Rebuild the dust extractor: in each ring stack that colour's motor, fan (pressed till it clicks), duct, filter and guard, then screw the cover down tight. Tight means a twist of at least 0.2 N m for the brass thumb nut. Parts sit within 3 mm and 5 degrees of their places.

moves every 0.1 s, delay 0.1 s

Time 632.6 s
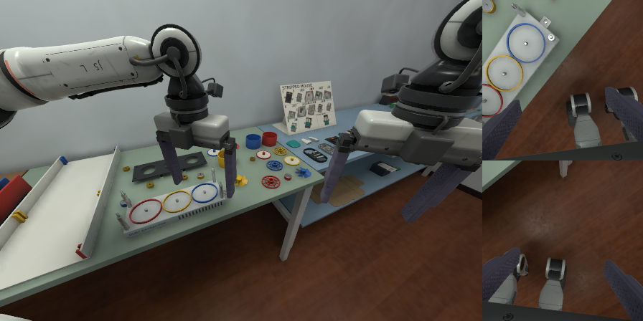C535 R560565300500600500595500470128e612510248 L479571319500600500595500470128e406515304 E518535

hold
B503500506
B511500521
B521501539
R499501502 L499501502 B528501551
B529501554
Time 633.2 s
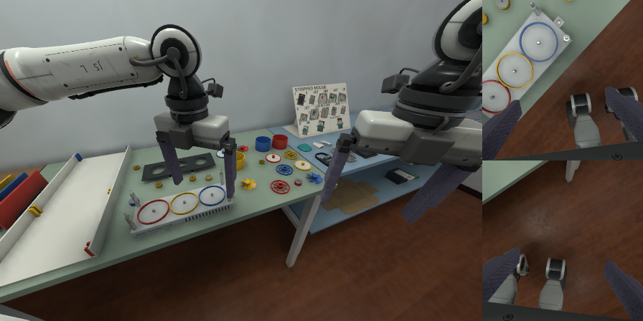C535 R560565300500600500595500470128e612510248 L478571319500600500595500470128e406515304 E518535

B525501547
B516501532
B507500514
R501499498 L501499498 B505500509
B511500519
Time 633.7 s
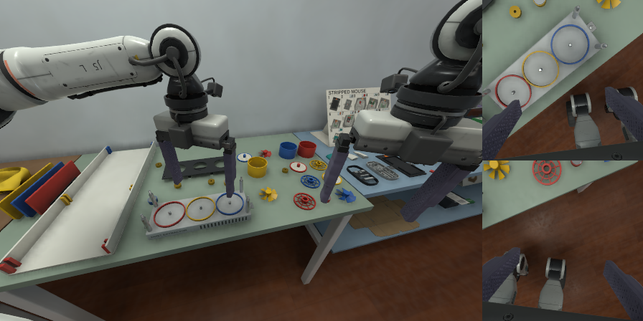C535 R560565300500600500595500470128e612510249 L478571319500600500595500470128e406515304 E518535

B521501536
R498501503 L498501502 B529502550
B535502559
B539502566
B542502571
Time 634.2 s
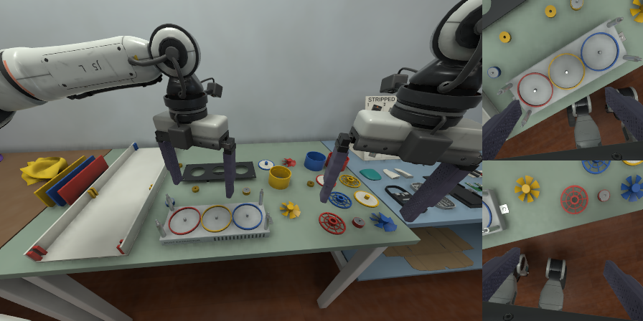C535 R560565301500600500595500470128e612510248 L478571319500600500595500470128e406515304 E518535

B542503572
B540503569
B537502564
B532502556
B526501545
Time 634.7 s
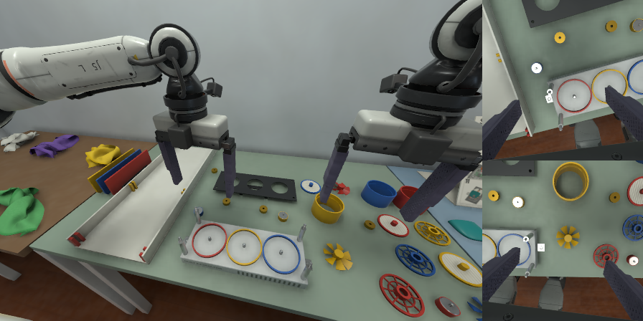C535 R560565300500600500595500470128e612510248 L478571319500600500595500470128e405515303 E518535

B519501532
B510500518
R501499499 L501500500
R501499498
hold
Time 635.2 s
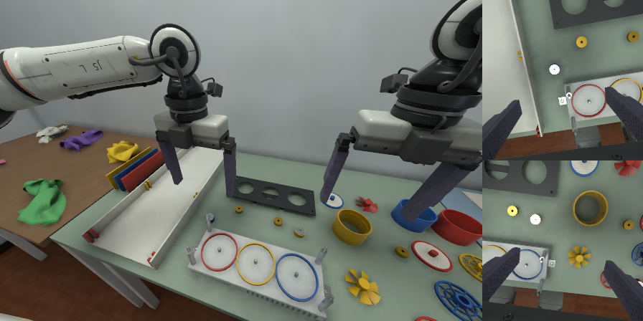C535 R560565300500600500595500470128e612510248 L478571319500600500595500470128e406515304 E518535

hold
L500500500
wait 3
E493503
E471512
E439525
E409537
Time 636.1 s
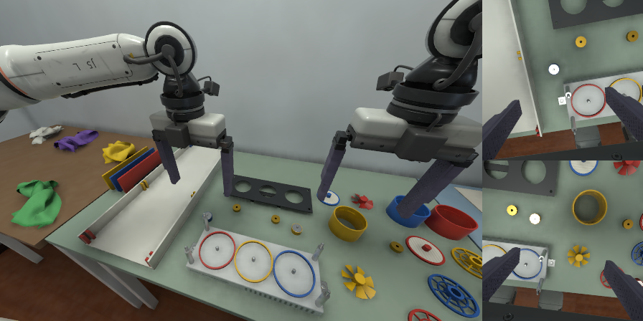C537 R555564304500600500597500476128e611509255 L473570318500600500597500476128e401515297 E514536

E391544
E391544
E411536
E444523
hold
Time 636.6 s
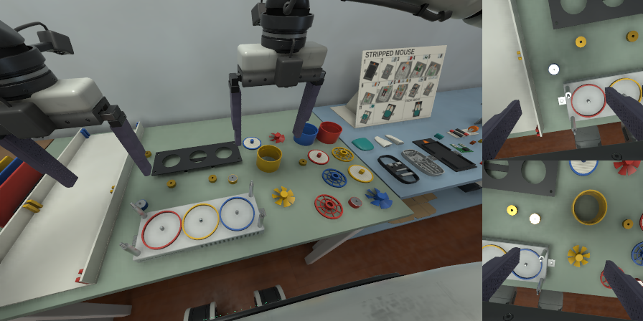C549 R509560323500600500596500528128e582504309 L431566293500600500596500528128e380510239 E484549

hold
hold
hold
hold
hold
R510504499500501500460 L491502504500497500500
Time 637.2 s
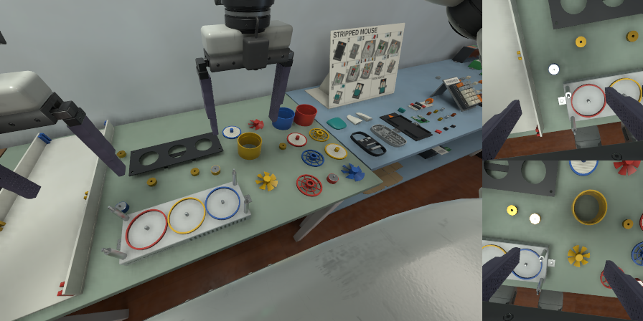C551 R503559323500600500594500534128e577504314 L427565289500600500594500534128e379509232 E481550

R521509498500501500460 L481504508500494500500
R532514498500502500460 L471507512500491500500
R541518497500503500500 L464508515500488500500
R545520496500503500460 L459509517500487500500
R546520497499503499460e542516483 L458509518500487501500
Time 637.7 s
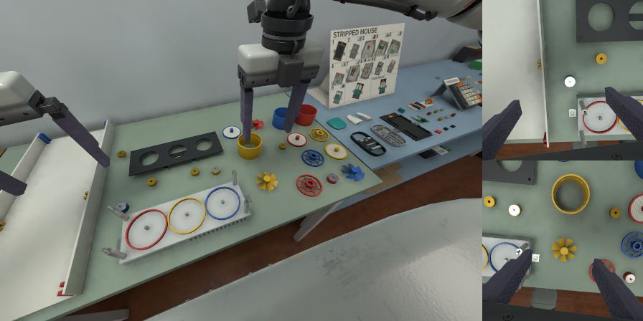C551 R521567322499600501595501530073e595511310 L411569296501600500586499550128e377514230 E481550

R546520497499503499469 L457509518500486501500
R546519496500503499500 L458509518501486501500
R546520495500503499500 L460510517501487501500e500503503
R546520497500503500500 L463510516500488501500e502501506
R546520497500503500500 L472509513500491500500
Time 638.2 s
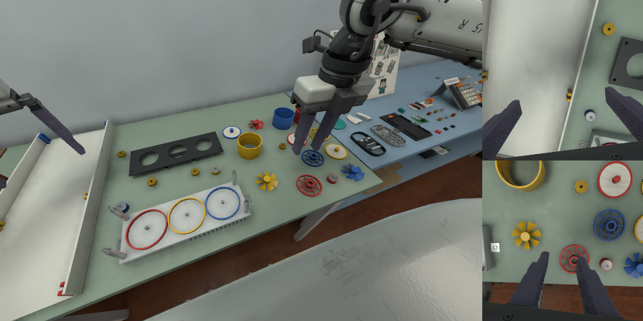C551 R547578320499600500597501524042e618523296 L388574305500600499571500570128e377517232 E481550

R546520496499503499500 L483509508501495500500
R545519496500503499500 L492506503501498501500
R541519497500502499500
R530517498500502499500
R519514499 L500500501
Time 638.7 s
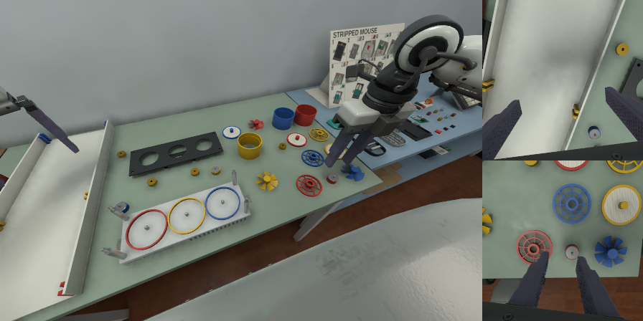C551 R569589318499600500598501520042e631535277 L383577307500600500567500574128e376518232 E481550

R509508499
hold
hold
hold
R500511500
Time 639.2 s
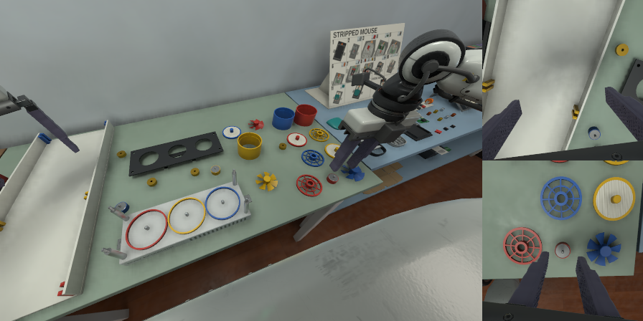C551 R571591318500600500598500519042e632536275 L383577307500600500568500574128e377518233 E481550

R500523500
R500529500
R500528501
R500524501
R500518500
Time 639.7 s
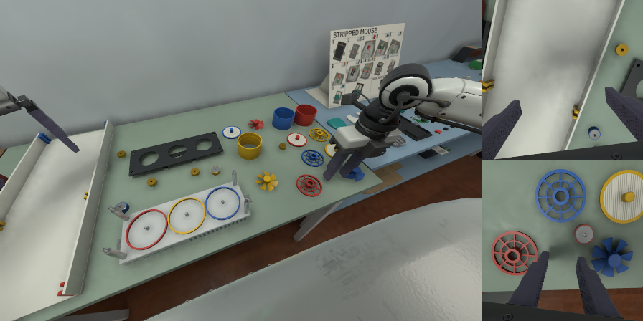C551 R572605318500600500598500519042e632538274 L383577307500600500568500574128e377518233 E481550

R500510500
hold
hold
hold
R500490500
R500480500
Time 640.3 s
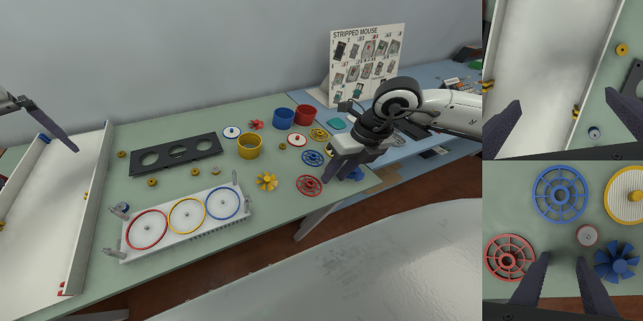C551 R572607318500600500598500519042e632538274 L383577307500600500568500574128e377518232 E481550

R500472500
R499468500
R499472500
R500481500
R501491500
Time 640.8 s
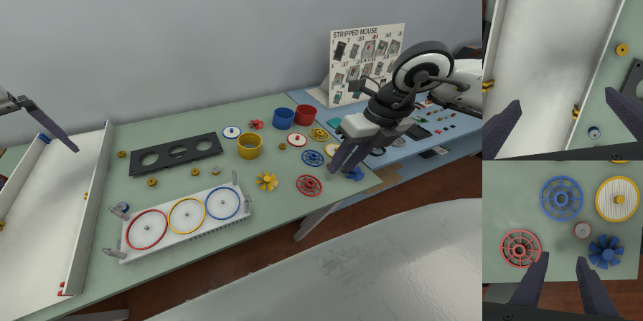C551 R571592318500600500598500519042e632536275 L383577307500600500568500574128e377518233 E481550

R500497500
hold
hold
R501500502500511500500
R503499506500525500500
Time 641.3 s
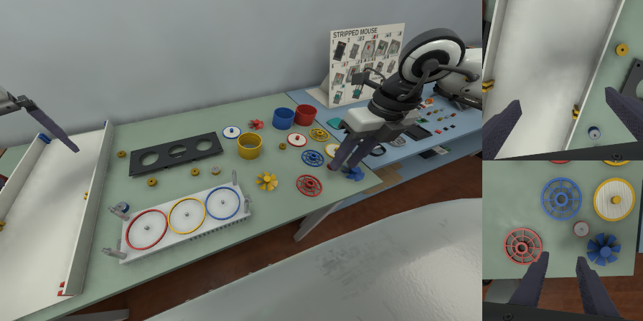C551 R571591318500600500598500517042e632536275 L383577307500600500568500574128e377518233 E481550

R504499509500537500500
R504499510500546500500
R504498511500550500500
R504498512500551500500
R504499512500551500500
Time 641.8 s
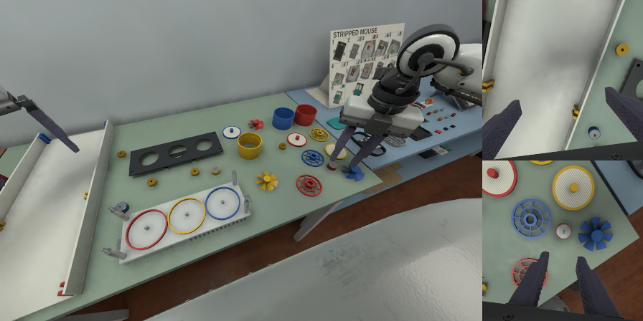C551 R573590323500600500581500442042e631535277 L383577307500600500568500574128e377518233 E481550

R504499512500551500500
R504499512501551500500
R504501511501548500500
R503503509500538500500
R502504506500526500500
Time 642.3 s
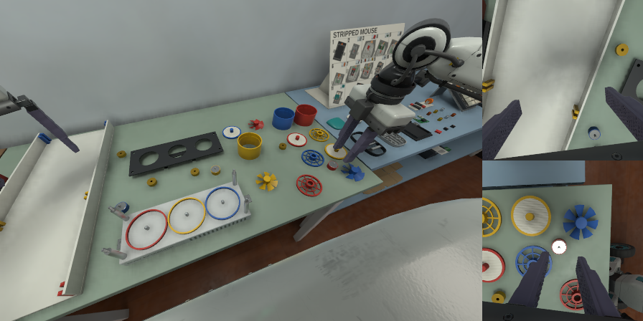C551 R576590330500600500502500400042e630535280 L383577307500600500568500574128e377518233 E481550

R501503503500514500500
hold
hold
R500512499
R501524499
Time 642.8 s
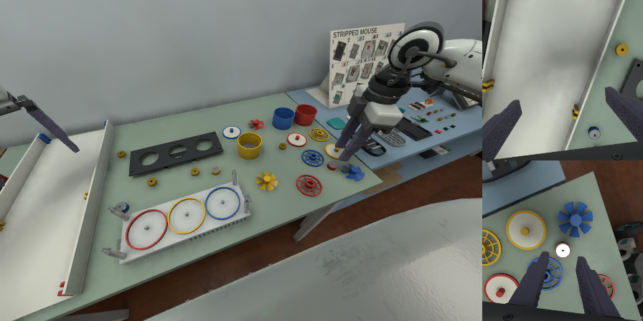C551 R576591331500600500484500401042e630535280 L383577307500600500568500574128e377518233 E481550

R501529500
R500528500
R500524500
R500518500
R500510500
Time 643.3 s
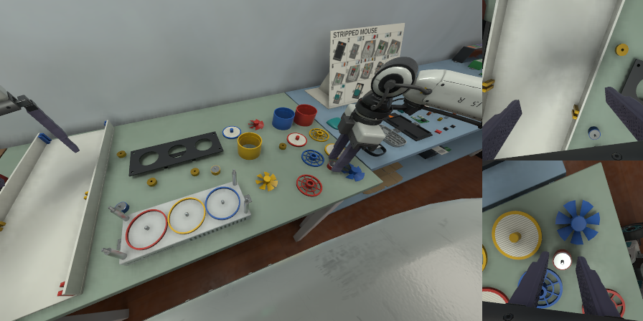C551 R576606331500600499484499401042e630537279 L383577307500600500568500574128e377518233 E481550

R500503500
hold
hold
R500500500501500500460
R500500500500500500460
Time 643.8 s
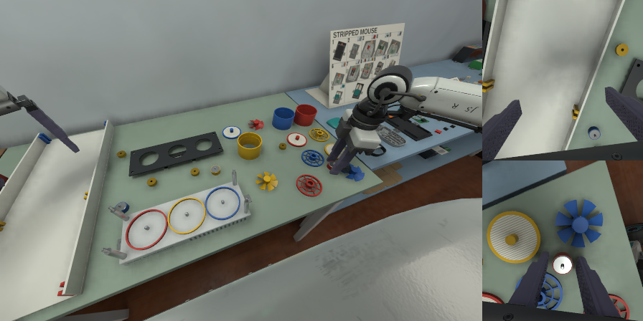C551 R576607331500600500484500401042e630537278 L383577307500600500568500574128e377518232 E481550

R500500500500500500460
R500500500500500500462
hold
hold
R500498500
R499488500
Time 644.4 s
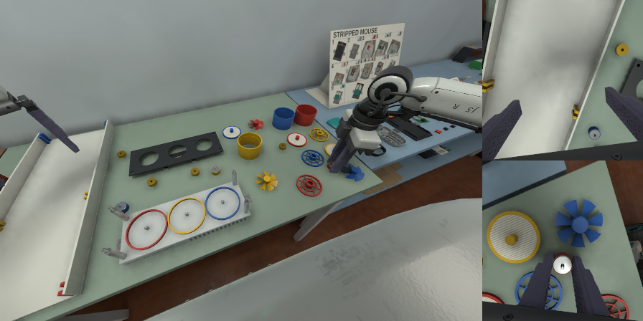C551 R576607331500600500484500401028e630537278 L383577307500600500568500574128e377518232 E481550

R497476499500499500500
R490465496500496500500
R481459493500493500500
R470461488500489500500
R462468485499486500500
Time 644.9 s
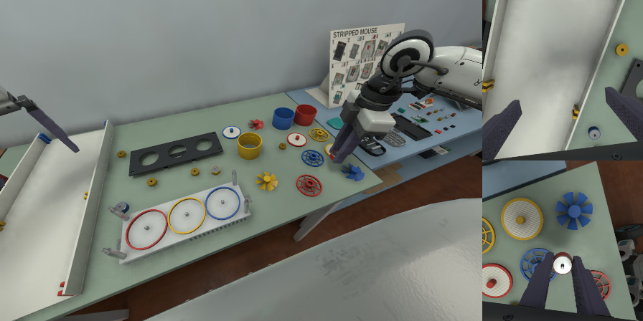C551 R568589327500600501495501400028e628535283 L383577307500600500568500574128e377518233 E481550

R457477483499484499500e481486529
R454484482500483500500
R452489481500483501500
R451493480499482501500
R451495481499482500500
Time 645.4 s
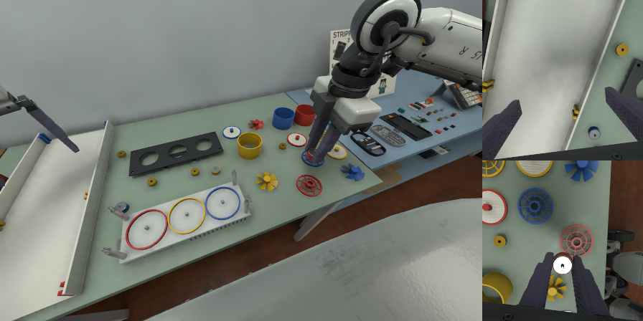C551 R543580317501600500527500404028e614527300 L383577307500600500568500574128e377518233 E481550

R451497481500482501500
R451499481500483501500e459487527
R451500480499483501500e455487525
R451499481499482501500e452489522
R452500481500482501500
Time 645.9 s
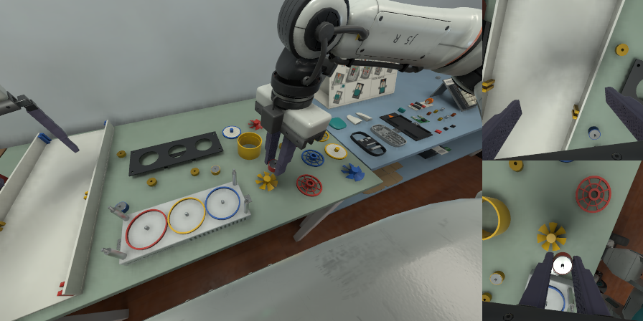C551 R516579306501600500558499418028e589521315 L383577307500600500568500574128e377518233 E481550

R452500481500482501500
R451499481500482501500
R451499481500482501500
R451499481500483501500
R451500481500483501500
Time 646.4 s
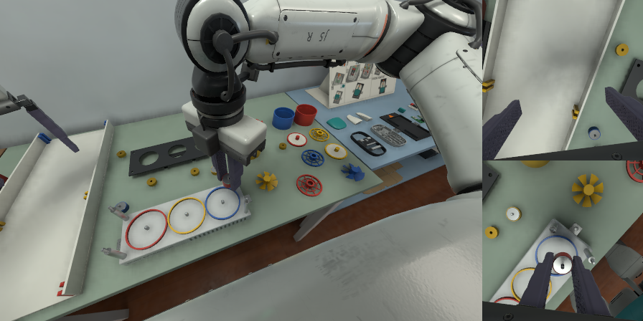C551 R489579296501600500582499442028e559518321 L383577307500600500568500574128e377518233 E481550

R451500481500482501500
R452500481500482501500e450497491
R452501481500482501500e451497487
R452505481500482501500
R453511482500483501500
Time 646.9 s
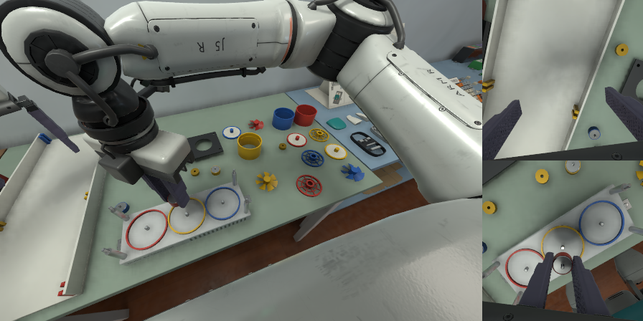C551 R462580285501600500596499474028e531518315 L383577307500600500568500574128e377518233 E481550

R457519484500485501500
R464526487501487501500
R477527492501492501500
R490523497500496501500
R497513500
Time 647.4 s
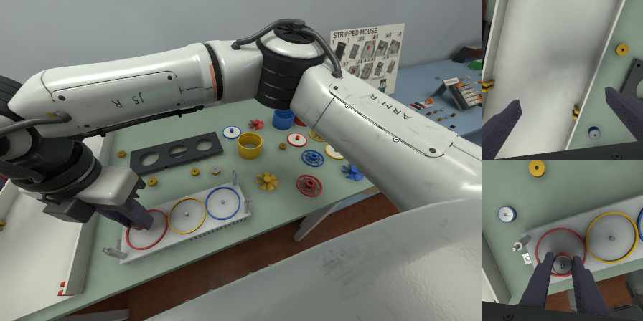C551 R446593278500600500600500493028e515525308 L383577307500600500568500574128e377518233 E481550

hold
hold
hold
R501507501
R501514501
R500516501
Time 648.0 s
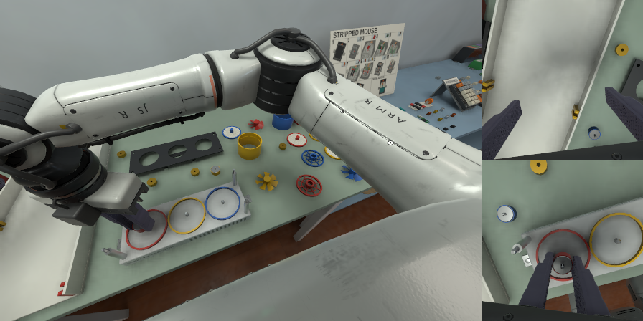C551 R446596278500600500600500493028e515527308 L383577307500600500568500574128e377518233 E481550

R500513501
R500507500
hold
hold
R500500500500500500526
hold
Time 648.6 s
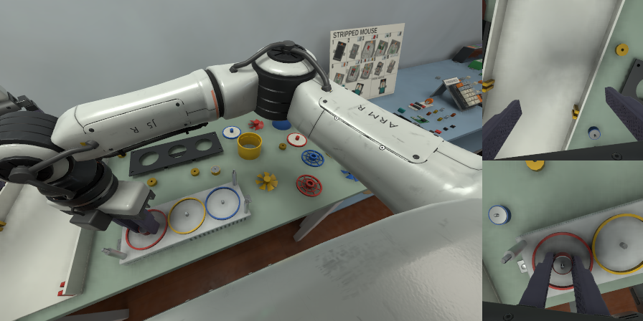C551 R446600279500600500600500493028e515529308 L383577307500600500568500574128e377518232 E481550

hold
hold
hold
hold
R500494500
R501484501
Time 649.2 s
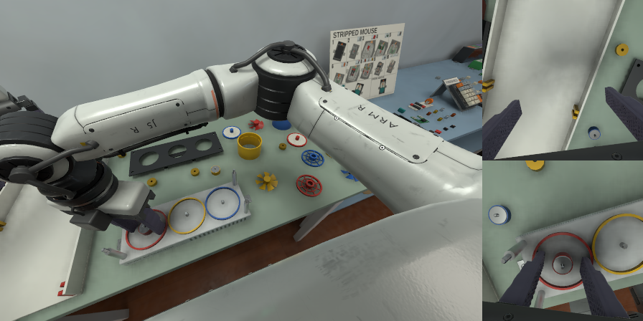C551 R446600279500600500600500493054e515528308 L383577307500600500568500574128e377518232 E481550

R503473504
R506464508
R512463516
R519470526
R525482534
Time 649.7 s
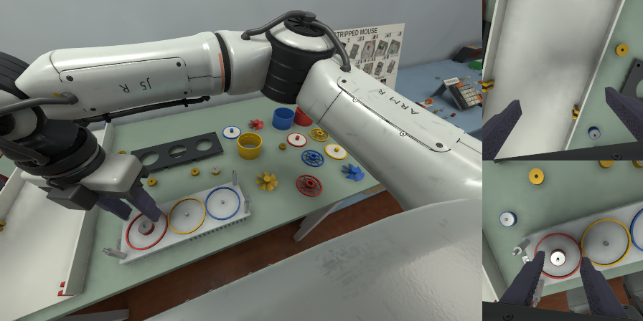C550 R450583284500600500600500493054e522520311 L383577307500600500568500574128e377518233 E481550

R528494538
R529503539
R529508539
R528511539
R528512539
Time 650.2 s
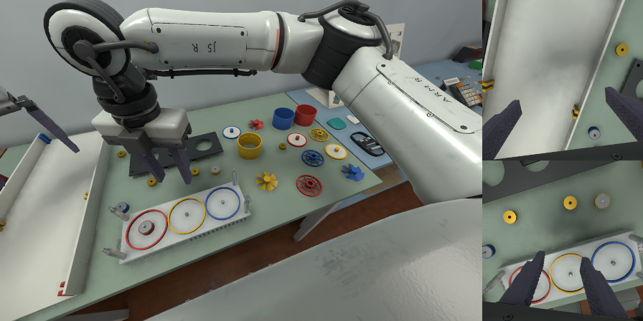C551 R466583305500600500600500493054e541523319 L383577307500600500568500574128e377518232 E481550

R528512538
R527512536
R522512530
R515512521
R508509511
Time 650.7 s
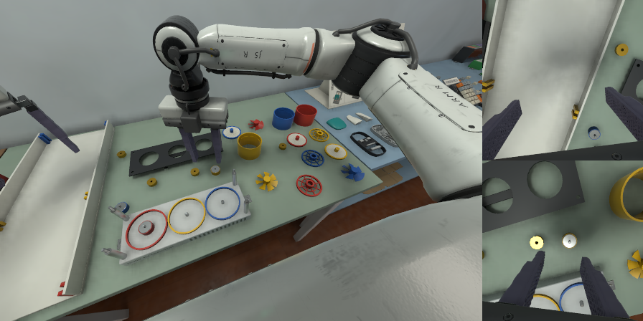C551 R479589324500600500600500494054e555528322 L383577307500600500568500574128e376518232 E481550

R503504504
hold
R500500500
hold
R500506500
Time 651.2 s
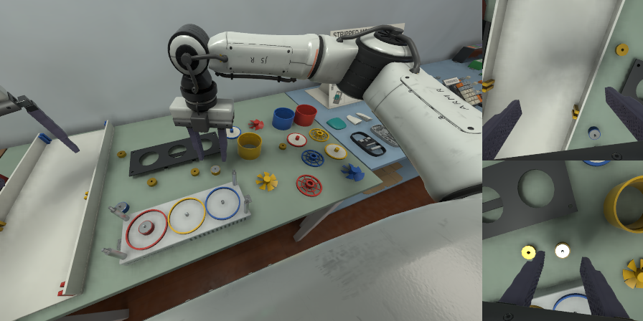C551 R481591326500600500600500493054e556528322 L383577307500600500568500574128e377518232 E481550

R500517500
R500526500
R500529500
R500527500
R500522500
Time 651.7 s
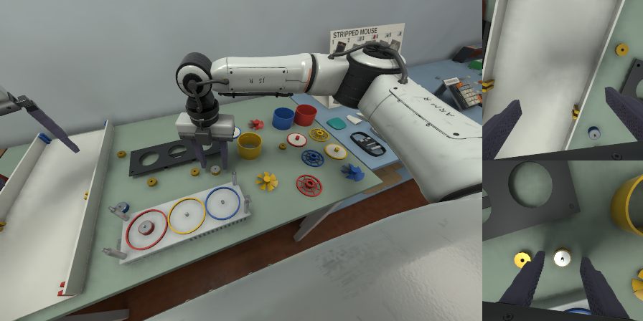C551 R481604326500600500600500493054e556535323 L383577307500600500568500574128e377518232 E481550

R500515499
R500506500
hold
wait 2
R500500500500500500460
R500500500500500500460
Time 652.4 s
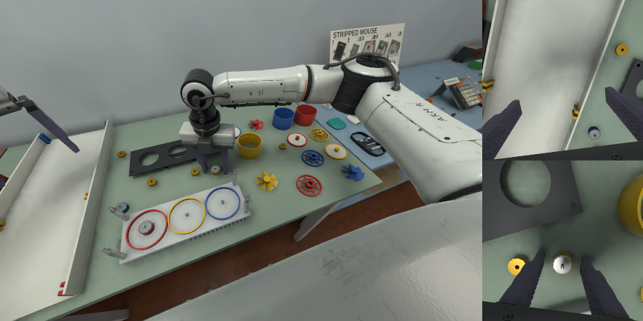C551 R481607326500600500600500493054e556537323 L383577307500600500568500574128e377518233 E481550

R500500500500500500460
R500500500500500500460
R500500500500500500490
R500500500500500500490
R500495499500500500490
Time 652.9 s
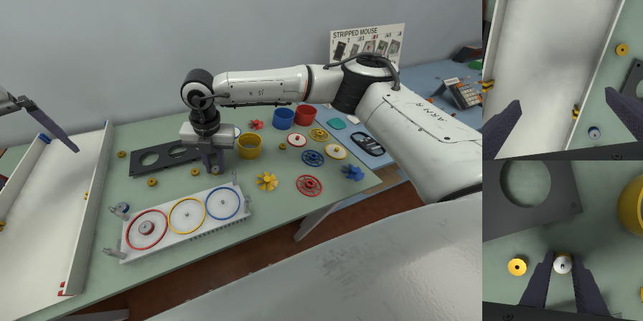C551 R481608326500600500600500493029e556537323 L383577307500600500568500574128e377518233 E481550

R499486498
R497477492
R493472481e494483499
R489475469e489483498
R487482461
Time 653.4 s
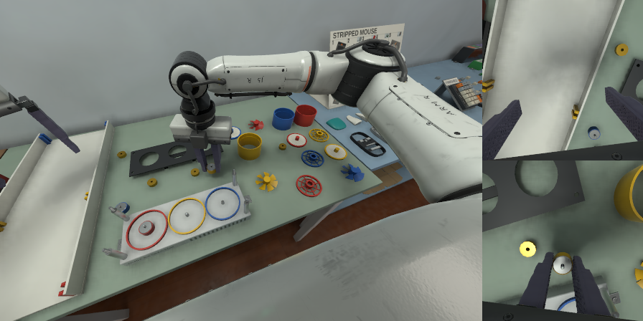C550 R478596318500600500600500493029e553530322 L383577307500600500568500574128e377518233 E481550

R486489457
R485493456
R486496457
R486497459
R488499465
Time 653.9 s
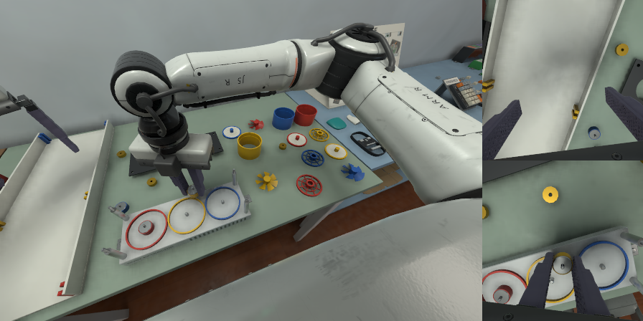C551 R470592294500600500600500493029e540527320 L383577307500600500568500574128e377518233 E481550

R492503475
R496504486
R498503495
hold
hold
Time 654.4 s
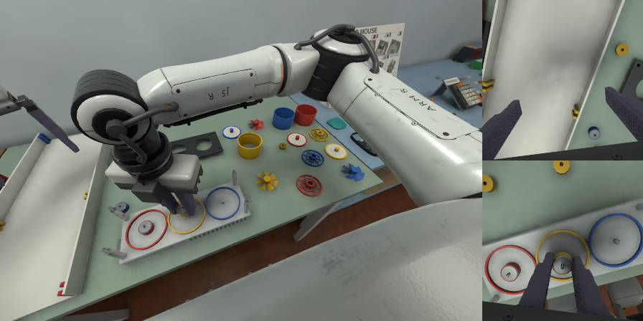C551 R468593287500600500600500493029e536527318 L383577307500600500568500574128e377518233 E481550

hold
R500507500
R500514500
R501516500
R500513500
R500507500
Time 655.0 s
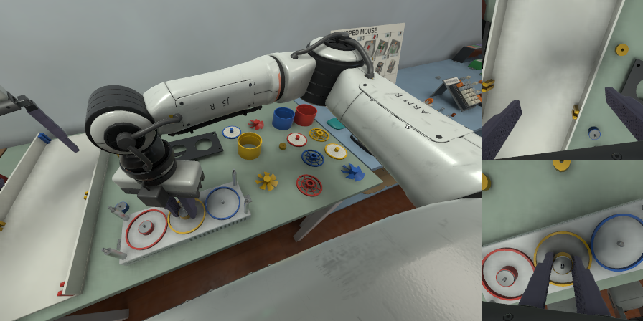C551 R468599287500600500600500493029e536530319 L383577307500600500568500574128e377518233 E481550

R500502500
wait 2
R500501500500500500525 L500500500500500500460
L500500500500500500460
L500500500500500500460
R500500500 L500500500500500500460
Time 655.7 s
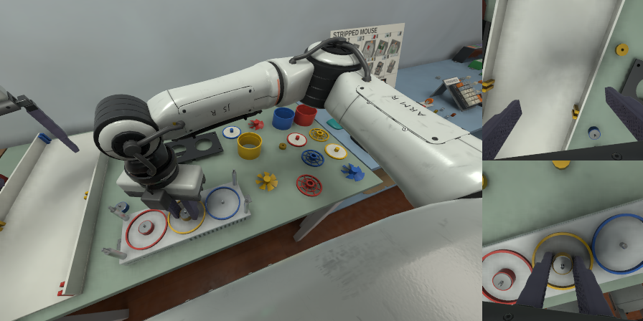C551 R468600287500600500600500493053e536531319 L383577307500600500568500574114e377518232 E481550

L500500500500500500460
L500500500500500500470
hold
hold
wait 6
R500493501 L505496498500501500500
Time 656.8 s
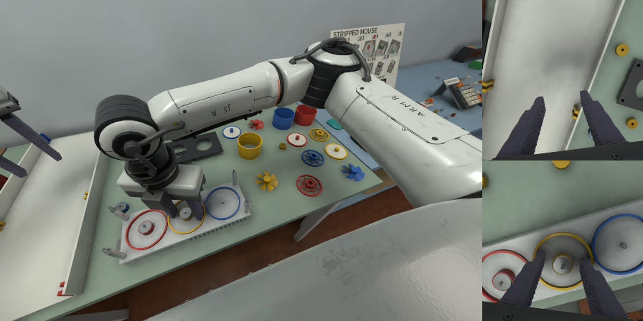C551 R468600287500600500600500493054e536530319 L383577307500600500568500574054e377518232 E481550

R500481501 L513489495500503500500
R502468503 L525483491500507500500
R506458509 L538481486500511500500
R512455518 L547484483500514500500
R519459527 L550487483500515500500
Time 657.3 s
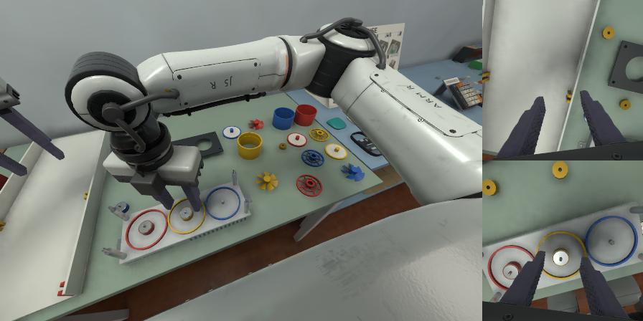C551 R470584290500600500600500493054e540522319 L397570302500600500577500564054e377514230 E481550

R524468534 L548500483499514500500
R528478540 L543518485499512499500e501500503
R530486543 L533535488499509499500e499506503
R531493544 L520545492500506499500e497514503
R531498545 L510544496500503499500e496516502
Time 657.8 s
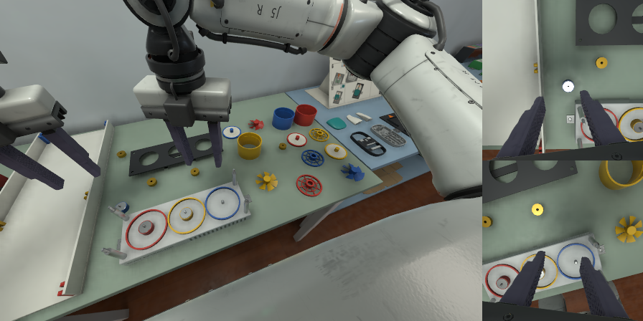C551 R484571311500600500600500493054e559520321 L419578294499600500589501546054e377516232 E481550

R531501545 L504535499
R531503545 L502521500
R531505545 L500508500
R531505545
R531505545e518502497 L500500500
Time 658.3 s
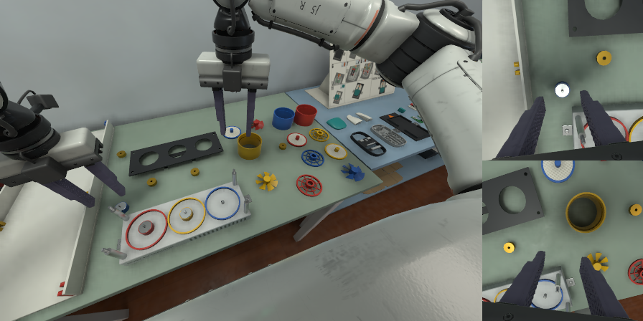C551 R501572335500600499600500493054e574524321 L420591294500600500590500545054e376520233 E481550

R531505544
R530505544
R526507537
R518508527
R510507516
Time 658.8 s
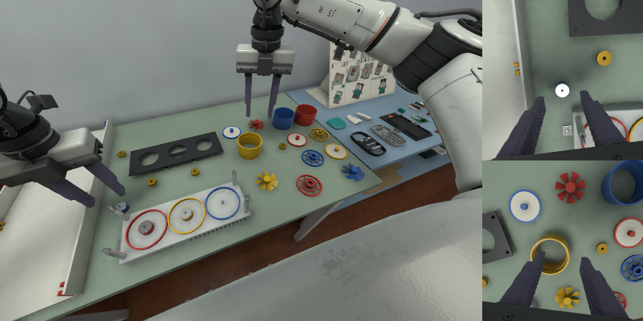C551 R517575358500600499600500493054e579526320 L421591294500600500590500545054e376520233 E481550

R504503506
hold
hold
hold
hold
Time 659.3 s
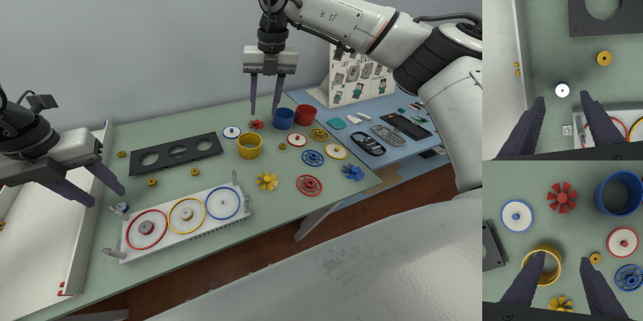C551 R518576361500600500600500493054e579526320 L421591294500600500590500545054e376520233 E481550

L500512500
L500524500
L500529500
L500528500
L500524500
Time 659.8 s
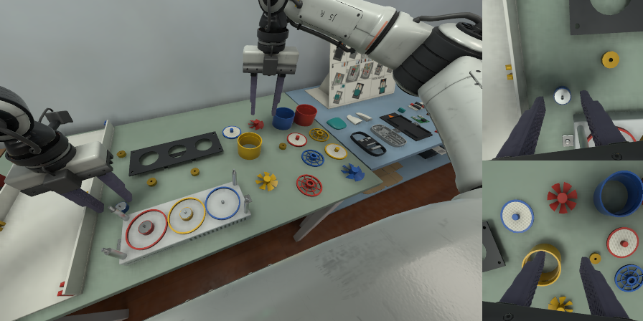C551 R518576361500600500600500493054e579526320 L421602294500600500590500545054e376525234 E481550

L500519500
L500510500
L499503500
hold
hold
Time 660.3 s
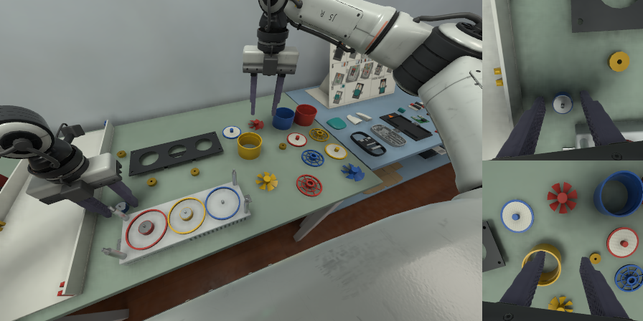C551 R518576361500600500600500493054e579526320 L420607294500600500590500545054e376527235 E481550

L500500500500501500460
L500500500500501500460
L500500500500500500460
hold
hold
L500500500500500500463
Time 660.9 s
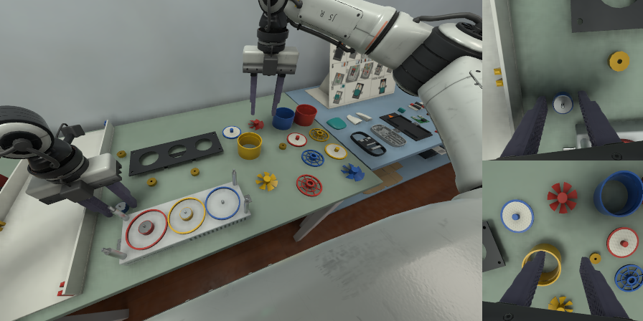C551 R518576360500600500600500493054e579526320 L420607294500600500590500544029e375527235 E481550

hold
hold
L501498500
L502489500
L506478502e503486502
L519473505500499500500
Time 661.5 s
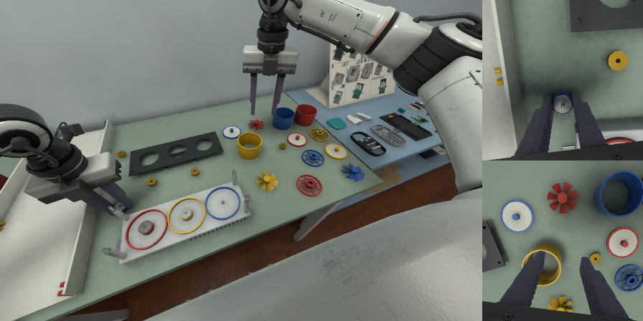C551 R518576360500600500600500493054e579526320 L421604294500600500590500544029e376525235 E481550

L533473508
L544479510499499500500
L549487509499498500500
L551492507500498499500
L551494505501498499500e528490530
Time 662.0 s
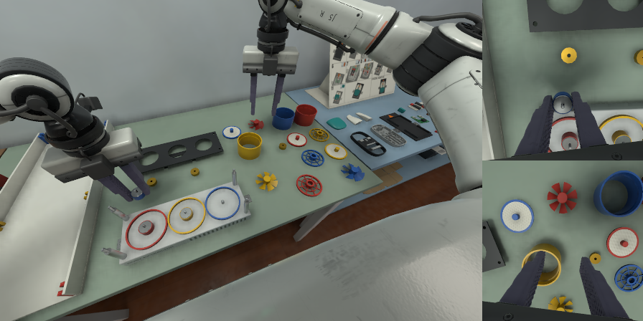C551 R518576360500600500600500493054e579526320 L442593298499600499589501546029e387518251 E481550

L552495502e531489529
L552495500500498500500
L551496497
R500501500 L551496495500498499500
L550498493
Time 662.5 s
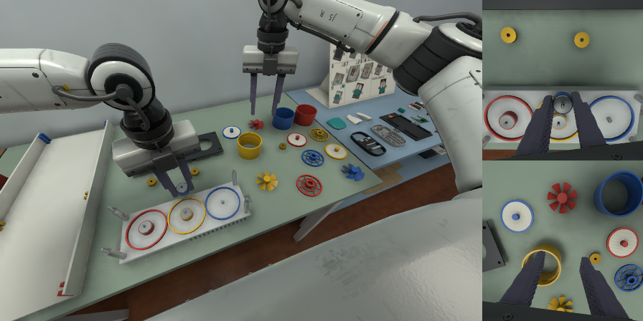C551 R518576360500600500600500493054e579526320 L471590298499600499587501549029e406514267 E481550

L546501492500499499500
L534506493500499499500
L520510495
L509508497
hold
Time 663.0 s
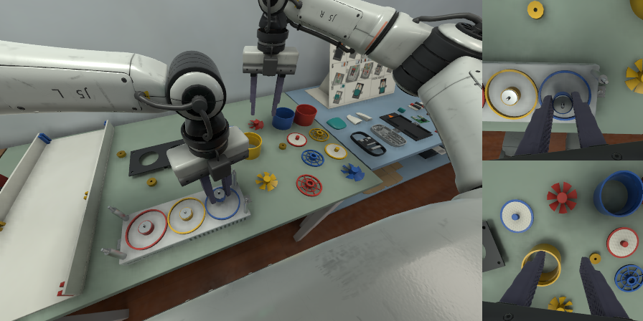C551 R518577360500600500600500493054e579526320 L489593295500600499586500551029e418514273 E481550

hold
hold
L499507501e501499500
L499515501e500503501
L500516500
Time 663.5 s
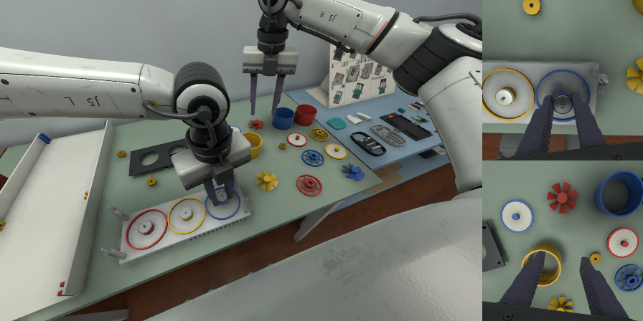C551 R518577360500600500600500493054e579526320 L489596295500600499586500551029e418515274 E481550

L500513500
L500507500
hold
hold
R499504509500501500492 L500500500500499500526
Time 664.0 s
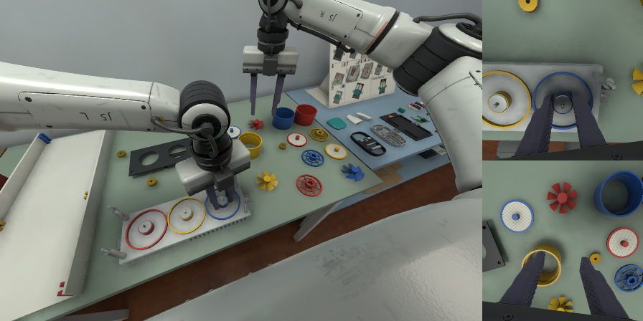C551 R518576361500600500600500493054e579526320 L489600295500600500586500551029e419517274 E481550

R498509520500502500500
R498515530500503500500
R497519537500504500500
R497521540501504500500
R497520538501504500500
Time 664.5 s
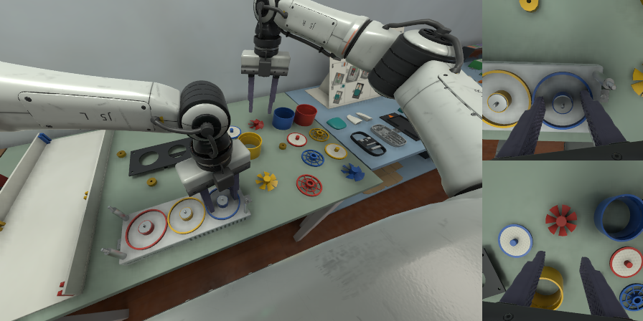C551 R517585377500600498599500487046e566529322 L489600295500600500586500552055e419516274 E481550

R498517529
R499514518502501500500 L500498500
R499508509502501500500 L500487500
L500475500
R500500501 L500469500
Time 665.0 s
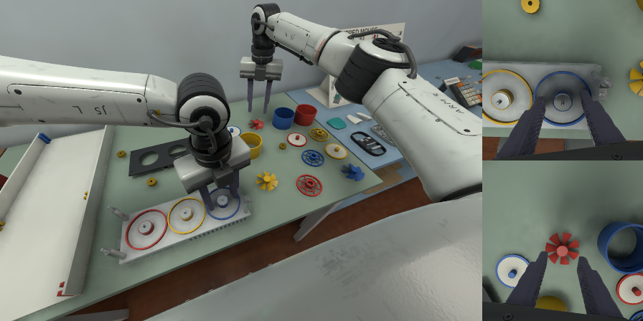C551 R516591385500600500599500484046e557531323 L489594295500600500586500552055e418514273 E481550

L499468500
L495462501
L488457502500499500500
L477460504500498500500
L466467506500497500500
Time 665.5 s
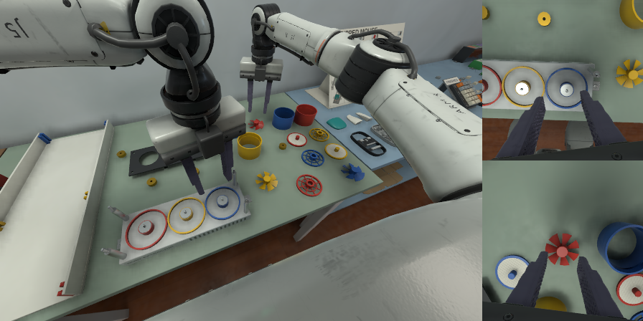C551 R516591386500600500599500484046e557531323 L483573296500600500585500553055e414506268 E481550

L458476508500497500500e472493480
L453485509500496501500e471497479
L450493508500496501500e471503480
L450498509500496501500e471507480
L450501509500496500500e474508480
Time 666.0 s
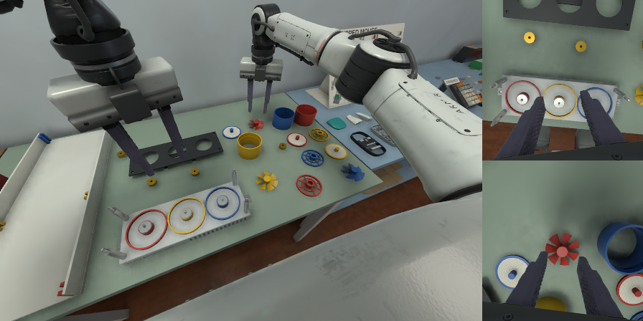C551 R516591386500600500599500484046e557531323 L458566301500600500581499559055e397506256 E481550

L449503509499496500500
L450505509500496501500
L450506509500496501500
L450507509500496501500
L450508510500496501500
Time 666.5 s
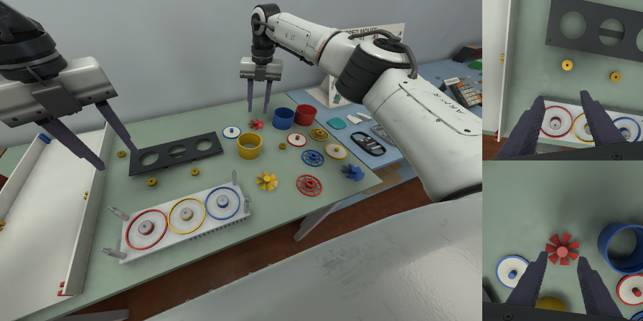C551 R516591386500600500599500484046e557531323 L430568306501600500576500565055e386512246 E481550

L450507509500496501500e488507485
L450506509500495500500e490505487
L450506509500495501500
L451508509500496501500
L452508509501496501500
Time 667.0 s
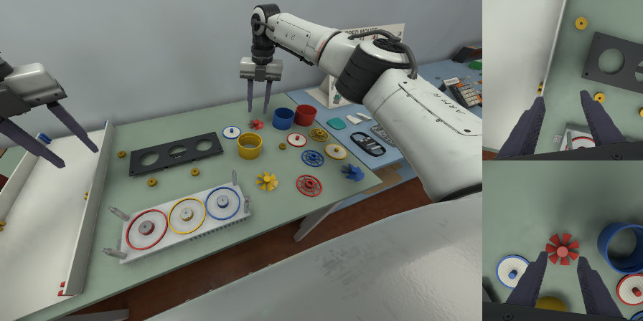C551 R516591386500600500599500484046e557531323 L403573310500600499570500571055e380517240 E481550

L455507508501496501500
L466508506
L478509505500499500500
L489506503
L497502501500499501500
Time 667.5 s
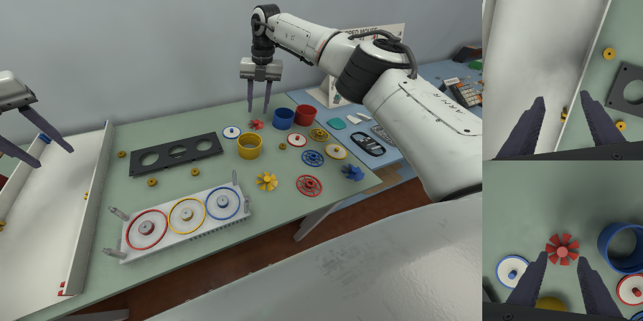C551 R516591386500600500599500484046e557531323 L386577313501600500567500574055e379520239 E481550

hold
hold
hold
hold
R499510500
R499520500
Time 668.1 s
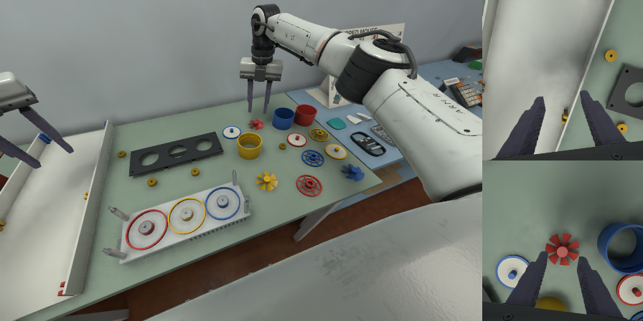C551 R516591386500600500599500484046e557532323 L386577313500600500567500574055e379520239 E481550

R500525500
R500523501
R500521500
R500516500
R500509500
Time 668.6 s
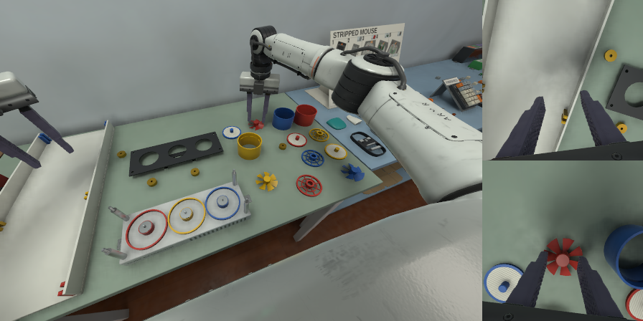C551 R516604386500600500599500484046e558538323 L386577313500600500567500574055e379520239 E481550

hold
R500500500
hold
R500500500500500500460
R500500500500500500460
R500500500500500500460
hold
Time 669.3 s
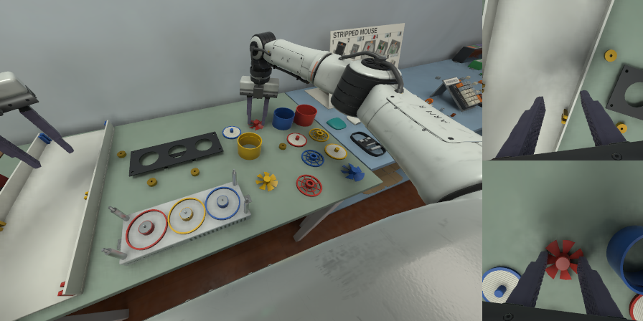C551 R516605386500600500599500484037e558538323 L386577313500600500567500574055e379520239 E481550

R500500500500500500463
hold
R500498500
R499488499
R497476496
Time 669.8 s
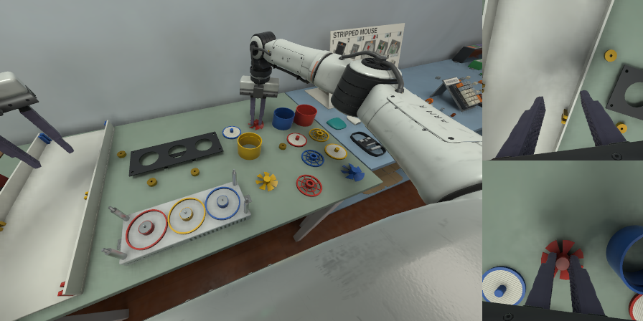C551 R516603386500600500599500484020e558537323 L386577313500600500567500574055e379520239 E481550

R492467487
R485465477
R479471467
R475479461
R472487458
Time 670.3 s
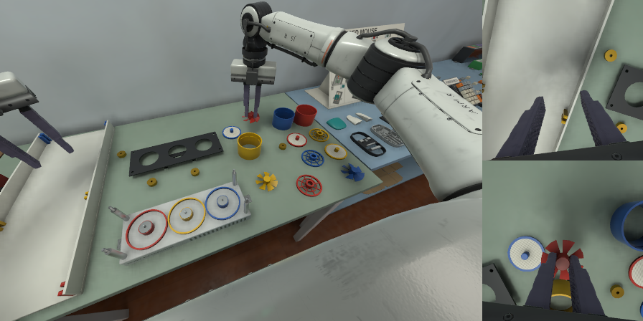C551 R507587372500600501599500484020e564530323 L386577313500600500567500574055e379520239 E481550

R471493456
R471497455
R471499455
R470500455
R470501456
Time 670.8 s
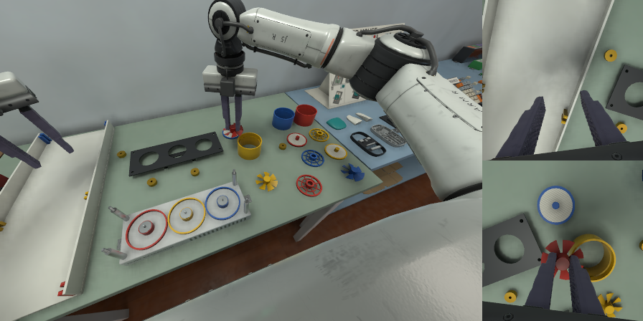C551 R491585347500600501599500484020e561529323 L386577313500600500567500574055e379520239 E481550

R471501456
R471500455e480496499
R470500455e477495498
R470500456
R471500456
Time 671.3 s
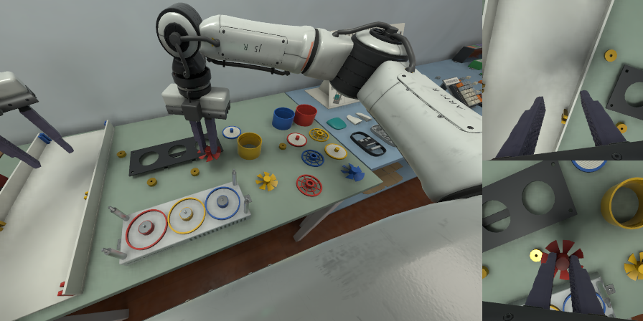C551 R475585323500600500599500484020e549528322 L386577313500600500567500574055e379520239 E481550

R471500456
R471500456
R470500456
R470500456
R471500456
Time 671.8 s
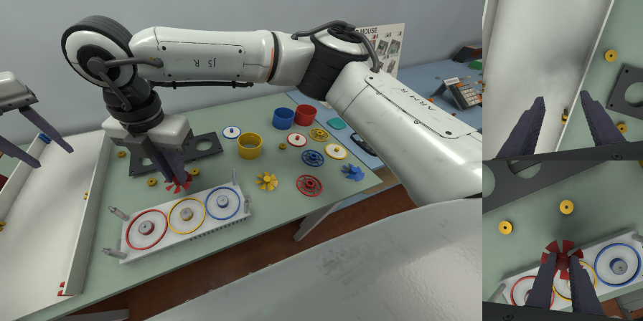C551 R459585298500600500599500484020e531526317 L386577313500600500567500574055e379520239 E481550

R472500457
R473501459
R479504469
R486506480
R494505491
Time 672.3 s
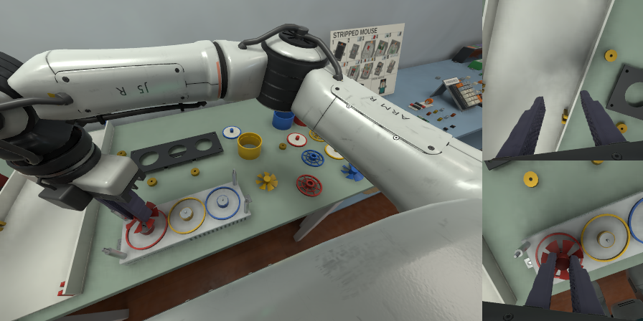C551 R447587279500600500599500484020e516526308 L386577313500600500567500574055e379520239 E481550

hold
R500500500
hold
R500501500
R500507500
R500512500
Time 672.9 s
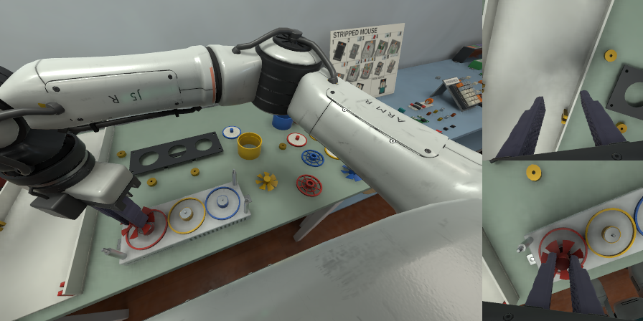C551 R446588279500600500599500484020e515527308 L386577313500600500567500574055e379520239 E481550

R500513500
R500511501
R501510501
R500511500
R500512500
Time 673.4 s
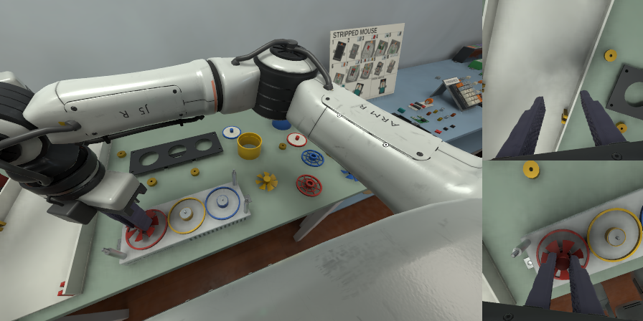C550 R446594279500600500599500484020e515530309 L386577313500600500567500574055e379520239 E481550

R500513500
R500514500
R500513500
R500507500
R500501500
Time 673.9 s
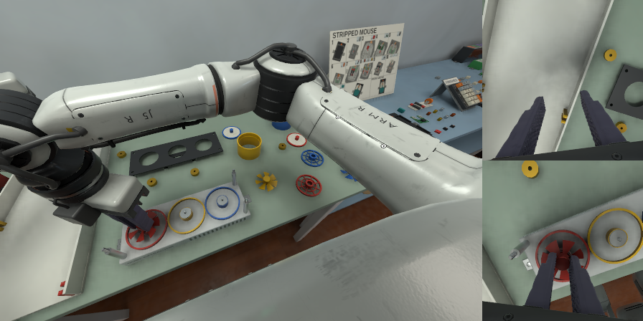C550 R446594279499600500599501484020e515530309 L386577313500600500567500574055e379520240 E481550

R500500500
hold
R500499500
hold
hold
hold
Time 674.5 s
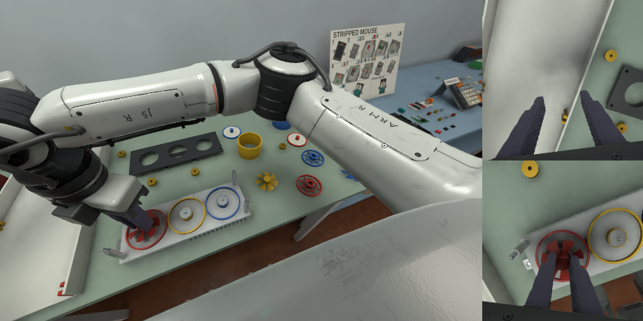C551 R446594279500600500599500484020e515529308 L386576313500600500567500574055e379520239 E481550

R500500500500500500526
hold
hold
hold
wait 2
R500494500
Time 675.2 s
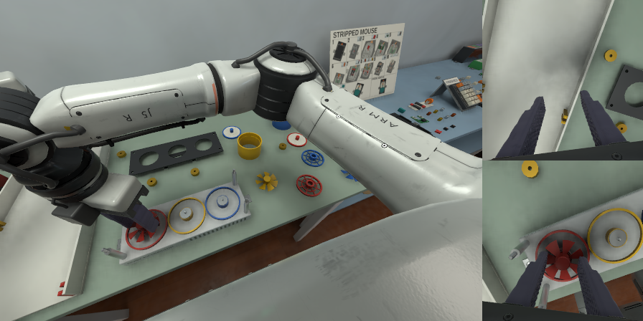C551 R446594279500600500599500484046e515529308 L386577313500600500567500574055e379520239 E481550

R501484501
R508474504
R519468510
R531471515
R539479520
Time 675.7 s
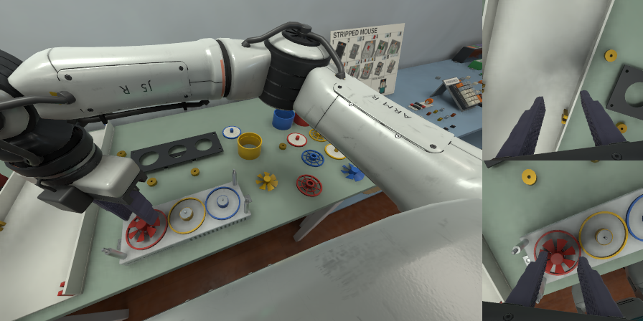C551 R452582282499600500599501484046e523523312 L386577313500600500567500574055e379520239 E481550

R543487522
R545492522
R546496522
R546499523
R546500523e550496506
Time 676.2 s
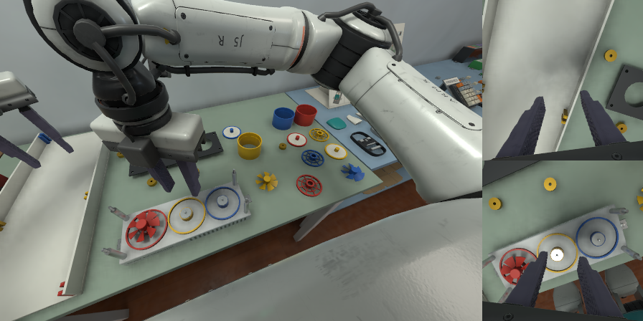C551 R476576294499600500599501484046e548523321 L386577313500600500567500574055e379520239 E481550

R546501522e553492502
R546501522e551498499
R546502522e549504496
R545505523
R544508523
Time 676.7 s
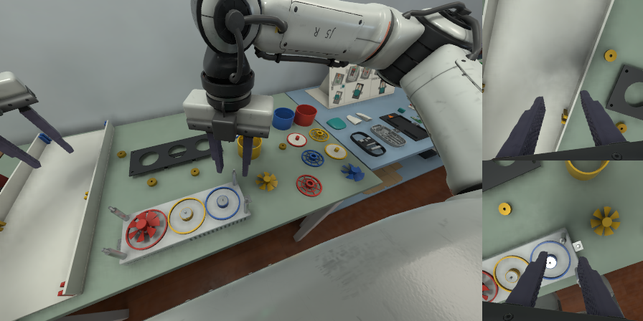C551 R501577306499600500599501484046e577524320 L386577313500600500567500574055e379520239 E481550

R541515520
R536523517
R526527513
R514525507
R505517503
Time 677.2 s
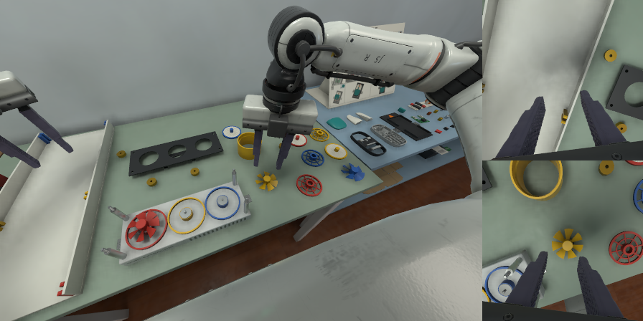C551 R520588315499600500599500484046e595532314 L386576313500600500567500574055e379520239 E481550

R501507501
hold
hold
R500510500
R500520500
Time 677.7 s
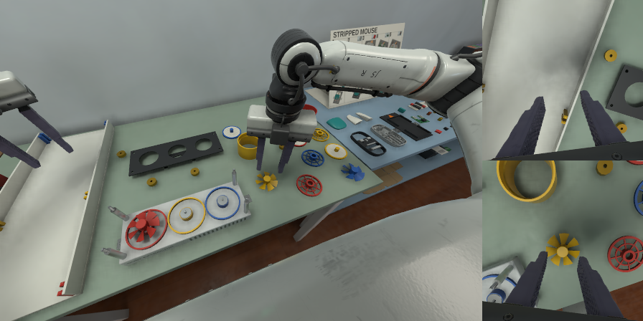C551 R521591316500600500599500484046e595534314 L386576313500600500567500574055e379520239 E481550

R500524500
R500523500
R500521500
R500517500
R500509500
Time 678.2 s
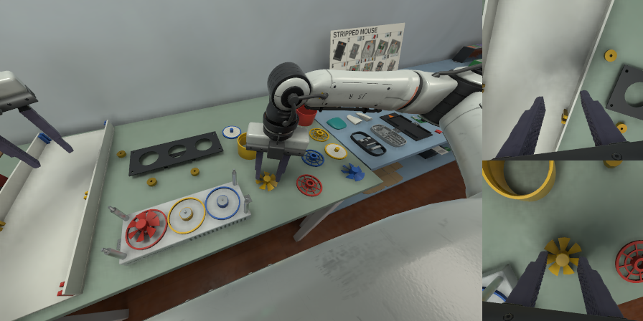C551 R521603316500600500599500484046e596539314 L386576313500600500567500574055e379520239 E481550

Re499498500
R500500500
hold
R500500500500500500460
R500500500500500500460
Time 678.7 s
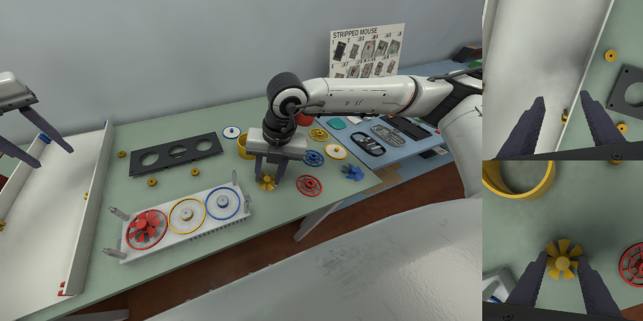C551 R521605316500600500599500484046e596539314 L386577313500600500567500574055e379520239 E481550

R500500500500500500460
hold
hold
R500500500500500500473
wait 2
R500498500
R499488500
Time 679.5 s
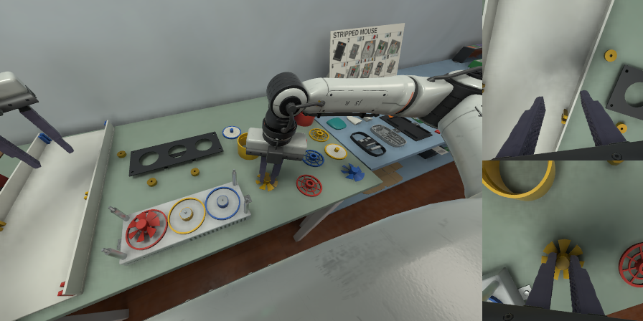C551 R521605316500600500599500484020e596539314 L386577313500600500567500574055e379520239 E481550

R499477500
R497466498
R494458497
R488455493
R482457490500501500500e478475507
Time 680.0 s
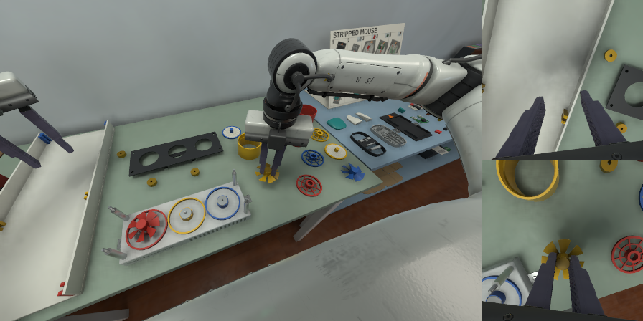C551 R519588315500600500599500484020e592531316 L386577313500600500567500574055e379520239 E481550

R473465485500502500500
R465475481499502500500
R460488478499502500500
R457498477500502500500
R457506477
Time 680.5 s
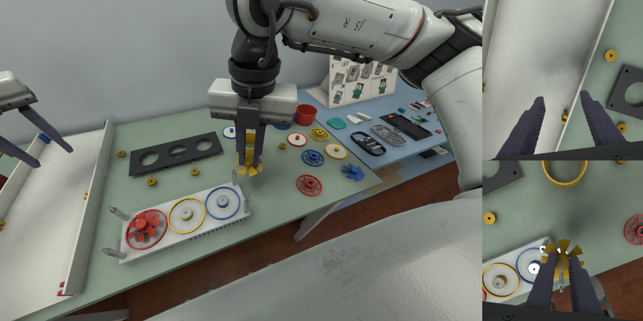C551 R501574305501600500598499481020e570521321 L386576313500600500567500574055e379520239 E481550

R457511477500502501500
R457513477e455497499
R458513477500502501500
R460514478500502501500
R463516480500502501500
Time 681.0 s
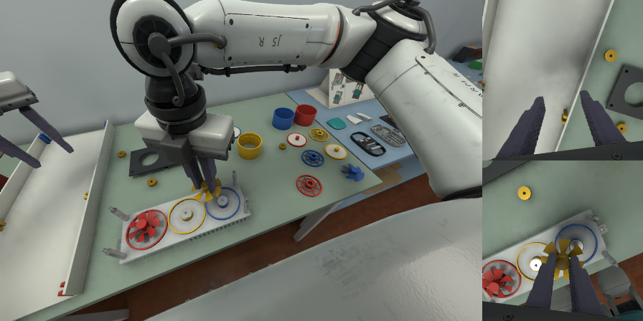C551 R478580292501600500597499477020e544521320 L386577313500600500567500574055e379520239 E481550

R474517487
R486516492
R494509497
hold
R500500500
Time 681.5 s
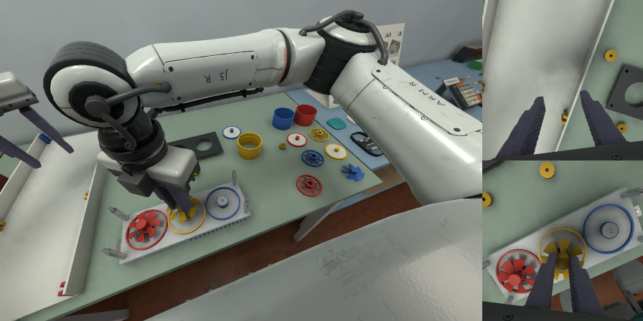C551 R468587287500600500597500476020e536524318 L386577313500600500567500574055e379520239 E481550

hold
R501501500
R501507500
R500512500
R500513501
R500511500
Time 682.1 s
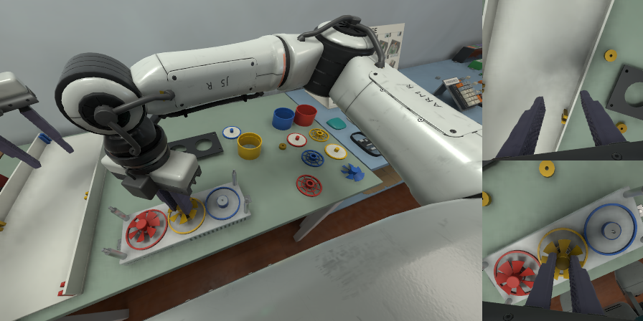C551 R468591287500600500597500476020e536526318 L386577313500600500567500574055e379520239 E481550

R500510500
R500510500
R500511500
R501514500
R501515500
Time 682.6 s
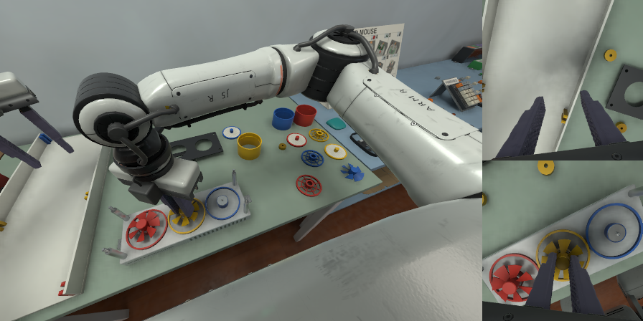C550 R467594287500600501597500476020e536527319 L386577313500600500567500574055e379520240 E481550

R500513500
R500507500
R500501500
R500500500
hold
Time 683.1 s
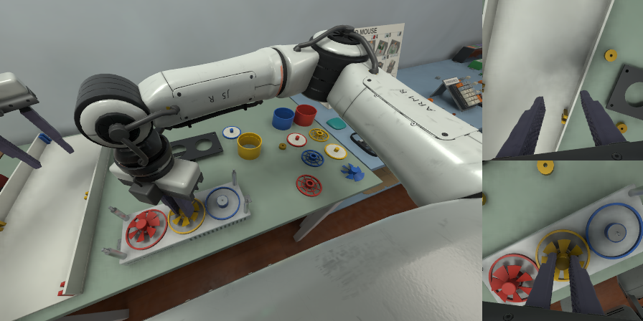C551 R468594287500600500597500476020e536527318 L386577313500600500567500574055e379520239 E481550

hold
hold
R500499500500500500526
hold
hold
hold
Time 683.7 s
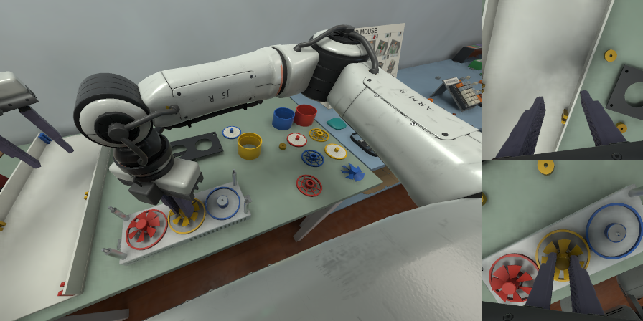C551 R468594287500600500597500476032e536527318 L386577313500600500567500574055e379520239 E481550

hold
hold
R501499500
R502489500
R505478501
R516471505500501500500
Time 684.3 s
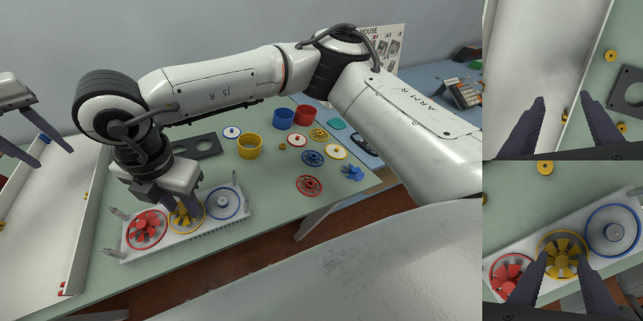C551 R468590287500600500597500476046e537525318 L386577313500600500567500574055e379520239 E481550

R530469510
R541477513
R548488514499501500500
R551496516
R551500516500501499500
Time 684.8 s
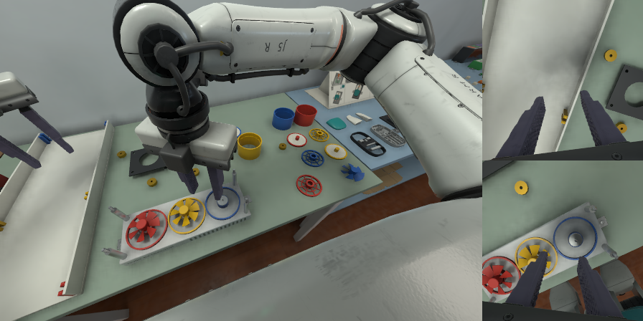C551 R488579293499600500597501475046e561522321 L386577313500600500567500574055e379520239 E481550

R551503515e555505495
R551504515500501499500e556506490
R551505515e556508485
R551505515500501499500
R551504516500502499500
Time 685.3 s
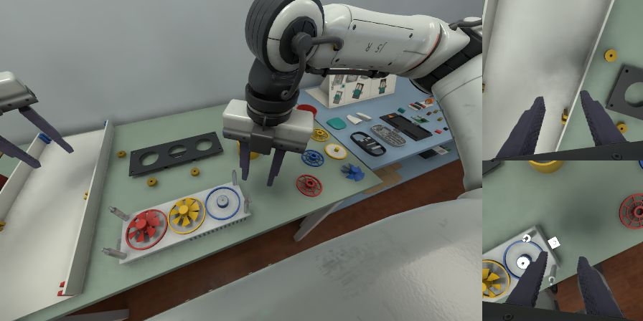C551 R516580302499600500596501473046e593526315 L386576313500600500567500574055e379520239 E481550

R551504516
R551504516
R551504515500501499500
R551504515
R550505516500501499500
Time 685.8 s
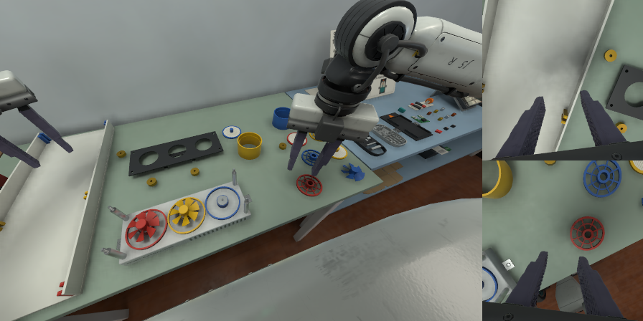C551 R544582310499600500596501471046e619533295 L386576313500600500567500574055e379520239 E481550

R550505516500502499500
R551504515
R551504516
R550504516500501499500
R549506515
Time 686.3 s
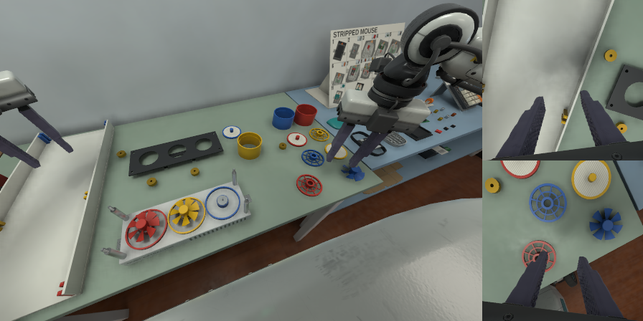C551 R572585319499600499595501469046e632536274 L386576313500600500567500574055e379520239 E481550

R546509514501501499500
R533513510
R519514506
R508509503
hold
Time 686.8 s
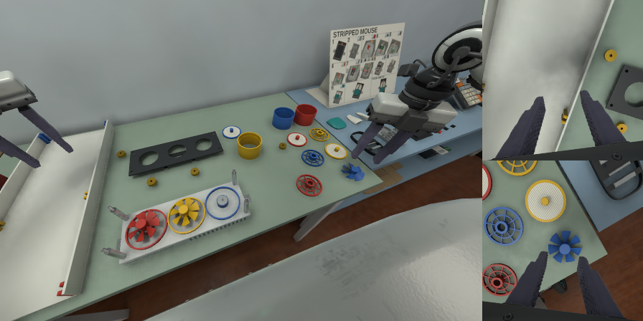C551 R590590325500600500595500468046e635536265 L386576313500600500567500574055e379520239 E481550

hold
hold
hold
R500510500
R499520501
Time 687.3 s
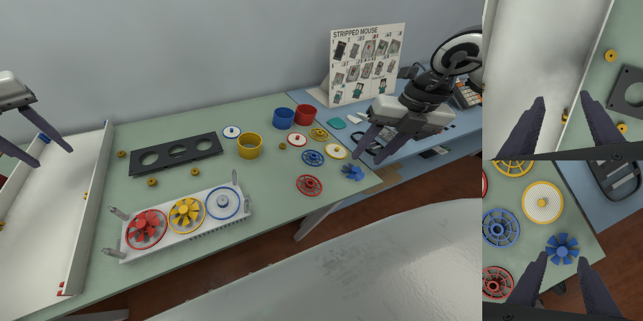C551 R590591325500600500595500468046e635536265 L386576313500600500567500574055e379520239 E481550

R500524501
R500523500
R500520500e501503500
R500516500 Le500497498
R499509500
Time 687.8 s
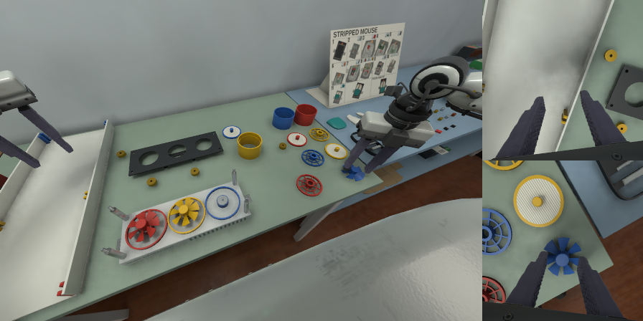C551 R590603325500600500595500468046e635536265 L386576313500600500567500574055e379519239 E481550

R500503500
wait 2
R500500500500500500460
R500500500500500500460
R500500500500500500460
hold
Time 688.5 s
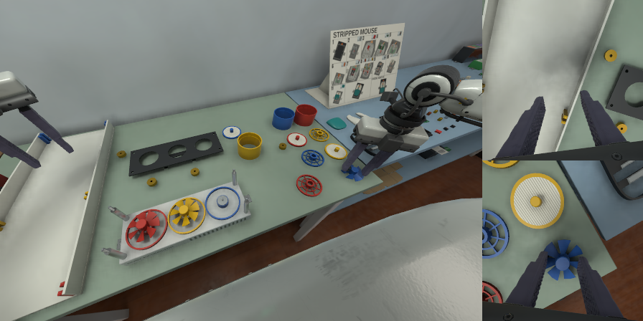C551 R590605325500600500595500468046e635536265 L386577313500600500567500574055e379519239 E481550

hold
R500500500500500500469
hold
hold
R499498500
R496490499
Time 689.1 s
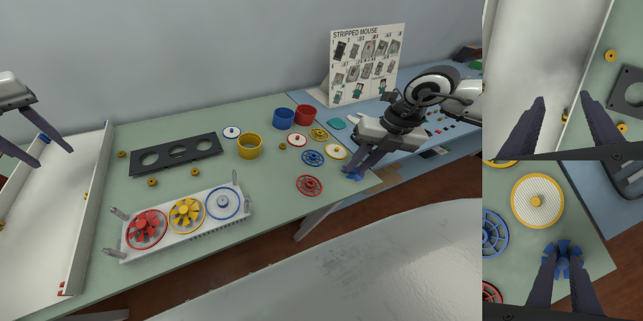C551 R590605325500600500595500468020e635536265 L386577313500600500567500574055e379519239 E481550

R490482497
R476479493500501500500
R462480489
R456482487499501500500
R454483486499501500500
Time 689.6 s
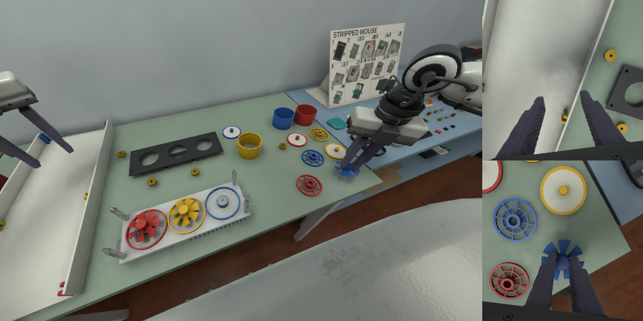C551 R575594320500600500594500466020e633536273 L386577313500600500567500574055e379519239 E481550

R453483487
R453483487500501501500e481494537 Le500500500
R453483486499502501500
R454483486
R454484486
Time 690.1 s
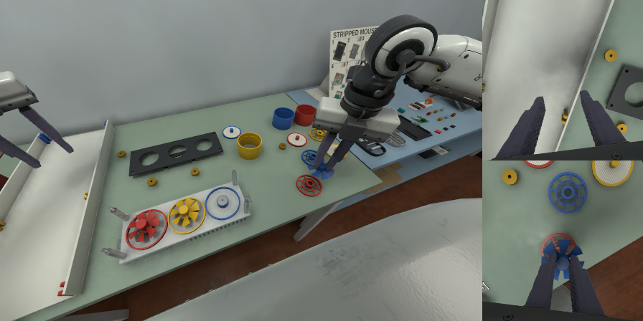C551 R550585313501600500593499464020e620533294 L386577313500600500567500574055e379519239 E481550

R453484487500501501500
R453483487500502501500e460484534
R453484487e457481530
R453485487500501501500
R453487486
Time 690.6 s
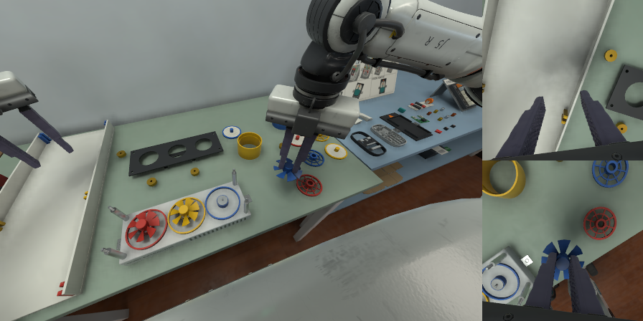C551 R524576305501600500593500462020e597524313 L386576313500600500567500574055e379519239 E481550

R452489486500501501500
R451493486500502501500
R452500486
R454508487e452494507
R461521489500501501500e460502505
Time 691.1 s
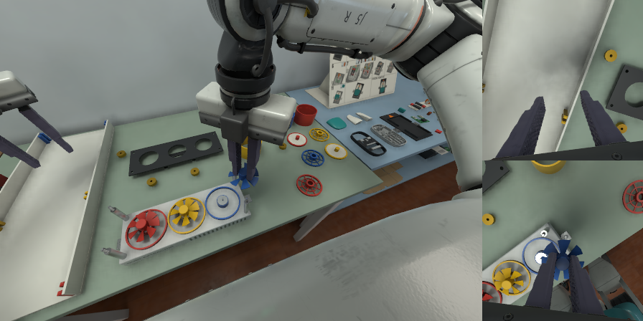C551 R498574298501600500592499460020e568518320 L386576313500600500567500574055e379519239 E481550

R471531492500501501500e471510504
R484531496
R494524499
R499513500
hold
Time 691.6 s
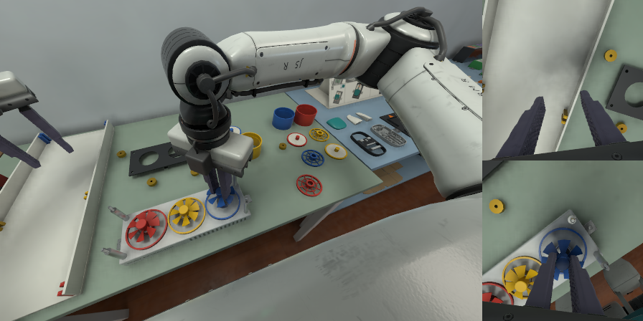C551 R489587295500600500591500459020e559524322 L386576313500600500567500574055e379519239 E481550

hold
hold
R501506500
R501512500
R501513500
R500511500
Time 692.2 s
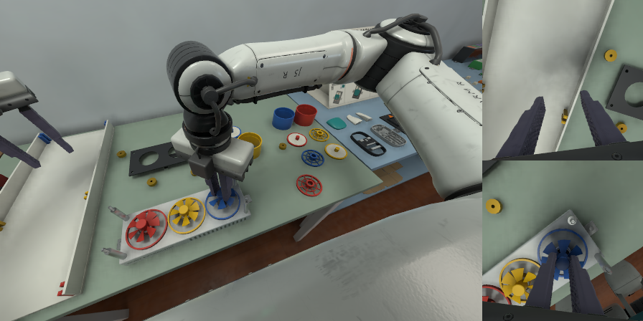C551 R490591295500600500591500459020e560526322 L386577313500600500567500574055e379519239 E481550

R500510500
R500511500
R500511500
R500514500
R500515500
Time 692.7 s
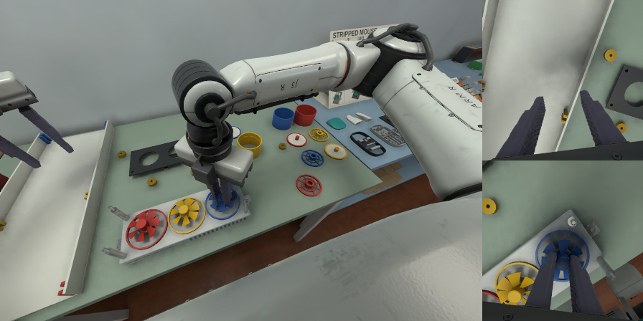C550 R489594296500600501591501459020e559528323 L386576313500600500567500574055e379519240 E481550

R500513500
R500507500
R500501500
R500500500
hold
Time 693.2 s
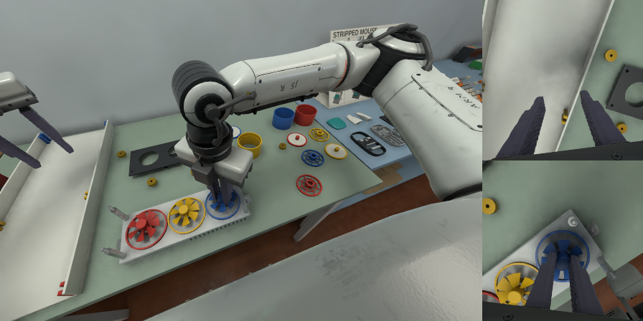C551 R489594295500600500591500459020e560527322 L386577313500600500567500574055e379519239 E481550

hold
hold
R500500500500500500526
hold
hold
hold
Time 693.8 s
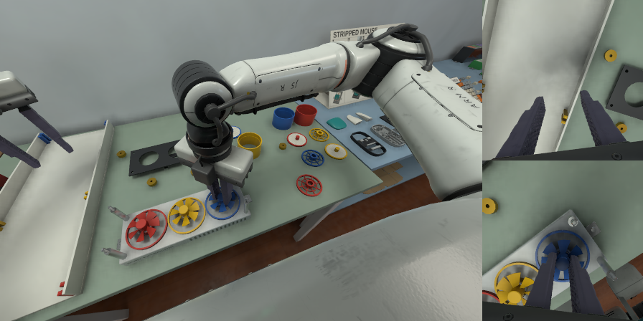C551 R489594295500600500591500459037e560527322 L386576313500600500567500574055e379519239 E481550

hold
hold
R500499500
R500493500
R500487500
R500486500
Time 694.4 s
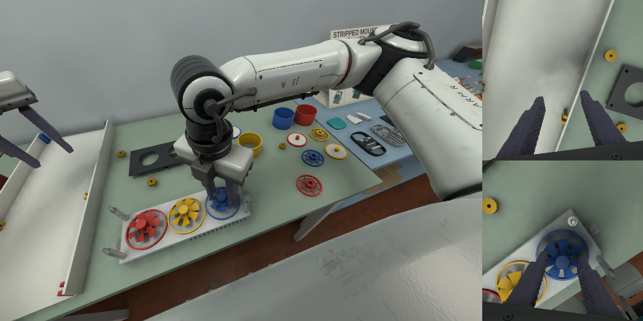C551 R489591295500600500591500459046e560526322 L386576313500600500567500574055e379519239 E481550

R500489500
R500494500
R500498500
hold
hold
R500489500500500500540
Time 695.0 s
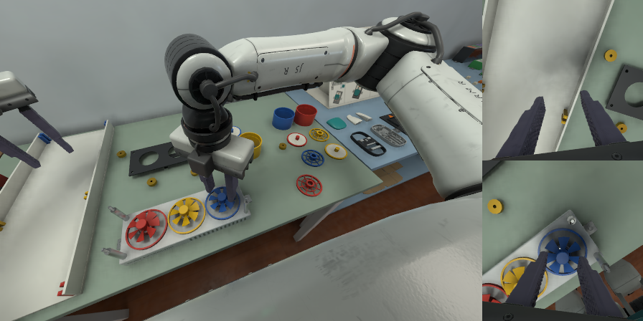C551 R489588295500600500591500459046e560524322 L386576313500600500567500574055e379519239 E481550

R501476502500500500540
R504465507500500500540
R508459513500501500540
R514462523500502500540
R520471533500502499521e524488495
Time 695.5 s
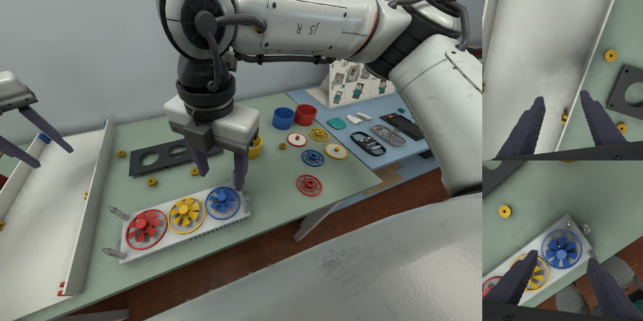C551 R492571300499600500591501459086e565517320 L386576313500600500567500574055e379519239 E481550

R524484539500502499500e530487493
R526495542500502500500e530493493
R526502544500502500500
R527505545500503500500
R526506544
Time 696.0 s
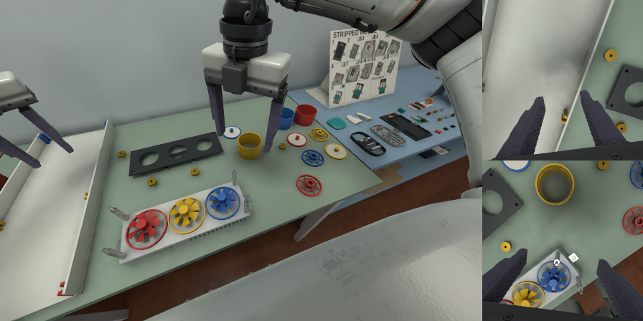C551 R505566322500600499589500455107e580516317 L386577313500600500567500574055e379519239 E481550

R527506544501502499500
R527506544501503499500
R526506544
R526506544501502500500
R526506544501503500500
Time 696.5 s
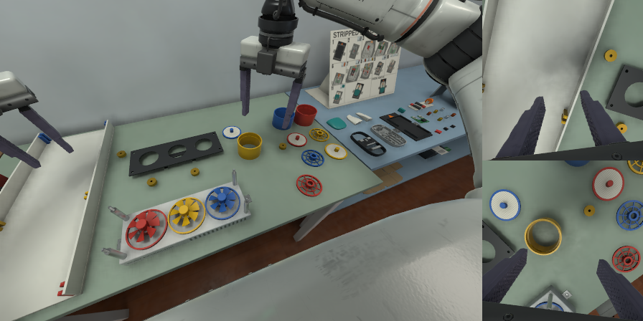C551 R520569346500600499587500451107e587521317 L386577313500600500567500574055e379519239 E481550

R526506543501503499500
R526506543501502499500
R526505544501502500500
R526506544501503500500
R525509544
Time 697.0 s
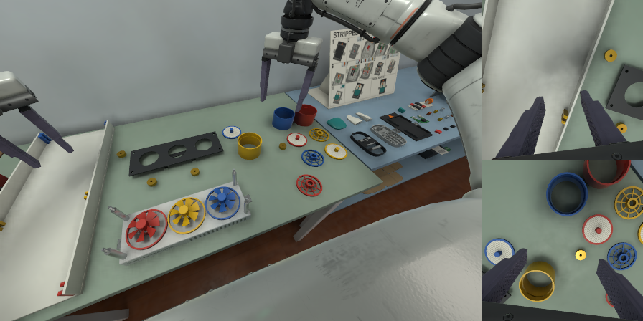C551 R535572370500600499585500447107e584523318 L386577313500600500567500574055e379519239 E481550

R523514542501502499500
R519524535
R514532526502501500500
R507531515502501500500
R502524507
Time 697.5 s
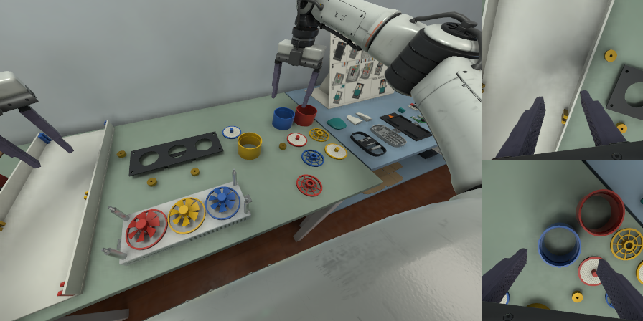C551 R546584388500600499583500444107e576528321 L386577313500600500567500574055e379519239 E481550

R500512502
R500504500
hold
hold
R496510499
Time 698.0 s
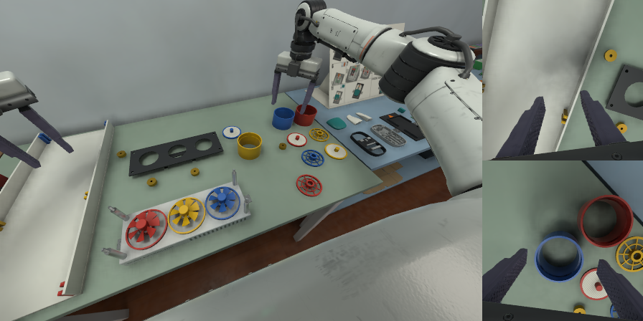C551 R546589389500600500583500444107e576530321 L386577313500600500567500574055e379519239 E481550

R493520498
R495526498
R498526499
R500523500
R500518500
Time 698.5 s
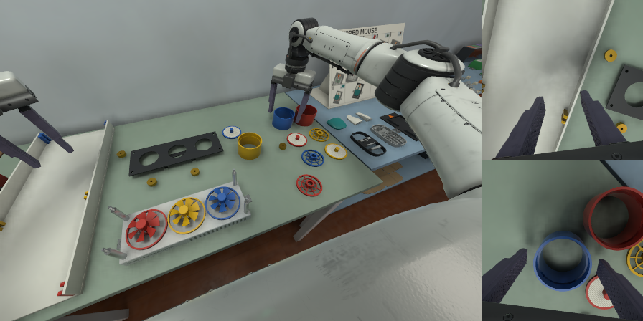C551 R544601389500600500583500444107e577536321 L386577313500600500567500574055e379519239 E481550

R499510500
hold
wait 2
R500500500500500500460
R500500500500500500460
R500500500500500500460
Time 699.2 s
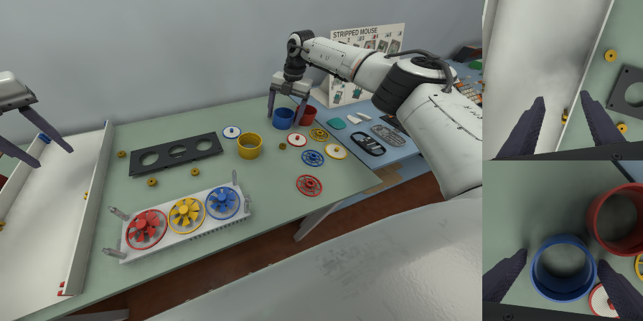C551 R544604389500600500583500444107e577537321 L386577313500600500567500574055e379519239 E481550

hold
R500500500500500500460
R500500500500500500490
R499494499500500500490
R498483497500501500490
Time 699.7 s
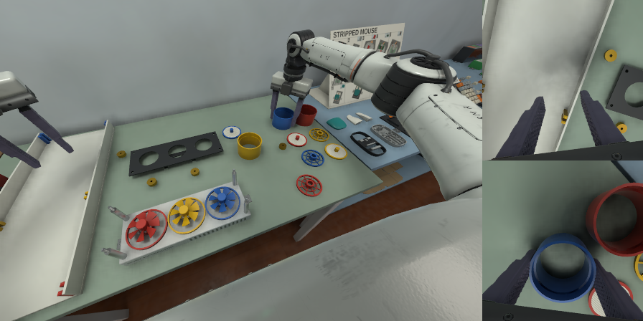C551 R544604388500600500583500444081e577536321 L386577313500600500567500574055e379519239 E481550

R493473488500502500500e509483497
R486469475500504500500e517482495
R480471465499507500500
R476475460499508501500
R475481457499508501500
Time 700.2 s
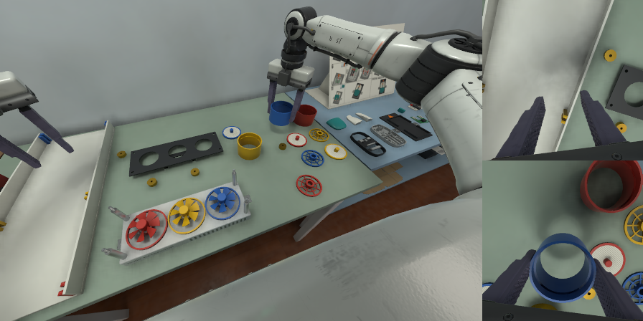C551 R535589374500600501577500437081e585529318 L386577313500600500567500574055e379519239 E481550

R474482455499508500500
R473483455499508500500
R473483456499509500500
R473483456499509501500
R474482455499508501500
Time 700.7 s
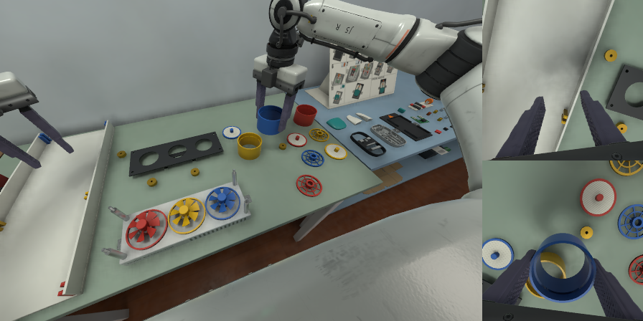C551 R521580350500600501566500425081e587525317 L386577313500600500567500574055e379519239 E481550

R474483455499508500500e491487501
R473483455499508500500
R472485455499508500500
R473486455499508501500
R473489455500509501500
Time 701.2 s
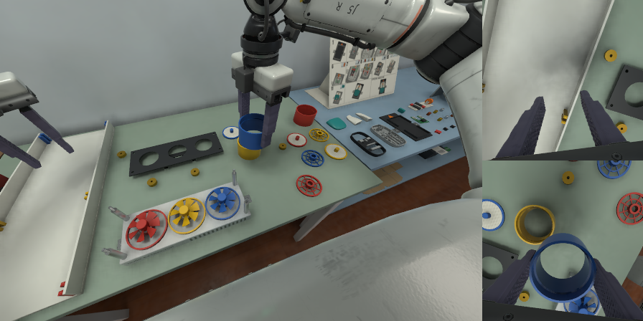C551 R507571325500600500554500416081e580519318 L386577313500600500567500574055e379519239 E481550

R473492454500509500500
R473499454499509500500e472486501
R473506455499508501500
R476518461499507501500
R481530469499506500500
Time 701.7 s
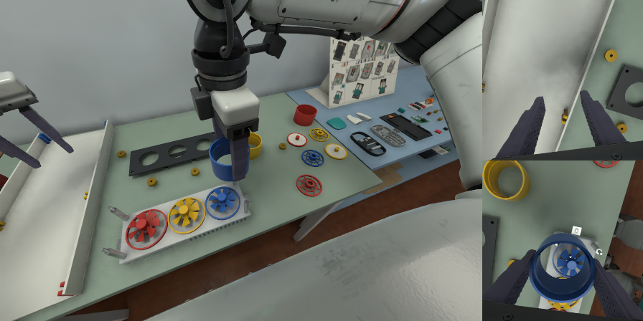C550 R493573301500600501540500408081e565513319 L386577313500600500567500574055e379519239 E481550

R488535480499504500500
R494530490500502501500
R498519496500501501500
R500508499
hold
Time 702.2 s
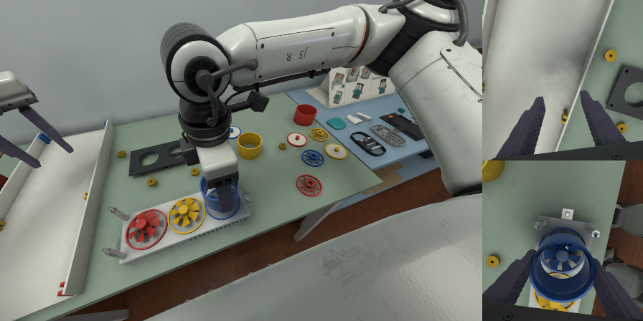C551 R489586295500600500536500407081e560518321 L386577313500600500567500574055e379519239 E481550

hold
hold
R500509500
R499518500
R500520500
R500516500
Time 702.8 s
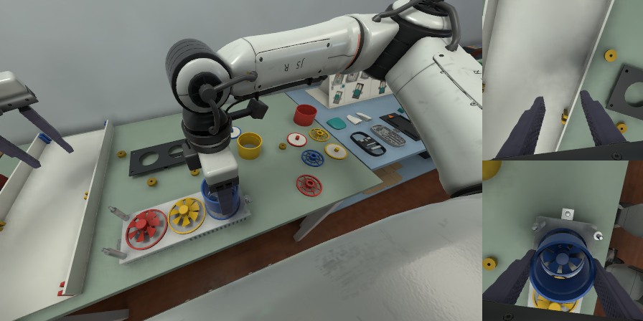C551 R489591295500600500536500407081e560521321 L386577313500600500567500574055e379519239 E481550

R500512500
R500509500
R500505500
hold
hold
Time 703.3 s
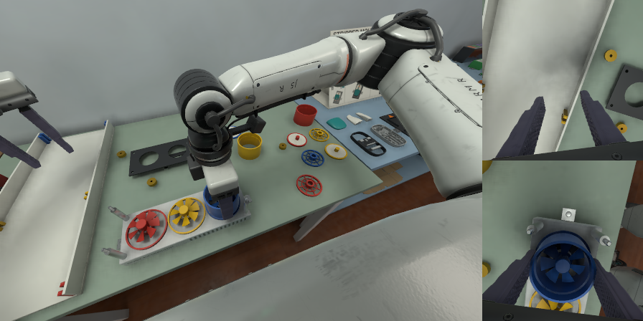C551 R489596295500600500536500407081e559523322 L386577313500600500567500574055e379519239 E481550

R500501500
R500503500
R500503500
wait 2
R500501500500500500526
hold
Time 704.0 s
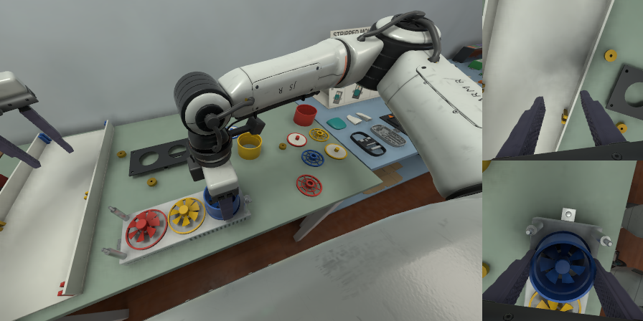C551 R489597295500600500536500407081e559524322 L386577313500600500567500574055e379519239 E481550

hold
hold
hold
hold
R500493500
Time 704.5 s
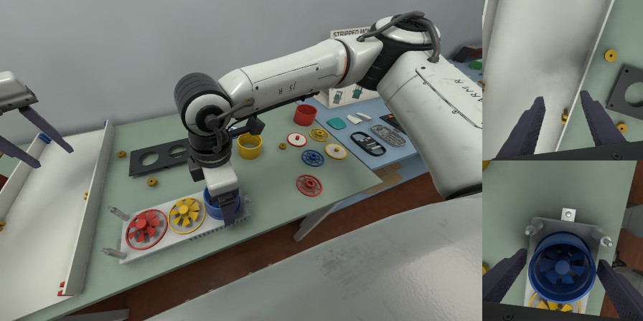C551 R489597295500600500536500407107e559524322 L386577313500600500567500574055e379519239 E481550

R500481500
R500468502
R501458504e505477495
R505455512
R509458524
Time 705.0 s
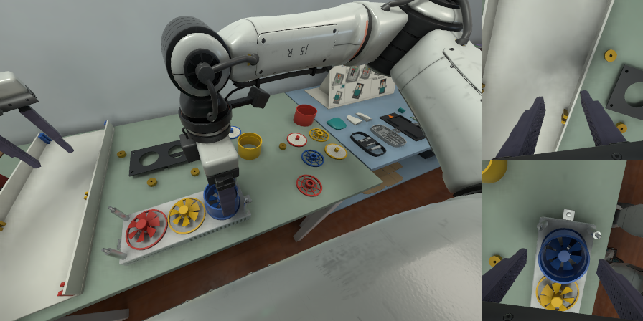C550 R490579298500600500536500407107e562515320 L386577313500600500567500574055e379519239 E481550

R512471535
R515489544
R518504548
R518514548
R517519547
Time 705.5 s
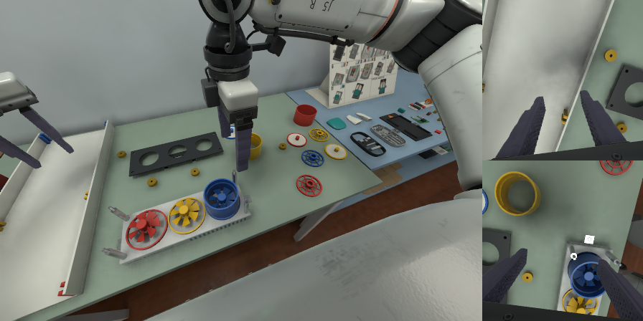C551 R498574321500600499536499407107e573518319 L386577313500600500567500574055e379519239 E481550

R516521547
R516522546
R516522545
R513520538
R509517526e503506500
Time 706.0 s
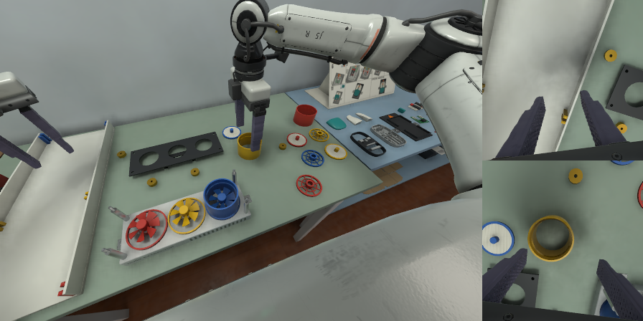C551 R507586345500600499536499407107e577526320 L386577313500600500567500574055e379519239 E481550

R505512514e501502500
hold
R500501501
hold
hold
R500511500
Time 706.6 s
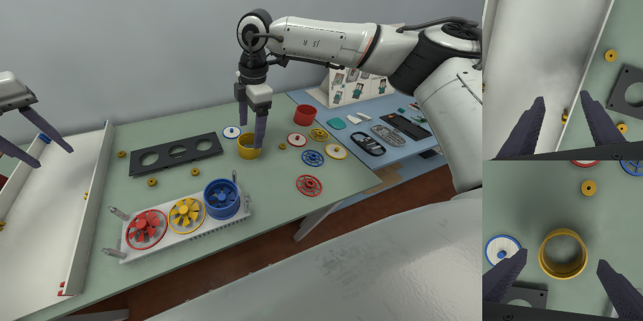C551 R508589349500600500536500407107e577526320 L386577313500600500567500574055e379519239 E481550

R500522500
R500527499
R500525499
R500522499
R500517500
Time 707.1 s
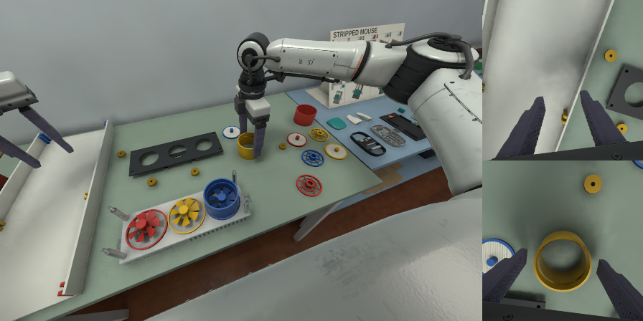C551 R508601348501600500536500407107e578532321 L386577313500600500567500574055e379519239 E481550

R500510501
hold
R500500500
hold
R500500500500500500460
R500500500500500500460
R500500500500500500460
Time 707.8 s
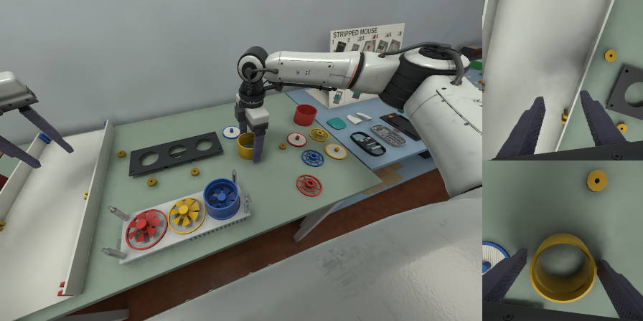C551 R508604349500600500536500407107e578533321 L386577313500600500567500574055e379519239 E481550

hold
R500500500500500500460
R500500500500500500490
R500498500500500500490
R500487499500500500490
R498474498
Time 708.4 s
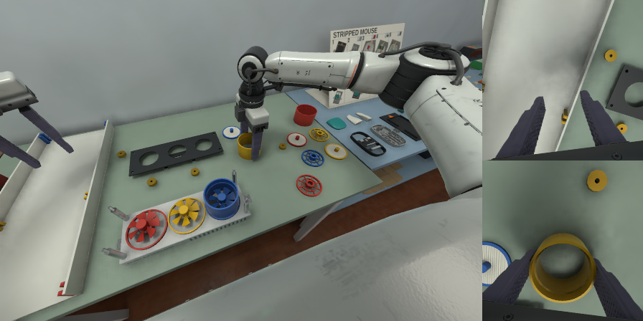C551 R508604348500600500536500407082e578532321 L386577313500600500567500574055e379519239 E481550

R494462492
R490455485
R484458475500500500500
R478465466e487479499
R474474461
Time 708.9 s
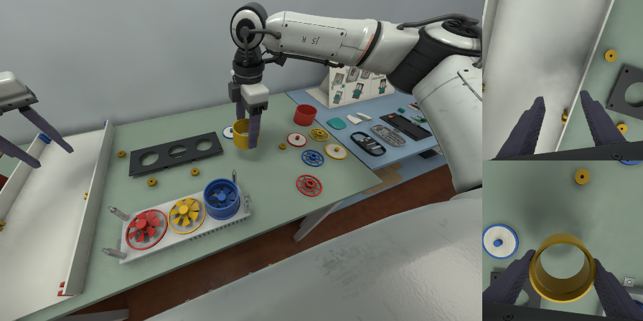C551 R503583340500600500536500407082e574522320 L386577313500600500567500574055e379519239 E481550

R472482457
R470489455
R470493455
R470496455
R470498455
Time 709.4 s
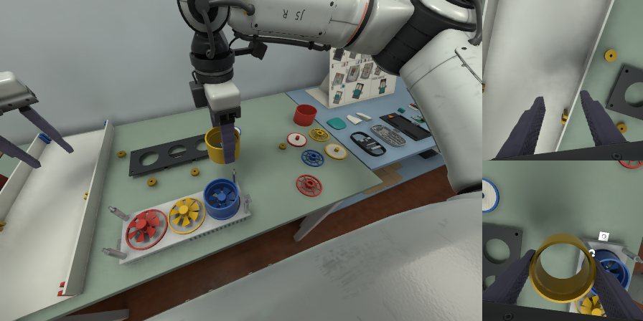C551 R487575316501600500536500407082e559516320 L386577313500600500567500574055e379519239 E481550

R470501454
R470504455e464492493
R472512458
R475519463
R484522475
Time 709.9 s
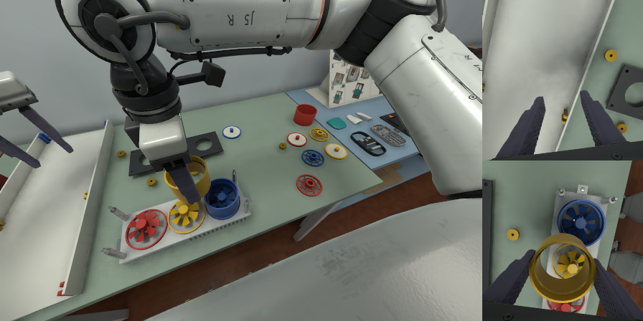C551 R471578292501600500536500407082e540514317 L386576313500600500567500574055e379519239 E481550

R492521488
R498513497
hold
hold
R500500500
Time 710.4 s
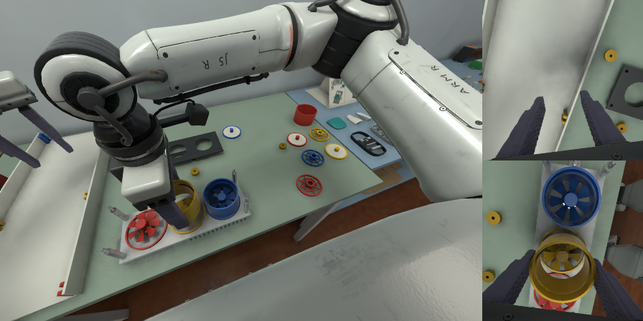C551 R468586287500600500536500407082e537516317 L386576313500600500567500574055e379519239 E481550

R500502500
R500509500
R500517500
R500519500
R500517500
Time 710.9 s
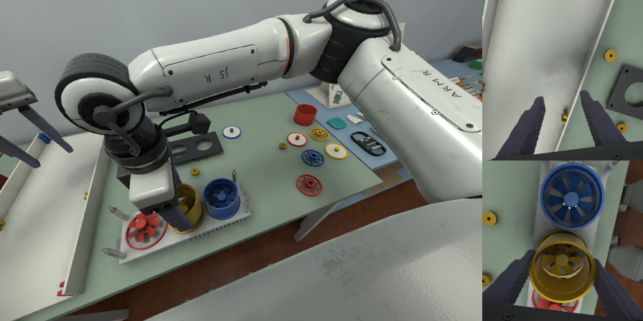C551 R468592287500600500536500407082e536519317 L386576313500600500567500574055e379519239 E481550

R500513500
R500509500
R500504500
hold
hold
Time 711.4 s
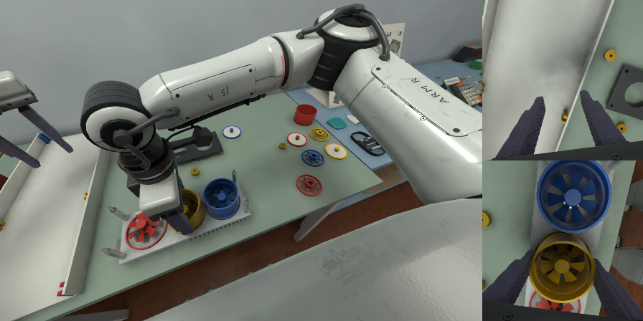C551 R468596287500600500536500407082e536522318 L386576313500600500567500574055e379519239 E481550

R500502500
R500504500
hold
hold
R500501500500500500525
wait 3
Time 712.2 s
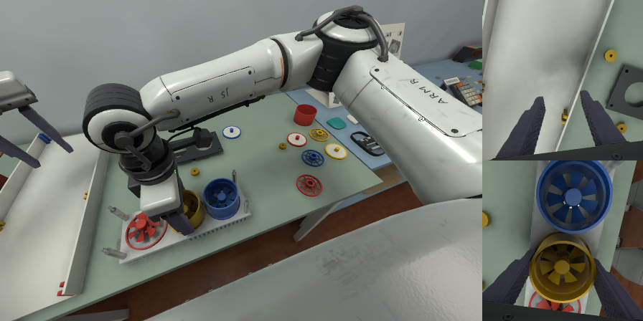C551 R468597287500600500536500407082e536522318 L386576313500600500567500574055e379519239 E481550

hold
hold
hold
hold
R500493500
R500481500
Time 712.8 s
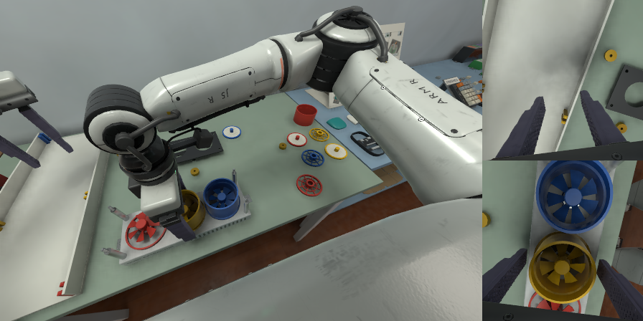C551 R468597287500600500536500407107e536522318 L386576313500600500567500574055e379519239 E481550

R502468502
R504457505
R511455512500498500500
R521461522500496500500
R529475531500496500500
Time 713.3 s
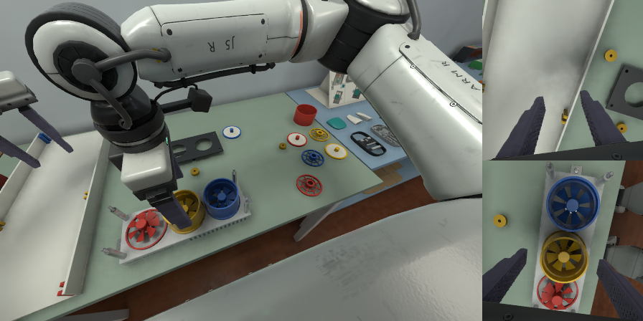C550 R472577291500600500538500407107e544513317 L386576313500600500567500574055e379519239 E481550

R534490537500495500500
R536500539500494499500
R537505540500495499500
R537507539500495499500e541508501
R538507539500494499500
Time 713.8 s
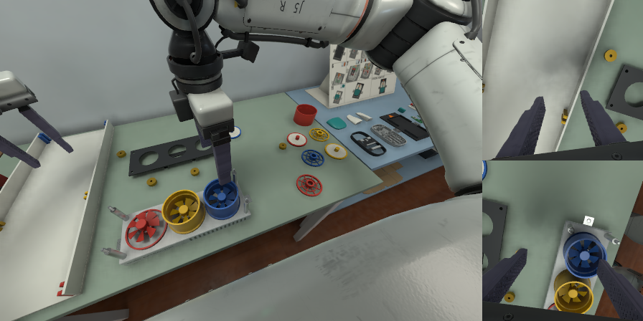C551 R490574311500600500547500412107e567517320 L386576313500600500567500574055e379519239 E481550

R537506540501494500500
R537507540501495500500
R537506540500495499500
R537506539500495499500
R537506539501495499500
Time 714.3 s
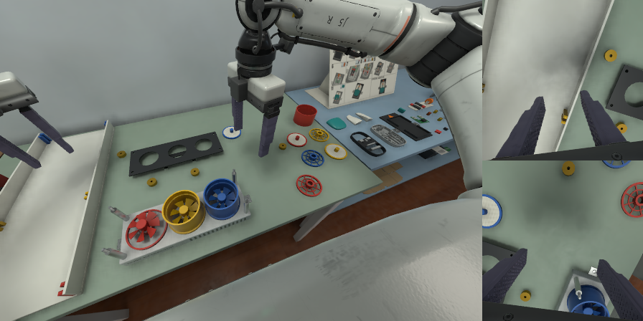C551 R511577333500600499556500417107e585523318 L386577313500600500567500574055e379519239 E481550

R537506540501494500500
R536506540500494500500
R536506540501494499500
R537507539501494499500e511503495
R537506539501495500500e507501497
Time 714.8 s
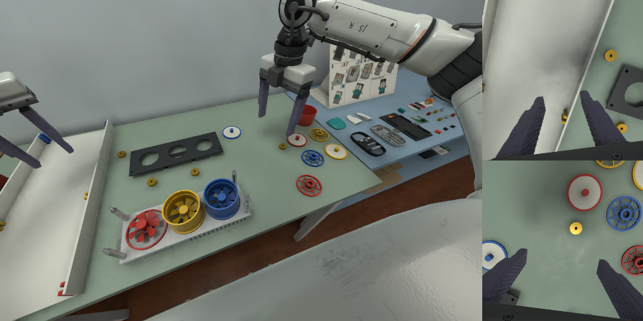C551 R531581355500600500565500424107e594527315 L386577313500600500567500574055e379519239 E481550

R536506540501495500500e503502499
R537506540501494500500e499501501
R537506540501494500500e494502504
R536506540501495499500e489501505
R535506539501495499500e483501508
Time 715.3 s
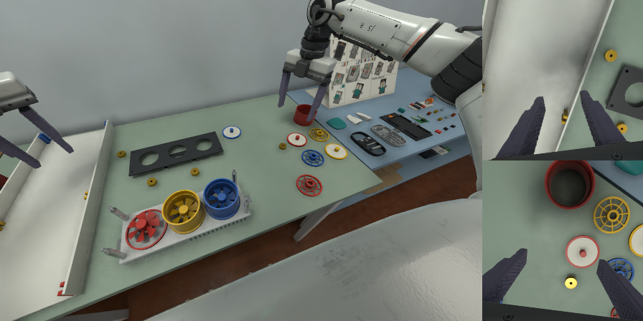C551 R552584377499600499572500431107e592528316 L386577313500600500567500574055e379519239 E481550

R534506538501494499500
R529507533501495499500
R520509524501497500500
R511508515501498500500
R504504507
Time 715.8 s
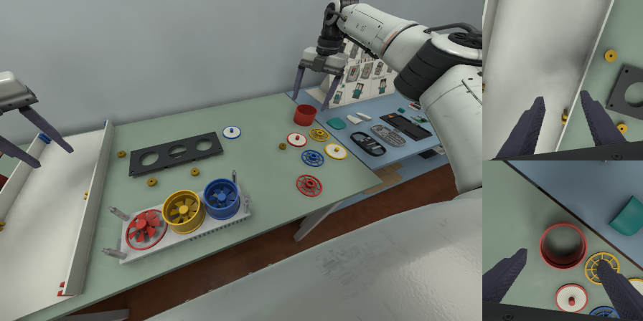C551 R567588393499600499577500437107e578529320 L386577313500600500567500574055e379519239 E481550

hold
hold
R500500501
hold
hold
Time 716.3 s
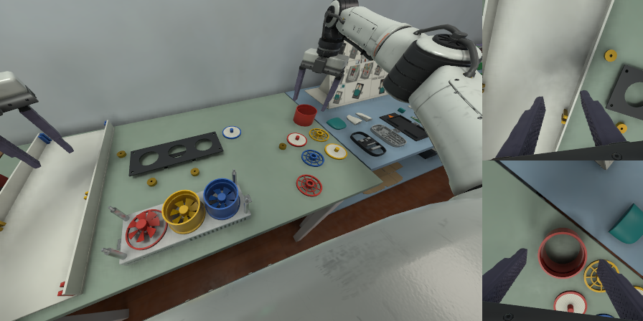C551 R568589395500600500578500437107e577529321 L386577313500600500567500574055e379519239 E481550

R499511500
R499522500
R500527500
R500526500
R500523500
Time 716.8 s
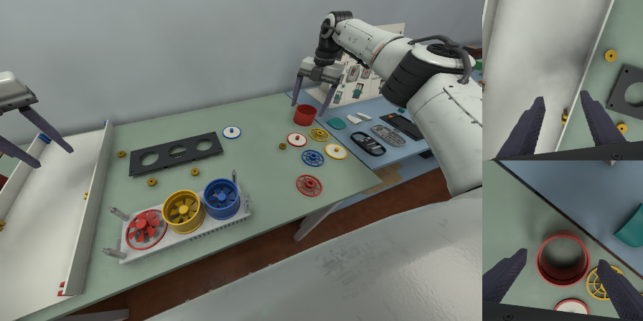C551 R568598395500600500578500437107e579534320 L386577313500600500567500574055e379519239 E481550

R500518500
R500510500
hold
hold
R500500500500500500460
R500500500500500500460
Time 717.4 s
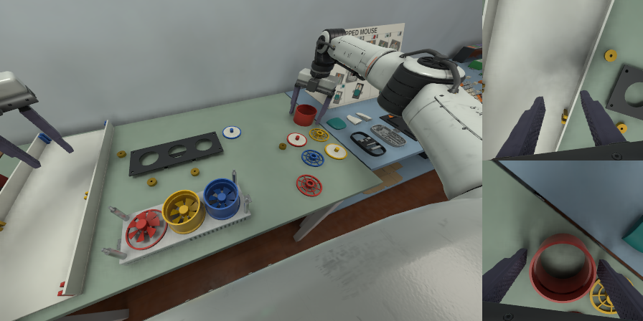C551 R568604395500600500578500437107e580537320 L386577313500600500567500574055e379519239 E481550

R500500500500500500460
R500499500500500500460
R500500500500500500460
R500500500500500500490
R500498499500500500490
R499488499500500500490
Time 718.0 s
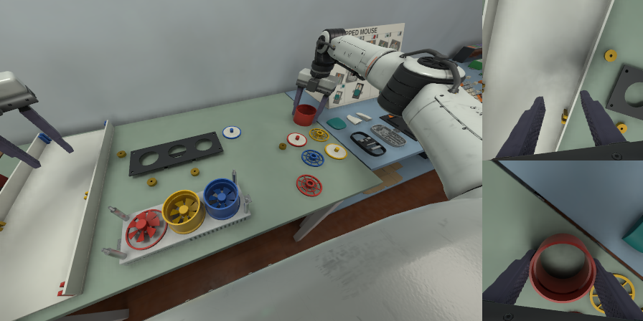C551 R568604395500600500578500437082e580536320 L386577313500600500567500574055e379519239 E481550

R497476497
R488467489500501500500
R479465480500503500500
R471470473500504500500
R466477468499504500500
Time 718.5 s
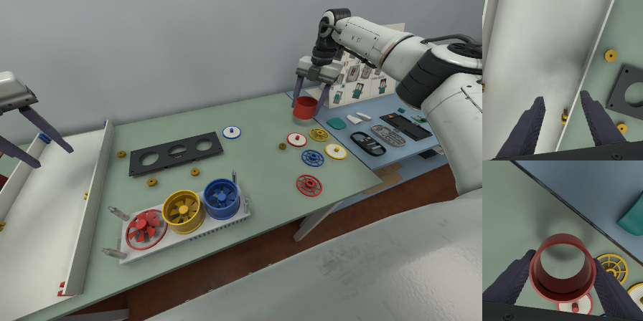C551 R561590389500600501576501435082e588530317 L386577313500600500567500574055e379519239 E481550

R463484465499504500500
R462489463499505501500
R461492463499505501500
R461494463499505501500
R461495463499505501500e495494502
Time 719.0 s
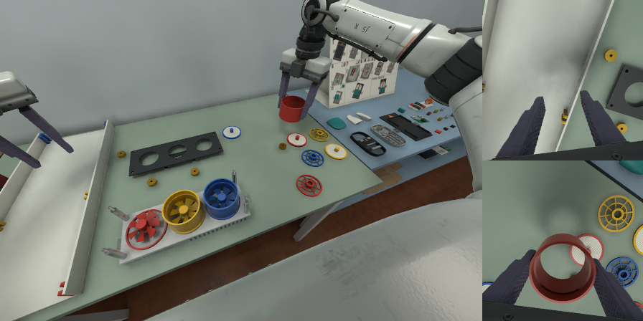C551 R541583369500600501570500428082e592528315 L386577313500600500567500574055e379519239 E481550

R461495463499504501500
R461494463499504500500
R460494463499505500500
R461495464499505501500
R461495464499505501500
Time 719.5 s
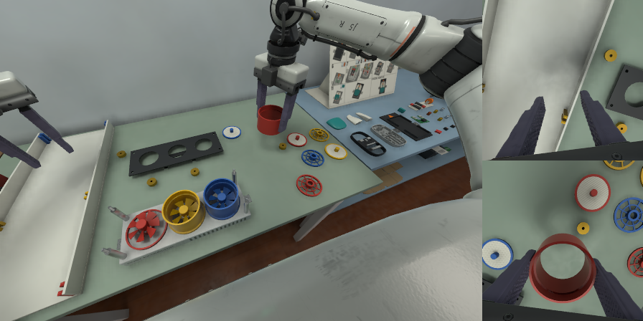C551 R520580349501600500563500422081e586525318 L386577313500600500567500574055e379519239 E481550

R461494463499505500500
R461494463500504500500
R462494464500504501500e473489504
R462494464499505501500
R462494464499505500500
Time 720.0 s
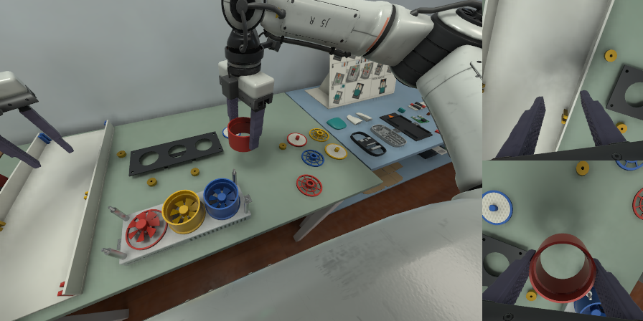C551 R499576329500600500556500417081e570520320 L386577313500600500567500574055e379519239 E481550

R461494464500505500500
R461494464500505501500
R462494463500504501500
R462494464500504501500
R462494464500505501500
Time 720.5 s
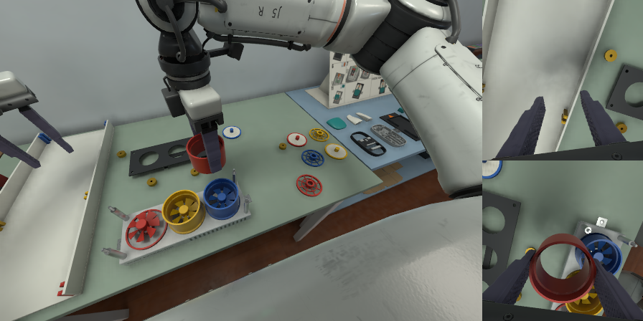C551 R477573308500600500548500412081e549515319 L386576313500600500567500574055e379519239 E481550

R462496464499505500500
R461498464499504500500
R461503464500504501500
R463508464500505501500
R468518469500504501500
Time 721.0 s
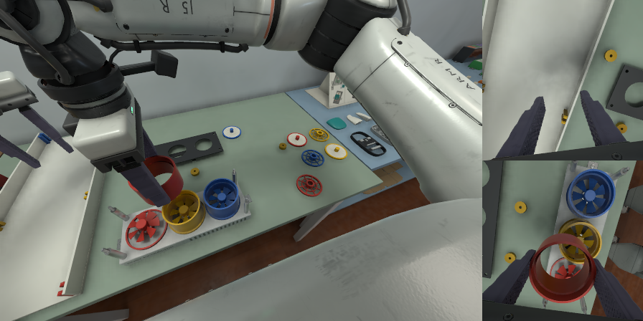C551 R456573288501600500540500408081e525513310 L386577313500600500567500574055e379519239 E481550

R473527475500503501500
R483527485500502501500e482509492
R493523493e492507497
R498513498
hold
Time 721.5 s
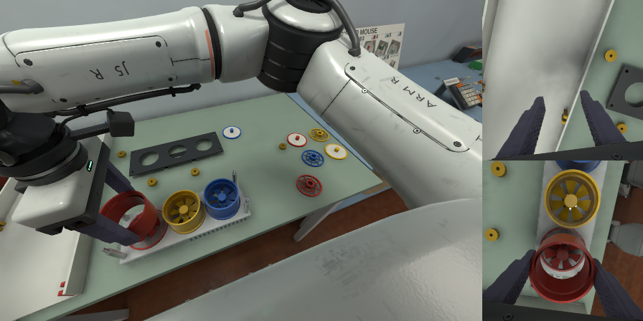C551 R446586278500600500536500407081e516517306 L386577313500600500567500574055e379519239 E481550

hold
hold
R501509501
R501518501
R500520500
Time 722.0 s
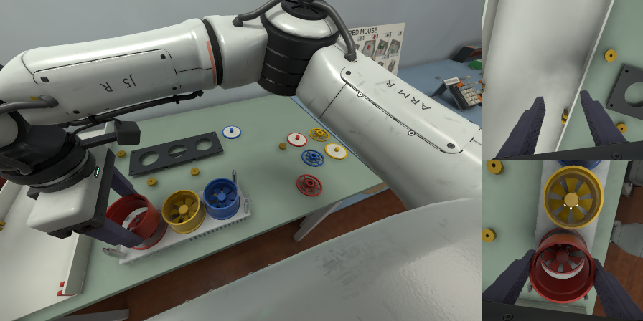C551 R447590279500600500536500407081e516519307 L386576313500600500567500574055e379519239 E481550

R500517499
R500513500
R500509500
hold
R500501500
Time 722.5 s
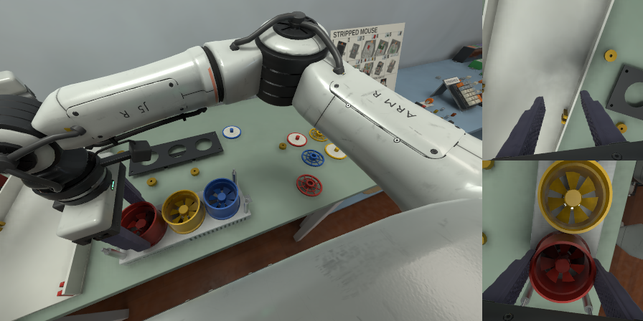C551 R447596278500600500536500407081e516522307 L386576313500600500567500574055e379519239 E481550

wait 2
R500502500
R500503500
R500502500
R500501500
hold
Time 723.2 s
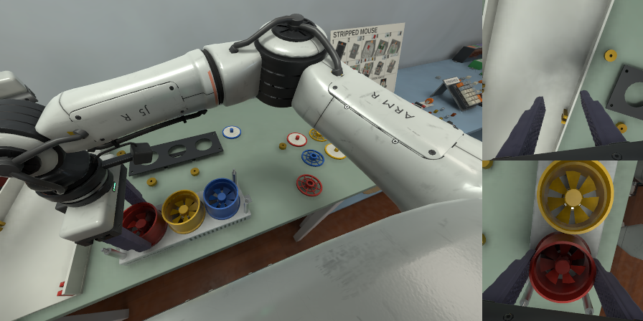C551 R446597279500600500536500407081e516523307 L386576313500600500567500574055e379519239 E481550

hold
R500501500500500500525
hold
hold
hold
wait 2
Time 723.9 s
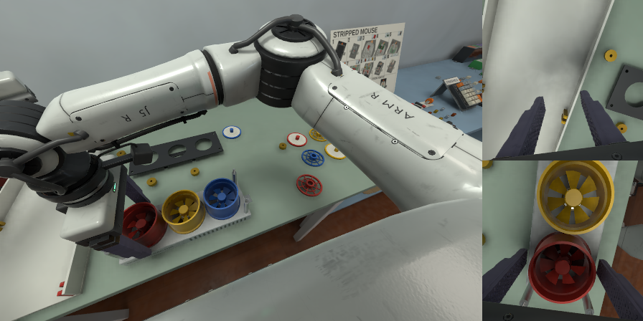C551 R447597278500600500536500407106e516523307 L386576313500600500567500574055e379519239 E481550

R500493500
R500482500
R500476500
R500476500
R500483500
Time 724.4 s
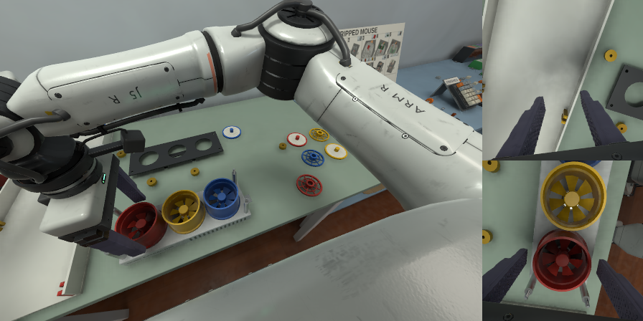C551 R447588279500600500536500407106e516518307 L386576313500600500567500574055e379519239 E481550

R500492500
hold
hold
R505491504500499500460
R513482510500497500460
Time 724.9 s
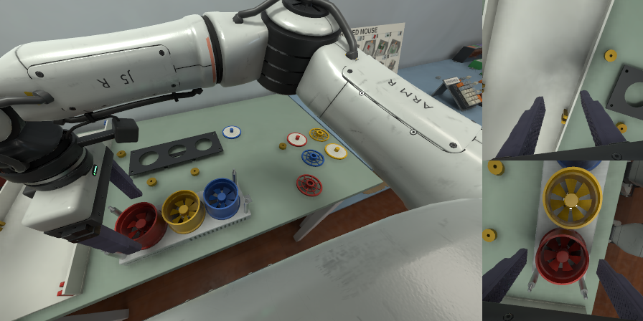C551 R447585279500600500537500407106e517517307 L386576313500600500567500574055e379519239 E481550

R525482520500494500460
R536488529500491500460
R542494533500489500460
R544498533500489499471
R544500534500489499500
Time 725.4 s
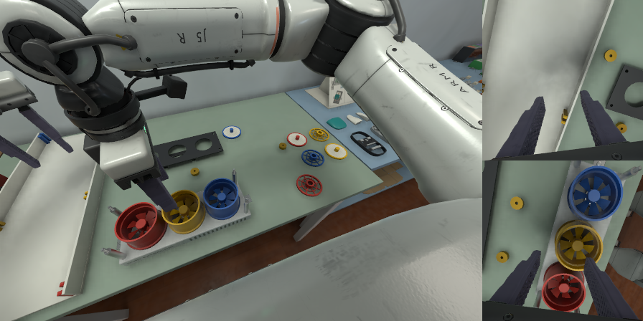C551 R466579294499600500552501415060e538516317 L386576313500600500567500574055e379519239 E481550

R544500534500489499500
R544500534500489499500
R544500534500489499500
R543500534500489499500
R543500534500489499500
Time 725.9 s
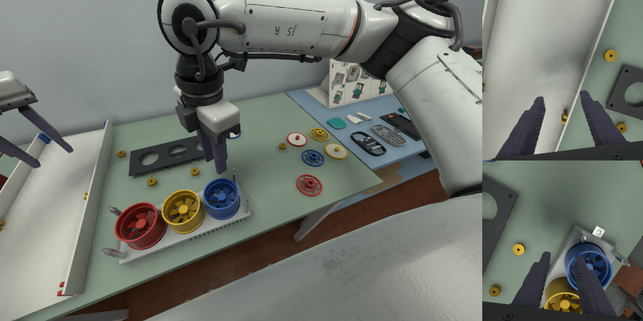C551 R491579313499600500569501427037e565520321 L386576313500600500567500574055e379519239 E481550

R544500534500489499500e542505495
R544500534500489499500e539505493
R543500534500489499500e538505491
R543500534500488500500
R544500534501488500500
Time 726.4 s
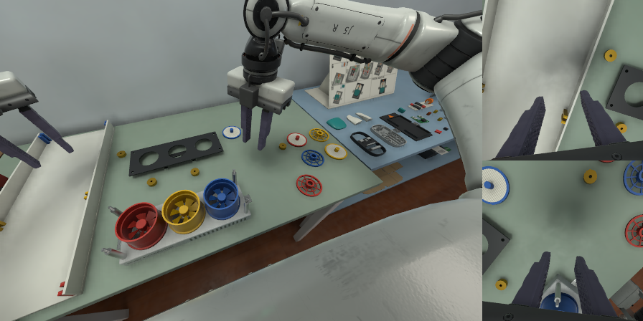C551 R514579332499600499583500444037e587524317 L386577313500600500567500574055e379519239 E481550

R544500534501489499500
R543500534500489499500
R543501534500489499500
R543503534501489499500
R543506534501489500500
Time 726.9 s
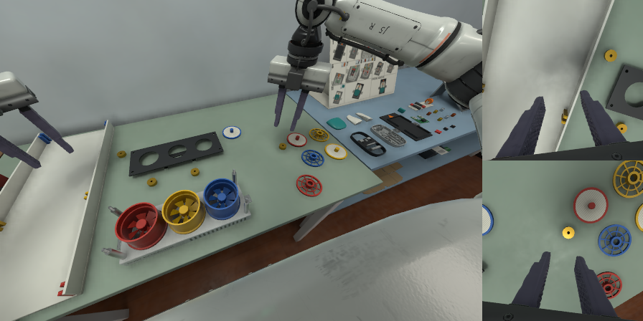C551 R539580351500600500593500462037e600528311 L386577313500600500567500574055e379519239 E481550

R540513531500489500500
R535521527501490499500
R523524518501494499500
R511522509
R503514504501499500500e502502499
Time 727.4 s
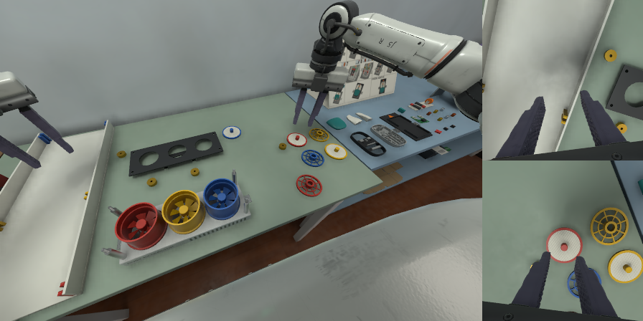C551 R554590363500600499597500475037e605533309 L386577313500600500567500574055e379519239 E481550

Re501497499
hold
hold
R500509499
R500521499
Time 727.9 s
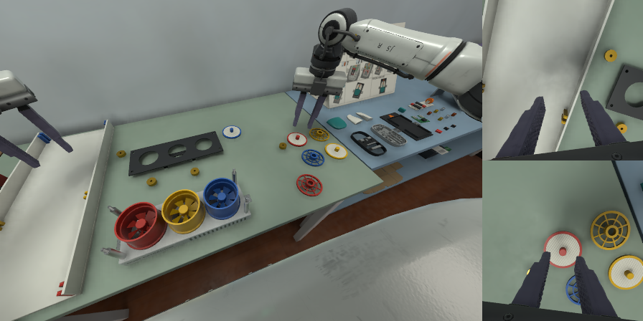C551 R554592363500600500597500476037e605532308 L386576313500600500567500574055e379519239 E481550

R500526500
R500525500
R500521500
R500516500
R500509500
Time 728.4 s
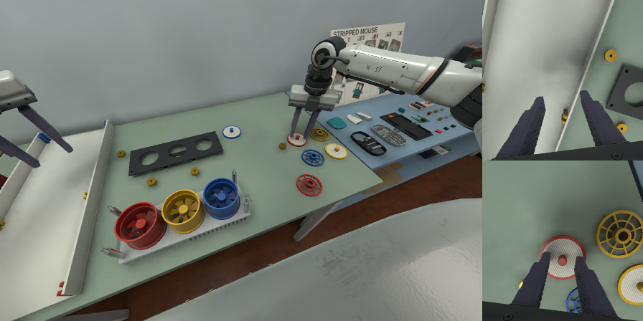C551 R554604363500600500597500476037e606536308 L386576313500600500567500574055e379519239 E481550

hold
hold
R500500500500500500462
hold
hold
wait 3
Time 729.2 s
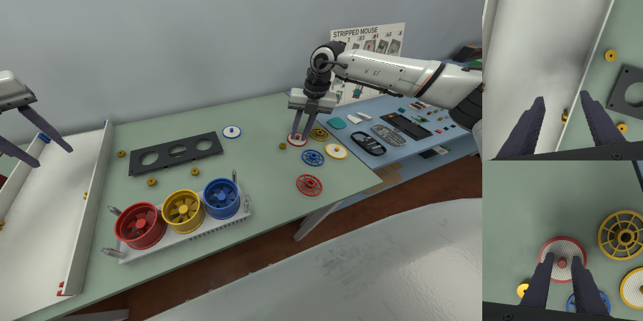C551 R554605363500600500597500476013e606536308 L386576313500600500567500574055e379519239 E481550

R499498500
R499488499
R497475498
R491464493
R484458487
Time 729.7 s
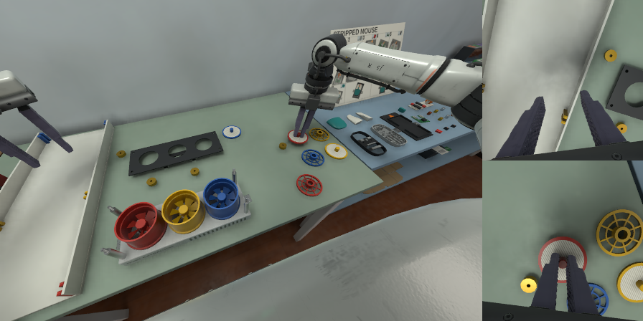C551 R553598362500600500597500476012e605534308 L386576313500600500567500574055e379519239 E481550

R475461480
R467469475
R462477471
R460483469e483488509
R459488468
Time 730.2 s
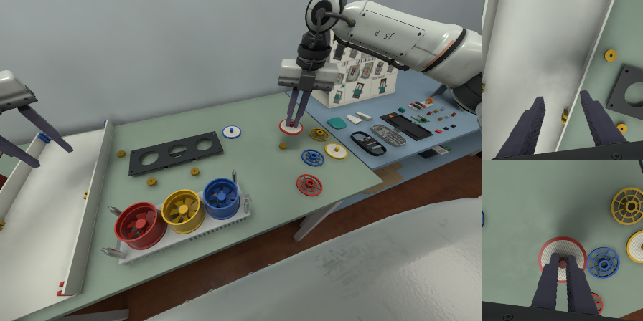C551 R537580349500600501597500476012e599527312 L386576313500600500567500574055e379519239 E481550

R458492467
R457496467
R457497467
R457498467
R458499467e465492510
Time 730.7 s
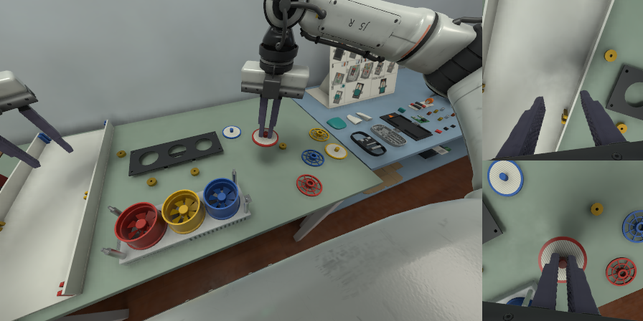C551 R513577331500600500597500476012e584524318 L386576313500600500567500574055e379519239 E481550

R458500467e463491508
R457500467e461491506
R457499467
R457498467
R458499467
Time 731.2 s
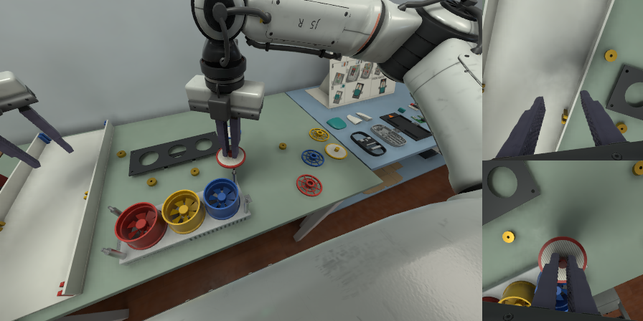C551 R490576313501600500597500476012e561519321 L386576313500600500567500574055e379519239 E481550

R458499467
R457499468
R457499468
R457499467
R458500467
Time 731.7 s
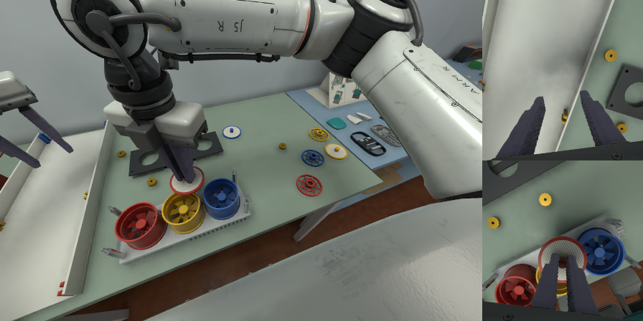C551 R467576294501600500597499476012e535517316 L386576313500600500567500574055e379519239 E481550

R459502468
R461504470
R471509478
R483512487
R493508495
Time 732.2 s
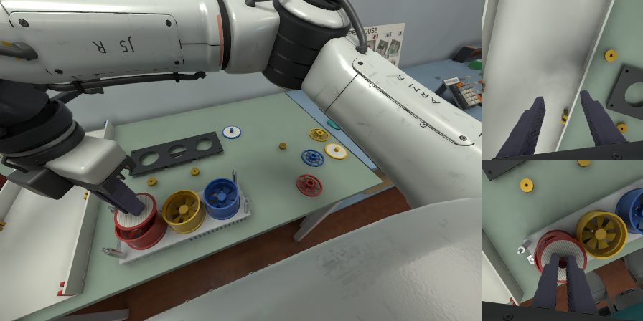C550 R448579279501600500597500476012e516517307 L386576313500600500567500574055e379519239 E481550

hold
R500500500
hold
R500501500
R500506500
R500512500
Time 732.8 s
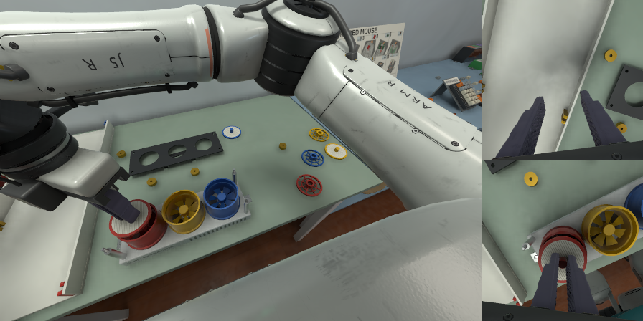C551 R446581279500600500597500476012e516518307 L386576313500600500567500574055e379519239 E481550

R500513500
R501511500
R501510500
R500510500
hold
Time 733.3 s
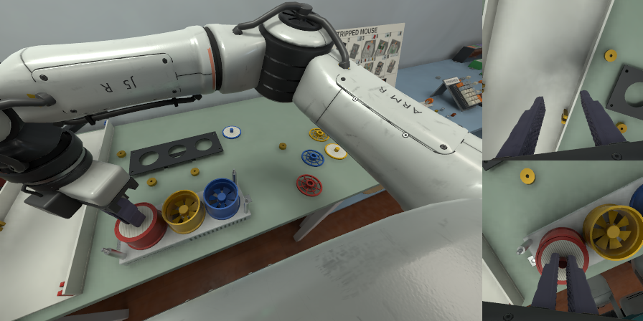C551 R446587278500600500597500476012e516521307 L386576313500600500567500574055e379519239 E481550

R500502500
hold
hold
R500501501500500500525
hold
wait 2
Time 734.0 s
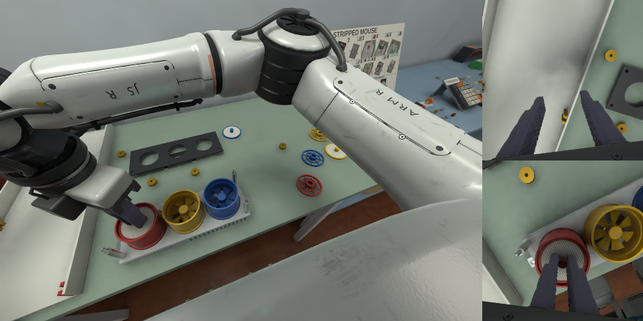C551 R446588279500600500597500476035e516522307 L386576313500600500567500574055e379519239 E481550

hold
hold
R501493500
R502482501
R511474506
R526473513
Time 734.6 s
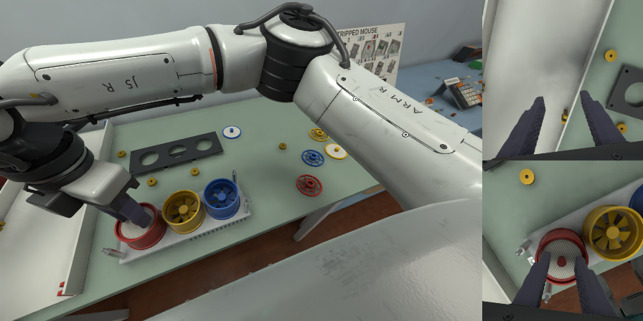C551 R447583279500600500597500476037e518518308 L386576313500600500567500574055e379519239 E481550

R538478519
R545488522e544492519
R548496523
R549501524
R549504524
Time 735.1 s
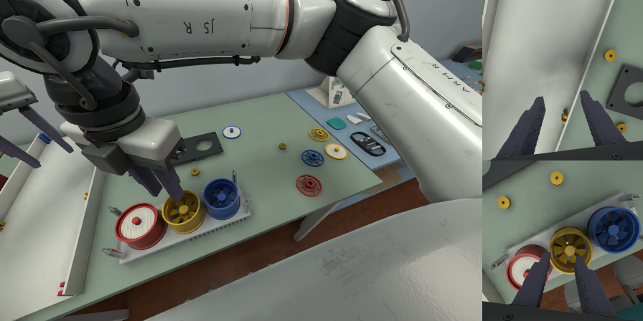C551 R470575290499600500597501476037e543516318 L386577313500600500567500574055e379519239 E481550

R549505523
R549505523
R548505524
R548505524
R548505524
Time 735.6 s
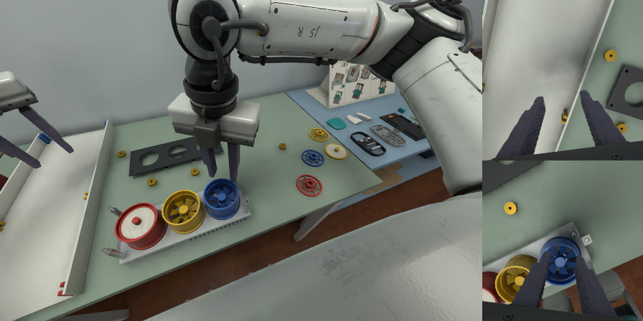C551 R496578304499600500597501476037e572522320 L386577313500600500567500574055e379519239 E481550

R548504524e550506488
R548504524
R548504523
R548505523
R549505524
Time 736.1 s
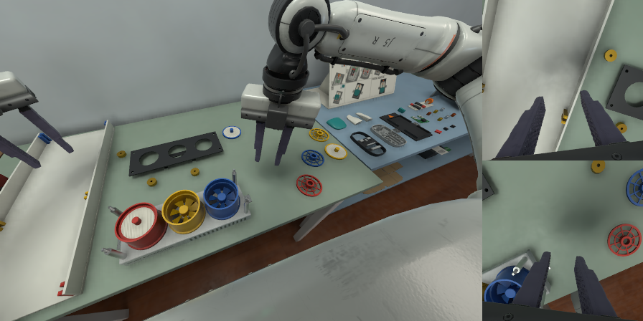C551 R523580317499600500597501476037e600527311 L386577313500600500567500574055e379519239 E481550

R548504524
R548504524
R548504524
R548504524
R548505524
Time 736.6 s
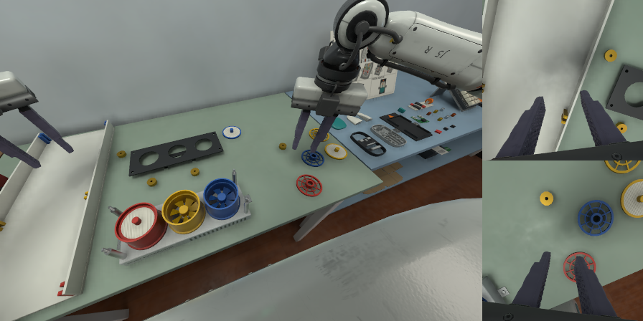C551 R550583330499600500597501476037e617532297 L386577313500600500567500574055e379519239 E481550

R548505523
R549504524
R548506523
R546508523
R538511519
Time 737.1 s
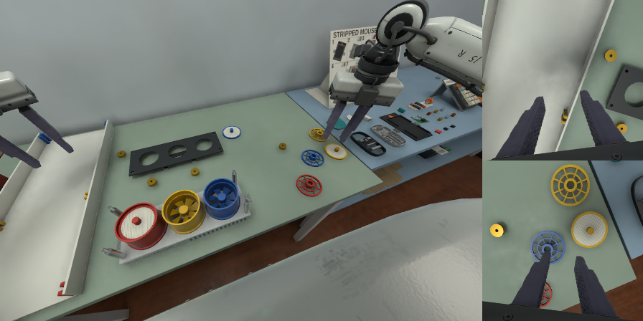C551 R576586343499600499597501476037e625535288 L386577313500600500567500574055e379519239 E481550

R525514513
R512512507
hold
hold
hold
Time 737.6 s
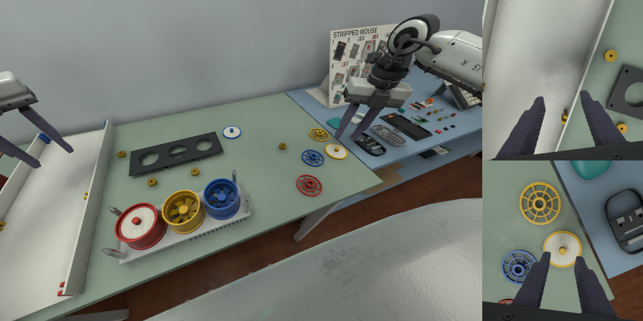C551 R586591348500600500597500476037e626536286 L386577313500600500567500574055e379519239 E481550

R500500500
R500502500
R500511500
R500520500
R500525500
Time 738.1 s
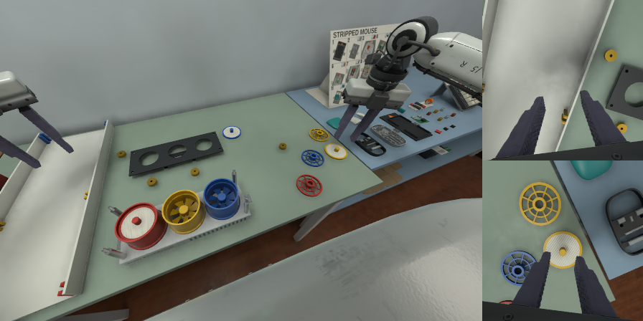C551 R586594348500600500597500476037e626536286 L386577313500600500567500574055e379519239 E481550

R500525500
R500522499
R500517500
R500509500
hold
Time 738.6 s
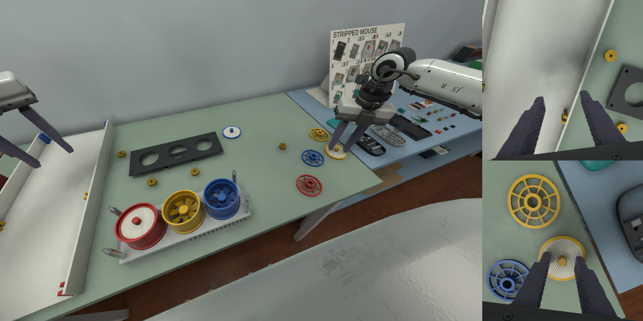C551 R586605348500600500597500476037e627538285 L386577313500600500567500574055e379519239 E481550

R500500500
hold
R500500500500500500463
hold
hold
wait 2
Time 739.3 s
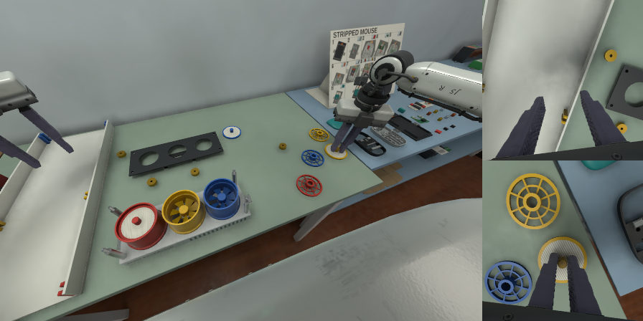C551 R586606348500600500597500476012e627538285 L386577313500600500567500574055e379519239 E481550

hold
R500498500
R499488500
R497476499e499493501 Le500500500
R490465495
R482459491500499500500
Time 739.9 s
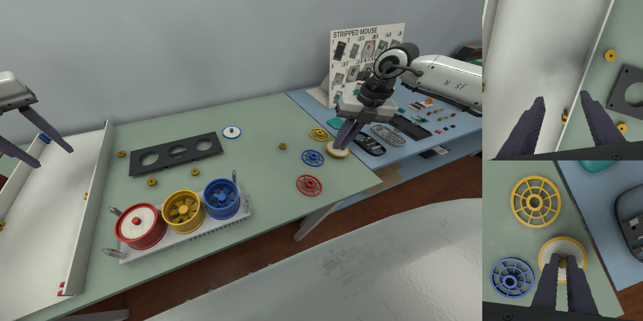C551 R585598348500600500597500476012e627536285 L386577313500600500567500574055e379519239 E481550

R473462486499498499500
R465469482499497500500
R459477479499497500500
R456482478500497500500
R455488477500497500500
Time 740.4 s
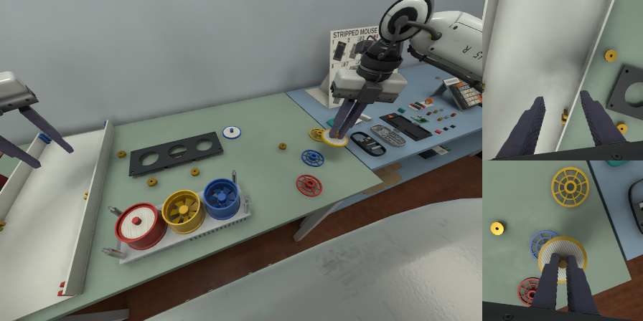C551 R567581338501600500598499480012e621533293 L386577313500600500567500574055e379519239 E481550

R454492476499497501500e482491520
R454495476499497501500e480491521
R453497476500497501500e477491522
R453498476500497501500
R453499476499497501500
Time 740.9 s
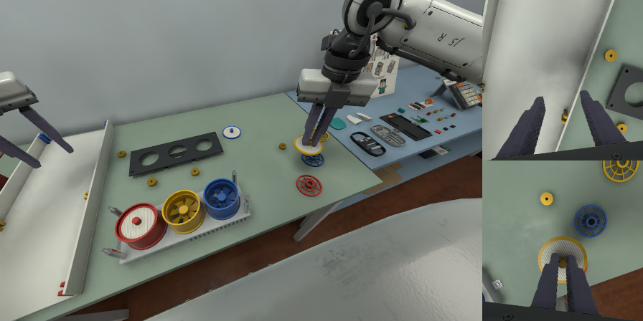C551 R541577325501600501599499486012e609528305 L386577313500600500567500574055e379519239 E481550

R453499476499497501500
R453499476499497501500
R453499476500497501500e459489520
R453500476500497500500e456488518
R454499476500497500500e453489515
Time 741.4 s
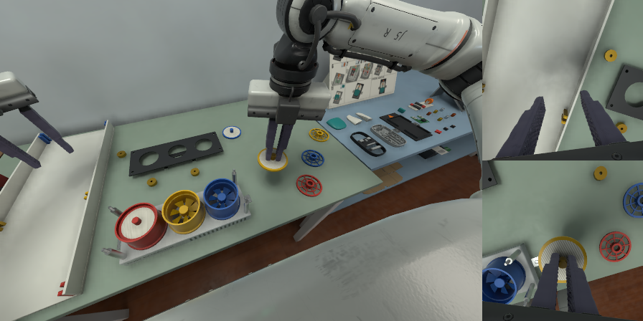C551 R516577312501600500600499491012e586523317 L386577313500600500567500574055e379519239 E481550

R453499476500497501500
R453499477500497501500
R453499477500497501500
R453499476500497501500
R454500476500497501500
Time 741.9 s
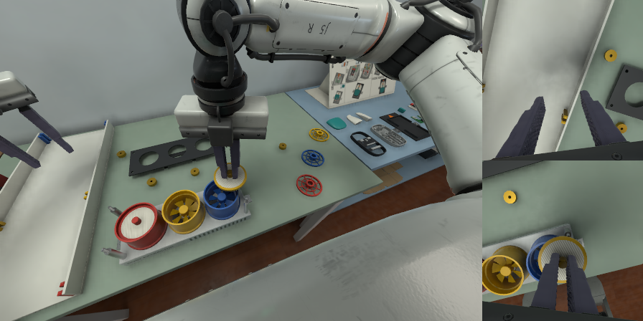C551 R490576298501600500600499497012e557518321 L386576313500600500567500574055e379519239 E481550

R455502477500497501500
R458504479500497501500e457496491
R469509484e468499492
R482512490e482504496
R492508496e493504499
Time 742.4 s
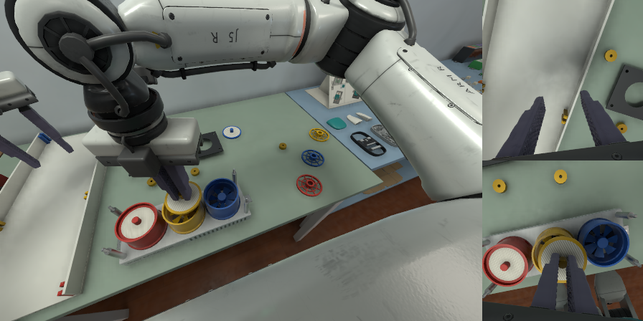C550 R469579287501600501600499502012e537518317 L386577313500600500567500574055e379519239 E481550

R498503500
hold
hold
R501505500
R501511499
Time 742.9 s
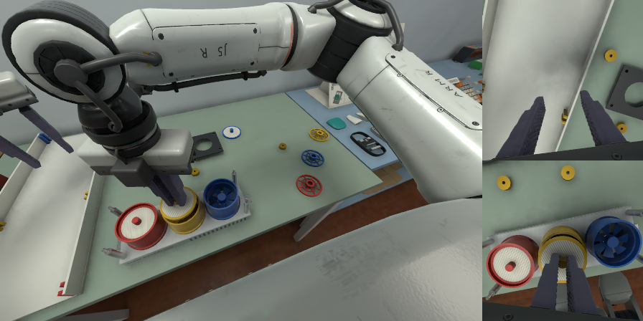C551 R468581287500600500600500501012e536519317 L386577313500600500567500574055e379519239 E481550

R500513500
R499511500
R500510500
R500510500500499500500
R500506500
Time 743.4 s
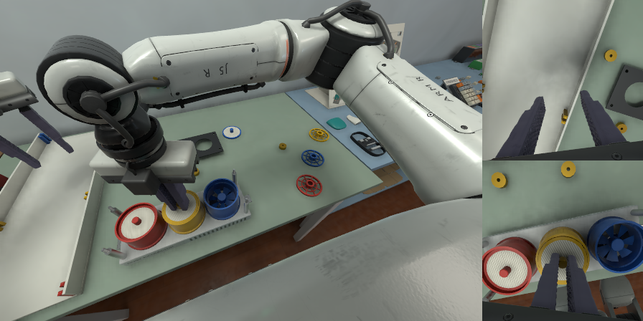C551 R468587287500600500600500502012e536522318 L386577313500600500567500574055e379519239 E481550

hold
hold
R500500500500500500525
hold
hold
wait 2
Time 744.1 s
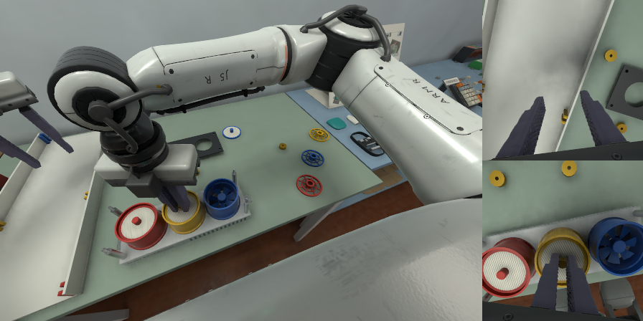C551 R468588287500600500600500502031e536522318 L386577313500600500567500574055e379519239 E481550

hold
hold
hold
R500494500
R501483501
R503474510
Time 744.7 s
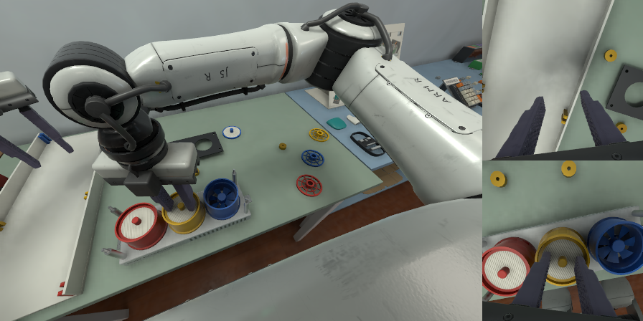C551 R468585287500600500600500502037e536521317 L386577313500600500567500574055e379519239 E481550

R506469523
R509474535
R512485544
R514496549
R514503550
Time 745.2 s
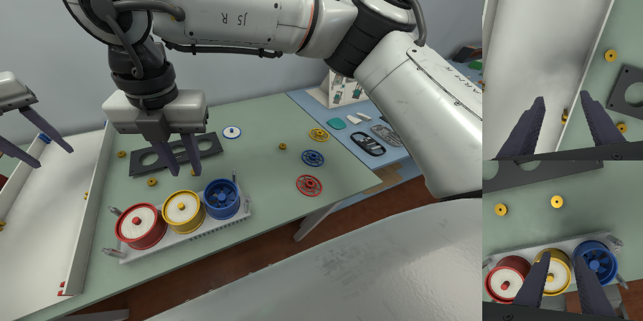C551 R473574307500600500600500502037e546518319 L386577313500600500567500574055e379519239 E481550

R514507549
R514510549
R514512549
R513512549
R513512549
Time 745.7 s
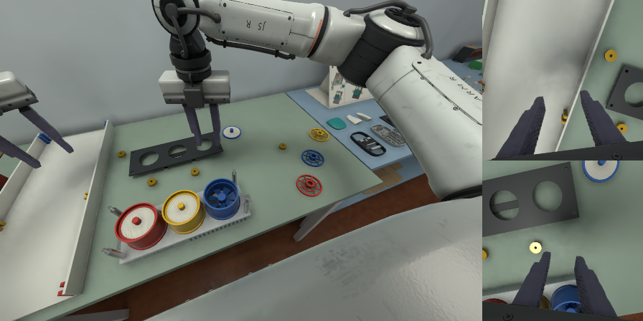C551 R481579334500600500600500502037e554523322 L386577313500600500567500574055e379519239 E481550

R513511549
R513511549
R513512549
R513512548
R512512546
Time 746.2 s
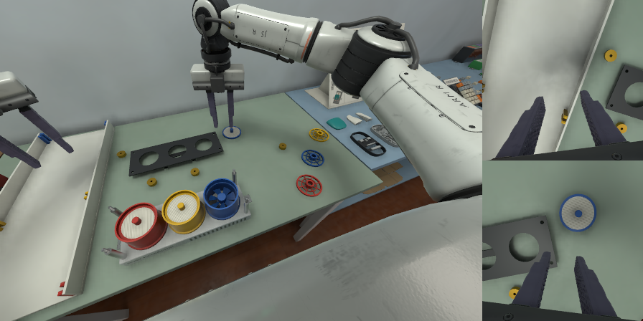C551 R488586361500600499600500502037e552527322 L386577313500600500567500574055e379519239 E481550

R510512539
R506512528
R503509516501500500500
R501504506
hold
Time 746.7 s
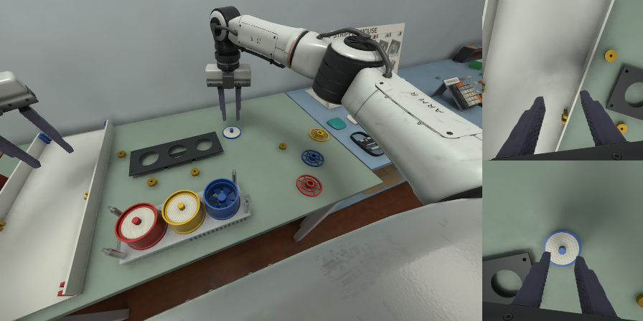C551 R492591374500600499600500502037e545530321 L386577313500600500567500574055e379519239 E481550

hold
hold
hold
R499510500
R499521500
R500526500
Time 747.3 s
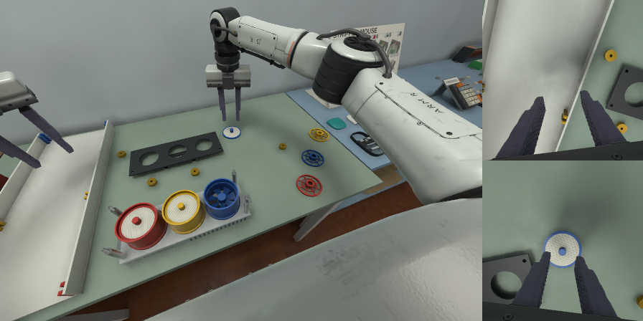C550 R491594374500600500600500502037e545532321 L386577313500600500567500574055e379519239 E481550

R500525500
R500521500
R500517500
R500509501
R500503500
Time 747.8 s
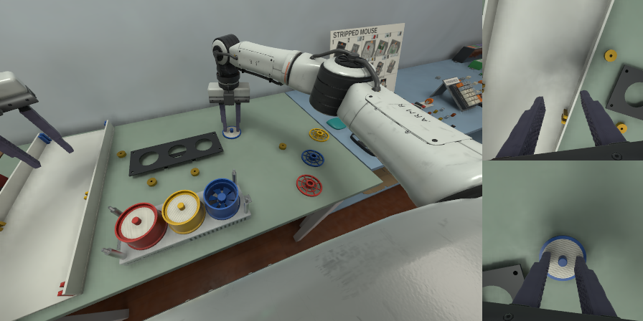C551 R491605374500600500600500502037e545537322 L386577313500600500567500574055e379519239 E481550

hold
hold
R500500500500500500463
hold
hold
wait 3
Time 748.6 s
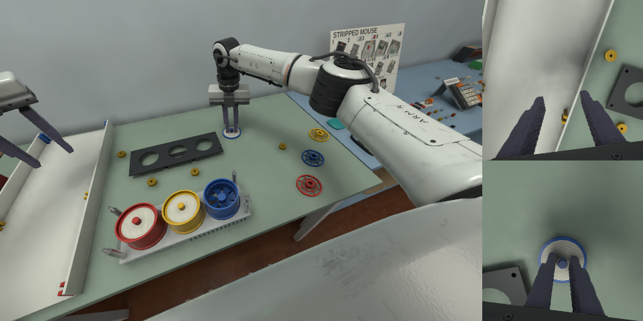C551 R491606374500600500600500502012e546537322 L386577313500600500567500574055e379519239 E481550

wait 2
R500498500
R500487499
R499475496
R499465487
R500460476
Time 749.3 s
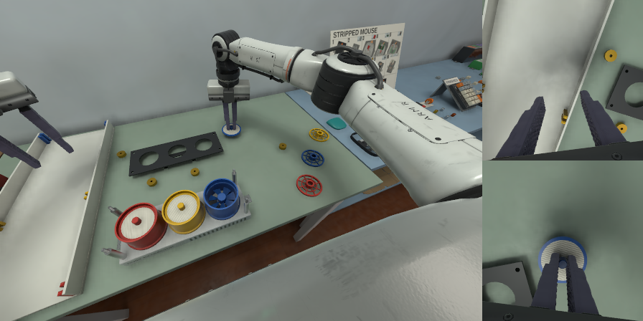C551 R491598372500600500600500502012e548532322 L386577313500600500567500574055e379519239 E481550

R500463464
R499470456e523481500
R498478451
R498483448
R499488446
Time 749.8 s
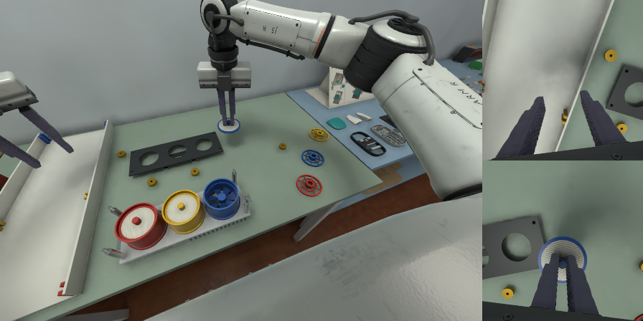C551 R491581350500600501600500502012e561524322 L386577313500600500567500574055e379519239 E481550

R499491445
R498492445
R497493445
R498494445
R498495445
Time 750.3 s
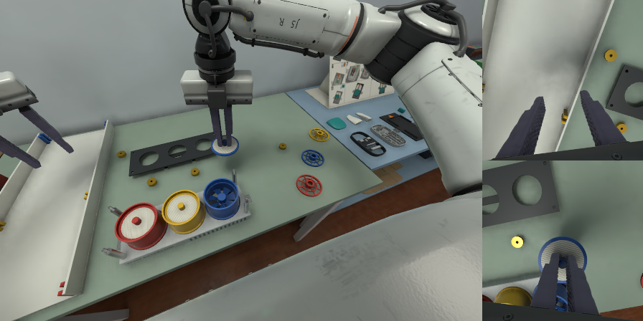C551 R490576321500600501600500502012e564520321 L386577313500600500567500574055e379519239 E481550

R498499446
R497504450e490494499
R498511464
R499515479
R499511491
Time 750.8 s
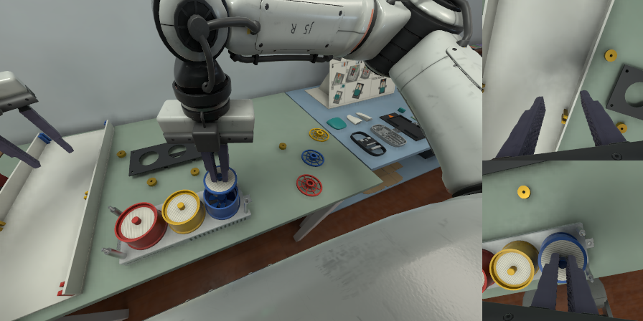C550 R490578297500600501600500502012e560519321 L386576313500600500567500574055e379519239 E481550

hold
hold
R500500500
R500501500
R500506500
R500512500
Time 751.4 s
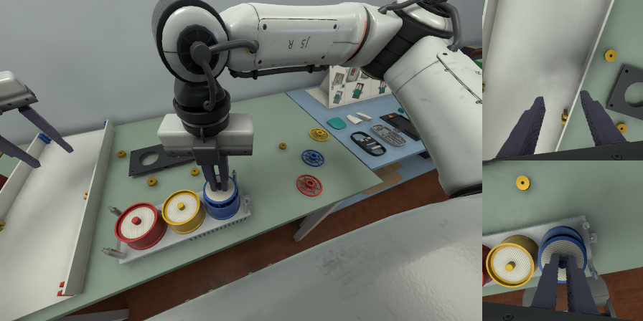C551 R489581295500600500600500502012e559520321 L386576313500600500567500574055e379519239 E481550

R500513500
R500511500
R500510501
R500510500
hold
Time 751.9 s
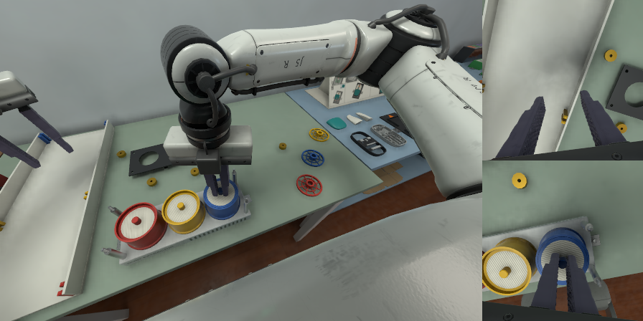C551 R489587295500600500600500502012e559523322 L386576313500600500567500574055e379519239 E481550

hold
hold
R500500500500500500536
hold
hold
hold
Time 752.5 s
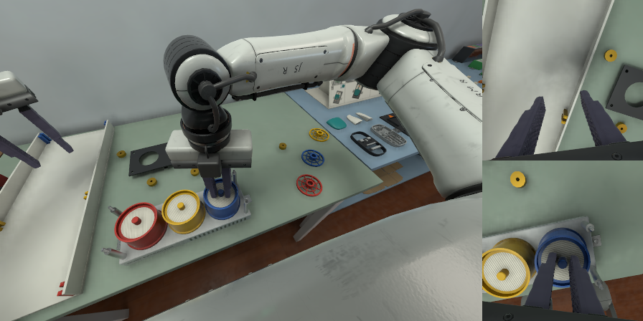C551 R489588295500600500600500502042e559524322 L386576313500600500567500574055e379519239 E481550

hold
hold
R500495501
R501485501
R510477503500501500500
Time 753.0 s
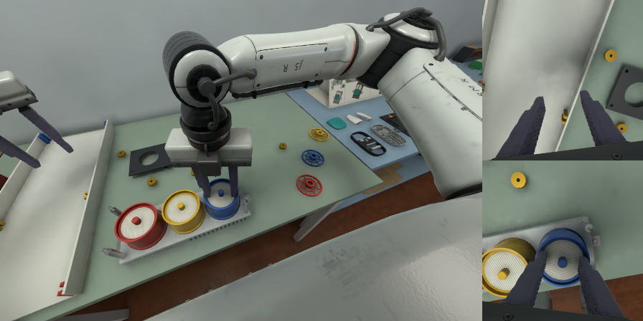C551 R490585295500600500600500502048e560522322 L386576313500600500567500574055e379519239 E481550

R525476507
R538483510500501500500
R545494512500502500500e550502493
R547503513500502500500e552506489
R547508513500502499500e552510486
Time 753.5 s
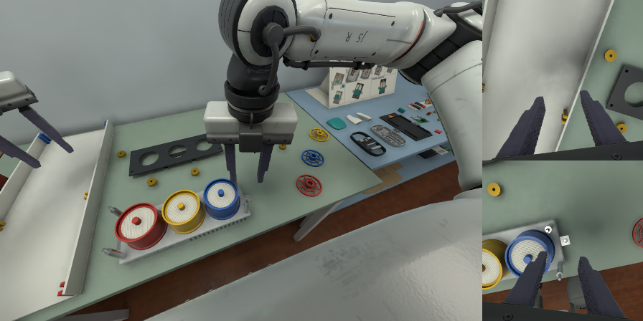C551 R509579301499600500600501499048e582522318 L386577313500600500567500574055e379519239 E481550

R547510513500502499500e550513482
R547511513500502499500e550513477
R547511513500502499500
R547511513500502499500
R545512512
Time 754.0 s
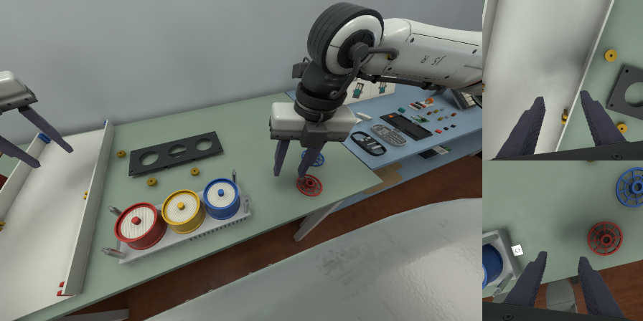C551 R535584308499600500600501495048e610529304 L386576313500600500567500574055e379519239 E481550

R544512512500502499500
R537512510
R526512507
R514509504
R505503502500501500500
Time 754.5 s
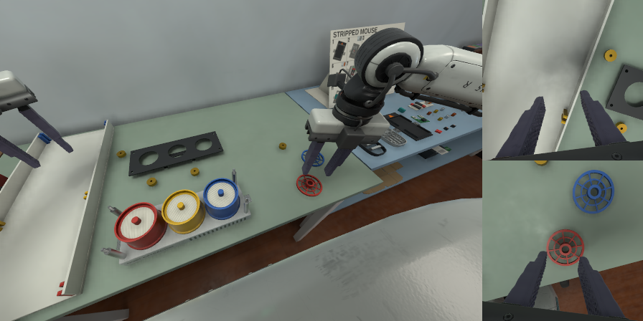C551 R552591313500600500600500494048e623534290 L386576313500600500567500574055e379519239 E481550

hold
hold
hold
R500511500
R500523500
R500527500
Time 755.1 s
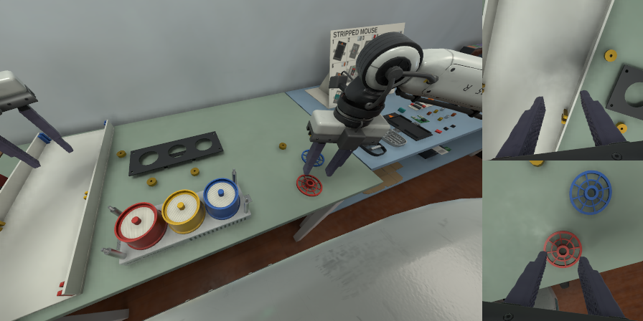C551 R553594313500600500600500493048e624535290 L386576313500600500567500574055e379519239 E481550

R500525500
R500522500
R500518500
R500509501
hold
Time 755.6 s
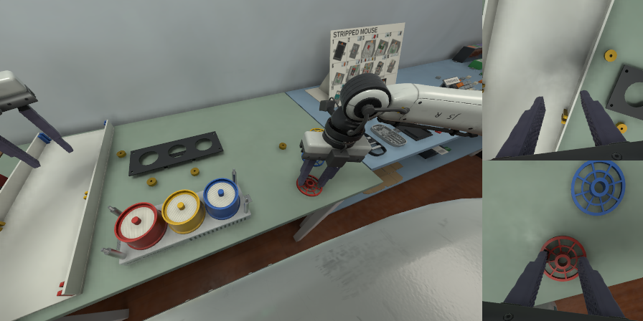C551 R553606313500600500600500493048e624538289 L386576313500600500567500574055e379519239 E481550

R500500500
hold
R500500500500500500460
R500500500500500500460
R500500500500500500460
hold
R500500500500500500467
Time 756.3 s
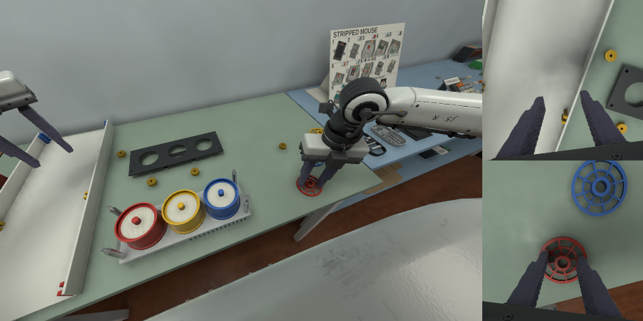C551 R553606313500600500600500493023e624538289 L386576313500600500567500574055e379519239 E481550

hold
R500498500
R499488500
R497476499
R490465497e492489510
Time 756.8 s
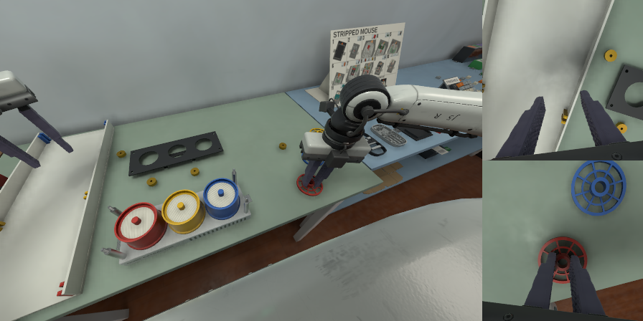C551 R552602313500600500600500493021e624537290 L386576313500600500567500574055e379519239 E481550

R482458494e484485519
R472460491e477484527
R463467488500501500500e468484533
R456475486e459482536
R452482485499501500500e454483535
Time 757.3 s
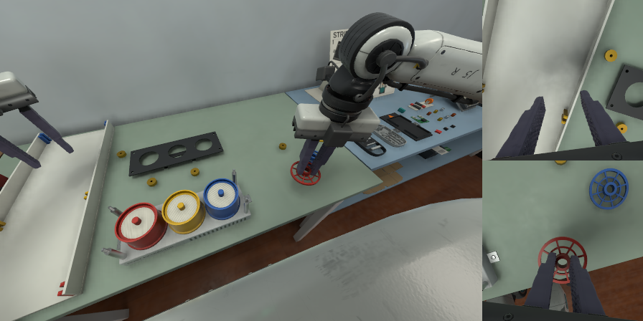C551 R538583308500600501600500492021e609528305 L386577313500600500567500574055e379519239 E481550

R450488484e451484531
R450492484500501501500e449486526
R450496484500502501500e447487521
R449498484e445487516
R449500484500501501500
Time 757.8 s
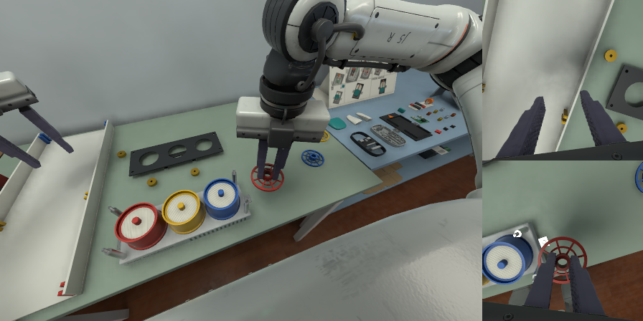C551 R511577299501600500599499489021e579519319 L386577313500600500567500574055e379519239 E481550

R449500484500501501500
R449501484500501501500
R449502484500501501500
R449502484500501501500
R449501484500501501500
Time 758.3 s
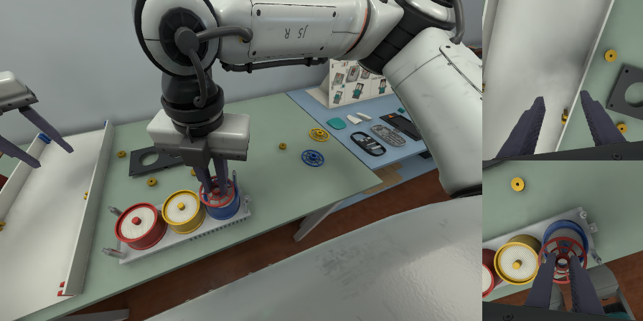C551 R483578290501600500599499487021e548516319 L386577313500600500567500574055e379519239 E481550

R449501485500501501500e452495487
R450501485
R451501485501501501500
R453502486
R463505490500501502500
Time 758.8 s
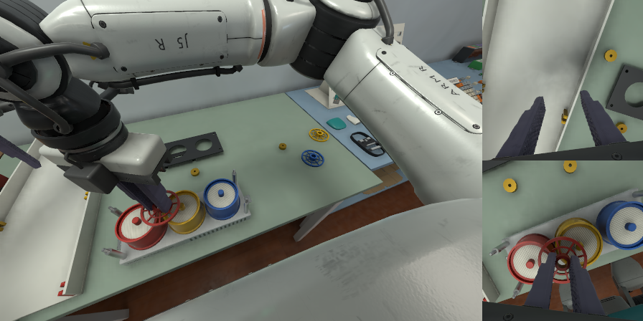C551 R455579281502600500599499485021e521515309 L386577313500600500567500574055e379519239 E481550

R476507494
R489505498
hold
hold
hold
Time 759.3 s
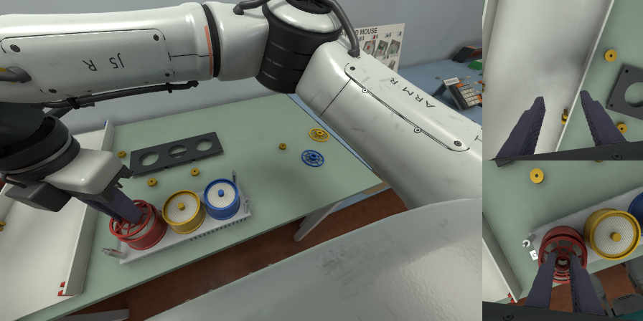C551 R446581279500600500599500485021e516517306 L386577313500600500567500574055e379519239 E481550

R500507500
R500514500
R500516500
R500513500
R500507500
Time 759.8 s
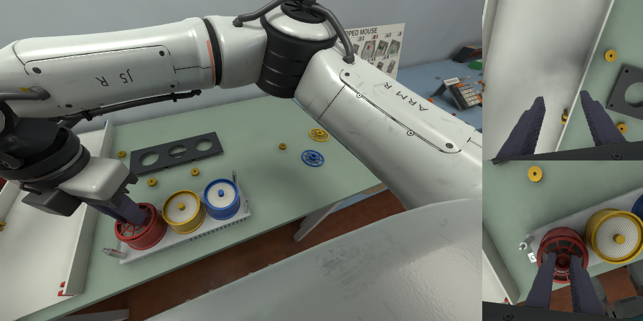C551 R446586279500600500599500485021e516520307 L386577313500600500567500574055e379519239 E481550

hold
hold
R500500500500500500527
hold
hold
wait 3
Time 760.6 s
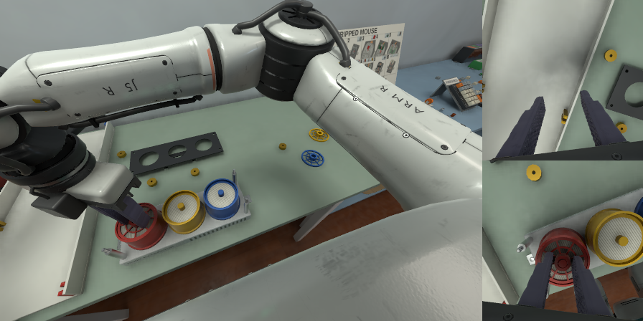C551 R446587279500600500599500485048e516520307 L386577313500600500567500574055e379519239 E481550

hold
hold
R501494501
R503482502
R513476509
R527477519500501500500
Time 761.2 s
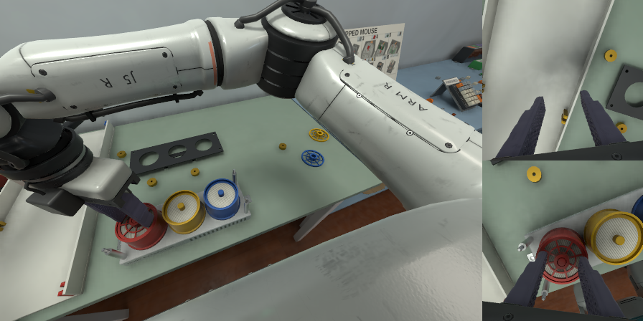C551 R448582279500600500599500485048e519517308 L386577313500600500567500574055e379519239 E481550

R539484527500502499500
R543492530500502499500
R545499531500502500500
R546503531
R545504531500502499500
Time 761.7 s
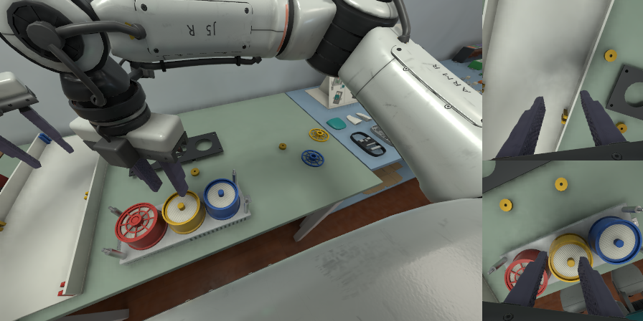C551 R470577295499600500598501481048e544517319 L386577313500600500567500574055e379519239 E481550

R545504531e548504507
R545504531500502499500e548503503
R545504531
R545504531500502499500
R545504531
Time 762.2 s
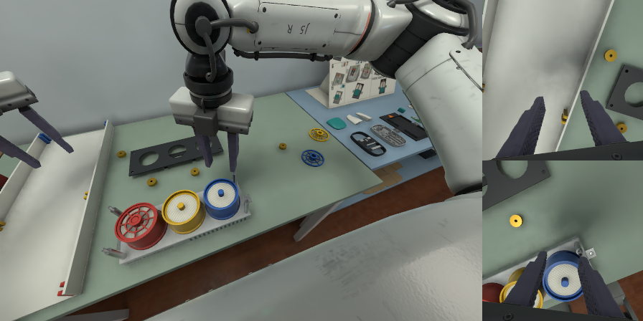C551 R494579312499600500598501478048e572520320 L386577313500600500567500574055e379519239 E481550

R545504532500502499500
R545504532
R545504531500502499500
R545504531
R545504531501502499500e531504485
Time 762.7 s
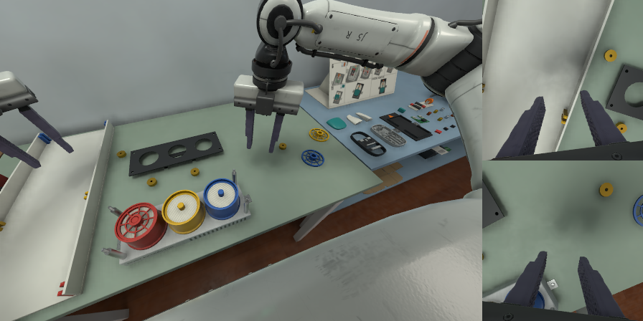C551 R519581329500600499597500475048e594526314 L386577313500600500567500574055e379519239 E481550

R545504531e529503484
R544503531500502500500
R545504532
R545504531500502499500
R545504531501502499500
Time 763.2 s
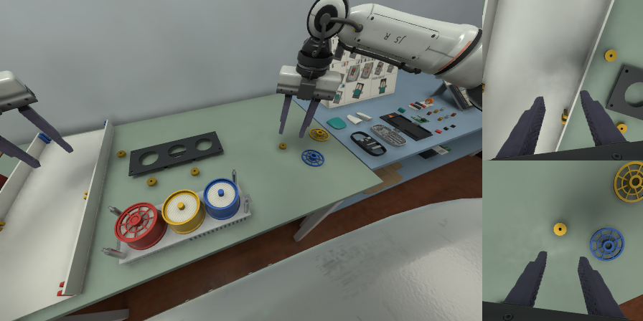C551 R544583347499600499596500472048e607529306 L386576313500600500567500574055e379519239 E481550

R545504531
R545504532501502500500
R544505531
R543507530501502499500e501499500
R535510525
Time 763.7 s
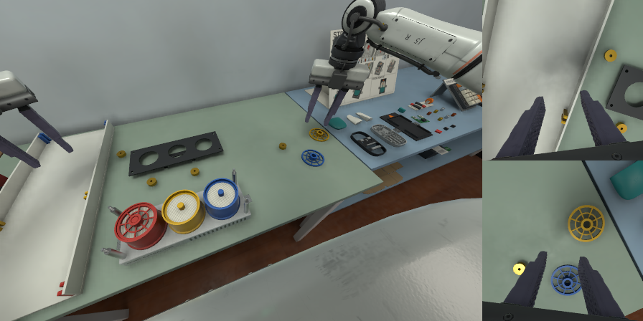C551 R569586364499600499595501469048e611531303 L386576313500600500567500574055e379519239 E481550

R523513517501501499500
R512513509
R504506504
hold
hold
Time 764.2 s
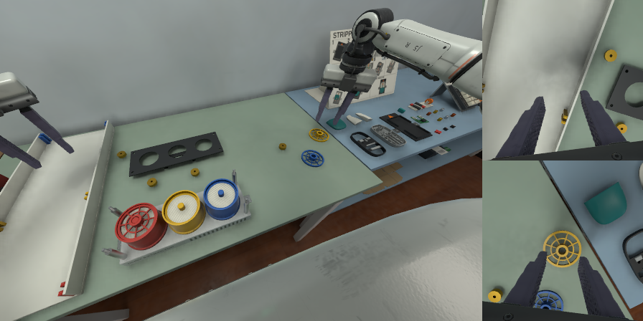C551 R578591371500600500595500467048e611532304 L386577313500600500567500574055e379519239 E481550

R499511500
R499522500
R500526500
R500525500
R499522500
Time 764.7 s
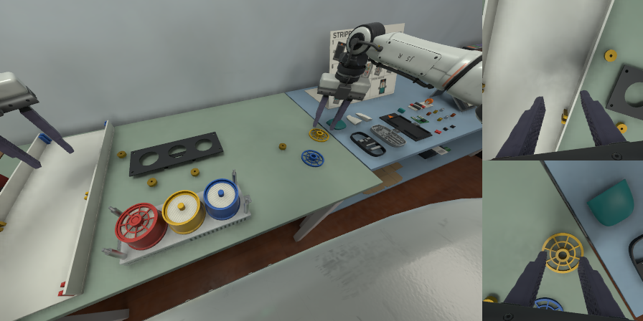C551 R578600371500600500595500467048e611535303 L386577313500600500567500574055e379519239 E481550

R499517500
R500510500
hold
hold
hold
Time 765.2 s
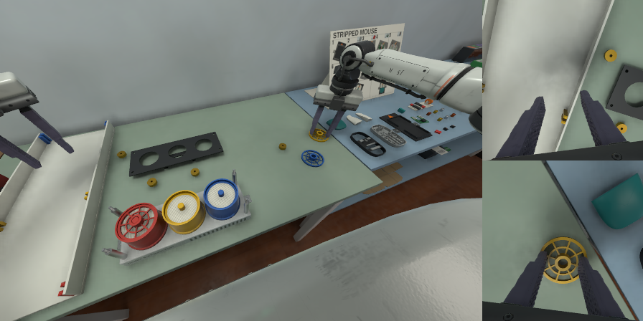C551 R578606371500600500595500467048e611537303 L386577313500600500567500574055e379519239 E481550

R500500500500500500460
R500500500500500500460
R500500500500500500460
hold
R500500500500500500460
R500500500500500500477
hold
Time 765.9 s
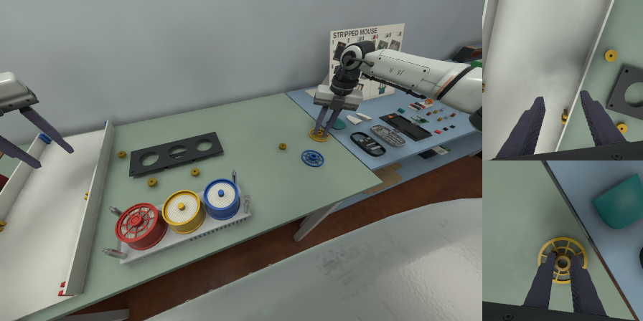C551 R578606371500600500595500467022e611537303 L386577313500600500567500574055e379519239 E481550

hold
R499493499
R498482499
R494470496500499500500
R486460490
R478460482499498500500
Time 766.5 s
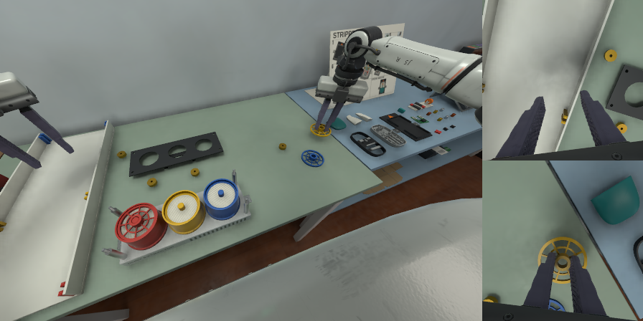C551 R574594368500600501595500468022e612534303 L386577313500600500567500574055e379519239 E481550

R469467476499496500500e499487499
R463475472499495500500
R460481470499495500500
R458487469499495501500
R458492468499496501500
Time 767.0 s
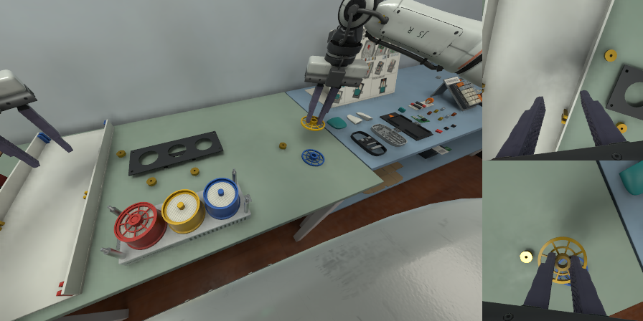C551 R555580353500600500597500477022e610528304 L386576313500600500567500574055e379519239 E481550

R457495468500495500500
R456497468500495500500
R456498468499495501500
R457498467499495501500e479492513
R457498467499495501500e475492514
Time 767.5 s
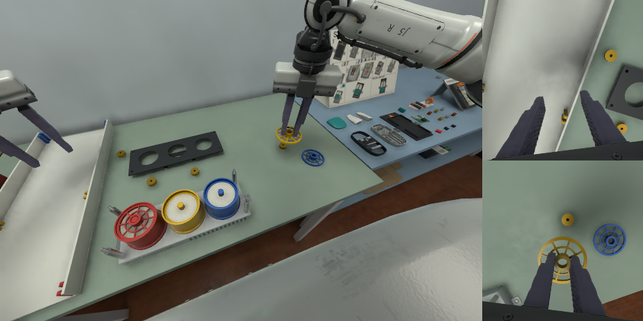C551 R531579335501600501599499486022e600525311 L386576313500600500567500574055e379519239 E481550

R457498467499495501500e472492514
R457499468500495501500e468492514
R457498468500495500500e464492514
R457498468499495500500e462491512
R457498468499495501500
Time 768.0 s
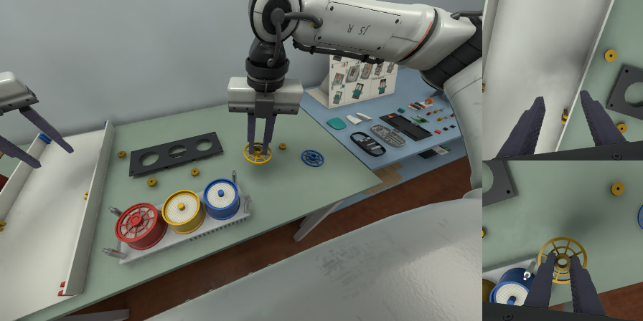C551 R507578317501600500600499495022e581521318 L386577313500600500567500574055e379519239 E481550

R457498468500495501500
R457498468500495501500
R457498468500495501500
R457498467499495501500
R457499468499495500500
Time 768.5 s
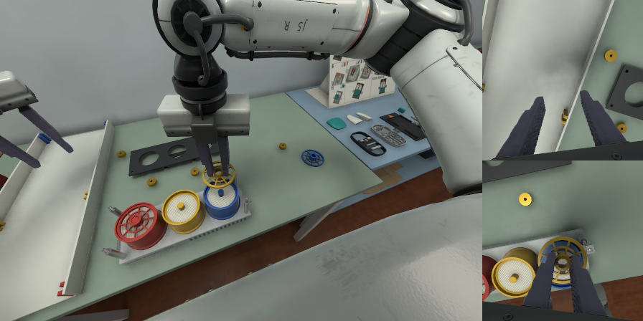C551 R484577299500600500600500505022e555517320 L386576313500600500567500574055e379519239 E481550

R458501469500496500500
R466505474500496501500
R477510483e477500494
R488511492500499501500
R496506497
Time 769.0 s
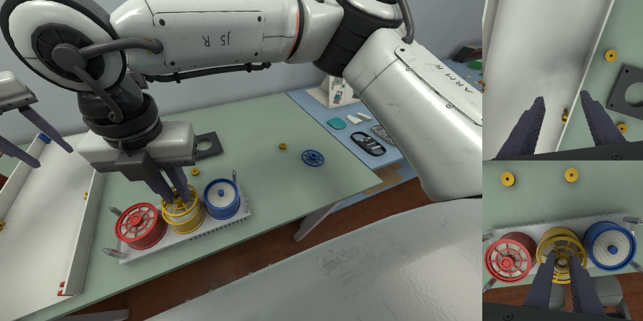C551 R468580287501600500599499510022e537516316 L386576313500600500567500574055e379519239 E481550

hold
hold
hold
R500507500
R500514500
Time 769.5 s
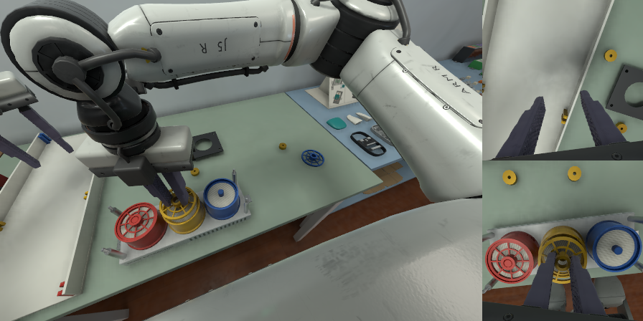C551 R468582287500600500599500510022e537517317 L386576313500600500567500574055e379519239 E481550

R500516500
R500513500
R500507500
hold
hold
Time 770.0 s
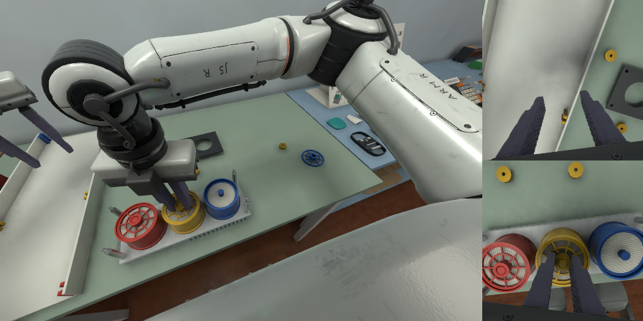C551 R468587287500600500599500510022e536520317 L386576313500600500567500574055e379519239 E481550

R500500500500500500526
hold
hold
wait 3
R500498500
R502488501
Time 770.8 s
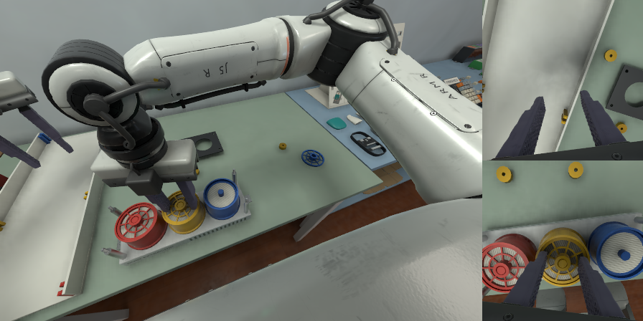C551 R468587287500600500599500510048e536520317 L386576313500600500567500574055e379519239 E481550

R506478503
R519474511
R533477519
R542487524
R546496525
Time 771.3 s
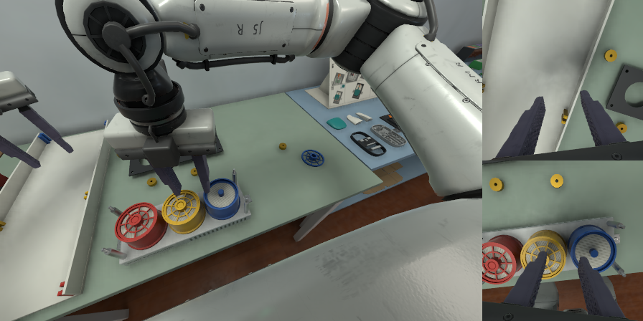C551 R481576294500600500599500510048e551516320 L386576313500600500567500574055e379519239 E481550

R546503525
R547506526e552507499
R547508526
R547508526
R547509526
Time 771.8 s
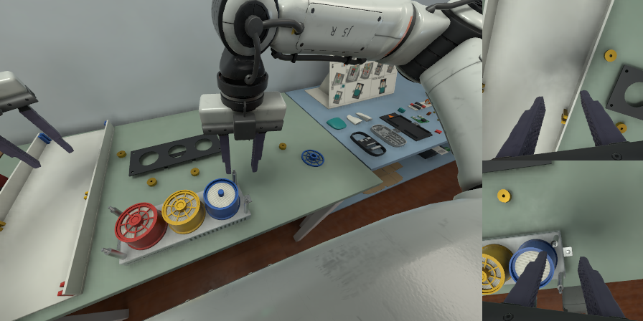C551 R507579309499600500599501510048e581522319 L386577313500600500567500574055e379519239 E481550

R546508526
R546508526
R547508526
R547508526e538508477
R547508526e534507476
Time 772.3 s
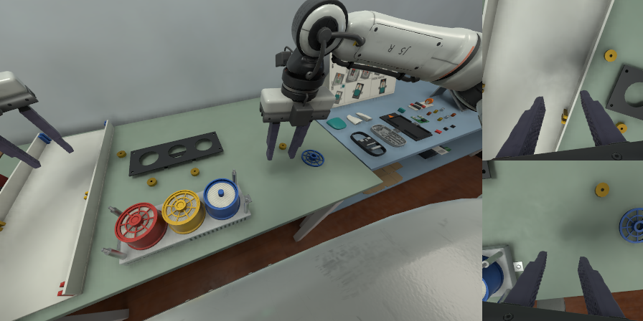C551 R532584323499600500599501510048e605529308 L386577313500600500567500574055e379519239 E481550

R546508527e531509476
R546508526e526508477
R546508525e521506479
R543508524
R533510518
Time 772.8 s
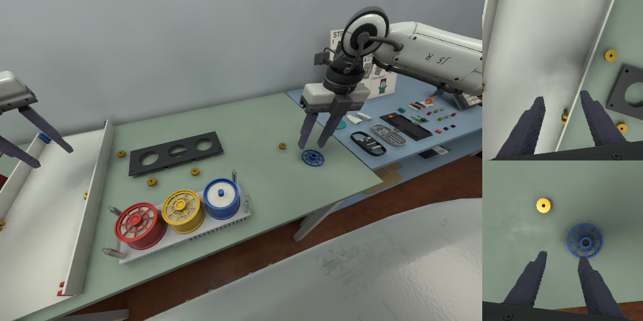C551 R557588337500600500599501510048e619533296 L386576313500600500567500574055e379519239 E481550

R521510512
R510506506
hold
hold
hold
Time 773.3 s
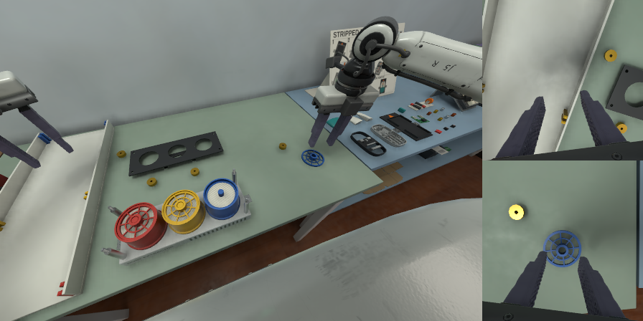C551 R563591340500600500599500510048e621534293 L386576313500600500567500574055e379519239 E481550

hold
R500511500
R499522500
R500527500
R500526500
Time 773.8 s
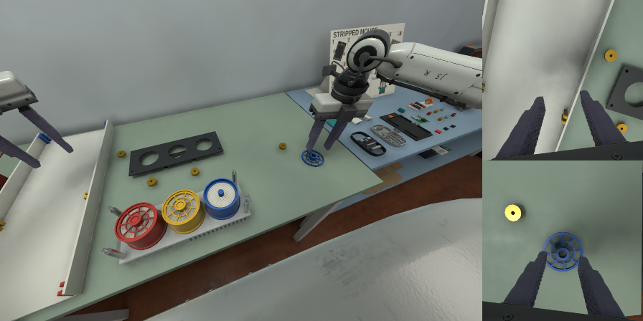C551 R563598340500600500599500510048e621535293 L386576313500600500567500574055e379519239 E481550

R500522500
R500517500
R500510500
hold
hold
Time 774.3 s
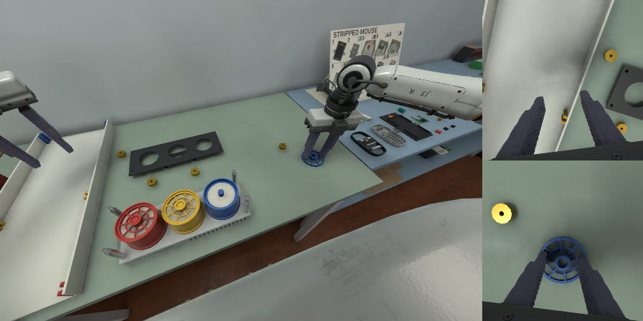C551 R563606340500600500599500510048e621537293 L386576313500600500567500574055e379519239 E481550

hold
R500499500500500500460
R500500500500500500460
R500500500500500500460
hold
R500500500500500500466
hold
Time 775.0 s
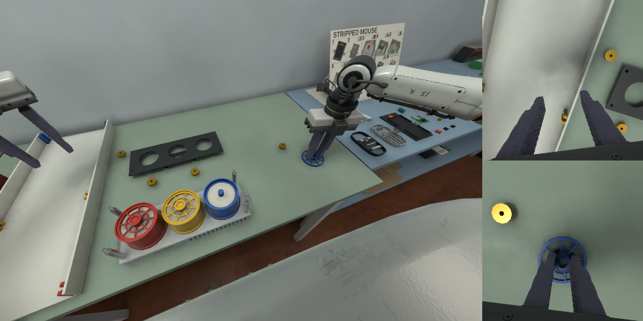C551 R563606340500600500599500510022e621537293 L386576313500600500567500574055e379519239 E481550

R498495499
R494486497
R485480491
R473478484500501500500
R464479478e486490515
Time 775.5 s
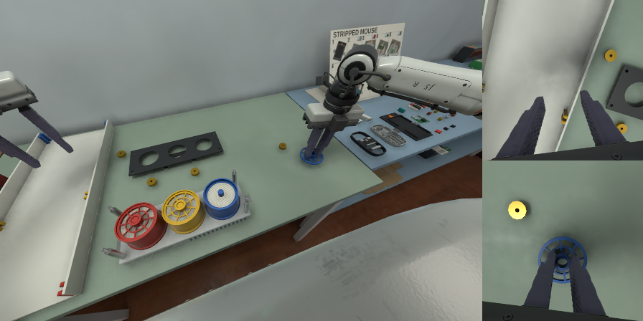C551 R556598336500600501600500510022e619536295 L386576313500600500567500574055e379519239 E481550

R460481475499501500500
R459482475
R459483475499502501500
R460482476
R460482476500501500500
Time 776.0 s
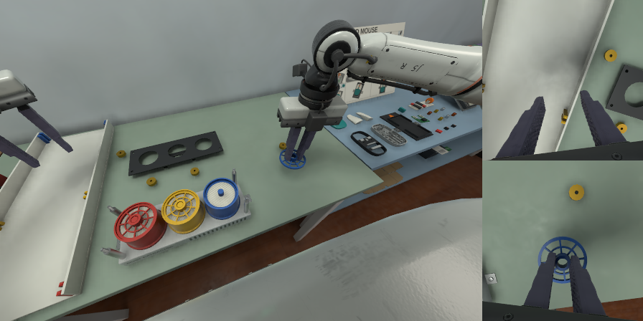C551 R534588323500600500600500507022e607530307 L386576313500600500567500574055e379519239 E481550

R459483475500501500500
R459483475499501501500
R459482476499502501500e462483517
R459482476e460480514
R459484475500501501500
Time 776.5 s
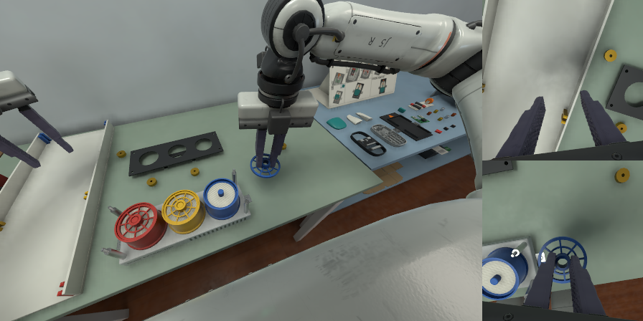C551 R512578309500600500600499504022e585522317 L386576313500600500567500574055e379519239 E481550

R459486474500501501500
R459492475500502500500
R461501476
R469510482
R483517490
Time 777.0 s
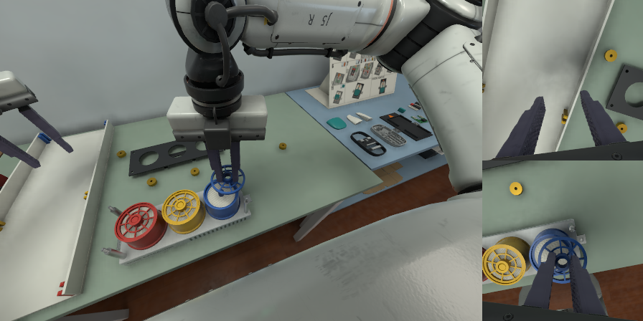C551 R491576296501600501600499502022e561516320 L386576313500600500567500574055e380519239 E481550

R494515496
R499507499
R500502500
hold
hold
R500507501
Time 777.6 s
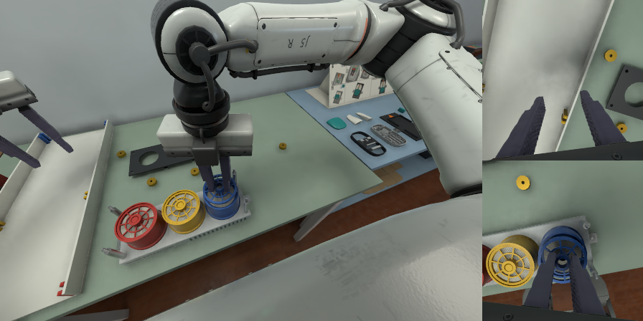C551 R489580295500600500600500502022e559519321 L386576313500600500567500574055e379519239 E481550

R500514501
R500516500
R500513499
R500507500500501501500
R500502500
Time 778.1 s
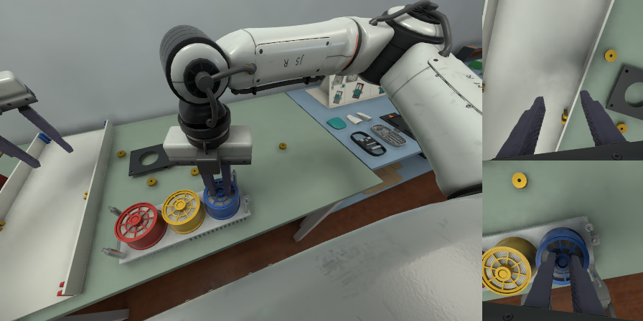C551 R489587295500600500600500502021e560522322 L386576313500600500567500574055e379519239 E481550

hold
hold
R500501500500499500527 L511501506500495500540
L523503512500488500540
L536505518500481500540
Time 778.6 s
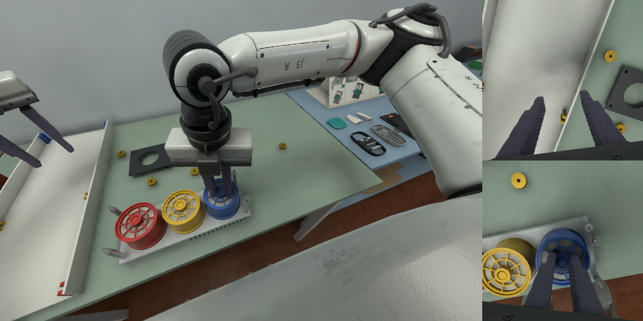C550 R489587295500600500600500502025e560522322 L390577315500600500563500578055e381519242 E481550

L543505522500477500540
L547505524501475500540
L548506525501474500533e524495528
L548506525500474499500
R500498500 L548505525500475499500
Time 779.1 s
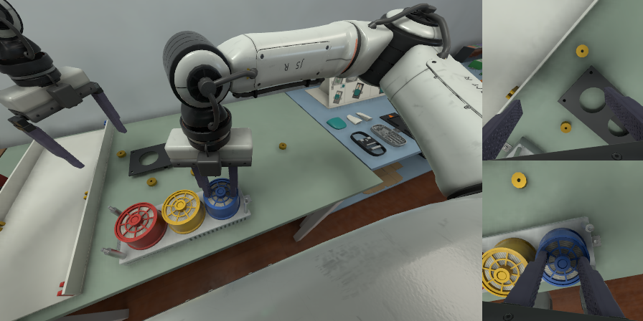C551 R489587295500600500600500502048e560522322 L414580327499600500522500597128e393517258 E481550

R501489501 L548506524501475500500
R505479504 L548507524501474500500
R516475513e520487496 L546511524501475500500
R526476523 L542516522501478500500
R534483529 L529519515500485500500
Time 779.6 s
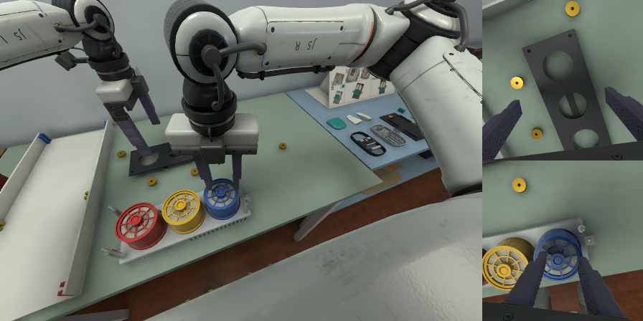C551 R494578299500600501600500502048e568518320 L440585341500600500475500597128e413520273 E481550

R538491532 L515518508500492500500
R539496533 L505512504501497499500
R539499533
R538500532 L500500500501500500500
R536501530e529506488
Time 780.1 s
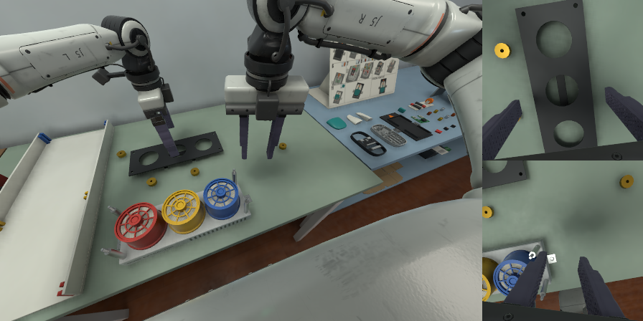C551 R515574317499600500600501502048e591523315 L446591344500600500464500593128e417522275 E481550

R528504523e521503490
R518506515
R508505507
hold
hold
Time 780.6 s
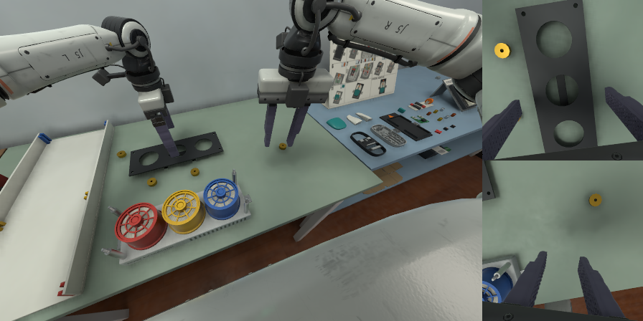C551 R526577326499600500600501502048e598525312 L446591344500600500464499593128e416522275 E481550

hold
L500511500
L499523500
L499528499
L499527499
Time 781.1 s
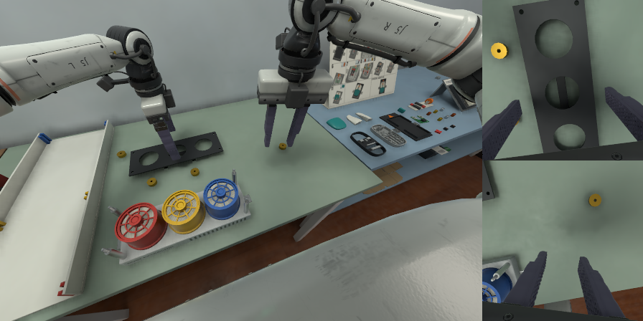C551 R525577326500600500600500502048e598525312 L446597344500600500464500593128e416526275 E481550

L500523500
L500518500
L501510500
L500503500
hold
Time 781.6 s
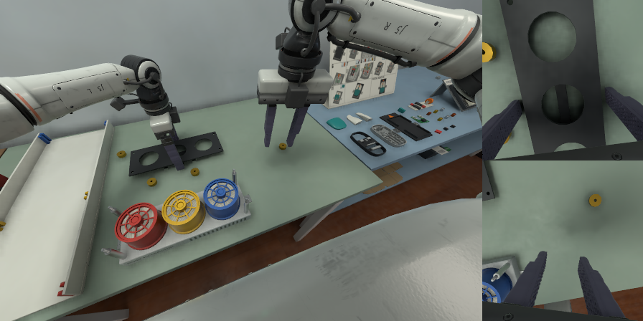C551 R525577326500600500600500502048e598525312 L446607344500600500464500593128e415530275 E481550

hold
L500500500500500500460
L500500500500500500460
L500500500500500500460
hold
L500500500500500500460
L500500500500500500490
L500494500500500500490
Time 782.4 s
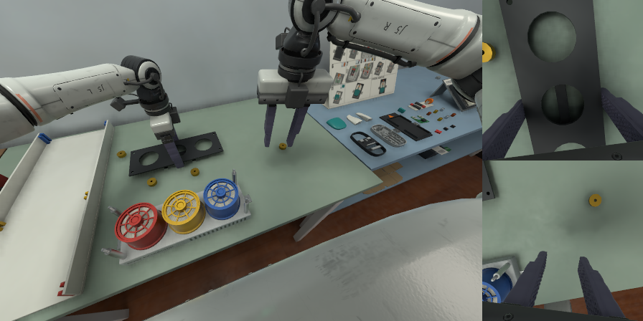C551 R525577326500600500600500502048e598525312 L446607344500600500464500593109e415530275 E481550

L501484499500500500490
L503472494
L505462486
L509462475e486473488
L513468466e483474485
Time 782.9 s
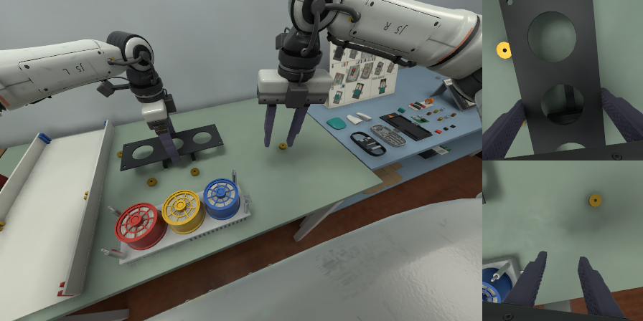C551 R525577326500600500600500502048e598525312 L448592338500600501464499593109e411521272 E481550

L515475460e482479484
L516481456e483485485
L518487454e485487485
L518490453e488487486
L518492453e490488487
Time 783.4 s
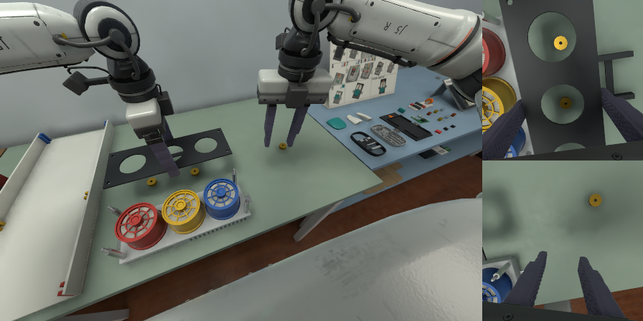C551 R525577326500600500600500502048e598525312 L457582314499600501464498593109e402511263 E481550

L518493453e492490489
L518494454e494490490
L518496455e496491492
L515501462e497495495
L510508475e499499499
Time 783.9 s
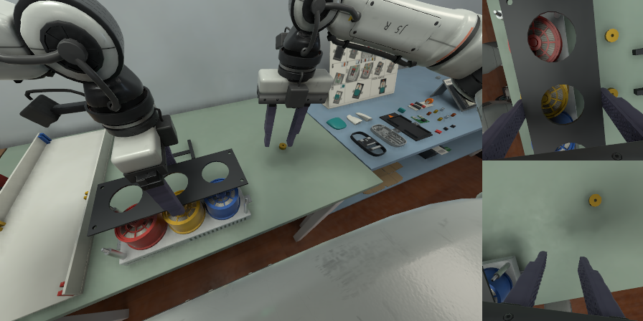C551 R525576326500600500600500502048e598525312 L466580290499600501464498593109e399506258 E481550

L505509487
L502505495
hold
hold
hold
L500505500
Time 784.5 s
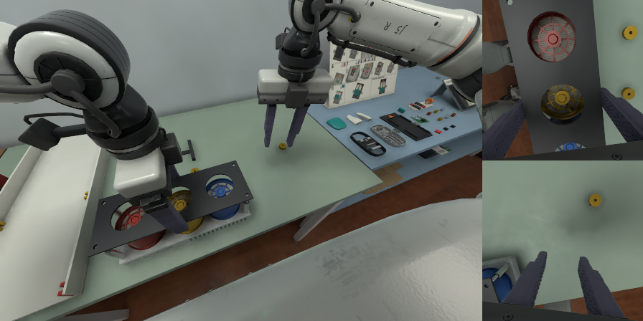C551 R525577326500600500600500502048e598525312 L468582287500600500464500593109e399507258 E481550

L500510500
L500510500
L501508500
hold
L500501500
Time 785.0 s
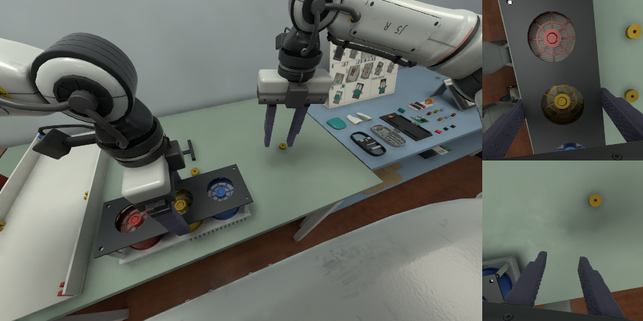C551 R525577326500600500600500502048e598525312 L468587287500600500464500593109e399509259 E481550

hold
hold
L500503500
L500506500
L500507500
L500506500
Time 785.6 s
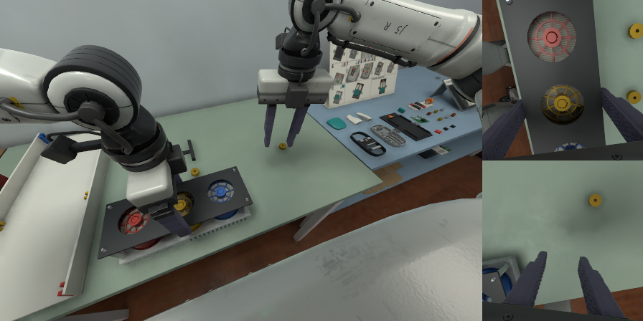C551 R525577326500600500600500502048e598525312 L468589287500600500464500593109e399510259 E481550

L500504500
hold
hold
L500501500500500500519
hold
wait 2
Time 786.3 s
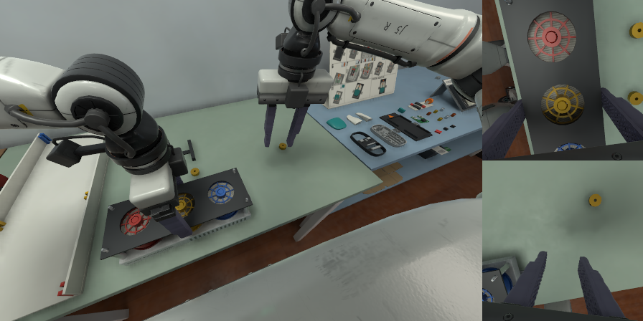C551 R525577326500600500600500502048e598525312 L468590287500600500464500593122e399510260 E481550

hold
hold
L500496500
L500490500
L500486500
L500487500
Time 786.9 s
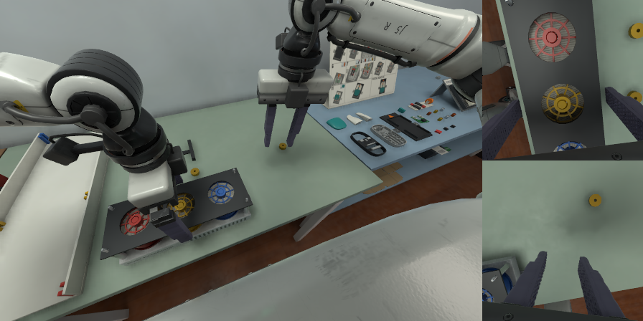C551 R525577326500600500600500502048e598525312 L468587287500600500464499593128e399509259 E481550

L500491500
L500496500
L500499500
hold
hold
L493496506500490500460
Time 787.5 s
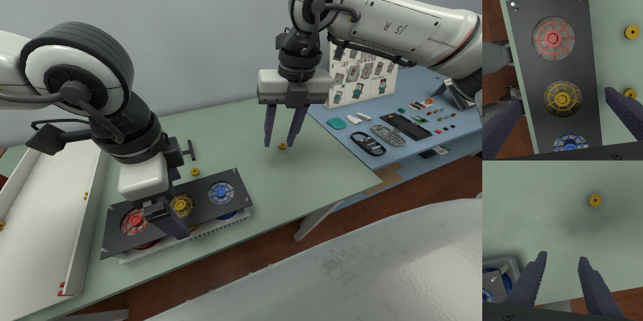C551 R525577326500600500600500502048e598525312 L468584287500600500464500593128e399508258 E481550

L485492512500479500460
L477493519500468500460e492494489
L470497524500459500460e491495488
L467499527500453500460e491497489
L466500528500452500462e493498492
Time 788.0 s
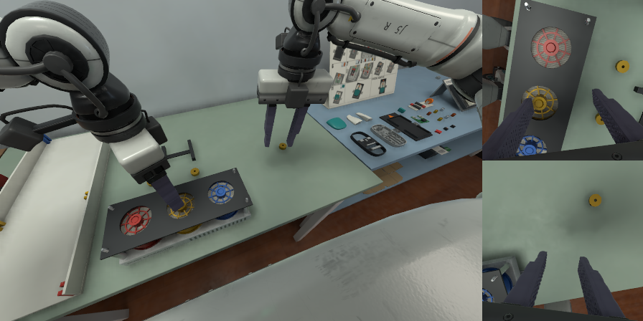C551 R525577326500600500600500502048e598525312 L456581296500600500420500560088e394506253 E481550

L466502528500452500500e495499494
L466504527500452500500
L467510526500454501500
L471516524501459501500
L481520516501472501500
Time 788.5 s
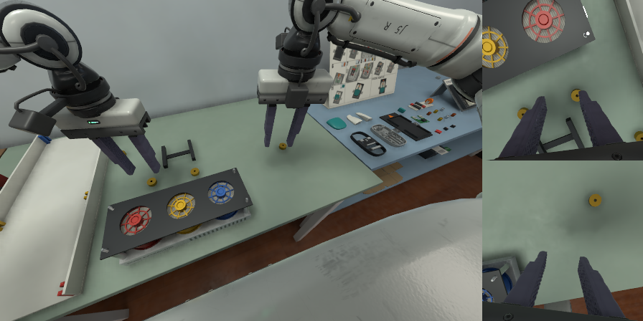C551 R525577326500600500600500502048e598525312 L438585311500600499403500475050e393508252 E481550

L490518508501486501500
L496511503501495500500
L499504501500499500500
L500500500
hold
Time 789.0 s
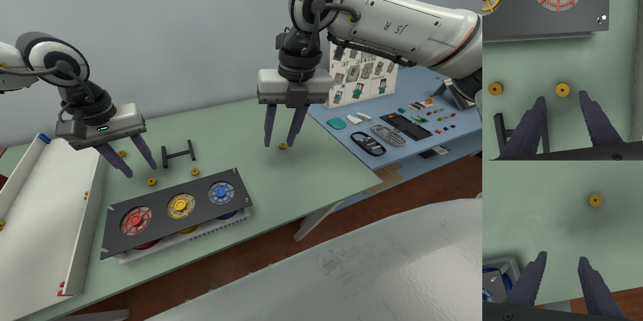C551 R525576326500600500600500502048e598525312 L434591314500600500410500456050e392510253 E481550

hold
hold
L500512500
L500524500500501500500
L500529499500502500500
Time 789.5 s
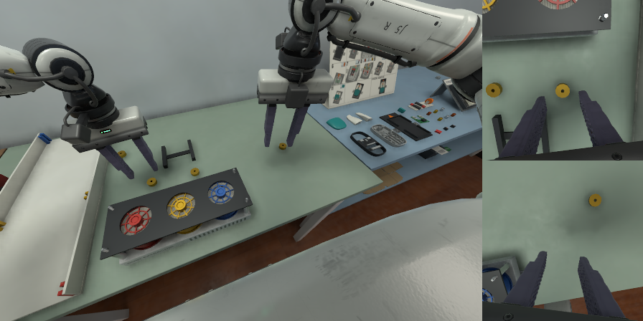C551 R525577326500600500600500502048e598525312 L434596314500600500410500456050e392512254 E481550

L500528500
L500525499
L500519500e501505503
L501510500
hold
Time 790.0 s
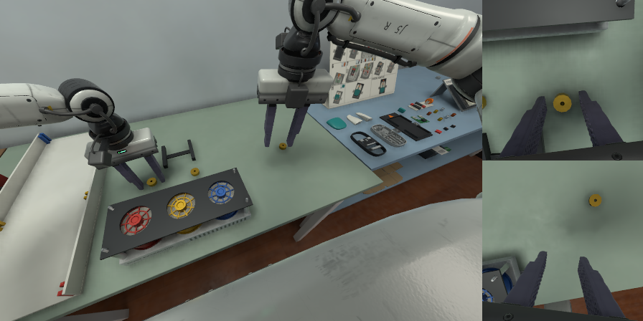C551 R525576326500600500600500502048e598525312 L434607314500600500409500457050e392516256 E481550

hold
hold
L500500500500500500460
L500500500500500500460
L500500500500500500460
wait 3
L500500500500500500460
L500500500500500500476
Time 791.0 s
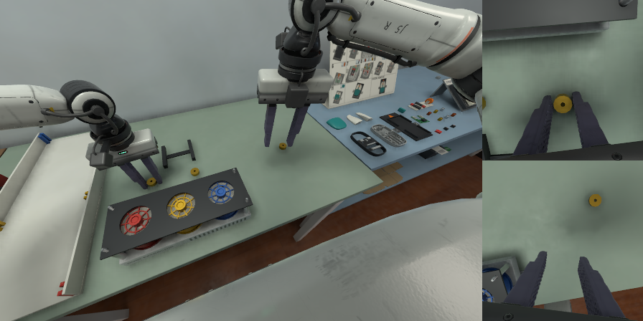C551 R525576326500600500600500502048e598525312 L434607314500600500409500458024e392516256 E481550

hold
hold
L500494500500499500500
L499483499500498500500
L499472493500490500500
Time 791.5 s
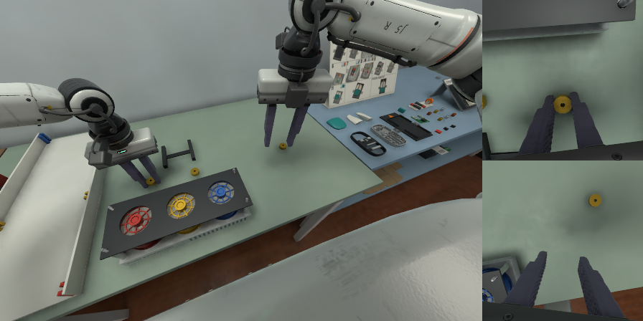C551 R525576326500600500600500502048e598525312 L434604314500600500410500456024e392515255 E481550

L499463484500477500500
L498459476500466500500
L497460471499459500500
L497462468499455500500e494474470
L497463467499453500500e495474468
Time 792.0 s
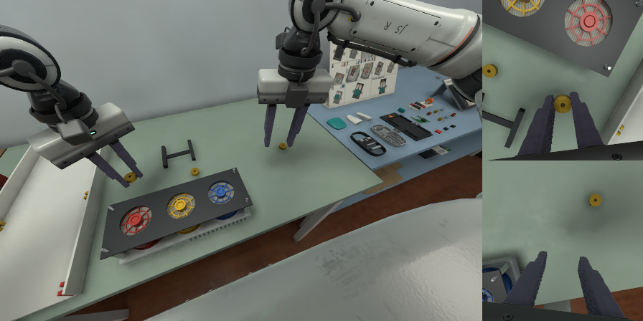C551 R525576326500600500600500502048e598525312 L433583301500600501455501411024e388502241 E481550

L497466466499453500500e496477467
L498470468499454499500e497481468
L498479473499461499500
L498492481499472500500
L499500489499484500500
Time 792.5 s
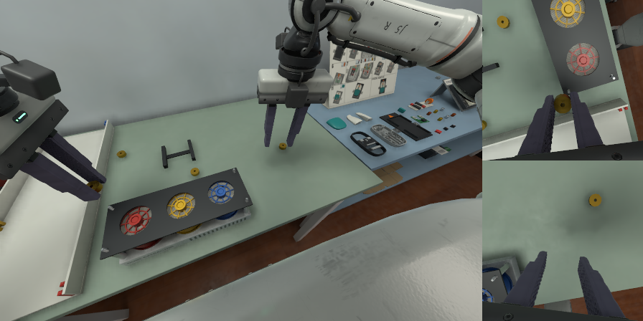C550 R525576326500600500600500502048e598525312 L431570285500600501528501404024e386493226 E481550

L500501496499494500500
hold
hold
L500511500
L500521500
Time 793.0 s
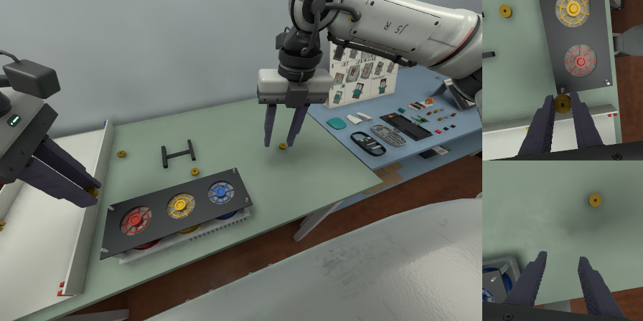C551 R525576326500600500600500502048e598525312 L431572284500600500533500406024e385494226 E481550

L500521500
L500516500
L500514500
L500513500
L500513500
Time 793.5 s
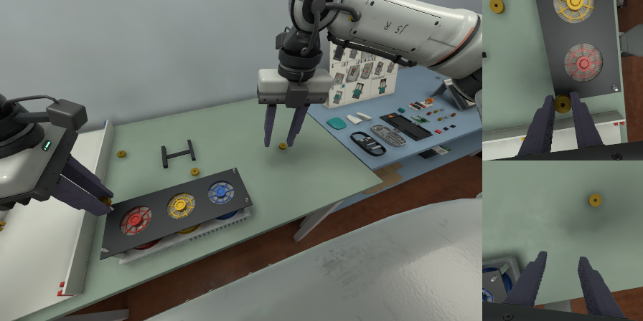C551 R525576326500600500600500502048e598525312 L431581284500600500533500406024e384497228 E481550

L500512500
L500507500
hold
hold
R505504510500499500500
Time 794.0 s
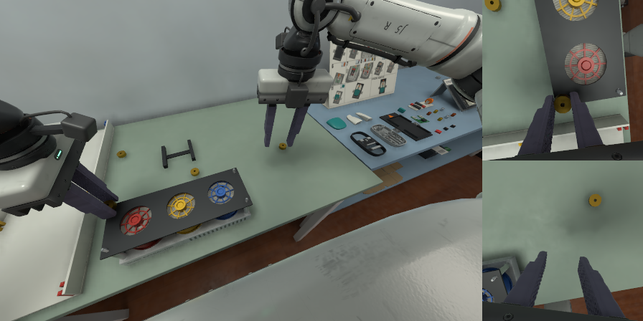C551 R525576326500600500600500502048e598525312 L431585284500600500533500406024e384498229 E481550

R510509521500497500500
R516515532500494500500
R520518539500493500500
R521520542500492500500
R519519540500492500500
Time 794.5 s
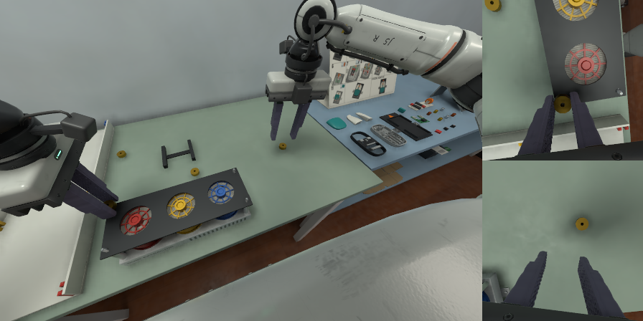C551 R534585343500600499599501513048e601530311 L431584284500600500533500406024e384498229 E481550

R515517530501495499500
R510515519501497499500
R504508509501498500500
R501503503
hold
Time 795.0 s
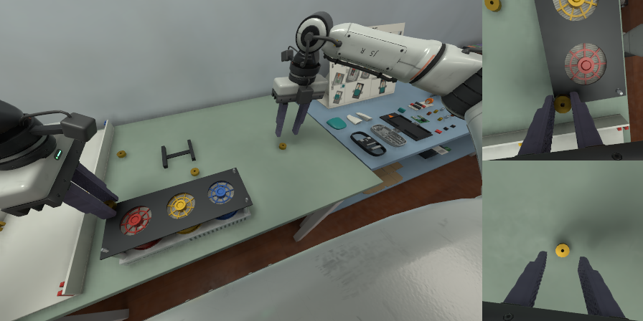C551 R539591353500600500598500519048e601532311 L431584284500600500533500406024e384498229 E481550

hold
R500505500500496500500
R499511500500492500500
R499517500500488500500
R500520500500486500500
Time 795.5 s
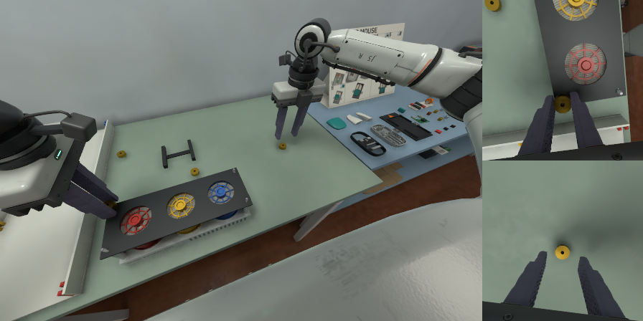C551 R538595353500600500595500530048e601534311 L431584284500600500533500406024e384498229 E481550

R500522500500489500500e500504500
R499522500500493500500
R499520500
R500518500
R500510500
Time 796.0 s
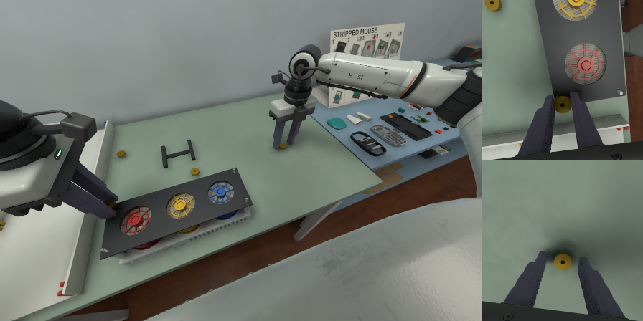C551 R539606353500600500591500541048e601537311 L431584284500600500533500406024e384498229 E481550

hold
hold
R500500500500500500460
R500500500500500500460
R500500500500500500460
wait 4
R500500500500500500460
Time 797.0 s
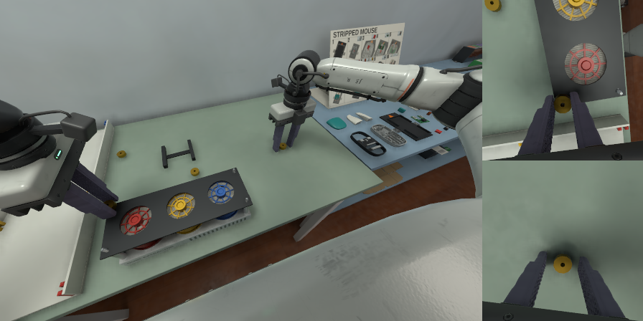C551 R539607353500600500591500541033e601537311 L431584284500600500533500406024e384498229 E481550

R500500500500500500475
hold
R499498500
R498489496500497500500
R494480490500494500500
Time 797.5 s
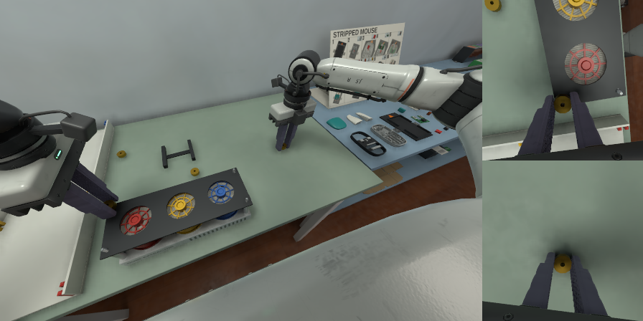C551 R538606352500600500591500542024e601537311 L431584284500600500533500406024e384498229 E481550

R487475477500488500500
R480474464500481500500
R477475458500478500500
R476476457499477500500
R476477456499477500500
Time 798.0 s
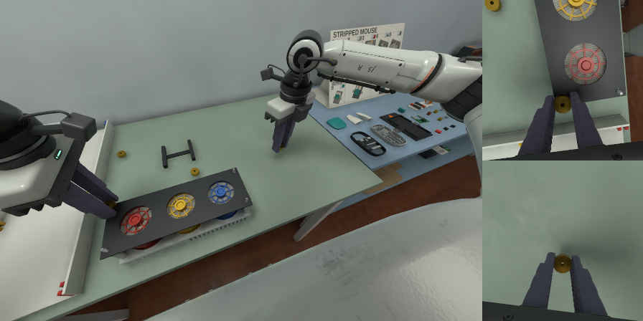C551 R529593336500600501574499567024e600532312 L431584284500600500533500406024e384498229 E481550

R476477456499477500500e485486507
R476477457499477500500
R476477457499476500500
R475477456499476500500
R475476456499477500500
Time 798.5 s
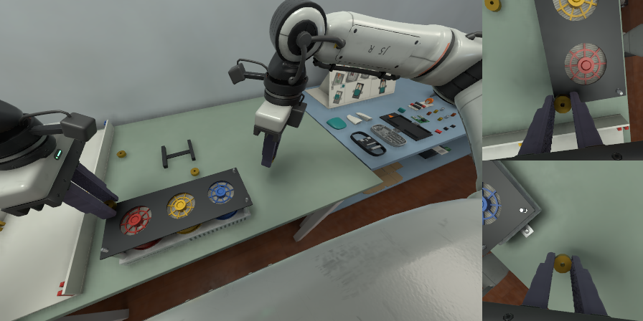C551 R516580312500600501537499593024e589525316 L431584284500600500533500406024e384498229 E481550

R476477457499477500500
R478480460499479500500
R482487468499483500500e472484503
R487494478499488500500e480490502
R494499489499494500500
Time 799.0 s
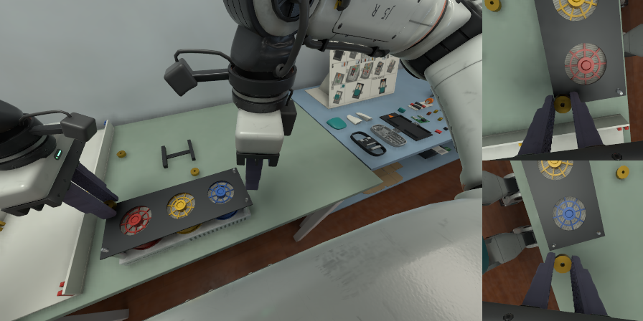C551 R505570291500600501500499600024e572517319 L432585284500600500533500406024e384498229 E481550

R498500496
R499500500
hold
hold
hold
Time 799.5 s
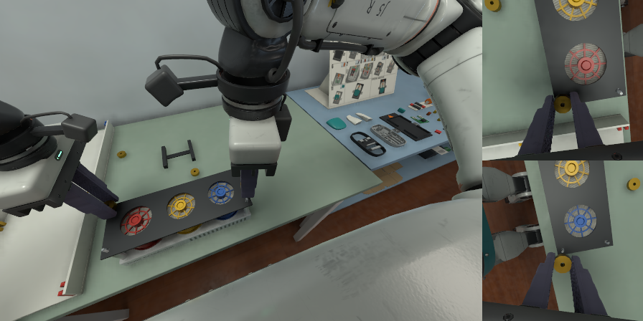C551 R504570289500600500497500600024e571517320 L431585284500600500533500406024e384498229 E481550

R500511500
R501521500
R501521500
R500516500
R500514500
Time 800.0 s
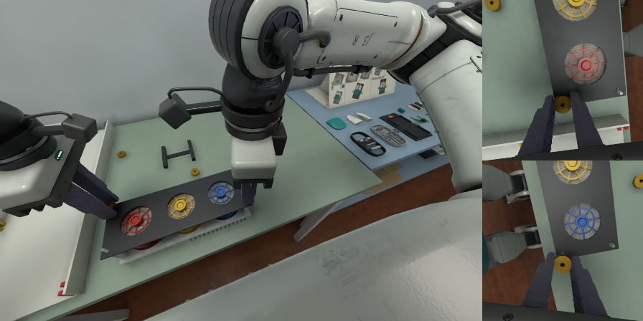C551 R504579289500600500497500600024e572522321 L431585284500600500533500406024e384498229 E481550

R500513500
R500513500
R500512500
R500507500
hold
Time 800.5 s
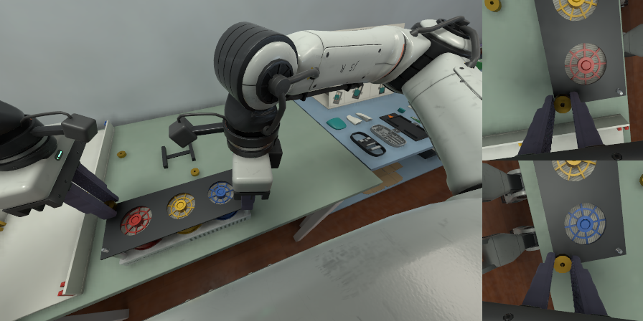C551 R504585289500600500497500600024e572525321 L431585284500600500533500406024e384498229 E481550

hold
R500501501500523500500e501493498 L499501500500523500500
R500501501500547500500 L499501500500547500500
R500501501500556500500 L499501500500555500500e496509502
R500501501500557500500 L499501500500556500500
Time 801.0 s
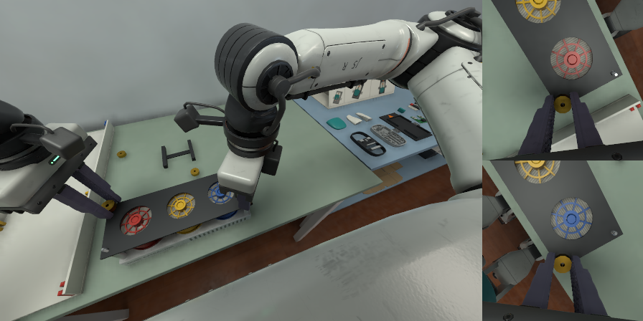C550 R504585289500600500550500587024e573522321 L432585284500600500479500402024e382501230 E481550

R500501501500557500500 L499501501500557500500
R500501501500557500500e502489497 L500501501500557500500
R500501501500557500500 L500501501501557500500
R500501501500556500500 L500501501501557500500e497508501
R500501501500556500500e501487496 L500501501500556500500
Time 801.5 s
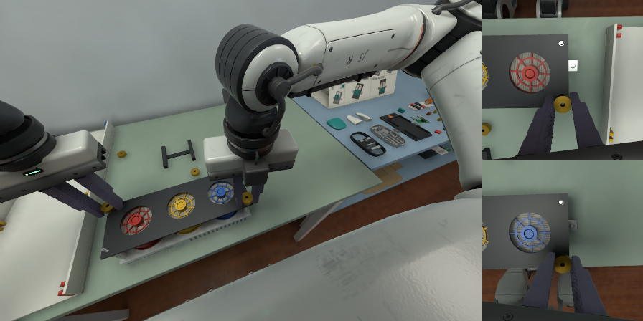C550 R504585289500600500600500498024e574517319 L431585284500600500404500472024e380506231 E481550

R500501501500557500500 L500501501500556500500
R500501501500557500500 L500501501500557500500
R500501501500557500500e501488496 L501501501500557500500e498508501
R500501501500557500500 L501501501500557500500
R500501501500556500500 L501501501500557500500
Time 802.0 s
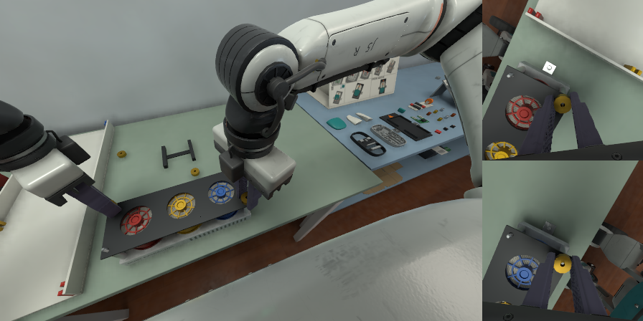C550 R504585289500600500547500411024e574510317 L431585284500600500429500570024e379510231 E481550

R500501501500556500500e500487495 L501501501500557500500e498506502
R500501501500556500500 L501501501500557500500
R500501501500557500500 L502501501500556500500
R500501501500557500500e500486493 L502502501500556500500e498506502
R500501501500556500500 L502502500500557499500
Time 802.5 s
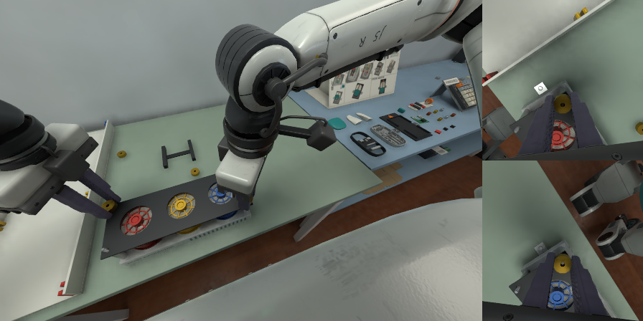C550 R504585289500600500445500416024e574503314 L431585284499600500527500596024e378514232 E481550

R500501501500556500500 L502502500500557499500
R500501501500556500500e499484492 L501502500500557500500e499505501
R500501501501556500500 L501502500500557500500
R500501501501556500500 L501502500500556500500
R501501501500556500500 L501502499500556500500e500504501
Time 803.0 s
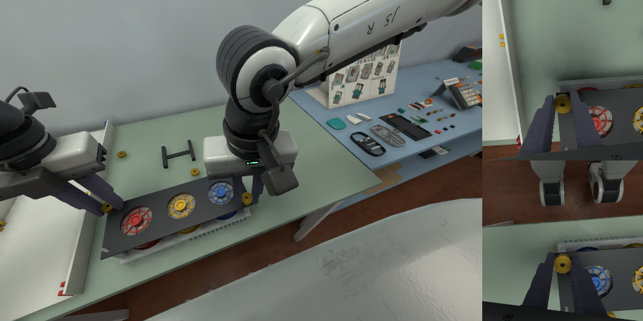C550 R504585289500600500400500507024e573495310 L431585285500600501597500523024e377518233 E481550

R501501501500556500500 L501502499500557500500
R501501501500553500500e495483487 L501502499500553500500
R500501501500533500500 L500502499499533500500
L500502499499512500500
R500501501500502500500
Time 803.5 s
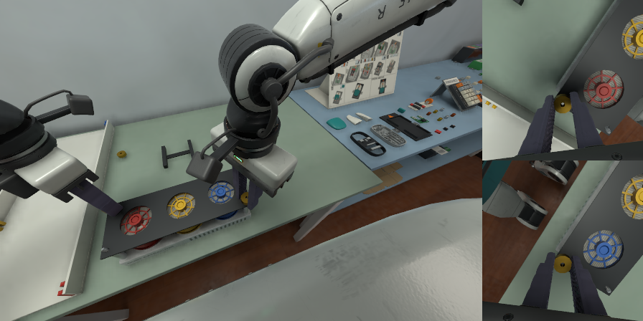C550 R504585289500600500429500571024e572489305 L431585285500600500588500453024e376519233 E481550

hold
hold
R501501501500499499512 L500502499500500500512
hold
hold
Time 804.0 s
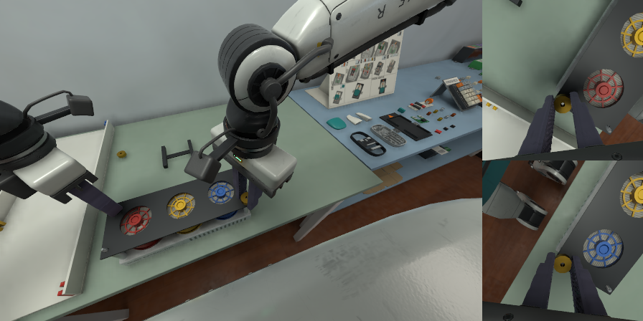C550 R504585289500600500430500571025e572489305 L431585285500600501588500453024e376520233 E481550

hold
L500501500
hold
R499500500500496500500 L500499501500496500500
R499500500500477500500 L500500500500476500500
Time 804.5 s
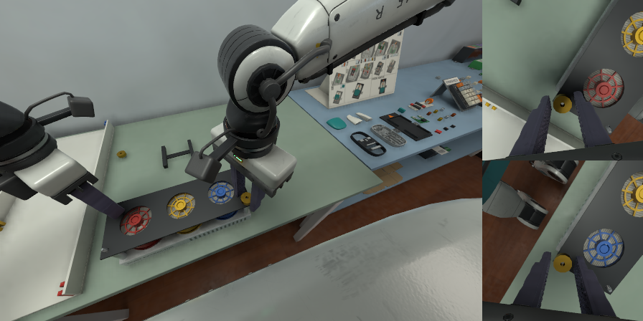C551 R504585290500600500428500569036e572489305 L431585284500600500589500455036e376520233 E481550

R500500500500456500500 L500500500500455500500
R500500500500446501500 L500500500500446500500e502493500
R500501500500444500500 L500500500500445500500
R500501500500444500500 L500500500500445500500
R500500500500444500500e502514507 L500500500500444499500e502493499
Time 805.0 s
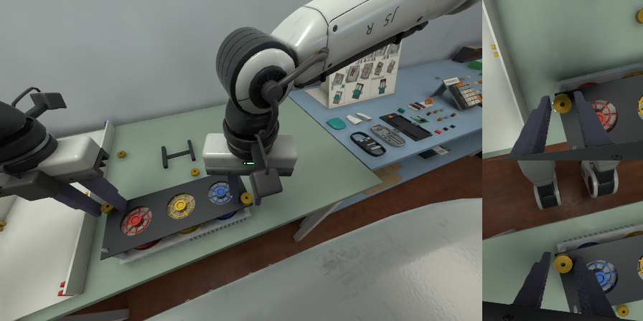C551 R504585290500600500402500481036e573498311 L431586284500600500588500547036e377517233 E481550

R500500500500445500500 L501500501500444499500
R500500499500445500500 L500500500500444500500
R500500500500444500500 L500500500500444500500e502493499
R500500500500444500500e502512506 L500500500500445500500
R500500500500445500500 L500500500500445500500
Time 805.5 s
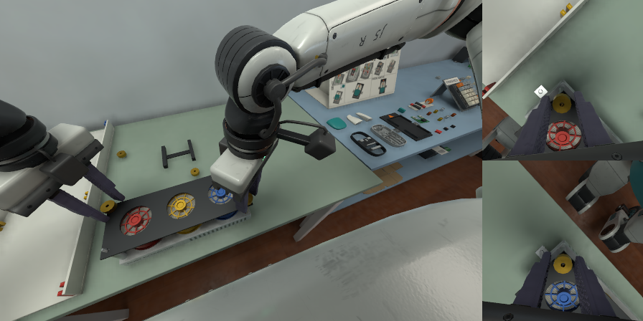C551 R504585289500600500469500405036e574505315 L431585284500600500502500600036e378513232 E481550

R500501500500445500500 L500500500500444499500
R500501500500444500500e501511504 L500500500500444499500e502492498
R500500500500444500500 L500500500500444500500
R500500500500444500500 L500500500500445500500
R500500500500444500500 L500500500500445500500
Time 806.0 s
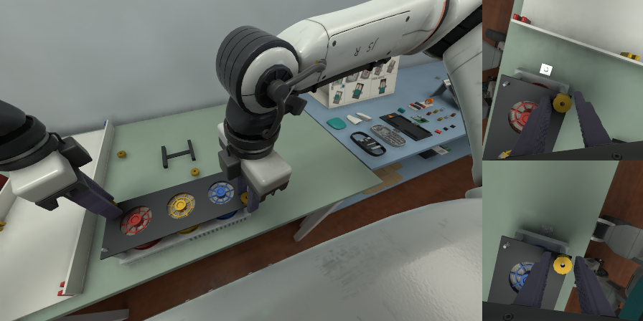C551 R504585289500600500567500426036e574512318 L431585284500600500414500551036e379510231 E481550

R500500500500445500500e499509503 L500500500500444500500e503491498
R500500500500445499500 L500500500500444500500
R500500500500444499500 L500500499500444500500
R500500500500444500500e499510503 L500500500500444500500e505490499
R500500500500444500500 L500500500500445500500
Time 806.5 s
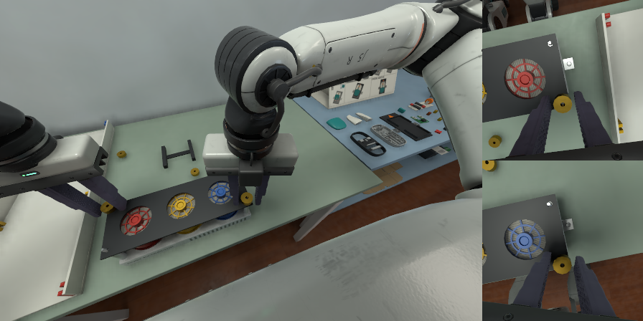C551 R505585289500600500597500522036e574518319 L431585284500600500413500450036e380505230 E481550

R500500500500445500500 L500500500500445500500
R500500500500445500500e498509502 L500500500500444500500e505490499
R500501500500444500500 L500500500500444500500
R500501500500444500500 L500500500500445500500
R500500500500448500500e498507502 L500500500500449500500e506489499
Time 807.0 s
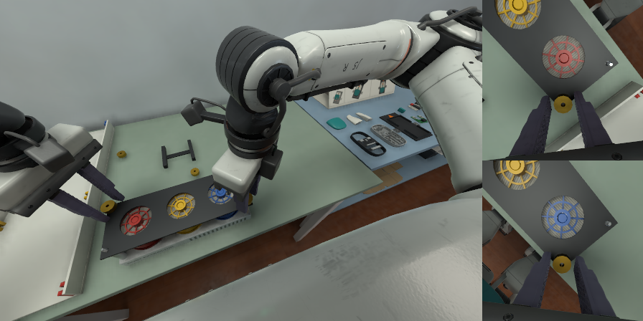C551 R504585289500600500529500596036e573524321 L431585284500600500501500400036e383500230 E481550

R500500500501468500500 L500500500500468500500
R500500500501489500500 L500500500500488500500
L500500500
hold
R500500500500500500464 L500500500500501500464
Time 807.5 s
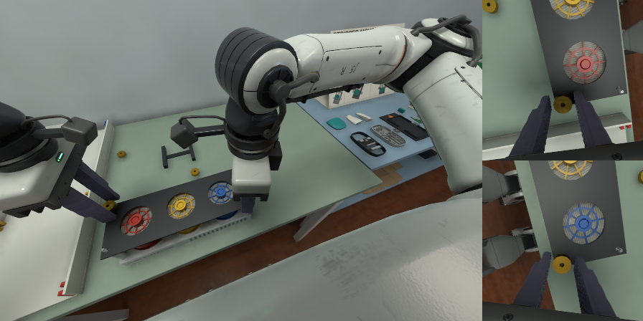C551 R504585290500600500500500600036e572525321 L431585284500600500530500404036e384498229 E481550

L500500500
hold
hold
hold
hold
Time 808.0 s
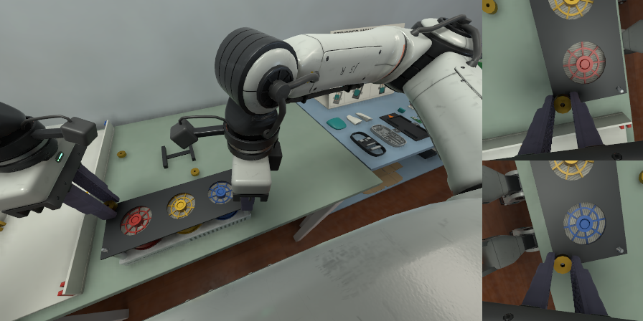C551 R504585289500600500500500600024e572525321 L431585284500600500529500404024e384498229 E481550

R500500501500504500500 L500500500500504500500
R500500501500524500500 L500500500500523500500
R500500501500545500500 L500500500500544500500
R500500501500554500500e503490498 L500500500500554500500
R500500501500556500500 L500500500500556500500e497508502
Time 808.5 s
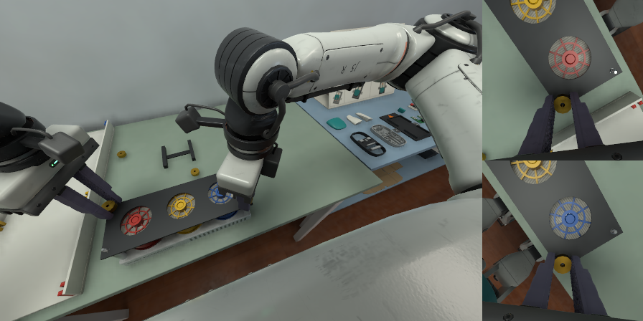C551 R504585289500600500552500585024e573522321 L431585284500600500474500403024e382502230 E481550

R500500501500557500500 L500500501500556500500
R500500501500557500500 L500500501500556500500
R500500501500557500500e503488497 L500500501500556500500
R500500501500557500500 L500500501500556500500
R500500501500556500500 L500500501500556500500e498506501
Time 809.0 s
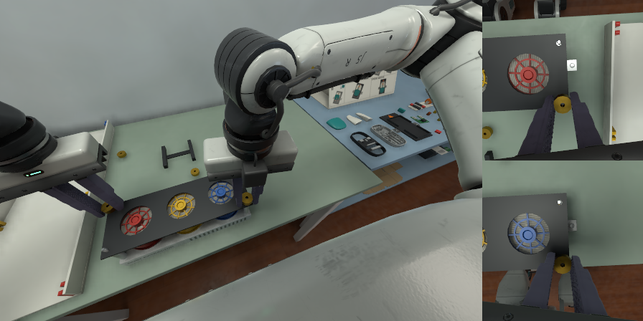C550 R504585289500600500600500496024e573517319 L431585284500600500403500476024e380507231 E481550

R500500501500556500500 L500500501500556500500
R500500501500556500500e502487496 L500500501500556500500
R500500501500556500500 L501500501500556500500
R500500501500557500500 L501500501501556500500
R500500501500557500500e501487495 L501500501500556500500e498505501
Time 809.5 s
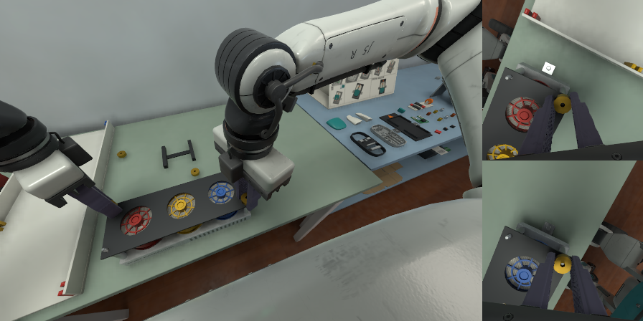C550 R504585289500600500545500411024e574511317 L431585284500600500431500573024e378512232 E481550

R500500501501556500500 L501500501500556500500
R500500501501555500500 L501500501500556500500
R500500501500555500500e501486494 L501500501500556500500e499506501
R501500501500556500500 L501500500500556500500
R501500501501556500500 L501500500500556500500
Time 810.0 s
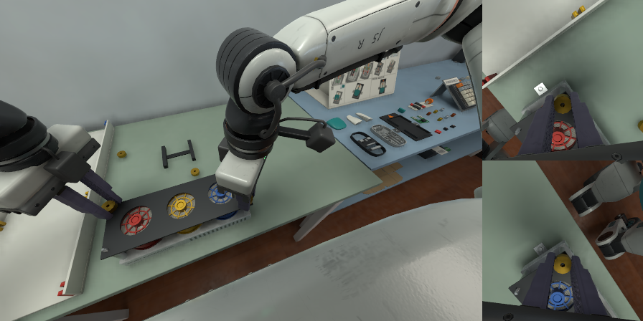C550 R504585289500600500444500417024e574504314 L431585284500600500530500595024e377515232 E481550

R501500501501556500500 L501500500500556500500e498505500
R500500501500556500500 L501500500500556500500
R500500501500556500500e497483491 L501500500500556500500
R500500501500556500500 L501500500500556500500
R501500501500556500500 L501500500500556500500e500503501
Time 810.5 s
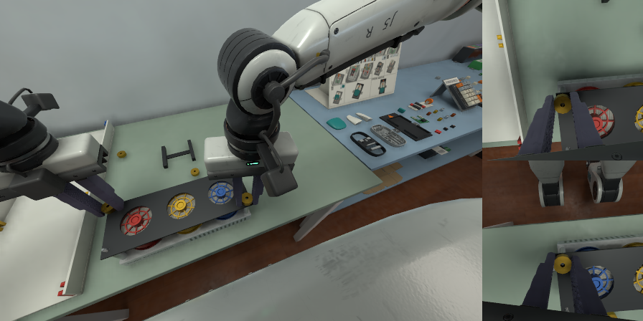C550 R504586289500600500400500508024e574496310 L431586284500600500598500520024e377519233 E481550

R501500501500555500500 L501500500500556500500
R500500501500552499500e495483489 L501500500500552500500
R500500501500533499500 L500500500500532500500
L500500500500511500500
L500500500500502500500
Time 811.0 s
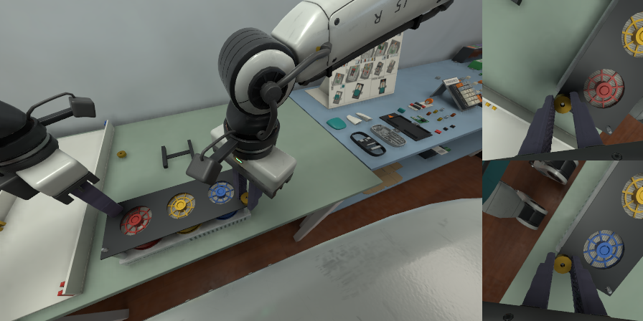C551 R504585289500600500430500571024e572490306 L431585284500600500588500452024e376520233 E481550

hold
R500500501500500500512 L500500500500500500512
hold
hold
hold
hold
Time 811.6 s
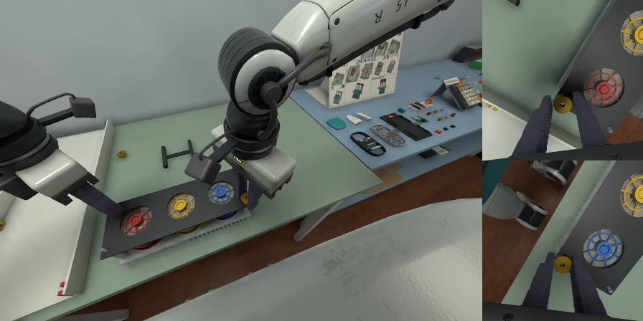C551 R504585290500600500430500572035e572490306 L431585284500600500587500451036e376520233 E481550

hold
R501500499500496500500 L500500500500496500500
R501500499500476500500 L500500500500477500500
R500500500500455500500 L500500500500456500500e501494499
R500500500500446500500 L500500500500446500500
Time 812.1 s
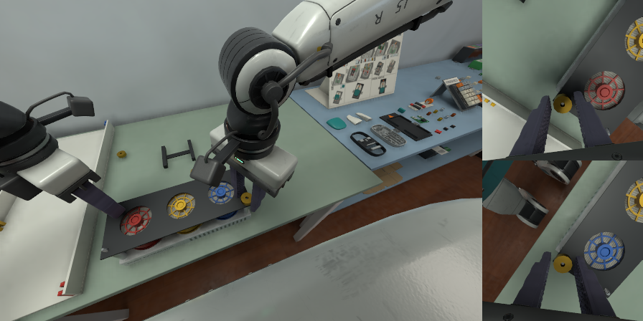C551 R505585289500600500415500552036e573493308 L431586284500600500597500474036e376519233 E481550

R500500500501444500500 L500500500500444500500
R500500500500444500500e501514508 L500501500500444499500e501494499
R500500500500445500500 L500500500500444499500
R500500500500445500500 L500500500500444500500
R500501500500444500500 L500500500500445500500e502493499
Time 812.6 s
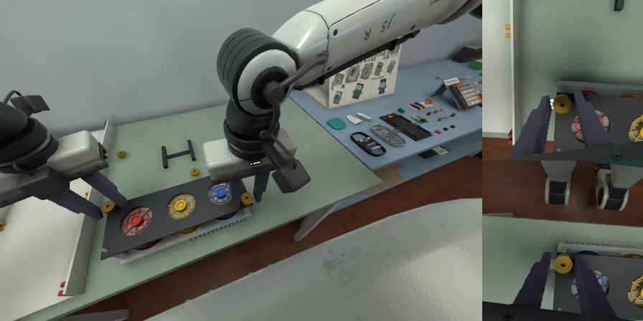C551 R505586289500600500412500452036e574502313 L431586284500600500570500571036e377516232 E481550

R500501500500444500500 L500500500500445500500
R500500500500445500500e501511505 L500500500500444500500
R500500500500445500500 L500500500500444500500
R500500500500444500500 L500500500500444500500e502493499
R500500500500444500500 L500500500500444500500
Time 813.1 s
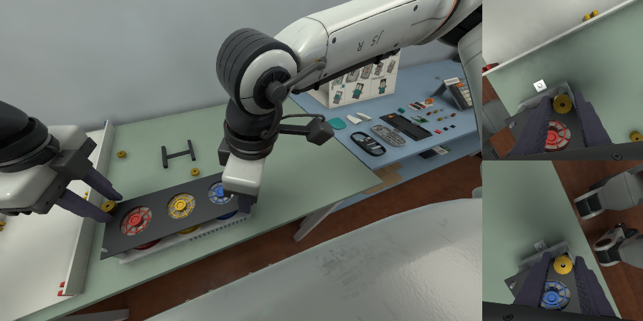C551 R505586289500600500499500400036e574509316 L431586284500600500473500596036e378512232 E481550

R500500500500444500500 L500500500500445500500e502492498
R500500500500444500500e499510503 L500500500500445500500
R500500500500445500500 L501500500501444500500
R500500500500445500500 L500500500501444500500
R499500500500444500500e498510503 L500500500500445500500e503491498
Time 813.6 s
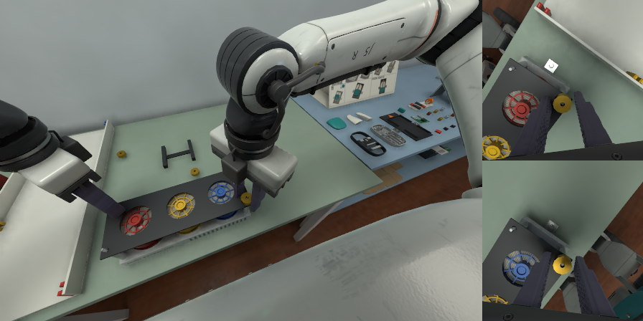C551 R505585289500600500587500450036e574515319 L431586284500600500403500523036e379509231 E481550

R500500500500444500500 L500500500500444500500
R500500500500445500500 L500499500500444500500
R500500500500445500500e498508503 L500500500500445500500e503491498
R500500500500444499500 L500500500500445500500
R500500500501444500500 L500500500500444500500
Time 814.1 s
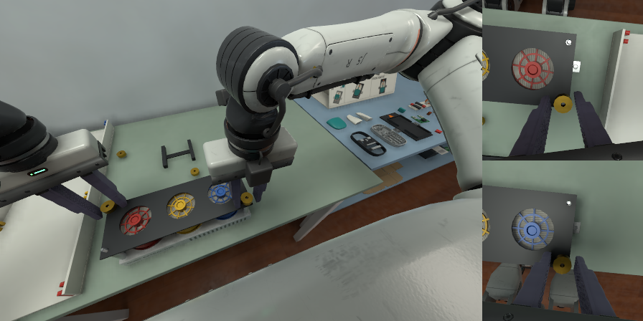C551 R504585289500600500586500551036e573520320 L431586284500600500432500427036e381504230 E481550

R500501500500444500500 L500500500500444500500e505489498
R501500500500444500500 L500500500500444500500
R500500500500448500500e498506501 L500500500500448500500
R500500500500468500500 L500500500500468500500
R500500500500489500500 L500500500500489500500
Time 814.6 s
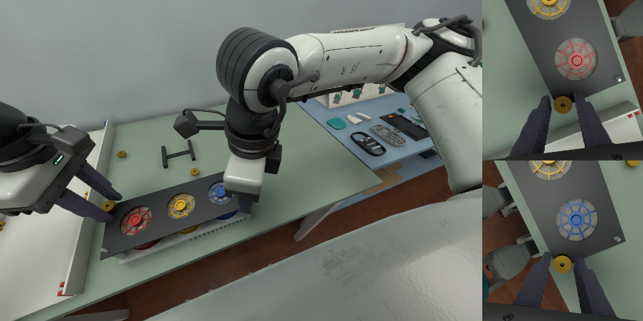C551 R505585289500600500505500600036e572525321 L431585284500600500524500403036e383499230 E481550

R500500500
hold
R500500500500500500464 L500500500500500500464
hold
hold
hold
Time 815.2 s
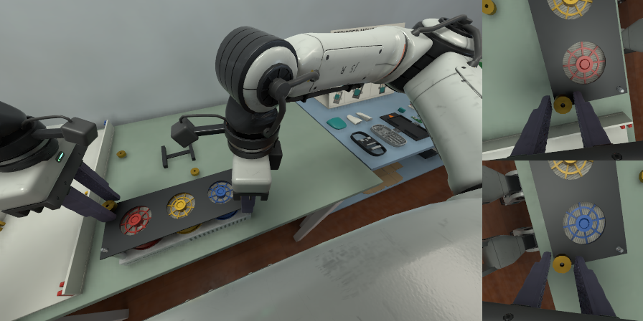C551 R505585289500600499500501600025e573525321 L431585284500600500528500404025e383499230 E481550

hold
hold
R500500501501504500500 L500500500500504500500
R500500501501524500500 L500500500500524500500
R500500501500545500500 L500500500500545500500e496507501
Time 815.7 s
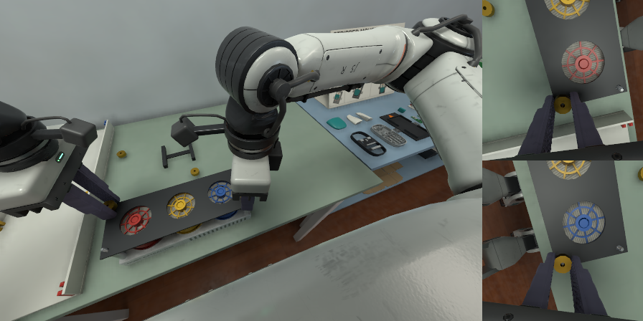C551 R505585289500600500515500599024e573524321 L431585284500600500513500401024e383500230 E481550

R500500501500554500500 L500500500500554500500
R500500501501556500500e501489498 L500500500500555500500
R500500501500557500500 L500500501500556500500
R500500501500557500500e501489497 L500500501500556500500
R500500501500556500500 L500500501500556500500e497507501
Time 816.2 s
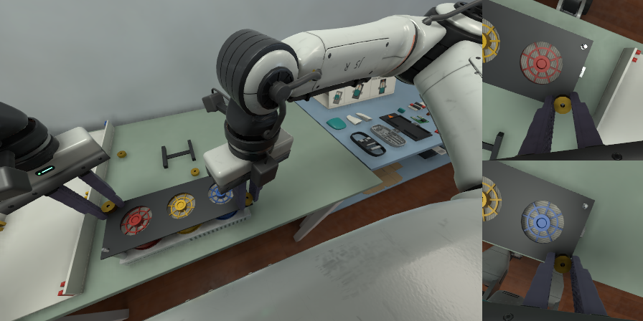C550 R504586289500600500593500536024e573520320 L431586284500600500421500439024e380506231 E481550

R500500501500556500500 L500500501500556500500
R500500501500556500500e502489497 L500500501500555500500
R500500501500556500500 L500500501500555500500
R501500501500556500500e501487496 L500500501500556500500e498506501
R501500501500556500500 L501500501500556500500
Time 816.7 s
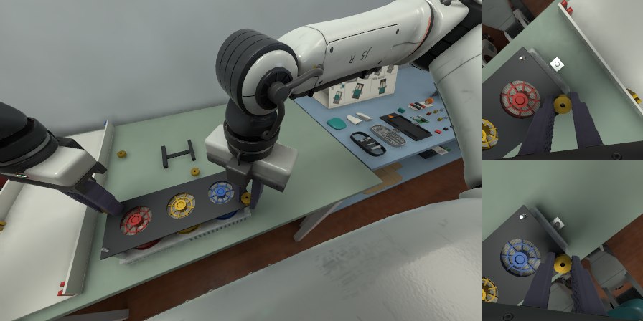C551 R504586289500600500578500437024e574513318 L431586284500600500408500539024e379510231 E481550

R501500501500556500500 L501500501500556500500
R501500501500557500500e501487495 L501500501500556500500e499506501
R501500501500557500500 L501500501500556500500
R501500501500556500500 L501500501500556500500
R501500501500556500500e501486494 L501500501500556500500e499505502
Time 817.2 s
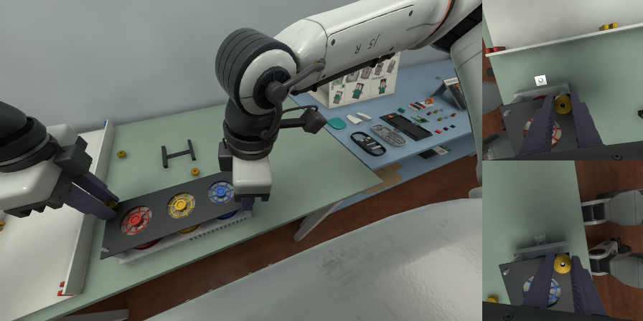C551 R504585289500600500483500401024e574507316 L431586284500600500489500599024e378514232 E481550

R501500501500556500500 L501500500500556500500
R501501500500556500500 L501500500500555500500
R501501500500556500500e500486493 L501500500500555500500e499505501
R501501500500556500500 L501500500500556500500
R501501500500556500500 L501500500500556500500
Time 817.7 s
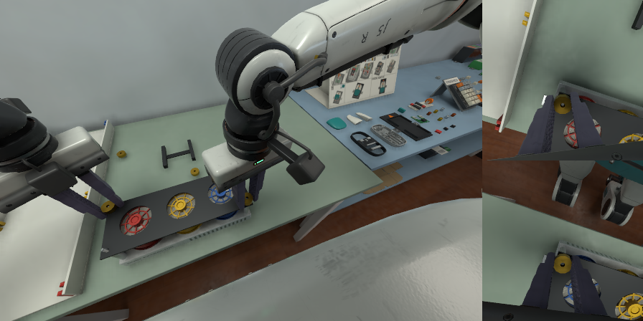C551 R504585289500600500406500467024e574499312 L431586284500600500581500559024e377517233 E481550

R501501500500556500500e499484491 L501500500500556500500e499504501
R501501500500556500500 L501500500500556500500
R500501500500556500500 L501500500500556500500
R500501500500552500500 L501500500500552500500e499505501
R500501500500532500500 L500500500500532500500
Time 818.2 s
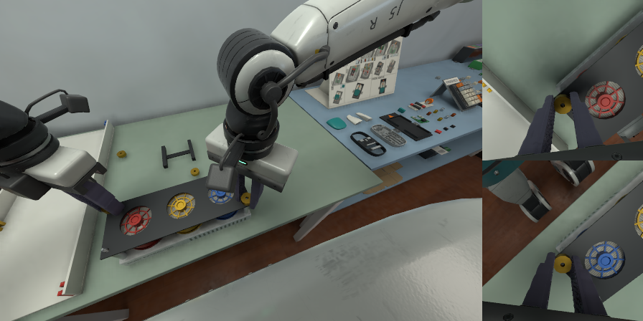C551 R505586289500600500424500565024e572491307 L431586284500600500592500460024e376520233 E481550

R500501500500511500500 L500500500500511500500
L500500500500502500500
hold
R500501500500499500512 L500500500500500500512
hold
hold
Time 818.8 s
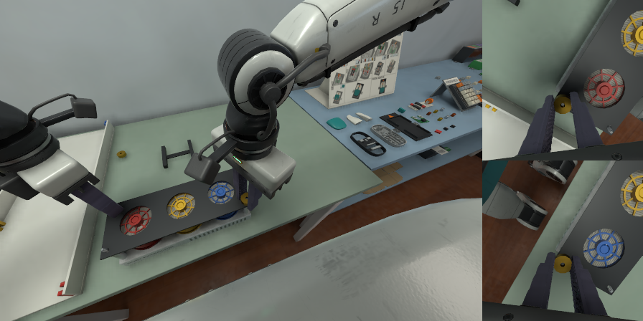C551 R505586289500600500431500572025e572490306 L431586284500600500587500451024e376520233 E481550

hold
hold
hold
R500500500500496500500 L500500500500496500500
R500500500500476500500 L500500500500476500500
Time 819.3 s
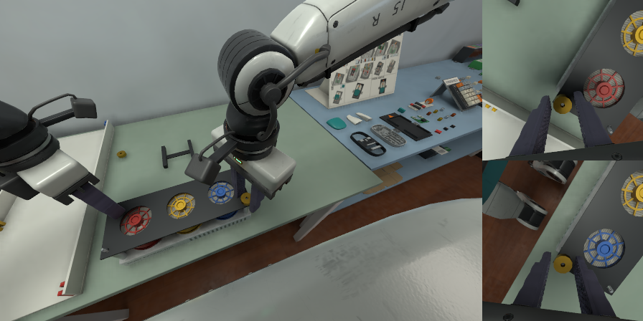C551 R505586289500600500430500572036e572491307 L431586284500600500588500452036e376520233 E481550

R500500500500454500500 L500500500500455500500e501494499
R500500500500445500500 L500500500500446500500
R500500500500444500500e502514509 L500500500500444500500
R499500500500444500500 L500500500500443500500
R500500500500444500500 L500500500500443500500e501493498
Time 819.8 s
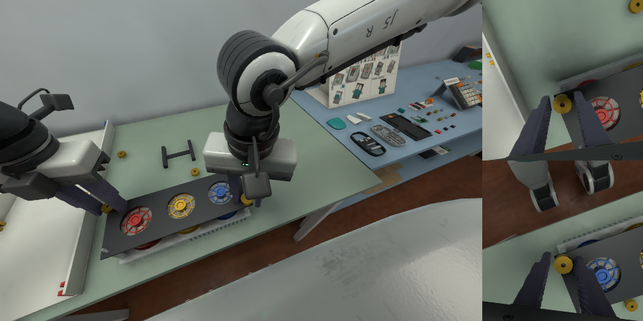C551 R505586289500600500400500492036e573499312 L431586284500600500593500537036e377518233 E481550

R500500501500443500500 L500500500500444500500
R500500500500443500500e501513506 L500500500500444500500
R499500500500444500500 L500501500500444500500
R500500500500444500500 L500500500500443500500e501492498
R500501500500444500500 L500500500500443500500
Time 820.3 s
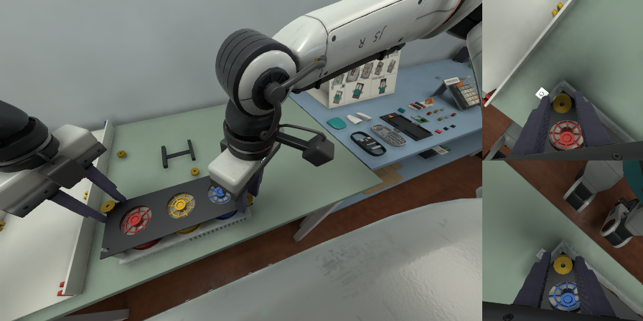C551 R504586289500600500460500408036e574506315 L431586284500600500512500599036e378514232 E481550

R500501500500443500500 L500500500500444500500
R500500500500443500500e501511504 L500501500501444500500e502493497
R500500500500444500500 L500500500500443500500
R500500500500444500500 L500500500500443500500
R499500500500444500500e499510504 L500500501500444500500e503492499
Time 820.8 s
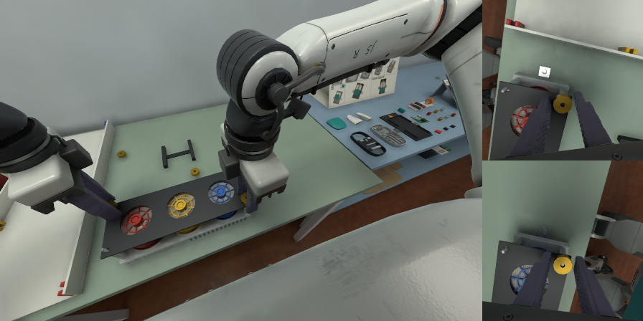C550 R504586289500600500561501421036e574513318 L431586284500600500418500558036e379511232 E481550

R500500500500444499500 L500500500500444500500
R500500500500443499500 L500500500500444500500
R500500500500443500500e499510503 L500500500500444500500e503491498
R500500500500444500500 L500500500500443500500
R500500500500444500500 L500500500500443500500
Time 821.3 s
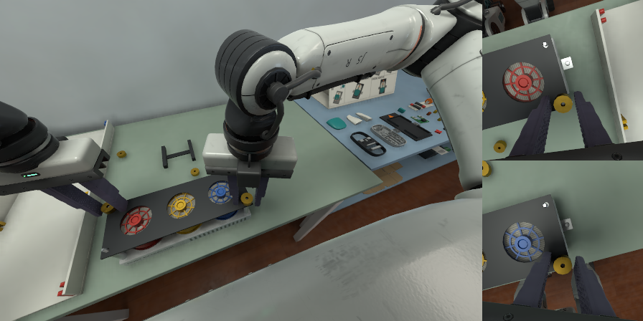C551 R504586289500600500599500516036e573519320 L431586284500600500410500457036e380506231 E481550

R500501500500447500500e499508502 L500500500500448500500e504491498
R500501500500467500500 L500500500500468500500
L501500500500488500500
hold
hold
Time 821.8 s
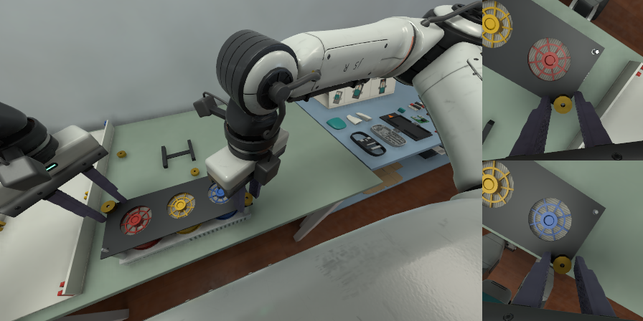C551 R504586289500600500572500570036e573521320 L431586284500600500452500412036e381503230 E481550

R500500500500500500464 L500500500500501500464
hold
hold
hold
hold
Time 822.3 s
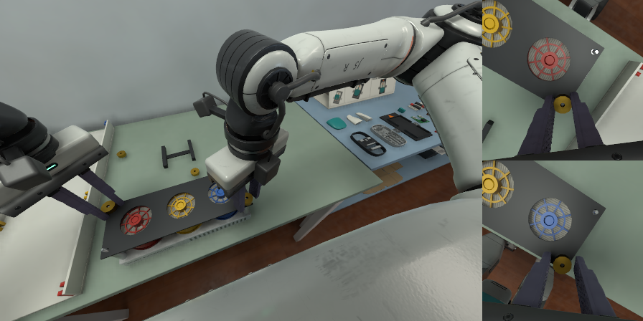C551 R504586289500600500572500570024e573521320 L431586284500600500451500413024e381503230 E481550

hold
R501500500500504499500 L500500501500504500500
R501500500500524500500 L500500501500524500500
R501500500500545500500 L500500501500545500500
R501500500500554500500e501489497 L500500501500555500500e497507501
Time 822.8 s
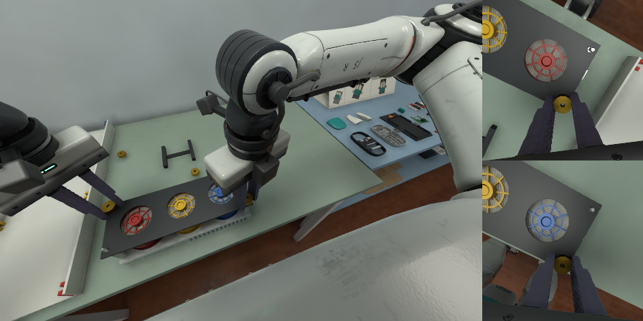C551 R504586289500600500587500550024e573520320 L431586284500600500432500427024e380506231 E481550

R500500500500556500500 L500500501500557500500
R500500500500557500500 L500501501500558500500
R500500500500557500500e501488496 L500501501500558500500e496508501
R500500500500557500500 L501501501500557500500
R500500500500556500500 L501501501500557500500
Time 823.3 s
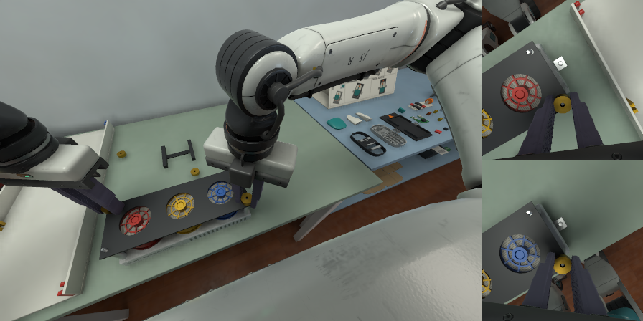C550 R504586289500600500586500448024e574514318 L431586284500600500403500526024e379510231 E481550

R500501500500556500500e501488496 L501501501500557500500e498506501
R500501500500557500500 L501501501500557500500
R500501501500557500500 L501501501500557500500
R500501501500556500500e501487495 L501501501500557500500e498506502
R500501501500557500500 L501501500500557500500
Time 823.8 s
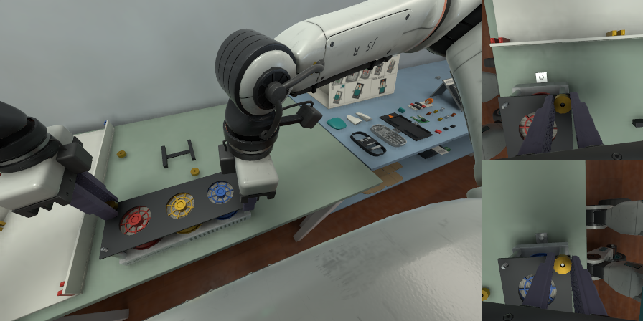C550 R505586289500600500496500400024e574507316 L431586284500600500476500597024e378513232 E481550

R500501501500557500500 L501501500500558500500
R500501501500556500500 L501501500500558500500e499505501
R500501501501556500500 L501501500500557500500
R500501501501557500500e499484492 L501501500500557500500
R500501501500557500500 L501501500500557500500
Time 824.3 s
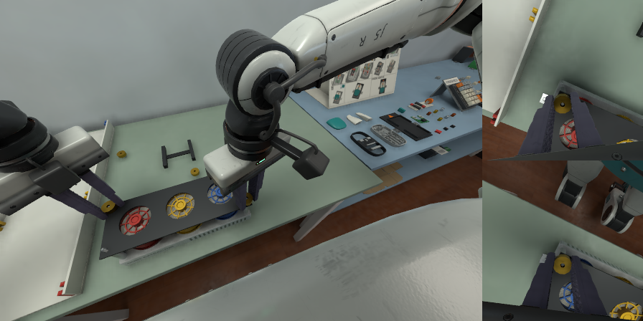C550 R504586289500600500410500456024e574500312 L431586284500600500575500567024e377517233 E481550

R500501501500556500500 L501501500500557500500e499506502
R500501501501556500500 L501501500500557500500
R501501501500557500500e496482489 L500501500500557500500e500504500
R501501501500553500500 L500501500500553500500
R501501501500533500500 L500501500500533500500
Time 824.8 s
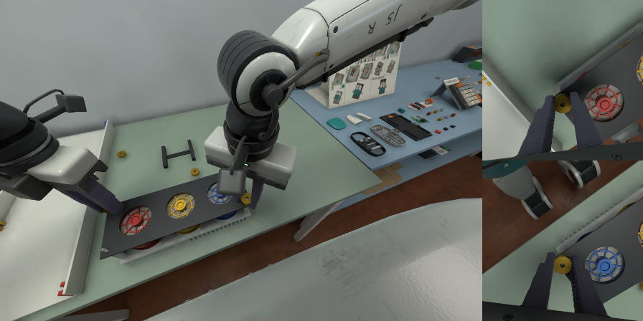C550 R504586289500600500418500557024e572492307 L431586284500600500594500467024e376520233 E481550

R501501501500512499500 L500501500500512500500
hold
hold
R501501501500499500512 L500501500500500500512
hold
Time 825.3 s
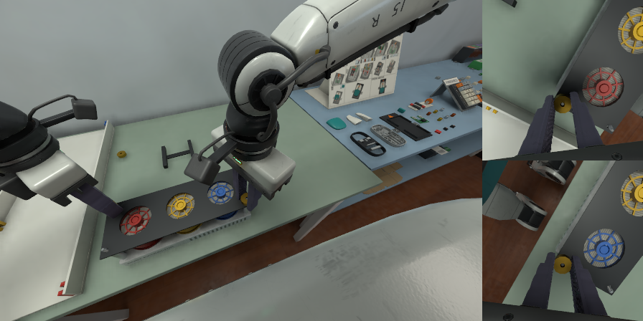C550 R504586289499600500431500572024e572491307 L431586284500600500586500448024e376520233 E481550

hold
hold
L500501501
hold
R500501500500496499500 L500501501500496500500
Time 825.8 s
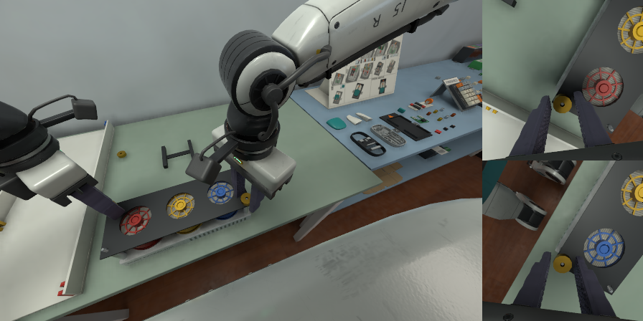C550 R504586290500600500431500572036e573491307 L431586284500600500586500448036e376521233 E481550

R500501500500476499500 L500501500500476500500
R500501500500454500500 L500501501500455500500e501494499
R500501500500445500500 L500501501500445500500
R500501500500443500500 L500501501500443501500
R500501500500443500500 L500501500500443501500e502493500
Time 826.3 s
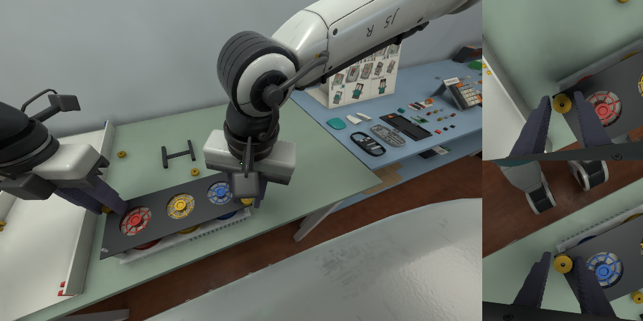C550 R504586290500600500400500502036e573498311 L432586284500600500597500524036e377519233 E481550

R500501500500444500500 L499501501500443500500
R500501500500444499500e499511506 L499501501501443500500
R500501500500444499500 L499501501500443500500
R500501500500443500500 L500501500500444500500e502494500
R501501500500443500500 L501501500500444500500
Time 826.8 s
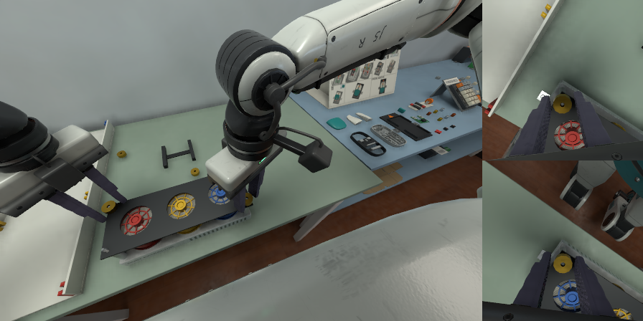C551 R504586290500600500450500413036e574505315 L431586284500600500526500597036e377515232 E481550

R501501500500444499500 L501501500500443500500e501493498
R500501500500444499500 L500501500500443499500
R500501500500443500500e499511504 L500501500500443500500e502493498
R500501500500443500500 L500501500500443500500
R499501500500444500500 L501501501500444500500
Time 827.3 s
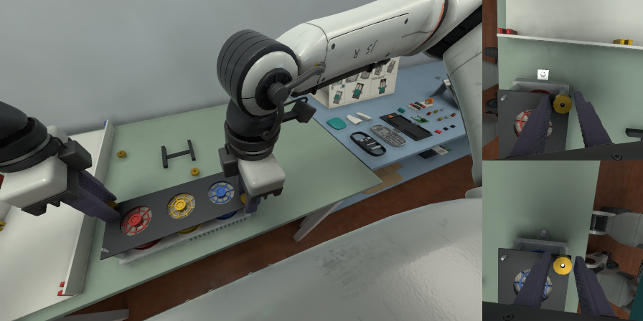C550 R505586290500600501552501415036e574512318 L431586284500600500427500569036e378511232 E481550

R499501500500444500500e498511504 L500501501500444500500e503491499
R500501500500443499500 L500501501500444500500
R500501500500443499500 L500501500501443501500
R499501500499444500500e499510503 L500501500500443501500e503492499
R500501500499444500500 L500501501500444500500
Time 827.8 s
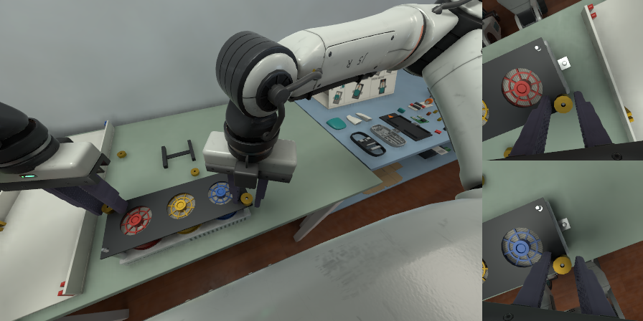C551 R504586290500600500600500504036e574518319 L432586284500600500405500469036e380507231 E481550

R501501499500443499500 L499501501500443500500e504491498
R501501500500447499500 L499501500500447500500
R500501500500467499500 L499501500500467500500
hold
hold
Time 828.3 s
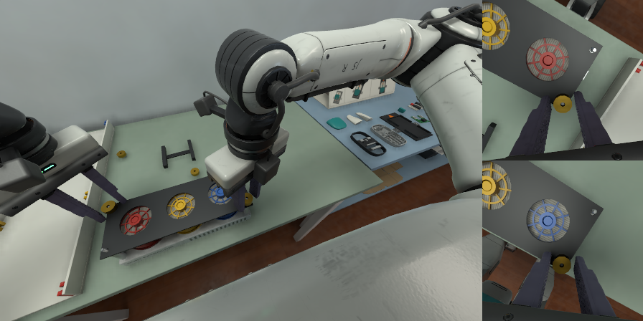C551 R504586290500600500572500569036e573522320 L431586284500600500449500414036e381504230 E481550

R500501500500500500500
L500501500500500500500
hold
R500501500500500500464 L500501500500500500464
hold
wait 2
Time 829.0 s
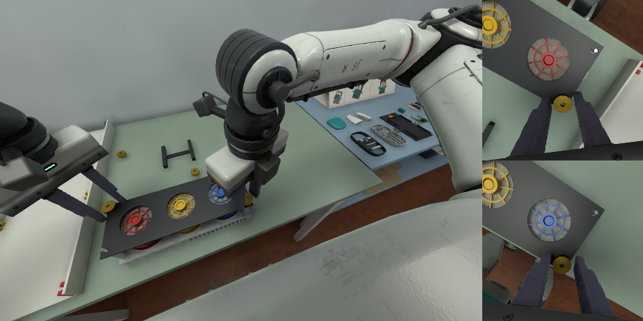C550 R504586290500600500571500570036e573522321 L431586284500600500449500414024e381504230 E481550

R500501500
hold
hold
hold
hold
hold
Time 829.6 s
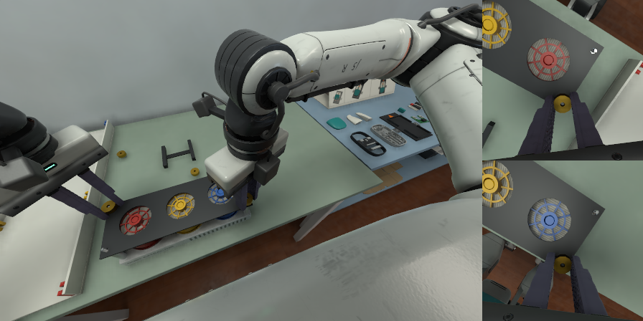C550 R504586289500600500572500570024e573522321 L431586284500600500449500414024e381504230 E481550

R500501500500504500500 L501501500500504500500
R500501500500523500500e500492498 L501501500500523500500
R500501501500543500500 L501501500500543500500
R500501501500553500500 L501502500500552500500e497507502
R500501501500554500500 L501502500500554500500
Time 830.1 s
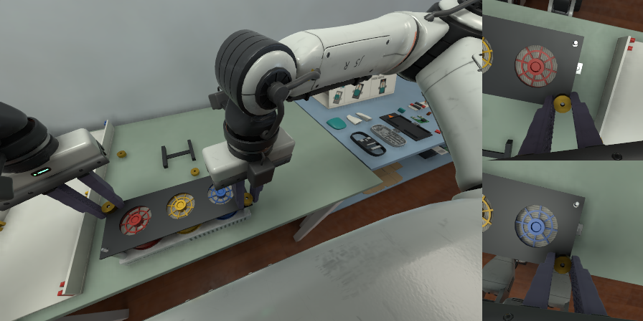C550 R504586289500600500597500524024e573519320 L431586284500600500413500451024e380506231 E481550

R500501501500554500500 L501502500500554500500
R500501501500554500500e502490497 L501502500500554500500
R500501501500554500500 L501502500500554500500e498506501
R500502501500554500500 L500502500500554500500
R500502501500554500500 L500502500500554500500
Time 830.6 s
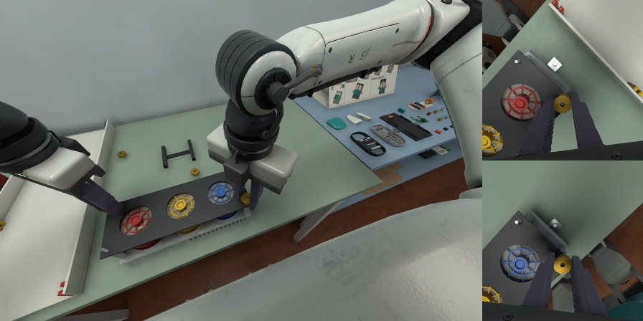C550 R504586289500600500571500430024e574514318 L431586284500600500412500547024e379510232 E481550

R500502501500554500500e500488496 L500502500500554500500e499507502
R500502501500554500500 L500502500500554500500
R500502501500553500500 L500502500500554500500
R500502501500553500500 L500502500500554500500e499506502
R500502501500554500500 L500502500500554500500
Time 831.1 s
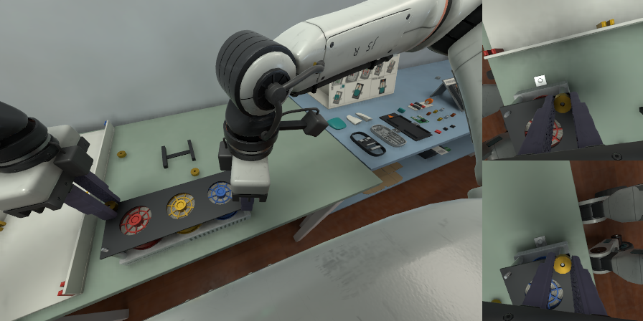C550 R504586289500600500478500402024e574508316 L431586284500600500492500600024e377514232 E481550

R500502501500554500500e499487494 L500502500500554500500
R500502501500554500500 L500502500500554500500
R500502501500554500500 L500502500500554500500e500505502
R500502501500553500500 L500502501500554500500
R500502501500553500500e498485492 L500502501500554500500
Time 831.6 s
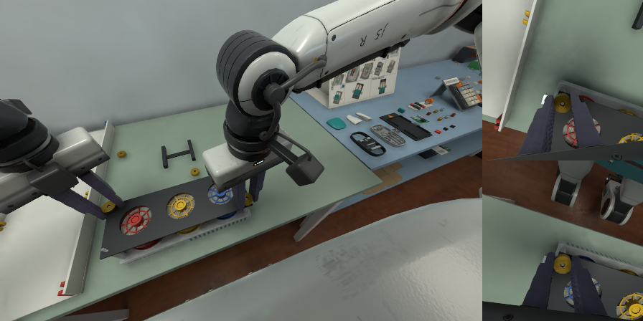C550 R504586289500600500406500467024e574501313 L431586284500600500580500560024e377517233 E481550

R500502501500551500500 L500502501500551500500
R500502501500540500500 L500502501500540500500
R500502501500527500500 L500502501500528500500e500500500
R500502501500515500500 L500502501500516500500
hold
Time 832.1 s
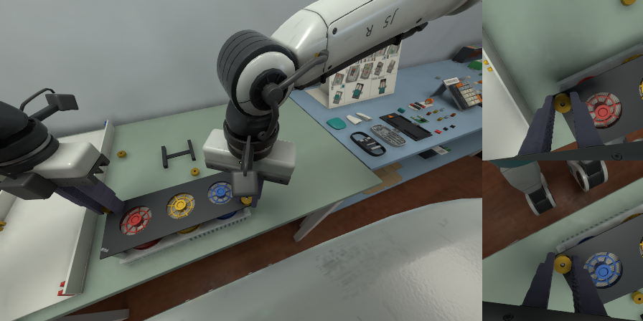C550 R504586289500600500404500528024e573496310 L431586284500600500600500503024e377518233 E481550

hold
R500502501500510500500 L500502501500510500500
R500502501500517500500 L500502501500518500500
R500502500500514500500 L500502500500515500500
hold
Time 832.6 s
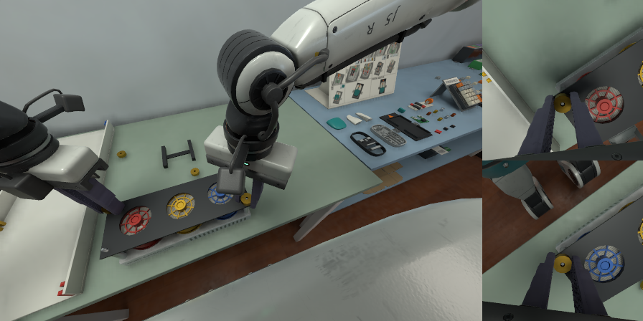C550 R504586290500600500410500543024e573495309 L431586284500600500599500488024e376519233 E481550

hold
R500502500500510500500 L501502501500510500500
R500502500500517500500 L501502501500518500500
R500502500500513500500 L500502501500514500500
hold
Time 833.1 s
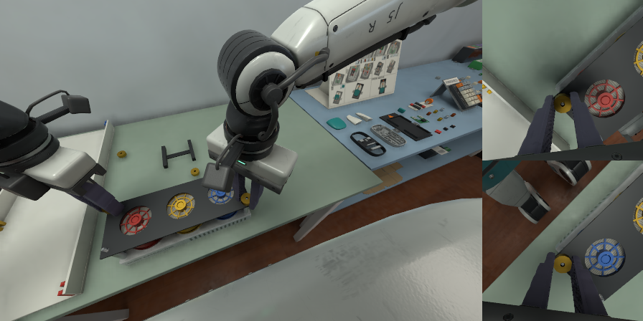C550 R504586290500600500417500556024e573494309 L431586284500600500596500472024e376520233 E481550

hold
L500502500500511500500
L500502500500518500500
L500502500500515500500
hold
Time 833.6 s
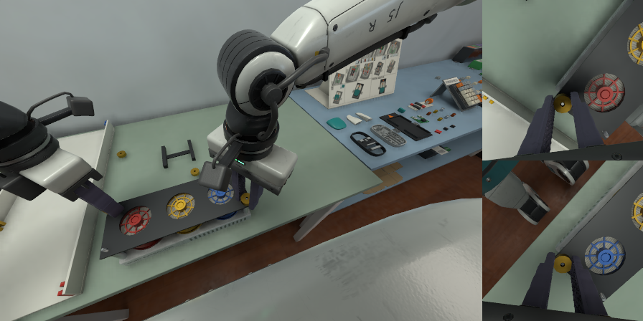C550 R504586289500600500418500557024e573493309 L431586284500600500591500458025e376520233 E481550

hold
L500502500500503500513
hold
hold
hold
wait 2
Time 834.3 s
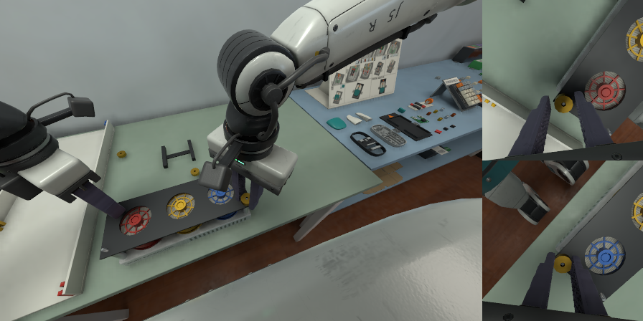C551 R504586289500600500418500557024e573493308 L431586284500600500590500457038e376520233 E481550

L501501499
L501496499
L501489500
L501486501
L500488500
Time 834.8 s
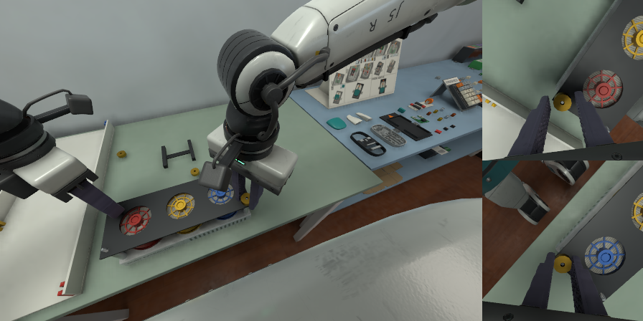C551 R504586289500600500418500557024e573493308 L431583284500600500590500456038e376519233 E481550

L500493500
hold
hold
hold
R500502500500501500514 L495494508500492500512e502494501
L489490518500481500500e504492504
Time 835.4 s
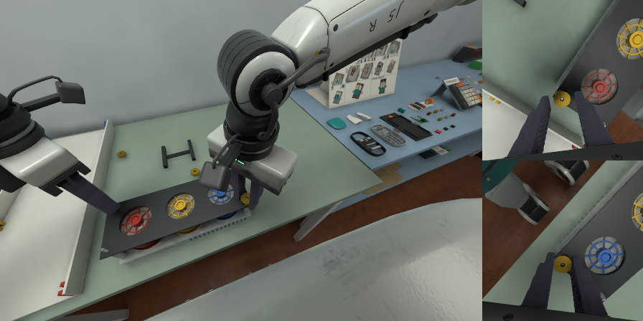C551 R504586289500600500418500557024e573493308 L431580285500600500590500457038e377517233 E481550

L482495531500468500500e505495508
L476504541500457500500e507499514
L473508546500452500500e509500518
L473510547500451500500e511501521
L473512547501451501500
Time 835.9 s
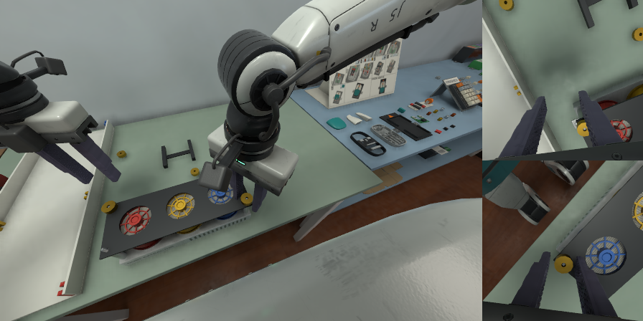C550 R505586289500600500418500558038e573493308 L420580304501600499596500527050e381516242 E481550

R499501501 L472512547501452501500
R499493501 L472512547501452501500
R499484502500499500500 L473512547501451501500
R500475505500496500500 L474511545501453500500
R499472509500493500500 L476511542501456500500
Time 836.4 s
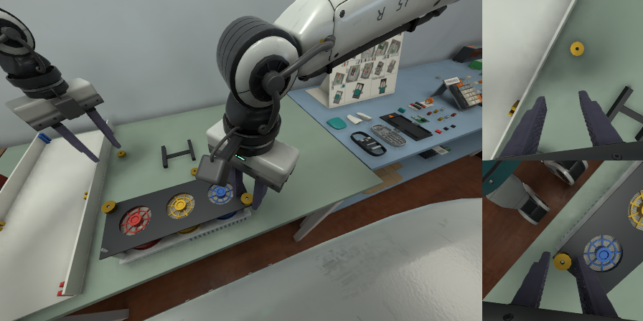C551 R505581290500600500418500557038e575492307 L405586329500600499536501593050e393520258 E481550

R499482512500490500500 L481512533501466501500
R499496514500488500500 L487512523501477501500
R499504512500490500500 L493508513501488501500
R500507508500493500500e499503503 L498503505501496501500
R500505504 L500500501
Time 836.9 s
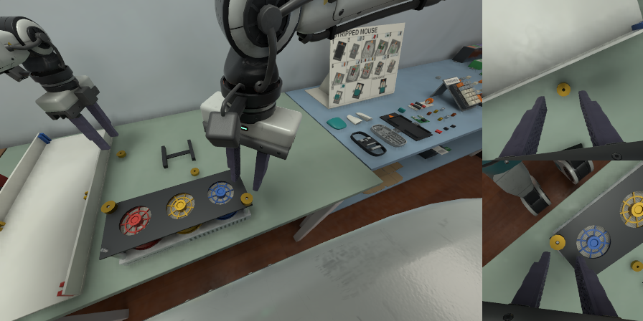C551 R504576296500600500409500541038e577494308 L397591342501600499489501599050e403525268 E481550

R500502501500499500500
hold
hold
L500512500500502500500
L500524500500504500500
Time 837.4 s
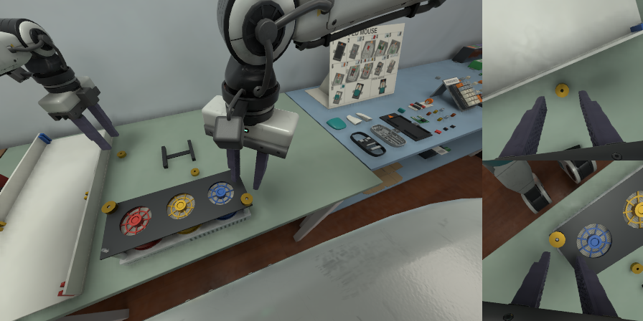C551 R504577297500600500408500540038e577494308 L397592343500600500490500599050e402526268 E481550

L500530499500504500500
L500528499501503500500
L500524500
L500518500
L501510500
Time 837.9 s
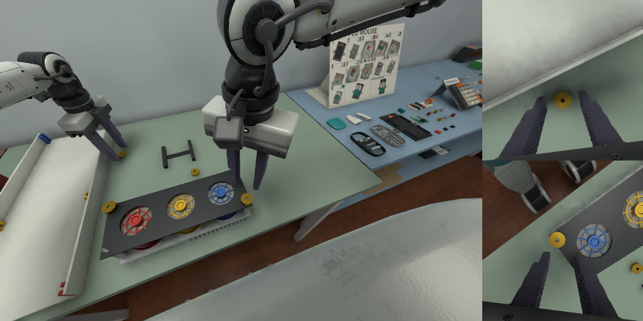C551 R504577297500600500408500540038e577494308 L397606342500600500495500600050e401532267 E481550

L500503500
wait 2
L500500500500500500460
L500500500500500500460
L500500500500500500460
hold
L500500500500500500460
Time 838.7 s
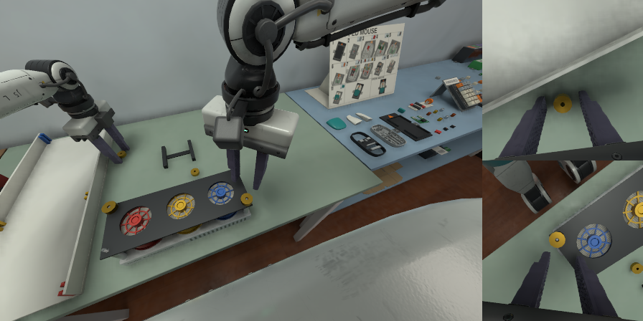C551 R504577297500600500408500540038e577494308 L397608342500600501495499600036e401533267 E481550

L500500500500500500474
hold
hold
L501494499500498500500
L503484496500495500500
R500500500 L507476487500485500500e487479488
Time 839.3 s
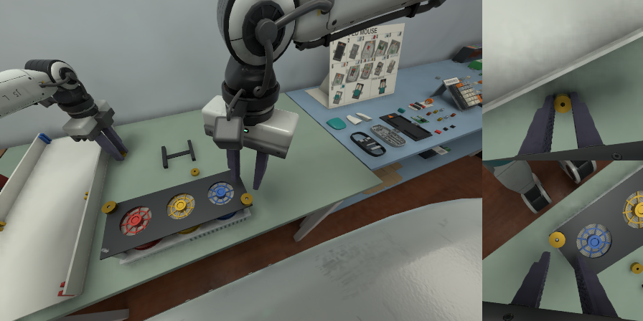C551 R504577297500600500408500540038e577494308 L397606342500600500493500600024e399531266 E481550

L513473474500470500500
R500500500 L518475465499460499500
L520478461499455499500
L522481459499452499500
L523482457500450499500
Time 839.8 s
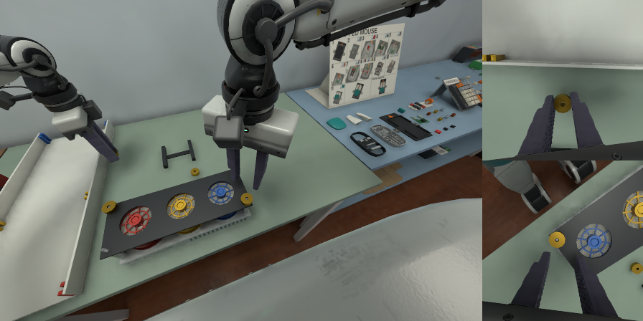C551 R504577297500600500408500540038e577494308 L406593326499600501433499575024e387518251 E481550

L522482457499449499500e487481472
L523481457499449499500e491480474
L523481457499449499500e492482474
L523482457499450499500e494483475
L522482458499450499500
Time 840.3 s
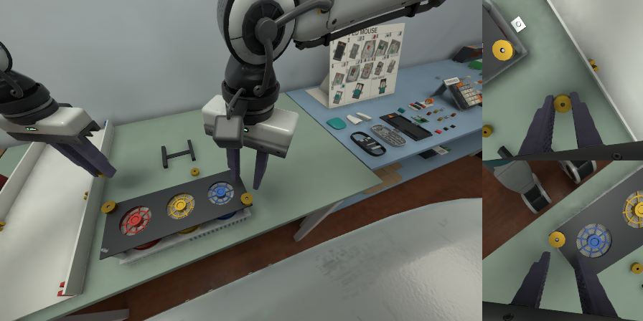C551 R504577297500600500408500540038e577494308 L418583302500600501401500488024e381508235 E481550

L523481458499449500500
L523481457499449500500
L523481457499449499500e502482476
L522482458499450499500e503481476
L522484459499451499500e505482478
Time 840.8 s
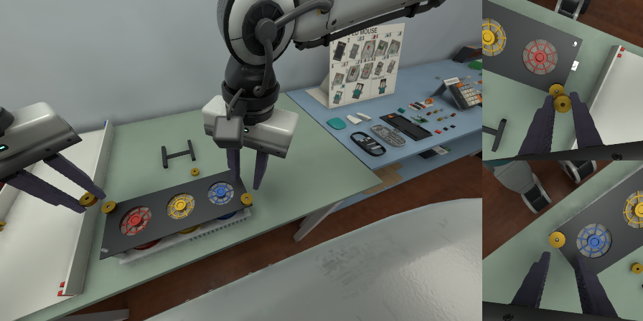C551 R504577297500600500408500540038e577494308 L431573279500600501452501412024e381499221 E481550

L520490464499456499500
L514499474499468500500
L508505485499481500500
L504504494499492499500
hold
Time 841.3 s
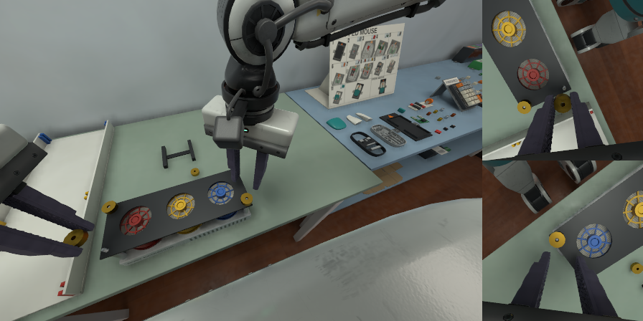C551 R504577297500600500408500540038e577494308 L439571264499600500510500401024e382495216 E481550

L500500500500500500500
hold
hold
L500510501
L501520501
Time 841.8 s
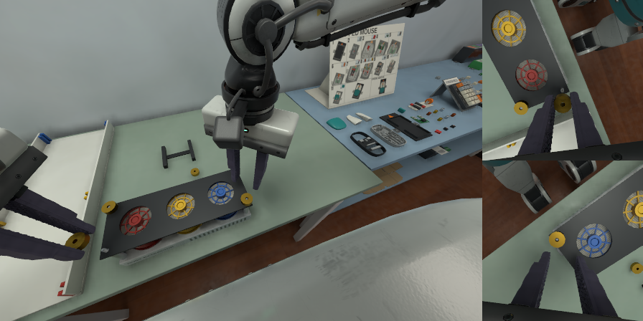C551 R504577297500600500408500540038e577494308 L439571264500600500511500401024e382495216 E481550

L500520501
L500516500
L500513500
L500512500
L500513500
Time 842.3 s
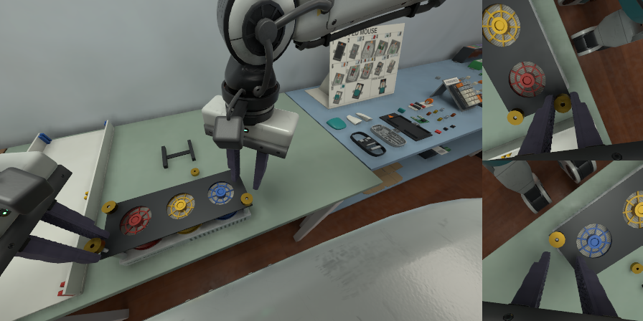C551 R504577297500600500408500540038e577494308 L439581264500600500511500401024e381497219 E481550

L500512499
L500507500
hold
hold
R495501503500489500512
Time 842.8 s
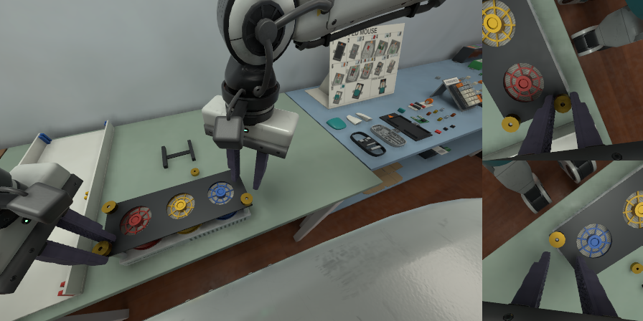C550 R504577297500600500408500540038e577494308 L439585264500600500510500401024e381498221 E481550

R490501507500477500500
R485502511500465500500
R482502513500456500500
R480502513500452500500
R479502514501450500500e482512509
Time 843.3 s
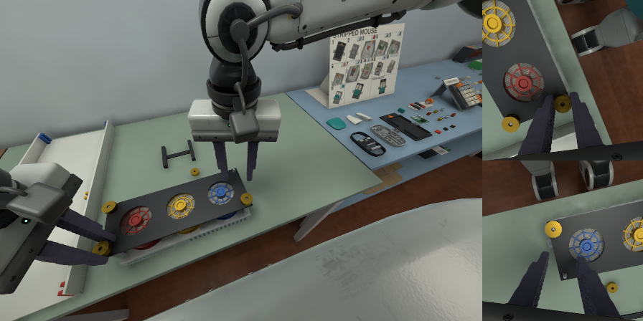C551 R497578302500600500402500482050e569501314 L439585264500600500510500401024e381498221 E481550

R479503515501450500500e483512508
R479503514500450500500e483514507 Le501497499
R480503514500450500500e483514507
R480502514500450501500e483514506
R479503515500450501500e482513505
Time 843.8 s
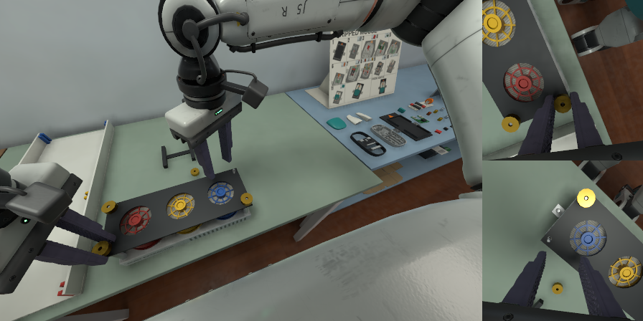C551 R486579309501600500458500409050e559509318 L439585264500600500510500401024e381497220 E481550

R479503514500450500500
R479504514500450500500
R480505514500450501500
R480507514500450501500
R479508514501450500500
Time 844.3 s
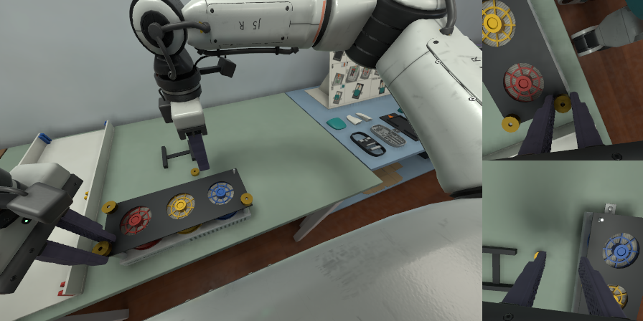C551 R474581317500600499549499413050e548516319 L439585264500600500510500401024e381497220 E481550

R479512514501451500500
R481515513500455500500
R487518510500467501500
R492518505501480501500
R497512502501491500500
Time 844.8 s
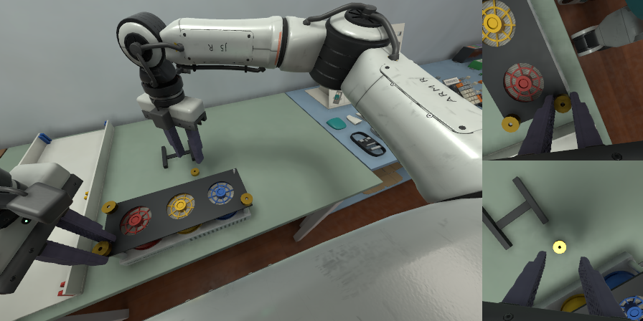C551 R465589323500600500596500471050e540524319 L439585264500600500510500401024e382497221 E481550

hold
hold
hold
R500512501500503500500
R500524501500506500500
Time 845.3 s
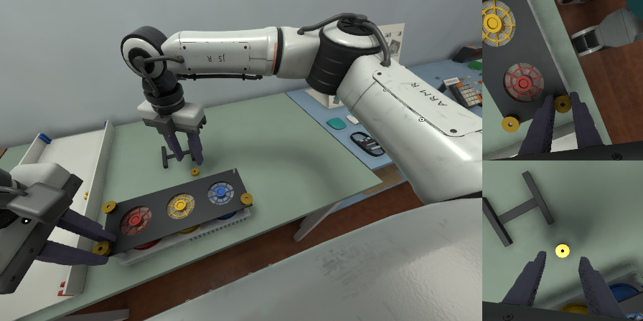C550 R464593324500600500597500474050e539525319 L439585264500600500511500401024e381497221 E481550

R500529500500506500500
R500528500500505501500e500509501
R500525500e500508501
R500518500e499508501
R500510500e500507501
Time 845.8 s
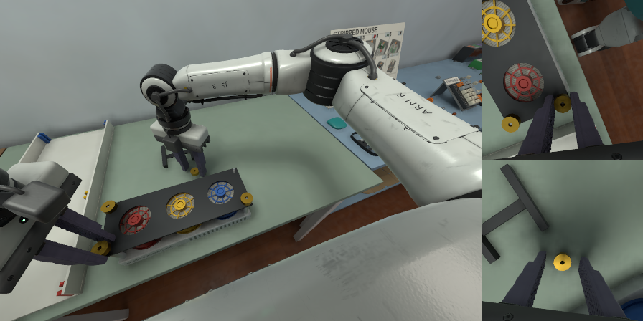C551 R465607324500600500594500467050e539531320 L439585264500600500510500401024e381497220 E481550

Re499502500
hold
hold
R500500500500500500460
R500500500500500500460
R500500500500500500460
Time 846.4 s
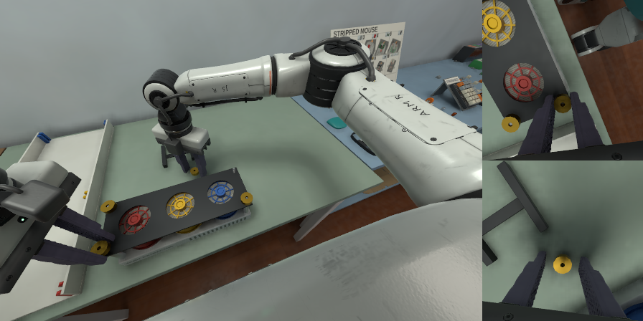C551 R464607324500600500595500467050e539531320 L439584264500600500510500401024e382497220 E481550

hold
hold
R500500501500500500469
hold
hold
R500499500
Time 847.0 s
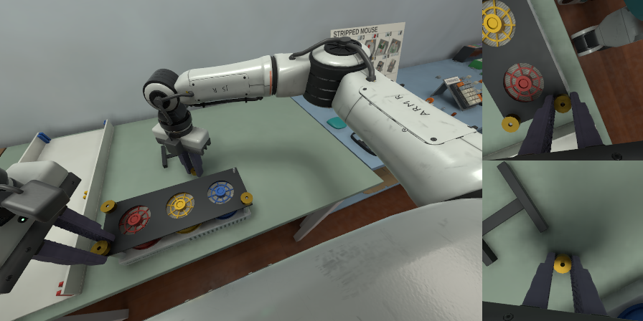C551 R465607324500600500595500467024e539531320 L439584264500600500511500401024e382497220 E481550

R502490499500496500500
R506478497500490500500
R516469492500476500500
R525464488500462499500
R531462487500455499500
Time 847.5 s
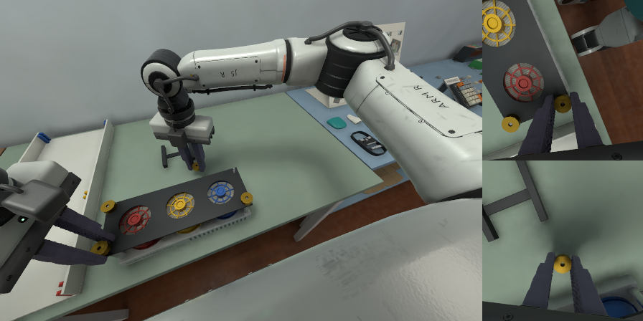C551 R471594321499600501600501502024e547524321 L439584264500600500511500401024e382497220 E481550

R533462485499452499500
R533463485499451499500
R533464485500451499500
R532466485500452499500
R530470487500455499500e524491497
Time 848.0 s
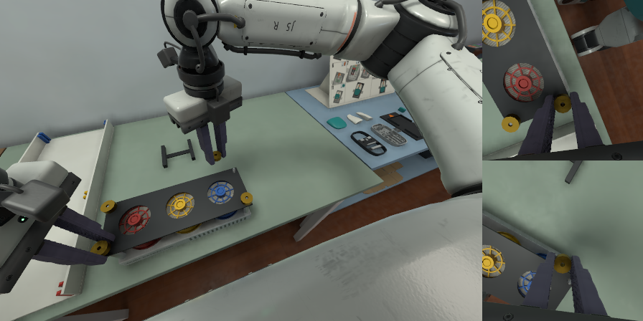C551 R489574313499600501559500580024e564518321 L439584264500600500511500401024e382497220 E481550

R523483490499465498500e517495498
R515496493499477499500
R507501496500489499500
hold
hold
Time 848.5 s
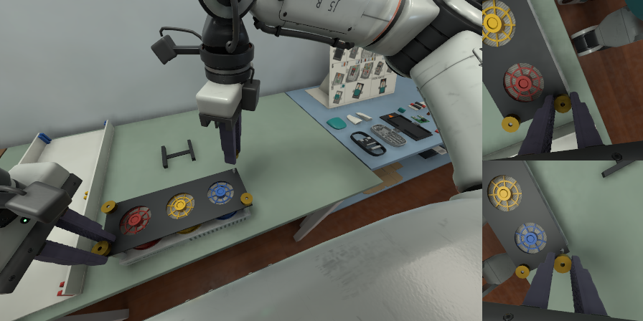C551 R496570309500600501525499597024e569518320 L439584264500600500511500401024e381497220 E481550

R500500501499500500500
hold
hold
R500511500
R500521500
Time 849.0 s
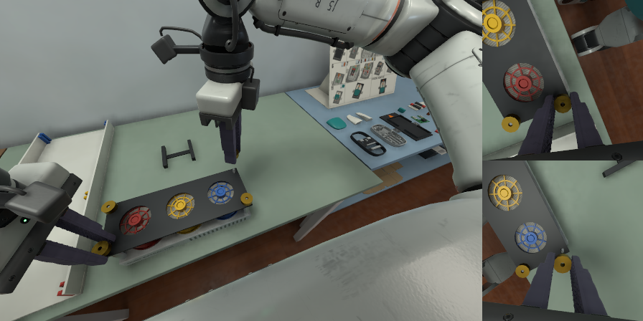C550 R497572310500600500525500597024e570519320 L439584264500600500511500401024e382497221 E481550

R500522500
R499517500
R500514500
R500513500
R500513500
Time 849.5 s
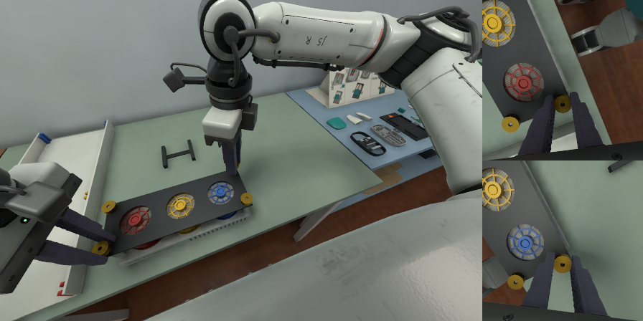C551 R497582309500600500525500597024e570524321 L439584264500600500511500401024e381497220 E481550

R500511500
R499507500
hold
hold
R500503500500524500500 L500501501500523500500
R500503500500547500500e503494499 L500501501500547500500
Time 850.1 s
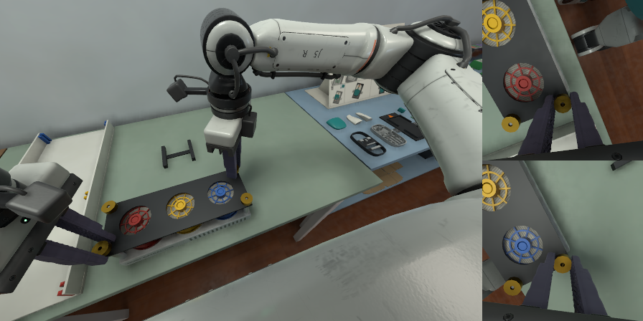C550 R497584309500600500529500596024e570525322 L439585264500600500506500400024e381498221 E481550

R500503500500555500500 L500501501500556500500
R500503500500556500500 L500501501500556500500e495510502
R500503500500557500500 L500501501500556499500
R500503500500557500500e501492498 L500501501500557500500e495510502
R500503500500557500500 L500501501500557500500
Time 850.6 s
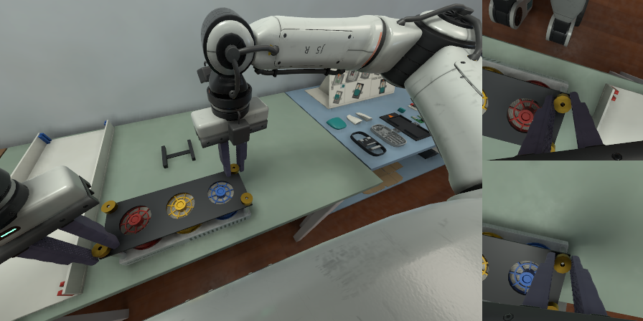C550 R497584310500600500597500523024e571521321 L439584264500600500417500444024e378504222 E481550

R500503500500557500500 L500501501500557499500e496509502
R500503500500557500500 L500501501500557500500
R500503500500557500500 L500501501500557500500
R500503500500556500500 L500501501500556499500e498508501
R500503500500556500500e500490497 L500501501500556500500
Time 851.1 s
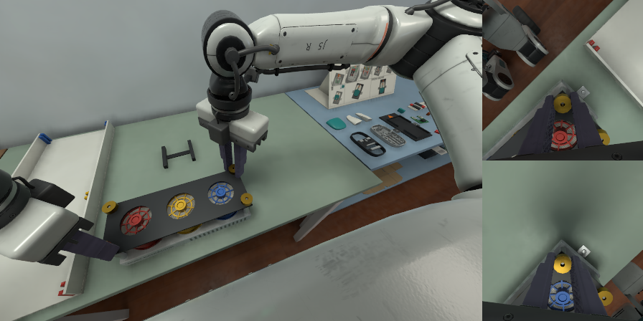C550 R497585310500600500567500426024e571518320 L439585264500600500411500546024e377509223 E481550

R500503500500557500500 L500501501500556500500
R500503500500557500500 L501501501499556500500
R500503500500557500500 L501502501499556500500e498507504
R500503500500557500500 L501502501500556499500
R500503500500556500500e499490497 L501502501500556499500
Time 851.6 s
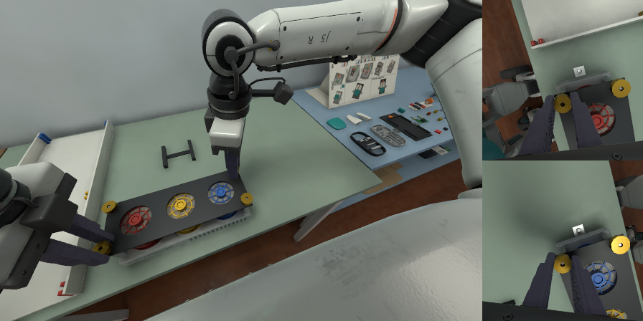C550 R497585310500600500468500405024e571513318 L439585264499600500496500600024e375513225 E481550

R500503500500556500500 L501502501499556500500
R500503500500557500500 L501502500499557500500e499505503
R500503500500557500500 L501502500499557500500
R500503500500557500500e499488495 L500502500500556500500
R500503500500557500500 L500502500499556500500
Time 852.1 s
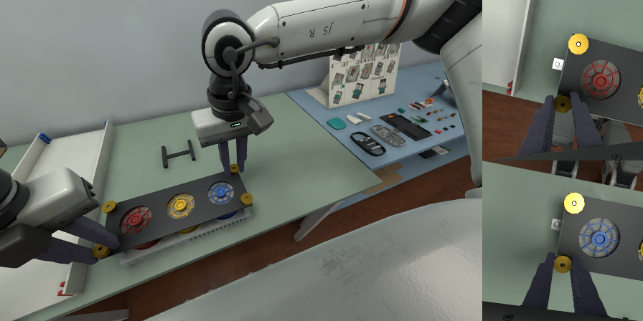C550 R497585309500600500402500481024e571507316 L439585264500600500585500552024e375516226 E481550

R500503500500557500500 L500502500499556500500e499506503
R500503500500557500500 L500502500500556500500
R500503500500556500500 L500502500500556500500
R500503500500552500500 L500502500499553500500e500504502
R500503500500533500500 L500502500500533500500
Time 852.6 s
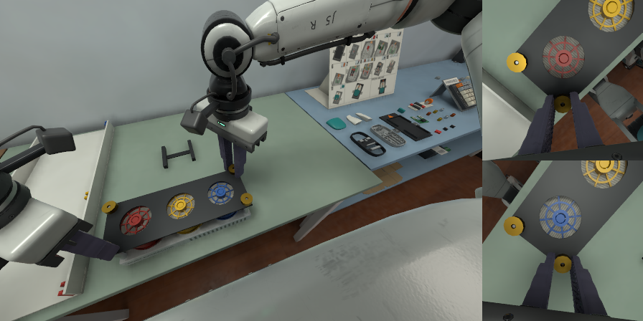C550 R497585309500600500435500576024e570501313 L439585264500600500588500452024e374520227 E481550

R500503501500513500500
L500502500500502500500
hold
hold
R500503500500500500512 L500502500500500500512
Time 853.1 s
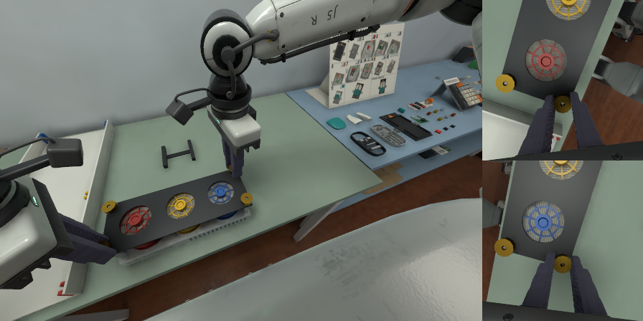C550 R497585309500600500452500588024e569500313 L439585264500600500576500435024e374519227 E481550

hold
hold
hold
hold
hold
R500500500500496500500 L500499500500495500500
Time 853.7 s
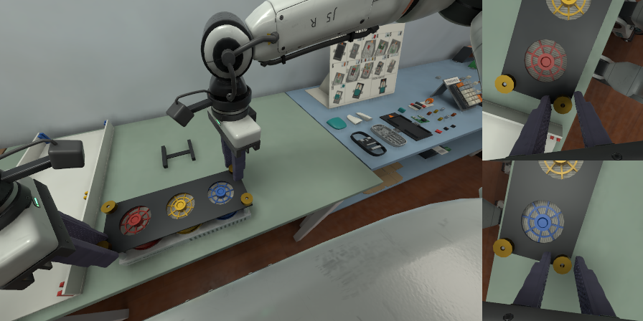C551 R497585309500600500452500588036e569500313 L439585264500600500576500435036e374520227 E481550

R500500500500477500500 L500499500500476500500
R500500500500456500500e502507504 L500500500500456500500
R500500501500446500500 L500501500500446500500
R500500500500444500500 L499500500500444500500e502494499
R500500500500444500500 L500500500500444500500
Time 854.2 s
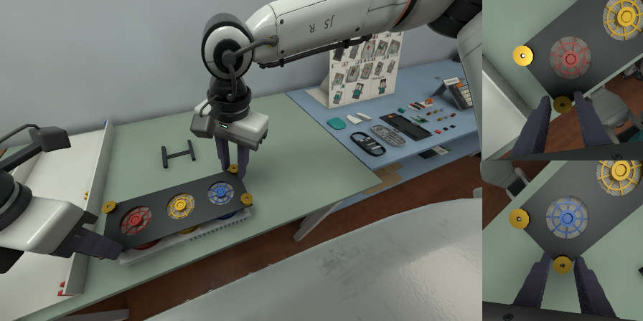C551 R497586309500600500404500529036e570505315 L439585264499600500600501507036e374518226 E481550

R500500500500444500500 L500500500500445500500e501493498
R500500500500445500500 L500500500500445500500
R500500500500445500500 L500500500500444499500
R500501500500444500500e501508503 L500500500500444499500e501494496
R500501500500444500500 L500500500500444500500
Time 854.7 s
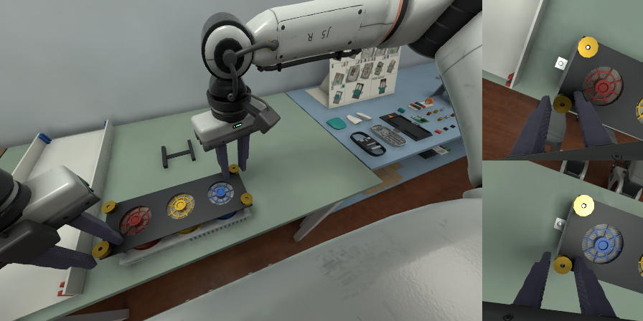C551 R497586309500600500428500431036e571511318 L439585264500600500543500590036e375514225 E481550

R500500500500444500500 L500500500500444500500e503491498
R500500500500445500500 L500501500500445500500
R500500500500445500500 L500500500500445500500
R500500500500444500500e501508502 L500500500500444500500e502493498
R499500500500444500500 L500500501500444500500
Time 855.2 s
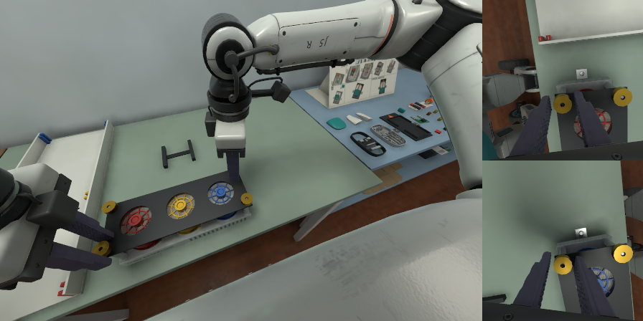C551 R497586309500600500524500403036e571516319 L439585264500600499442500582036e376510224 E481550

R500501500500444500500 L500500500500444500500
R500500500500444500500 L500500500500445500500e503491497
R500500500500445500500 L501500500500445500500
R500500500500445499500e498504501 L500500500501444500500
R500501500500444499500 L500500500500444500500e504491497
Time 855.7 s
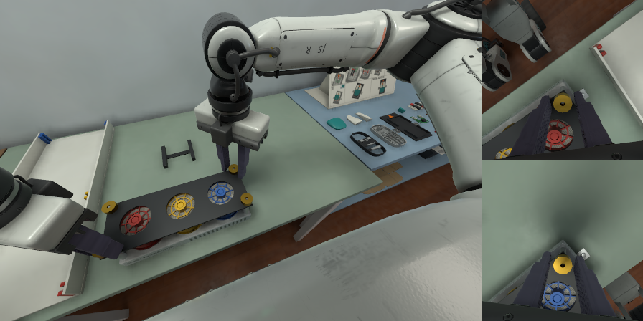C551 R497586309500600500596500473036e571520320 L439585264500600500401500490036e377506222 E481550

R500500500500444500500 L500500500500444500500
R500500500500445500500 L500500500500444501500
R500500500500445500500 L500500499500445500500e505489498
R500500500500444500500 L500500500500445500500
R500500500500444500500 L500500500500444500500
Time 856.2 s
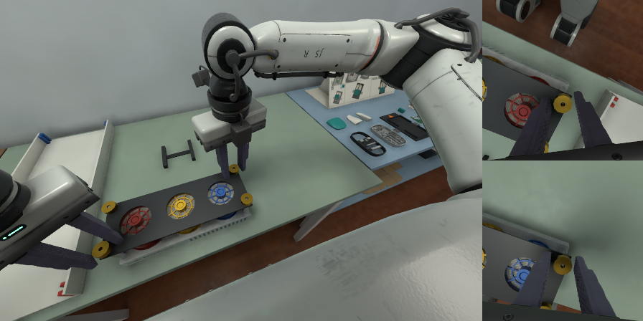C551 R497586309500600500570500571036e571525321 L439585264500600500460500408036e380501221 E481550

R500500500500448500500 L500500500500448500500e505490497
R500500500501468500500 L500500500500468500500
R500500500501489500500 L500500500500489500500
hold
hold
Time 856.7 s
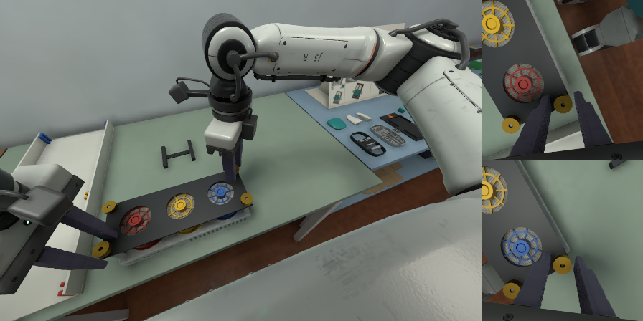C551 R497586309500600500528500596036e571526322 L439585264500600500509500400036e381498221 E481550

R500500500500500500464 L500500500500500500464
hold
hold
hold
hold
hold
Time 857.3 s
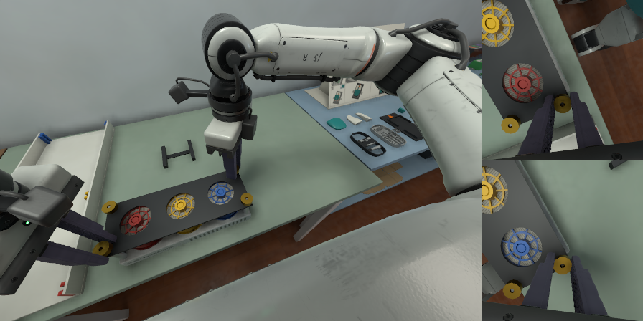C551 R496586309500600500528500596024e570526322 L439585264500600500509500400024e381498221 E481550

R500500500500504500500 L500500501500504500500
R500500500500524500500e500494499 L500500501500524500500
R500501500500544500500 L500500501500545500500
R500501500500553500500 L500500501500554500500
R500501500499556500500 L500500501500556500500e496509502
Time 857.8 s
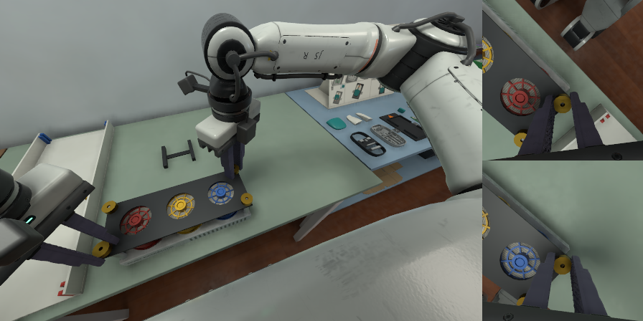C551 R497586310500600501574500567024e571524321 L439585264500600500455500411024e379502222 E481550

R500501500499556500500e500491498 L500500501500556500500
R500501500500555500500 L500500501500556500500
R500501500500556500500 L500500501500556500500
R500501500500556500500 L500500501500556500500e496508502
R500501500500556500500 L500500501500556500500
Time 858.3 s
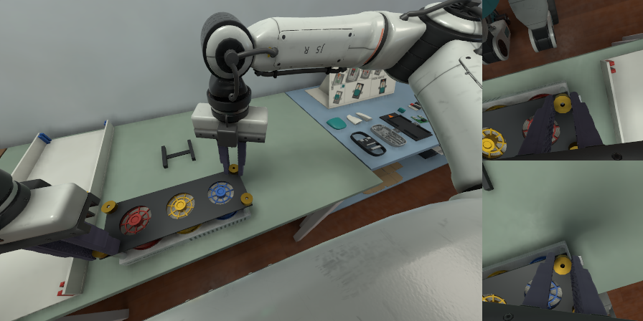C551 R497586310500600500595500468024e571520320 L439585264500600500400500496024e377507223 E481550

R500501500500556501500 L500500501500556500500
R499501500500555501500e501491498 L500500501500556500500e498506502
R499501500500555500500 L500500501500556500500
R499501500500556500500 L500500501500556500500
R499501500500556501500 L500500501500556500500e499506502
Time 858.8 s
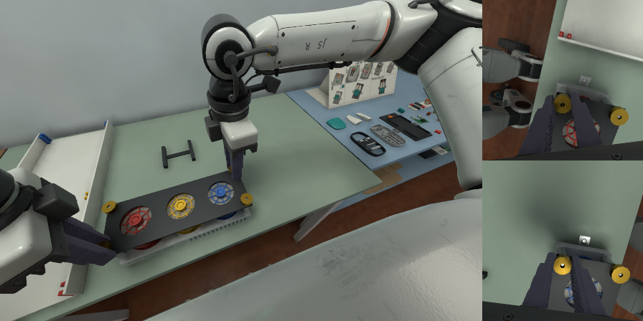C550 R497586309500600500519500402024e571516319 L439586264500600500448500585024e376511224 E481550

R499501500500556501500e500489496 L500500501500556500500
R499501500500556500500 L500500501500556500500
R499501501500555500500 L500500501500556500500
R499501501500555500500 L500500501500556500500e499506503
R499501501500556500500 L500500501500556500500
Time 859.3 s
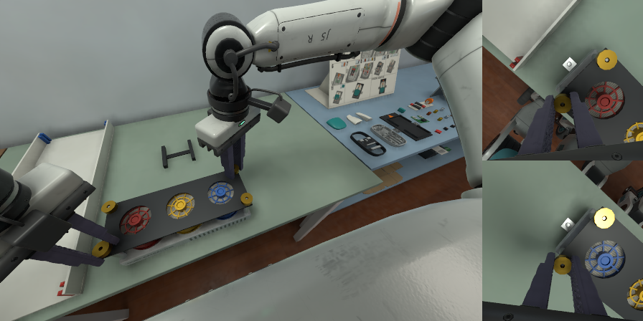C550 R497586309500600500424500435024e571511318 L439585264500600500549500587024e375515225 E481550

R499501501501556500500 L500500501500556500500
R499501501501556500500 L500500501500556500500e499505502
R500501501500556500500 L500500501500556500500
R500501501500556500500e498487494 L500500501500556500500
R500501501500555500500 L500500501500556500500e499504501
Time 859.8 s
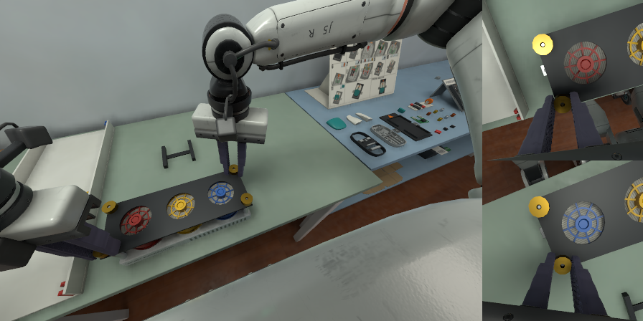C550 R497586309500600500406500535024e570505315 L439585264500600500600500500024e374518226 E481550

R500501501500555500500 L500500501500556500500
R500501501500552500500 L500500501500552500500
R500501501500533500500 L500500501500532500500
L500500501500511500500
hold
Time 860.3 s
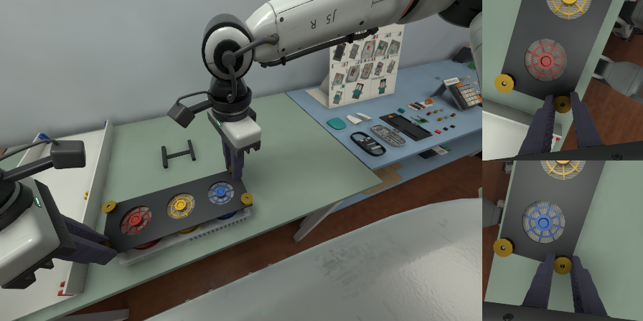C550 R497586309500600500451500587024e570500313 L439586264500600500575500434024e374521227 E481550

hold
R500501501500500500512 L500500501500500500512
hold
hold
hold
hold
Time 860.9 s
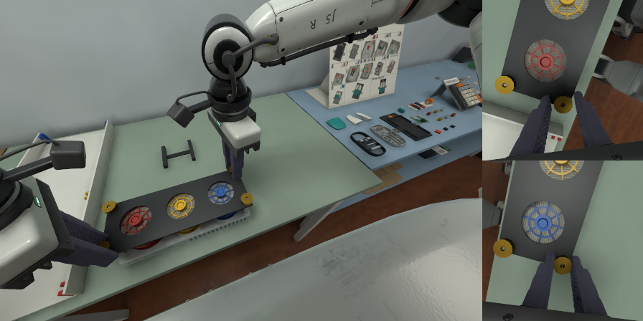C550 R496586309500600500451500587024e569500313 L439585265500600500575500434036e374521227 E481550

hold
hold
hold
R500500500500496500500 L500500499500496500500
R500500500500476500500 L500500500500476500500e501495499
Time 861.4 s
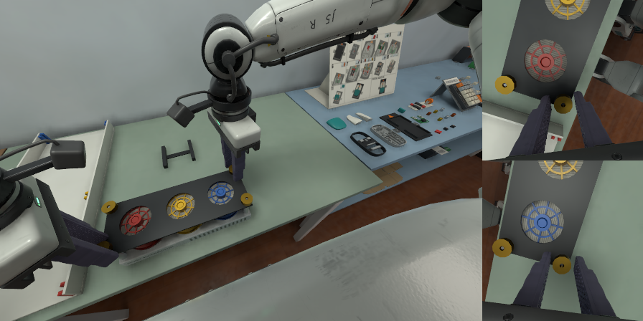C551 R497586309500600500449500586036e569501313 L439585264500600500577500436036e374521227 E481550

R500500500501456500500 L500501500500455500500
R501500500501447500500 L500500500500446500500
R500501500500444500500 L500500500500445500500e501494498
R500501500500444500500 L500500500500444500500
R501501500500444500500e501509504 L500500500500444500500e503493498
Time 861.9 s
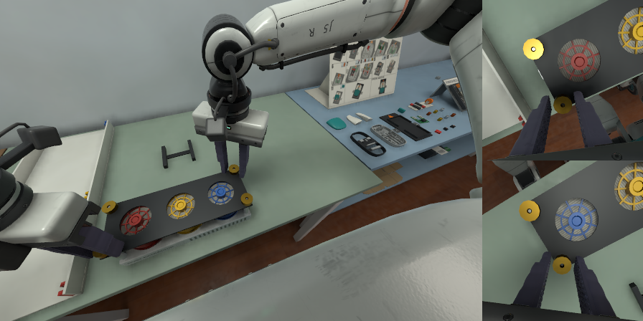C551 R496586309500600500400500508036e571507316 L439586264500600500596500526036e374518226 E481550

R500500501500444500500 L500500500500445500500
R500500499500444500500 L500500500500445500500e502492498
R500500500500445500500 L500500500500444500500
R500500500500445500500 L500500500500444500500
R500500500500444500500 L500500500500444500500e502493498
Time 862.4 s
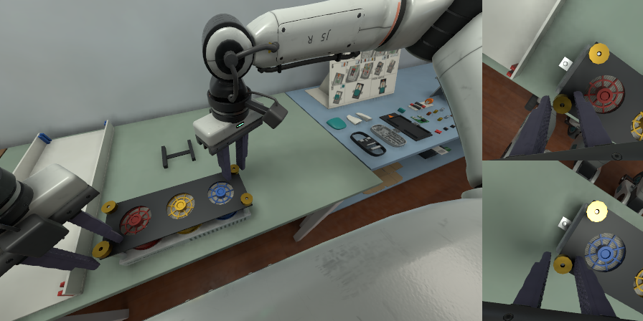C551 R496586309500600500444500417036e571513318 L439586264500600499525501597036e375514225 E481550

R500501500500444500500 L501500500500444500500
R500500500500444500500e500506502 L501500500500445500500
R501500500500444500500 L500500500500445500500
R500501500500444500500 L500500500501444500500e502492496
R500501500500445500500 L500500500501444500500
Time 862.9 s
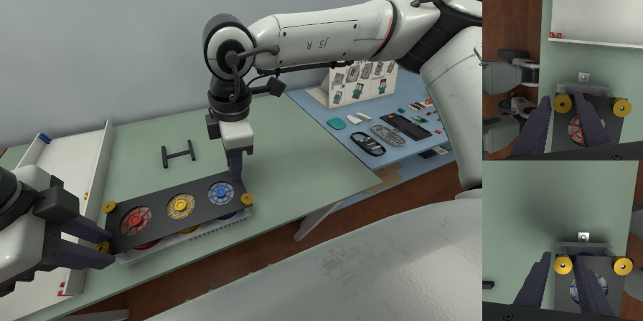C551 R497586309500600500545500411036e571517320 L439586264500600500428500569036e376510224 E481550

R500500501501445500500 L500500500500444500500e503491497
R500500500500444500500 L500500500500444500500
R500501500500444499500e499506502 L500500500500445500500
R500501500501444500500 L500500500500445500500
R500500500500444500500 L500500500500444500500e504490497
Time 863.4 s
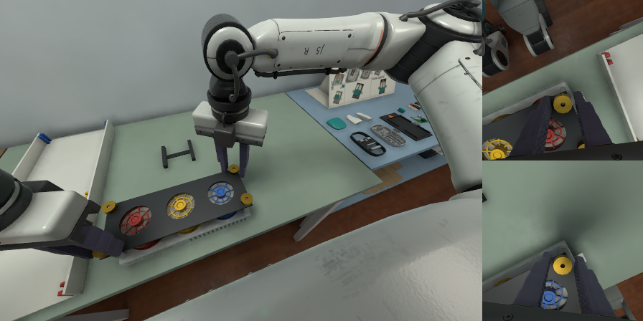C551 R497586309500600500600500495036e571522321 L439586264500600500404500471036e378506223 E481550

R501500500500445499500 L500500500500444500500
R500500500500445500500e499505501 L500500500500445500500
R499501500500444500500 L500500500500445500500
R500501500500444500500 L500500500500444500500e506488498
R501500500500448500500 L500500500500448500500
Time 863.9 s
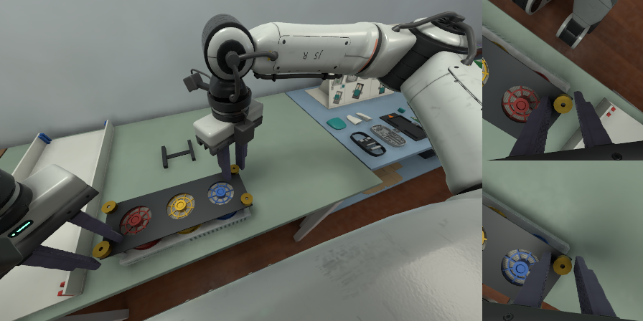C551 R496586309500600500554500584036e571525321 L439586264500600500479500402036e380500221 E481550

R501500500500468500500 L500499500500468500500
R500500500501489500500 L500500500500489500500
hold
R500500500500500500500
hold
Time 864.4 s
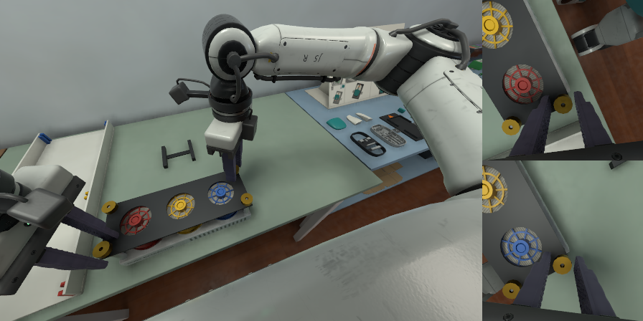C551 R497586309500600500527500596036e571526322 L439586264500600500507500400036e381499221 E481550

hold
R500500500500500500464 L500500500500500500464
hold
hold
hold
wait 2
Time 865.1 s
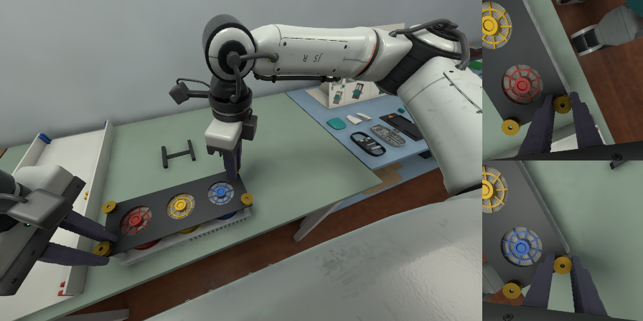C551 R497586309499600500527500596024e571526322 L439586264500600500507500400024e381499221 E481550

R500501500500504500500 L500500501500504500500
R500501500500524500500 L500500501500523500500
R500501500500545500500e501493499 L500500501500544500500
R500501500500554500500 L500500501500554500500
R500501500500555500500 L500500501500556500500e497508502
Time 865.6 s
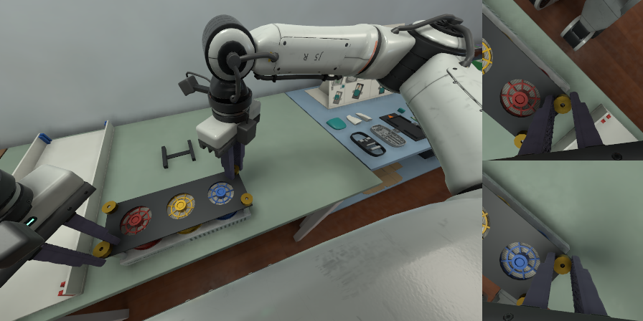C550 R497586310500600500574500567024e571524321 L439586264500600500454500411024e379503222 E481550

R500501500500555500500 L500500501500556500500
R500501500500556500500e500491498 L500500501500556500500
R500501500500557500500 L500500501500556500500
R500501500500556500500 L500500501500556500500e497507503
R500501500500556500500 L500500501500556500500
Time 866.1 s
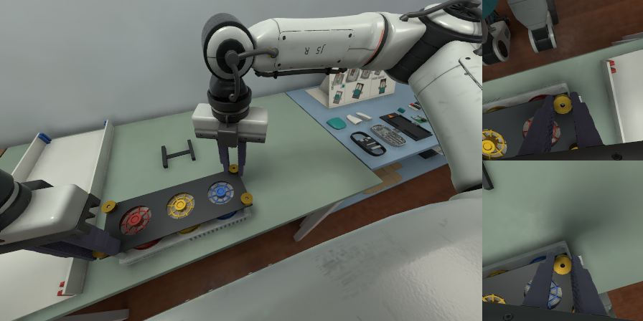C551 R497586309500600500595500469024e571520320 L439586264500600500400500497024e377507223 E481550

R500501500500556500500 L500500501500556500500
R500501500500556500500 L500500501500556500500e498507503
R500501500500556500500 L500500501500556500500
R500501500500556500500e499490497 L500500501500556500500
R500501500500556500500 L500500501500556500500e499506502
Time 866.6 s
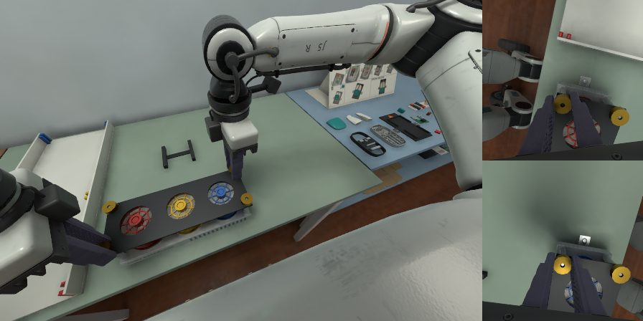C551 R497586309500600500519500402024e571516319 L439586264500600500449500586024e376512224 E481550

R500501500500556500500 L500500501500556500500
R500501500500556500500 L501500501500556500500
R500501500500555500500 L501500501500556500500e499505503
R500501500500555500500 L500500501500556500500
R500501500500556500500e498488496 L500500500500556500500
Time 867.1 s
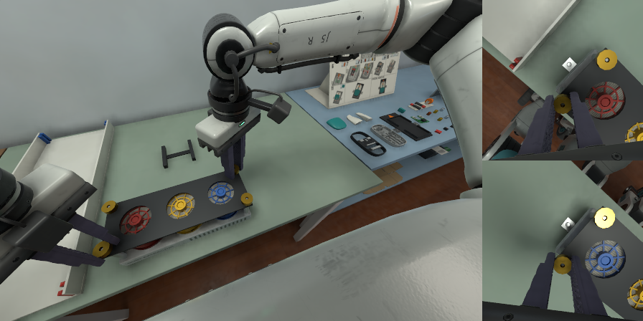C550 R497586309500600500424500435024e571512318 L439586264500600500550500587024e375515225 E481550

R500501500500556500500 L500500500500555500500
R500501501500556500500 L500500500500555500500e500504502
R500502501500556500500 L500500500500556500500
R500502501500556500500 L500500500500556500500
R500502501500556500500e498487494 L500500500500556500500e500505502
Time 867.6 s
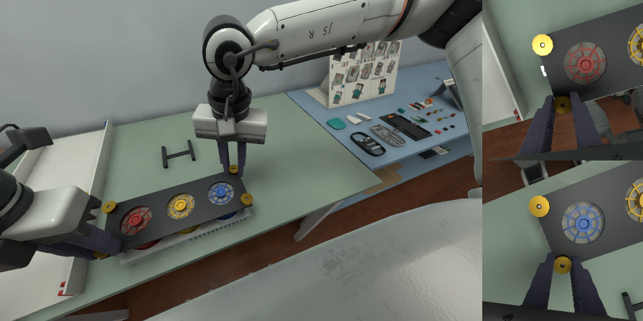C550 R497586309500600500406500534024e570506316 L439586264500600500600500500024e374519226 E481550

R500502501500556500500 L500500500500556500500
R500502501500552500500 L500500500500552500500
R500502501500533500500 L500500500500532500500
R500502500500512500500 L500500500500512501500
hold
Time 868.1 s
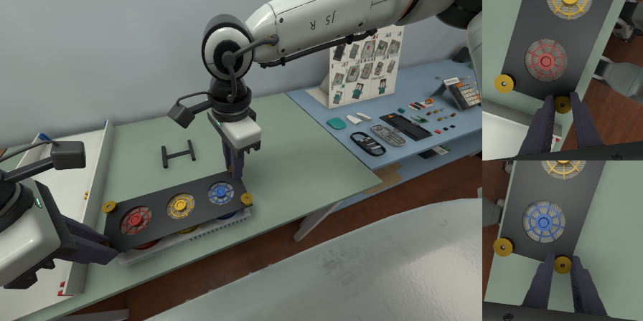C550 R497586309500600500451500587024e570501313 L439586264500600500576500435024e374521227 E481550

hold
R500502501500500500512 L500500500500500500512
hold
hold
hold
R500502499500496500500 L500500501500496501500
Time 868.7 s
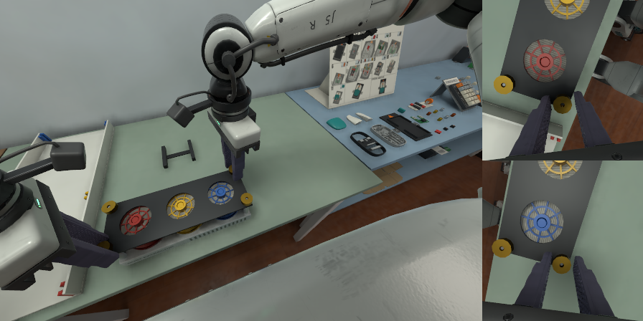C551 R496586310500600500452500588036e570501313 L439586264500600500575500434036e374521227 E481550

R500502499500476500500 L500500501500476500500e501495499
R501502499500454500500 L500500500500455500500
R501502501500444500500 L500500500500446500500e501493498
R501502500500442500500 L500500500500444500500
R500502500500442500500 L500500500500443500500
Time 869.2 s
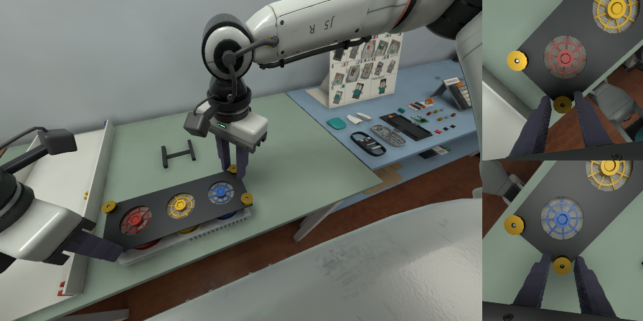C551 R496586310500600500408500539036e570506316 L439586264499600500600501495036e374518227 E481550

R501502500500442500500e501510504 L500501500500443500500e501493498
R501502500500442500500 L500501501500444500500
R501502499500442499500 L499500501500444500500
R501502499500442499500 L500500501500443500500e501493498
R501502499500442499500 L500501500500443500500
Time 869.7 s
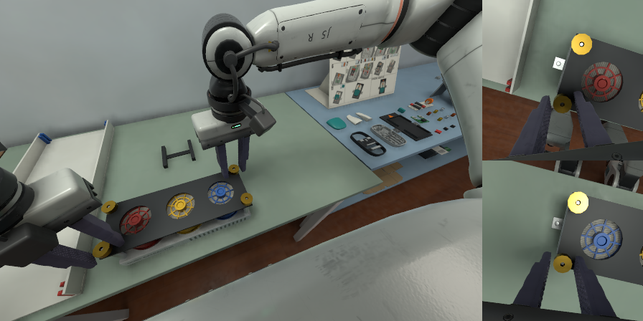C551 R496586310500600500422500438036e571511318 L439586264500600499552501585036e375515226 E481550

R502502499499443499500 L500500499500444500500e502492497
R502502500500443499500 L500500500500444500500
R501502500500442499500e500509503 L500500500500443500500
R502502500500442499500 L500500500500443500500
R502502500500442499500 L500500500500444500500e502492496
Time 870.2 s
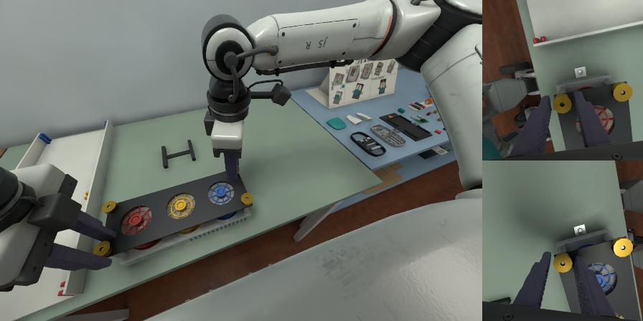C550 R496586309500600500517500401036e571517320 L439586264500600499449500586036e376511225 E481550

R502502501501442500500e501506501 L501500500500444500500
R501502502501443500500 L500500500500444500500
R501502503501443499500 L500500501500443500500
R501502502501443499500 L500501501500443500500e503491498
R501502501500443500500 L500500500500444500500
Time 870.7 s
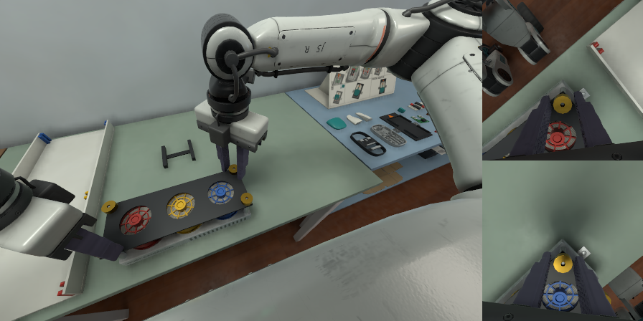C551 R496586310500600500595500468036e571521321 L439586264500600499400500497036e377507223 E481550

R501502500500443500500 L500500500500444501500
R501502502500447500500 L500501500500447501500e504490498
R501502500500466499500 L500500501501467500500
L499500501500489500500
R501502499500498499500
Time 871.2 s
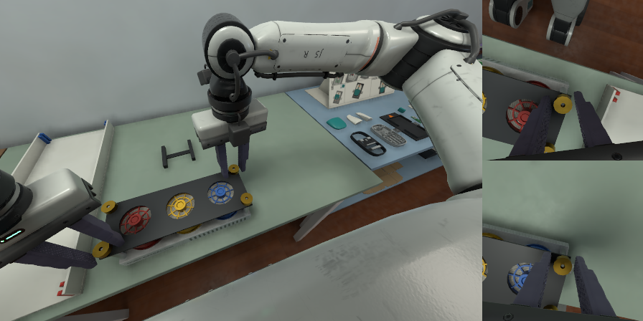C550 R496586310500600500588500548036e571524321 L439586264500600501434501425036e379503222 E481550

hold
R501502499500500500464 L501500500500500500464
hold
R501502499500500499500 L500500500
hold
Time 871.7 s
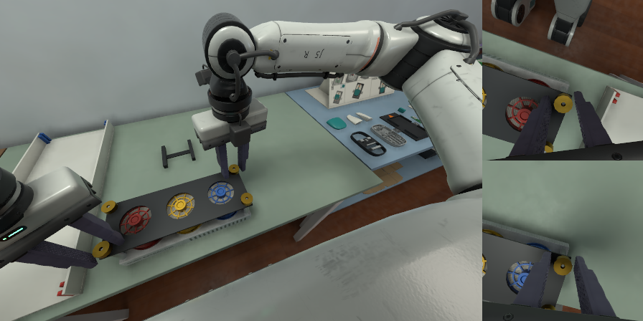C551 R496586310499600500588500548024e571524321 L439586264500600500435500424035e379503222 E481550

hold
hold
R500502499500504500500 L500500501500504500500
R500502499500524500500e500494499 L500500501500524500500
R500502499500545500500 L500501501500545499500
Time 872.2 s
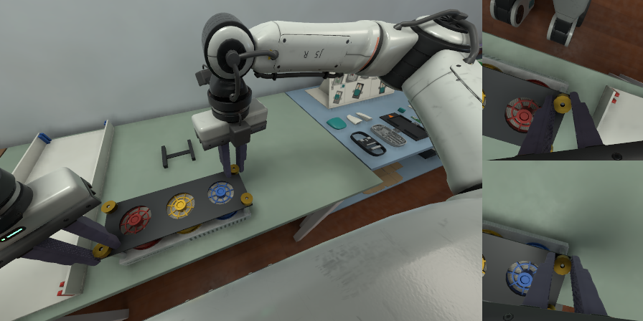C551 R496586310500600500591500542024e571523321 L439586264500600500429500429024e379504222 E481550

R500502499500555500500 L500501500500555499500
R500502499500558500500 L500501501500557500500e497508502
R500502499500558500500 L500501501500557500500
R500502499500558500500e500491498 L500501500500558500500
R499502499500557500500 L500501500500558500500
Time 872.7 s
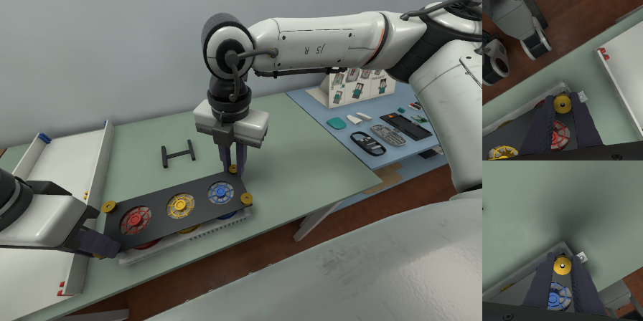C550 R497586310500600500583500445024e571519320 L439586264500600500403500524024e377509224 E481550

R499502499500557500500 L500501500500557500500e498506502
R499502500500558500500 L500501500500557500500
R499502500500558500500 L500501500500557500500
R499502500500558500500e500490497 L500501500499557500500e499506503
R499502500501558500500 L500501500499557500500
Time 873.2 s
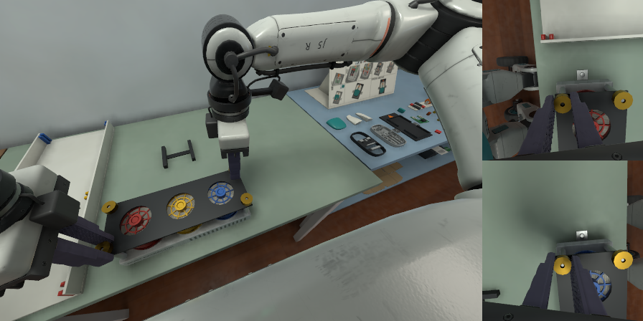C550 R497586309501600500492500400024e571515319 L439586264500600500476500597024e375513225 E481550

R499502501501558500500 L500501501500557500500
R499502501501558500500 L500501501500557500500e499506503
R499503501501558500500 L500501501500557500500
R499503501501558500500e498489496 L500501501500557500500
R499503501501558500500 L500501501500557500500e499506502
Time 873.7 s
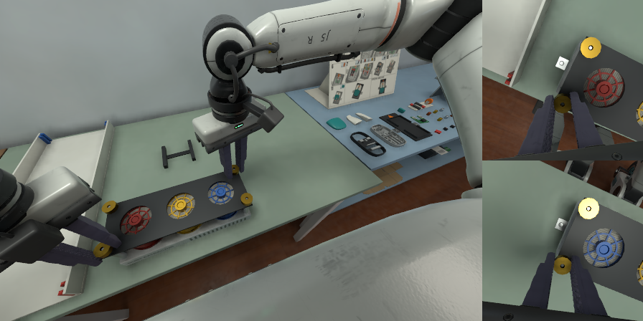C550 R497586309500600500408500460024e571509317 L439586264500600500574500567024e374517226 E481550

R499503502500558500500 L500501501500557500500
R500503502500557500500 L500501501500557500500e500505502
R500503502500558500500 L500501501500556500500
R500503502500558500500e497487494 L500501501500557500500
R500503501500554500500 L500501501500553500500
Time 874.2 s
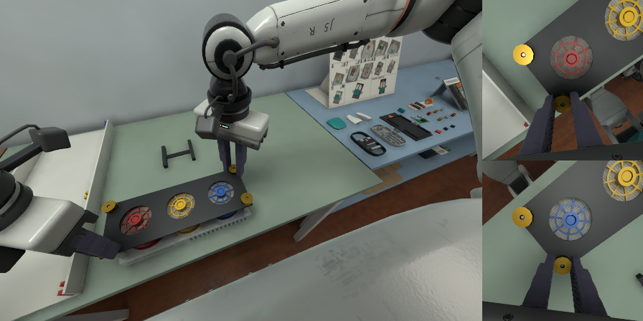C550 R496586309500600500421500561024e570503315 L439586264500600500594500467024e374520227 E481550

R501503501500534500500 L500501501500533500500
R501503501500513500500 L500501501500512500500
hold
hold
R501503501500501500512 L500501501500500500512
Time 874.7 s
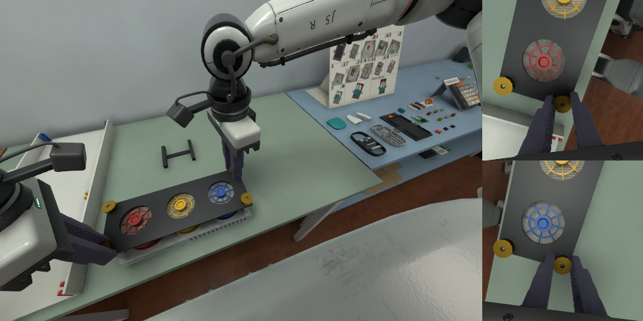C550 R496586309500600500451500587024e569501314 L439586264500600500573500432024e374521227 E481550

hold
hold
hold
hold
hold
R501503499500497500500 L501501500500495500500
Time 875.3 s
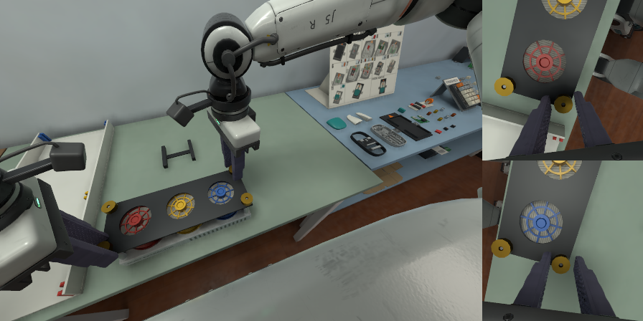C551 R496586310500600500451500587035e570501313 L439586264500600500573500432036e374521227 E481550

R501503499500477500500 L501501500500475500500e501494499
R502503499500455499500 L500501500500455500500
R502503501500445499500 L500501500500445500500
R501503501500443500500 L500501501500443500500e502493499
R500503499500443500500 L500501501500443500500
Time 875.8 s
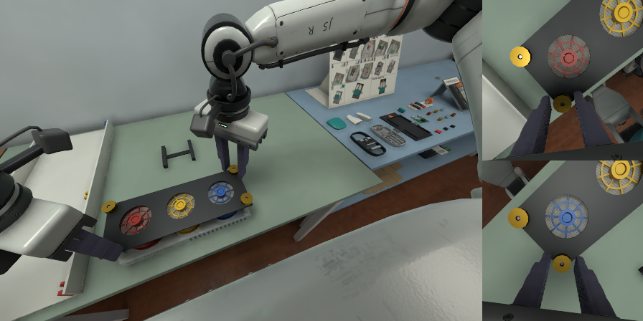C551 R496586310500600500404500529036e570506316 L439586264500600500600500503036e374518226 E481550

R501503500500443500500 L500501501500443500500
R501503502500443500500e501509504 L500501501499444500500e502493499
R502503500500443499500 L500501502500444500500
R502503499500443499500 L499501501500443500500
R502503499500443499500 L499501500500443500500e502493498
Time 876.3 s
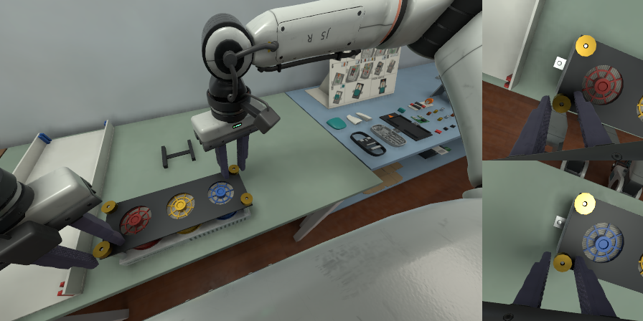C550 R496586310500600500428500430036e571512318 L439586264500600500545500589036e375515226 E481550

R502503499500443499500 L499501500500443501500
R503503499500443499500 L499501500499443500500
R502503499500443499500e499508502 L499501500500444500500e502493497
R502503500500442499500 L499501500500444500500
R502503501501442499500 L500501499500443500500
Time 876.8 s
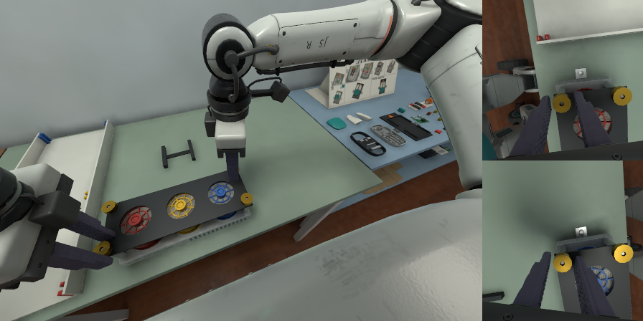C550 R496586309499600500527500404036e571516320 L439586264500600500443500582036e376511224 E481550

R502503502501443499500 L499501500500443500500e502492498
R502503502501443499500 L500501500500444500500
R501503502501443499500 L501501501500444500500e503491498
R501503502501443500500 L500501501500443500500
R500503501500443500500e500506501 L500501501500443500500
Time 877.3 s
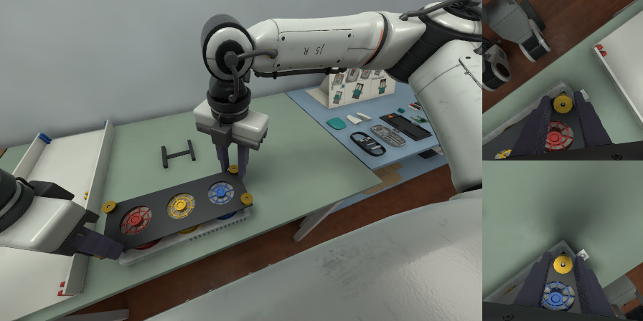C550 R496586309500600500598500478036e571521321 L439586264500600500401500490036e377507223 E481550

R501503502501443500500 L500501501500443500500e504490498
R501503503501447500500 L499501502500447500500
R501503500500467499500 L499501501500467500500
R502503499500488499500
hold
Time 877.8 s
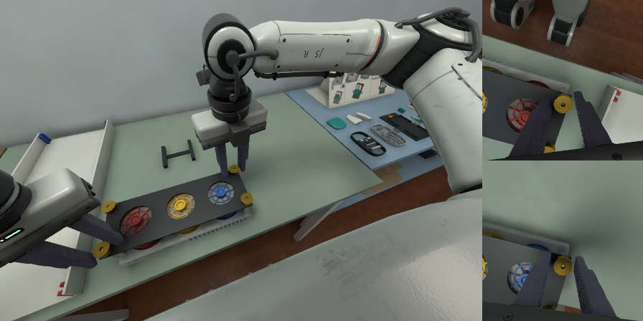C550 R496586310499600500588501548036e571523321 L439586264501600500433501426036e378504222 E481550

hold
R501503499500500499464 L500501500500500501464
hold
hold
R500503499500500499500
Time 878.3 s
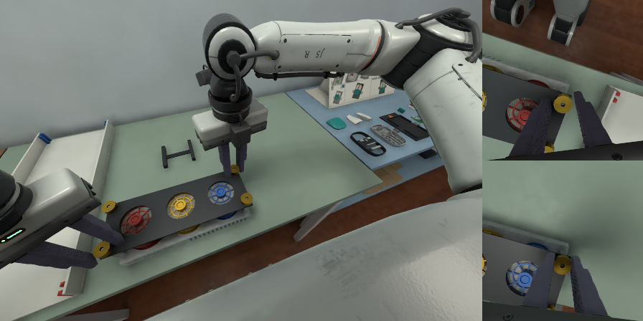C550 R496586310499600500588501548024e571523321 L439586264500600501433500426035e378504222 E481550

hold
hold
R500503499500504499500 L500502501500504500500
R500503499500523499500 L500502501500523500500
R500503499500543500500 L500502501500543499500e497507501
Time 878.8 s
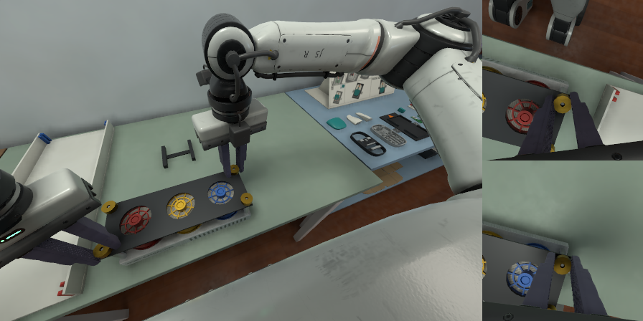C550 R496586310500600500593500536024e571523321 L439586264500600500423500436024e378505222 E481550

R500503499500553500500 L500502501499552500500
R500503499500555500500 L500502501500554500500
R500503499500555500500e500491498 L500502501500555500500
R500503499500555500500 L500502501500555500500
R499503499500555500500 L500502501500554500500e498506502
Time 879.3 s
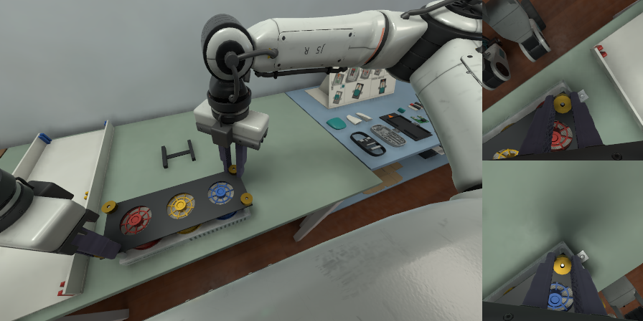C550 R497586310500600501581500441024e571519320 L439586264500600500404500529024e376509224 E481550

R499503499500555500500 L500502500500554500500
R499503500500555500500 L500502500499555500500
R499503500500555500500 L500502500499555500500e499506504
R499503500501555500500 L500502501500554500500
R499503500501555500500e499490497 L500502500500554500500
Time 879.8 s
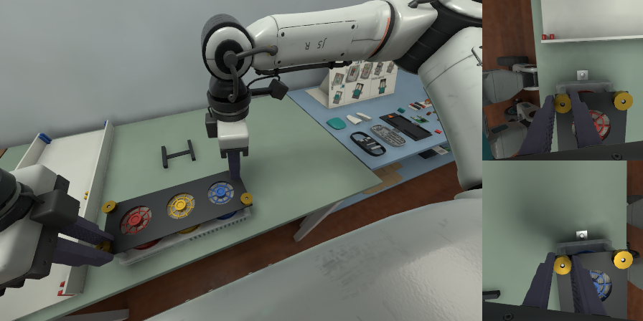C550 R497586309501600500492500400024e571516319 L439586264500600500474500596024e375512225 E481550

R499504501501555500500 L500502500499555500500
R499504501501555500500 L500502500499555500500e499506504
R499504501501556500500 L500502501499555500500
R499504501501556500500 L500502501499555500500e499505503
R499504501500555500500 L500502501499554500500
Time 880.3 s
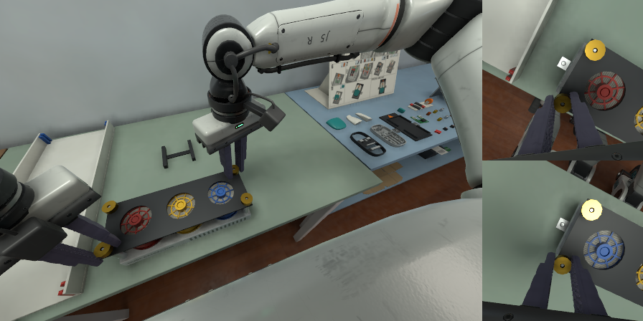C550 R497586309500600500411500455024e571511318 L439586264500600500568500573024e375516226 E481550

R499504501500555499500e497488496 L500502501500554500500
R500504502500555499500 L500502501500554500500
R500504502500553499500 L500502501500552500500e501504503
R500504502500541499500 L500502501500541500500
R500504502500528499500 L500502501500528500500
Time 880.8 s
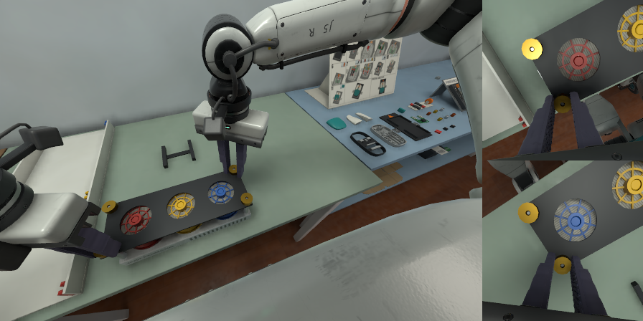C550 R496586309500600500410500544024e570505316 L439586264500600500600500491024e374518227 E481550

R500504502500515499500 L500502501500515500500
hold
hold
R501504501500510500500 L500502501500510501500
R501504501500517500500 L500502501500517501500
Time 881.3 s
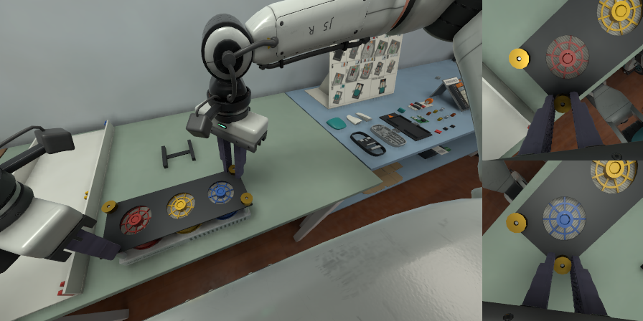C550 R496586309500600500418500557024e570504315 L439586264500600500597500475024e374519227 E481550

R501504501500515499500 L500502500500514500500
hold
hold
R500504501500502500536 L500502500500503500536
hold
hold
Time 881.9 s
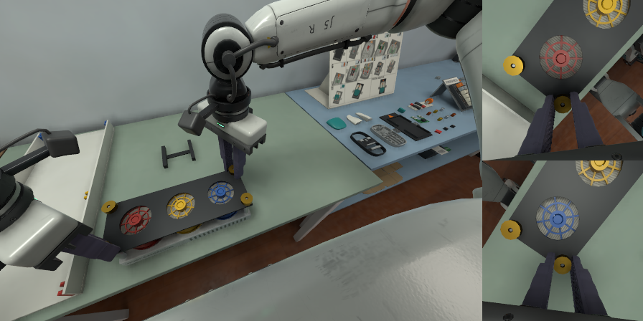C550 R496586309500600500425500566024e570504315 L439586264500600500594500465024e374520227 E481550

hold
hold
R503504498
hold
hold
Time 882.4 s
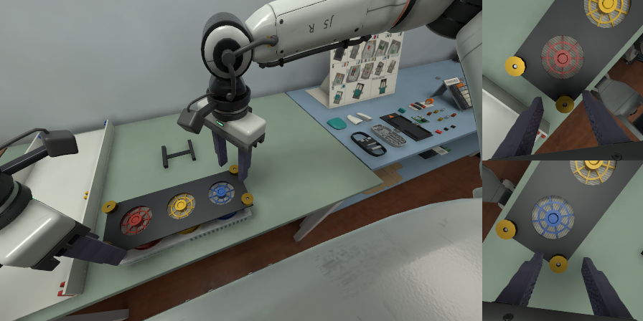C551 R496586310499600500426499567059e570504315 L439586265500600500593500464060e374520226 E481550

R503502498 L501500499
R503492498 L501490499
R503479499 L499477499
R506465502 L493465498e501485489
R514460505 L485461495
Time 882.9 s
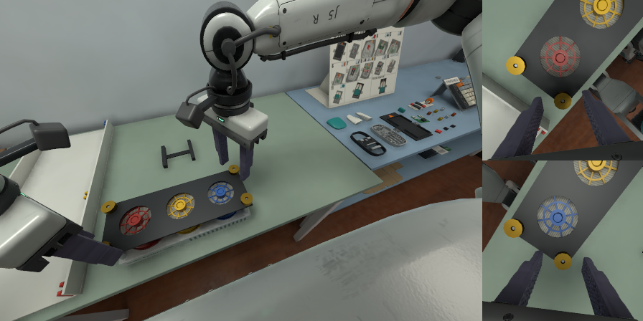C551 R497579310500600500426500567060e572501313 L438579264500600500593500463060e374516224 E481550

R526466510 L475467490
R533475513 L467476487
R530484511 L470484489
R521490508 L478490491499500501500
R511495505 L488496496
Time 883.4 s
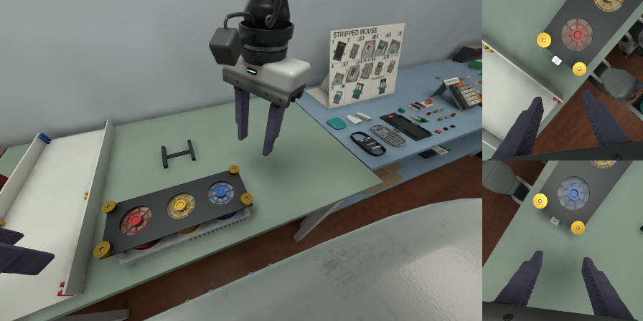C550 R511565315499600500426500567060e587500308 L425565259501600500593500463060e371519209 E481550

hold
hold
hold
hold
L500500500
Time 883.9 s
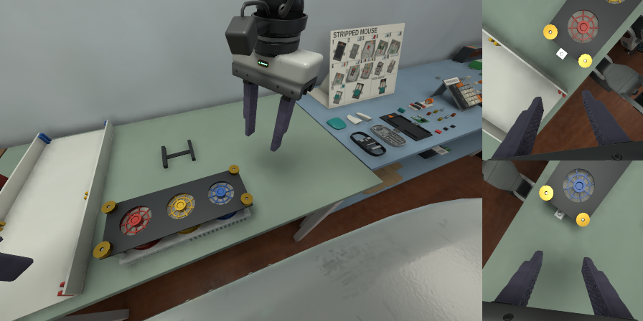C551 R513564316500600500426500567060e588500308 L423564258500600500593500463060e371519209 E481550

hold
hold
hold
hold
hold
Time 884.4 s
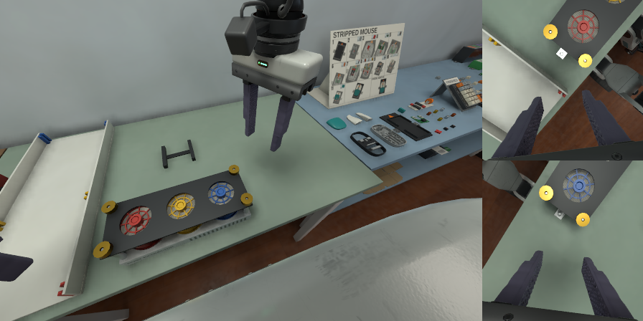C551 R513564316500600500426500567060e587500308 L423564258500600500593500463060e371519209 E481550

hold
hold
hold
hold
hold
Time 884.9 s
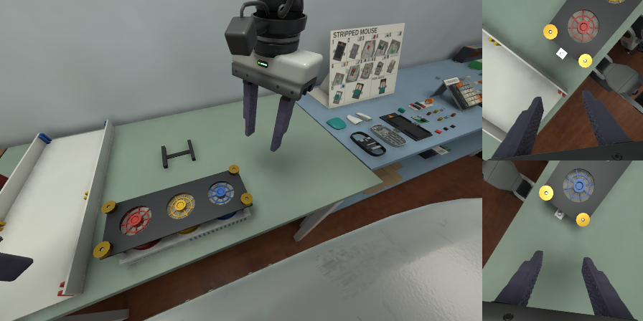C551 R513564316500600500426500567060e587500308 L423564258500600500593500463060e371519209 E481550

done
